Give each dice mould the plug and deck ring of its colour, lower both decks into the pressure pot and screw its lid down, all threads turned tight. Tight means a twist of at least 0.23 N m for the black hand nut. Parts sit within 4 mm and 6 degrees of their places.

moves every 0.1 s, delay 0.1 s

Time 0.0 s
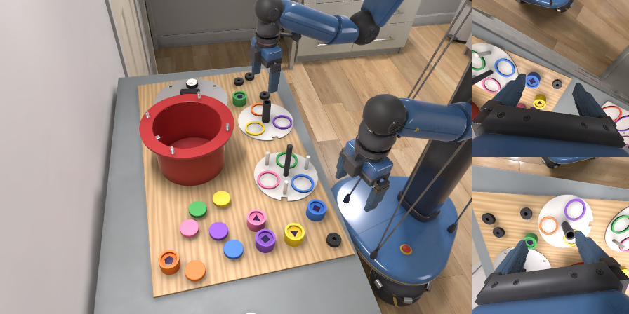C547 R524675489500600500545500411094e597642511 L572675383500600500545500411094e643640410

hold
R506500501499500503500 L503501495500501501500
R514501502497500508466 L507503487499504502468
R528502505496500509500 L514505476499507503500
R543503507497500507500 L520507465498510504500
R554505509498500505500 L525509457498513505500
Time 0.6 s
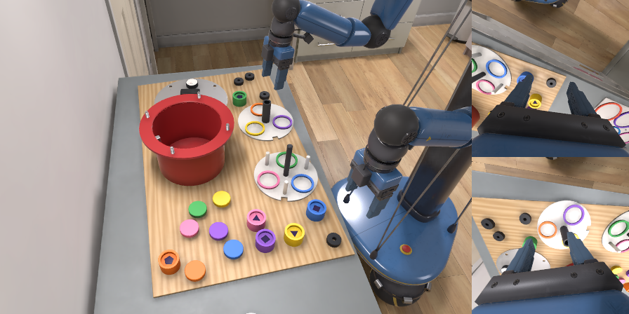C547 R530676490491600496545501411065e607647514 L574677377497600499540500408070e646641409

R559506510498500502500 L527510452498514506500
R560506510498500501500 L527510450498514507500
R559506511498500502500 L526511451498515506500
R559506511498500504500 L523510457498513505500
R559506511497500505500 L519508466499510505500
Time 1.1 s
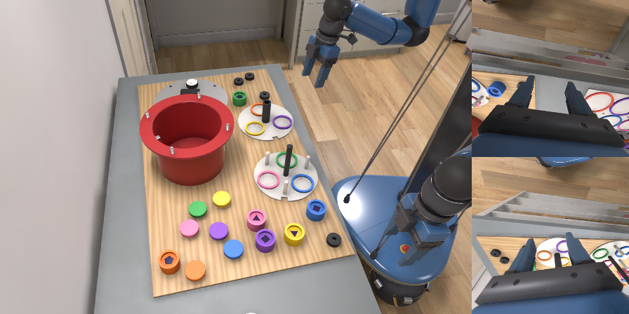C547 R565679496483598492545500411060e641652524 L590683348485599499511500401062e656644402

R553505510497500505500 L514505475499508504500
R544504508498500505500 L509502483499505502500
R533503506498500503500 L505502490500503501500
R522502504498500502500 L503502494500502501500
R513502502 L501501496
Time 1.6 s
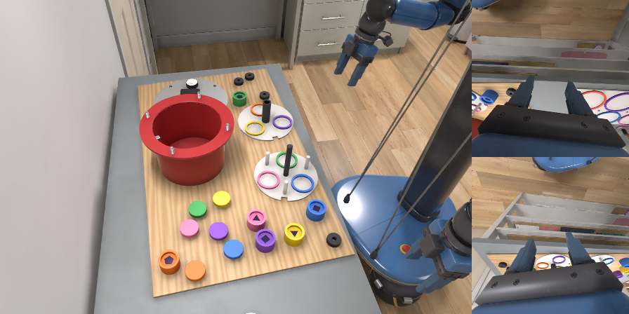C547 R590681500475596487545500411060e674642540 L596685337479598500500500400062e659643397

R508502501
R505501501500500500500
hold
hold
hold
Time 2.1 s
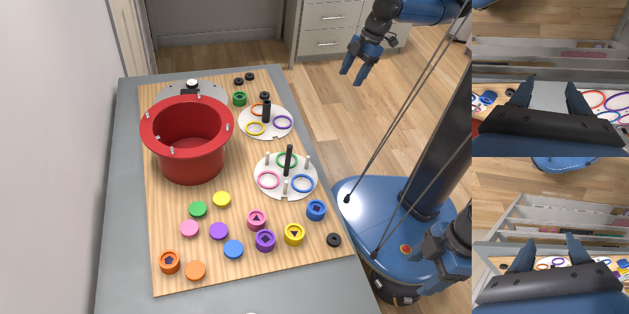C547 R593682501474596487545500411060e679639544 L596685337479598500500500400062e659643396

B502499499
B506497495
B512494489
B519490484
B524487480
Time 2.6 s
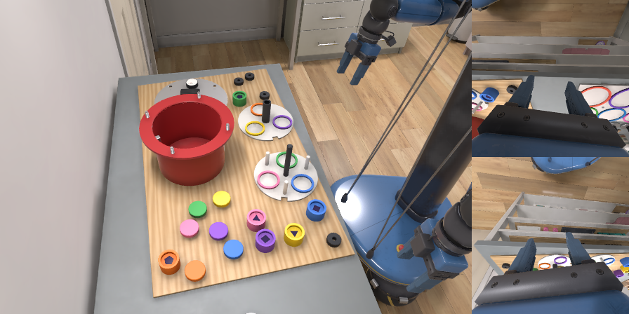C547 R590682503473596488543500410060e677639544 L590685339478598501497500400062e655643397

B529485476
B532483472
B535481470
B537480469
B538479468
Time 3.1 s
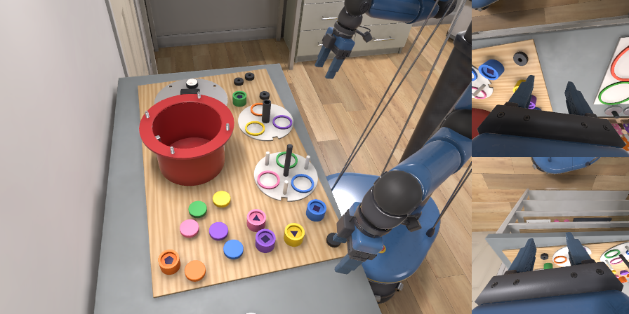C547 R572682513472596490533500406060e664639545 L555686350479598503487500401062e628643400

B537479467
B536480468
B535481469
B532483472
B529485476
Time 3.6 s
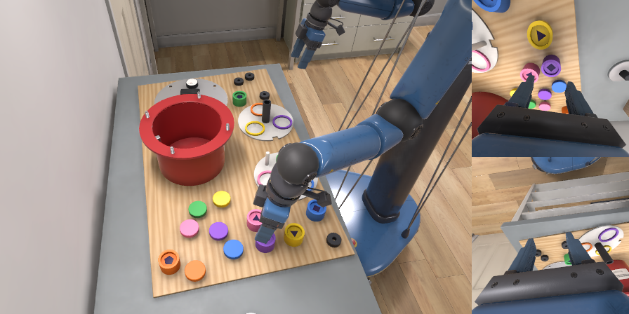C547 R553682527472596494521500402060e649639548 L515686368480598505475500403062e595643409

B524487480
B519490484
L502499500 B513493488
B507496493
hold
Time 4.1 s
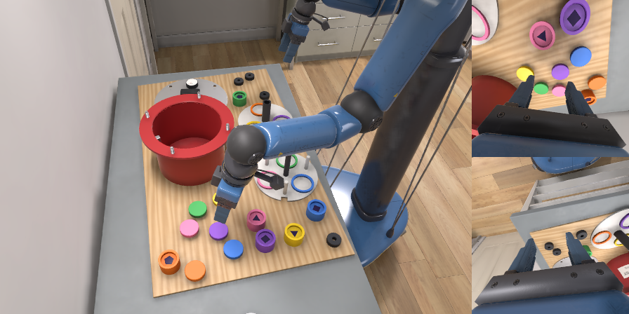C547 R544682536471596495515500401060e639639550 L496686379480598507469500405062e575643416

hold
hold
hold
hold
hold
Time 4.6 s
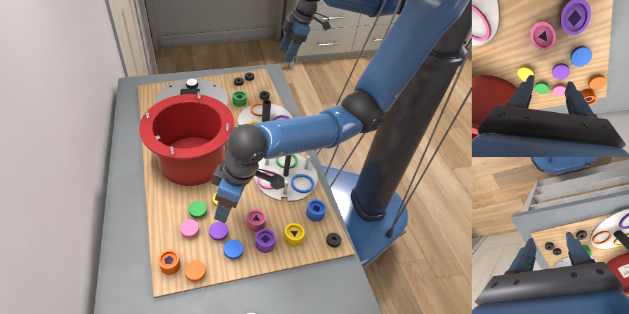C547 R544682536471596496515500401060e639639551 L497685379480598507469500405062e575643416

hold
hold
hold
L503505490
L504512480
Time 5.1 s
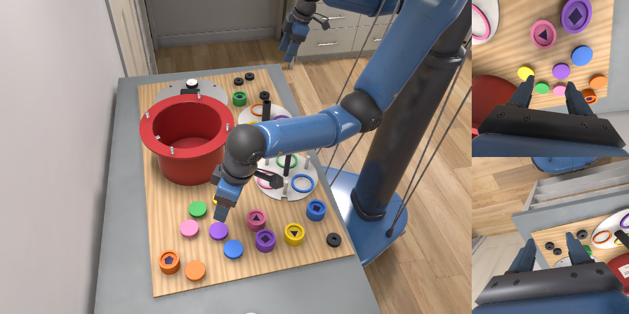C547 R544682536471596496515500401060e639639551 L496686379480598507468500405062e575643416

L506517471
L507519467
L506515473
L505510481
L503506488
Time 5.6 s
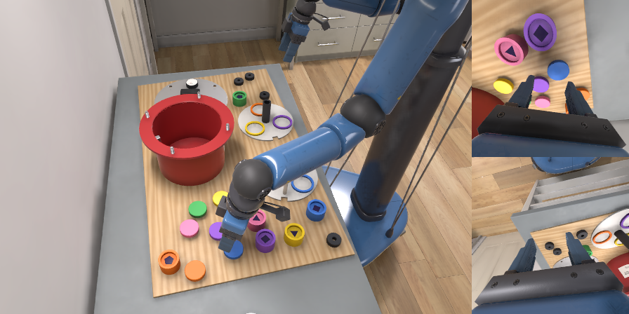C547 R544682536471596496515500401060e639639551 L499695364480598507468501405062e574641410

L502504493
hold
hold
hold
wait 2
L500506500
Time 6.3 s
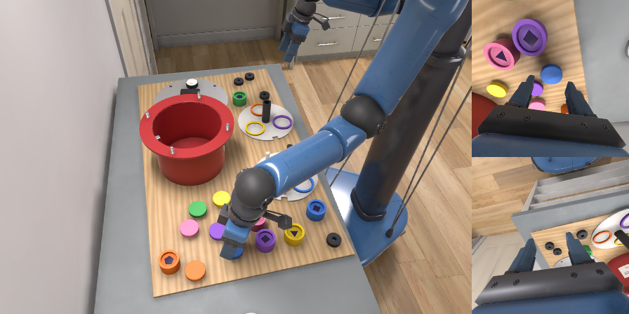C547 R544682536471596496515500401060e639639551 L500696361480598507469500405062e573640408

L500513499
L501513499
L501510500500500500478
L500508500
L500506500
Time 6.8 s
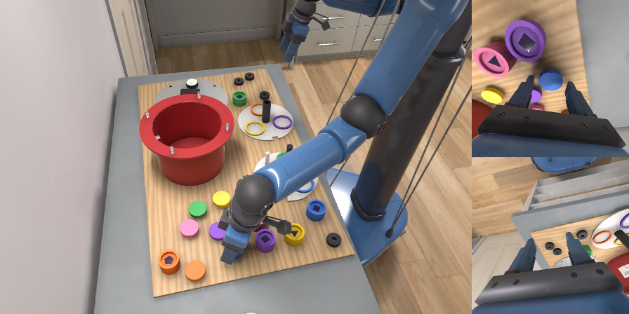C547 R544682536471596496515500401060e639639551 L500701361480598507468500405062e573640408

hold
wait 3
L500500500500500500492
hold
hold
L500490500
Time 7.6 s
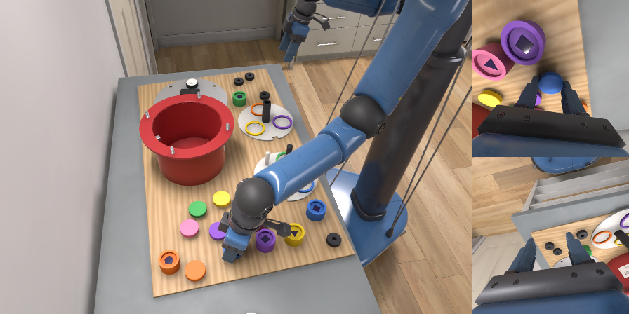C547 R544682536471596496515500401060e639639551 L500703361480598507468500405045e573640408

L502479502
L511474506500501500500
L521474511500503500500
L534483517500505500500
L546493524501507500500
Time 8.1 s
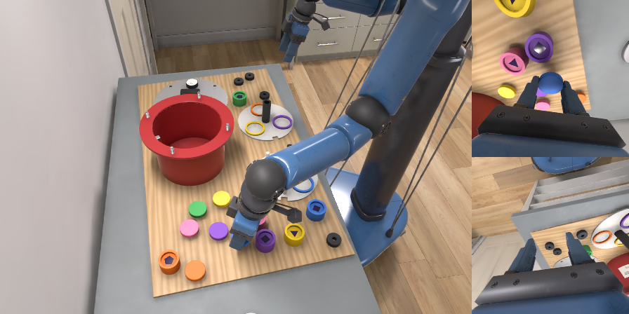C547 R544682536471596496515500401060e639639551 L507692364480598507466499406045e578643411

L553499527501508500500
L555500528500508499500
L555501529500508499500
L554501528501508499500
L547501524501506500500
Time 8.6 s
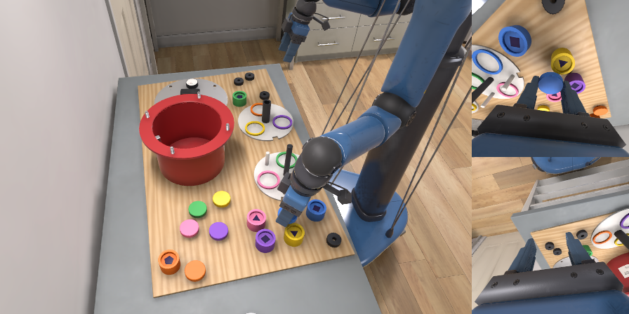C547 R544682536471596496515500401060e639639551 L536691379481598510452500412045e599651428

L537500519500505500500
L526500514500504499500
L517501509500503499500
L511501505
L507500503500501500500
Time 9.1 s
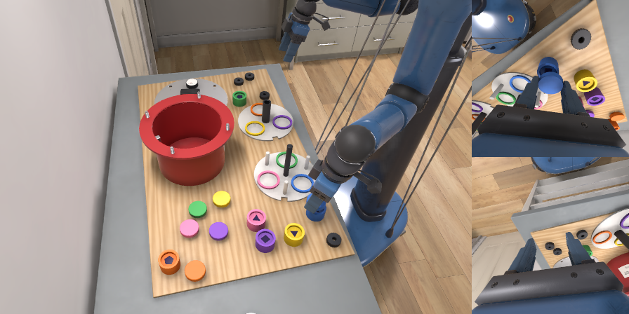C547 R544682536471596496515500401060e639639551 L552691388482598511446500416045e611652441

L503500502
L501500501
hold
hold
hold
L500506500
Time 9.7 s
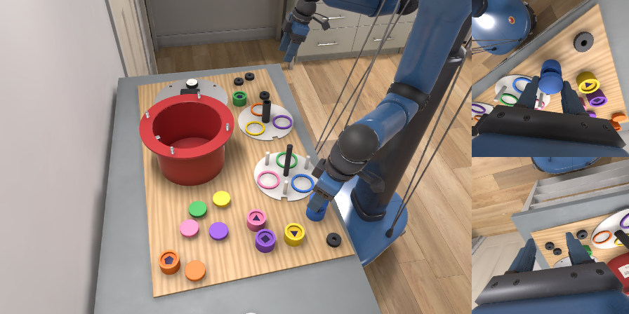C547 R544682536471596496515500401060e639639551 L553691388482598511445500416045e612652442

L500512501
L500513501
L500511500
L500507500
L500505500
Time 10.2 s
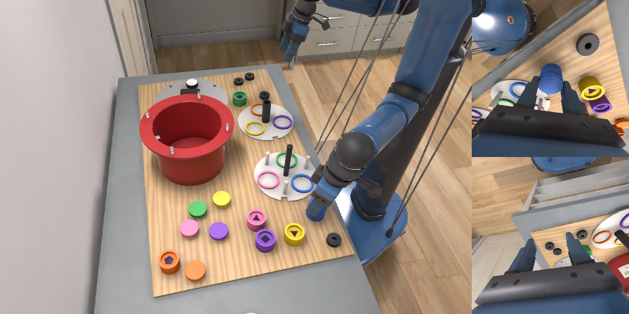C547 R544682536471596496515500401060e639639551 L553697388482598511445500416045e613652443

hold
hold
hold
L500496501
L500488503500501500500
L498483509500506500500
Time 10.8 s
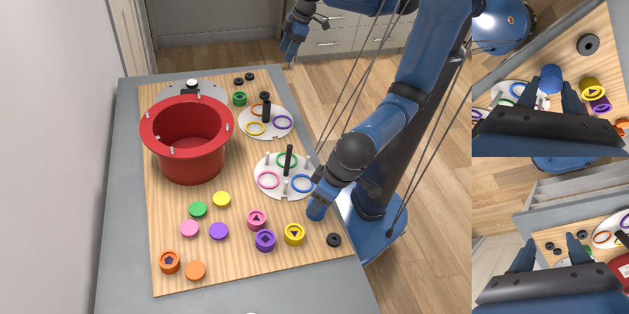C547 R544682536471596496515500401060e639639551 L553697388482598512445500416045e613652443

L496483519500512500500
L493488531500519500500
L491494538501524500500
L492497535501522500500
L494499527500518500500
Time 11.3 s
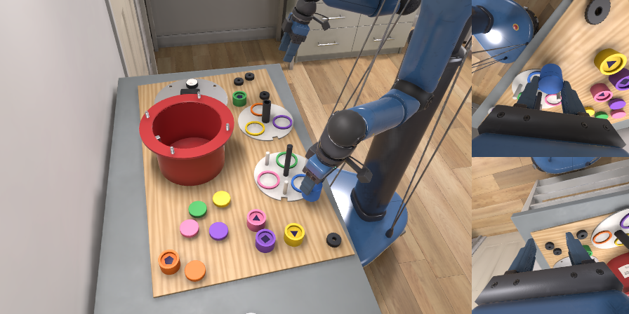C547 R544682536471596496515500401060e639639551 L550689401487598516424500435045e616652444

L496500519500513500500
L497500512501508501500
L498499508501505501500
L499499506500504500500
L499500504
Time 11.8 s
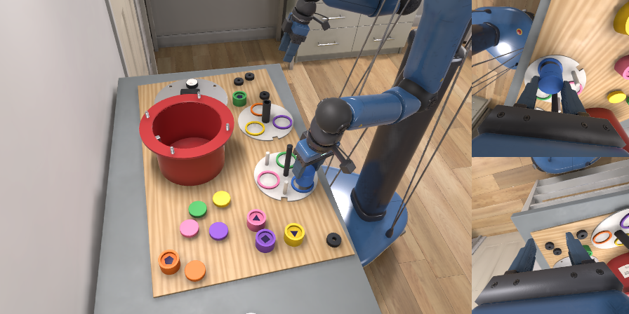C547 R544682536471596496515500401060e639639551 L548689411490598519412500453045e618651444

hold
hold
hold
hold
L500505500
L501510501
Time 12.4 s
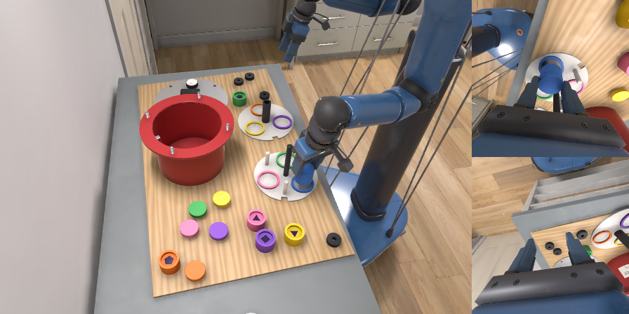C547 R544682536471596496515500401060e639639551 L548689412490598519411500455045e618651443

L501511501
L500509500
L500507500
L500505500500500500517
hold
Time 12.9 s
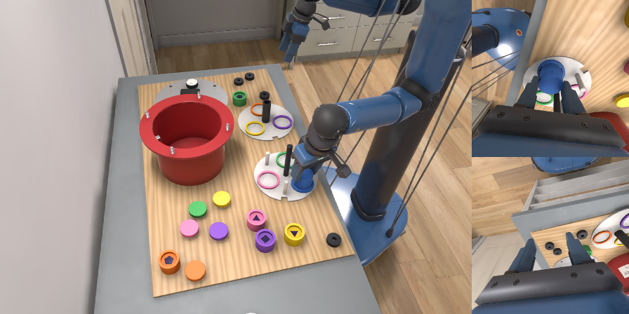C547 R544682536471596496515500401060e639639551 L548695412490598519411500455045e619651444

hold
L500500500
hold
hold
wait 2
L500491500
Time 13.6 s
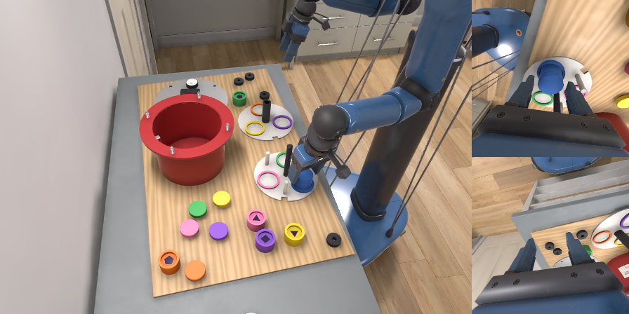C547 R544682536471596496515500401060e639639551 L548695412491598519411500455062e619651444

L498481498500499500500
L490477491500495502500
L480479482501490504500
L470486472502484502500
L462494465504479500500
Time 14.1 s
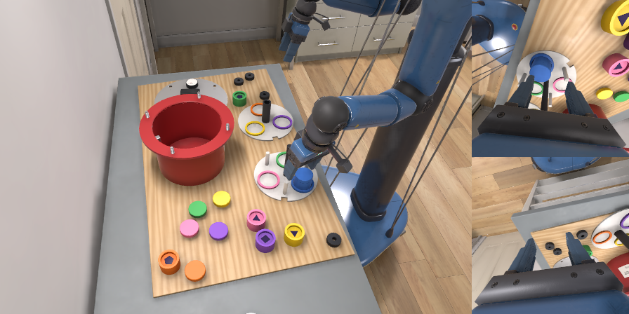C547 R544682536471596496515500401060e639639551 L542686407485597518416497445062e614652441

L457498462504477500500
L456499460503477502500
L457499460502477503500
L458499461501477504500
L458501460501477504500
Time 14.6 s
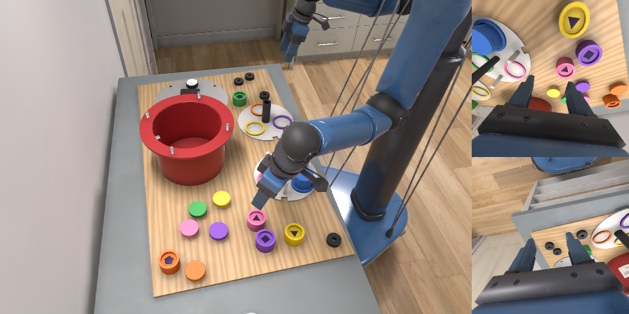C547 R544682536471596496515500401060e639639551 L518685385475596516448501415062e594650426

L458503460501477504500
L457506459501477504500
L458510460500477504500
L459513460499478504500
L461514462499479504500
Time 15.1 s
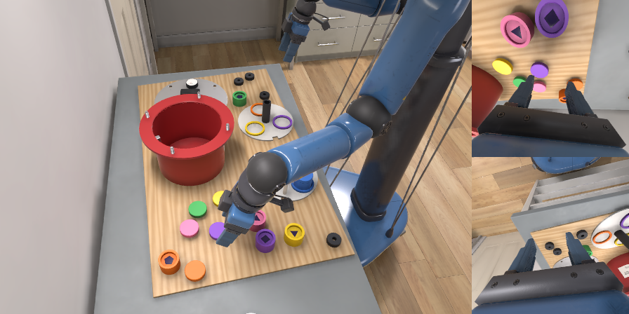C547 R544682536471596496515500401060e639639551 L494688363464593505489501401062e578643412

L467513468499482503500
L474511475499485503500
L482508483499490502500
L489506490499494501500
L493504494499496501500
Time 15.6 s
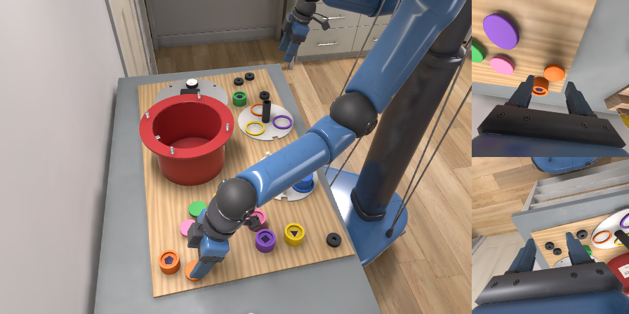C547 R544682536471596496515500401060e639639551 L480694349460592494516501401062e565634402

L495502496500497501500
L498501498
L500501499
L500500499499500500500
hold
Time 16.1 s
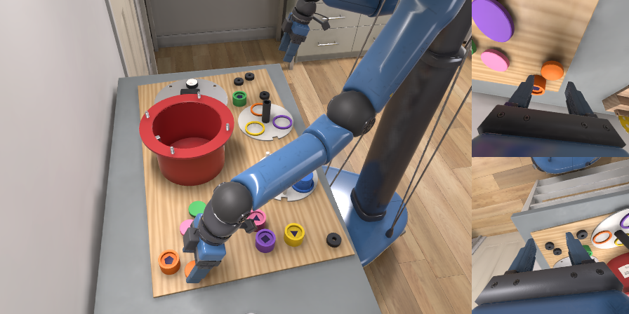C547 R544682536471596496515500401060e639639551 L478695347460591492520501402062e563632401

hold
L500506500
L500513500
L501514500
L501511499500500500478
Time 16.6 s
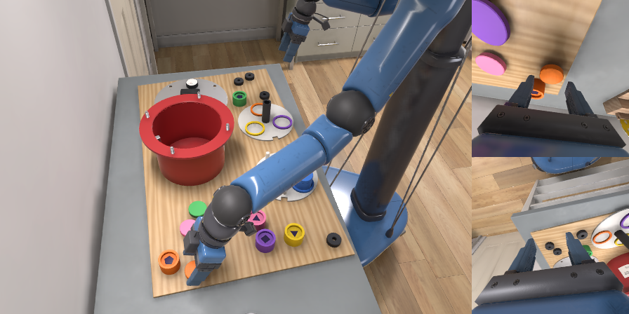C547 R544682536471596496515500401060e639639551 L478699346460591492520500402062e563631401

L500508499
L500505500
hold
hold
hold
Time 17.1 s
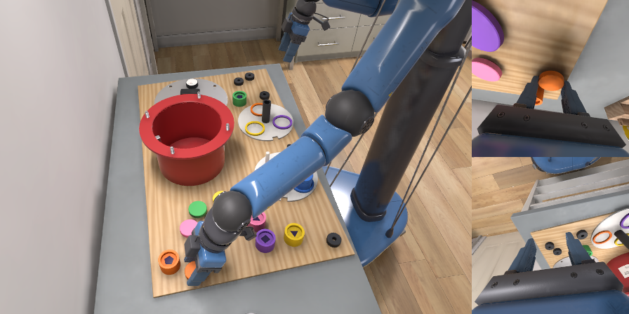C547 R544682536471596496515500401060e639639551 L478702346460591492520500402046e562631400

hold
L500500500500500500492
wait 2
L499491501
L497481501500499500500
L490474503500495500500
L482473506500490500500
L475481508500488500500
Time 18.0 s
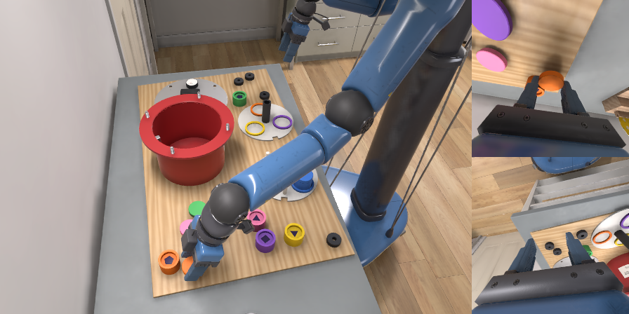C547 R544682536471596496515500401060e639639551 L477697346460591491522500402045e562631401

L475492509500488500500
L480498507500490500500
L486500504500493500500
L491499502500496500500
L495499502500497501500
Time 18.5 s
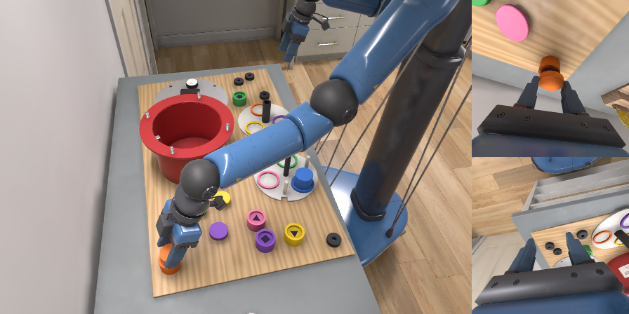C547 R544682536471596496515500401060e639639551 L464691351463591483542500409045e553625403

L498500501
hold
hold
hold
hold
L500506500
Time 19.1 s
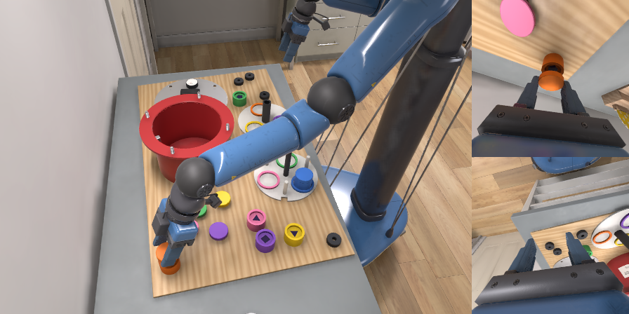C547 R544682536471596496515500401060e639639551 L463690351463591482545500411045e552624403

L500512500
L501512500
L500509500
L500507500
L500506500
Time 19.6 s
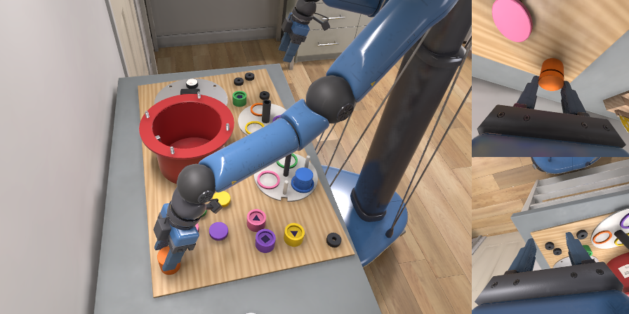C547 R544682536471596496515500401060e639639551 L463695351463591482545500411045e551623402

L501504500
hold
hold
L501496501
L503487503500501499500
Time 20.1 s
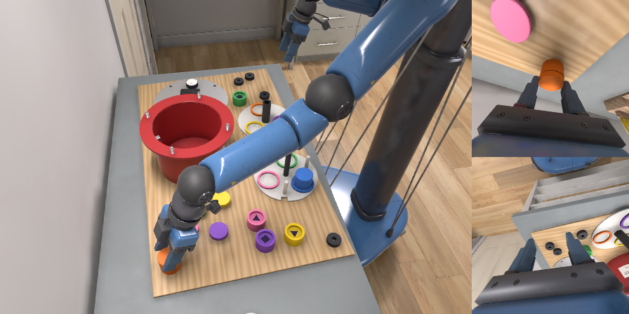C547 R544682536471596496515500401060e639639551 L463696351463591482545500411045e550622402

L510478511500504500500
L518473521500506500500
L526473530500509500500
L530472536500511500500
L533473541500512500500
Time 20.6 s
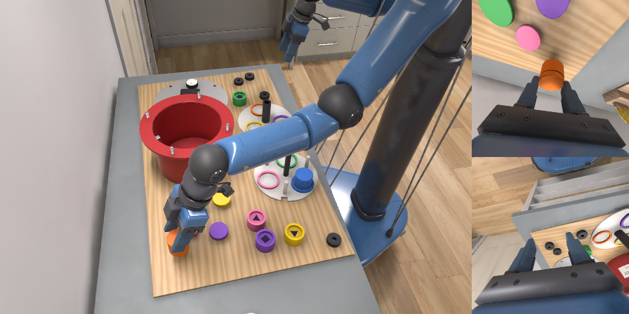C547 R544682536471596496515500401060e639639551 L470685359462591485537500407045e561634409

L534474545500514500500
L535477548501515500500
L534479550501515499500
L533482553500515499500
L532486555500516500500
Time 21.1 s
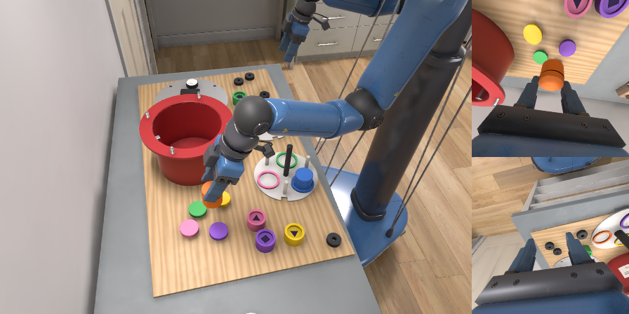C547 R544682536471596496515500401060e639639551 L489671384459591495511500401045e579646422

L530490557501516500500
L528493558501516499500
L526496560500517499500
L524499561500517500500
L522500562501516500500
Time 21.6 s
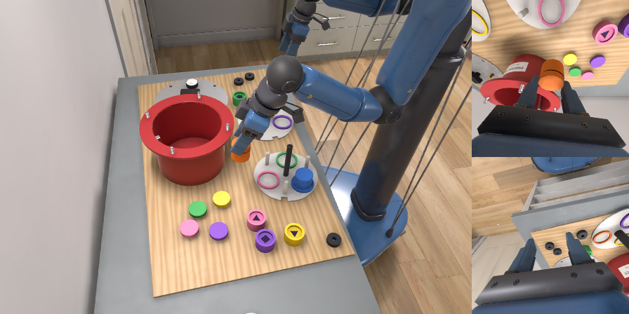C547 R544682536471596496515500401060e639639551 L505666415460591507482499402045e595651433

L520500562501517500500
L517500563501517500500
L515500564501516500500
L513500564501516500500
L511500565501516500500
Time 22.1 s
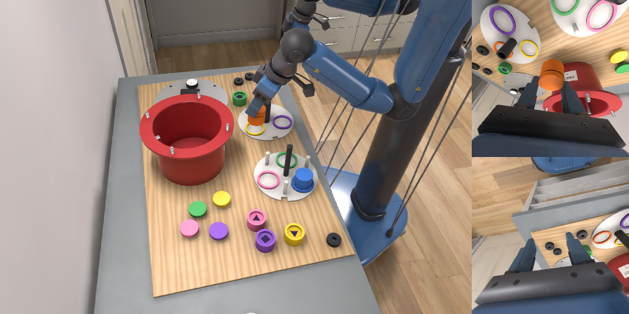C547 R544682536471596496515500401060e639639551 L516666450464591519453499412045e606652437

L508500565501516499500
L506501564501516499500
L505510557500514500500
L504522544500510500500
L503532528501507500500
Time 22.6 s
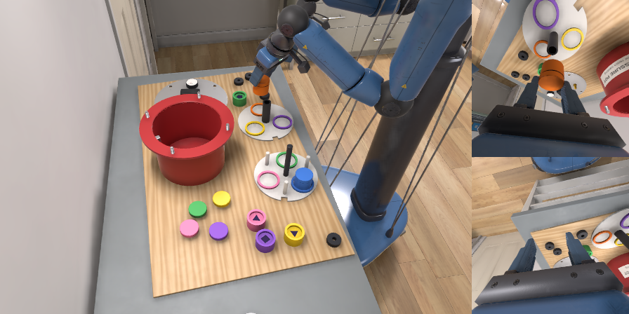C547 R544682536471596496515500401060e639639551 L520668483471591528430500429045e602652439

L502539513
L501536504
L500526501
L500517500
L500510500
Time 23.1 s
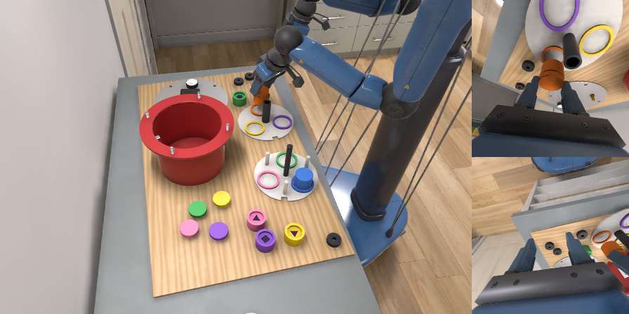C547 R544682536471596496515500401060e639639551 L521686491473591531426500433045e606652438

L500505500
hold
hold
hold
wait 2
L500505500
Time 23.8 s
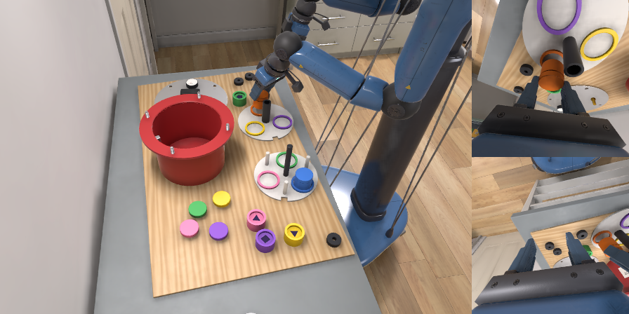C547 R544682536471596496515500401060e639639551 L521688491473591531426500433045e606652438

L500511500
L500512500
L500509500
L501507500
L500505500500500500517
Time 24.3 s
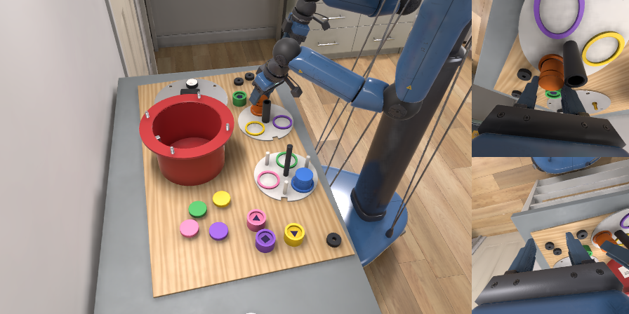C547 R544682536471596496515500401060e639639551 L521694491473591531426500433045e607652437

L500502500
hold
hold
hold
hold
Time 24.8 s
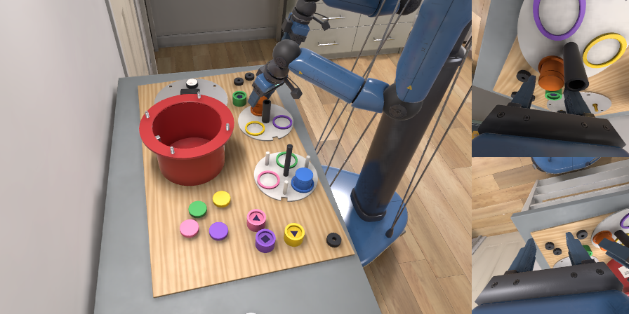C547 R544682536471596496515500401060e639639551 L521694491473591531426500433062e607652437

hold
hold
L500490500
L501479498
L503470489500497500500
L505467479499494499500
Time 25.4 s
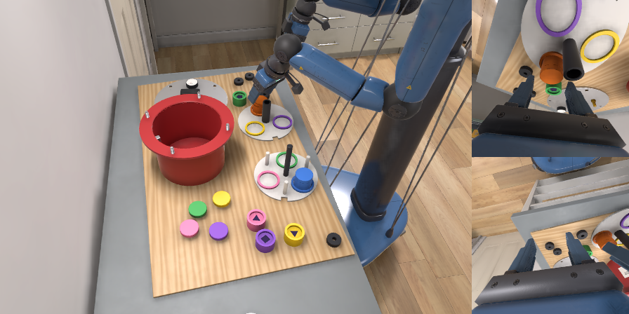C547 R544682536471596496515500401060e639639551 L521690491473591531426500433062e607652437

L510477463499490499500
L513489448499485499500
L514496440498482498500
L512499437498481498500
L508501436498481497500
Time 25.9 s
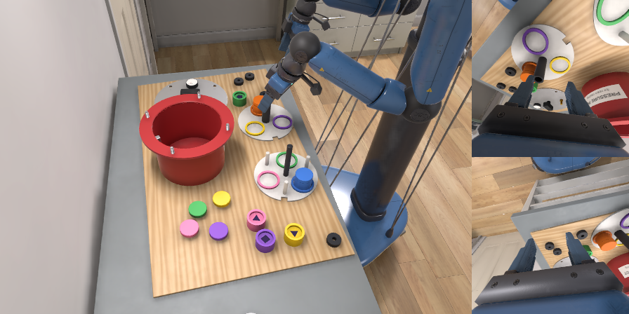C547 R544682536471596496515500401060e639639550 L527679465468592521445500416062e617652434

L504502436498480497500
L498501437498479497500
L493501437499478497500
L486501437499477497500
L481502439499477497500
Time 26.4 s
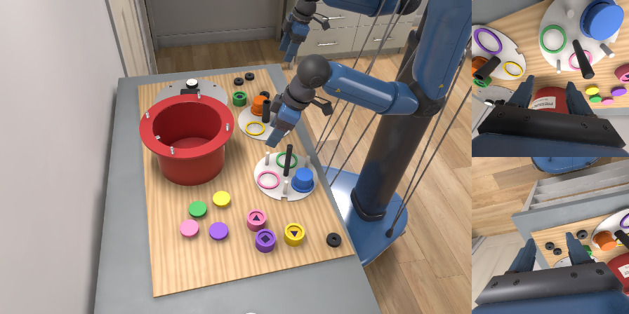C547 R544682536471596496515500401060e639639551 L527680430468594507482501402062e621651438

L474503442499477497500
L469505444499477497500
L464507448499478497500
L460510452500479497500
L456513457500479497500
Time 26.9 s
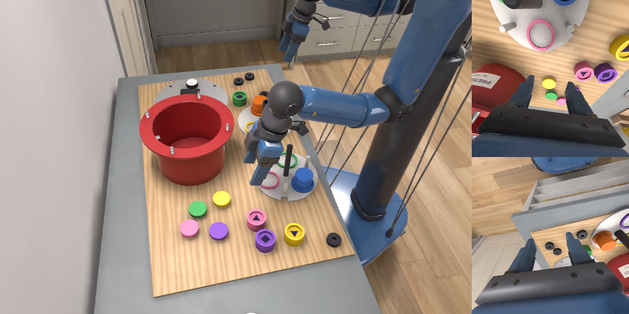C547 R544682536471596496515500401060e639639551 L513682403473596495520501402062e599652433

L453515461500480498500
L450517465500482498500
L450518469501483498500
L455516475501485499500
L463514480500488500500
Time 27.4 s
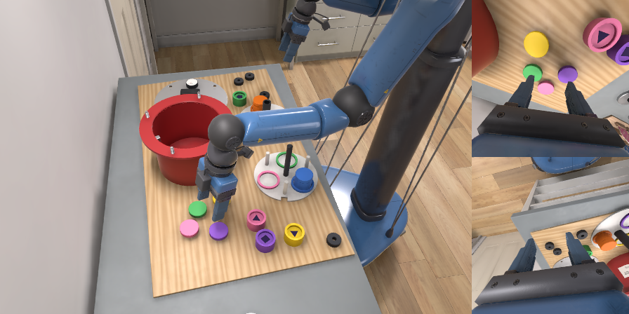C547 R544682536471596496515500401060e639639551 L485692380482598488556500417062e571643421

L474509486500492500500
L483505492500494500500
L490503495500496500500
L493502497
L496501498
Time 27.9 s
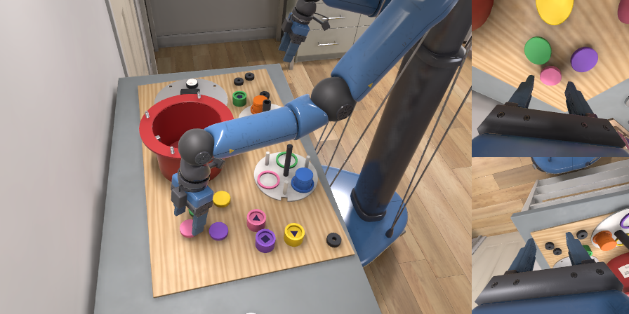C547 R544682536471596496515500401060e639639551 L474696375484598486566500425062e556633414

hold
hold
L500500500500499500500
hold
hold
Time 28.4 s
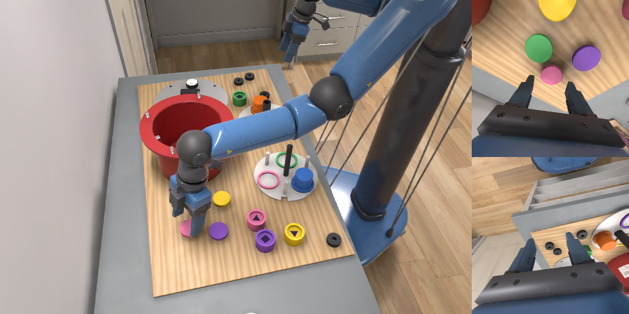C547 R544682536471596496515500401060e639639551 L473696374484598486567500425062e555632414

L500506500
L501512500
L501513500
L501511500500500500478
L500508500
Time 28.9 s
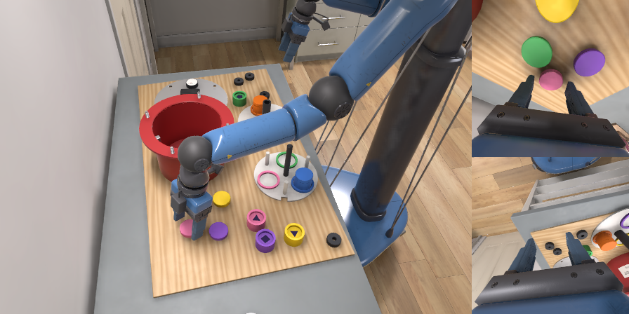C547 R544682536471596496515500401060e639639551 L473700374484598486567500426062e555632414

L500505500
hold
L500500500
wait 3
L500500500500500500490
hold
hold
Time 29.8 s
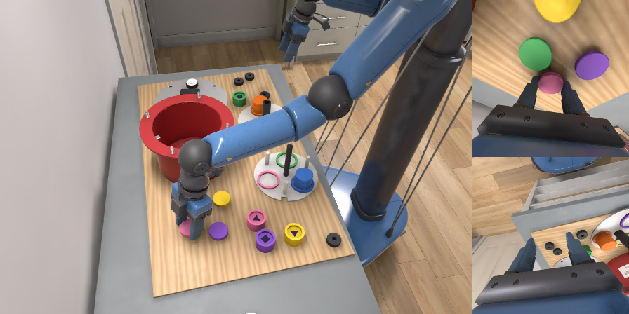C547 R544682536471596496515500401060e639639551 L473703374484598486567500426046e555631414

L503491500500499500500
L509482501500497500500
L525476503500492500500
L542475505500486500500
L554480506500481500500
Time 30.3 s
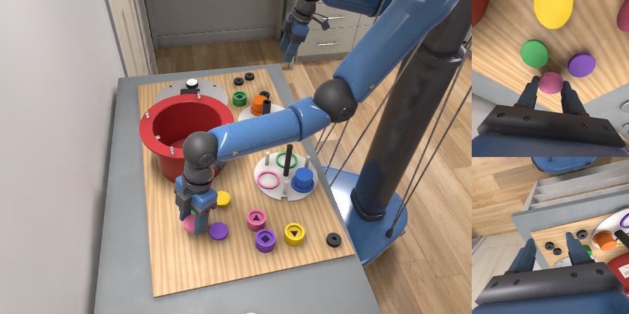C547 R544682536471596496515500401060e639639551 L478696375485598485571500430045e560636416

L560487507500478499500
L556495507500479499500
L547500506500483499500
L534502504500487499500
L523503502500491500500
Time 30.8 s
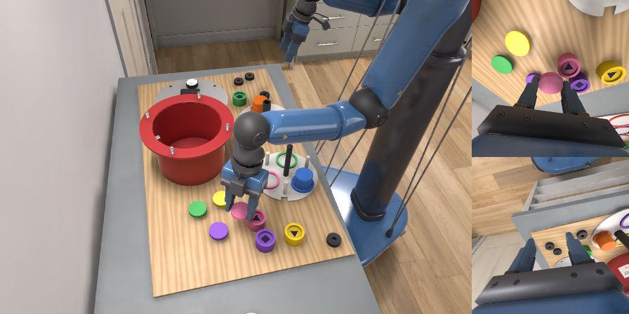C547 R544682536471596496515500401060e639639551 L507690379491598481591500459045e583648424

L514502501500495500500
L508501501500497500500
L504500500
hold
hold
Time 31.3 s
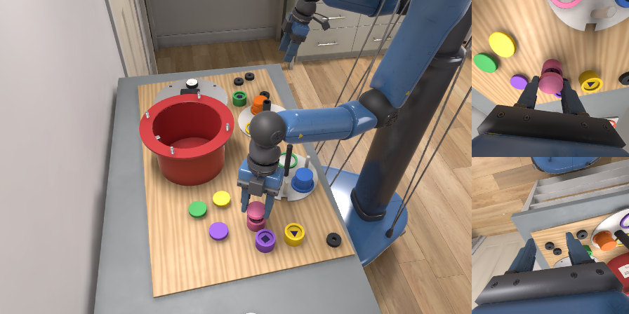C547 R544682536471596496515500401060e639639551 L515691379493598480595500469045e589650427

hold
hold
L500507501
L501513501
L501513501
L500510500
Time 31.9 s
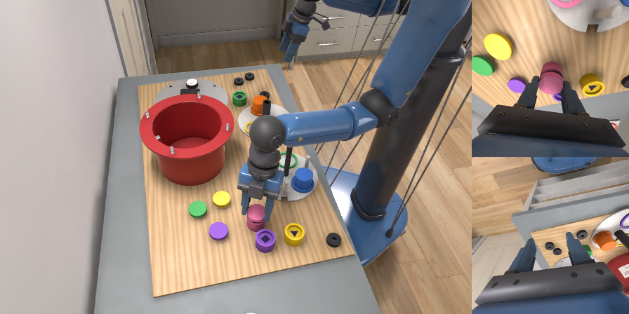C547 R544682536471596496515500401060e639639551 L515695379493598480595500469045e589650427

L500508500
L500505500
L500504500
hold
hold
L500497501
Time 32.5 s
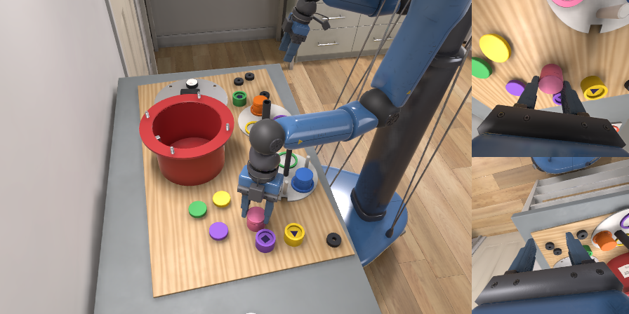C547 R544682536471596496515500401060e639639551 L515697379493598480595500469045e589650427

L501489503500501500500
L503483510500507500500
L506483520500513500500
L509488532500520500500
L511493541500526500500
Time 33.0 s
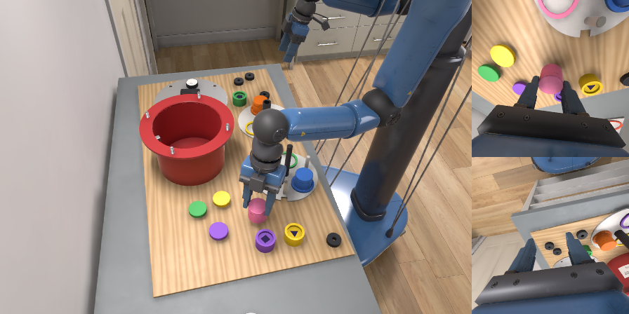C547 R544682536471596496515500401060e639639551 L516691384491598481591500459045e592651429

L511496545500529500500
L511499544500529499500
L510500537500524499500
L507500529501518500500
L505500520501513500500
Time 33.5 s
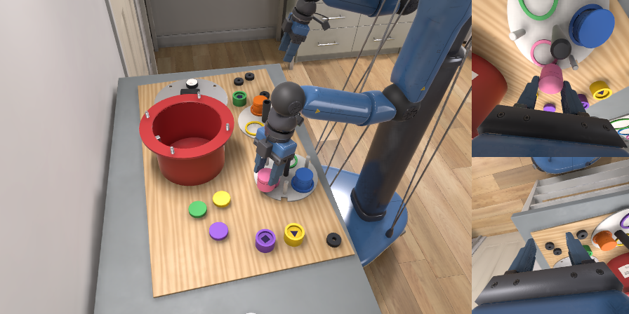C547 R544682536471596496515500401060e639639551 L522689407483598487559499420045e606652436

L503500512500508500500
L502499509500505500500
L502500507500504500500
hold
hold
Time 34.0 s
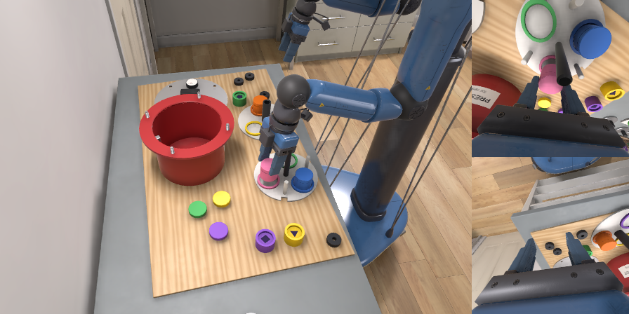C547 R544682536471596496515500401060e639639551 L524689414481598490546500411045e611652437

L500499500
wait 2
L500505500
L500511499
L500511499
L500509500
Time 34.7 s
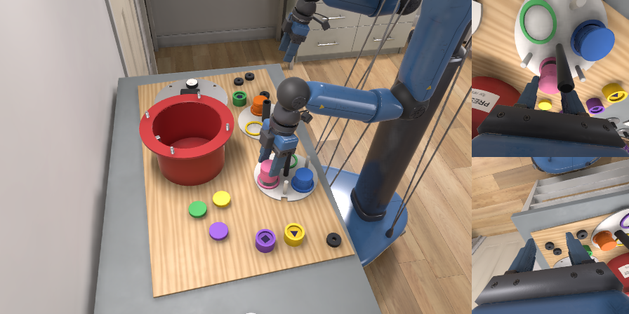C547 R544682536471596496515500401060e639639551 L524692414481598490545500411045e611652437

L500507500
L501504500500501500517
L500502500
hold
hold
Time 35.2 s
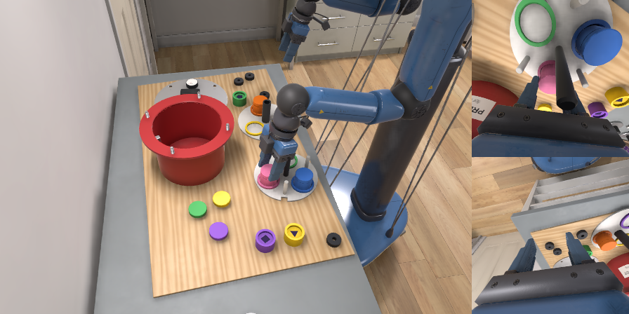C547 R544682536471596496515500401060e639639551 L524695414481598490545500410045e612652438

hold
hold
hold
hold
L500492500
L498484497
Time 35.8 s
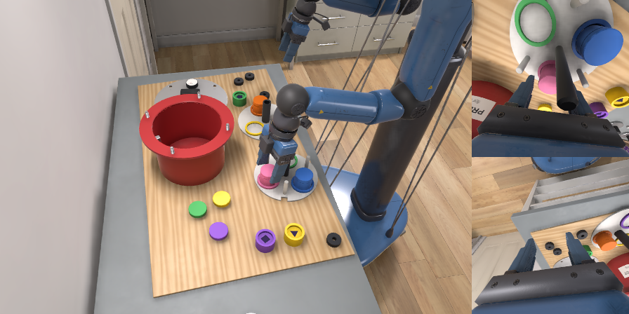C547 R544682536471596496515500401060e639639551 L524695414481598490545500410062e612652438

L491481488501500498500
L482482477502499497500
L474486467502499496500
L468491460503500494500
L466496457503500494500
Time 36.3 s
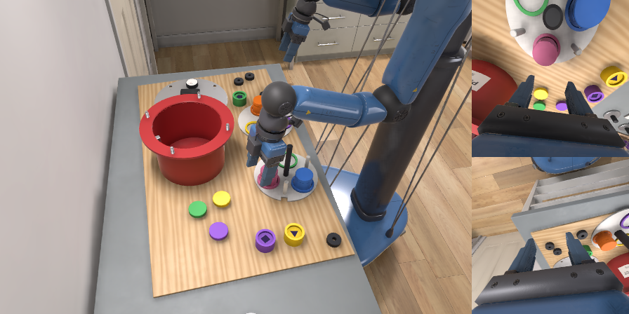C547 R544682536471596496515500401060e639639551 L515686403486599493545500411062e598652434

L466501456502500494500
L468510459502500495500
L471517462502500496500
L477519470502500496500
L482516478501500497500
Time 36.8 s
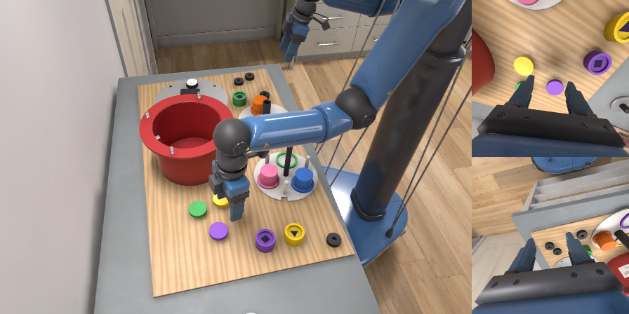C547 R544682536471596496515500401060e639639551 L498691380497600499545500411062e572643418

L488512486
L493508491500500500500
L496506494
L497504496500500500500
L498502498
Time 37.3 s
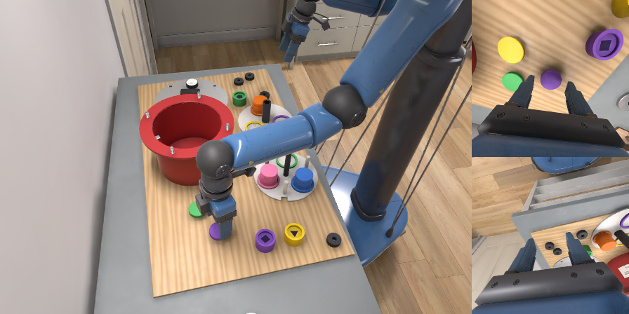C547 R544682536471596496515500401060e639639551 L492696373499600500545500411062e563636412

L499501499
hold
hold
hold
L501506500
L501513500
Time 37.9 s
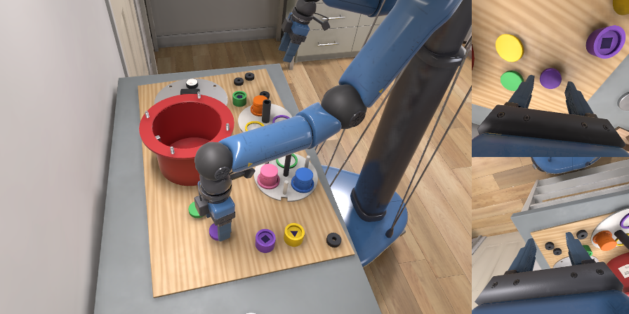C547 R544682536471596496515500401060e639639551 L492697373499600500545500411062e562636412

L500514500
L500511500500500500478
L500507500
L500505500
hold
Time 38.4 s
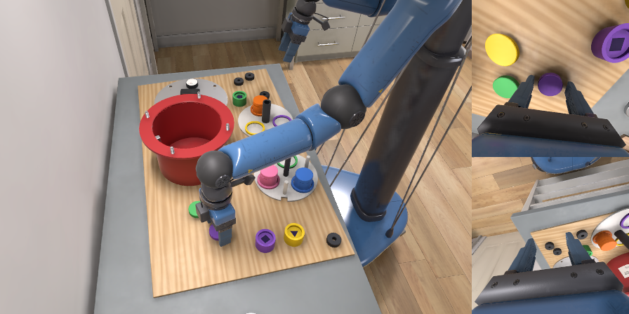C547 R544682536471596496515500401060e639639551 L492703373500600500545500411062e562636411

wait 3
L500500500500500500491
hold
hold
L501491500
L504482499
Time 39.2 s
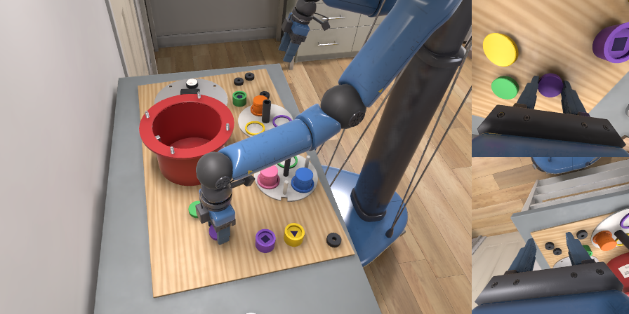C547 R544682536471596496515500401060e639639551 L492704373499600500545500411046e562635411

L515477496
L528475493
L539481490
L545490489
L540497491
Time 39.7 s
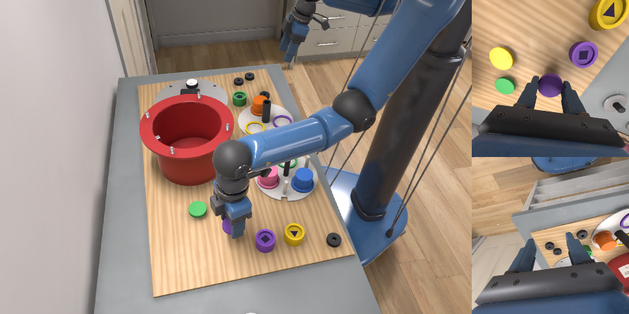C547 R544682536471596496515500401060e639639551 L503693370499600500545500411046e571641413

L530499493500500499500
L520500495
L513501496
L508500497
L506500498
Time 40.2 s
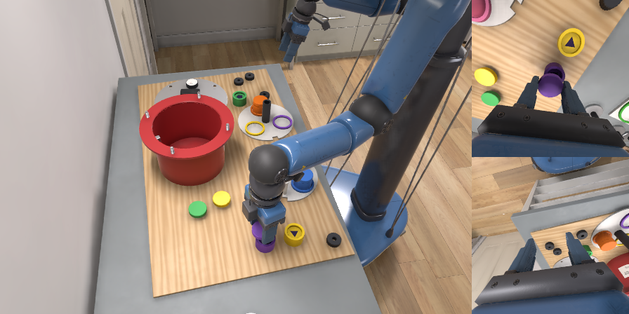C547 R544682536471596496515500401060e639639551 L518692366499600500545500411046e581645415

L504500499
L502500500
hold
hold
hold
L501506500
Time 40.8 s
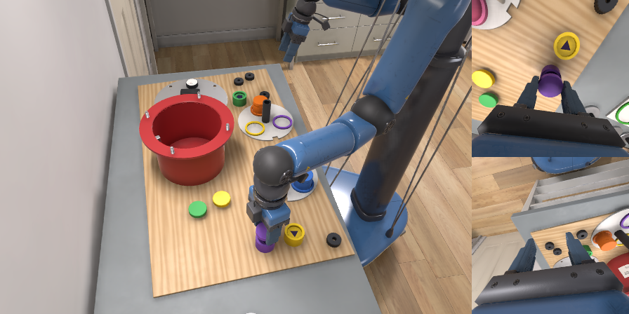C547 R544682536471596496515500401060e639639551 L520692366500600500545500411046e582646415

L501512500
L501513500
L500510500
L500507500
L500505500
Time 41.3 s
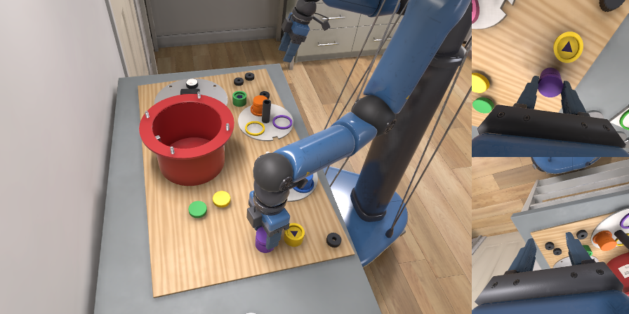C547 R544682536471596496515500401060e639639551 L521697366500600500545500411046e582646416

hold
hold
hold
L500494500
L500482500
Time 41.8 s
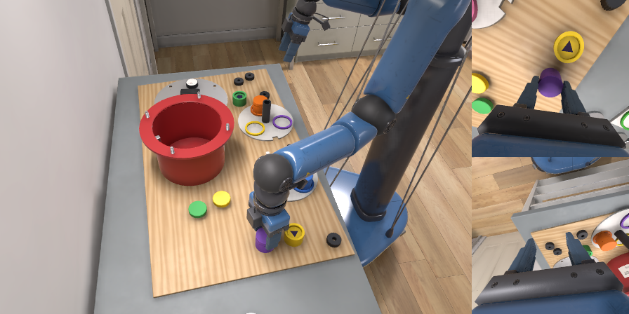C547 R544682536471596496515500401060e639639551 L521697366500600500545500411046e582646416

L499465500498500502500
L499455504497500504500
L499459515496500505500
L498470528496500506500
L497485543498500505500
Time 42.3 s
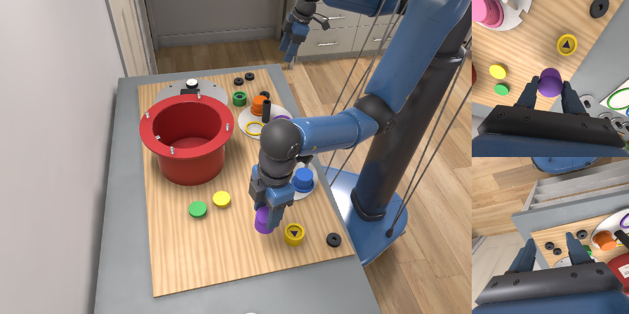C547 R544682536471596496515500401060e639639551 L520678370493600495545498411046e583647418

L495495555499500504500
L495499561501500503500
L497500563502500503500
L498501563502501503500
L498501563502501504500
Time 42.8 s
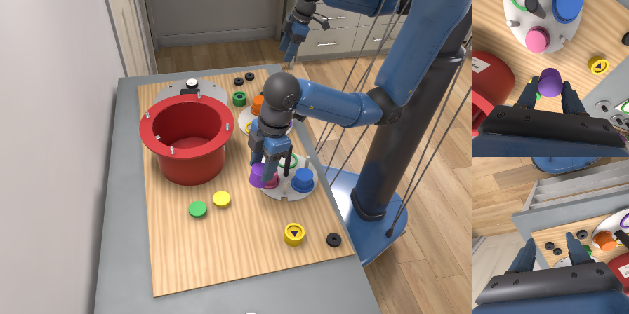C547 R544682536471596496515500401060e639639551 L518676402486599494545501411046e593651430

L503501562503500503500
L510502561504500501500
L518504560504500499500
L525505558504500498500
L532505555504501498500
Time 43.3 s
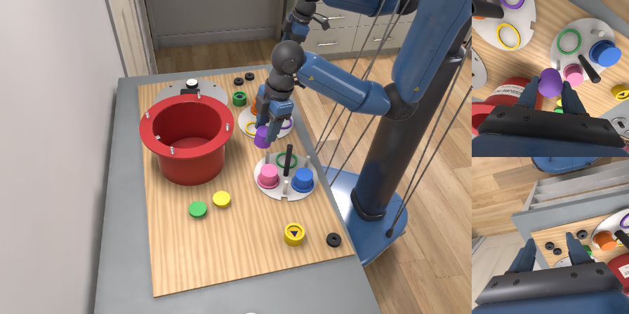C547 R544682536471596496515500401060e639639551 L522677432483599498545506411046e604652437

L535506552504501497500
L533510552503500496500
L527515552502500495500
L516519545501500493500
L505520535499500492500
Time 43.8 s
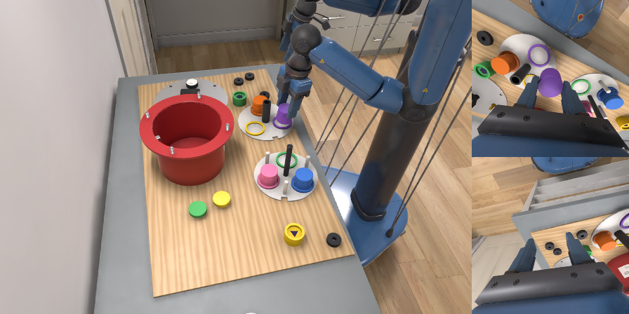C547 R544682536471596496515500401060e639639551 L540682464490599502545506411046e615652434

L498517524498500493500
L497512514498500495500
L497508508
L497505505500500499500
hold
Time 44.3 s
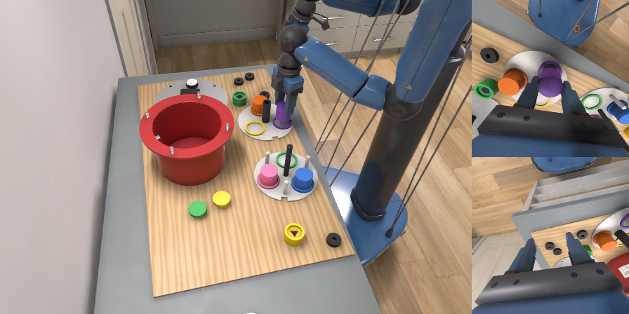C547 R544682536471596496515500401060e639639551 L539690474500600499545500411046e607652437

hold
hold
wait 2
L501505500
L502511500
L501511500
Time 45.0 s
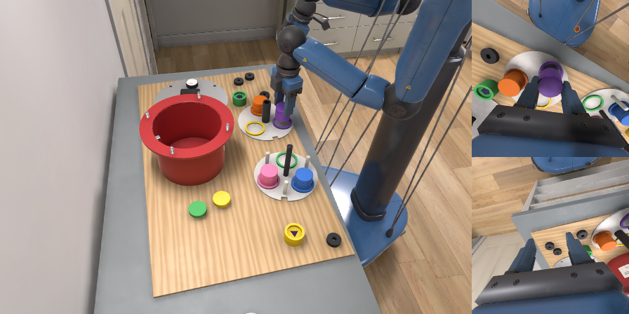C547 R544682536471596496515500401060e639639551 L539691474500600500545500411046e607652437

L500509500
L500507500
L500505500500500500517
hold
hold
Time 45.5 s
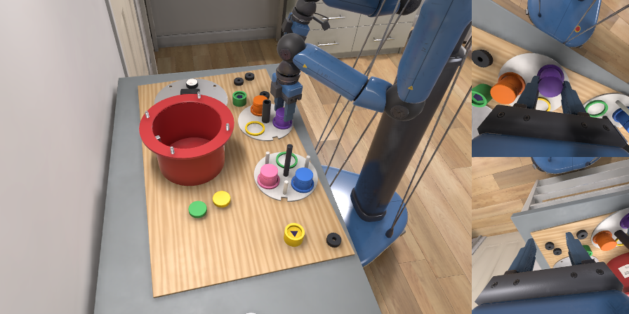C547 R544682536471596496515500401060e639639551 L539696474500600500545500411046e608652437

hold
hold
L500500500
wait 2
L499490501503500505500
L498478501505500509500
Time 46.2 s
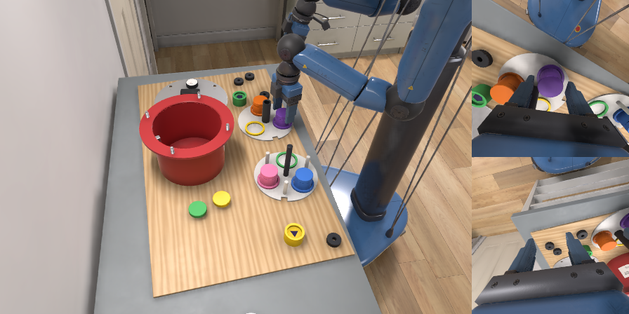C547 R544682536471596496515500401060e639639551 L539696474500600500545500411063e608652437

L498465501506500510500
L497454500505500510500
L491450494503501511500
L483452486501503512500
L474459474498504512500
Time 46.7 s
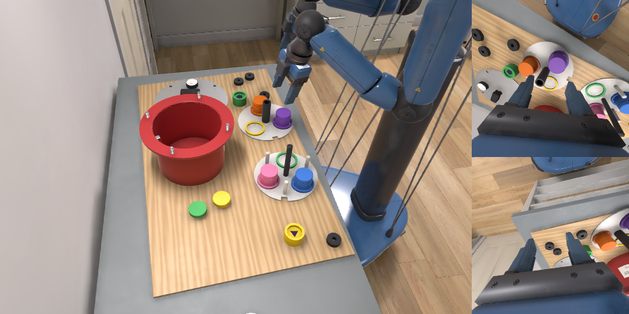C547 R544682536471596496515500401060e639639551 L537675473481598509543516411063e612652435

L466466464494505512500
L463471458492506511500
L465476454490506510500
L471484449489505508500
L477492444489504506500
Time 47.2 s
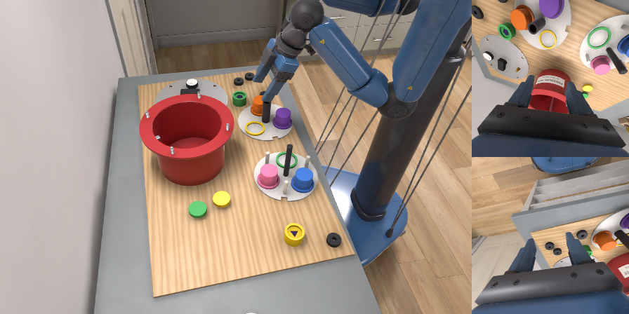C547 R544682536471596496515500401060e639639551 L518656451459591501528513405063e604652438

L486502441490503505500
L494511441491502506500
L500518442493502506500
L503522443495501506500
L502524444496501506500
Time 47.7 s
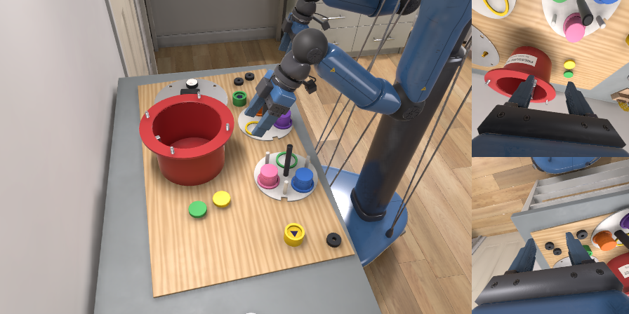C547 R544682536471596496515500401060e639639550 L513659422451586491523502403063e608652437

L498527448497501505500
L488532457499501504500
L479537467
L471541481500500496500
L466543494501500491500
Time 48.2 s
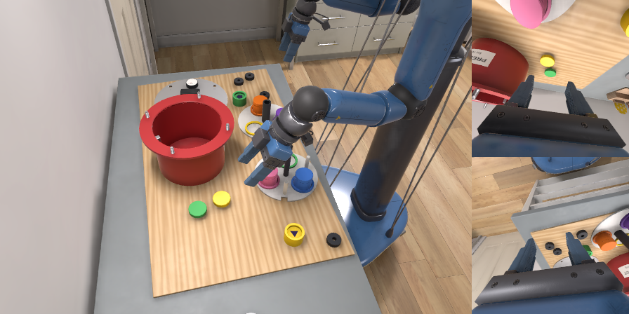C547 R544682536471596496515500401060e639639551 L507677396444582489521501402063e609652437

L468537502502500490500
L474528505502500491500
L483519504501500493500
L489512503500500496500
L493508502500500498500
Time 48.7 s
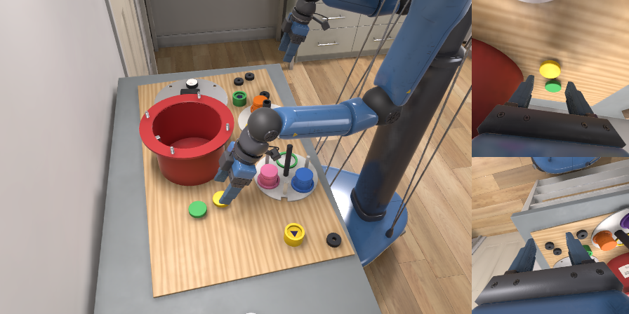C547 R544682536471596496515500401060e639639551 L493693396458590491520500402063e592651431

L496505501501500498500
hold
L499501500
hold
hold
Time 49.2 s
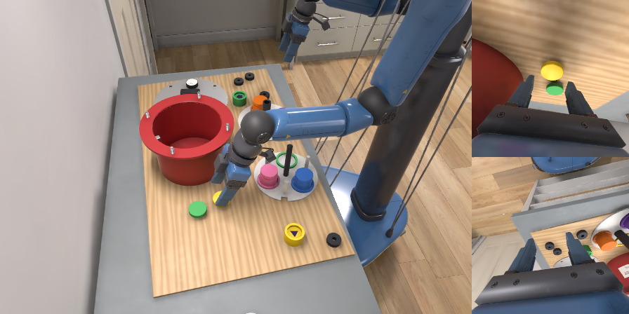C547 R544682536471596496515500401060e639639551 L491696397460591492520500402063e589650430

hold
L501506500
L501512500
L501513500
L500511500500500500477
L500508501
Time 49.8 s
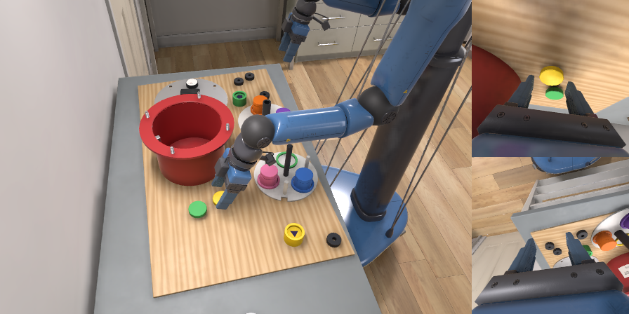C547 R544682536471596496515500401060e639639551 L491700397460591492520500402063e590650430

L500505501
hold
hold
hold
hold
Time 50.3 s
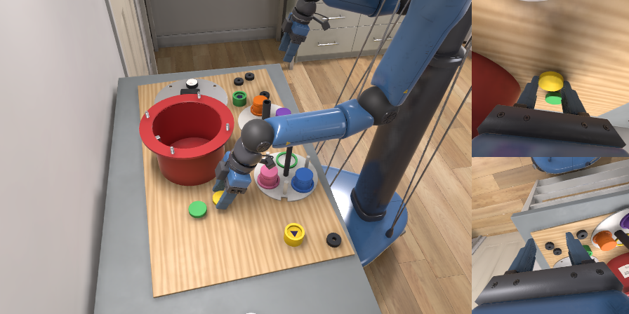C547 R544682536471596496515500401060e639639551 L491702397460591492520500402045e590650430

L500500499500500500492
hold
L500500500
hold
L500498500
L502491499
L507484496500499500500
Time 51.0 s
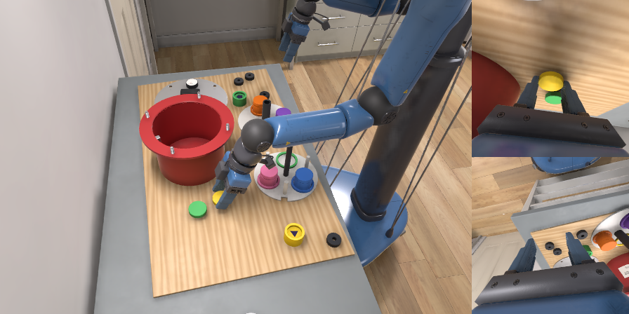C547 R544682536471596496515500401060e639639551 L492702397460591492520500402045e590650430

L520480488500496500500
L533479479500494500500
L544481473500493500500
L550485469500492500500
L552492468500491500500
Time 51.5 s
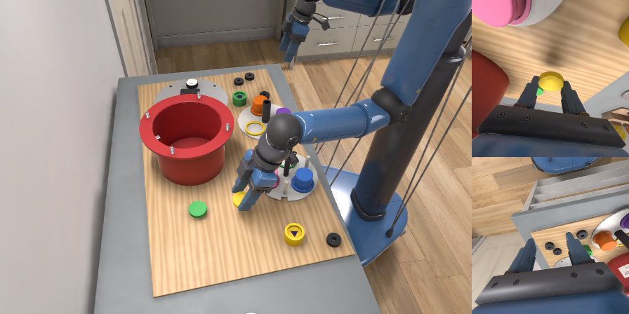C547 R544682536471596496515500401060e639639551 L508691387460591488529501404045e598651432

L551497468499491499500
L545499472499492499500
L537501477500494500500
L526502484500496500500
L517502489499497499500
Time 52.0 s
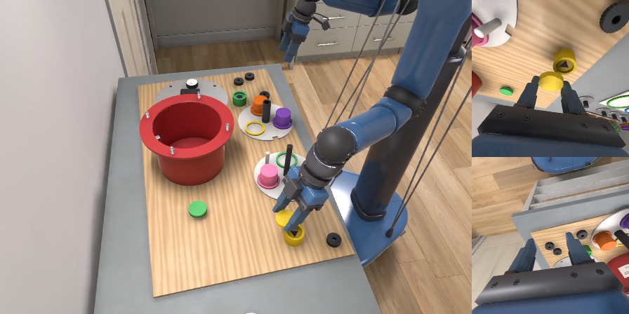C547 R544682536471596496515500401060e639639551 L532690372462591483542501409045e609652437

L510502494500498499500
L506501496500499500500
L503500498
hold
hold
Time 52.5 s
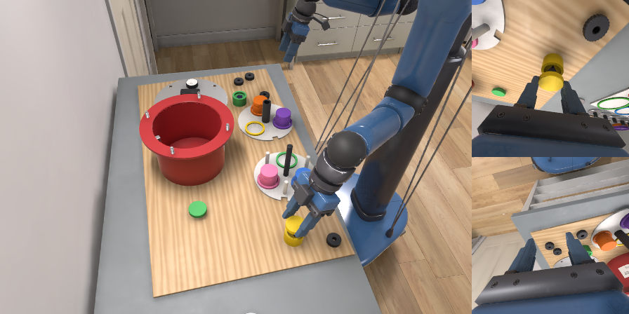C547 R544682536471596496515500401060e639639551 L536690369463591482545500411045e610652439

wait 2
L501506500
L502512500
L501513500
L500510500
L500508500
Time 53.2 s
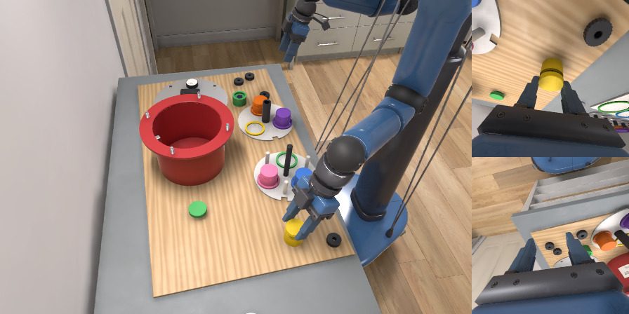C547 R544682536471596496515500401060e639639551 L537694369463591482545500410045e610652439

L500506500
hold
hold
hold
L500496501
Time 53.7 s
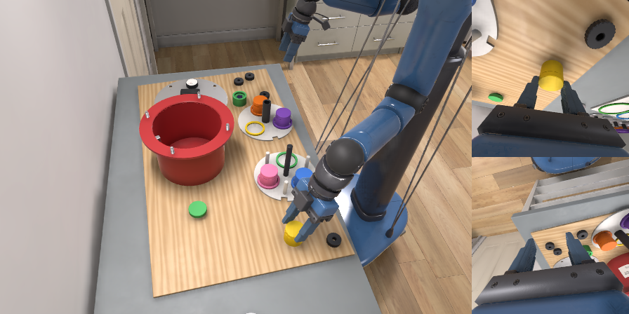C547 R544682536471596496515500401060e639639551 L537696369463591481545500410045e610652440

L498487504
L491477514
L485473527
L480473540
L476475548
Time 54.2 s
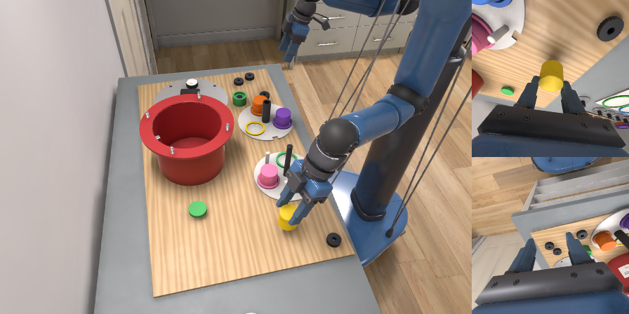C547 R544682536471596496515500401060e639639551 L532686378463591481545500411045e611652440

L476479552
L478484555
L481489557501500500500
L484493559
L486497560
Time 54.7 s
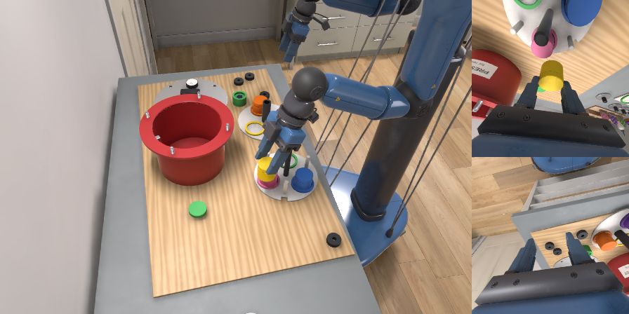C547 R544682536471596496515500401060e639639551 L520677408464591481545500411045e614652438

L489502560
L492507561
L494510561
L497514560
L499516558
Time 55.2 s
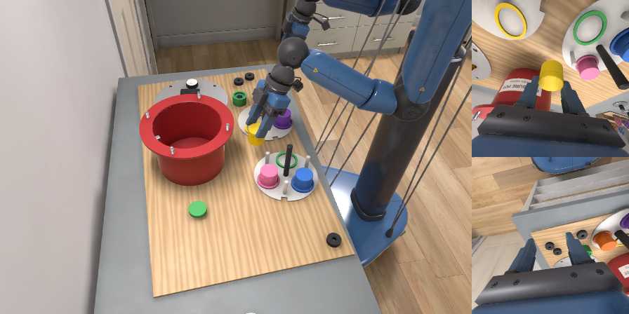C547 R544682536471596496515500401060e639639551 L515680441463591481545500411045e611652436

L500516549
L501514539
L501511528
L501507518
L501504511
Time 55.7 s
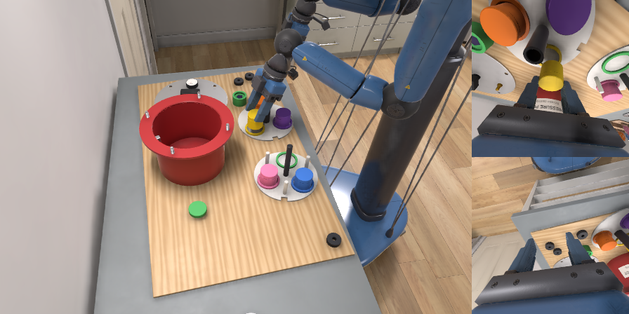C547 R544682536471596496515500401060e639639551 L516687464463591481545500411045e606652438

L501503507
hold
hold
hold
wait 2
L500505500
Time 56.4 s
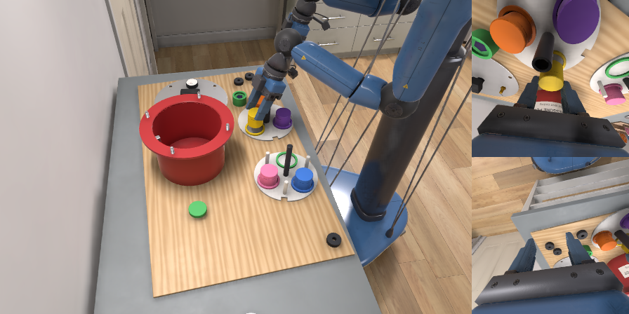C547 R544682536471596496515500401060e639639551 L516688466463591482545500411045e605652438

L500511500
L500512500
L500509500
L500506500
L500504500500500500517
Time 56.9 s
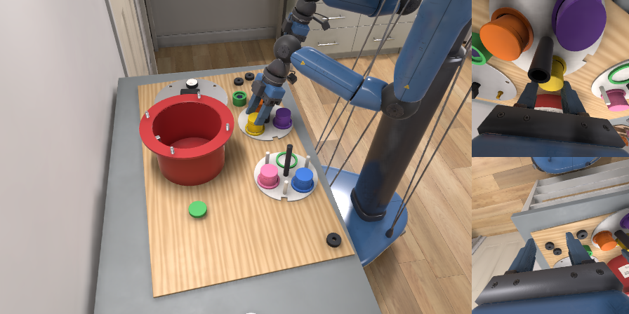C547 R544682536471596496515500401060e639639551 L516693466463591482545500411045e606652438

hold
L500501500
hold
hold
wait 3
L501490498
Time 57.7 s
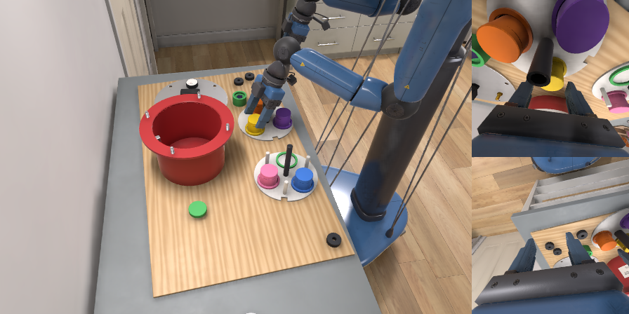C547 R544682536471596496515500401060e639639551 L516694466463591482545500411062e606652438

L501480495
L501471484501501498500
L501465471502502497500
L501462460502503496500
L501462454502504495500
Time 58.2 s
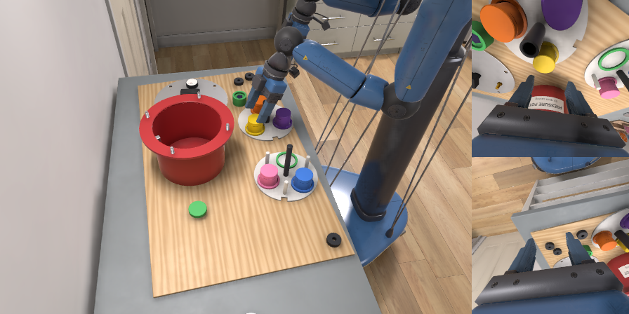C547 R544682536471596496515500401060e639639551 L516684461465592483544500410062e606652437

L497464451502504497500
L492469449501504499500
L487476446501504499500
L481482444500505499500
L475491445499505498500
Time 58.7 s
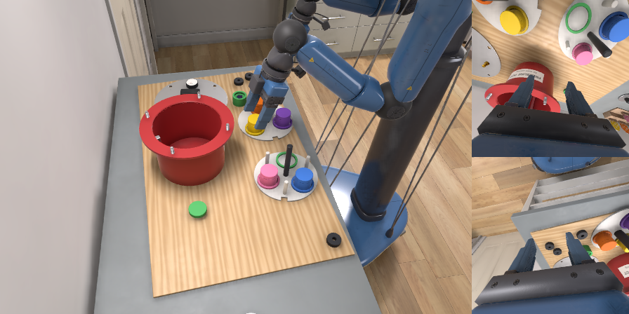C547 R544682536471596496515500401060e639639550 L513664431469595491536503407062e599652437

L469497446499505496500
L464500449499505496500
L459501453499505495500
L456501459500504491500
L455504465501504488500
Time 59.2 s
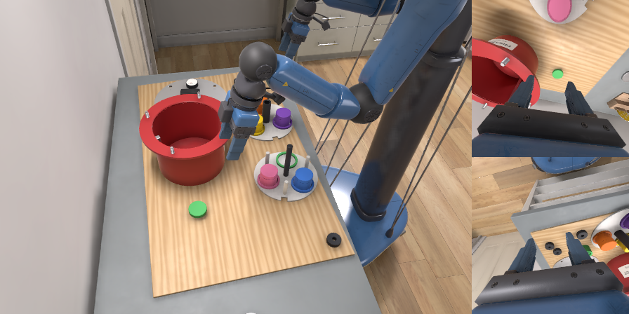C547 R544682536471596496515500401060e639639551 L496662403475596493526500403062e576646427

L462514473502504487500
L471527481503503487500
L484542490503501490500
L494553497502500494500
L499551500
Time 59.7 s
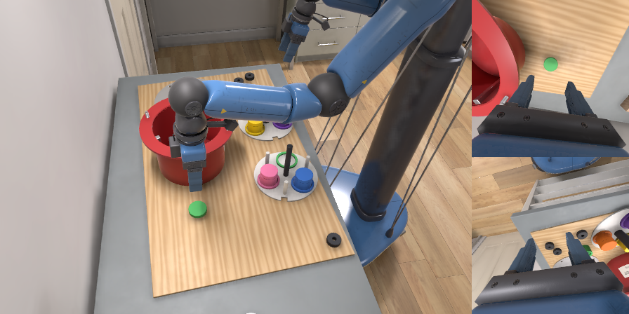C547 R544682536471596496515500401060e639639551 L478674389497600499520500402062e553631417

L500543501
L501531502500500500500
L500520502
L499513501
L500508500
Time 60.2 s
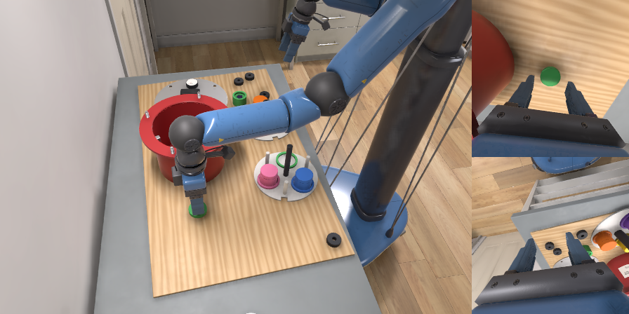C547 R544682536471596496515500401060e639639551 L478694389500600500520500402062e553631416

L500503500
hold
hold
hold
hold
L501507500
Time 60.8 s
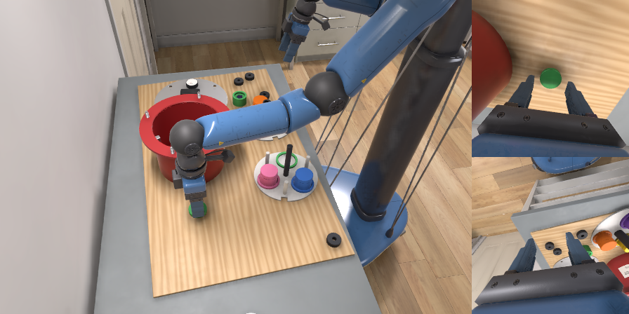C547 R544682536471596496515500401060e639639551 L478696389500600500520500402062e553631416

L501514500
L500514500
L500511500500500500478
L500508500
L500505500
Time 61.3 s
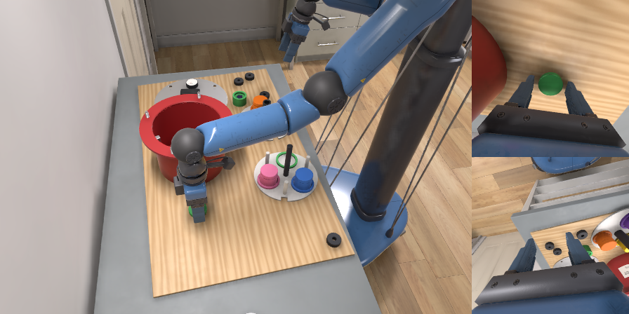C547 R544682536471596496515500401060e639639551 L478703389500600500520500402059e552630416

hold
L500501500
hold
L500501500500500500491
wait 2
L500491500
L500479500
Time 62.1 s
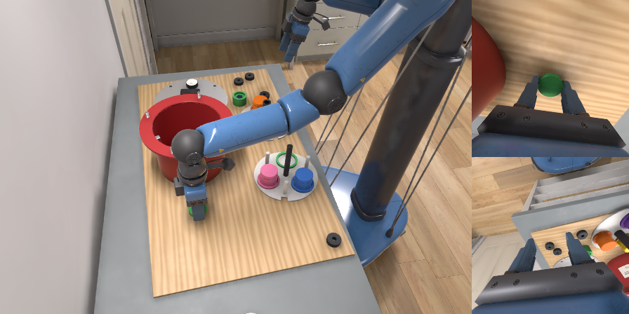C547 R544682536471596496515500401060e639639551 L478703389500600500520500402045e552630416

L500464499
L500451500
L500442500499500502500
L499440501498500504500
L500445507498501506500
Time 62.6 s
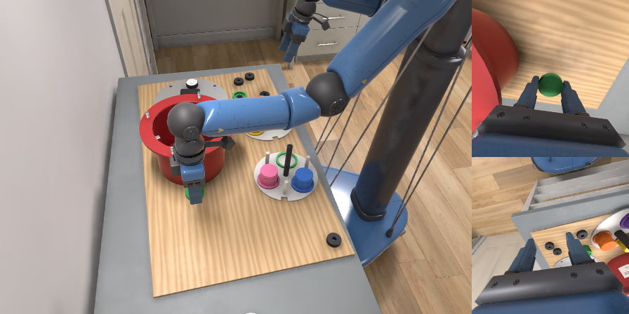C547 R544682536471596496515500401060e639639551 L478685389499600500520500402045e554631417

L502453515497503508500
L506469531497507508500
L509483545498509508500
L511492555498511508500
L512497560499512507500
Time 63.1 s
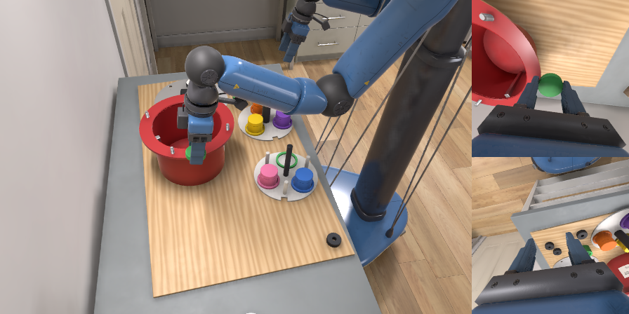C547 R544682536471596496515500401060e639639551 L479661399485599495513498401045e560637424

L513500561500512506500
L513501561500512504500
L513500560501512502500
L514500560501513501500
L514504561501513500500
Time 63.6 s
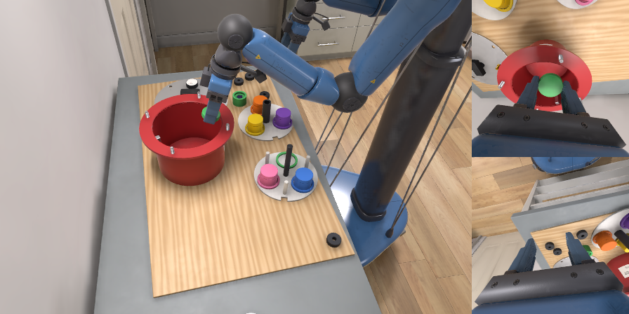C547 R544682536471596496515500401060e639639551 L487660435472596499489496401045e572645436

L514507561501512499500
L515513559501511497500
L515520557500511494500
L515526554499511492500
L515531551498511490500
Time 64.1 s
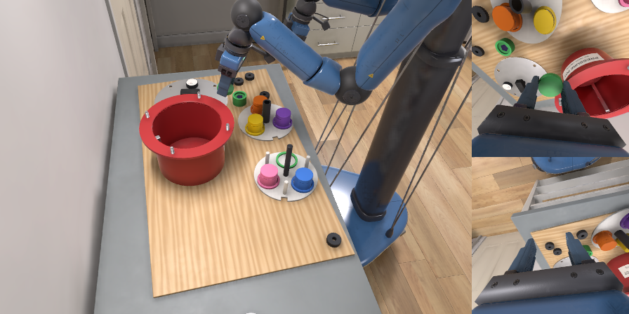C547 R544682536471596496515500401060e639639551 L496666468477597505466497406045e577646446

L514536548497510490500
L513537544497509491500
L511533537497508492500
L509527529497506493500
L506519520498504496500
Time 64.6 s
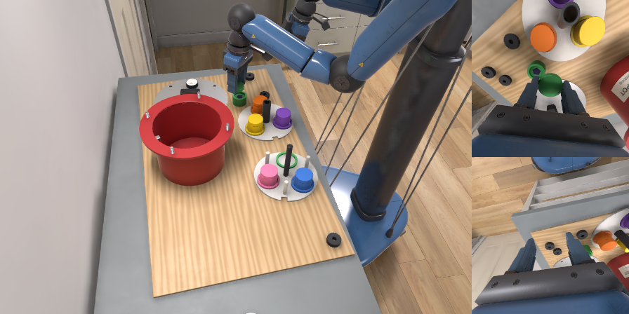C547 R544682536471596496515500401060e639639551 L503685494496600502449499414045e574644455

L504512512500502498500
L502507507500502500500
L501505505
hold
hold
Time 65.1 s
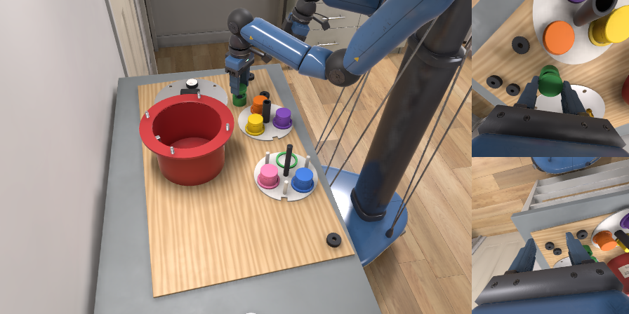C547 R544682536471596496515500401060e639639551 L505692501499600500445500416045e573642459

hold
hold
hold
L500506500
L500512501
L500512501
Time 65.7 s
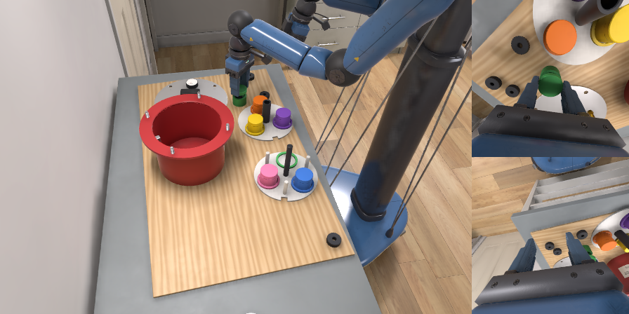C547 R544682536471596496515500401060e639639551 L505694501499600500445500416045e573642459

L500510500
L500507500
L500505500
hold
hold
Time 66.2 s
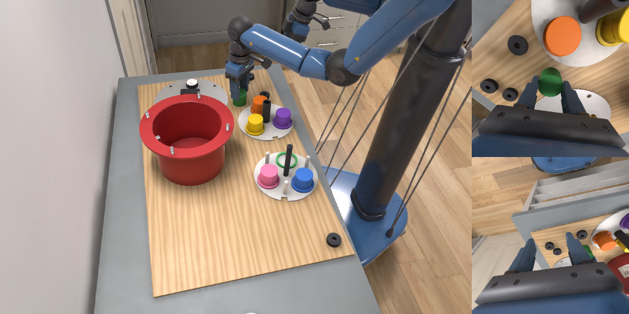C547 R544682536471596496515500401060e639639551 L505697501499600500445500416045e573642459

hold
L500497499
L500488496500501500500
L501477486500503500500
L503472474501505500500
L504471462501507502500
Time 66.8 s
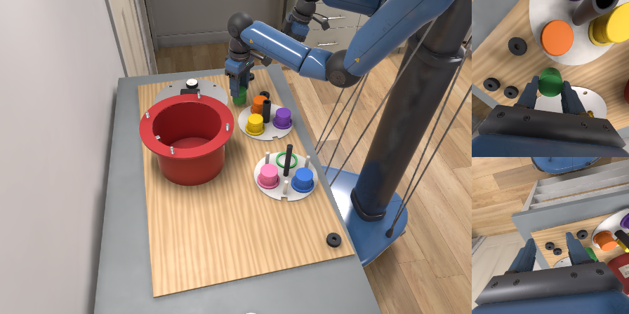C547 R544682536471596496515500401060e639639551 L505692499499600500443500418045e574643458

L506472453501508504500
L509477449501509506500
L513483447501511507500
L519490447500511507500
L524497448498511505500
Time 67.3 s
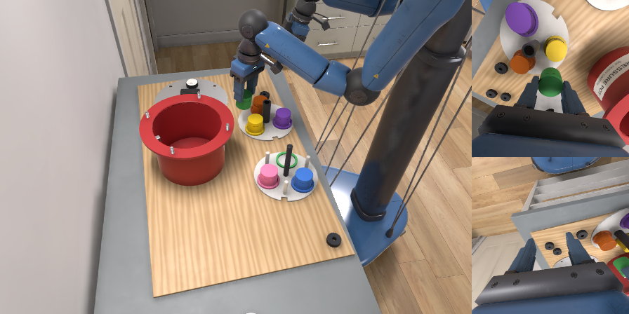C547 R544682536471596496515500401060e639639550 L509679476492600503432497427045e585649445

L529504450497511502500
L532510452496511499500
L535515456496511497500
L535518460497510495500
L531518468497508494500
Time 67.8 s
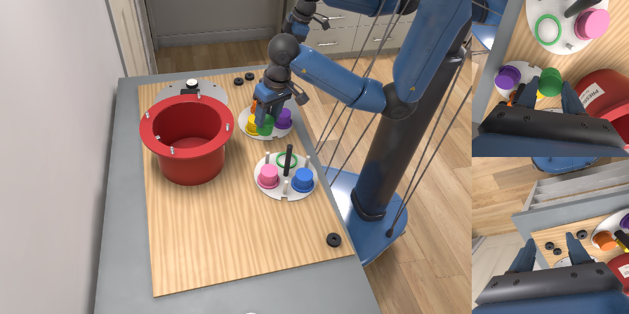C547 R544682536471596496515500401060e639639550 L526681446489599502417492445045e606652437

L525515476498506493500
L517511484499504494500
L511508490499503496500
L507505494
L505503496500501499500
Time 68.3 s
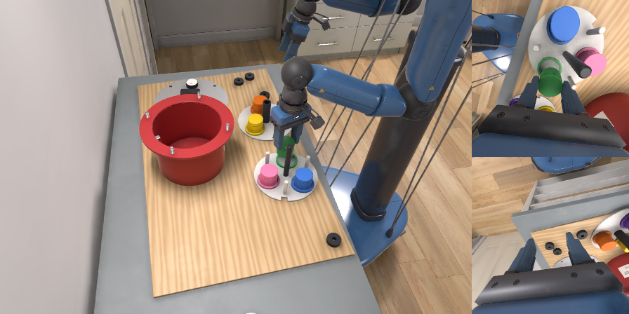C547 R544682536471596496515500401060e639639551 L538689434499600500411499454045e615652437

L503501497
hold
hold
hold
hold
L500506501
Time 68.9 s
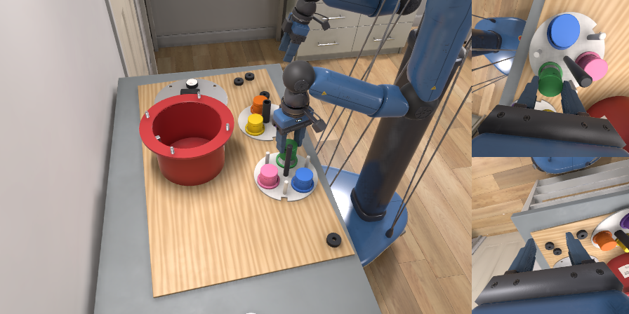C547 R544682536471596496515500401060e639639551 L539690433500600500411500455045e616652437

L500511501
L500511501
L500509500
L500507500
L500505500500500500517
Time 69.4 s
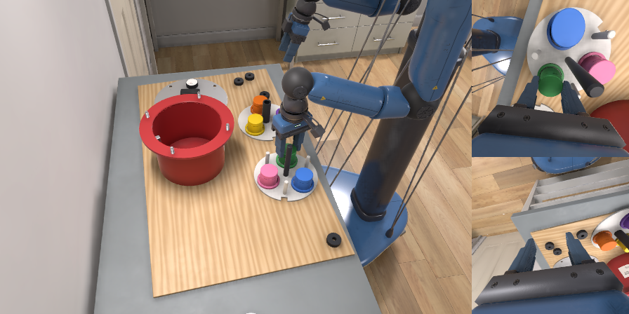C547 R544682536471596496515500401060e639639551 L539694433500600500411500455045e617652437

L500502500
hold
hold
hold
hold
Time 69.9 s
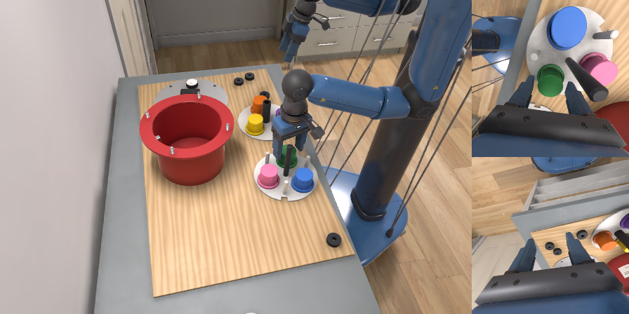C547 R544682536471596496515500401060e639639551 L539696433500600500411500455062e618652437

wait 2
L500491499500501500500
L500481497498504501475
L498474492494512503500
L497470486489521505500
L496468480484528505500
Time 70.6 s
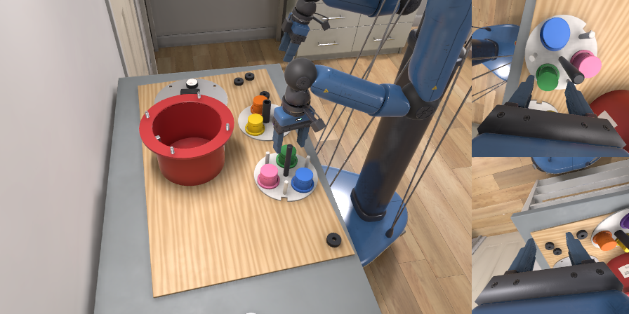C547 R544682536471596496515500401060e639639551 L539687431496600494406495468062e617652437

L495468478481530504500
L496471480482528501500
L498476484485524498500
L498483488490517497500
L498489492494511497500
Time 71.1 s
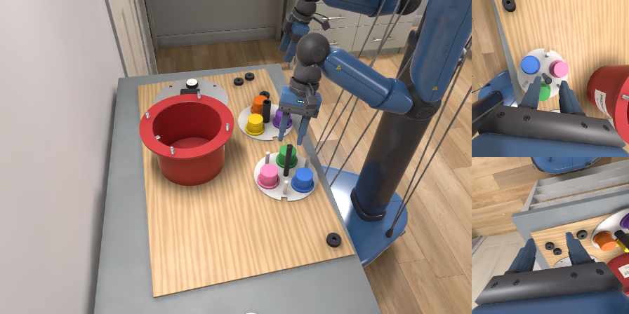C547 R544682536471596496515500401060e639639551 L537672421485594471402489517037e618652437

L499492495496508498500
L500494497498505498500
L500498499499502499500
L500500499
hold
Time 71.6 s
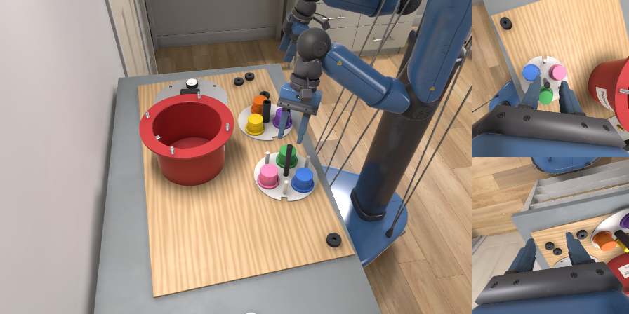C547 R544682536471596496515500401060e639639551 L536668418484593466405495531037e616652437

hold
hold
L500507500500500499500
L501515500500500498500
L501520500501500497500
L501522500501500497500
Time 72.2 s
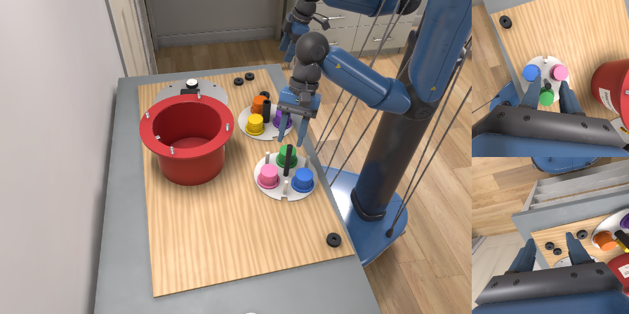C547 R544682536471596496515500401060e639639551 L537670418485593466405496531037e617652437

L501522500501500497500
L501521500
L501516500
L501512501500501500472
L500508501
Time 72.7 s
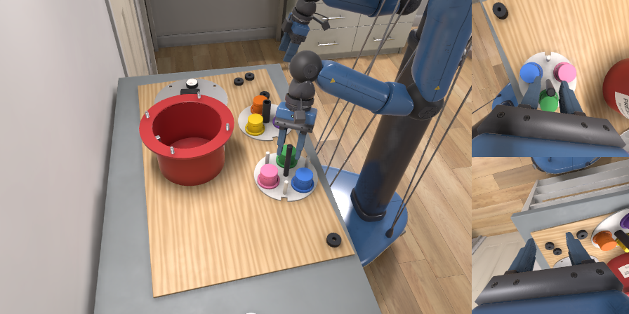C547 R544682536471596496515500401060e639639551 L537683418489594468405500531037e620651437

L499505500500500500500
hold
hold
L500500500
hold
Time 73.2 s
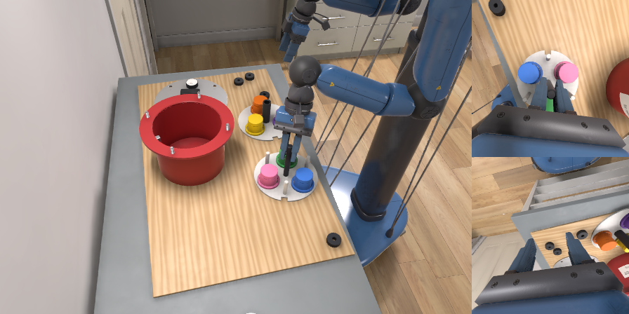C547 R544682536471596496515500401060e639639551 L537686418489594468405500531017e620651437

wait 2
L500492498
L498483495500501500500
L491474486500505500500
L485467475500508501500
L481464465499510501500
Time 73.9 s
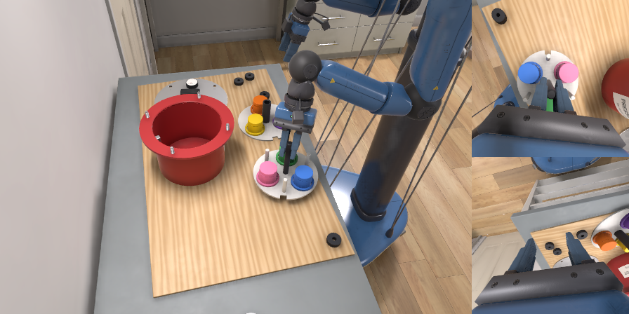C547 R544682536471596496515500401060e639639551 L535679415489594468406500535017e617652437

L477464458498512501500
L475463455497513504500
L474462455496513506500
L473461458495513506500
L470462464494514506500
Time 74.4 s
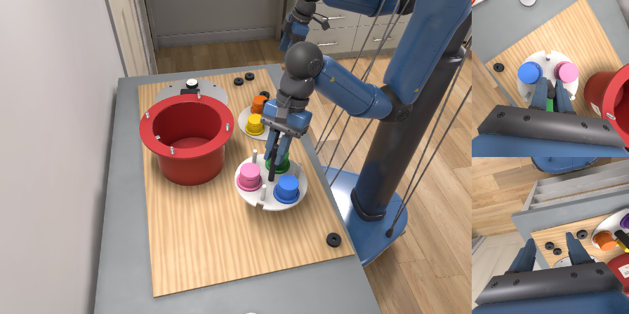C547 R544682536471596496515500401060e639639551 L523660392477592470417497555017e598651433

L464464480495513506500
L459468497496511505500
L455475518498508503500
L454480534500506502500
L456484543501506502500
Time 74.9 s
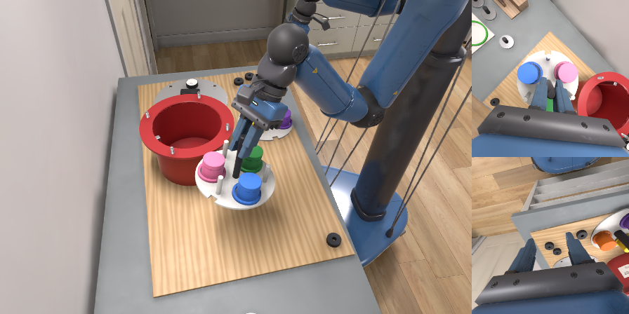C547 R544682536471596496515500401060e639639551 L502642385462588470431495572017e577646424

L457486545501506502500
L459487546501506501500
L461489548501507500500
L467495551501511498500
L474500552501514496500
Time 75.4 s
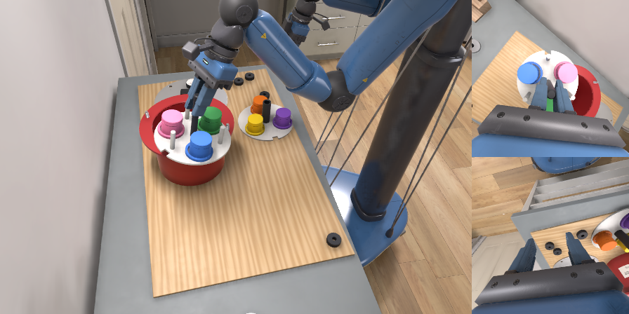C547 R544682536471596496515500401060e639639551 L478635410458588476441493580017e560638431

L483504546500514495500
L491508537500513494500
L497510524501510494500
L500509513501506495500
L501508506500503495500
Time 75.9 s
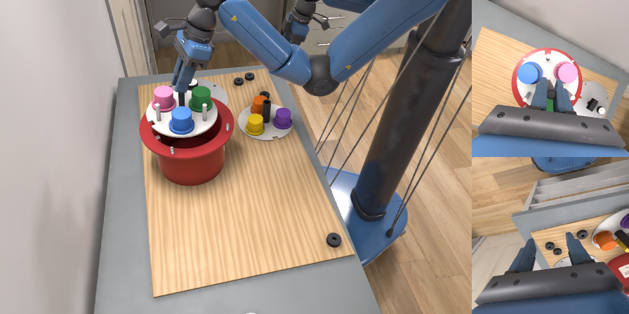C547 R544682536471596496515500401060e639639551 L468639432463592487461498592017e553634438

L501505503500501496500
L501502501500500498500
L501499501
hold
hold
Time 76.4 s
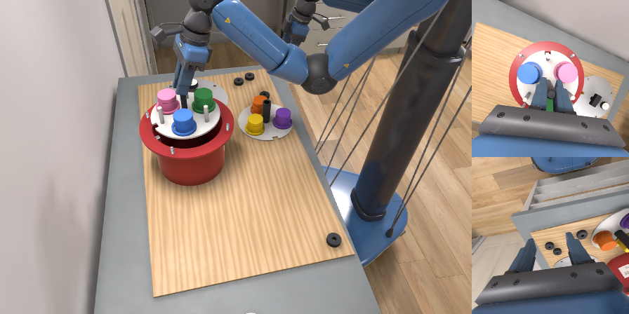C547 R544682536471596496515500401060e639639551 L469642434468594488463500593017e552633439

hold
L501505499
L501511499
L501514500500501500500
L501514500
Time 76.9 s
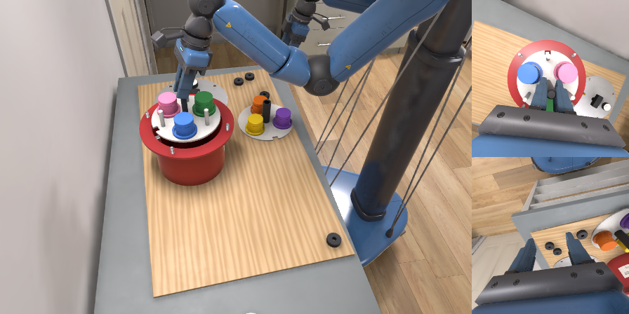C547 R544682536471596496515500401060e639639551 L469645434468594488463500593017e554634439

L501513500
L501511500
L501511500
L501512500
L501515500
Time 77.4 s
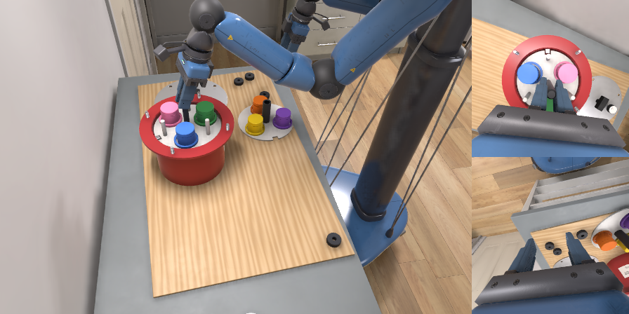C547 R544682536471596496515500401060e639639551 L469653434468594488464500593017e557637439

L501519500
L501525500
L501529500
L501530501
L501529501
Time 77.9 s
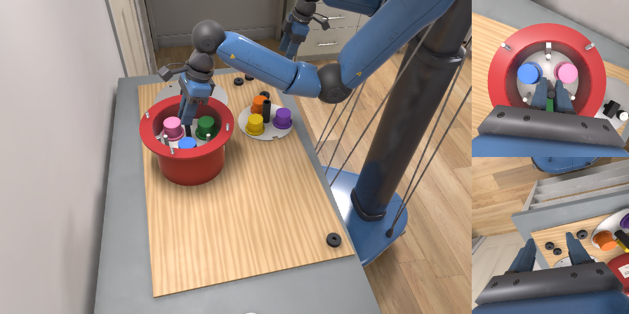C547 R544682536471596496515500401060e639639551 L469668434468594488464500593017e562640438

L501528500
L501526500
L500520500
L501514500
L501508500
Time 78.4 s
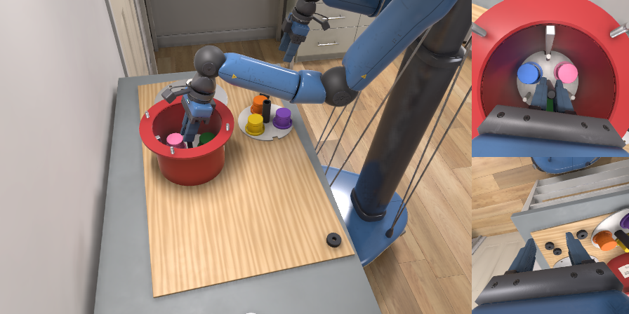C547 R544682536471596496515500401060e639639551 L469682434468594488464500593017e566642438

L501504501
L500501501
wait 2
L501500500500500500520
hold
L501501500
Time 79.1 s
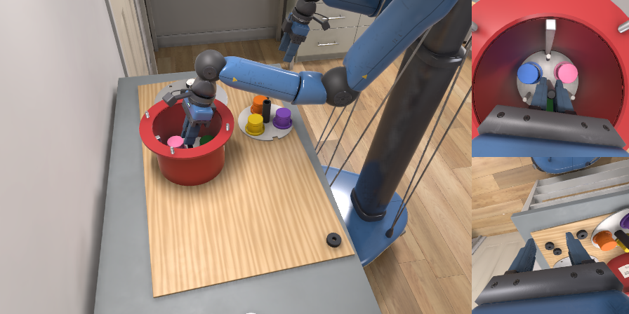C547 R544682536471596496515500401060e639639551 L469684434468594488464500593017e566642438

hold
L500500500
hold
hold
hold
L500490500500500500509
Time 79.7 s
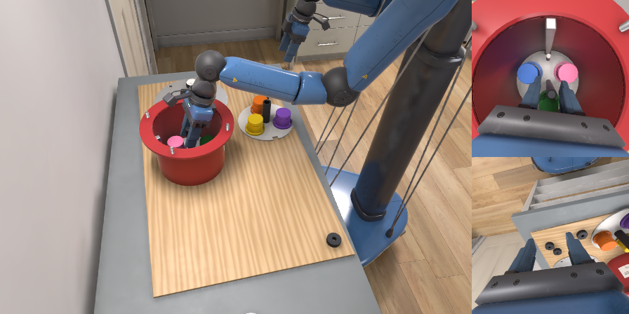C547 R544682536471596496515500401060e639639551 L469685434468594488464500593037e567642438

L500478500
L501466500500499500500
L503459501500497499500
L507460505501490499500
L513468509503481499500
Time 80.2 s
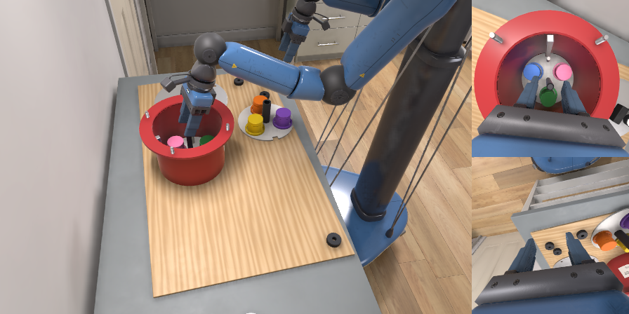C547 R544682536471596496515500401060e639639551 L470671434469594487462500593046e564641439

L519480513505473500500
L522489516508467502500
L524496517511465504500
L524499518513465504500
L523500519515466505500
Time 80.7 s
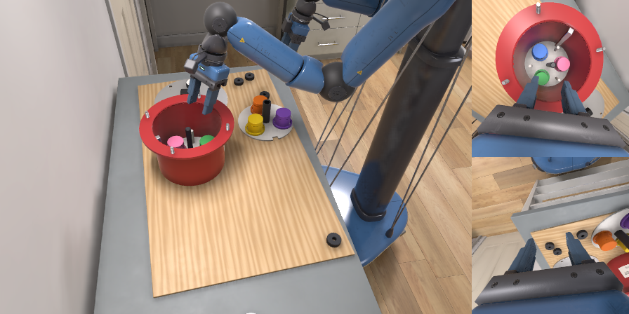C547 R544682536471596496515500401060e639639551 L480661441474595484421488560046e566642442

L523501520517467505500
L523501520519467504500
L523500520520467503500
L523500520520467501500
L523501520520468499500
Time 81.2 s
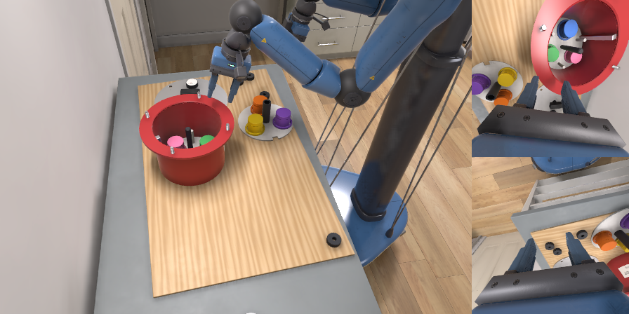C547 R544682536471596496515500401060e639639551 L493661452471596499404471494046e577646442

L523503520519467497500
L523506519517467496500
L524511519515467496500
L524514518512466495500
L523517517509465495500
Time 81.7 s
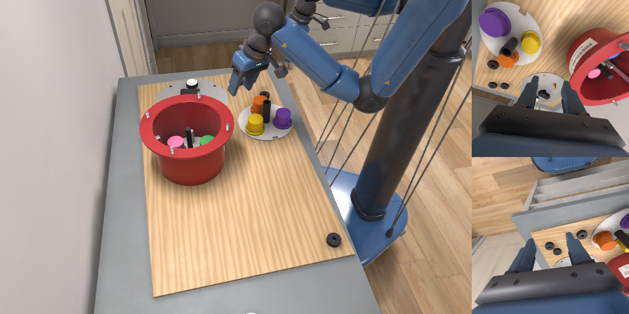C547 R544682536471596496515500401060e639639551 L506664463471595513428488431046e589650441

L522519516507465496500
L523522515504465497500
L522523514502465499500
L519521513501470501500
L515517510500476503500
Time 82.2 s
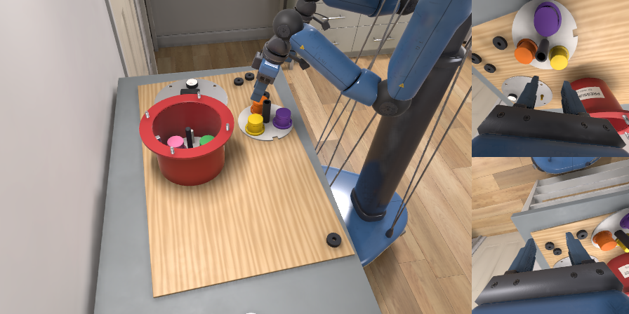C547 R544682536471596496515500401060e639639551 L517673471471595506480500402046e602652439

L510512506500483504500
L507509504500489503500
L504506503500492502500
L503504502500494501500
hold
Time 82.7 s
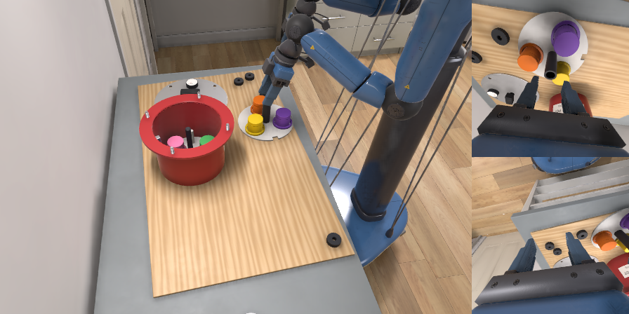C547 R544682536471596496515500401060e639639551 L524681476465594494517500401046e607652437

hold
hold
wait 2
L500508500
L500516501
L500518501
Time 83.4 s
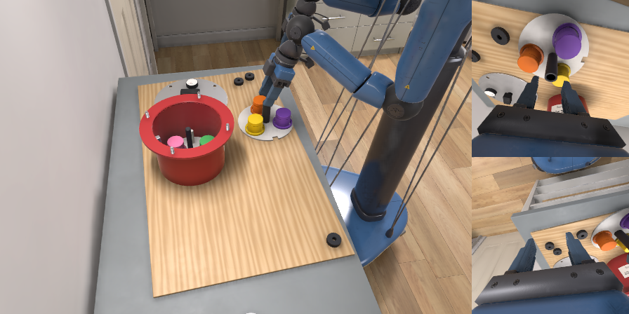C547 R544682536471596496515500401060e639639551 L524683476465593493520500402046e608652437

L500515500500500500472
L500510500
L500506500
L500503500
hold
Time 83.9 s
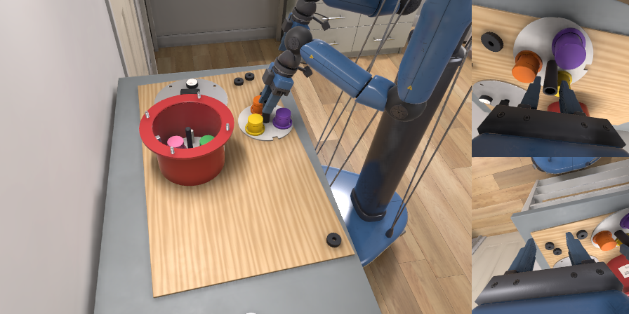C547 R544682536471596496515500401060e639639551 L524691476465593492520500402030e609652436

hold
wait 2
L499492500500500500490
L498481501500501500500
L493466504501504500500
L488454508501507500500
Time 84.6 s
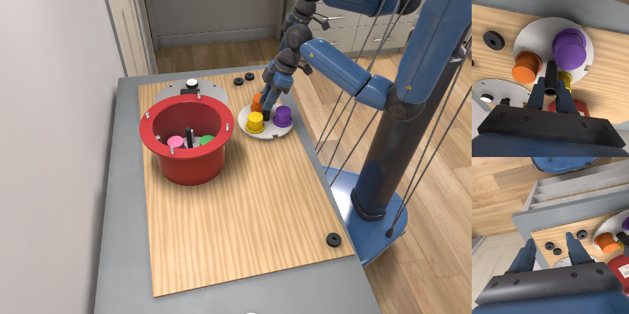C547 R544682536471596496515500401060e639639551 L524687476465594493520500402025e608652437

L483446511500509501500
L479443510500511502500
L472444504501515505500
L465448495502518508500
L460458482501521507500
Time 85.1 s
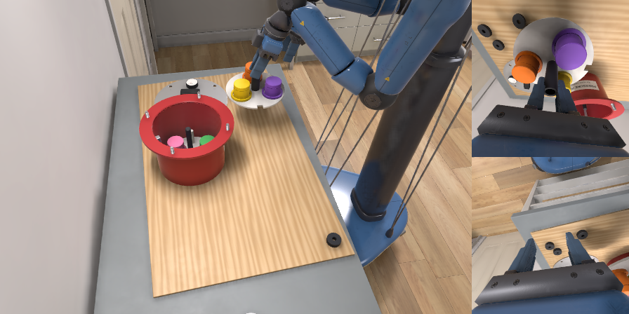C547 R544682536471596496515500401060e639639551 L513659481462592502499501400025e592650446

L458469472499523505500
L457480465497524503500
L457486461496524502500
L458488459496524504500
L459489459496525505500
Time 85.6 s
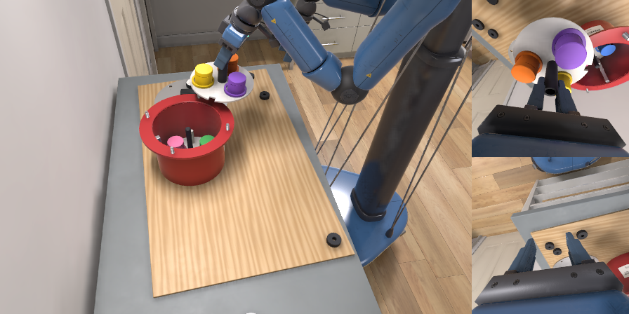C547 R544682536471596496515500401060e639639551 L490644465459590518456498410025e572645443

L463492459495526503500
L469496459495527501500
L478502464495525501500
L487507471495521502500
L494509480497515499500
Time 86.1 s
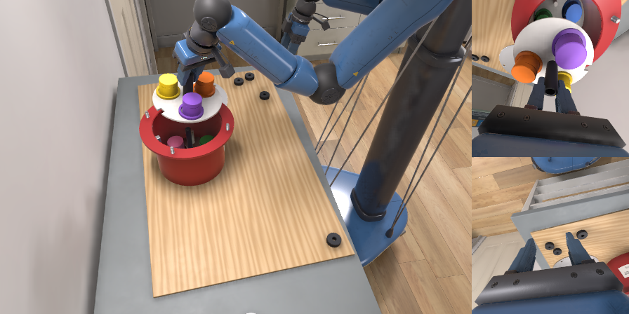C547 R544682536471596496515500401060e639639551 L471641442468590530419490443025e555635431

L498509489499509495500
L500507495499504495500
L501505498499501496500
L501502500
L501500500500500499500
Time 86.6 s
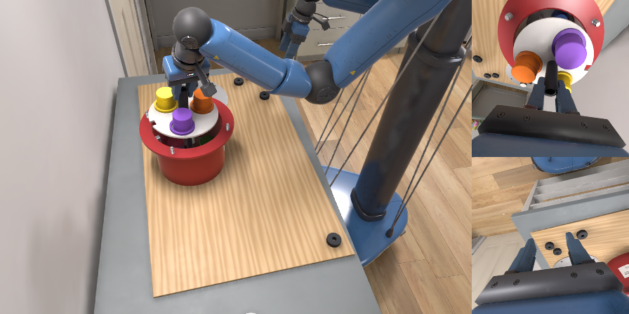C547 R544682536471596496515500401060e639639551 L469646436478592532410494457025e551631428

hold
L501498500
hold
hold
L500505500500500498500
L501511500500500497500
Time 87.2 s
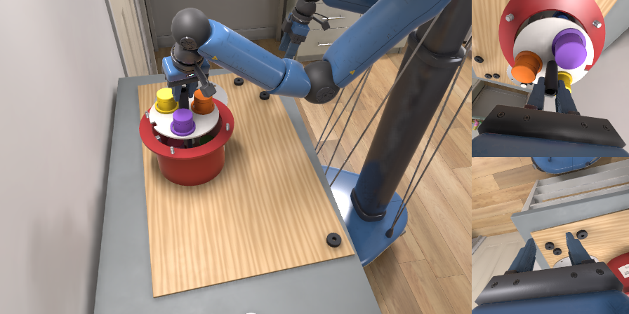C547 R544682536471596496515500401060e639639551 L469647436479593532410495457025e551631428

L501514500500500497500
L501514500500500497500
L500513500
L500512500500500499500
L501511500
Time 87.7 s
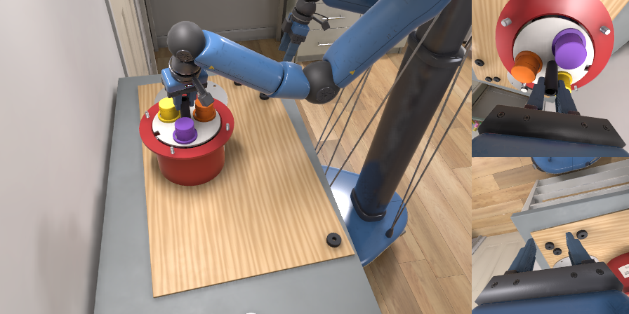C547 R544682536471596496515500401060e639639551 L469655436484593532410500457025e551632428

L501512500
L501516500
L501521500
L501525500
L500525500
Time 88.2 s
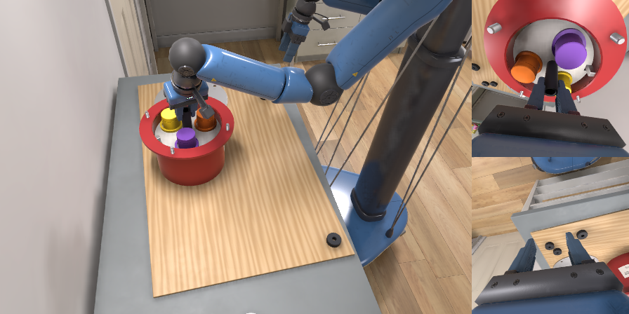C547 R544682536471596496515500401060e639639551 L469663436485594532410500457025e554634429

L500521500
L501514500
L501508500
L501505500
hold
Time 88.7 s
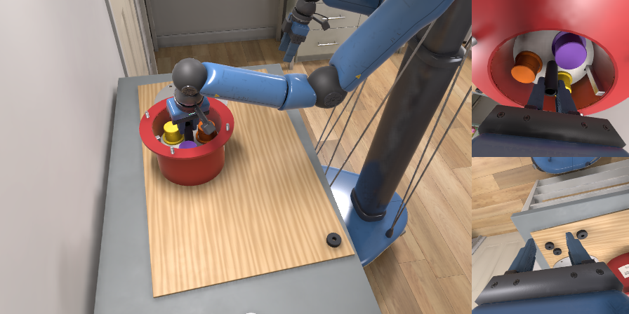C547 R544682536471596496515500401060e639639551 L469675436485594532410500457025e556635429

hold
L500501500500500500521
hold
hold
hold
hold
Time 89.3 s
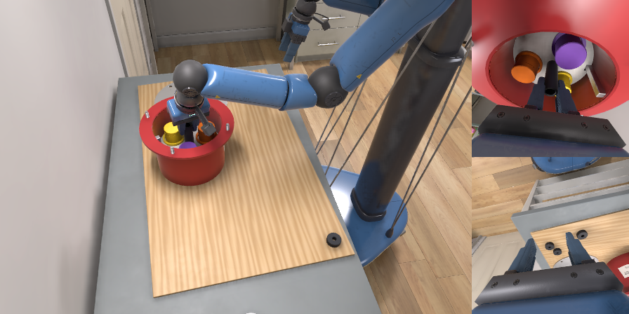C547 R544682536471596496515500401060e639639551 L469676436485593532410500457025e556635429

hold
hold
hold
L500491501
L497483504500498500504
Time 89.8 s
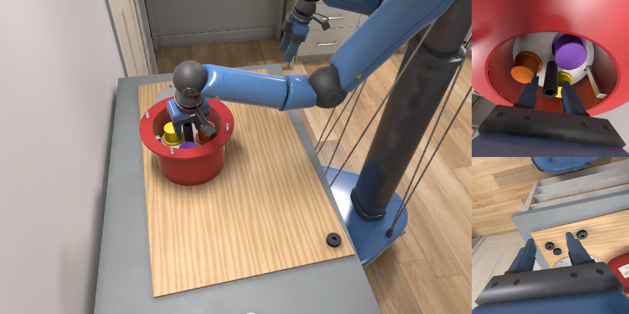C547 R544682536471596496515500401060e639639551 L470676436485594532410500457046e556636429

L488479513500493500500
L478479524500488500500
L471480536500482500500
L468482544501478500500
L472486549501476501500
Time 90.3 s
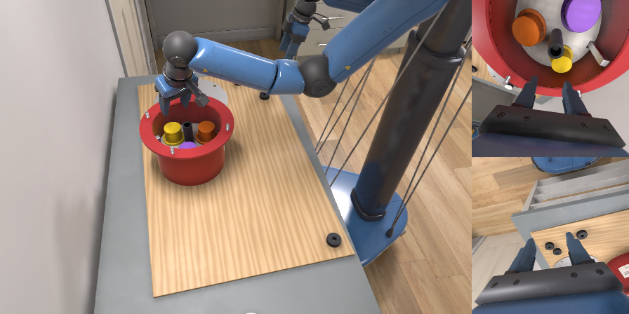C547 R544682536471596496515500401060e639639551 L459665449478593528422500438050e550631434

L480490551500474501500
L489498553500473500500
L497506553501473501500
L506519550501475501500
L512530546500477501500
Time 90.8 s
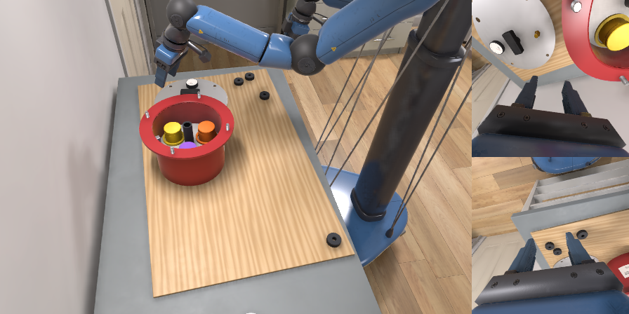C547 R544682536471596496515500401060e639639551 L452664478466593514461500408050e546627450

L515538541500480501500
L517540537501482500500
L517537530501485500500
L515531523500489501500
L511522516500493500500
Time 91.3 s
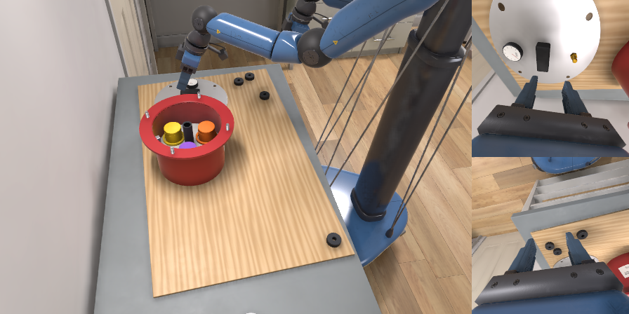C547 R544682536471596496515500401060e639639551 L460684498463593502495500400050e554630462

L506513510501495500500
L503508506500497500500
L503506503500498500500
L502502502
hold
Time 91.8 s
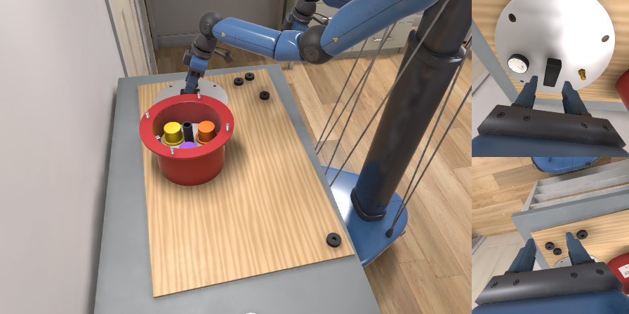C547 R544682536471596496515500401060e639639551 L463691503463593499502500400050e555629465

L500499500
hold
hold
L499508499
L499515499
L499516499
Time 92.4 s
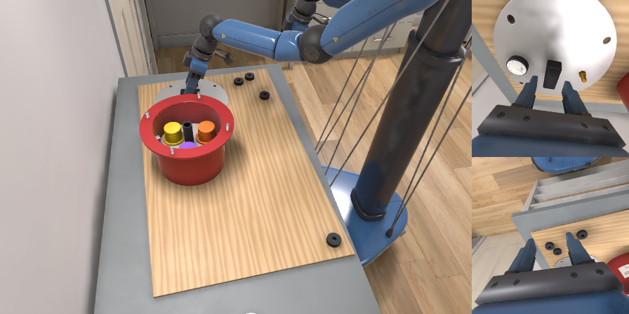C547 R544682536471596496515500401060e639639551 L463693503463593499502500400050e555629465

L500513500500500500467
L501510500
L501506500
L500502500
hold
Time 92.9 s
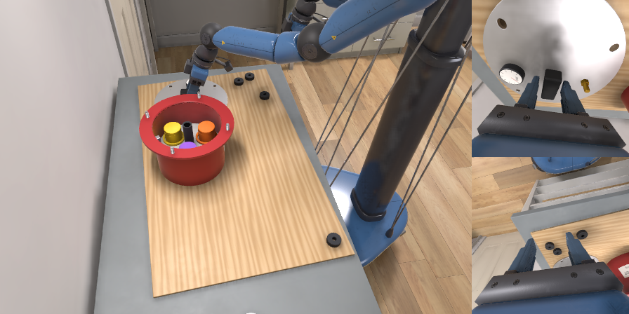C547 R544682536471596496515500401060e639639551 L463699502463593499502500400037e554628466

hold
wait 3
R500498500 L500498500
R500491500e500492500 L500492500e500492500
R500483500e500483500 L500482500e500483500
R501477500e500479500 L499473501e500479500
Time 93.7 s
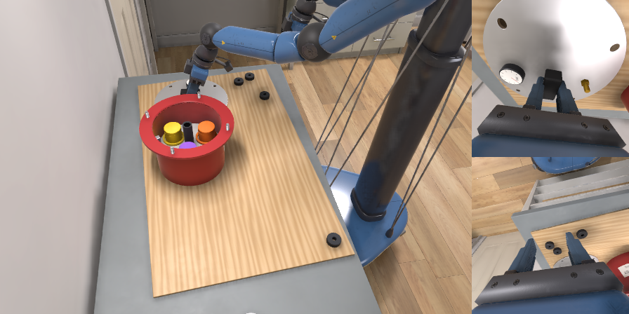C547 R544680536471596496515500401060e639638550 L463698502463593499502500400028e554627466

R502475500e499480500 L501470500e502482499
R501477500e499481500 L501473500e502483499
R500480500e500481500 L501477500e501482499
R500482500e500480500 L500480500e501481500
R500485500e501480501 L500483500e500480500
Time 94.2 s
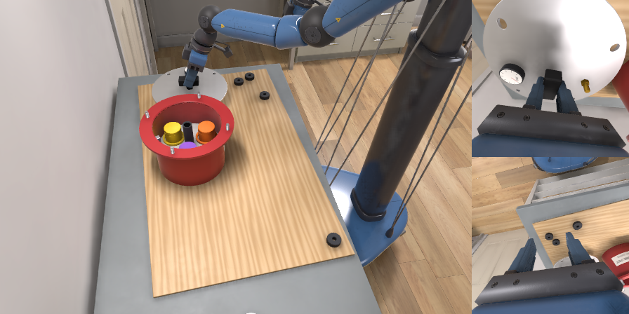C547 R544668536471596496515500401060e639626550 L463685502463593499502500400028e554616466

R501492500e501484501 L501490500e500485500
hold
hold
hold
hold
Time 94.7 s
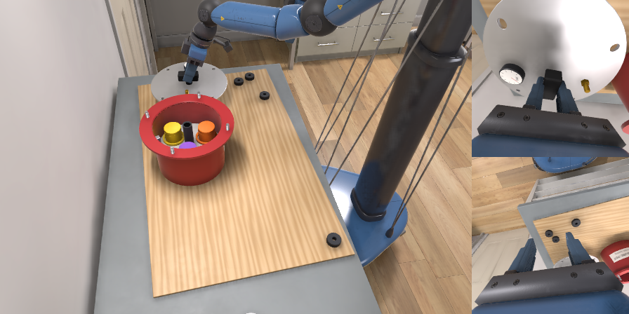C547 R544664536471596496515500401060e639620550 L463681502463593499502500400028e554610466

L500489500
L500479500
L500466500
L501456500
L501448499
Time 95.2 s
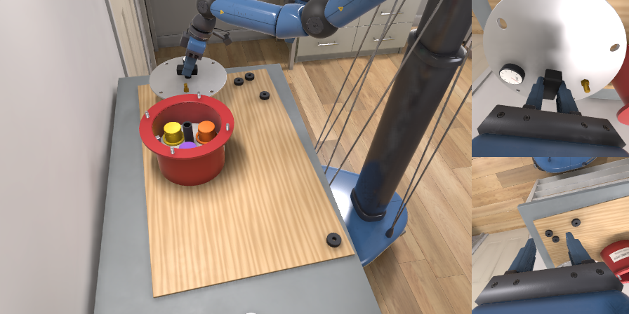C547 R544664536471596496515500401060e639620550 L463673502463593499502500400028e555611465

L501446497500497501500
L501454489500490501500
L501465479500482500500
L502479468500474500500
L502490461500467501500
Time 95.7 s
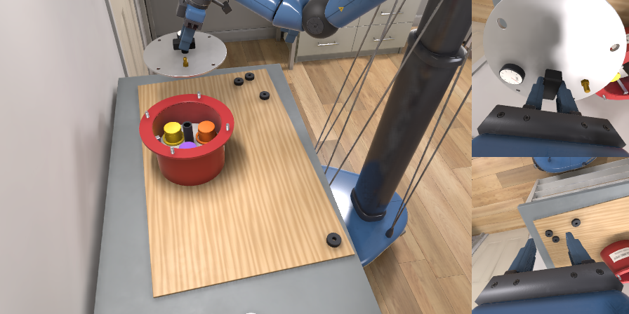C547 R544664536471596496515500401060e639620550 L463650499463593495513500401028e554611465

L504496458500465500500
L504497458500465500500
L505498458500464501500
L505498459500464501500
L505499459500464500500
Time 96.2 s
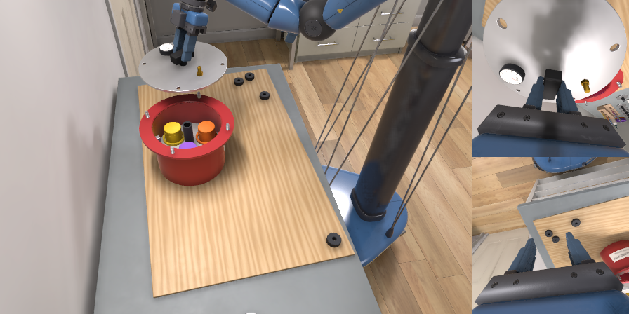C547 R544664536471596496515500401060e639620550 L465647474475593472575500434028e551610461

L506500459500465500500
L506503460500465500500
L506505461500465500500
L505507462500465501500
L506509464500466500500
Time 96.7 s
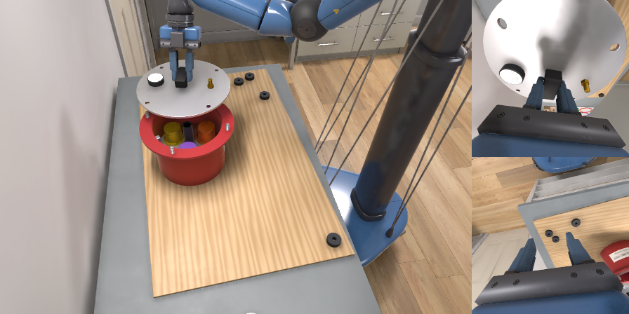C547 R544664536471596496515500401060e639620550 L468649452499593463600500498028e545606453

L505508470500471500500
L504507476499478500500
L502504484499485501500
L502502491500490501500
L502501494500493500500
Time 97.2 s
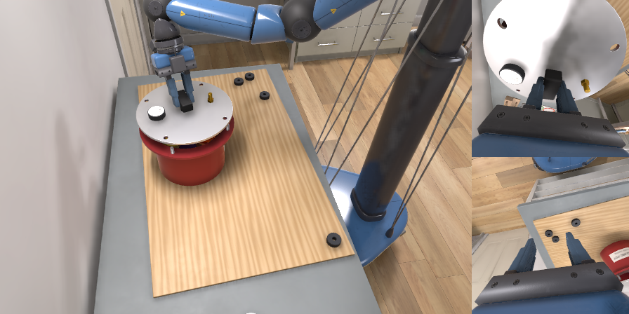C547 R544664536471596496515500401060e639620550 L470654436517593467589500546028e539602446

L501500495500495500500
hold
L500498499499499500500
hold
L501497501
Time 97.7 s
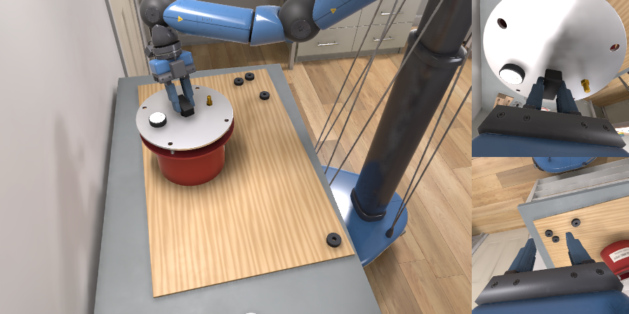C547 R544664536471596496515500401060e639620550 L470656434520593468584500554028e538601444

hold
hold
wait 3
L501499500
L501501500
L502502500500501500500
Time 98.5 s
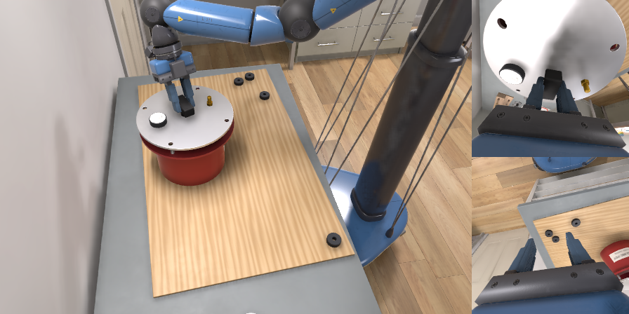C547 R544664536471596496515500401060e639620550 L470656434520593468584500554028e538601444

L501503500
L501503500500500500500
L500502500
L500502500
L500502501
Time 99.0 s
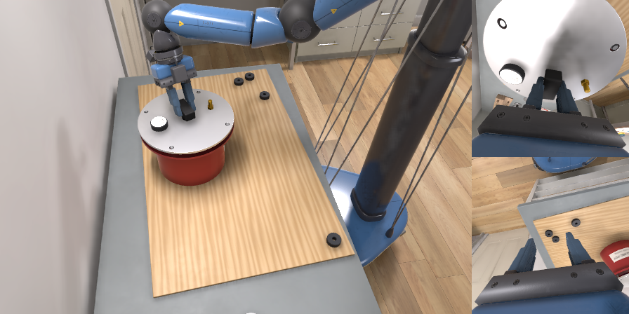C547 R544664536471596496515500401060e639620550 L470659433520593468585500553028e538601444

L501503501
L501503501
L501502500
L500502500
L500501501
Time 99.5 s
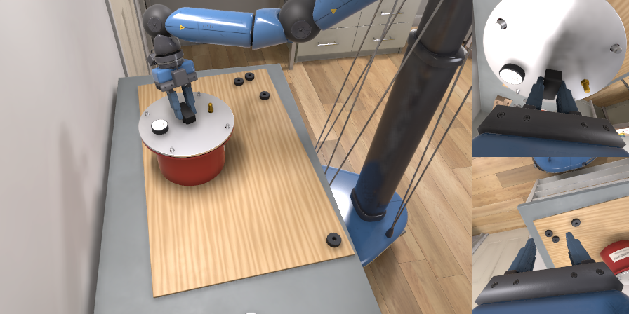C547 R544664536471596496515500401060e639620550 L471661434520593468585500553028e538601444

hold
hold
hold
L501501500500500500522
hold
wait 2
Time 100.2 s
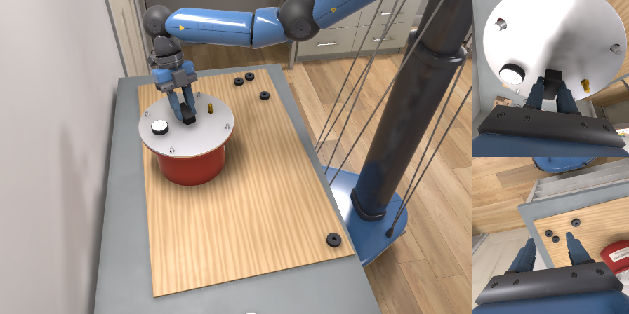C547 R544664536471596496515500401060e639620550 L471662434520593468585500553028e538601444

hold
hold
hold
hold
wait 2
L499490499500500502500
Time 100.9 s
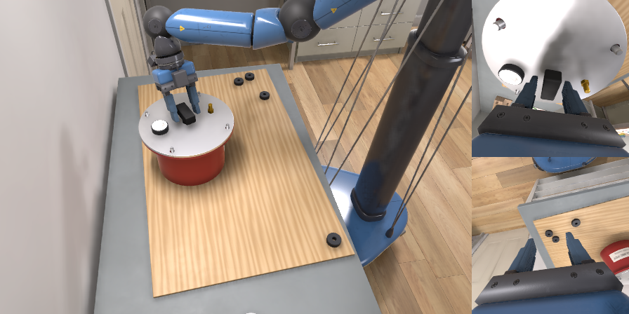C547 R544664536471596496515500401060e639620550 L471662434520593468585500553050e538601444

L499479498500500504500
L501471491500500507500
L504468480501499509500
L507476465501499508500
L510488451501499506500
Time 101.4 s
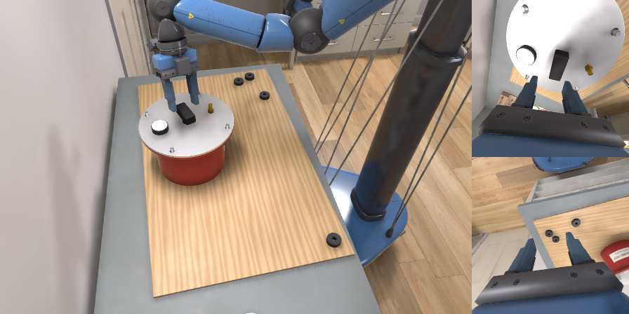C547 R544664536471596496515500401060e639620550 L471649427509595470584510554050e544607441

L514496443502498504500
L517499442502498503500
L521500444502498502500
L526500447502498502500
L532500450502499503500
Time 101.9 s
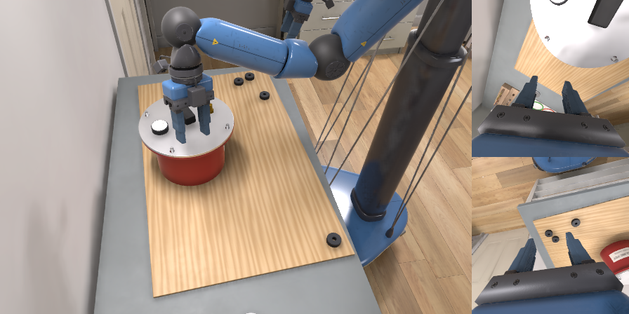C547 R544664536471596496515500401060e639620550 L479648400503596473581513557050e553615428

L536500452503499503500
L541501457502498504500
L545502462501498505500
L549508468502498504500
L551514474503498502500
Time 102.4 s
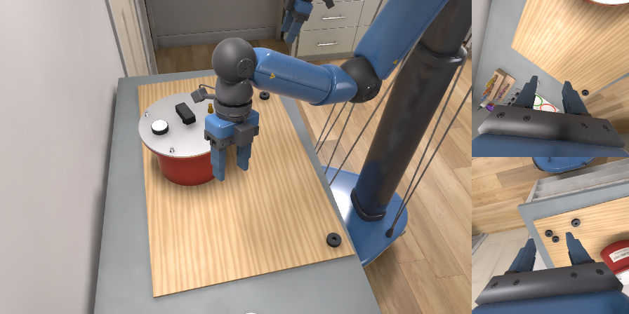C547 R544664536471596496515500401060e639620550 L503648372496597478578517560050e569623418

R500500500 L551523481505498498500
L550530488507499495500
L548536494508499494500
L546540499508498495500
L544542502507498497500
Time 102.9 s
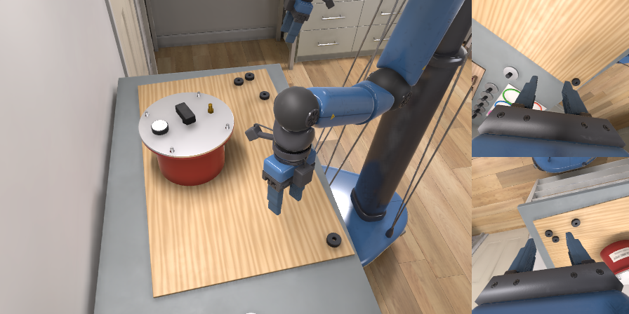C547 R544664536471596496515500401060e639620550 L531664365501600490577505564050e587630419

L542544504505499499500
L541544504503499500500
L540542504502499501500
L534536504501499502500
L526529503501499501500
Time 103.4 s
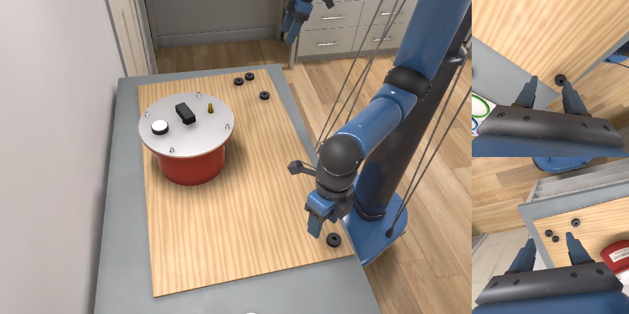C547 R544664536471596496515500401060e639620550 L554688367501600498575500566050e602633429

L518520501
L512514501500500500500
L507508501
L505505501
L503502500500499500500
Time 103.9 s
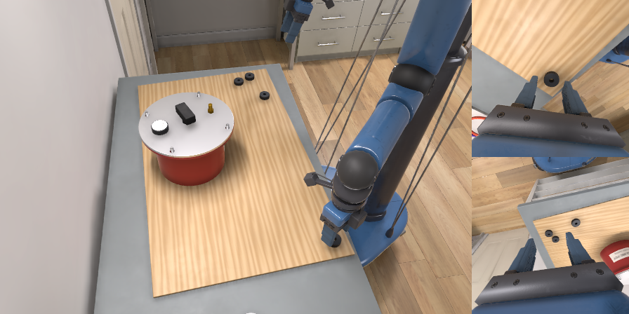C547 R544664536471596496515500401060e639620551 L562697368500600499575500566050e606634434

hold
hold
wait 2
L500507500
L501513500
L501513500
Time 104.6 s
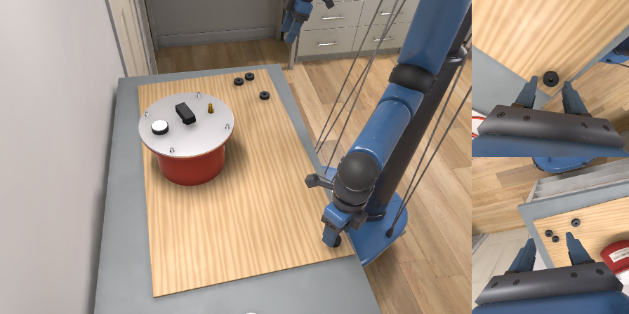C547 R544664536471596496515500401060e639620551 L562699368501600499574500567050e606634434

L500511500500500500477
L500508500
L500505500
L500502500
hold
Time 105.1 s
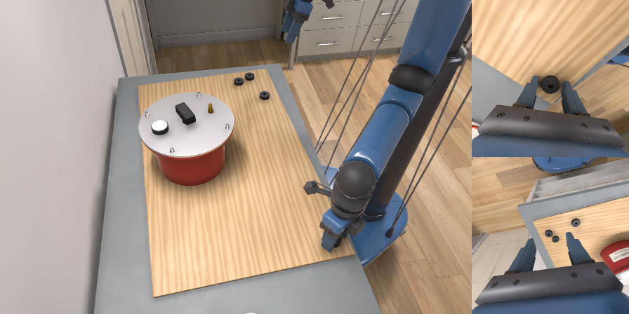C547 R544664536471596496515500401060e639620551 L562705368501600499575500567040e606634434

hold
hold
hold
L499490501500500500490
L495479502500499500500
L486467506500497500500
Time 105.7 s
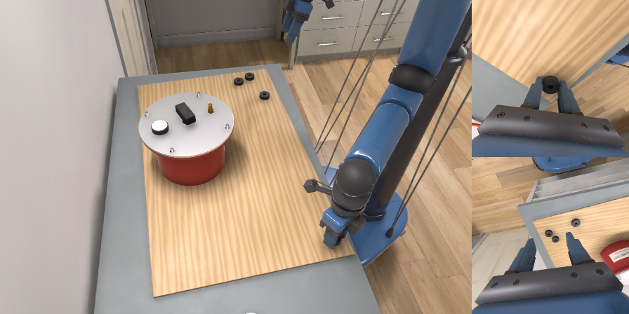C547 R544664536471596496515500401060e639620551 L562702368500600499574500567032e606634434

L477457510501494500500
L471452512501492500500
L467450513500491501500
L464451514498491503500
L461454515497490505500
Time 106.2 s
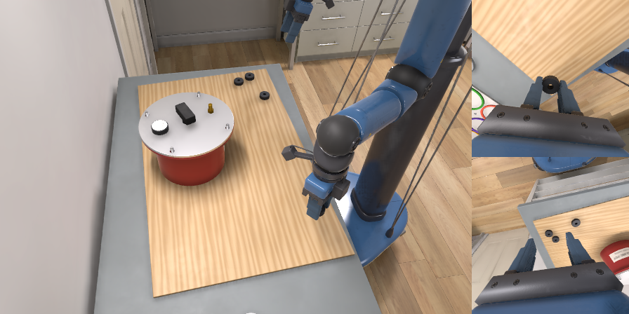C547 R544664536471596496515500401060e639620551 L547677374499600498565502576032e603634431

L456458516496489508500
L451464518497488509500
L448473521500487506500
L445482523502486504500
L444491524504486502500
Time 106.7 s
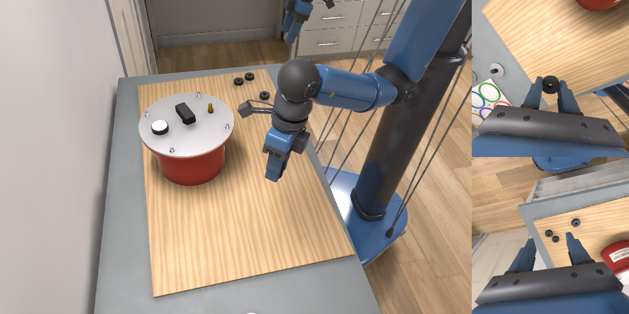C547 R544664536471596496515500401060e639620551 L521658384489599493545512589032e592632427

L444497524505486499500
L444499524505485497500
L444500525504485495500
L445500525504485494500
L447500524503485495500
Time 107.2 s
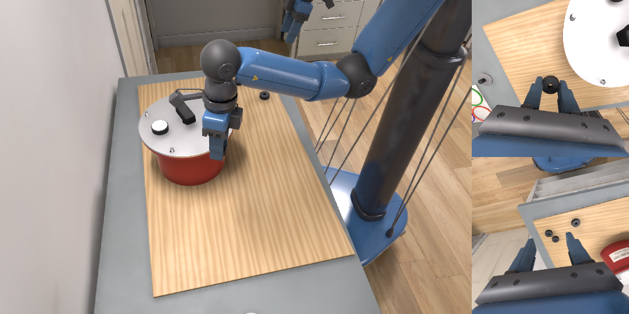C547 R544664536471596496515500401060e639620551 L490656398496600498518503598032e568623423

L453502520502487497500
L463505515501490499500
L475507510500494501500
L486508505500496501500
L494507502
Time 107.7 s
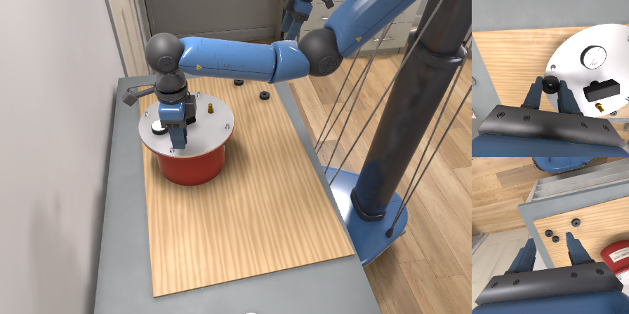C547 R544664536471596496515500401060e639620551 L470658407501600500500500600032e547609424

L498506500
hold
hold
hold
hold
hold
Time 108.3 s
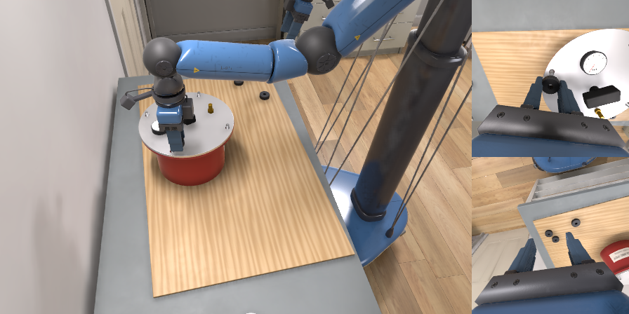C547 R544664536471596496515500401060e639620551 L468661407501600500498500600032e546608424

hold
L500500500
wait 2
L496500500
L493500500
L492500500
L493501500
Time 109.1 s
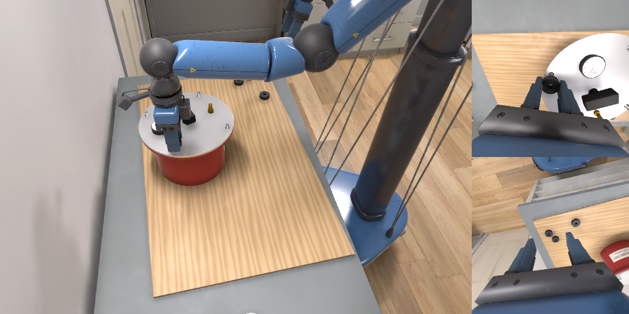C547 R544664536471596496515500401060e639620551 L466661407501600500498500600032e544607424

L495502500
L498503500
L500504500
L500504500
L500504500
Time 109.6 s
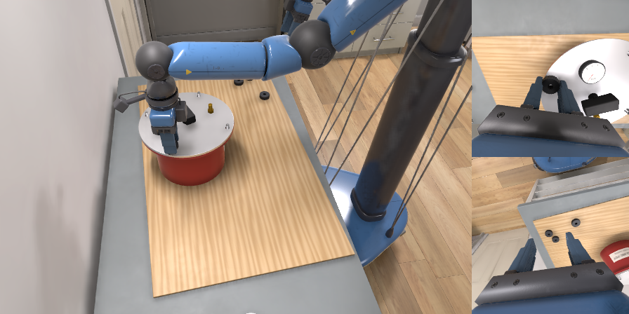C547 R544664536471596496515500401060e639620551 L464663407501600500498500600032e542604423

L500504500
hold
hold
L500500500
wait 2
L500501500500502500500
L500503500500507500500
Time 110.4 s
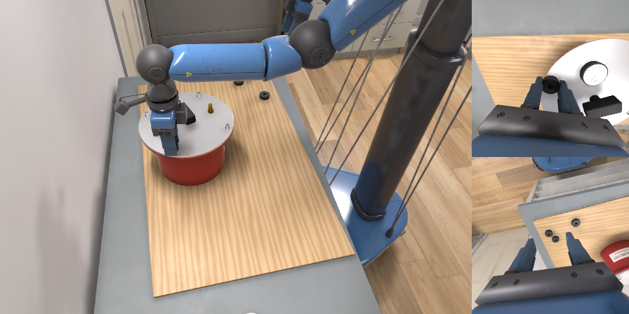C547 R544664536471596496515500401060e639620551 L464664407501600500498500600032e542604423

L500503500500519500500
L500501500500533501500
L499501500500546501500
L499501500500554501500
L499501500500558501500
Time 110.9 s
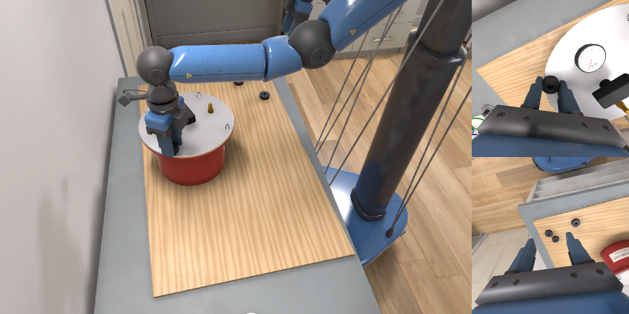C547 R544664536471596496515500401060e639620551 L464665407501600500545500589032e542604423

L499501500500558501500
L499501500500558501500
L499501500500558501500
L499501500500558501500
L499501501500558500500
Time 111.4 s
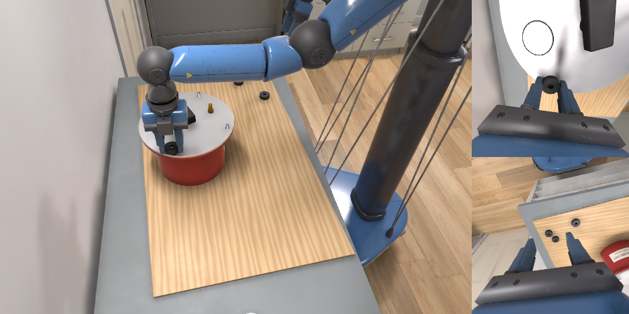C547 R544664536471596496515500401060e639620551 L464665407500600499600500499032e542604423

L500501501500558500500
L500501501500558500500
L500501501500558500500
L500501501500558500500
L500501501500558500500
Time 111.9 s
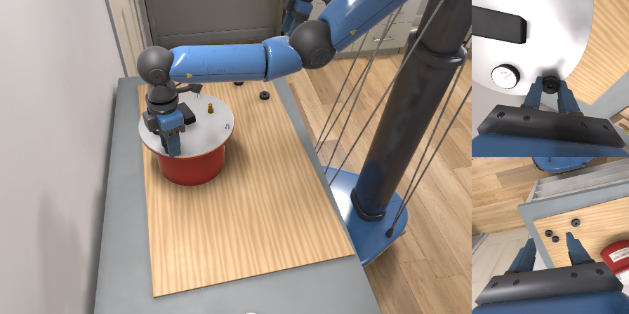C547 R544664536471596496515500401060e639620551 L464665407499600500543500410032e542605423

L501501501500558500500
L501501501500558500500
L501501501500558500500
L501501500500558500500
L501501500500558500500
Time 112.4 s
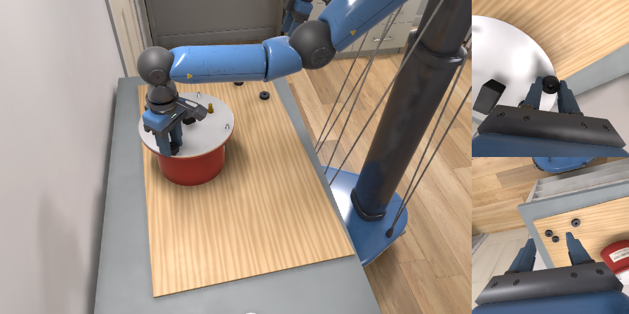C547 R544664536471596496515500401060e639620551 L464665408499600500438500421032e543605423

L501501500499558500500
L501501500499558500500
L501501500499558500500
L501501500499558500500
L501501499499558500500
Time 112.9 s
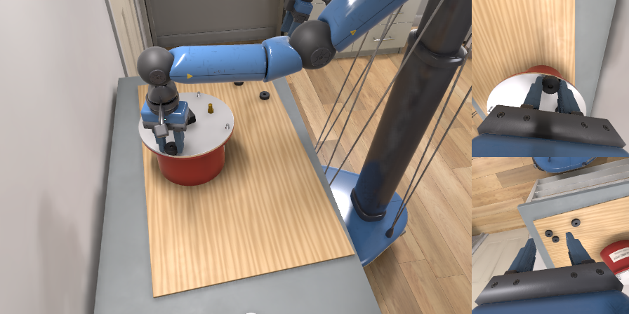C547 R544664536471596496515500401060e639620551 L464666408500600501402500521032e542605423

L500501499499554500500
L500501499500538501500
L500501500500521501500
L500501500499513501500
L500501500500511501500
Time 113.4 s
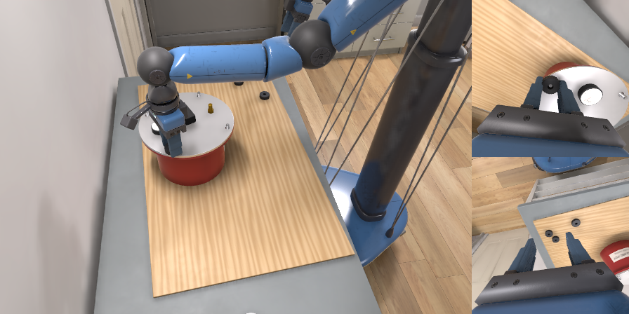C547 R544664536471596496515500401060e639620551 L464666408500600501448500585032e542605423

L500501500500511501500
L500501500500510501500
L500501500500506501500
hold
hold
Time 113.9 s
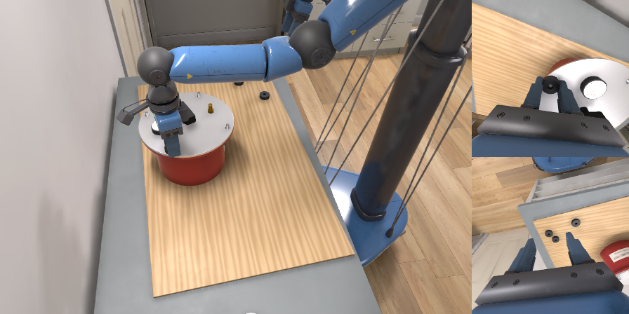C547 R544664536471596496515500401060e639620551 L464666407500600500465500594032e542605423

L500500500
hold
hold
hold
L500500500500500500511
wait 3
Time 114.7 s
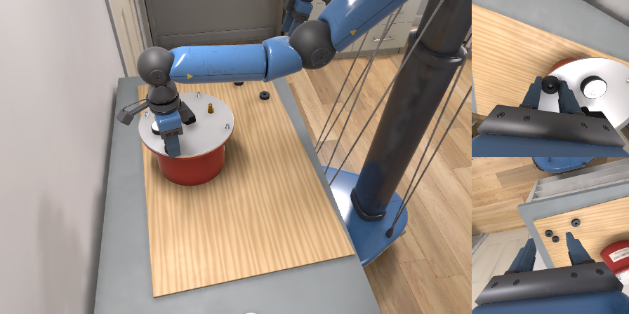C547 R544664536471596496515500401060e639620551 L465666407500600500465500594042e542605423

L499500500500499500500
L499500500500486500500
L500500500500470500500
L500500500500456500500
L500499500500447500500
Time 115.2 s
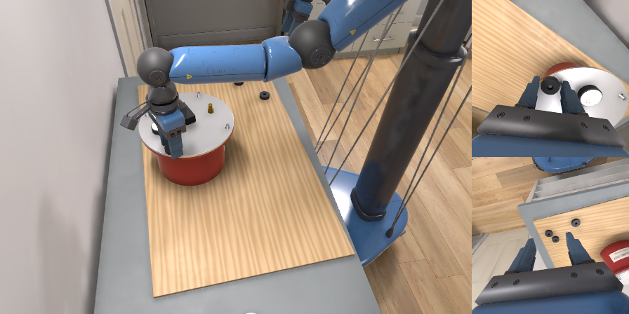C547 R544664536471596496515500401060e639620551 L464666407500600501438500578043e542604423

L500499500500443500500
L501500500500442500500
L500500500500442500500
L500500500500441500500
L500500500500441500500
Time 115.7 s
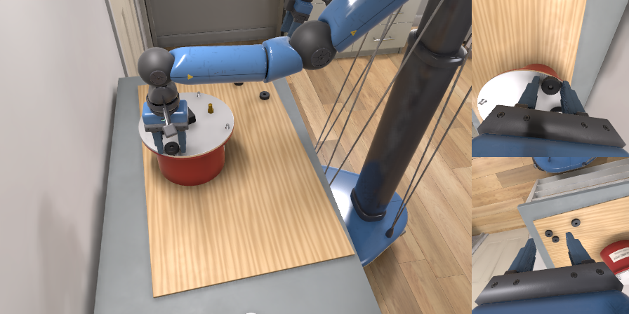C547 R544664536471596496515500401060e639620551 L464666407500600501400500491043e543605423

L500500500500442500500
L500499500500443500500
L500499500500442500500
L500500500500441500500
L500500500500442500500
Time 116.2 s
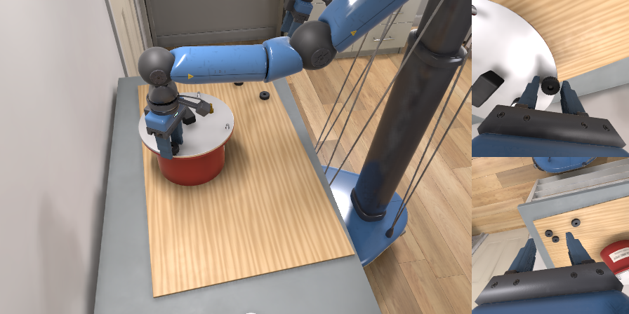C547 R544664536471596496515500401060e639620551 L464666407499600500475500403043e543605423

L500499500501442500500
L500499500501442500500
L500500500500442500500
L500500500500442500500
L500500500500442500500
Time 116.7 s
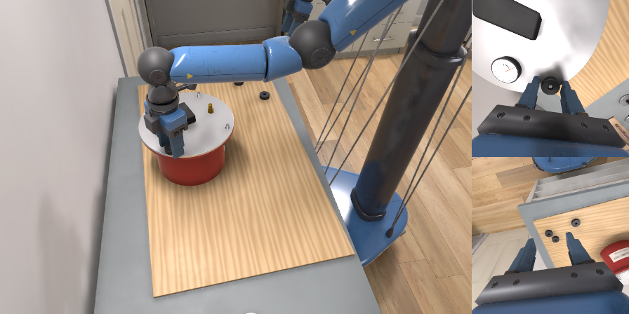C547 R544664536471596496515500401060e639620551 L464666407500600500576500435043e543605423

L500500500500442500500
L500500500500442500500
L501500500500442500500
L501499500500442500500
L500499500500442500500
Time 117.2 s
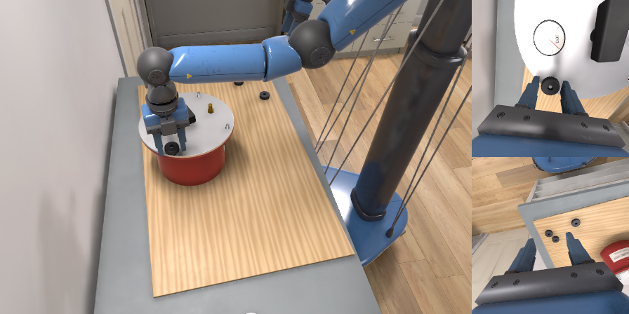C547 R544664536471596496515500401060e639620551 L464666407500600500592500540043e542604423

L500500500500442500500
L500500500500442500483
L500500500500448500500
L500499500500457500500
L500499500500473500500
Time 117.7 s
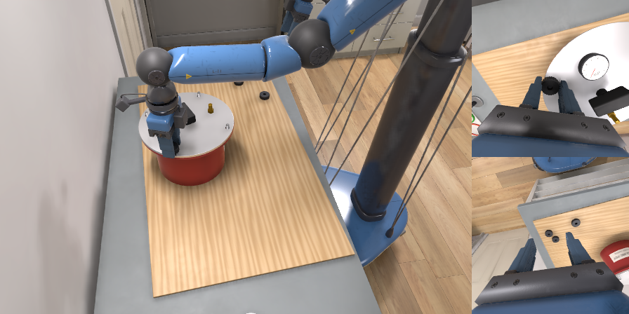C547 R544664536471596496515500401060e639620551 L464666407501600500519500598035e542604423

hold
hold
hold
L500499500500500500492
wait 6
L500498500500517500500
L500498500500535501500
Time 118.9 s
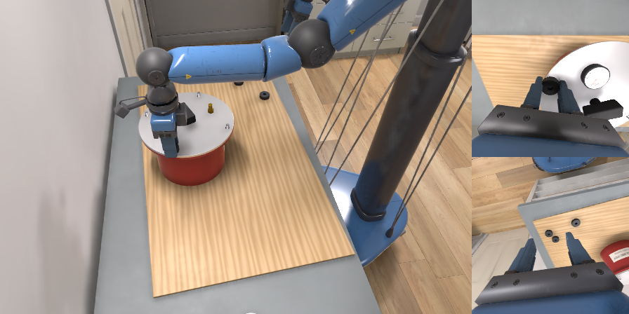C547 R544664536471596496515500401060e639620551 L464666407501600500496500600032e542604423

L500499500500547501500
L500499500500554500500
L500499500500557500500
L500499500500555501500
L500499500500542501500
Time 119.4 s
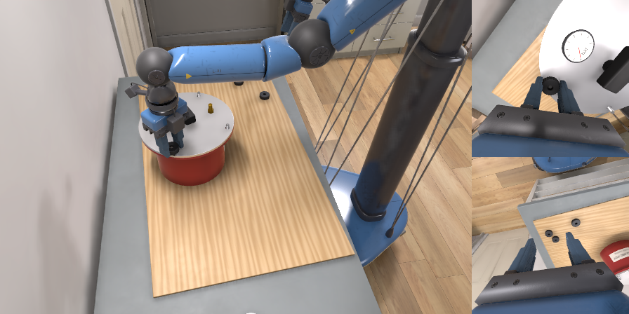C547 R544664536471596496515500401060e639620551 L464666407501600500575500566032e542604423

L500498500500527500500
L500498500500521500500
L500498500500520501500
L500498500500519500500
L500498500500521500500
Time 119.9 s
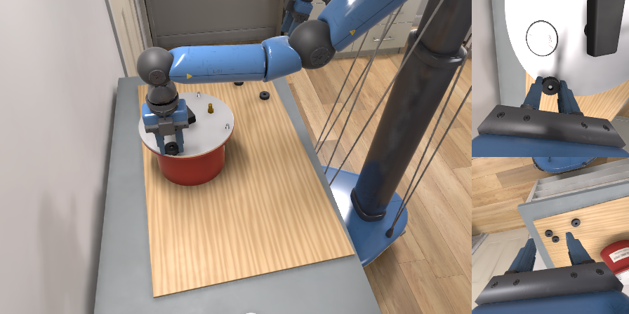C547 R544664536471596496515500401060e639620551 L464666407500600499599500514032e542605424

L500498500500535501500
L500499500500550500500
L500499500500557500500
L500499500500556500500
L500499500500542500500
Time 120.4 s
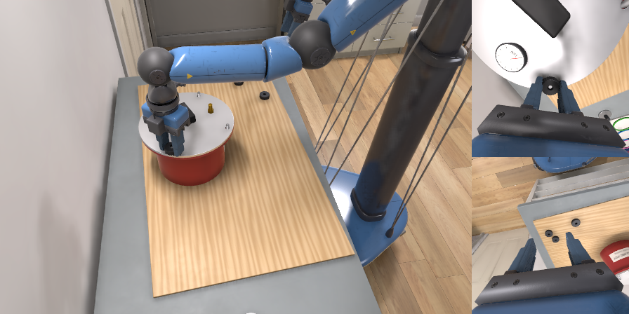C547 R544664536471596496515500401060e639620551 L464666407500600499581500442032e543605424

L500498500500527500500
L500498500500521500500
L500498500500519500500
L500498500500519500500
L500498500500522500500
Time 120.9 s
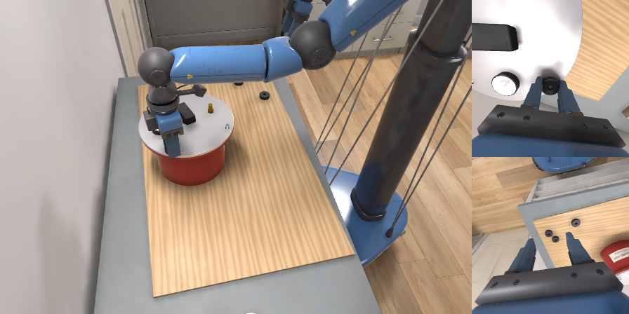C547 R544664536471596496515500401060e639620551 L464666407500600500540500408032e543605424

L500499500500535500500
L500499500500550500500
L500499500500557500500
L500499500500558500500
L500499500500558500500
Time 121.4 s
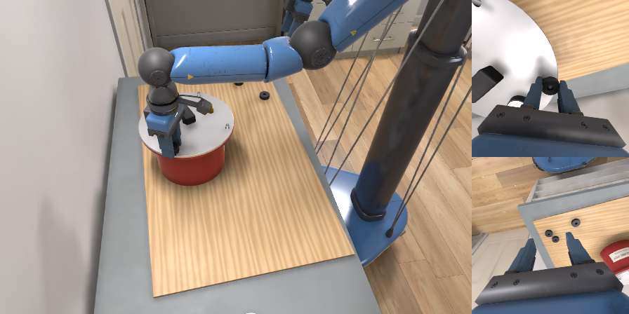C547 R544664536471596496515500401060e639620551 L464666407499600500462500408032e543605423

L500499500500558500500
L500499500500558500500
L500499500500559500500
L500499500500558500500
L500499500500555500500
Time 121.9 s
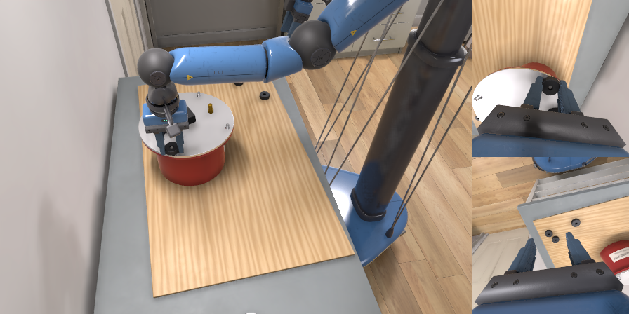C547 R544664536471596496515500401060e639620551 L464666407500600501401500483032e542605423

L500499500500542500500
L500499500500527500500
L500498500499521500500
L500498500499520500500
L500499500500519500500
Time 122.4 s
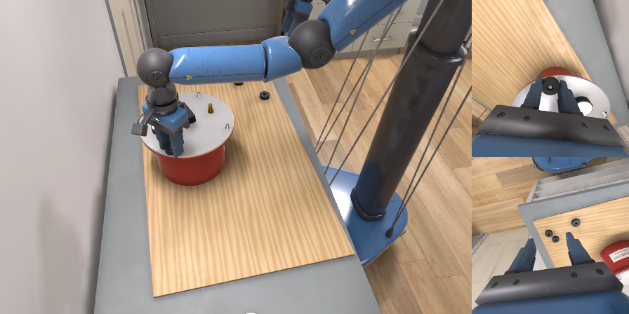C547 R544664536471596496515500401060e639620551 L464666407500600501421500562032e542604423

L500499500500520500500
L500499500499527500500
L500499500500533500500
L500499500500522500500
hold
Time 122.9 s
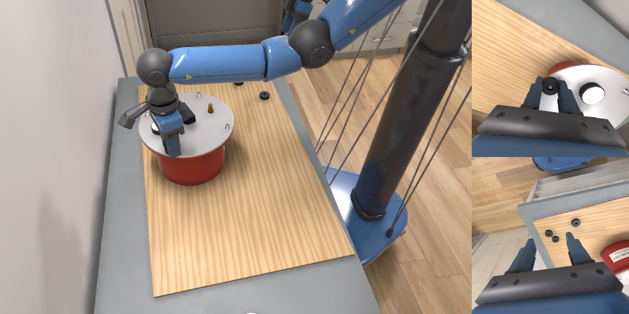C547 R544664536471596496515500401060e639620551 L464666407501600501459500591032e542604423

L500499500500501500500
hold
L500498500500500500511
hold
hold
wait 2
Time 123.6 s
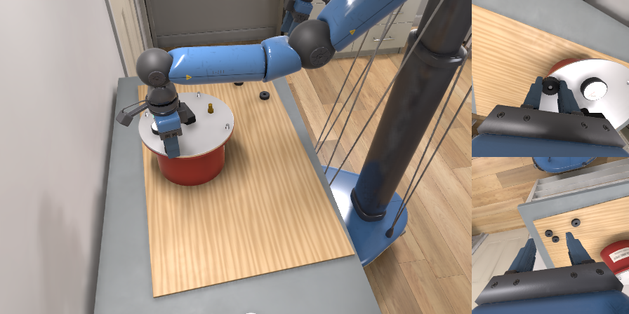C547 R544664536471596496515500401060e639620551 L464666407501600500465500594035e542604423

hold
L501501500500497500500
L500501500500483500500
L500500500500467500500
L500499500500454500500
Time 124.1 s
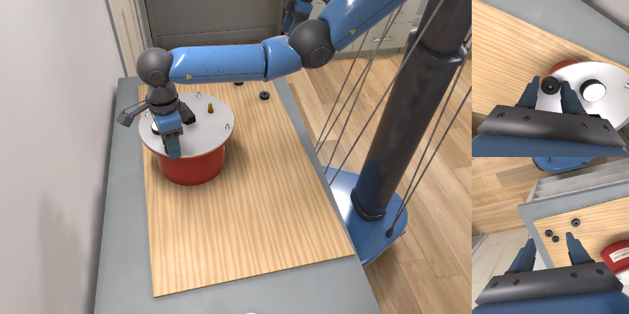C547 R544664536471596496515500401060e639620551 L464666407500600500455500589043e542604423

L501500500500446500500
L501500500500443500500
L500500500500442500500
L500500500500442500500
L500499500500442500500
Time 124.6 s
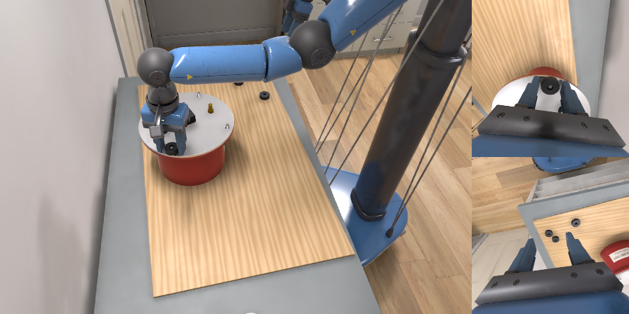C547 R544664536471596496515500401060e639620551 L464666407500600501402500520043e542604423

L500499501500442499500
L500500501500442499500
L500500500500442500500
L500499500500442501500
L501499500500442500500
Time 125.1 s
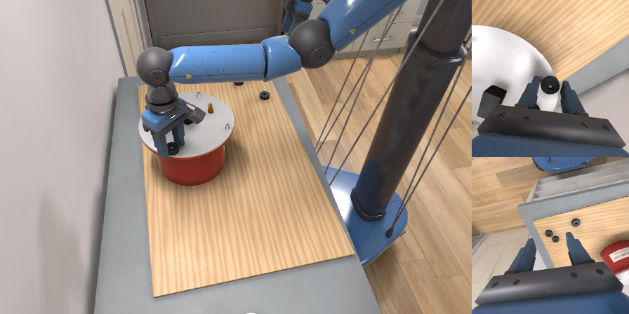C547 R544664536471596496515500401060e639620551 L464666407500600500448500414043e542604423

L501500500500442500500
L500500500500442500500
L500500500500442500500
L500499500500441500500
L500499500500442500500
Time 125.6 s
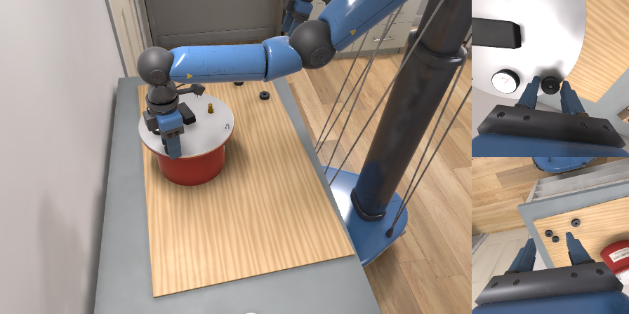C547 R544664536471596496515500401060e639620551 L464666407500600500554500416043e542605423

L500500500500442500500
L500500500500442500500
L500499500500442501500
L500499500500442501500
L501500500500442500500
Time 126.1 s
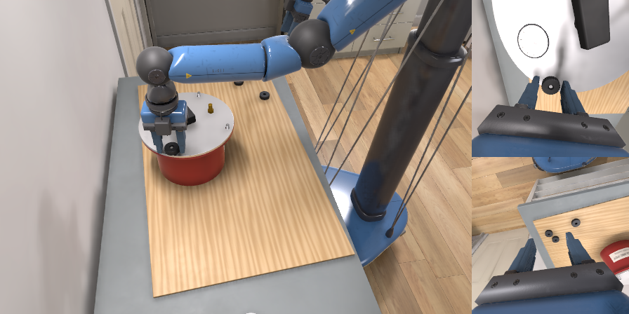C547 R544664536471596496515500401060e639620551 L464666407500600500600500501043e542604423

L501500500500442500500
L500500500500442500500
L500500500500443500483
L500499500500449500500
L500499500500460500500
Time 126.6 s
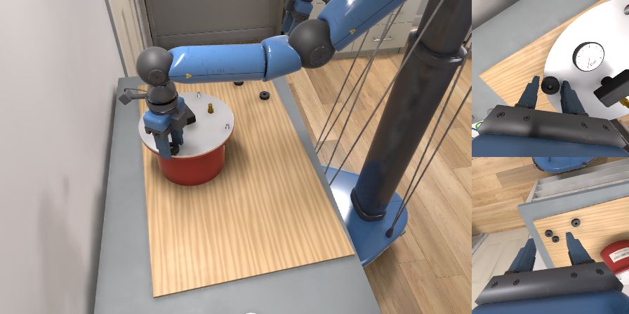C547 R544664536471596496515500401060e639620551 L464666407501600500533500594043e542604423

L500499500500477500500
hold
hold
hold
L500500500500500500490
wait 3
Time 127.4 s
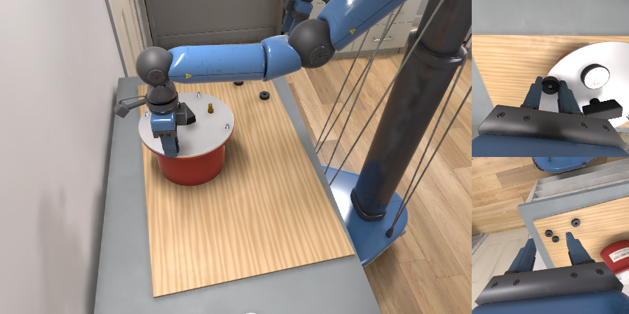C547 R544664536471596496515500401060e639620551 L464666407501600500495500600033e542604423

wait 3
L500501500500517500500
L500501500500535500500
L500501500500547500500
L500501500500555500500
L500501500500557500500
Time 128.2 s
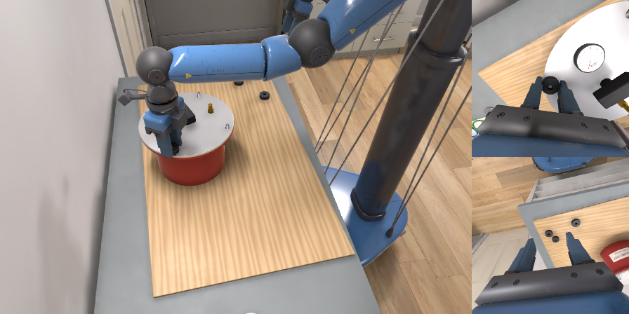C547 R544664536471596496515500401060e639620551 L464666407501600500549500587032e542604423

L500501500500558500500
L500501500500558500500
L500501500500558500500
L500501500500558500500
L500501500500556500500
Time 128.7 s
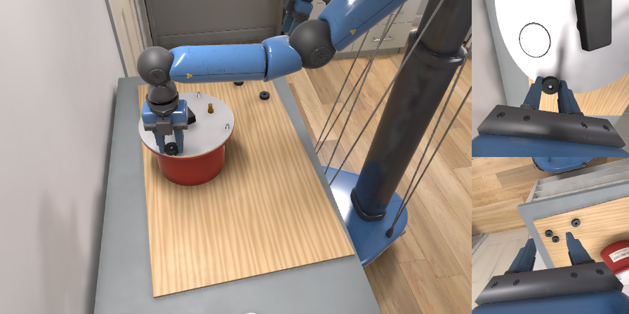C547 R544664536471596496515500401060e639620551 L464666407500600499600500494032e542604423

L500501500500542500500
L500501500500527500500
L500501500500521500500
L500501500500519500500
L500501500500519500500
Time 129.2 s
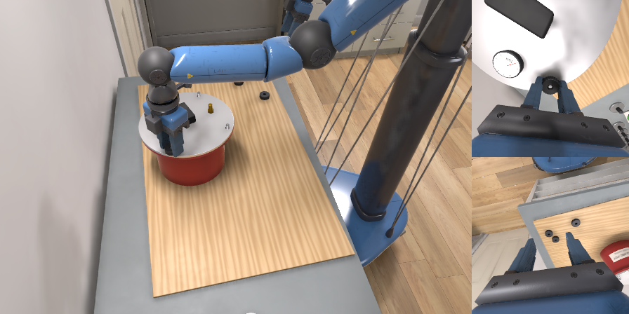C547 R544664536471596496515500401060e639620551 L464666407500600500576500435032e543605423

L500501500500522500500
L500501500500535500500
L500501500500550500500
L500501500500557500500
L500501500500555500500
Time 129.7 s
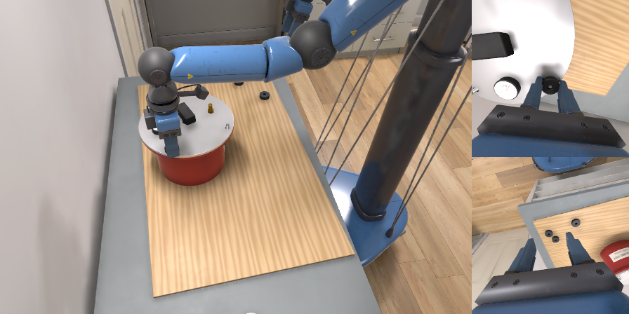C547 R544664536471596496515500401060e639620551 L464666407499600500517500401032e543605423

L500501500500541500500
L500501500500527500500
L500501500500521500500
L500501500500520500500
L500501500500519500500
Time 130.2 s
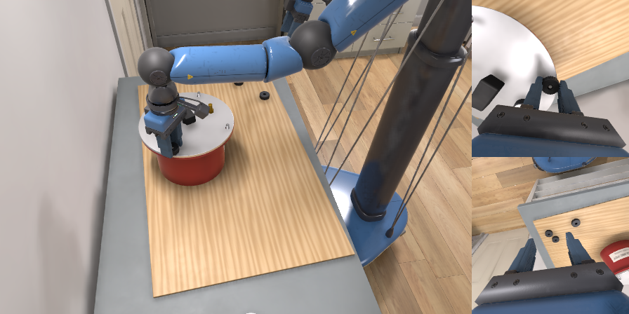C547 R544664536471596496515500401060e639620551 L464666407500600500454500411032e543605423

L500501500500519500500
L500501500500519500500
L500501500500519500500
L500501500500519500500
L500501500500519500500
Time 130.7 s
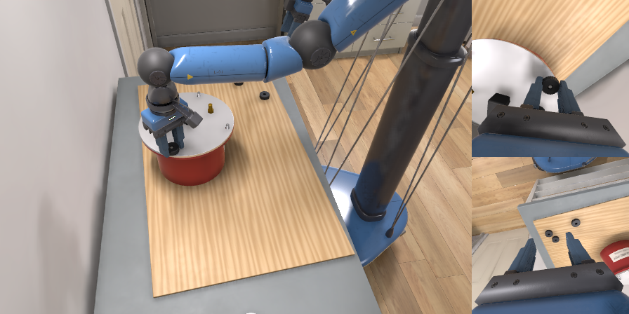C547 R544664536471596496515500401060e639620551 L464666407500600501425500434032e542605423

L500501500500519500500
L500501500500522500500
L500501500500535500500
L500501500500550500500
L500501500500557500500
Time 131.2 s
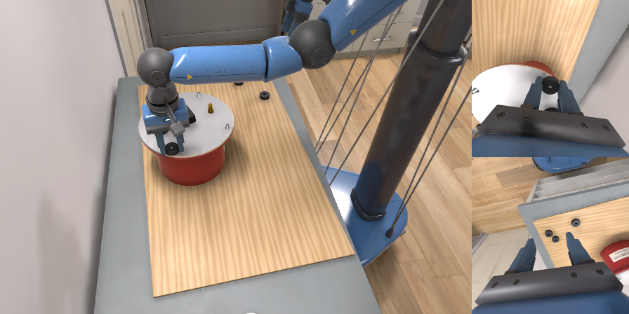C547 R544664536471596496515500401060e639620551 L464666407500600501404500473032e542604423

L500501500500555500500
L500501500500542500500
L500501500500527500500
L500501500500521500500
L500501500500519500500
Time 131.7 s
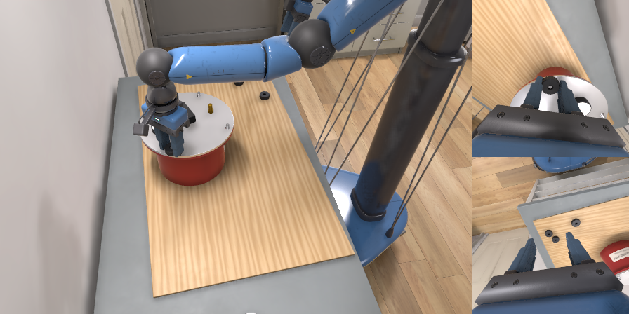C547 R544664536471596496515500401060e639620551 L464666407500600501419500558032e542604423

L500501500500519500500
L500501500500521500500
L500501500500528500500
L500501500500532500500
L500501500500521500500
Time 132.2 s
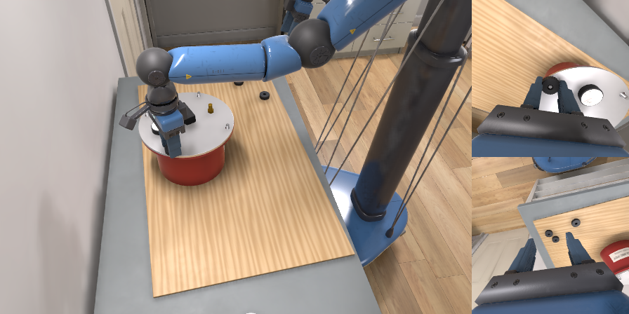C547 R544664536471596496515500401060e639620551 L464666407501600500453500588032e542604423

L500501500500507500500
hold
L500501500500500500500
L500501500500500500510
hold
hold
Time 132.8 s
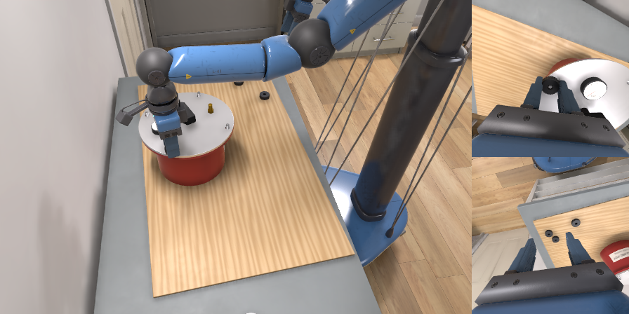C547 R544664536471596496515500401060e639620551 L464666407501600500465500594032e542604423

L500500500
L500499500500497500500
L500499500500483500500
L500499500500467501500
L500500500500454500500
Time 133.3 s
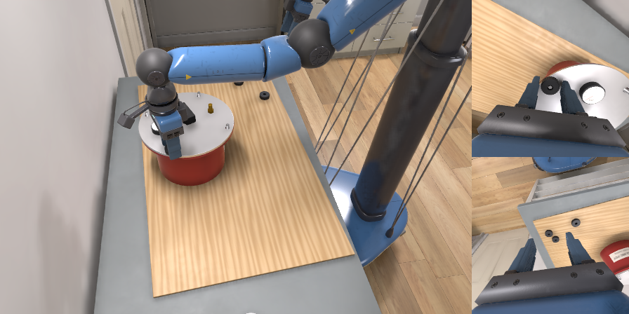C547 R544664536471596496515500401060e639620551 L464666407501600500455500589042e542604423

L501500500500445500500
L500500500500442500500
L500500500500442500500
L500500500500442500500
L500500500500442500500
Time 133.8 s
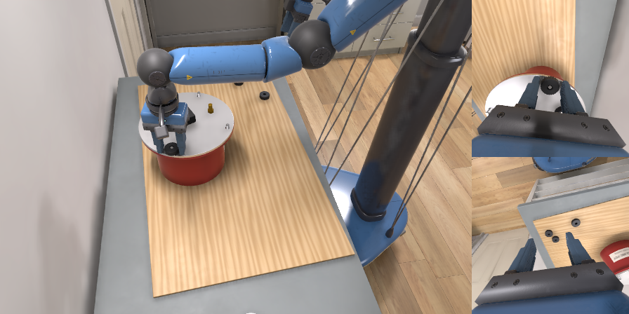C547 R544664536471596496515500401060e639620551 L464666407500600500400500509042e542604423

L500500500500442500500
L500500500500442500500
L500500500500442500500
L500500500500442500500
L500500500500442500500
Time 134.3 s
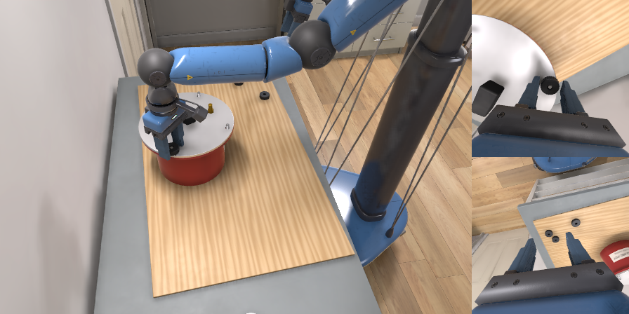C547 R544664536471596496515500401060e639620551 L464666407500600500448500414042e542605423

L501499500500442500500
L501499500500442500500
L500500500500442500500
L500500500500442500500
L500500500500442500500
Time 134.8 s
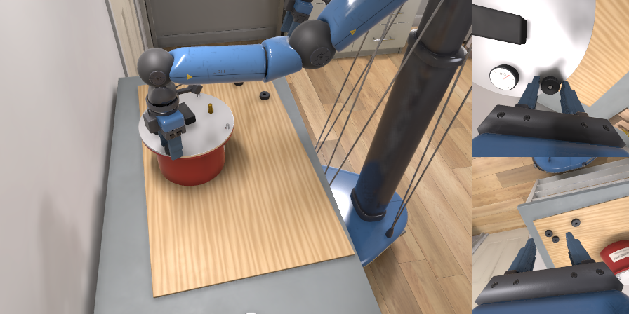C547 R544664536471596496515500401060e639620551 L464666407500600499563500423042e542604423

L500500500500442500500
L500500500500441501500
L500500500500441501500
L501500500500442500500
L500499500500442500500
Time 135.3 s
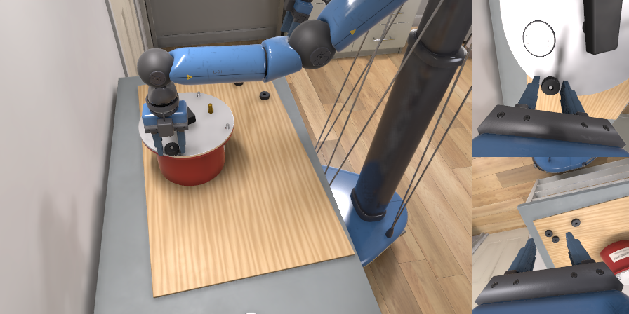C547 R544664536471596496515500401060e639620551 L464667407500600499597500523042e542604423

L500499500500442500500
L500500500500442500500
L500500500500443500484
L500500500500450501500
L501500500500460501500
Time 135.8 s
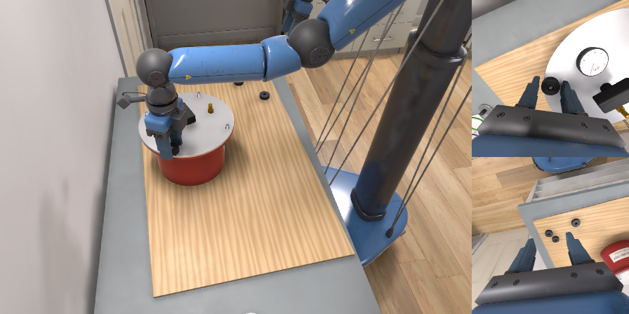C547 R544664536471596496515500401060e639620551 L464666407501600500524500597042e542604423

L501500500500477500500
hold
L500500500500499500500
hold
L500500500500500500490
hold
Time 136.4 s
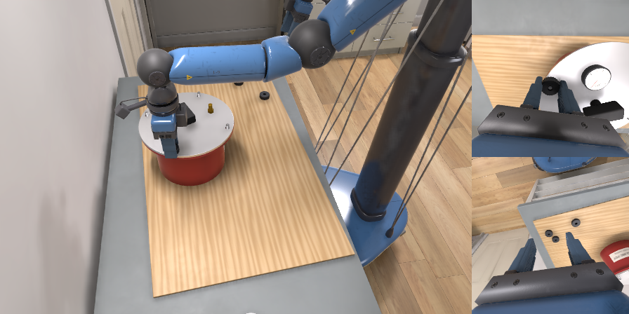C547 R544664536471596496515500401060e639620551 L464667407500600500495500600033e542604423

hold
L501500500500517500500
L501500500500535500500
L500500500500547500500
L500500500500555500500
L500500500500557500500
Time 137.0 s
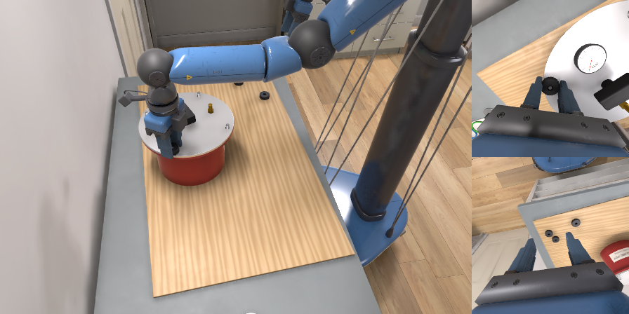C547 R544664536471596496515500401060e639620551 L464667407500600500540500592033e542604423

L500500500500558500500
L500500500500558500500
L500500500500558500500
L500500500500559500500
L500500499500559500500
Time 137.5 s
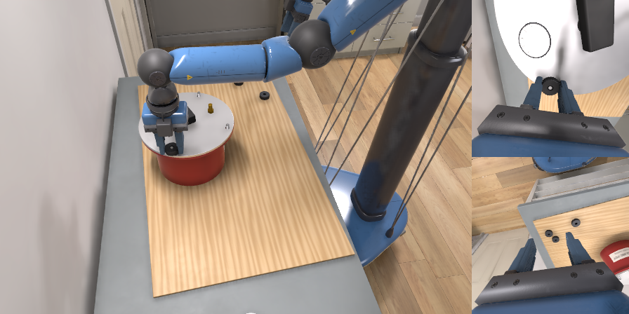C547 R544664536471596496515500401060e639620551 L464667407500600500600500495033e542604423

L500500500500500500500
hold
L500500500500488500490
L500500500500497500490
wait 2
L500500500500503500500
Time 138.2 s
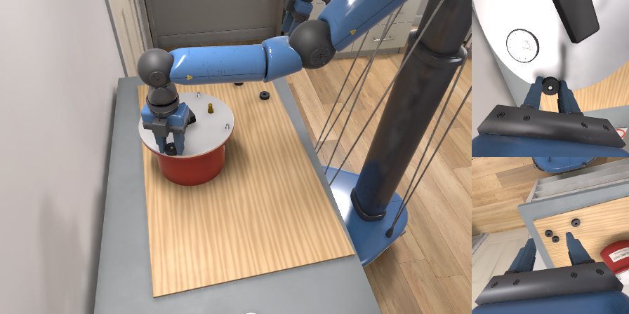C547 R544664536471596496515500401060e639620551 L464667407500600500598500482032e542604423

L500500500500511500500
L500500500500514500500
hold
hold
L500500500500505500517
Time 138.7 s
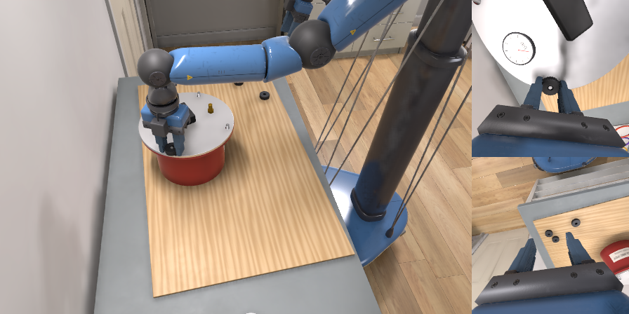C547 R544664536471596496515500401060e639620551 L464667407500600500596500474032e542604423

hold
hold
hold
hold
hold
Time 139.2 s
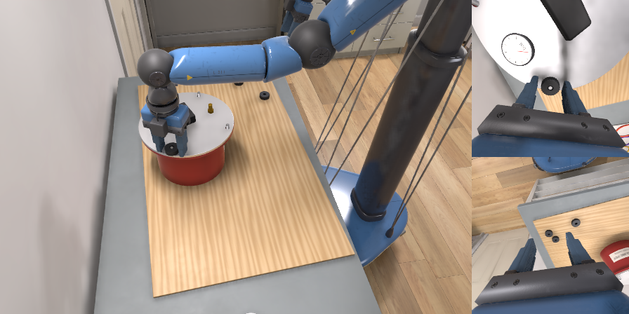C547 R544664536471596496515500401060e639620551 L464667407500600500596500471048e542604423

hold
hold
R495506500500496499500 L501492500
R489513500501491497490 L504485501500501500511
R481521500502485495500 L516484504499505500500
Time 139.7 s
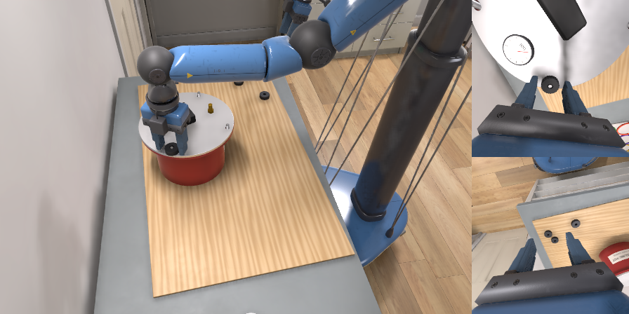C547 R543666536473596495519500402060e638621550 L464664407500600500595500469049e542605423

R475528499502480493500 L530486507497510501500
R472532500503477492500 L543489509496514502500
R470534500504475492500 L552491511496516502500
R470535501505475492500 L557493513495518503500
R470534501506475493500 L558495513495519505500
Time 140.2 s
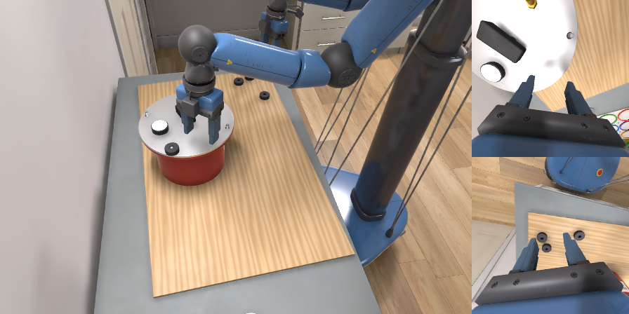C547 R528683536490599492557500418050e616631545 L485658412495600494585501448060e560620428

R474528501505478495500 L558497512495519505500
R480522501505483497500 L558498512495518504500
R487515501504489498500 L558500513496518502500
R492509500502493499500 L559502514497519501500
R494506500501495499500 L559505514497519501500
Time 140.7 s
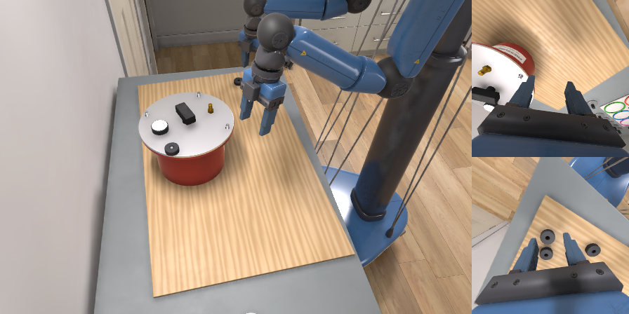C547 R517696536499600499580500440050e597634544 L514656418485598489564502424060e594633435

R495505501501497499500 L558507514498519502500
L557509514498519503500
L554511513498518504500
L547510511499515503500
L538508509499512503500
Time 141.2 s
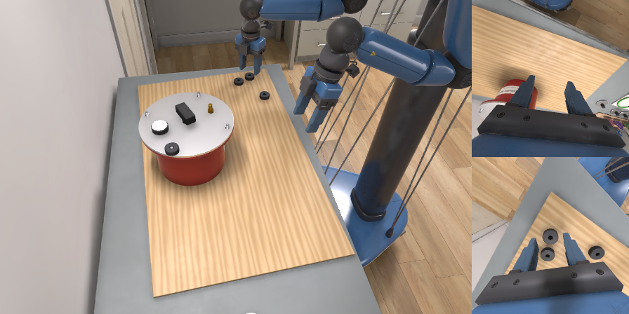C547 R514698537501600500583500444050e594634543 L548661427475597493530501405060e635630440

L526507507500508502500
L517505505500506501500
L510503502
L506502501500502500500
L503501501
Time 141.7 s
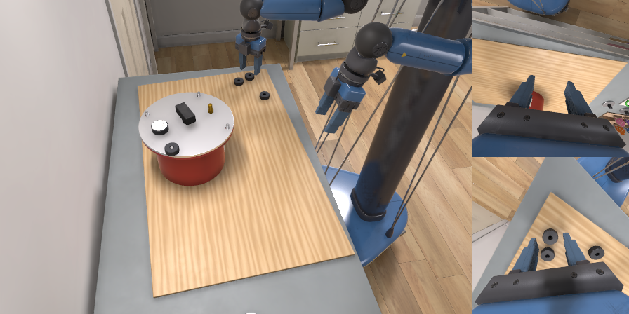C547 R515698537501600500583500444050e594634543 L560664429471596495518501402060e654621443

hold
L501500500
hold
R500501500
R500506500
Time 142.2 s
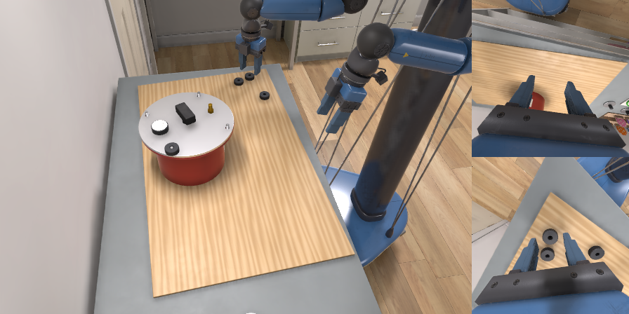C547 R515698537501600500583500444050e594634543 L560664430471596496517501401060e655620444

R500512499
R499513499
R499511500500499501477
R500508500
R501506500500500500500
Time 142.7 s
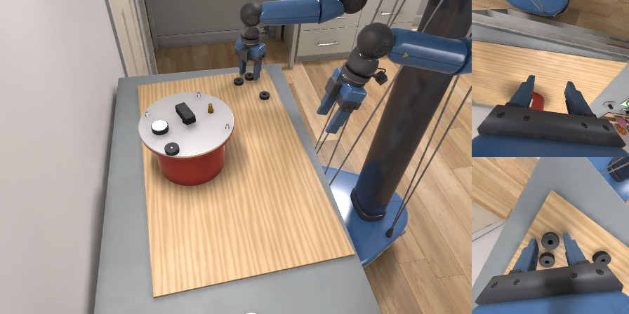C547 R514703536500600500583500445050e593634543 L560664430471596496517501401060e655620444

hold
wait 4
R500500500500500500490
hold
hold
R500490499500499500500
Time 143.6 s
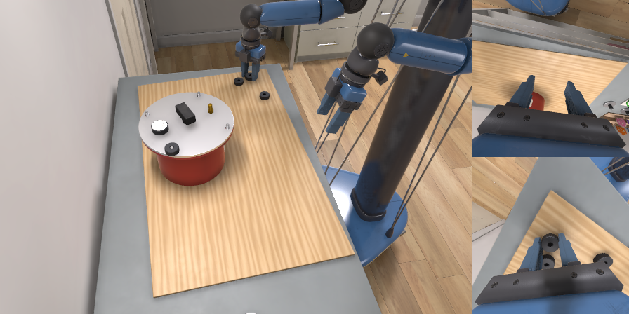C547 R515705536500600500583500445033e593634543 L560664430471596496517501401060e655620444

R500478495500496500500
R502467486500489500500
R503458478500483500500
R504453472500478499500
R503451468500474500500
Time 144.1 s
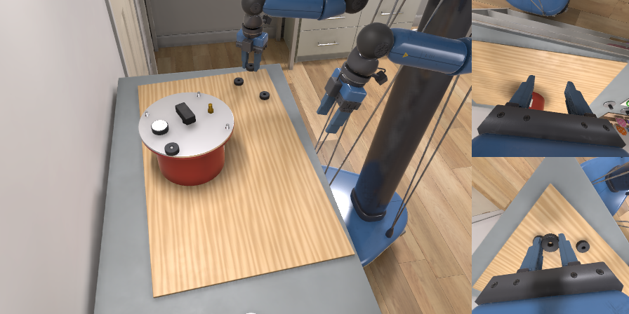C547 R515691531499600500591501458033e594634544 L560664430471596496517501401060e655620444

R501453465499472503500
R499455464498471506500
R496459462498469508500
R494465461498467509500
R491473461499465508500
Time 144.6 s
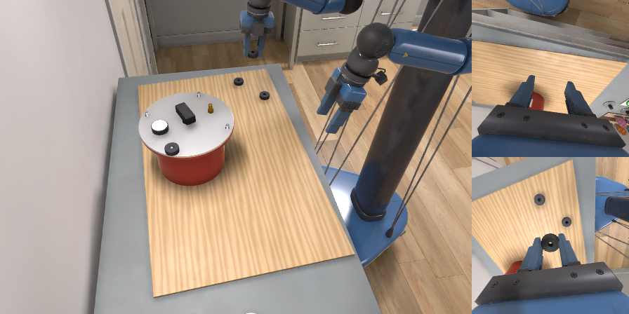C547 R515666511491600497599509511033e590634542 L560664430471596496517501401060e655620444

R488481461501465506500
R485489461502464504500
R483496463504464503500
R480500466505464501500
R477502468506463499500
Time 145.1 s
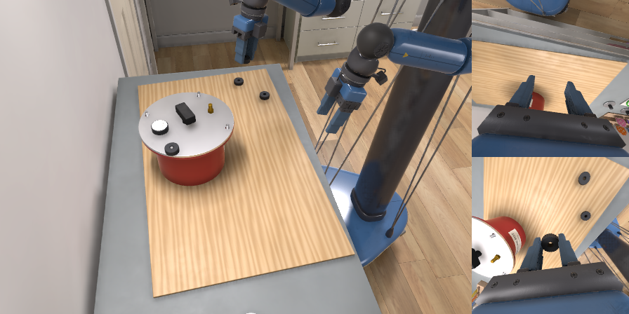C547 R508657490485599492568516572033e578632534 L560664430471596496517501401060e655620444

R475503469507463497500
R473504471507464495500
R470504473506464494500
R469504474505465495500
R471504477503469498500
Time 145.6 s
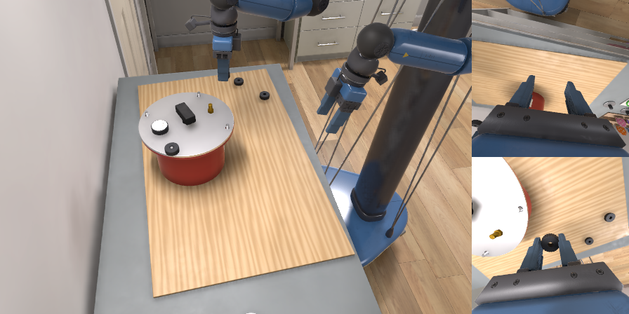C547 R492659472499600499498501600033e557624519 L560664430471596496517501401060e655620444

R476504482501474500500
R483503488499482501500
R489501493499489501500
R492501496500493500500
R494501497500494500500
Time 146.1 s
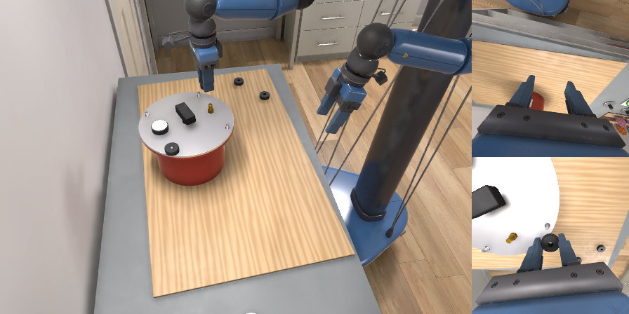C547 R481661464500600500462500592033e546614510 L560664430471596496517501401060e655620444

R497500498
hold
hold
hold
R500500500
hold
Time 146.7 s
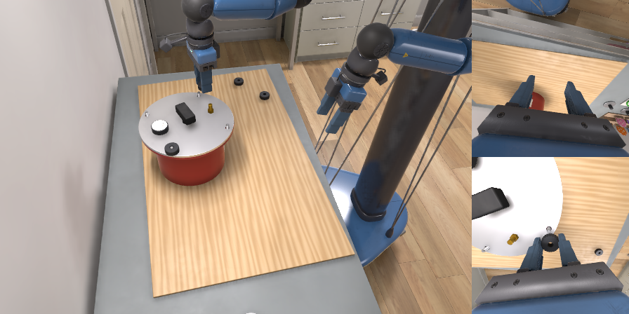C547 R480661463500600500458500591033e545613510 L560664430471596496517501401060e655620444

hold
hold
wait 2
R497499498
R493500497
R492501496
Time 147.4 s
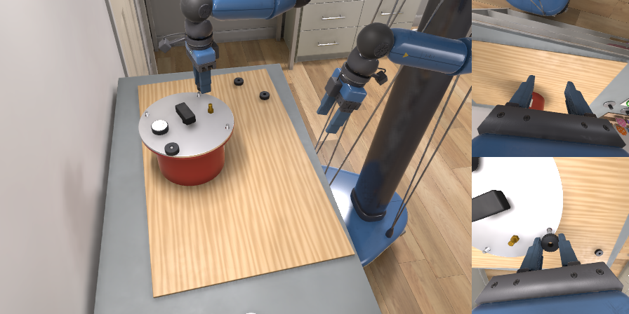C547 R479661462500600500458500591033e544612509 L560664430471596496517501401060e655620444

R492501496
R495502498
R498503500
R499503500
R500503500
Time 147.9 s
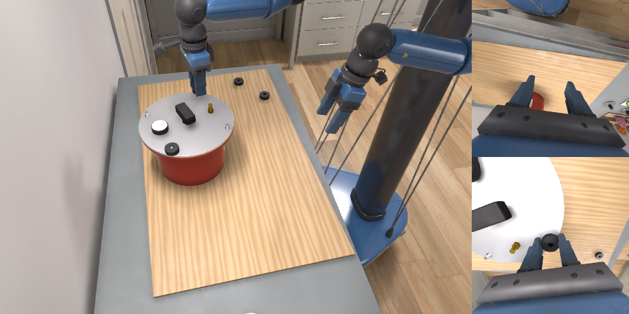C547 R476663461500600500458500591033e541610508 L560664430471596496517501401060e655620444

R500504500
R500504500
R500502500
hold
hold
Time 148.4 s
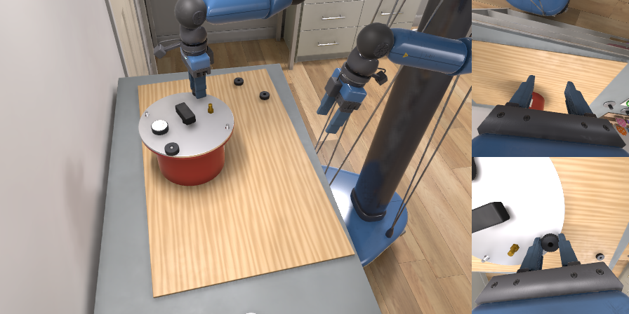C547 R476664461500600500458500591033e541610508 L560664430471596496517501401060e655620444

hold
R500501500500502500500
R500503500500507500500
R500503500500520500500
R500502500500534500500
R500500500500546500500
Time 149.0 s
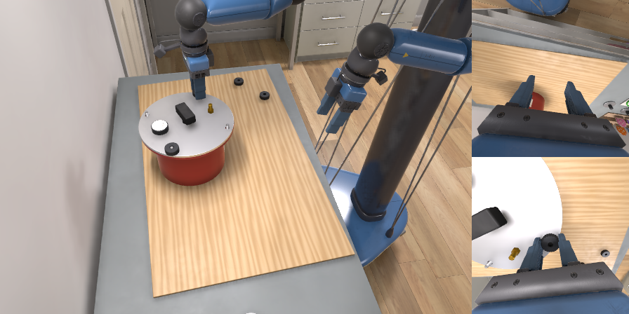C547 R476665461500600500467500594033e541610508 L560664430471596496517501401060e655620444

R500500500500554500500
R500500500500557500500
R500500500500557500500
R500500500500558500500
R500500500500558500500
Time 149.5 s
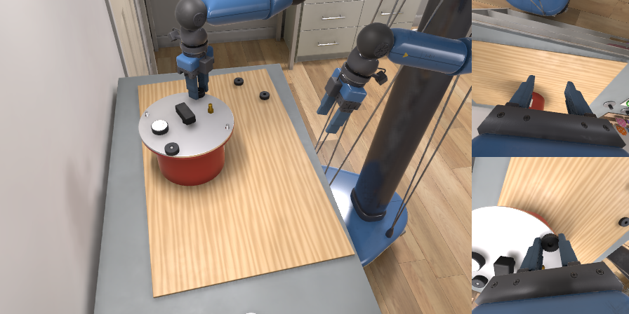C547 R476665461500600500566500575033e542610508 L560664430471596496517501401060e655620444

R500500500500558500500
R500500500500558500500
R500500500500558500500
R500500499500558500500
R500500499500558500500
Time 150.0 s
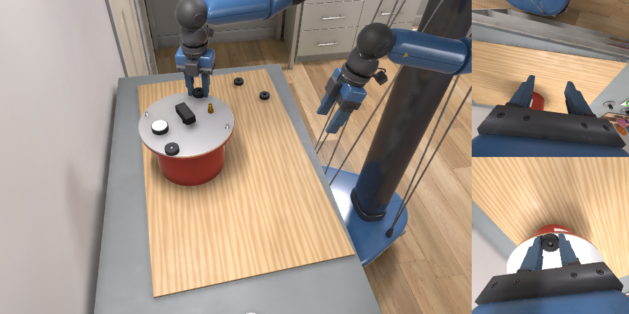C547 R476666461500600500599500485033e542610508 L560664430471596496517501401060e655620444

R500500499500558500500
R500500499500558500500
R500500499500558500500
R500500499499558500500
R500500499499558500500
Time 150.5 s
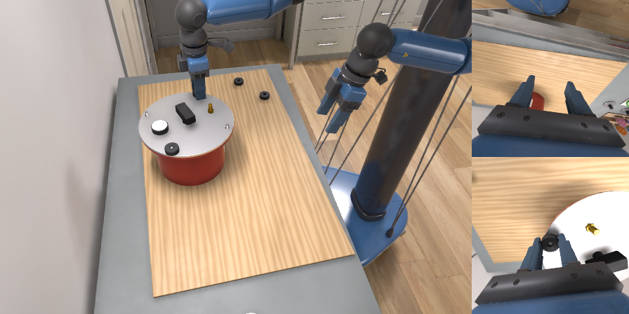C547 R477666461500600500530500405033e541610507 L560664430471596496517501401060e655620444

R500500499500558500500
R500500499500558500500
R499500499499558500500
R499500499500558500500
R499500500500558500500
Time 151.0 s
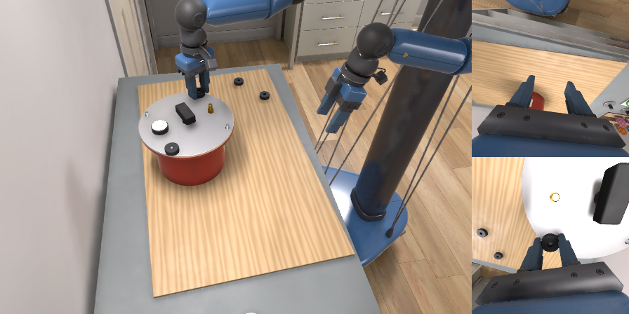C547 R476666461501600500420500439033e541610507 L560664430471596496517501401060e655620444

R499500500500558501500
R499500500500558501500
R499500500500556500500
R500500500500548500500
R500500500500537501500
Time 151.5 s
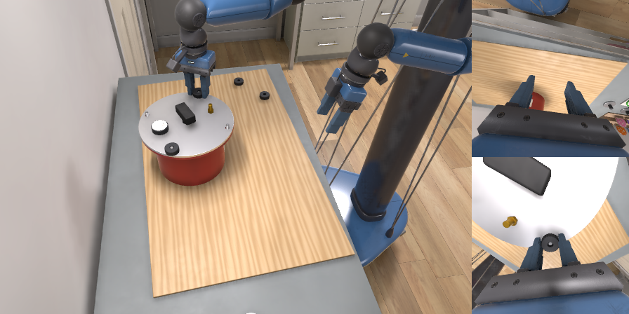C547 R476666461501600500410501543033e541610508 L560664430471596496517501401060e655620444

R500500500500521501500
hold
hold
R500500500500500500510
hold
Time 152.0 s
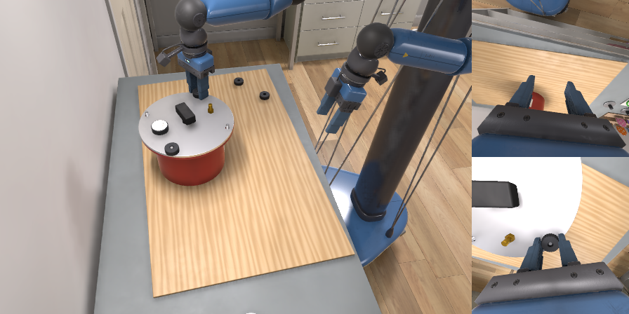C547 R476666461500600500431500572033e542610508 L560664430471596496517501401060e655620444

hold
hold
hold
R500500500
R500500500500497500500
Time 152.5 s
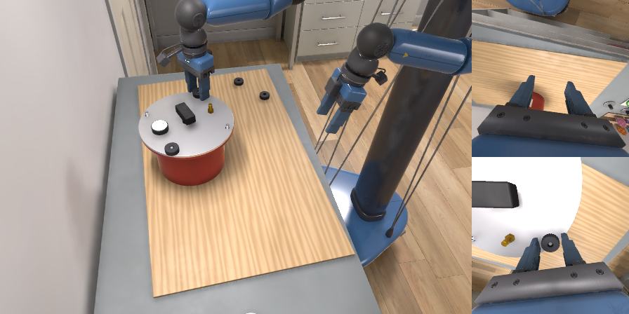C547 R476666461500600500431500572043e541610508 L560664430471596496517501401060e655620444

R500500500500483500500
R500500500500467500500
R500499500500454500500
R500499500500446500500
R500500500500443500500
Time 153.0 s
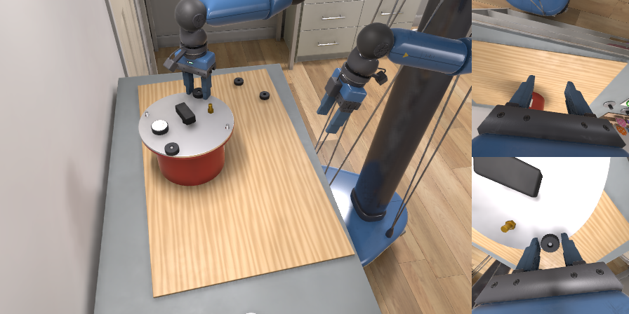C547 R476666461500600500406500534043e541610508 L560664430471596496517501401060e655620444

R500500500500441500500
R500499500500441500500
R500499500500442500500
R500500500500442500500
R501500500500442500500
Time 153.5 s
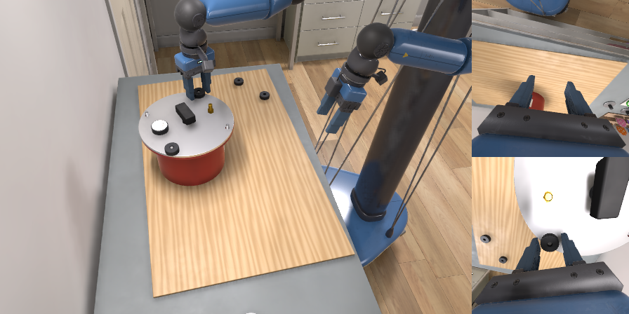C547 R476666461500600500428500430043e541610507 L560664430471596496517501401060e655620444

R501500500500442500500
R500499500500442500500
R500499500500442500500
R500500501500442500500
R500500501500442500500
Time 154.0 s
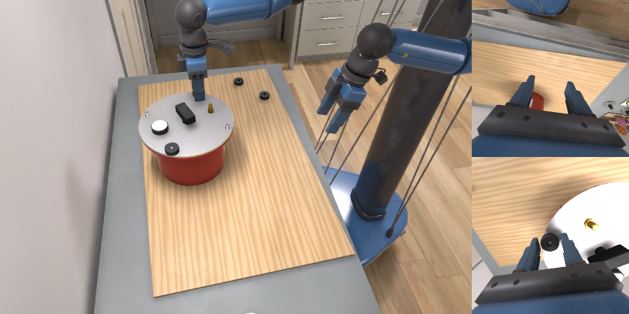C547 R476666461500600500531500405043e541610507 L560664430471596496517501401060e655620444

R500500500500442500500
R500499500500442500500
R500499500501442500500
R500499500501442500500
R500500500500442500500
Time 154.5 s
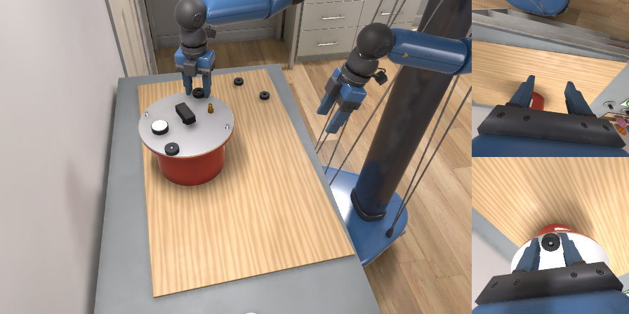C547 R476666461500600500599500486043e541610507 L560664430471596496517501401060e655620444

R500500500500442500500
R500500500500442500500
R500500500500442500500
R500500500500442500500
R500499500500441500500
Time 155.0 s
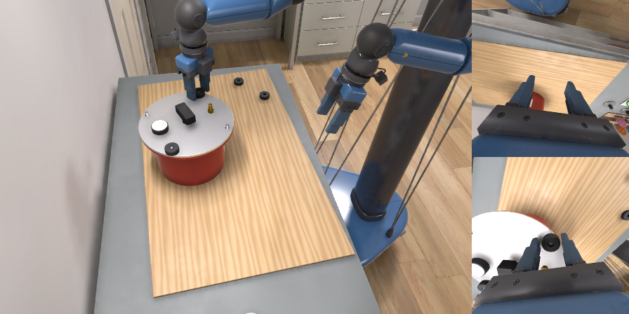C547 R476666461500600500556500583043e541610507 L560664430471596496517501401060e655620444

R501499500500443500483
R501500500500450500500
R500500500500460500500
R500500500500477500500
R500499500500492500500
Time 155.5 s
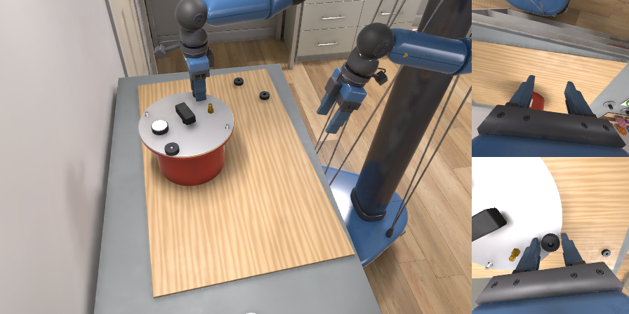C547 R476666461500600500468500595042e542610508 L560664430471596496517501401060e655620444

hold
hold
hold
R500499500500500500490
hold
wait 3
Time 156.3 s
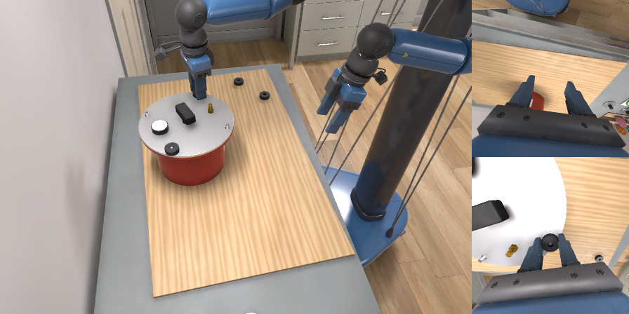C547 R476666461500600500456500590032e542610508 L560664430471596496517501401060e655620444

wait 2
R500499500500517500500
R500499500500535500500
R500499500500547500500
R500499500500555500500
R500499500500557500500
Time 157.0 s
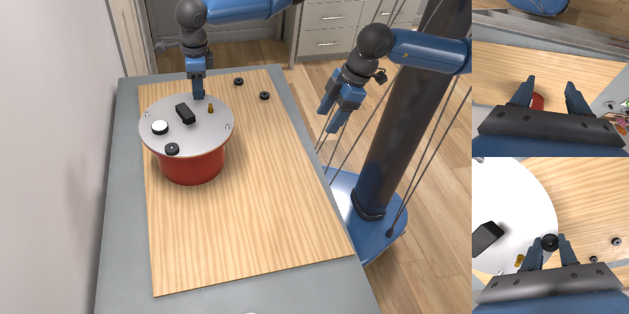C547 R476666461500600500500500600032e541610508 L560664430471596496517501401060e655620444

R500499500500558500500
R500499499500558500500
R500499499500558501500
R500499499500558501500
R500499499500558500500
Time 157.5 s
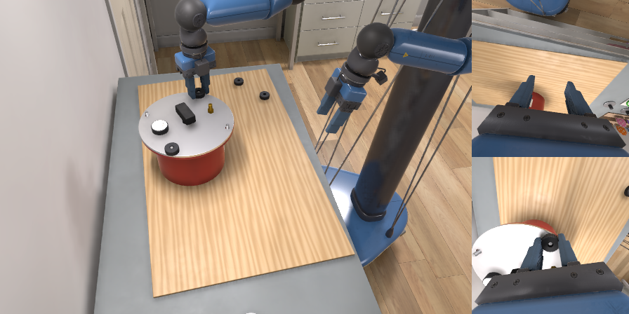C547 R476666462500600501584500554032e541610507 L560664430471596496517501401060e655620444

R500499499500559501500
R500499499500559501500
R499499499500558501500
R499499499500558501500
R499499499500558501500
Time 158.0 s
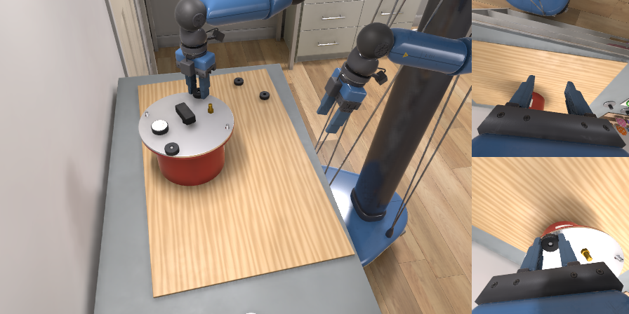C547 R477666462501600500585500448032e541610508 L560664430471596496517501401060e655620444

R499499499500558500500
R499499499500558500500
R499499499500559500500
R499499500500558500500
R499499500500558500500
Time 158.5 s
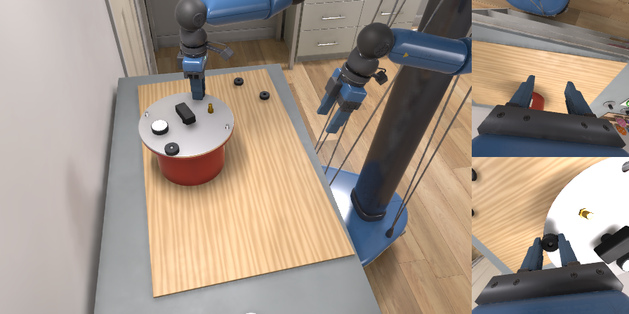C547 R477666461501600500480500402032e541610508 L560664430471596496517501401060e655620444

R499499500500558500500
R499499500500558500500
R499499500500559500500
R499499500500559500500
R499499500500558500500
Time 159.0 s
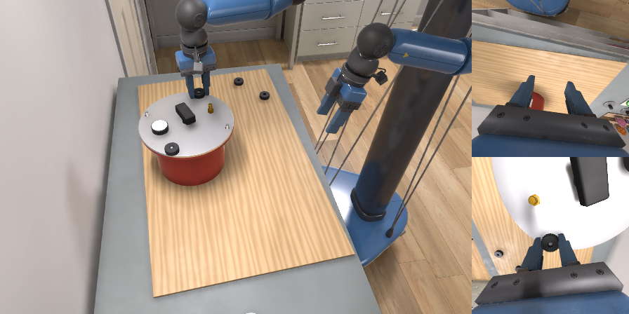C547 R476666461500600499403500475032e542610508 L560664430471596496517501401060e655620444

R500499500500556500500
R500499500500550500500
R500499500500541500500
R500499500500524500500
hold
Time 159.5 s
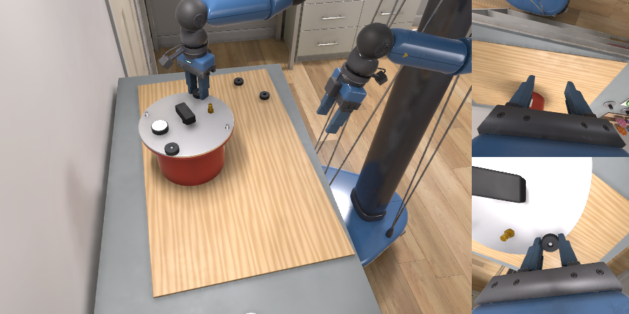C547 R476666461499600500426500567032e542610508 L560664430471596496517501401060e655620444

hold
hold
R500499500500500500511
hold
hold
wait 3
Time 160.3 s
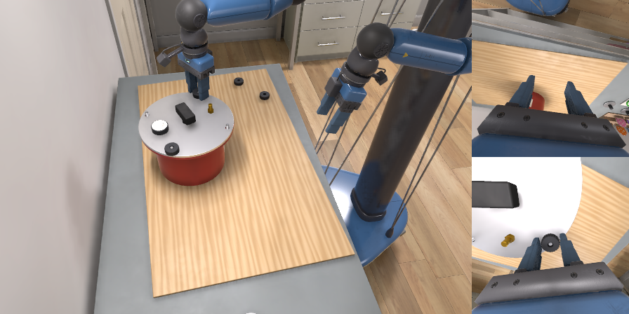C547 R476666461499600500430500572038e542610508 L560664430471596496517501401060e655620444

R500500500500491500500
R500500500500475500500
R501500500500460499500
R501500501500449499500
R500499501500443500500
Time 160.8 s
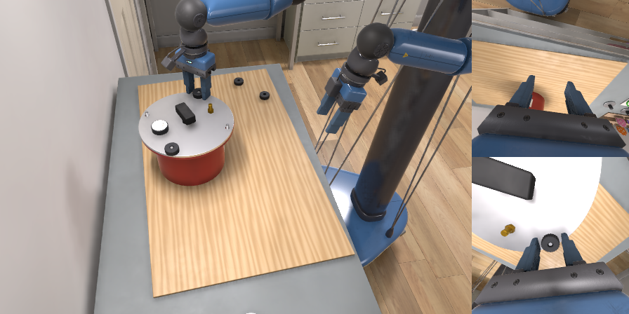C547 R476666461500600500410500543043e541610508 L560664430471596496517501401060e655620444

R500499500500442500500
R500500500500442500500
R500500500500442500500
R500500500500442500500
R500499500500442500500
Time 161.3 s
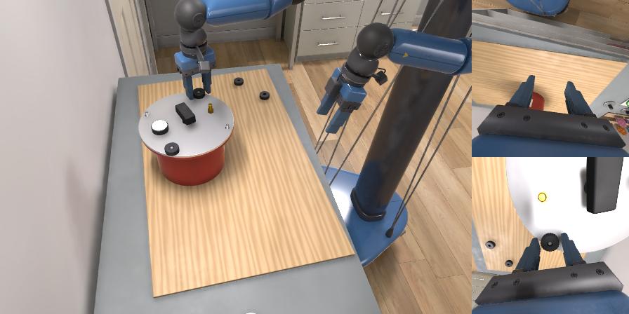C547 R476666461500600500421500439043e541610508 L560664430471596496517501401060e655620444

R500499500500442500500
R500500500500442500500
R501500500500442500500
R501500500500442500500
R500500500500442500500
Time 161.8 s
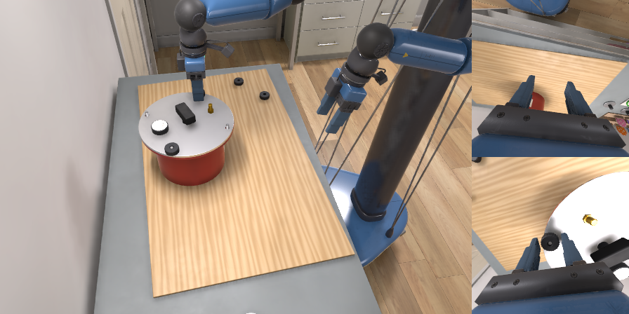C547 R476666461500600500520500402043e541610508 L560664430471596496517501401060e655620444

R500499500500442500500
R500499500500442500500
R500500500500442500500
R500500500500442500500
R500500500500442501500
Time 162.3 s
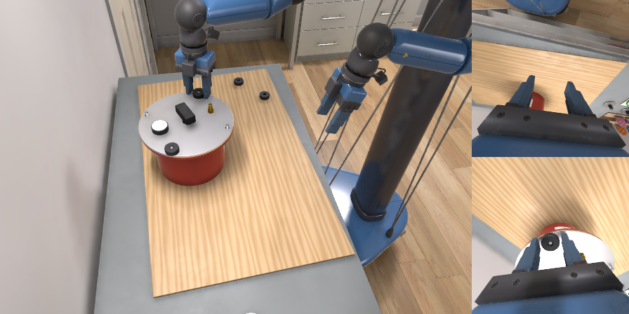C547 R476666461500600500597500475043e541610507 L560664430471596496517501401060e655620444

R500500500500442501500
R500499500501441500500
R500499500501441500500
R500500500500442500500
R500500500500442500500
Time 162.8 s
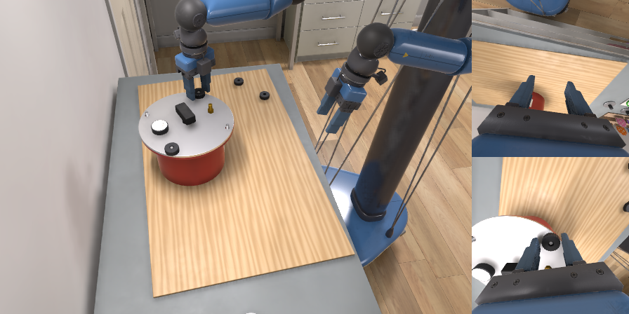C547 R476666461500600501564500577043e541610507 L560664430471596496517501401060e655620444

R500500501500442500500
R500500500500447500483
R500500500500454500500
R501499500500468500500
R501499500500486500500
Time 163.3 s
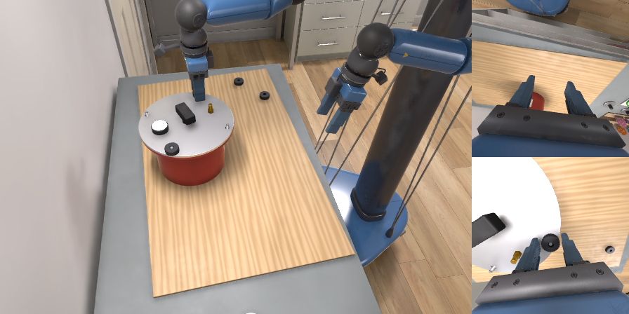C547 R476666461500600500468500595043e541610508 L560664430471596496517501401060e655620444

hold
hold
R500500500500500500500
R500500500500500500490
hold
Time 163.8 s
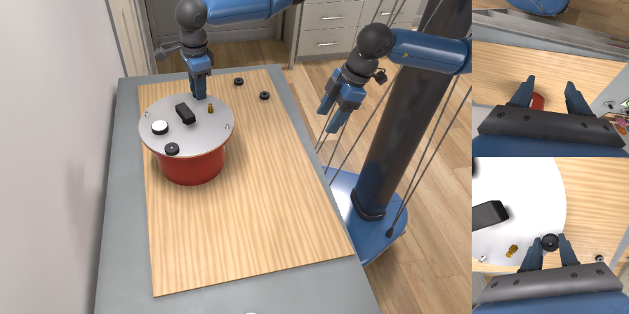C547 R476666461500600500456500590033e542610508 L560664430471596496517501401060e655620444

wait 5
R500501500500517500500
R500501500500535500500
R500501500500547500500
R500501500500554500500
R500501500500557500500
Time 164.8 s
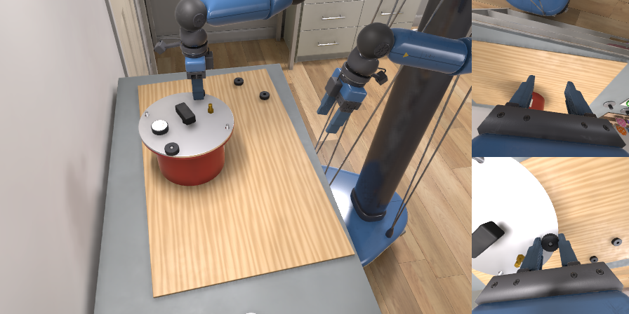C547 R476666461500600500500500600033e541610507 L560664430471596496517501401060e655620444

R500501500500559500500
R500501500500559500500
R500501500500559500500
R500501499500559500500
R500501499500558500500
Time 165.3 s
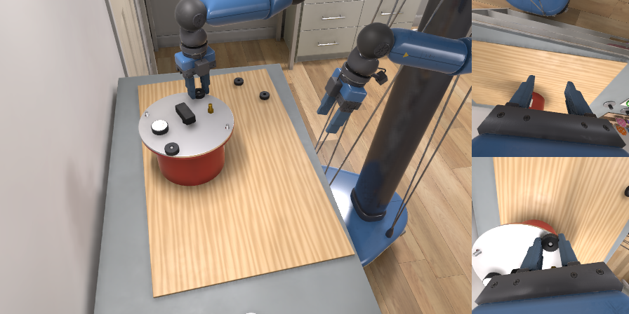C547 R476666462500600501590500544033e541610507 L560664430471596496517501401060e655620444

R500501499500558500500
R500501499500559500500
R500501499500559501500
R500501499500558501500
R499501499500558500500
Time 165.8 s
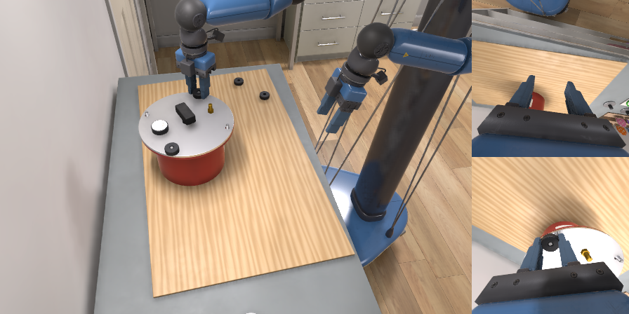C547 R477666462501600500579500439033e541610507 L560664430471596496517501401060e655620444

R499501499500559500500
R499501499500559501500
R499501499500558500500
R499501499500558500500
R499501500500559500500
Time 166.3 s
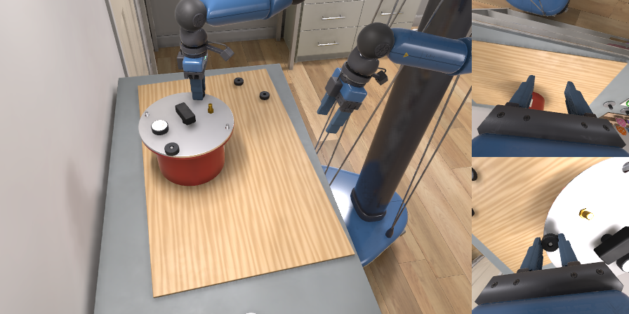C547 R477666461501600500480500402033e541610508 L560664430471596496517501401060e655620444

R499501500500559500500
R499501500500558500500
R499501500500558500500
R499501500500558500500
R499501500500558500500
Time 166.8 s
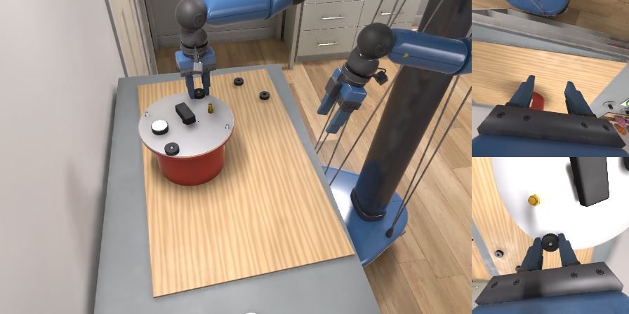C547 R476666461500600499403500475033e541610508 L560664430471596496517501401060e655620444

R500501500500557500500
R500501500500550500500
R500501500500540500500
R500501500500523500500
R500501500500508500500
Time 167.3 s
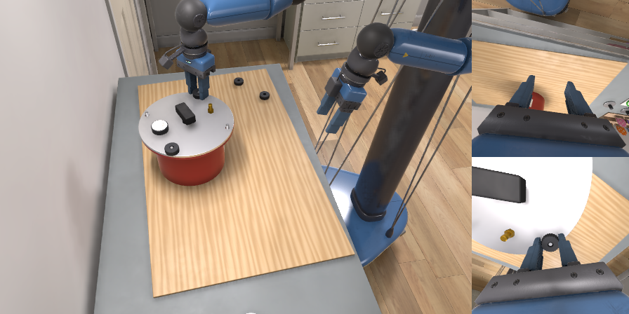C547 R476666461500600500425500567033e542610508 L560664430471596496517501401060e655620444

hold
hold
R500501500500499500510
hold
hold
hold
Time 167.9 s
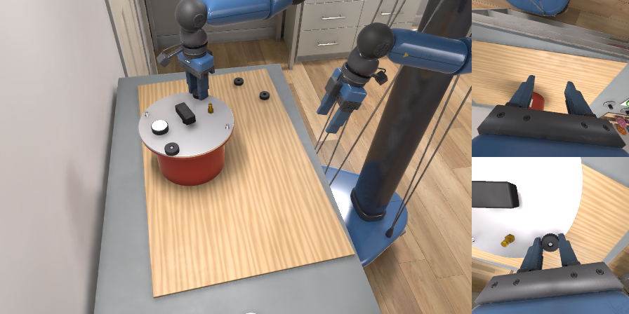C547 R476666461500600500430500572033e542610508 L560664430471596496517501401060e655620444

R500499500500497500500
R500499500500485500500
R500499500500471500500
R500500500500459500500
R500500500500452500500
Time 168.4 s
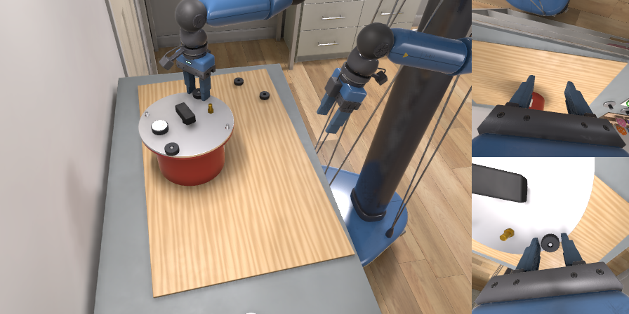C547 R476666461500600500416500554043e541610508 L560664430471596496517501401060e655620444

R500500500500450500500
R500500500500449500500
R501500500500449500500
R501500500500449500500
R500500500500449500500
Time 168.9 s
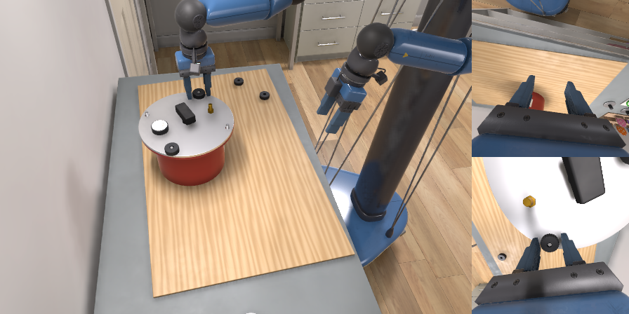C547 R476666461500600500407500462043e541610508 L560664430471596496517501401060e655620444

R500499500500449500500
R500499501500449500500
R500500501500449500500
R500500500500449500500
R500500500500450500484
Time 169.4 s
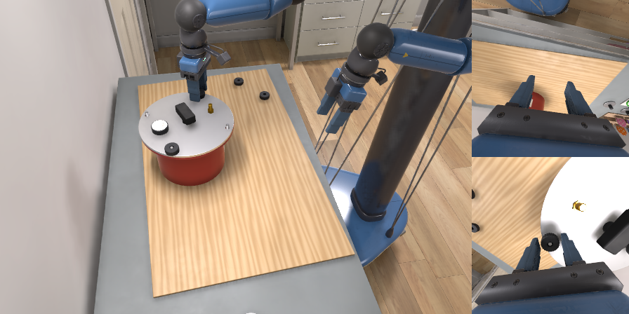C547 R476666461500600500480500402043e541610508 L560664430471596496517501401060e655620444

R500500500500455500500
R500500500501464500500
R500500500501480500500
hold
hold
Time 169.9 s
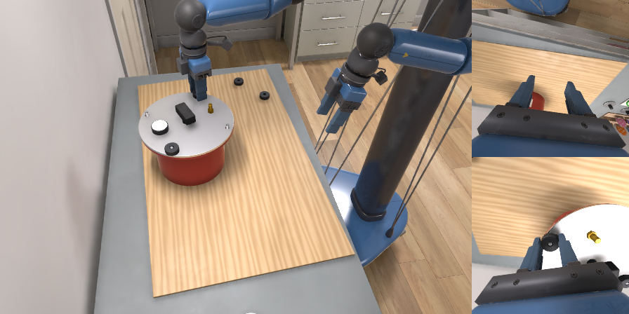C547 R476666461501600500550500413033e541609507 L560664430471596496517501401060e655620444

R500500500500500500500
R500500500500500500490
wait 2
R500500500500513500500
R500500500500527500500
R500500500500536500500
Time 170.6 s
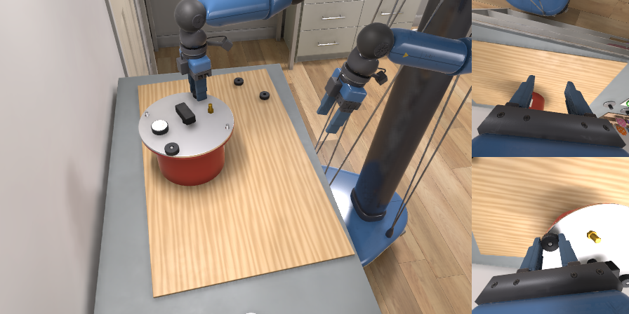C547 R476666461501600500548500412033e541610508 L560664430471596496517501401060e655620444

R500500500500541500500
R501500500500543500500
R501500500500544500500
R501500500500544500500
R501500500500543500500
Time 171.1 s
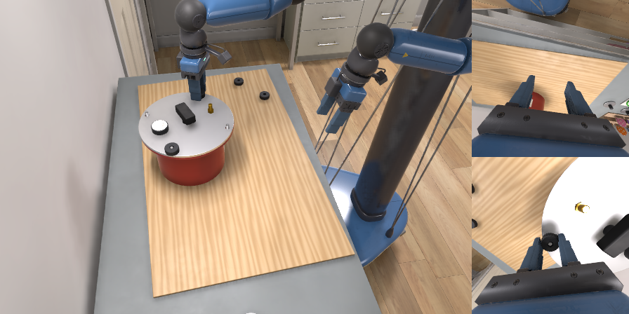C547 R476667461500600500468500405033e541610508 L560664430471596496517501401060e655620444

R501500500500537500500
R500500499500530500500
R500500499500528500500
R500500500500497500500
hold
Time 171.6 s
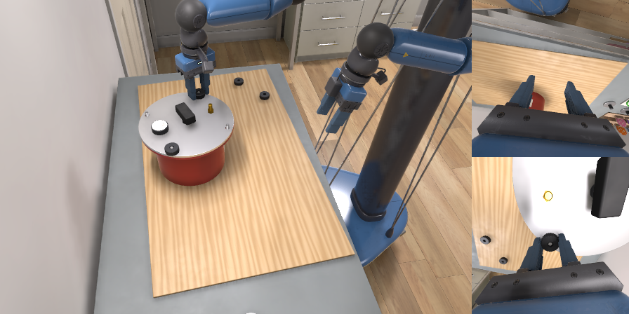C547 R476667462500600500417500444033e541610508 L560664430471596496517501401060e655620444

hold
hold
hold
R500500500500505500500
R500500500500512500500
R500500500500513500500
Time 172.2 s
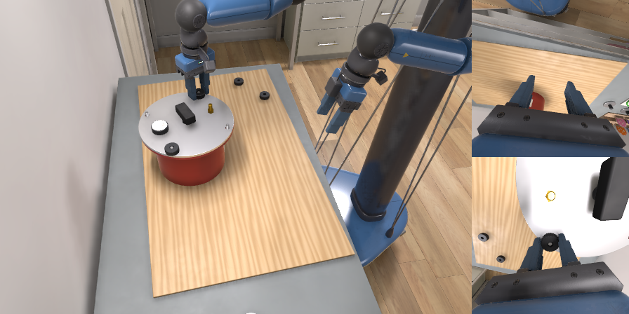C547 R476667462500600500422500437033e542610508 L560664430471596496517501401060e655620444

hold
hold
R500500500500504500517
hold
hold
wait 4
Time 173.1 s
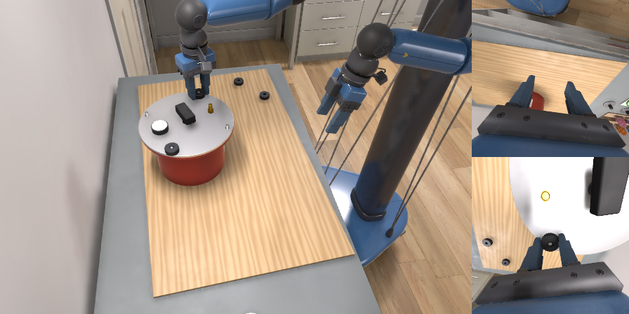C547 R476667462500600500418500443033e542610508 L560664430471596496517501401060e655620444

hold
hold
hold
R501492500500499500500
R503485502500497500500
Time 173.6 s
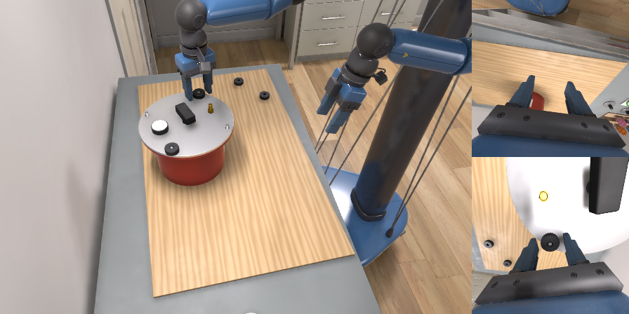C547 R476667462500600500416500446050e542610508 L560664430471596496517501401060e655620444

R511484510500491500500
R521487520500484500500
R530491528500476500500
R536496534500470500500
R538506536500468501500
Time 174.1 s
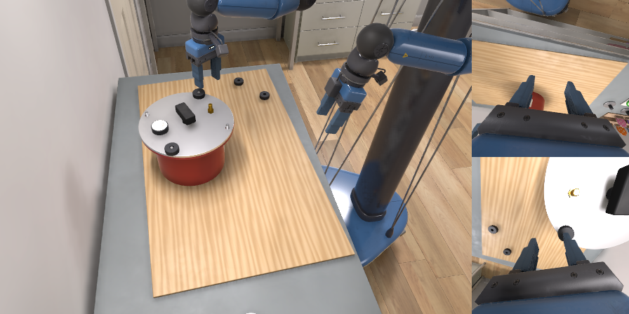C547 R485659469499600499431499427050e549618514 L560664429471596496517501401060e655620444

R537515535500468502500
R536523534501469500500
R536529533502470498500
R534534532502471498500
R533537531501472499500
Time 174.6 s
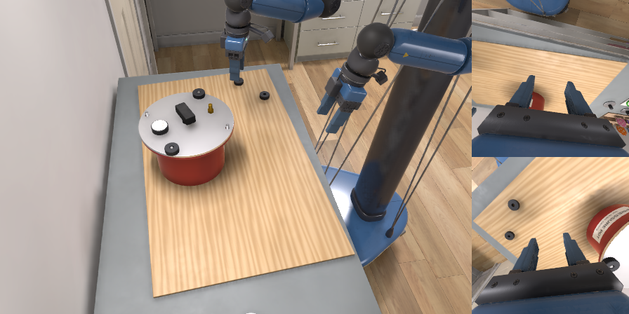C547 R505668488499600499485499401050e571630530 L560664430471596496517501401060e655620444

R532539529500473500500
R530540528500475500500
R525536524501479500500
R520531519501483500500
R514522513500488500500
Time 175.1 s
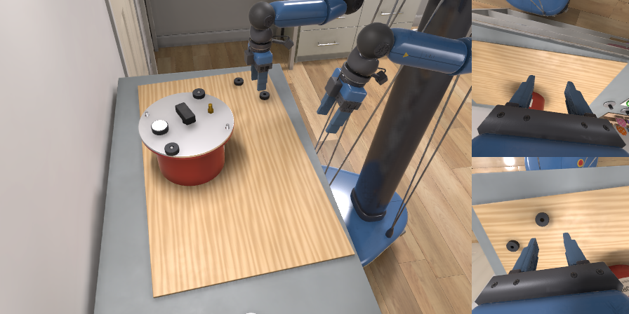C547 R521688503500600500529500404050e591634543 L560664430471596496517501401060e655620444

R509514508500492500500
R505509505500495500500
R503506503500497500500
hold
R501500500
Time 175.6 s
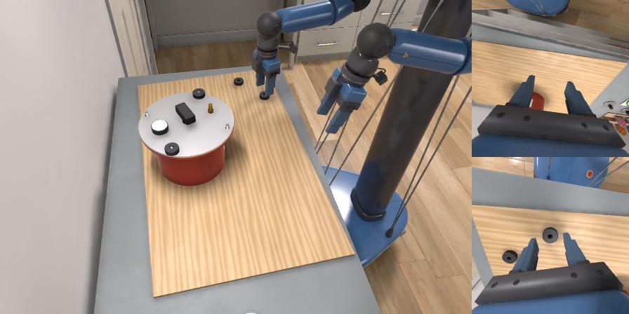C547 R527698508500600500547500412050e597634546 L560664430471596496517501401060e655620444

hold
R500500500
hold
hold
R500506500
R500512500
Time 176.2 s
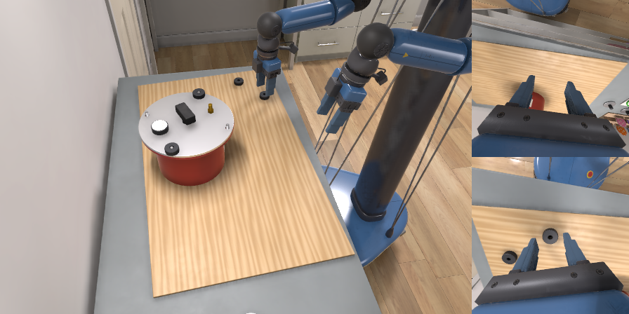C547 R527698509500600500547500412050e597634546 L560664430471596496517501401060e655620444

R500513500
R500511500500500500476
R500508500
R500506500
hold
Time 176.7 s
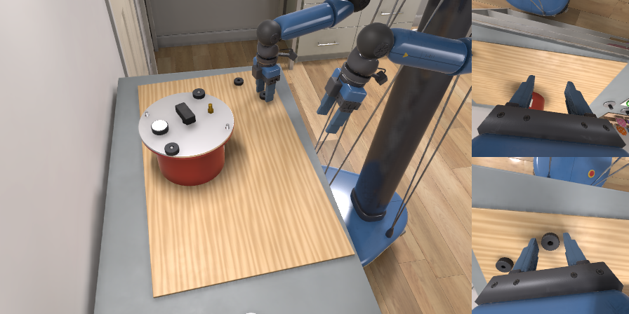C547 R527704509500600500547500412050e597634546 L560664430471596496517501401060e655620444

hold
hold
hold
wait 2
R500490499500498500490
R499480497500495500500
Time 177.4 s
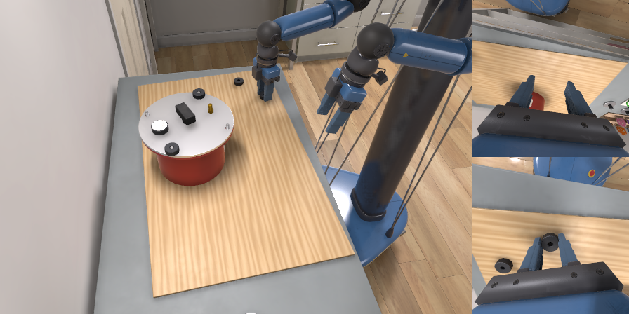C547 R527704509500600500547500412033e596634546 L560664430471596496517501401060e655620444

R497469490500488500500
R494460483500479500500
R492456478500473500500
R491455475500470500500
R491456474500468500500
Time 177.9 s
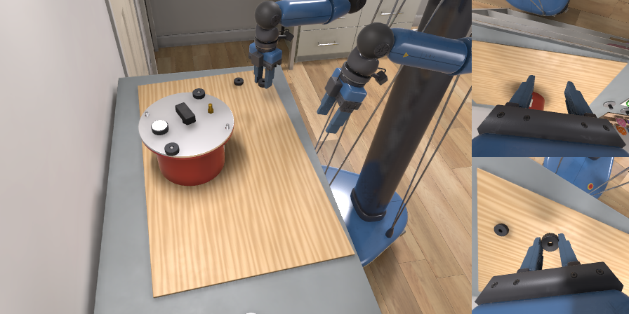C547 R524687502499600500571500430033e593634544 L560664430471596496517501401060e655620444

R491458473500467501500
R490462471498465505500
R489467470496464508500
R489473470497464508500
R489477470498464507500
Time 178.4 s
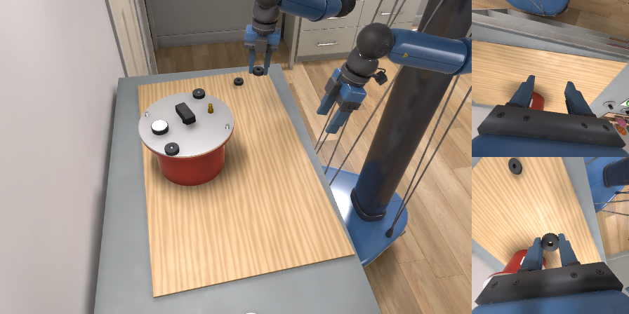C547 R518663484492600494600508495033e582633535 L560664430471596496517501401060e655620444

R489483470500463505500
R489489470503462503500
R489495469504462502500
R490498470505463501500
R491500471506463500500
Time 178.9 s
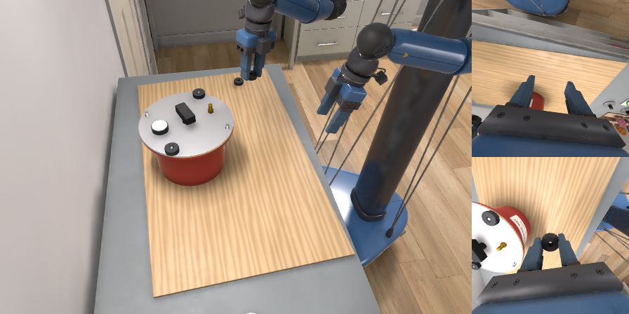C547 R512657467491599491577512562033e572630525 L560664430471596496517501401060e655620444

R492501471506462498500
R492502471506462497500
R491503471505462497500
R490503471504462498500
R490503471502462499500
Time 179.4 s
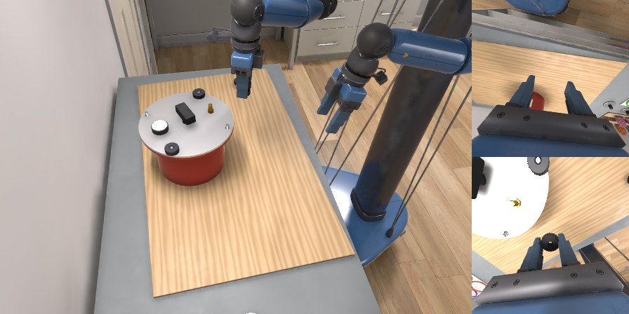C547 R507658451499600500516501599033e561621510 L560664430471596496517501401060e655620444

R490503470500462500500
R490504471499463500500
R491504474499467500500
R493503478499473500500
R495502485499481501500
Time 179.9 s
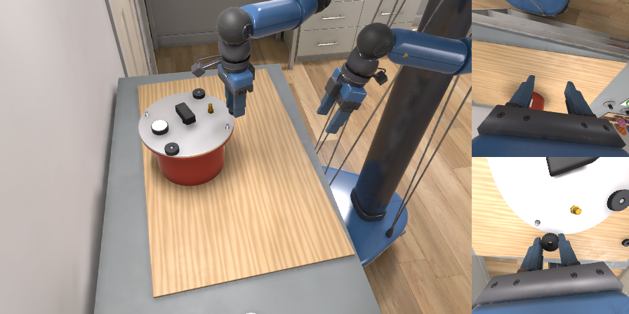C547 R502660435500600500450500587033e553611497 L560664430471596496517501401060e655620444

R497501491500488501500
R499500495500492500500
R498500495500494500500
R499500497500497500500
R500500500500499500500
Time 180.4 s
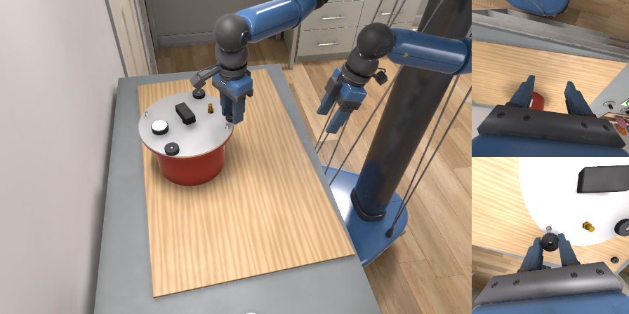C547 R500661431500600500434500575033e551607493 L560664430471596496517501401060e655620444

hold
hold
hold
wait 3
R497500497
R494500495
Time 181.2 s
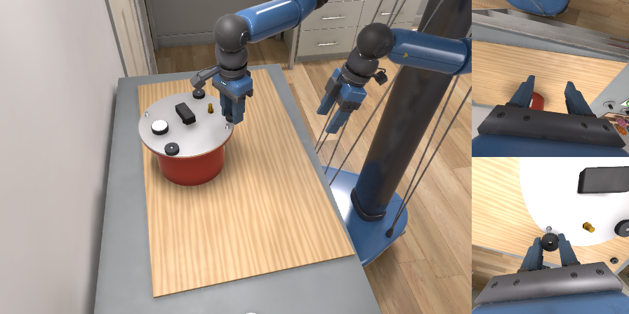C547 R500661431500600500434500575033e551607493 L560664430471596496517501401060e655620444

R493500494
R494501495
R496502497
R498503498
R500504500
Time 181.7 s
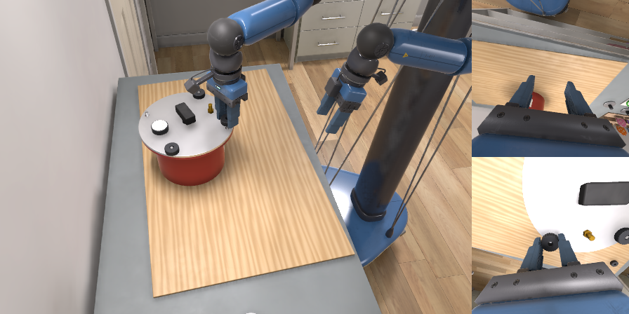C547 R497662428500600500434500575033e548602490 L560664429471596496517501401060e655620444

R500503500
R500504500
R500504500
R500503500
hold
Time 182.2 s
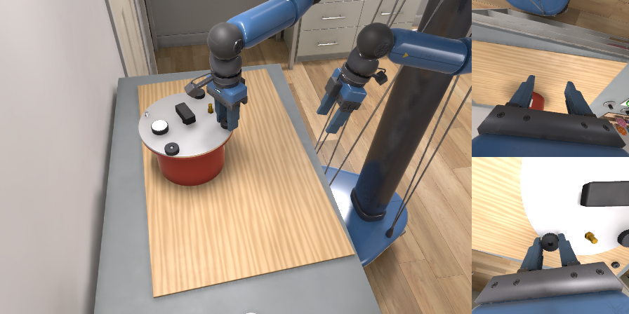C547 R497664428500600500434500575033e548602490 L560664430471596496517501401060e655620444

hold
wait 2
R500501500500502500500
R500503500500507500500
R500502500500520500500
R500501500499534500500
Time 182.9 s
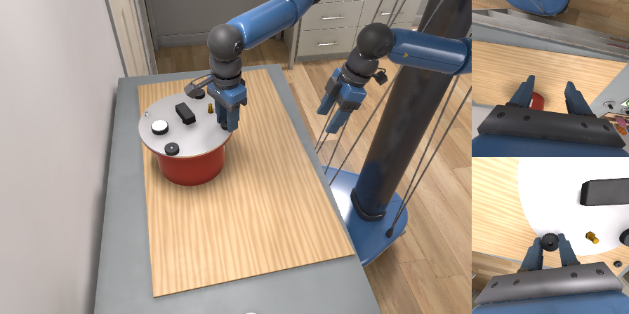C547 R497665428500600500437500578033e548602490 L560664430471596496517501401060e655620444

R500501500500546501500
R500501500500554500500
R500501500500557500500
R500501500500558500500
R500501500500558500500
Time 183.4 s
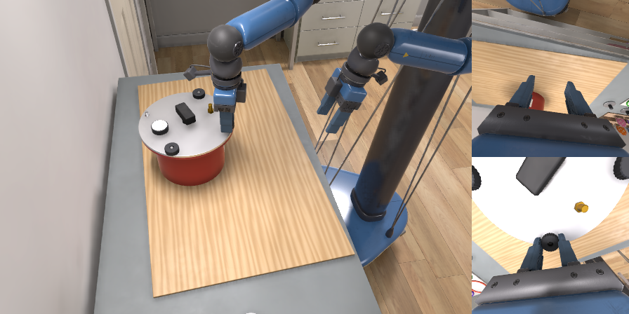C547 R497665428500600500521500598033e548602490 L560664430471596496517501401060e655620444

R500501500500558500500
R500501500500558500500
R500501500500558500500
R500501500500558500500
R500501500500558500500
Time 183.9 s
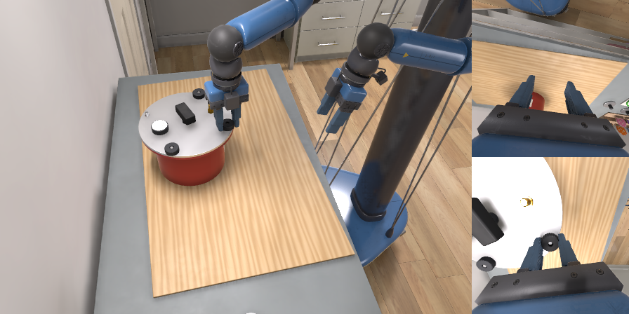C547 R497665428500600500597500524033e548602490 L560664430471596496517501401060e655620444

R500501500500557500500
R500501500500557500500
R500501500500558500500
R500501500500558500500
R500501500500558500500
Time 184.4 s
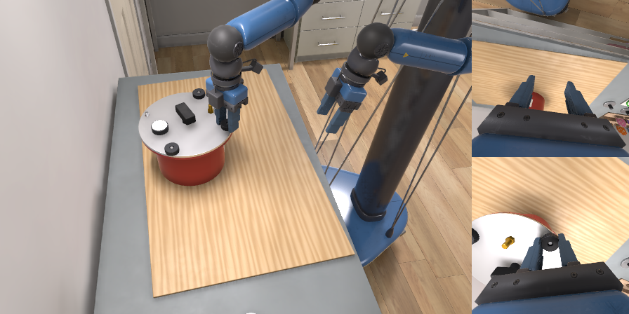C547 R497665428500600500565500424033e548602490 L560664430471596496517501401060e655620444

R500501500500558500500
R500501500500558500500
R500501500500558500500
R500501500500558500500
R500501500500558500500
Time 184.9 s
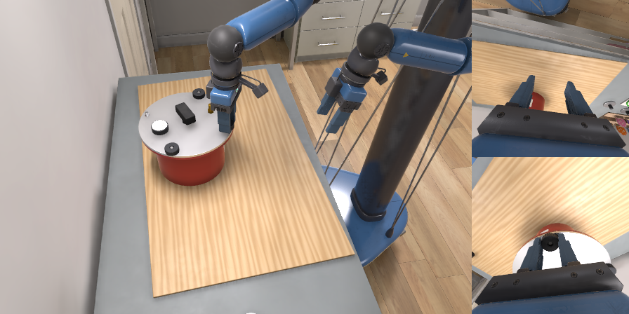C547 R497666428500600500461500408033e548602490 L560664430471596496517501401060e655620444

R500501500500558500500
R500501500500558500500
R500501500500558500500
R500501500500556500500
R500501500500548500500
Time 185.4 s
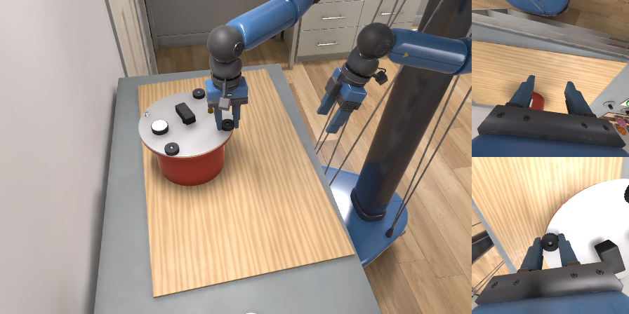C547 R497666428500600500400500494033e548602490 L560664430471596496517501401060e655620444

R500501500500537500500
R500501500500521500500
hold
hold
R500501500500500500510
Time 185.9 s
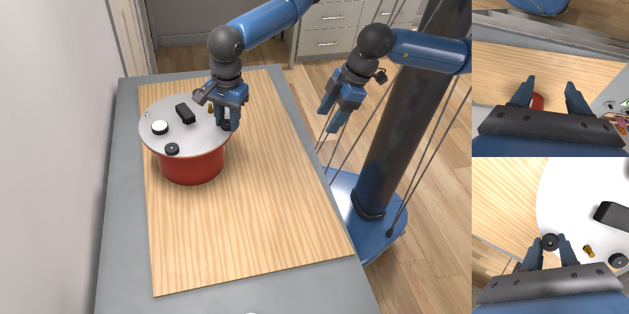C547 R497666428500600500413500548033e548602490 L560664430471596496517501401060e655620444

hold
hold
hold
hold
R500499500
R500499500500497500500
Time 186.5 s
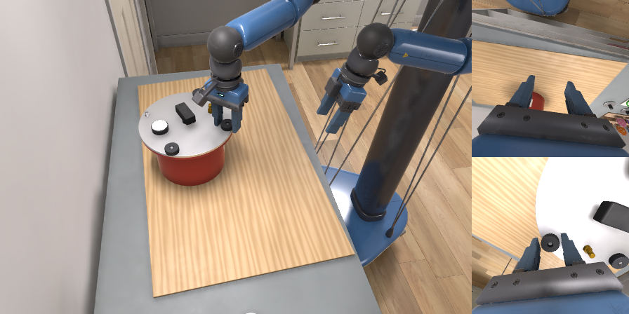C547 R497666428500600500413500549043e548602490 L560664430471596496517501401060e655620444

R500499500500483500500
R500499500500466500500
R500500500500453500500
R500500500500446500500
R500500500500443500500
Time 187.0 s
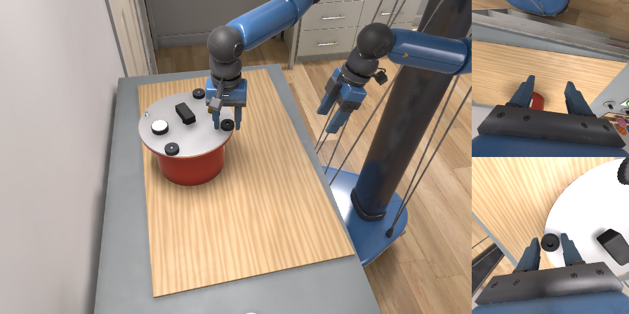C547 R497666428500600500400500494043e548602490 L560664430471596496517501401060e655620444

R500499500500442500500
R500499500500442500500
R501500500500442500500
R501500501500442500500
R500500501500442500500
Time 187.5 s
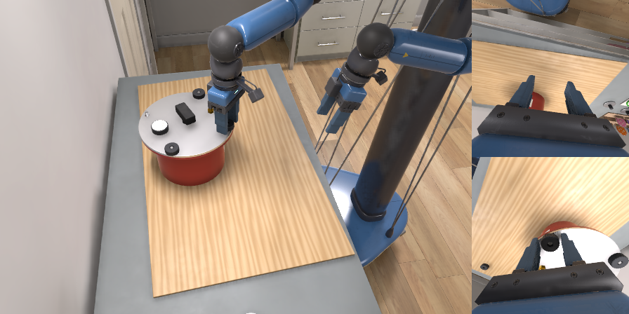C547 R497666428500600500461500408043e548602490 L560664430471596496517501401060e655620444

R500500500500442500500
R500500500500442500500
R500499500500442500500
R500500500501442500500
R500500500501442500500
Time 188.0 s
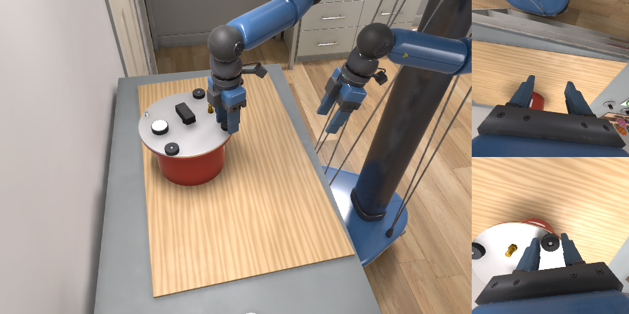C547 R497666428500600500566500425043e548603490 L560664430471596496517501401060e655620444

R500499500500442500500
R500499500500442500500
R500500500500442500500
R500500500500442500500
R500500501500441500500
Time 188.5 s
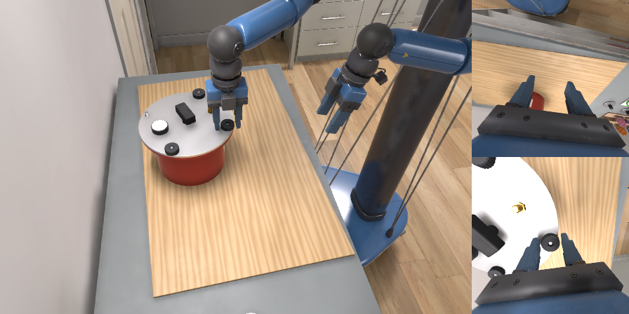C547 R497666428500600500597500526043e548602490 L560664430471596496517501401060e655620444

R500499500500441500500
R500499500500442500500
R501500500500442500500
R501500500500442500500
R500500500500442500500
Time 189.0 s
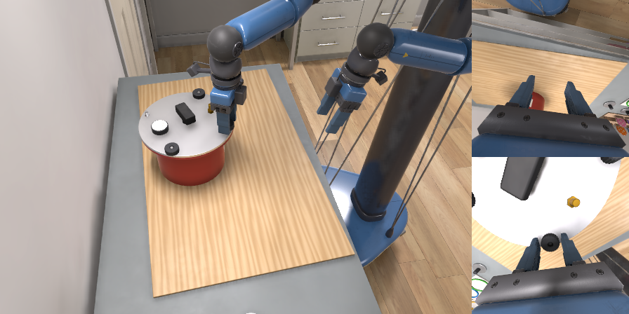C547 R497666428500600500529500596043e548602490 L560664430471596496517501401060e655620444

R500499500500443501484
R500499500500450501500
R500500500500460500500
R500500500500477500500
hold
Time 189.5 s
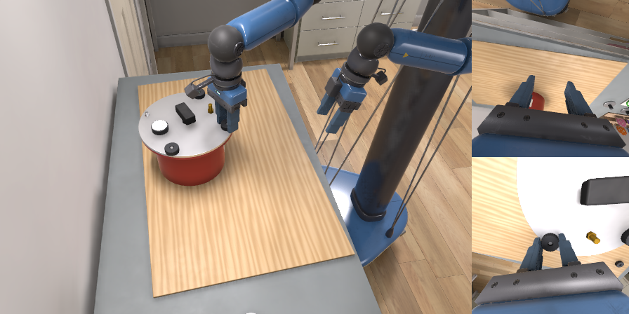C547 R497666428500600500434500575033e548602490 L560664430471596496517501401060e655620444

R500500500500499500500
hold
R500500500500500500490
hold
hold
R500500500500517500500
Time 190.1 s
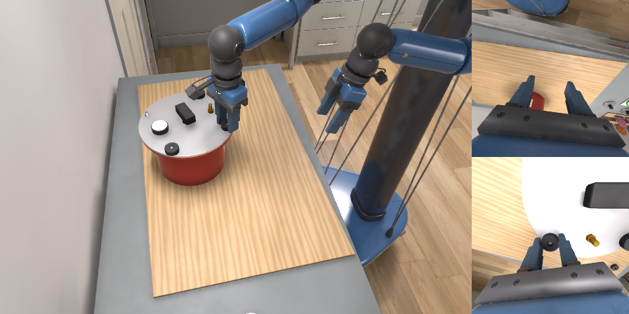C547 R497666428500600500432500573033e548602490 L560664430471596496517501401060e655620444

R500500500500535500500
R500500500500547500500
R500500500500551500500
R500500500500541500500
R500500500499527500500
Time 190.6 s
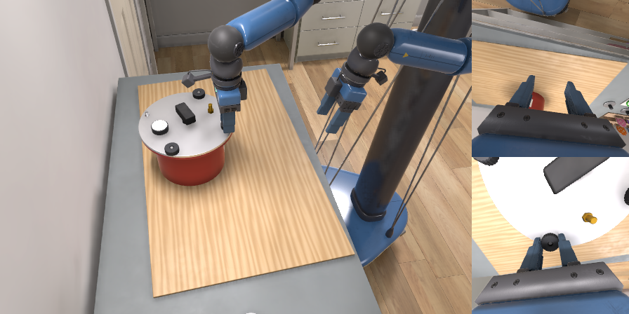C547 R497666428500600500490500600033e548602490 L560664430471596496517501401060e655620444

R500500500499521500500
R500500500500520500500
R500500500500519500500
R500500500499519500500
R500500500499519500500
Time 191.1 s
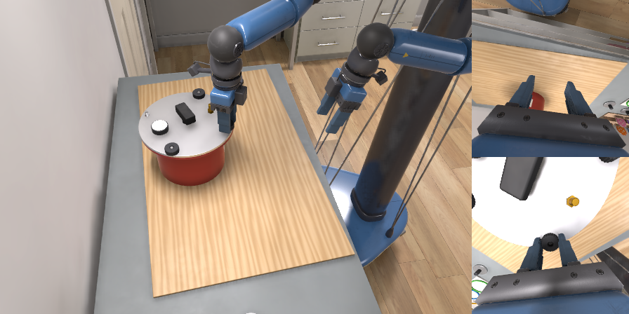C547 R497666428500600501534500594033e548602490 L560664430471596496517501401060e655620444

R500500500499519500500
R500500500499519500500
R500500500499519500500
R500500500499519500500
R500500500499519500500
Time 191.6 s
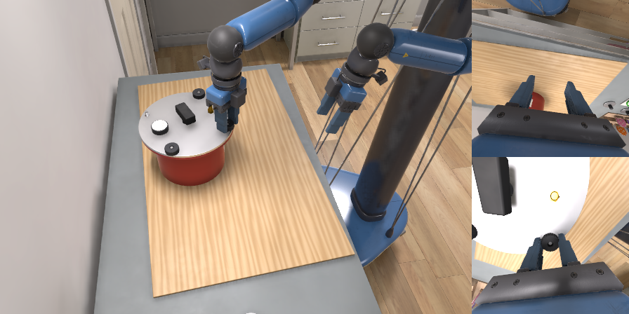C547 R497666428500600501566499575033e548602490 L560664430471596496517501401060e655620444

R500500500499519500500
R500500500499519500500
R500500500499519500500
R500500500500519500500
R500500500500519500500
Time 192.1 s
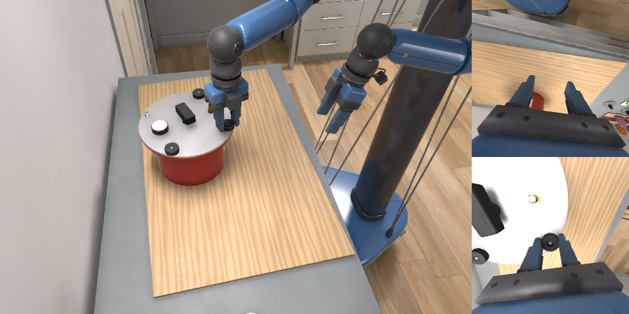C547 R497666428500600500587499549033e548602490 L560664430471596496517501401060e655620444

R500500500499522501500
R500500500500535501500
R500500500500550500500
R500500500500557501500
R500500500500555501500
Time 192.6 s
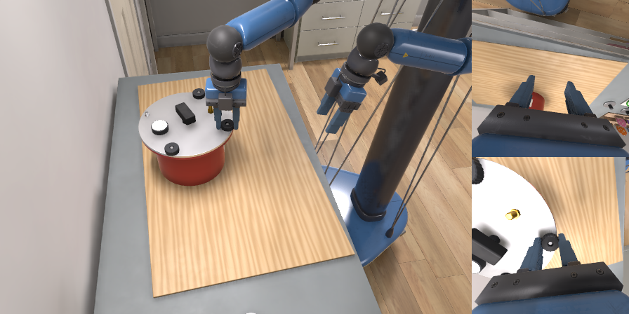C547 R497666428501600500599499486033e548602490 L560664430471596496517501401060e655620444

R500500500500542501500
R500500500500527501500
R500500500500520501500
R500500500500519501500
R500500500500519501500
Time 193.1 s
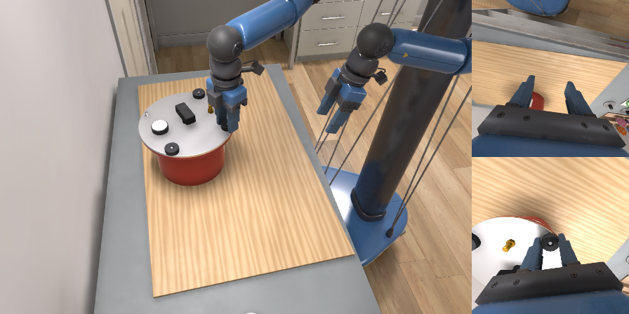C547 R497666428501600500565500424033e548602490 L560664430471596496517501401060e655620444

R500500500500522501500
R500500500500536500500
R500500500500550500500
R500500500500557500500
R500500500500558500500
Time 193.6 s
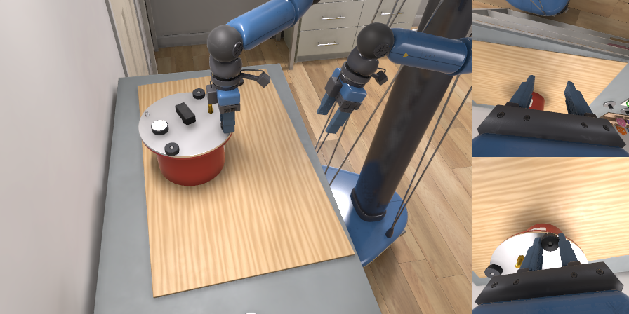C547 R497666428500600500520500402033e548602490 L560664430471596496517501401060e655620444

R500500500500558500500
R500500500500556500500
R500500500500542500500
R500500500500527500500
R500500500500521500500
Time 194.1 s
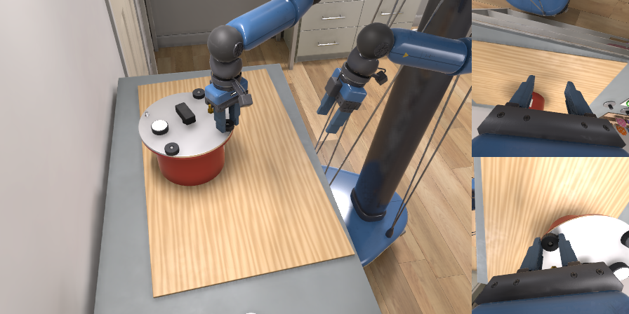C547 R497666428500600500421500439033e548602490 L560664430471596496517501401060e655620444

R500500500500519500500
R500500500500519500500
R500500500500522500500
R500500500500535500500
R500500500500547500500
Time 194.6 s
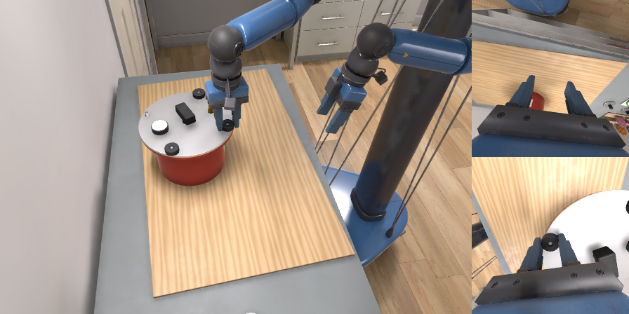C547 R497666428500600500403500475033e548602490 L560664430471596496517501401060e655620444

R500500500500538500500
R500500500500522500500
R500500500500514500500
R500500500500513500500
R500500500500513500500
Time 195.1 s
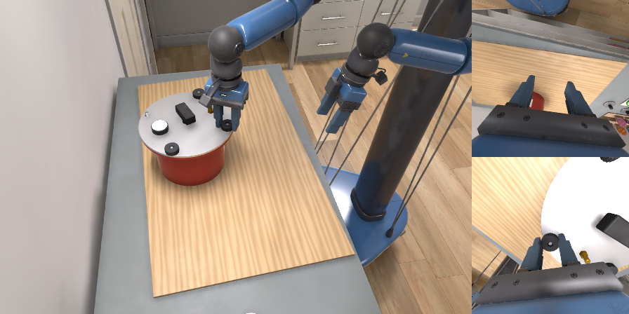C547 R497666428500600500405500531033e548602490 L560664430471596496517501401060e655620444

R500500500500512500500
R500500500500507500500
hold
hold
R500500500500500500510
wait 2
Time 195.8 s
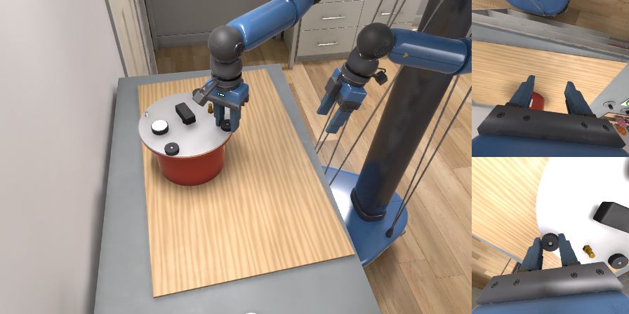C547 R497666428500600500412500548033e548602490 L560664430471596496517501401060e655620444

hold
hold
hold
R500500501500491500500
R500500501500475500500
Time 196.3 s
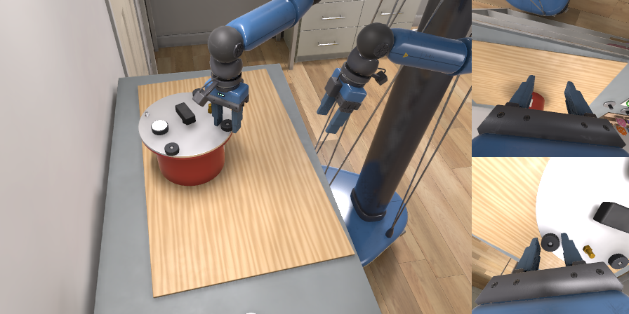C547 R497666428500600500411500546043e548602490 L560664430471596496517501401060e655620444

R500500500500460500500
R500499500500449500500
R500499500500444500500
R500500500500442500500
R500500500500442500500
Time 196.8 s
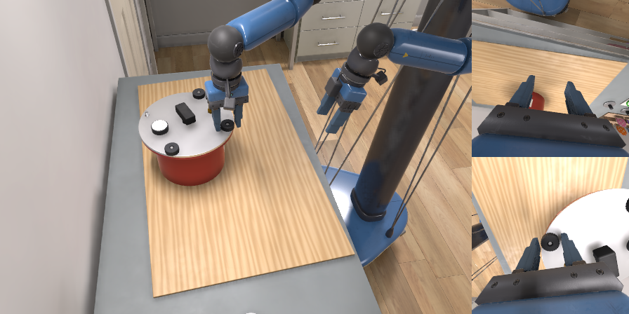C547 R497666428500600500408500462043e548602490 L560664430471596496517501401060e655620444

R500500500500442500500
R500500500500442500500
R500500500501442500500
R500499500501442500500
R501499500500442500500
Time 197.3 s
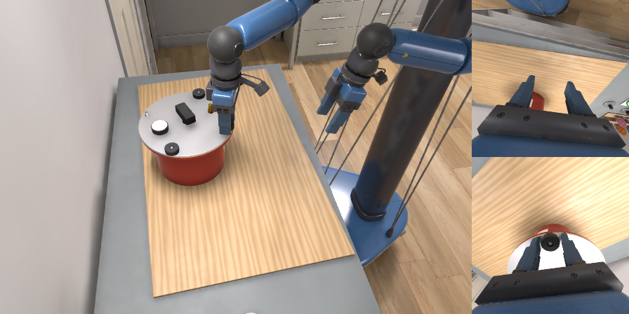C547 R497666428500600500494500400043e548602490 L560664430471596496517501401060e655620444

R500499500500442500500
R500500501500442500500
R500500500500442500500
R500500500500442500500
R500500500500441500500
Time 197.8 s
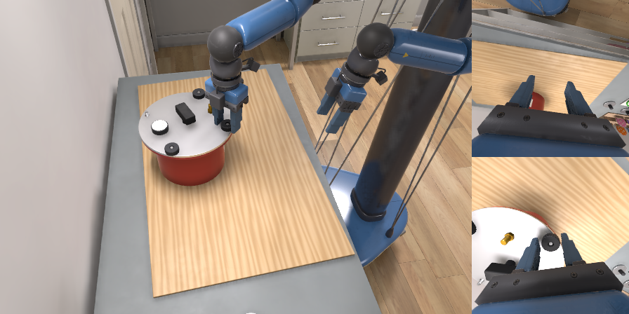C547 R497666428500600500587500451043e548602490 L560664430471596496517501401060e655620444

R500500500500441500500
R501500500500442500500
R501499500500442500500
R500499500500442500500
R500500500500442501500
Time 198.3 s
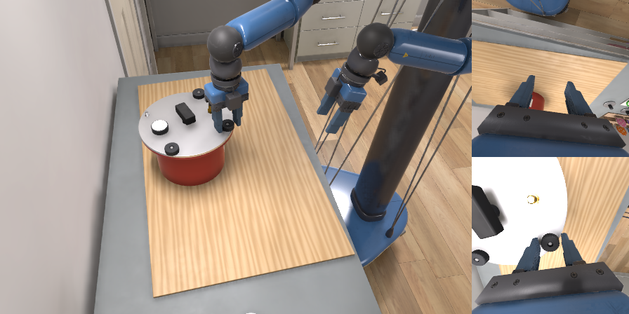C547 R497666428501600500582500557043e548602490 L560664430471596496517501401060e655620444

R500500501500442501500
R500500500500442500500
R500500500500442500500
R500500500500442500500
R500500500500446500484
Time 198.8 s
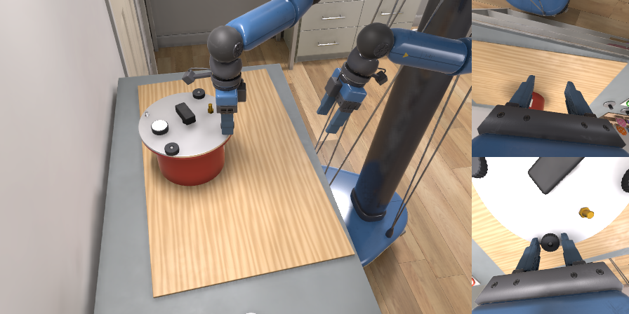C547 R497666428500600500496500600043e548602490 L560664430471596496517501401060e655620444

R500499500500454500500
R500499500500469500500
R500499500500486500500
hold
hold
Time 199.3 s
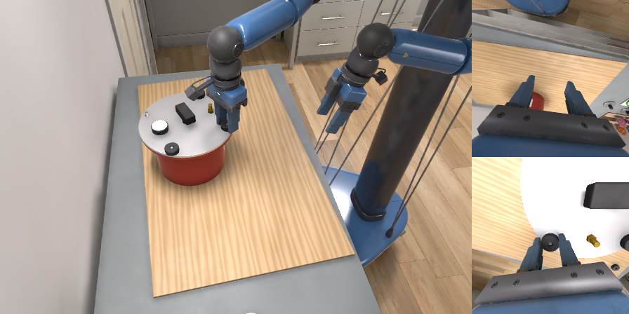C547 R497666428500600500432500573033e548602490 L560664430471596496517501401060e655620444

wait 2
R500500500500500501490
R500500500500503501500
R500500501500517500500
R500500501500533500500
R500500501500546500500
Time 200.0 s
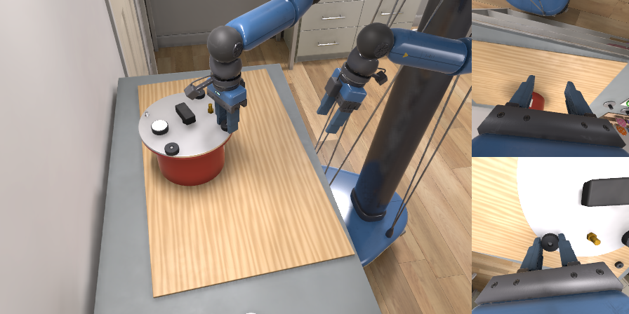C547 R497666428500600500440500580033e548602490 L560664430471596496517501401060e655620444

R500500501500554500500
R500500501500557500500
R500500500500558500500
R500500500500558500500
R500500500500558500500
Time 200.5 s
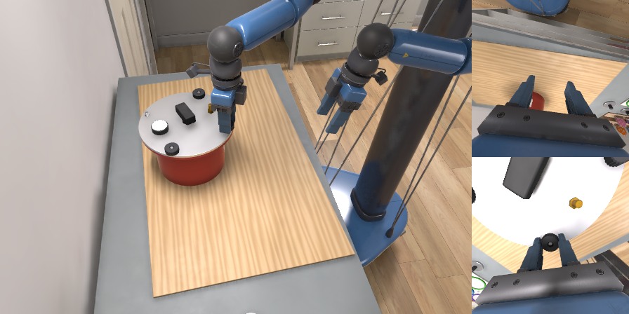C547 R497666428500600500525500597033e548602490 L560664429471596496517501401060e655620444

R500500500500558500500
R500500500500558500500
R500500500500559500500
R500500500500559500500
R500500500500558500500
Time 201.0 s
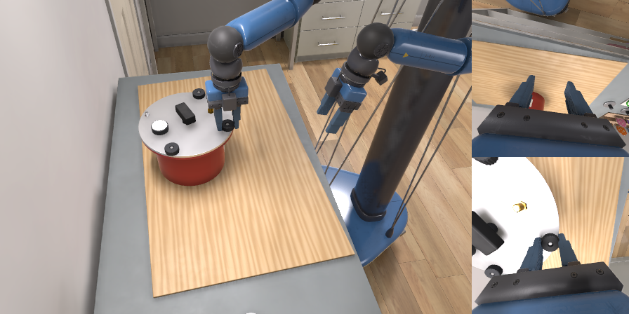C547 R497666428500600500598500520033e548602490 L560664430471596496517501401060e655620444

R500500500500558500500
R500500500500558500500
R500500500500558500500
R500500500500558500500
R500500500500558500500
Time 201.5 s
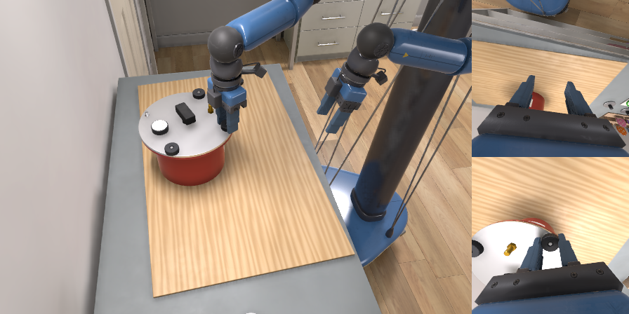C547 R497666428500600500551500414033e548602490 L560664430471596496517501401060e655620444

R500500500500559500500
R500500501500559500500
R500500501500558500500
R500500501500558500500
R500500501500558500500
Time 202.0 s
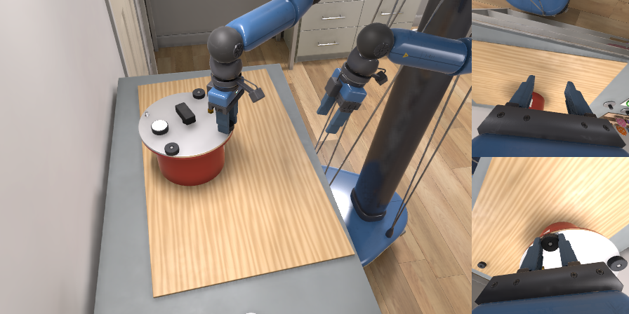C547 R497666428500600500445500416033e548602490 L560664429471596496517501401060e655620444

R500500501500558500500
R500500501500558500500
R500500501500557500500
R500500501500550500500
R500500501500541500500
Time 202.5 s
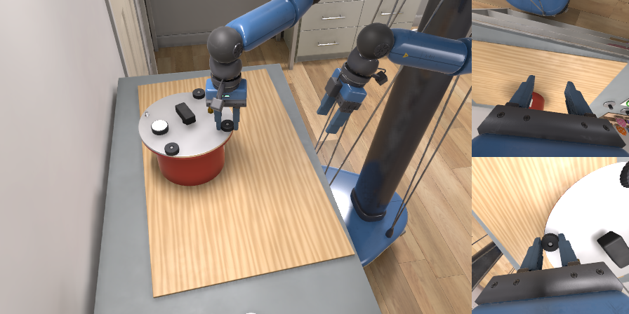C547 R497666428500600500401500512033e548602490 L560664429471596496517501401060e655620444

R500500501500524500500
hold
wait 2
R500500501500500500510
hold
hold
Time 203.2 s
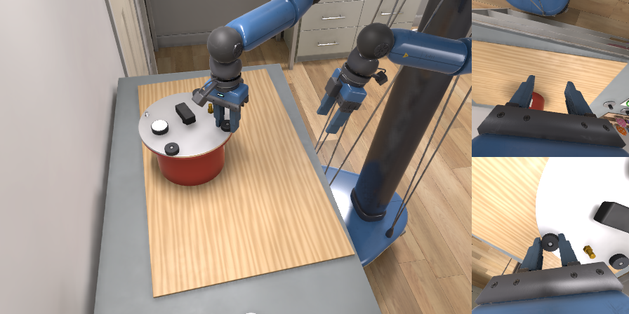C547 R497666428500600500413500549033e548602490 L560664429471596496517501401060e655620444

hold
hold
hold
R500499499500491501500
R500500499500477501500
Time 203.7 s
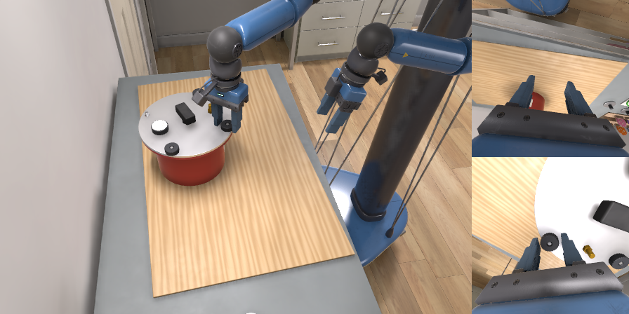C547 R497666429500600500413500549043e548602490 L560664430471596496517501401060e655620444

R501500500500465500500
R501500501500455500500
R500500500500450500500
R500500500500449500500
R500499500500449500500
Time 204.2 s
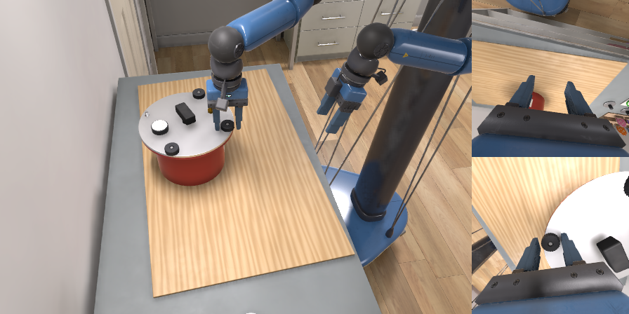C547 R497666428500600500402500481043e548602490 L560664430471596496517501401060e655620444

R500500500501449500500
R500500500501449500500
R500499500500449500500
R500499500500449500500
R500500501500449500500
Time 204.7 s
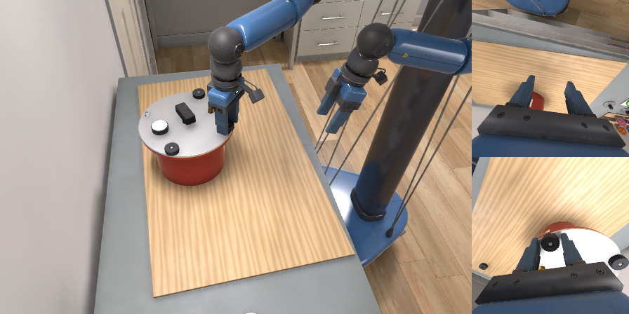C547 R497666428500600500453500412043e548602490 L560664430471596496517501401060e655620444

R500500500500449500500
R500500500500449500500
R500500500500453500484
R500500500500459500500
R500500500500471500500
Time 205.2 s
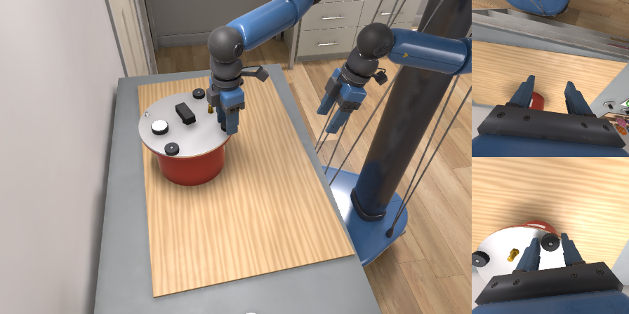C547 R497666428500600500546500411043e548602490 L560664430471596496517501401060e655620444

R500499500500487500500
hold
hold
hold
R500499501501501500490
hold
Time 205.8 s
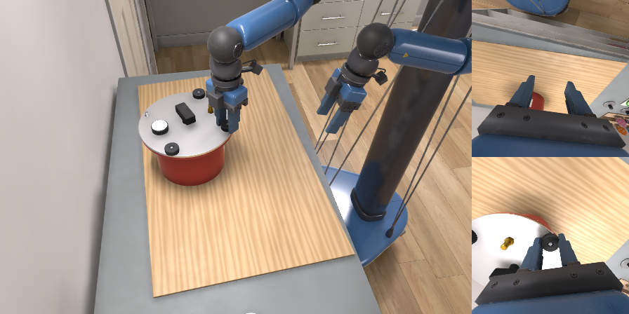C547 R497666428500600499574500432033e548602490 L560664430471596496517501401060e655620444

hold
hold
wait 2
R500498502
hold
hold
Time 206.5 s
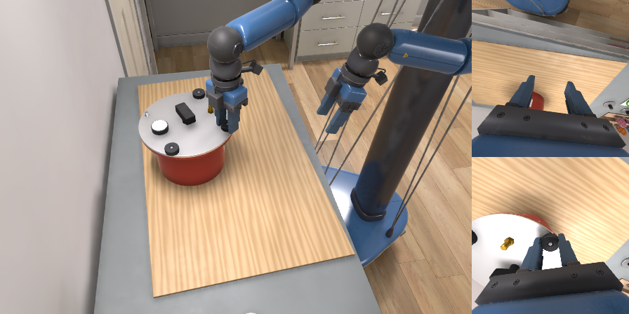C547 R497666428500600499573499432033e548602490 L560664429471596496517501401060e655620444

hold
R500498502501512500500
R500498502501526500500
R500498502500536500500
R500498502500542500500
R500498502501544500500
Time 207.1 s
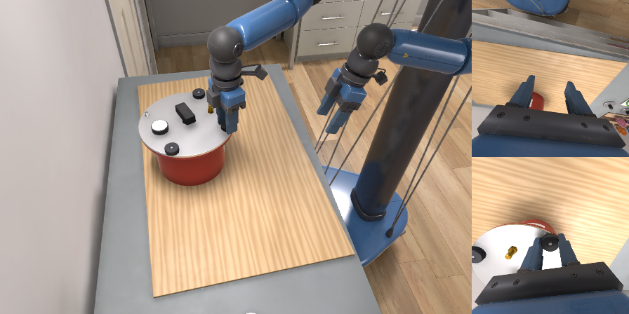C547 R497666428500600499546499411033e548603490 L560664429471596496517501401060e655620444

R500498502500545500500
R500498502500545500500
R500498501500544500500
R500498501500537500500
R500498501500531500500
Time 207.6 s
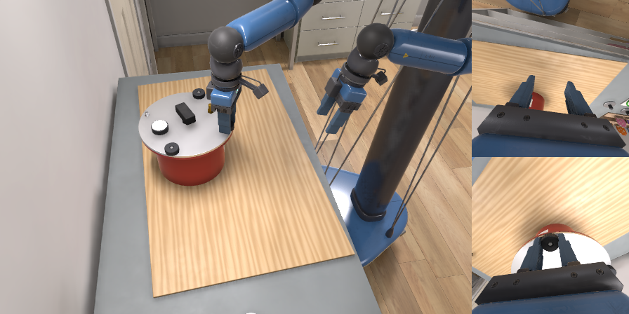C547 R497666428500600500465500406033e548603490 L560664429471596496517501401060e655620444

R500498501500529500500
R500499501500492500500
hold
hold
hold
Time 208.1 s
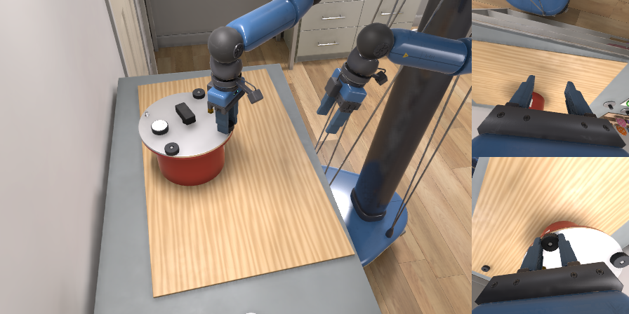C547 R497666428500600500450500414032e548602490 L560664429471596496517501401060e655620444

hold
R500500501500501500500
R500500501500504500500
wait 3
R500500500500503500518
hold
R500500500500502500500
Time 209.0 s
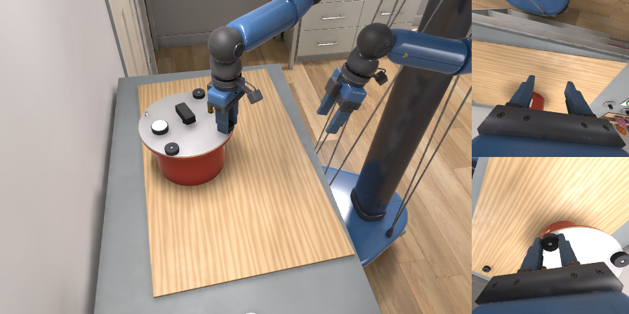C547 R497666428500600500448500415032e548602490 L560664430471596496517501401060e655620444

hold
hold
hold
hold
hold
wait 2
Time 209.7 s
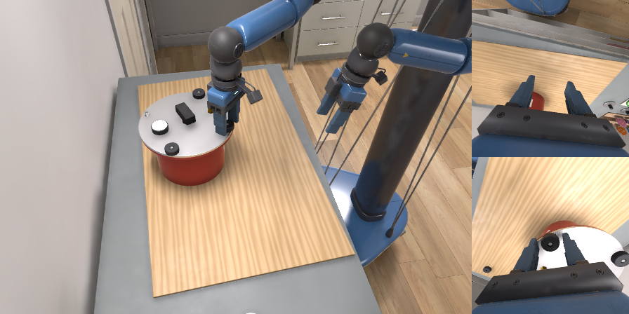C547 R497666428500600500447500415048e548602490 L560664430471596496517501401060e655620444

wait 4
R501500500
hold
hold
R500500500
hold
R500498500 L500500500500499500500
R500492501 L497501500500494499500
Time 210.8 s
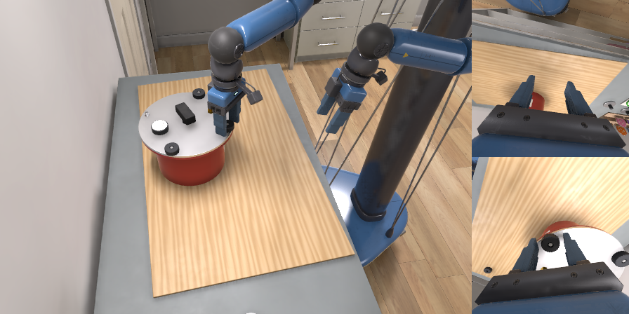C547 R497667428500600500447500415050e548602490 L560664430471596496517501401060e655620444

R502486505500499500510 L493503500500487498489
R507483517501497501500 L488505499501479497500
R513484531501494502500 L484506499502472495500
R519488544502492503500 L482507501503467495500
R522491552502490504500 L482507502503465495500
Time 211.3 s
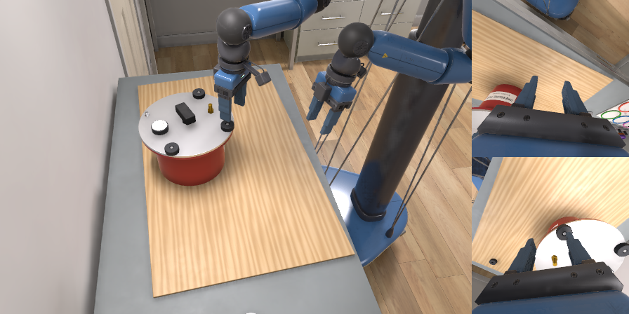C547 R501659438497600500452499412060e553610496 L554666429480597489552501415049e646626438

R523493555500489506500 L482508502504464496500
R523494556498489509500 L481508501505464497500
R524496556498489509500 L481508501506463497500
R524498556500490509500 L480507502506463497500
R524501557502490507500 L480507503506463498500
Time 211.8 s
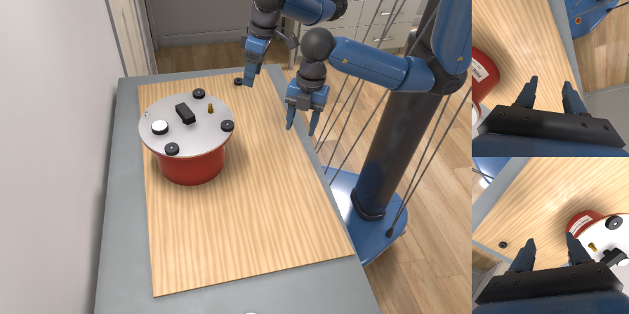C547 R514655468483598496472491404060e572629521 L544671430496599490595500469049e625632437

R524502557504489505500 L480508502506464500500
R525504557505489502500 L481507502505468501500
R525505558506489501500 L485505502504474501500
R526506557506489501500 L489504502503481501500
R526508557505489500500 L493503501502487501500
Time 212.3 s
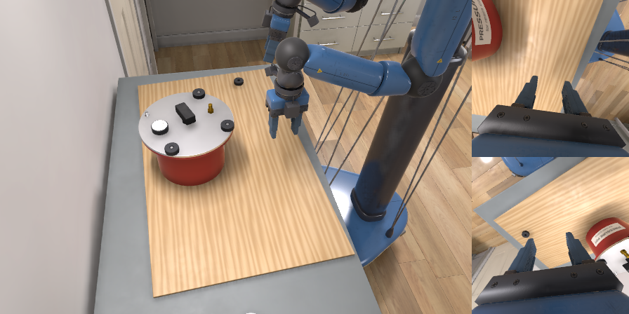C547 R528657500477597499493497400060e594634545 L534675431501600498596500528049e612634437

R525509556503490501500 L496501500501492501500
R524510554501490504500 L498500501501495500500
R521509547501491504500 L499500501
R517508538501492503500
R512506527500494502500
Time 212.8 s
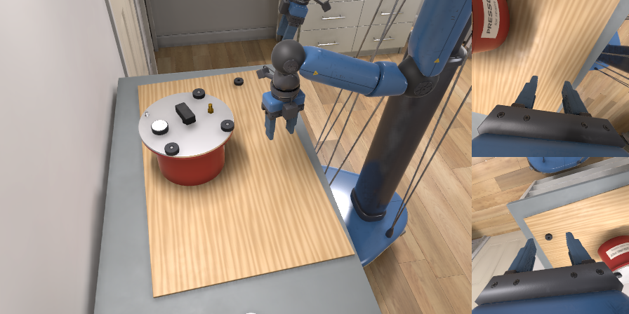C547 R541662528473596497512500401060e626626558 L532676432500600500592500539049e609634437

R507504517500497502500
R504503510 L499500499
R503502507501499501500
hold
R500500502
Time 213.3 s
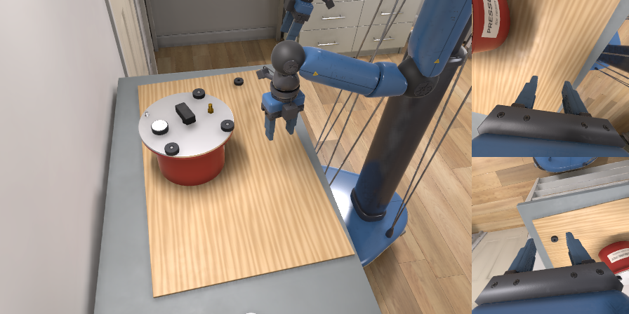C547 R544664536471595496517501401060e639620551 L532676431500600500592500539049e609634437

R500500501
hold
hold
B498499492
B495498477
B492498460
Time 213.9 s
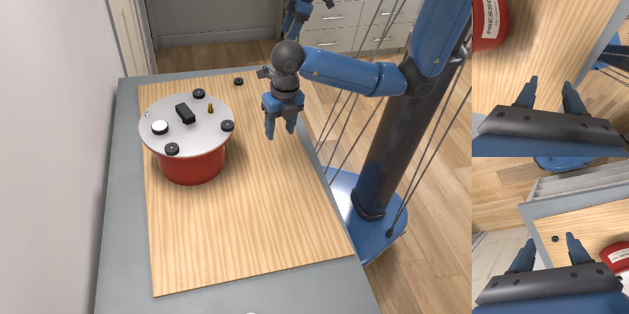C547 R545664537471595496516501401060e640620551 L531676432500600501593500538049e609634437

B490497447
B488496439
B487496436
B487497438
B489497446
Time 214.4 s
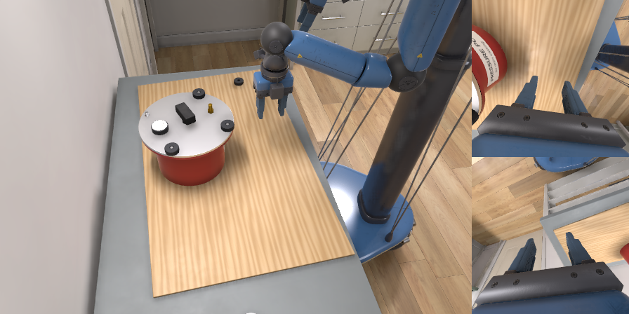C547 R561664554470595502496501400060e657620548 L526676454500600500598500518049e604634443

B492498458
B495499473
B498499488
B500499489
B499498476
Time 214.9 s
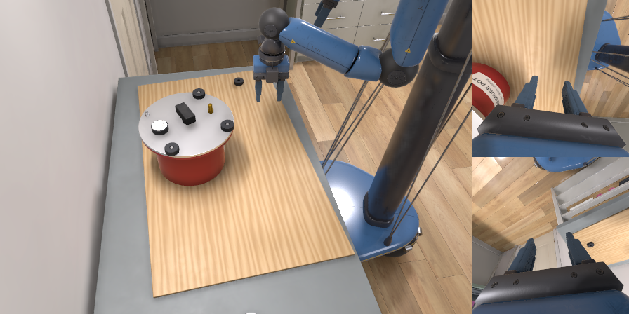C547 R574664563471595506482501402060e668620544 L526676469500600500600500504049e601634447

B497497458
B496495445
B495495438
B495495437
B495495440
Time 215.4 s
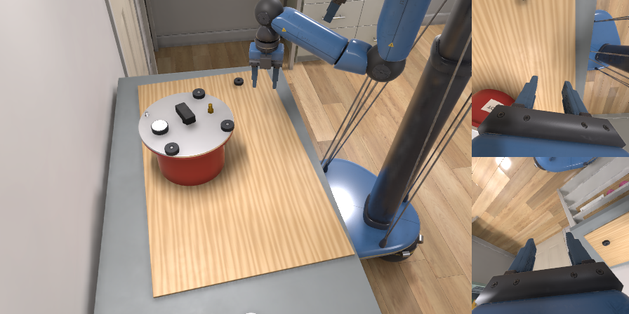C547 R587664572472595511466501406060e677620538 L524676488500600500599500488049e595634454

B496496448
B497497461
B499498477
hold
hold
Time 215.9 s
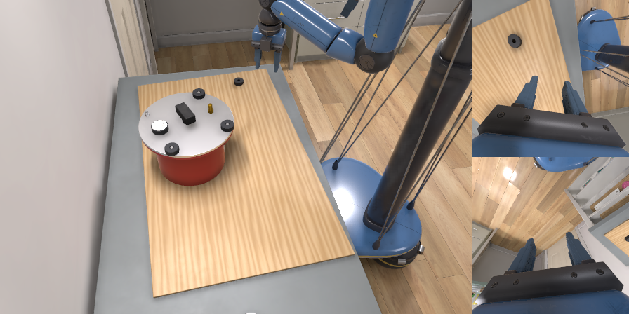C547 R604664580474595516450501413060e686620531 L527676508500600500596500471049e590634462

hold
hold
hold
hold
L495505505500498500500
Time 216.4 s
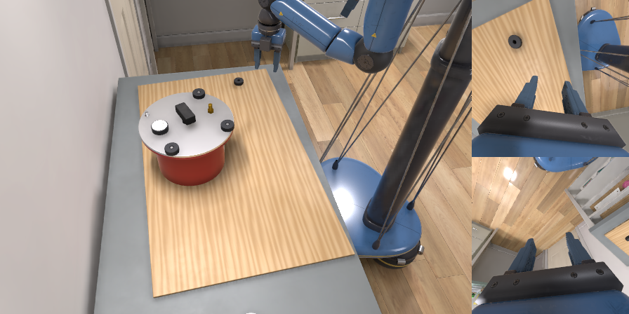C547 R603664580475595516450501413060e686620531 L527676508500600500596500471049e590634462

L489511511500496500500
L480518518500494500500
L474525523500492500500
L470529527500490500500
L469529529500490500500
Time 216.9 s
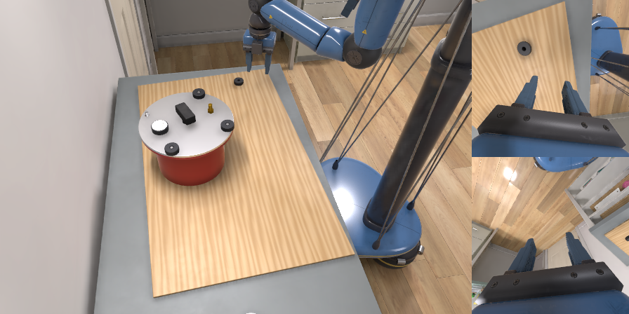C547 R603664580475595516450501413060e686620531 L519684515501600500598500480049e583634468

L474524525500492501500
L481518518501493501500
L487512512501495501500
L491508508501497501500
L494505505500498500500
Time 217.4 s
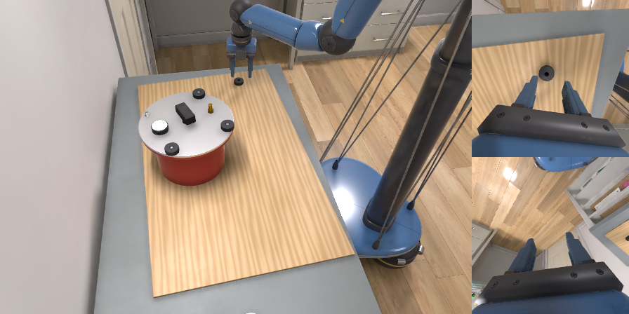C547 R603664580475595516450501413060e686620531 L506696527500600500600500494049e569630478

L496503504500499500500
L498502502
hold
hold
L500499500
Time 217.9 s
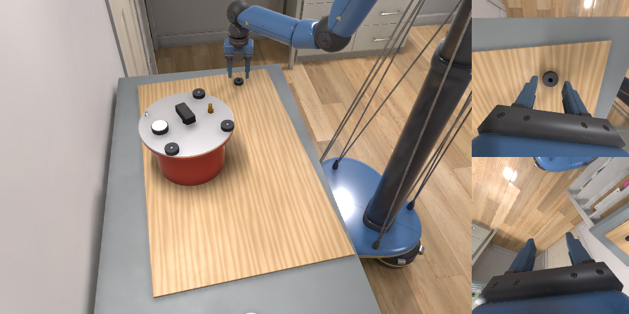C547 R603664580475595516450501413060e686620531 L504698529500600500600500496049e567630480

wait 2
L500507500
L500513500
L500513500
L500511500500500500477
L500508500
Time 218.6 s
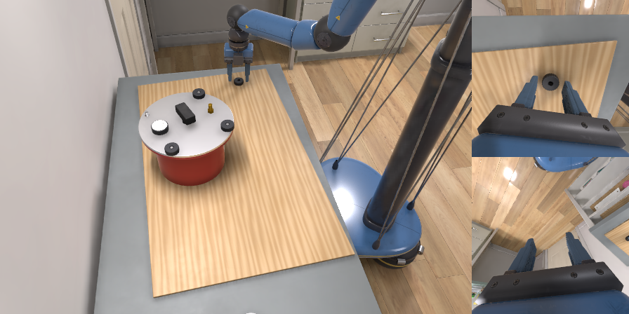C547 R603664580475595516450501413060e686620531 L504702529500600500600500496049e567629480

L501505500
hold
L500501500
hold
hold
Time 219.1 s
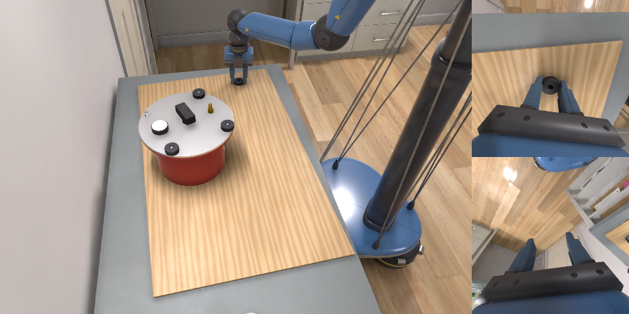C547 R603664580475595516450501413060e686620531 L504705529500600500600500496033e566629481

hold
L500500500500500500490
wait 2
L499491498500499500500
L498480496500498500500
L493469489500494500500
L488460480500490500500
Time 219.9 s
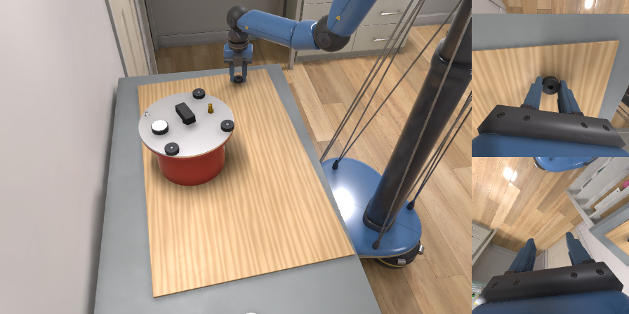C547 R603664580475595516450501413060e686620531 L504700528500600500600500498032e567629480

L484455474500487500500
L481454471499485499500
L479453469499484499500
L479455468500483500500
L476459466501482503500
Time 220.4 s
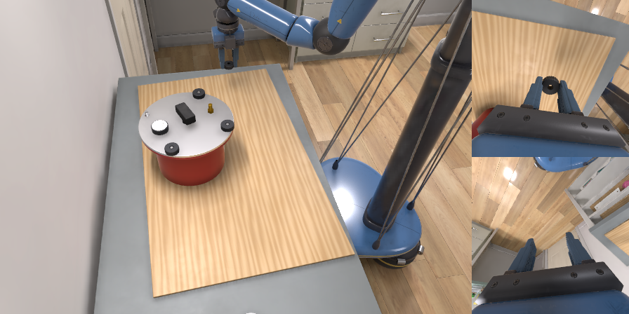C547 R603664580475595516450501413060e686620531 L495676514500600501597500523032e564629476

L474464462502480506500
L472470459502478506500
L470477456502478505500
L469486454501477502500
L470494453500475498500
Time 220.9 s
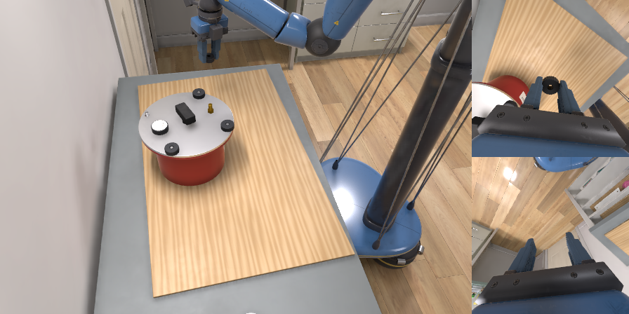C547 R603664580475595516450501413060e686620531 L482659495492600503583505555032e557628471

L470498453500475496500
L471500453500476495500
L471500453499476495500
L471499452499475496500
L471499453500476498500
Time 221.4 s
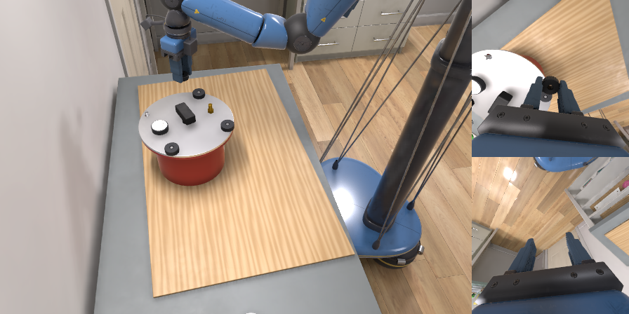C547 R603664580475595516450501413060e686620531 L463656466498600501545500589032e541620464

L472500455500477500500
L476502462500480501500
L481505471499485501500
L487507482499490500500
L493507490500494500500
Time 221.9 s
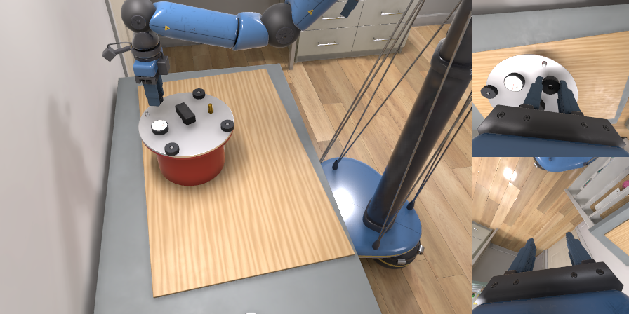C547 R603664580475595516450501413060e686620531 L450657444500600501509499600032e528610454

L497506495
L499505499
hold
L500501500
hold
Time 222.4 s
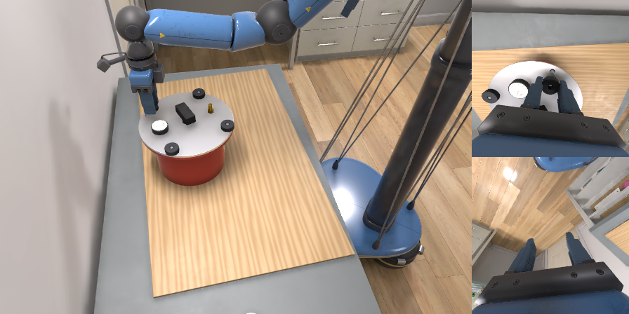C547 R603664580475595516450501413060e686620531 L447661440500600500501500600032e526608453

hold
hold
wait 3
L496499500
L492500501
L491501501
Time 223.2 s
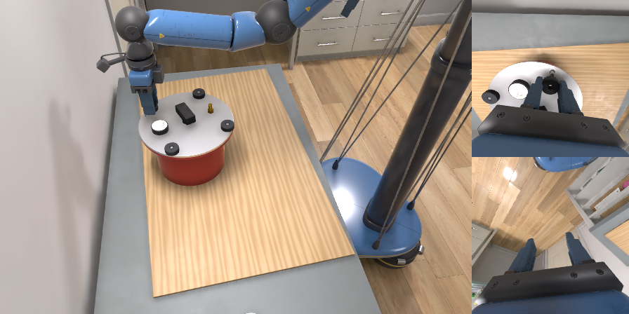C547 R603664580475595516450501413060e686620531 L447661440500600500501500600032e525607453

L492502501
L494501500
L498502500
L500503500
L500503500
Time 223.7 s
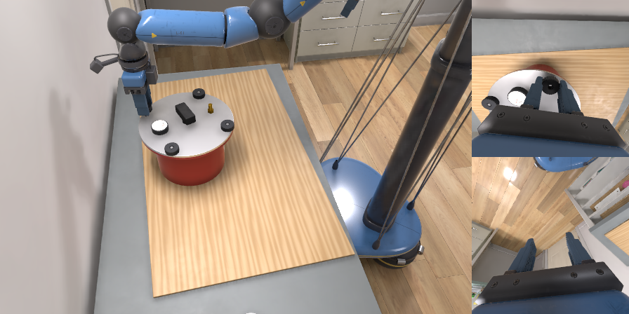C547 R603664580475595516450501413060e686620531 L443662440500600500501500600032e522604453

L500504500
L500504500
L500503500
hold
hold
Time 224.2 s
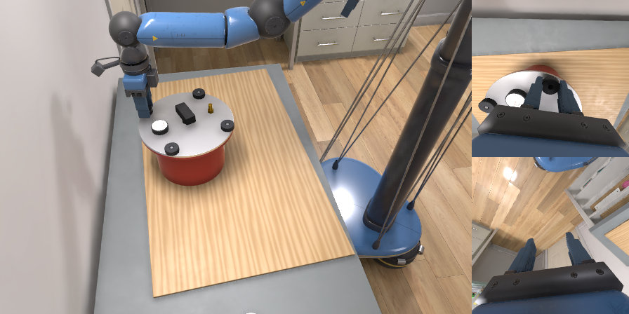C547 R603664580475595516450501413060e686620531 L443664440500600500501500600032e522603453

hold
L500501500500502500500
L500502500500506500500
L500502500500519500500
L500502500500534501500
L500501500500547500500
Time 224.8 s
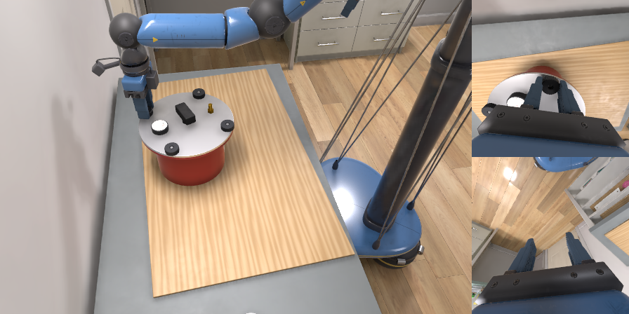C547 R603664580475595516450501413060e686620531 L443665440500600500515500599032e522603453

L499500500500554500500
L500500501500557500500
L500500501500558500500
L500500501500558500500
L500500500500558500500
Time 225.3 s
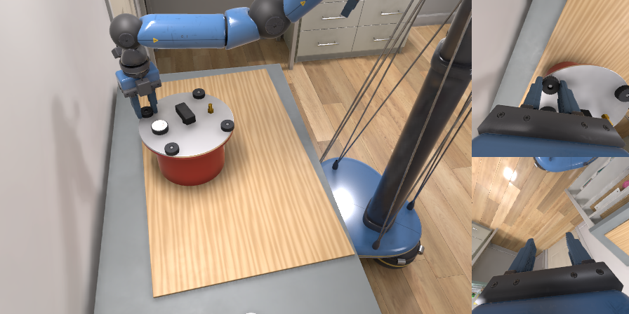C547 R603664580475595516450501413060e686620531 L443665440500600500592500540032e522604453

L500500500500558500500
L500500500500558500500
L500500501500558500500
L500500500500558500500
L501500500500558500500
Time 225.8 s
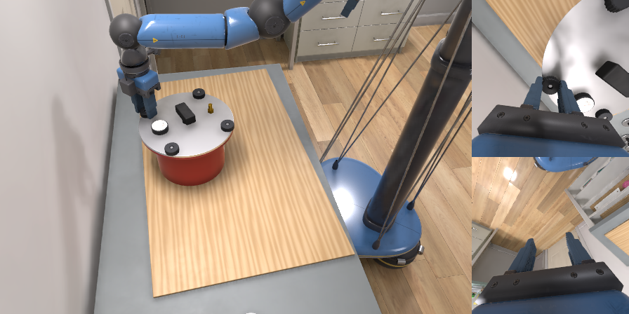C547 R603664580475595516450501413060e686620531 L443665440500600500576500435032e522603453

L501500500500558500500
L501500500500558500500
L501500500500558500500
L501500500500558500500
L501500500500558500500
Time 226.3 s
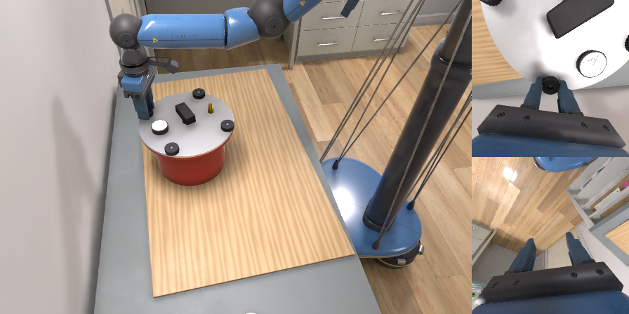C547 R603664580475595516450501413060e686620531 L443665441500600500475500403032e522604453

L500500500500558500500
L500500500500558500500
L500500500500558500500
L500500500500558500500
L500500499500558500500
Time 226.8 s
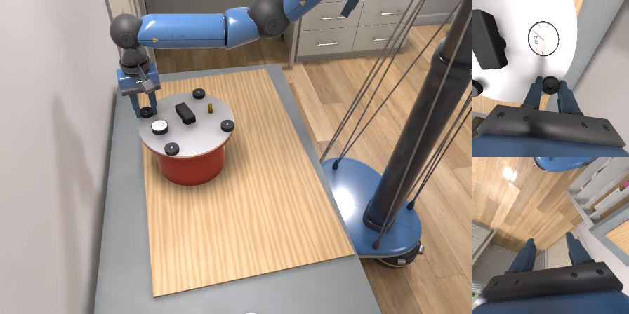C547 R603664580475595516450501413060e686620531 L443665441500600500405500469032e522603453

L500500499500558501500
L500500500500558501500
L500500500500556500500
L500500500500548500500
L500500500500537501500
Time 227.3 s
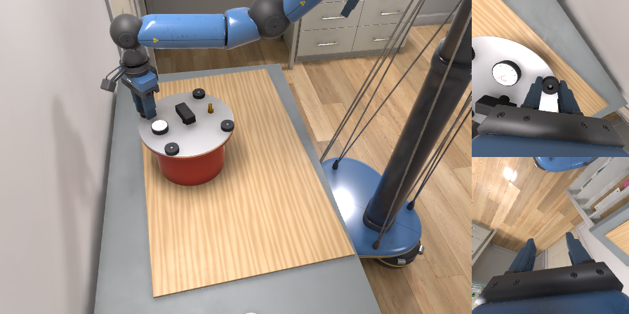C547 R603664580475595516450501413060e686620531 L443665441500600500437500578032e522604453

L500500500500520500500
L500500500500506500500
hold
hold
L500500500500500500511
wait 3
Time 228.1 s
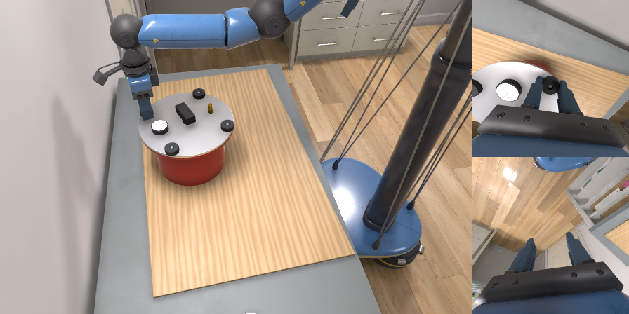C547 R603664580475595516450501413060e686620531 L443666441500600500468500595032e522604453

hold
hold
L500500500500491500500
L500500500500475500500
L500499500500460500500
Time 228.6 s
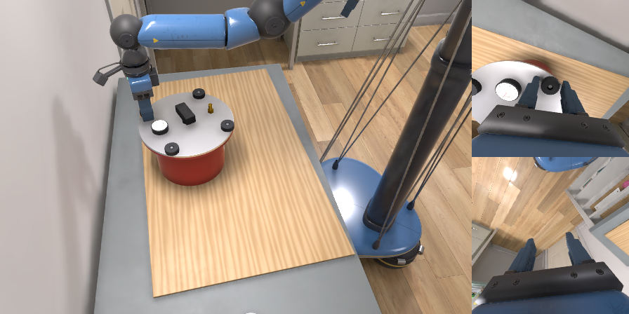C547 R603664580475595516450501413060e686620531 L443666441500600500462500593043e522604453

L500499500500449500500
L500499500500444500500
L500500500500442500500
L500500500500442500500
L500500500500442500500
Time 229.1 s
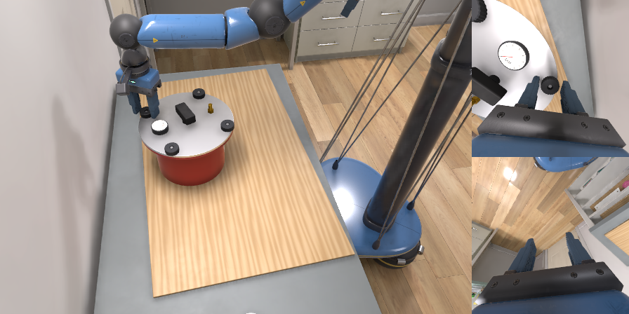C547 R603664580475595516450501413060e686620531 L443666441500600500403500523043e522603453

L500499500500442500500
L500499500500442500500
L500500500500442500500
L501500500500442500500
L501500500500442500500
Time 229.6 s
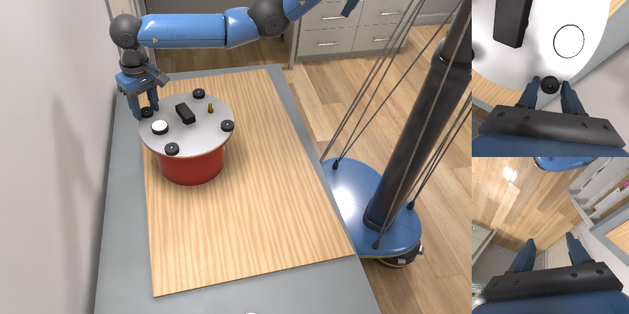C547 R603664580475595516450501413060e686620531 L443666441500600500437500423043e522603453

L500500500500442500500
L500500500500442500500
L500499500500442500500
L500499500500442500500
L500500500500441500500
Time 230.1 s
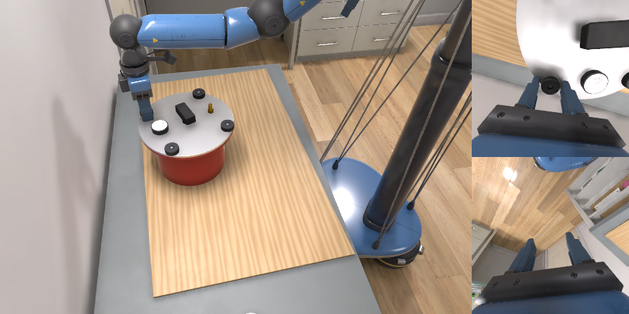C547 R603664580475595516450501413060e686620531 L443666441500600500541500409043e522603453

L501500500500441500500
L500499500500442500500
L500500500500442500500
L500500500500442500500
L500500500500442501500
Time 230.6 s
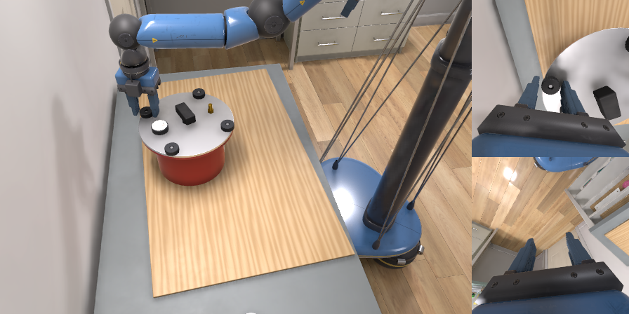C547 R603664580475595516450501413060e686620531 L443666441501600500600499498043e522603453

L500499500500442501500
L500500500500442500500
L500500500500442500500
L500499500500446500483
L500500500500454500500
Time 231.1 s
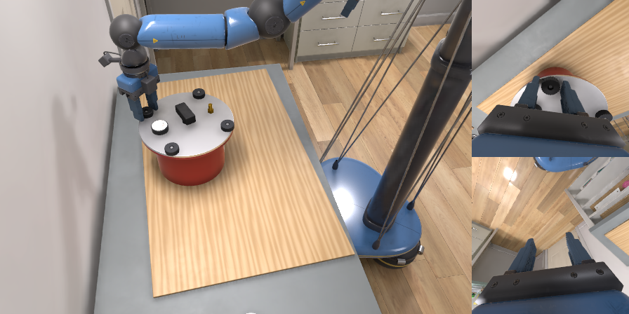C547 R603664580475595516450501413060e686620531 L443666440500600500546500589043e522603453

L500500500500468500500
L501500500500486500500
L501499500500497500500
hold
hold
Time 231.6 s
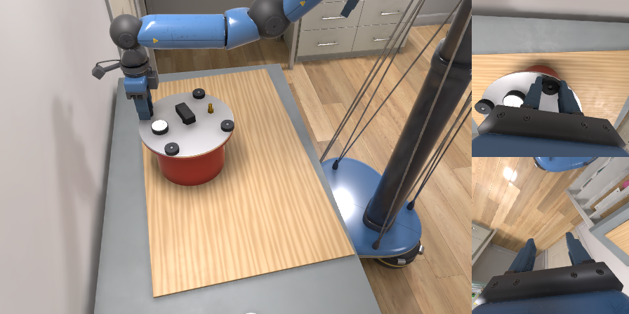C547 R603664580475595516450501413060e686620531 L443666441500600500499500600033e522604453

hold
L500499500500500500490
hold
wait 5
L501498500500517500500
L501499500500535500500
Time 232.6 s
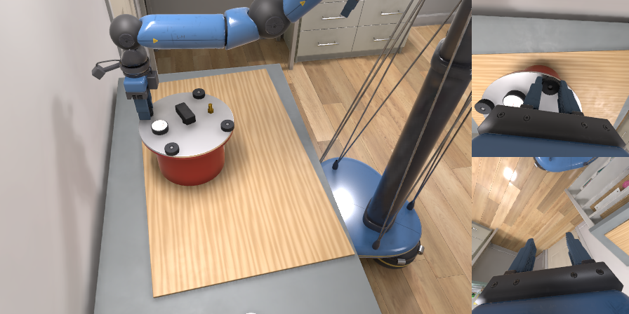C547 R603664580475595516450501413060e686620531 L443666441500600500502500600033e522603453

L501499500500547500500
L501499500500554500500
L501499500500557500500
L501499500500558500500
L501499500500558500500
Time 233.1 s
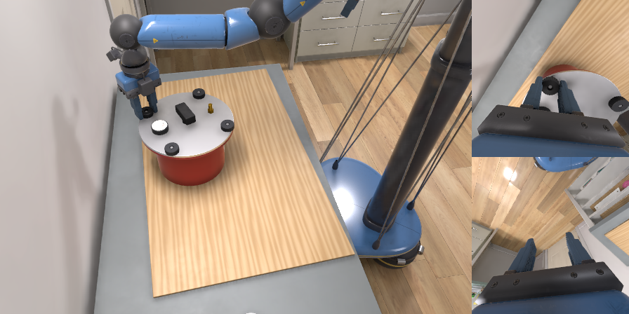C547 R603664580475595516450501413060e686620531 L443666441500600500584500554033e522604453

L501499500500558500500
L501499499500559500500
L501499499500559500500
L501499499500558500500
L501499499500558500500
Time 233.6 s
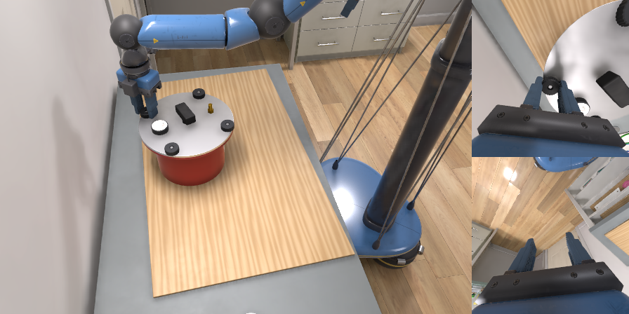C547 R603664580475595516450501413060e686620531 L443666441500600500591500458033e522604453

L500499499500558500500
L500499499500558500500
L500499499500558500500
L500499499500558500500
L500499499500558500500
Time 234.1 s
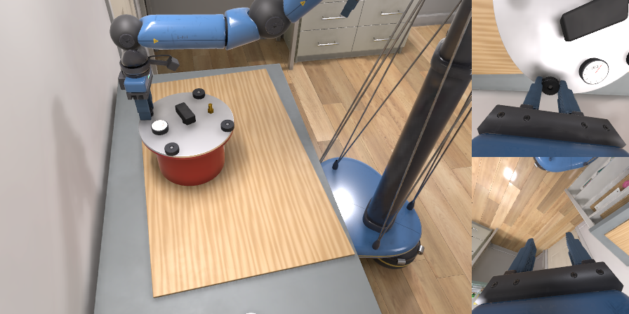C547 R603664580475595516450501413060e686620531 L443666440500600500491500400033e522604453

L500499499500558500500
L500499499500558500500
L500499499500558500500
L500499499500558500500
L500499499500558500500
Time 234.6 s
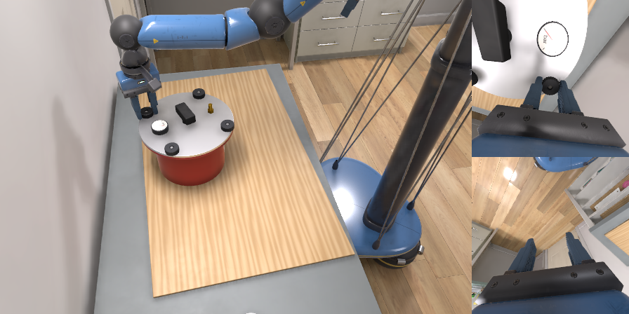C547 R603664580475595516450501413060e686620531 L443666440500600500407500464033e522604453

L500499499500559500500
L500499500500559500500
L500499500500558500500
L500499500500556500500
L500499500500550500500
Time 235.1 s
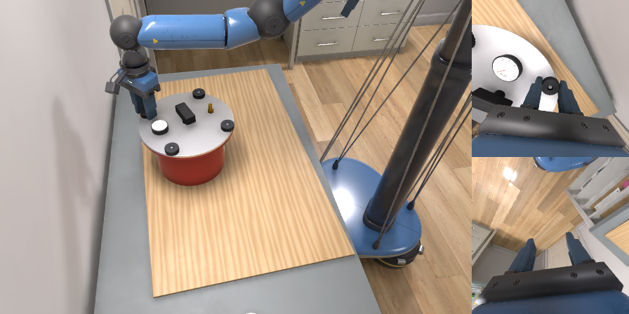C547 R603664580475595516450501413060e686620531 L443666440500600500427500568033e522604453

L500499500500541500500
L500499500500524500500
hold
hold
hold
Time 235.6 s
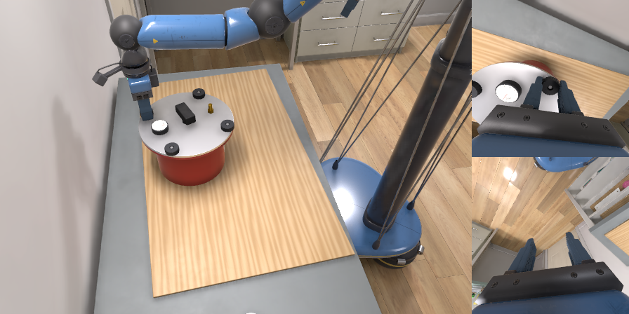C547 R603664580475595516450501413060e686620531 L443666440500600500468500595033e522603453

L500498499500500500510
hold
hold
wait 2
L501501501
L501501501500491500500
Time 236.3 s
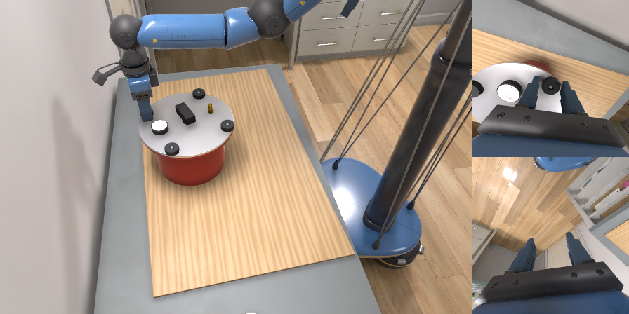C547 R603664580475595516450501413060e686620531 L443665440500600500468500595043e522603452

L500500500500475500500
L500499500500460500500
L500499500500449500500
L501500500500443500500
L500500500500442500500
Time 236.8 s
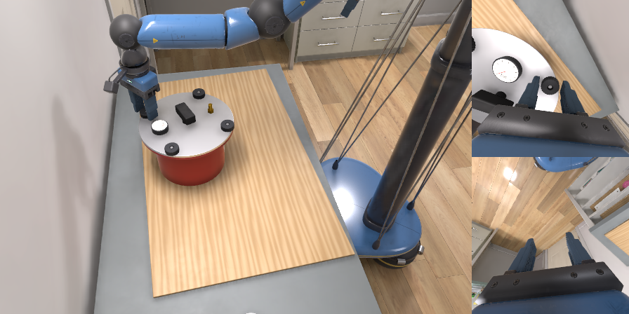C547 R603664580475595516450501413060e686620531 L443666440500600500416500554043e522603453

L500500500500442500500
L500500500500442500500
L501500500500442500500
L500499500500442500500
L500499500500442500500
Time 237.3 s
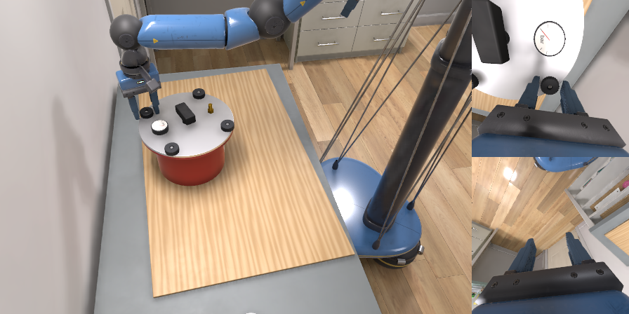C547 R603664580475595516450501413060e686620531 L443666440500600500415500448043e522604453

L500500500500442500500
L501500500500441500500
L500499500500442500500
L500500500500442500500
L500500500500442500500
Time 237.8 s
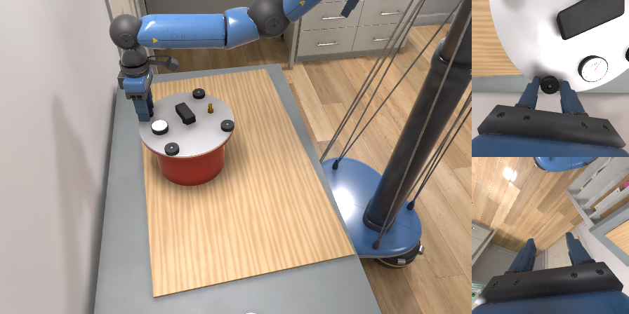C547 R603664580475595516450501413060e686620531 L443666440500600500509500400043e522603453

L500500500500442500500
L500499500500442500500
L500499500500442500500
L500499500500442500500
L500500500500442501500
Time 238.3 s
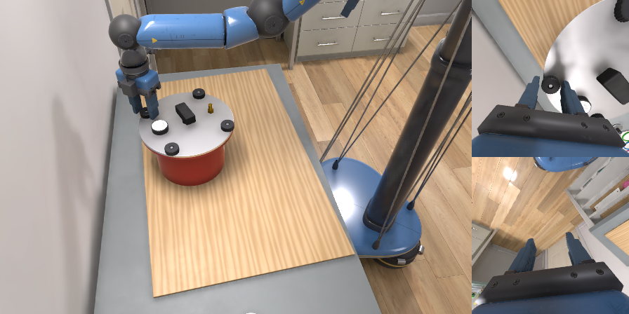C547 R603664580475595516450501413060e686620531 L443666440501600500594499465043e522603453

L500500500500442501500
L501500500500442500500
L500500500500442500500
L500500500500442500500
L500499500500442500500
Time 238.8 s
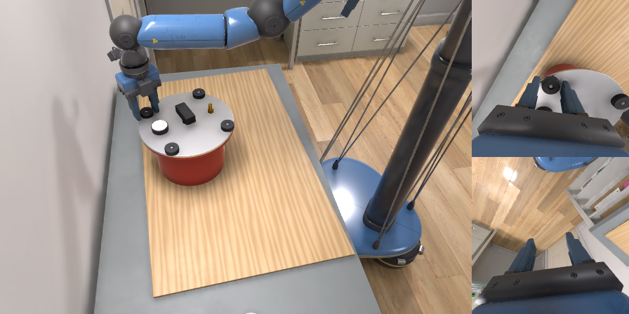C547 R603664580475595516450501413060e686620531 L443666440500600500573500569043e522603453

L500499500500446500484
L500500500500453500500
L500500500500468501500
L500499500500486501500
hold
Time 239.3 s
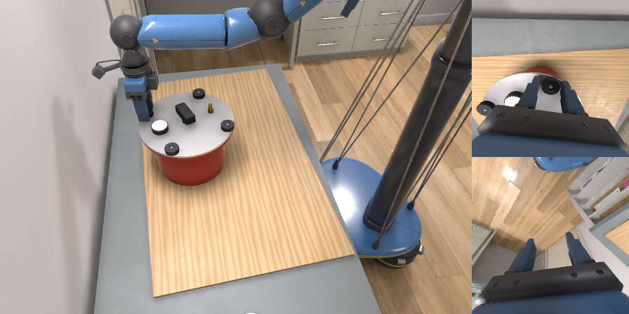C547 R603664580475595516450501413060e686620531 L443666440499600500499500600040e522604453

hold
hold
hold
L500500500500500500490
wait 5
L500501499
hold
hold
L500501499500517500500
L500501500500535500500
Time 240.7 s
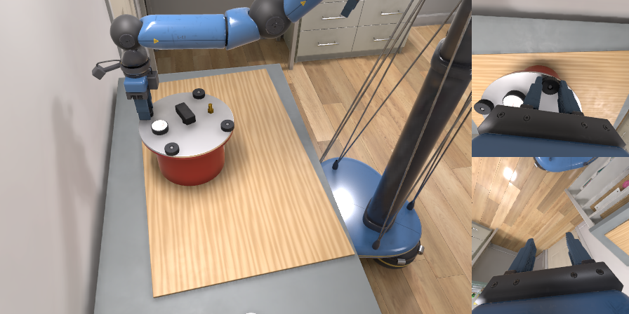C547 R603664580475595516450501413060e686620531 L443666440499600500498500600033e522604453

L500501500500547500500
L500501500499555500500
L500501499499557500500
L500501499499558500500
L500501499499558500500
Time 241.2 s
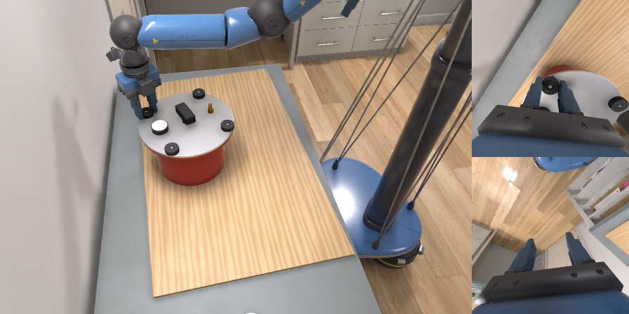C547 R603664580475595516450501413060e686620531 L443666441500600501584500555033e522603452

L500501499499558500500
L500501499499558500500
L500501499500558500500
L500501499500559500500
L500501499500559501500
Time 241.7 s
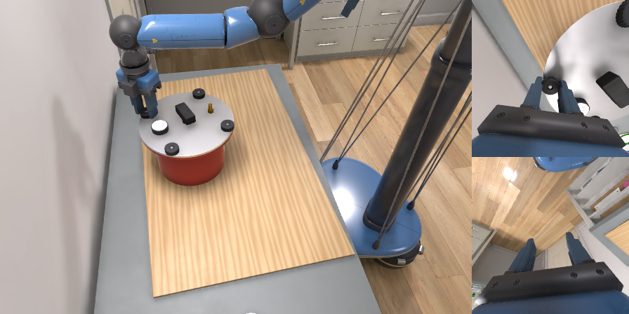C547 R603664580475595516450501413060e686620531 L443666441501600500586500449033e522603453

L500501499500558501500
L500501499500558501500
L500501499500558501500
L500501499500558500500
L500501499500558500500
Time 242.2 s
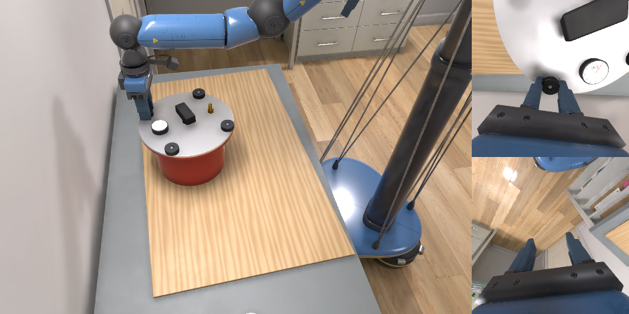C547 R603664580475595516450501413060e686620531 L443666440501600500491500400033e522603453

L500501499500558500500
L500501499500558500500
L500501499500558500500
L500501499500558500500
L500501500500559500500
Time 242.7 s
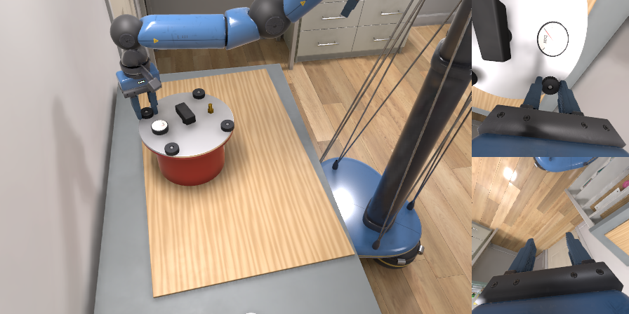C547 R603664580475595516450501413060e686620531 L443666440500600499407500464033e522604453

L500501500500559500500
L500501500500558500500
L500501500500558500500
L500501500500557500500
L500501500500550500500
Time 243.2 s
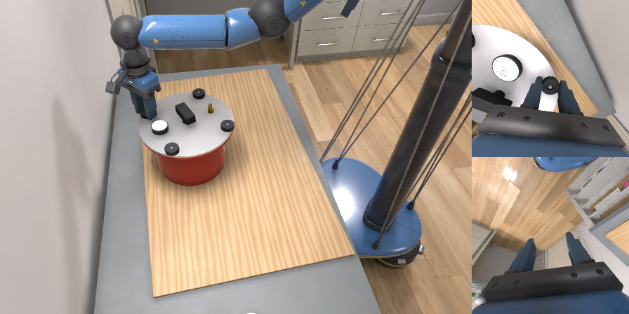C547 R603664580475595516450501413060e686620531 L443666440499600500427500568033e522604453

L500501500500540500500
L500501500500523500500
L500501500500508500500
hold
hold
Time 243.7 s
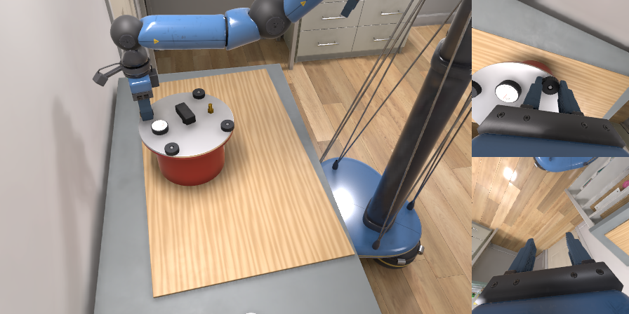C547 R603664580475595516450501413060e686620531 L443666440499600500468500595033e522604453

L500501500500500500510
hold
hold
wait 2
L500499500
L500499500500492500500
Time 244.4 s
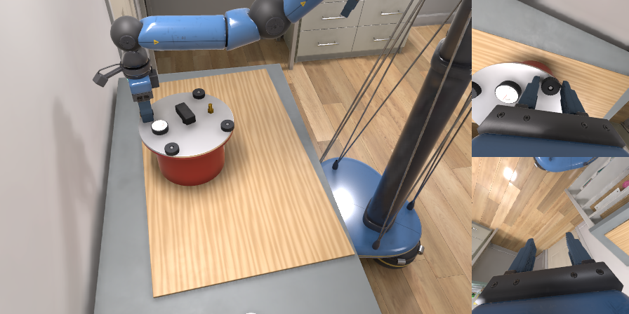C547 R603664580475595516450501413060e686620531 L443666440499600500468500595043e522604453

L500499500500477500500
L500500500500464500500
L500500500500455500500
L500500500500451500500
L500499500500449500500
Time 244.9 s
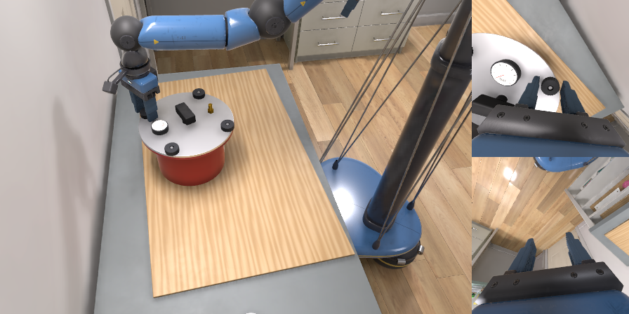C547 R603664580475595516450501413060e686620531 L443666440499600500420500560043e522604453

L500500500500449500500
L500500500500449500500
L501500500500449500500
L501499500500449500500
L500500500500449500500
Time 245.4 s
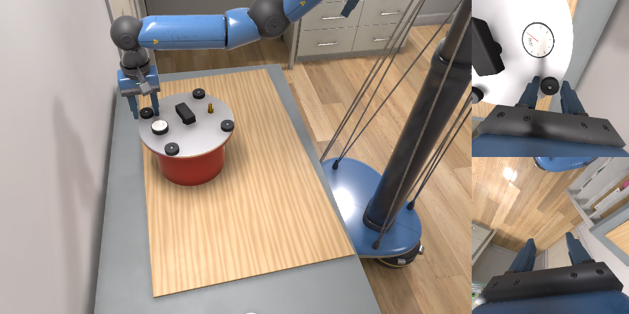C547 R603664580475595516450501413060e686620531 L443666440500600499406500467043e522604453

L500500500500449500500
L500500500500449500500
L500499500500449500500
L500499500500452500484
L501500500500459500500
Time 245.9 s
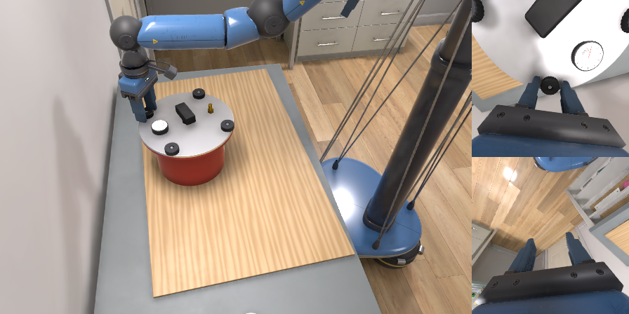C547 R603664580475595516450501413060e686620531 L443666440500600499466500406043e522603453

L501500500500472500500
L500500500500487500500
hold
hold
L500500500500501500490
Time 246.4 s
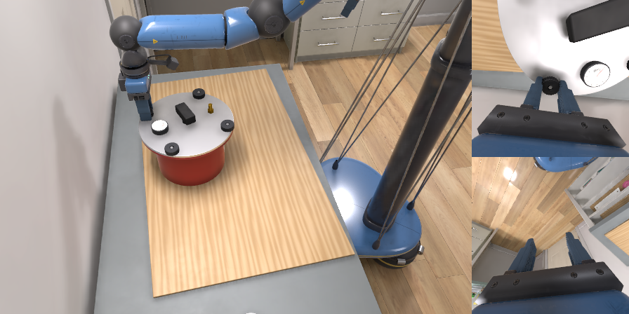C547 R603664580475595516450501413060e686620531 L443666440501600500509500400032e522603453

hold
hold
L500500499500513500500
L500500499500526500500
L500500499500535500500
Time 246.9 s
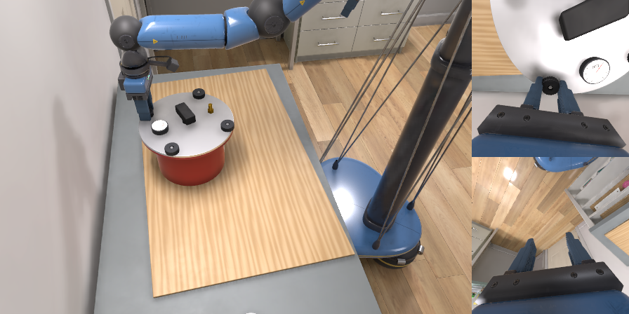C547 R603664580475595516450501413060e686620531 L443666440501600500495500400032e522603453

L500500500500541500500
L500500500500544500500
L500500500500544500500
L500500499500544500500
L500500499500543500500
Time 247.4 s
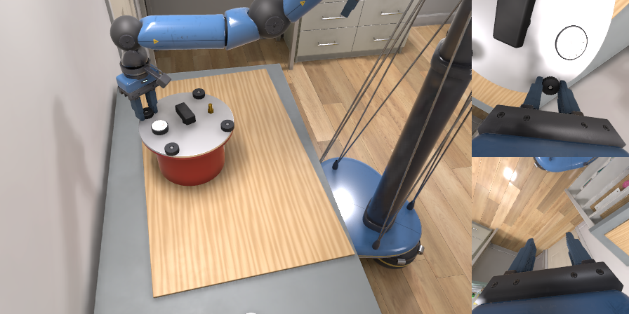C547 R603664580475595516450501413060e686620531 L443667440500600499425500434032e522604453

L500500500500537500500
L500500500500530500500
L500500500500528500500
L500500499500528500500
L500500500500496500500
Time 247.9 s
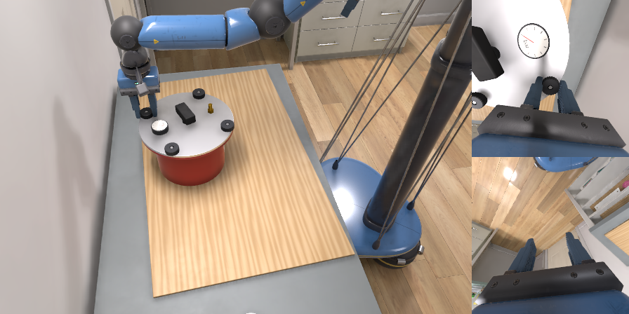C547 R603664580475595516450501413060e686620531 L443667440500600499401500490032e522604453

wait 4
L500500500500500500500
L500500500500503500500
hold
hold
hold
L500500500500503500518
hold
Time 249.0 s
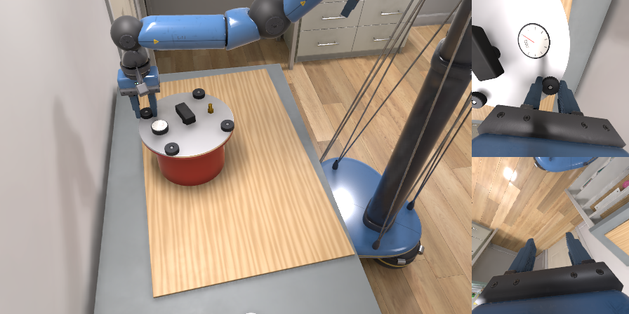C547 R603664580475595516450501413060e686620531 L443667440500600499401500484032e522604453

hold
hold
hold
hold
hold
hold
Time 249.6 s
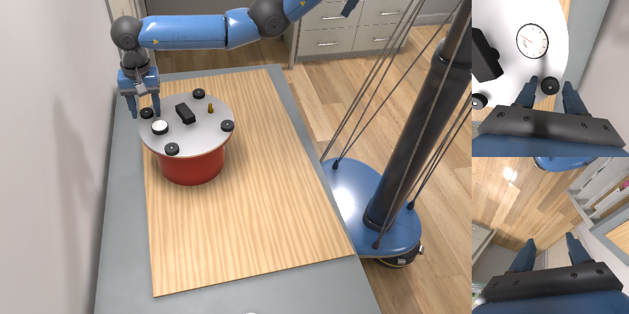C547 R603664580475595516450501413060e686620531 L443667440500600499401500487050e522604453

L501490500
L503479500500500501500
L509467501500500502500
L516458503499500504500
L522455504499500508500
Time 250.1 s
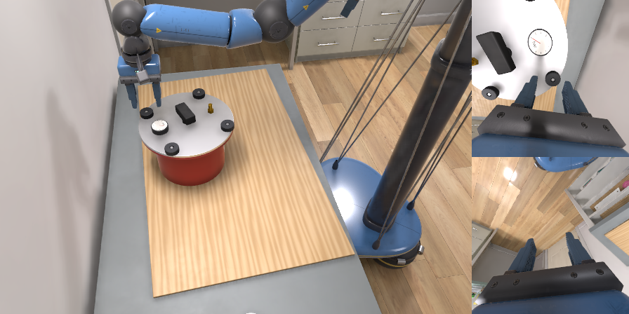C547 R603664580475595516450501413060e686620531 L446655441497600499401497487050e525607453

L526459504499500510500
L532470504498500512500
L537483505498500513500
L538493506498500510500
L537498506499500507500
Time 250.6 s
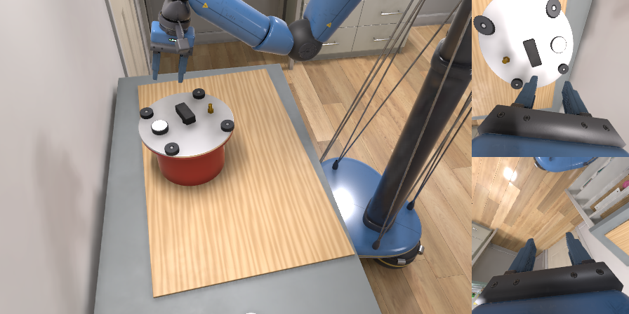C547 R603664580475595516450501413060e686620531 L463639443475597496404475487050e543621456

L529500505499500504500
L519501503
L511501502
L508501501
L505500500
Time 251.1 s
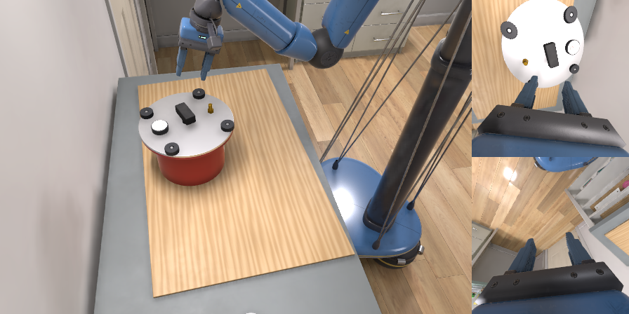C547 R603664580475595516450501413060e686620531 L475639445470595494406470488050e557628458

hold
hold
hold
hold
hold
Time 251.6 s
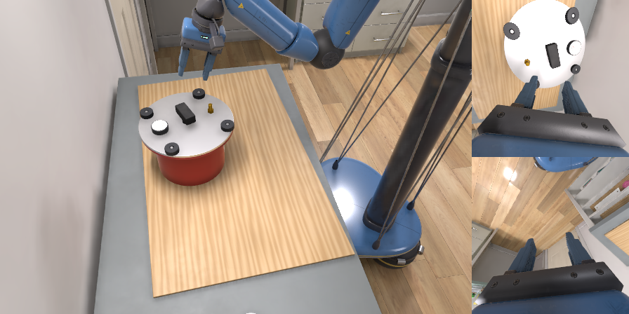C547 R603664580475595516450501413060e686620531 L476639445470595495405470488050e558628458

hold
hold
hold
hold
hold
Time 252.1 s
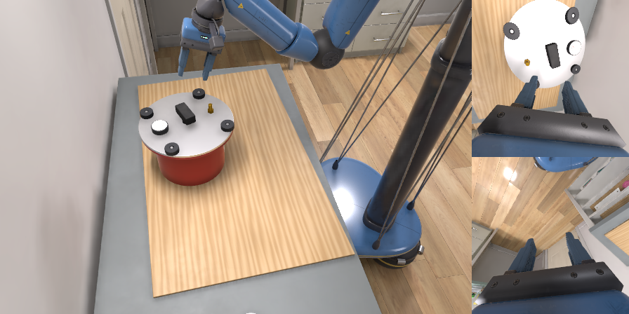C547 R603664580475595516450501413060e686620531 L476639445471595495405470488050e558628458

done
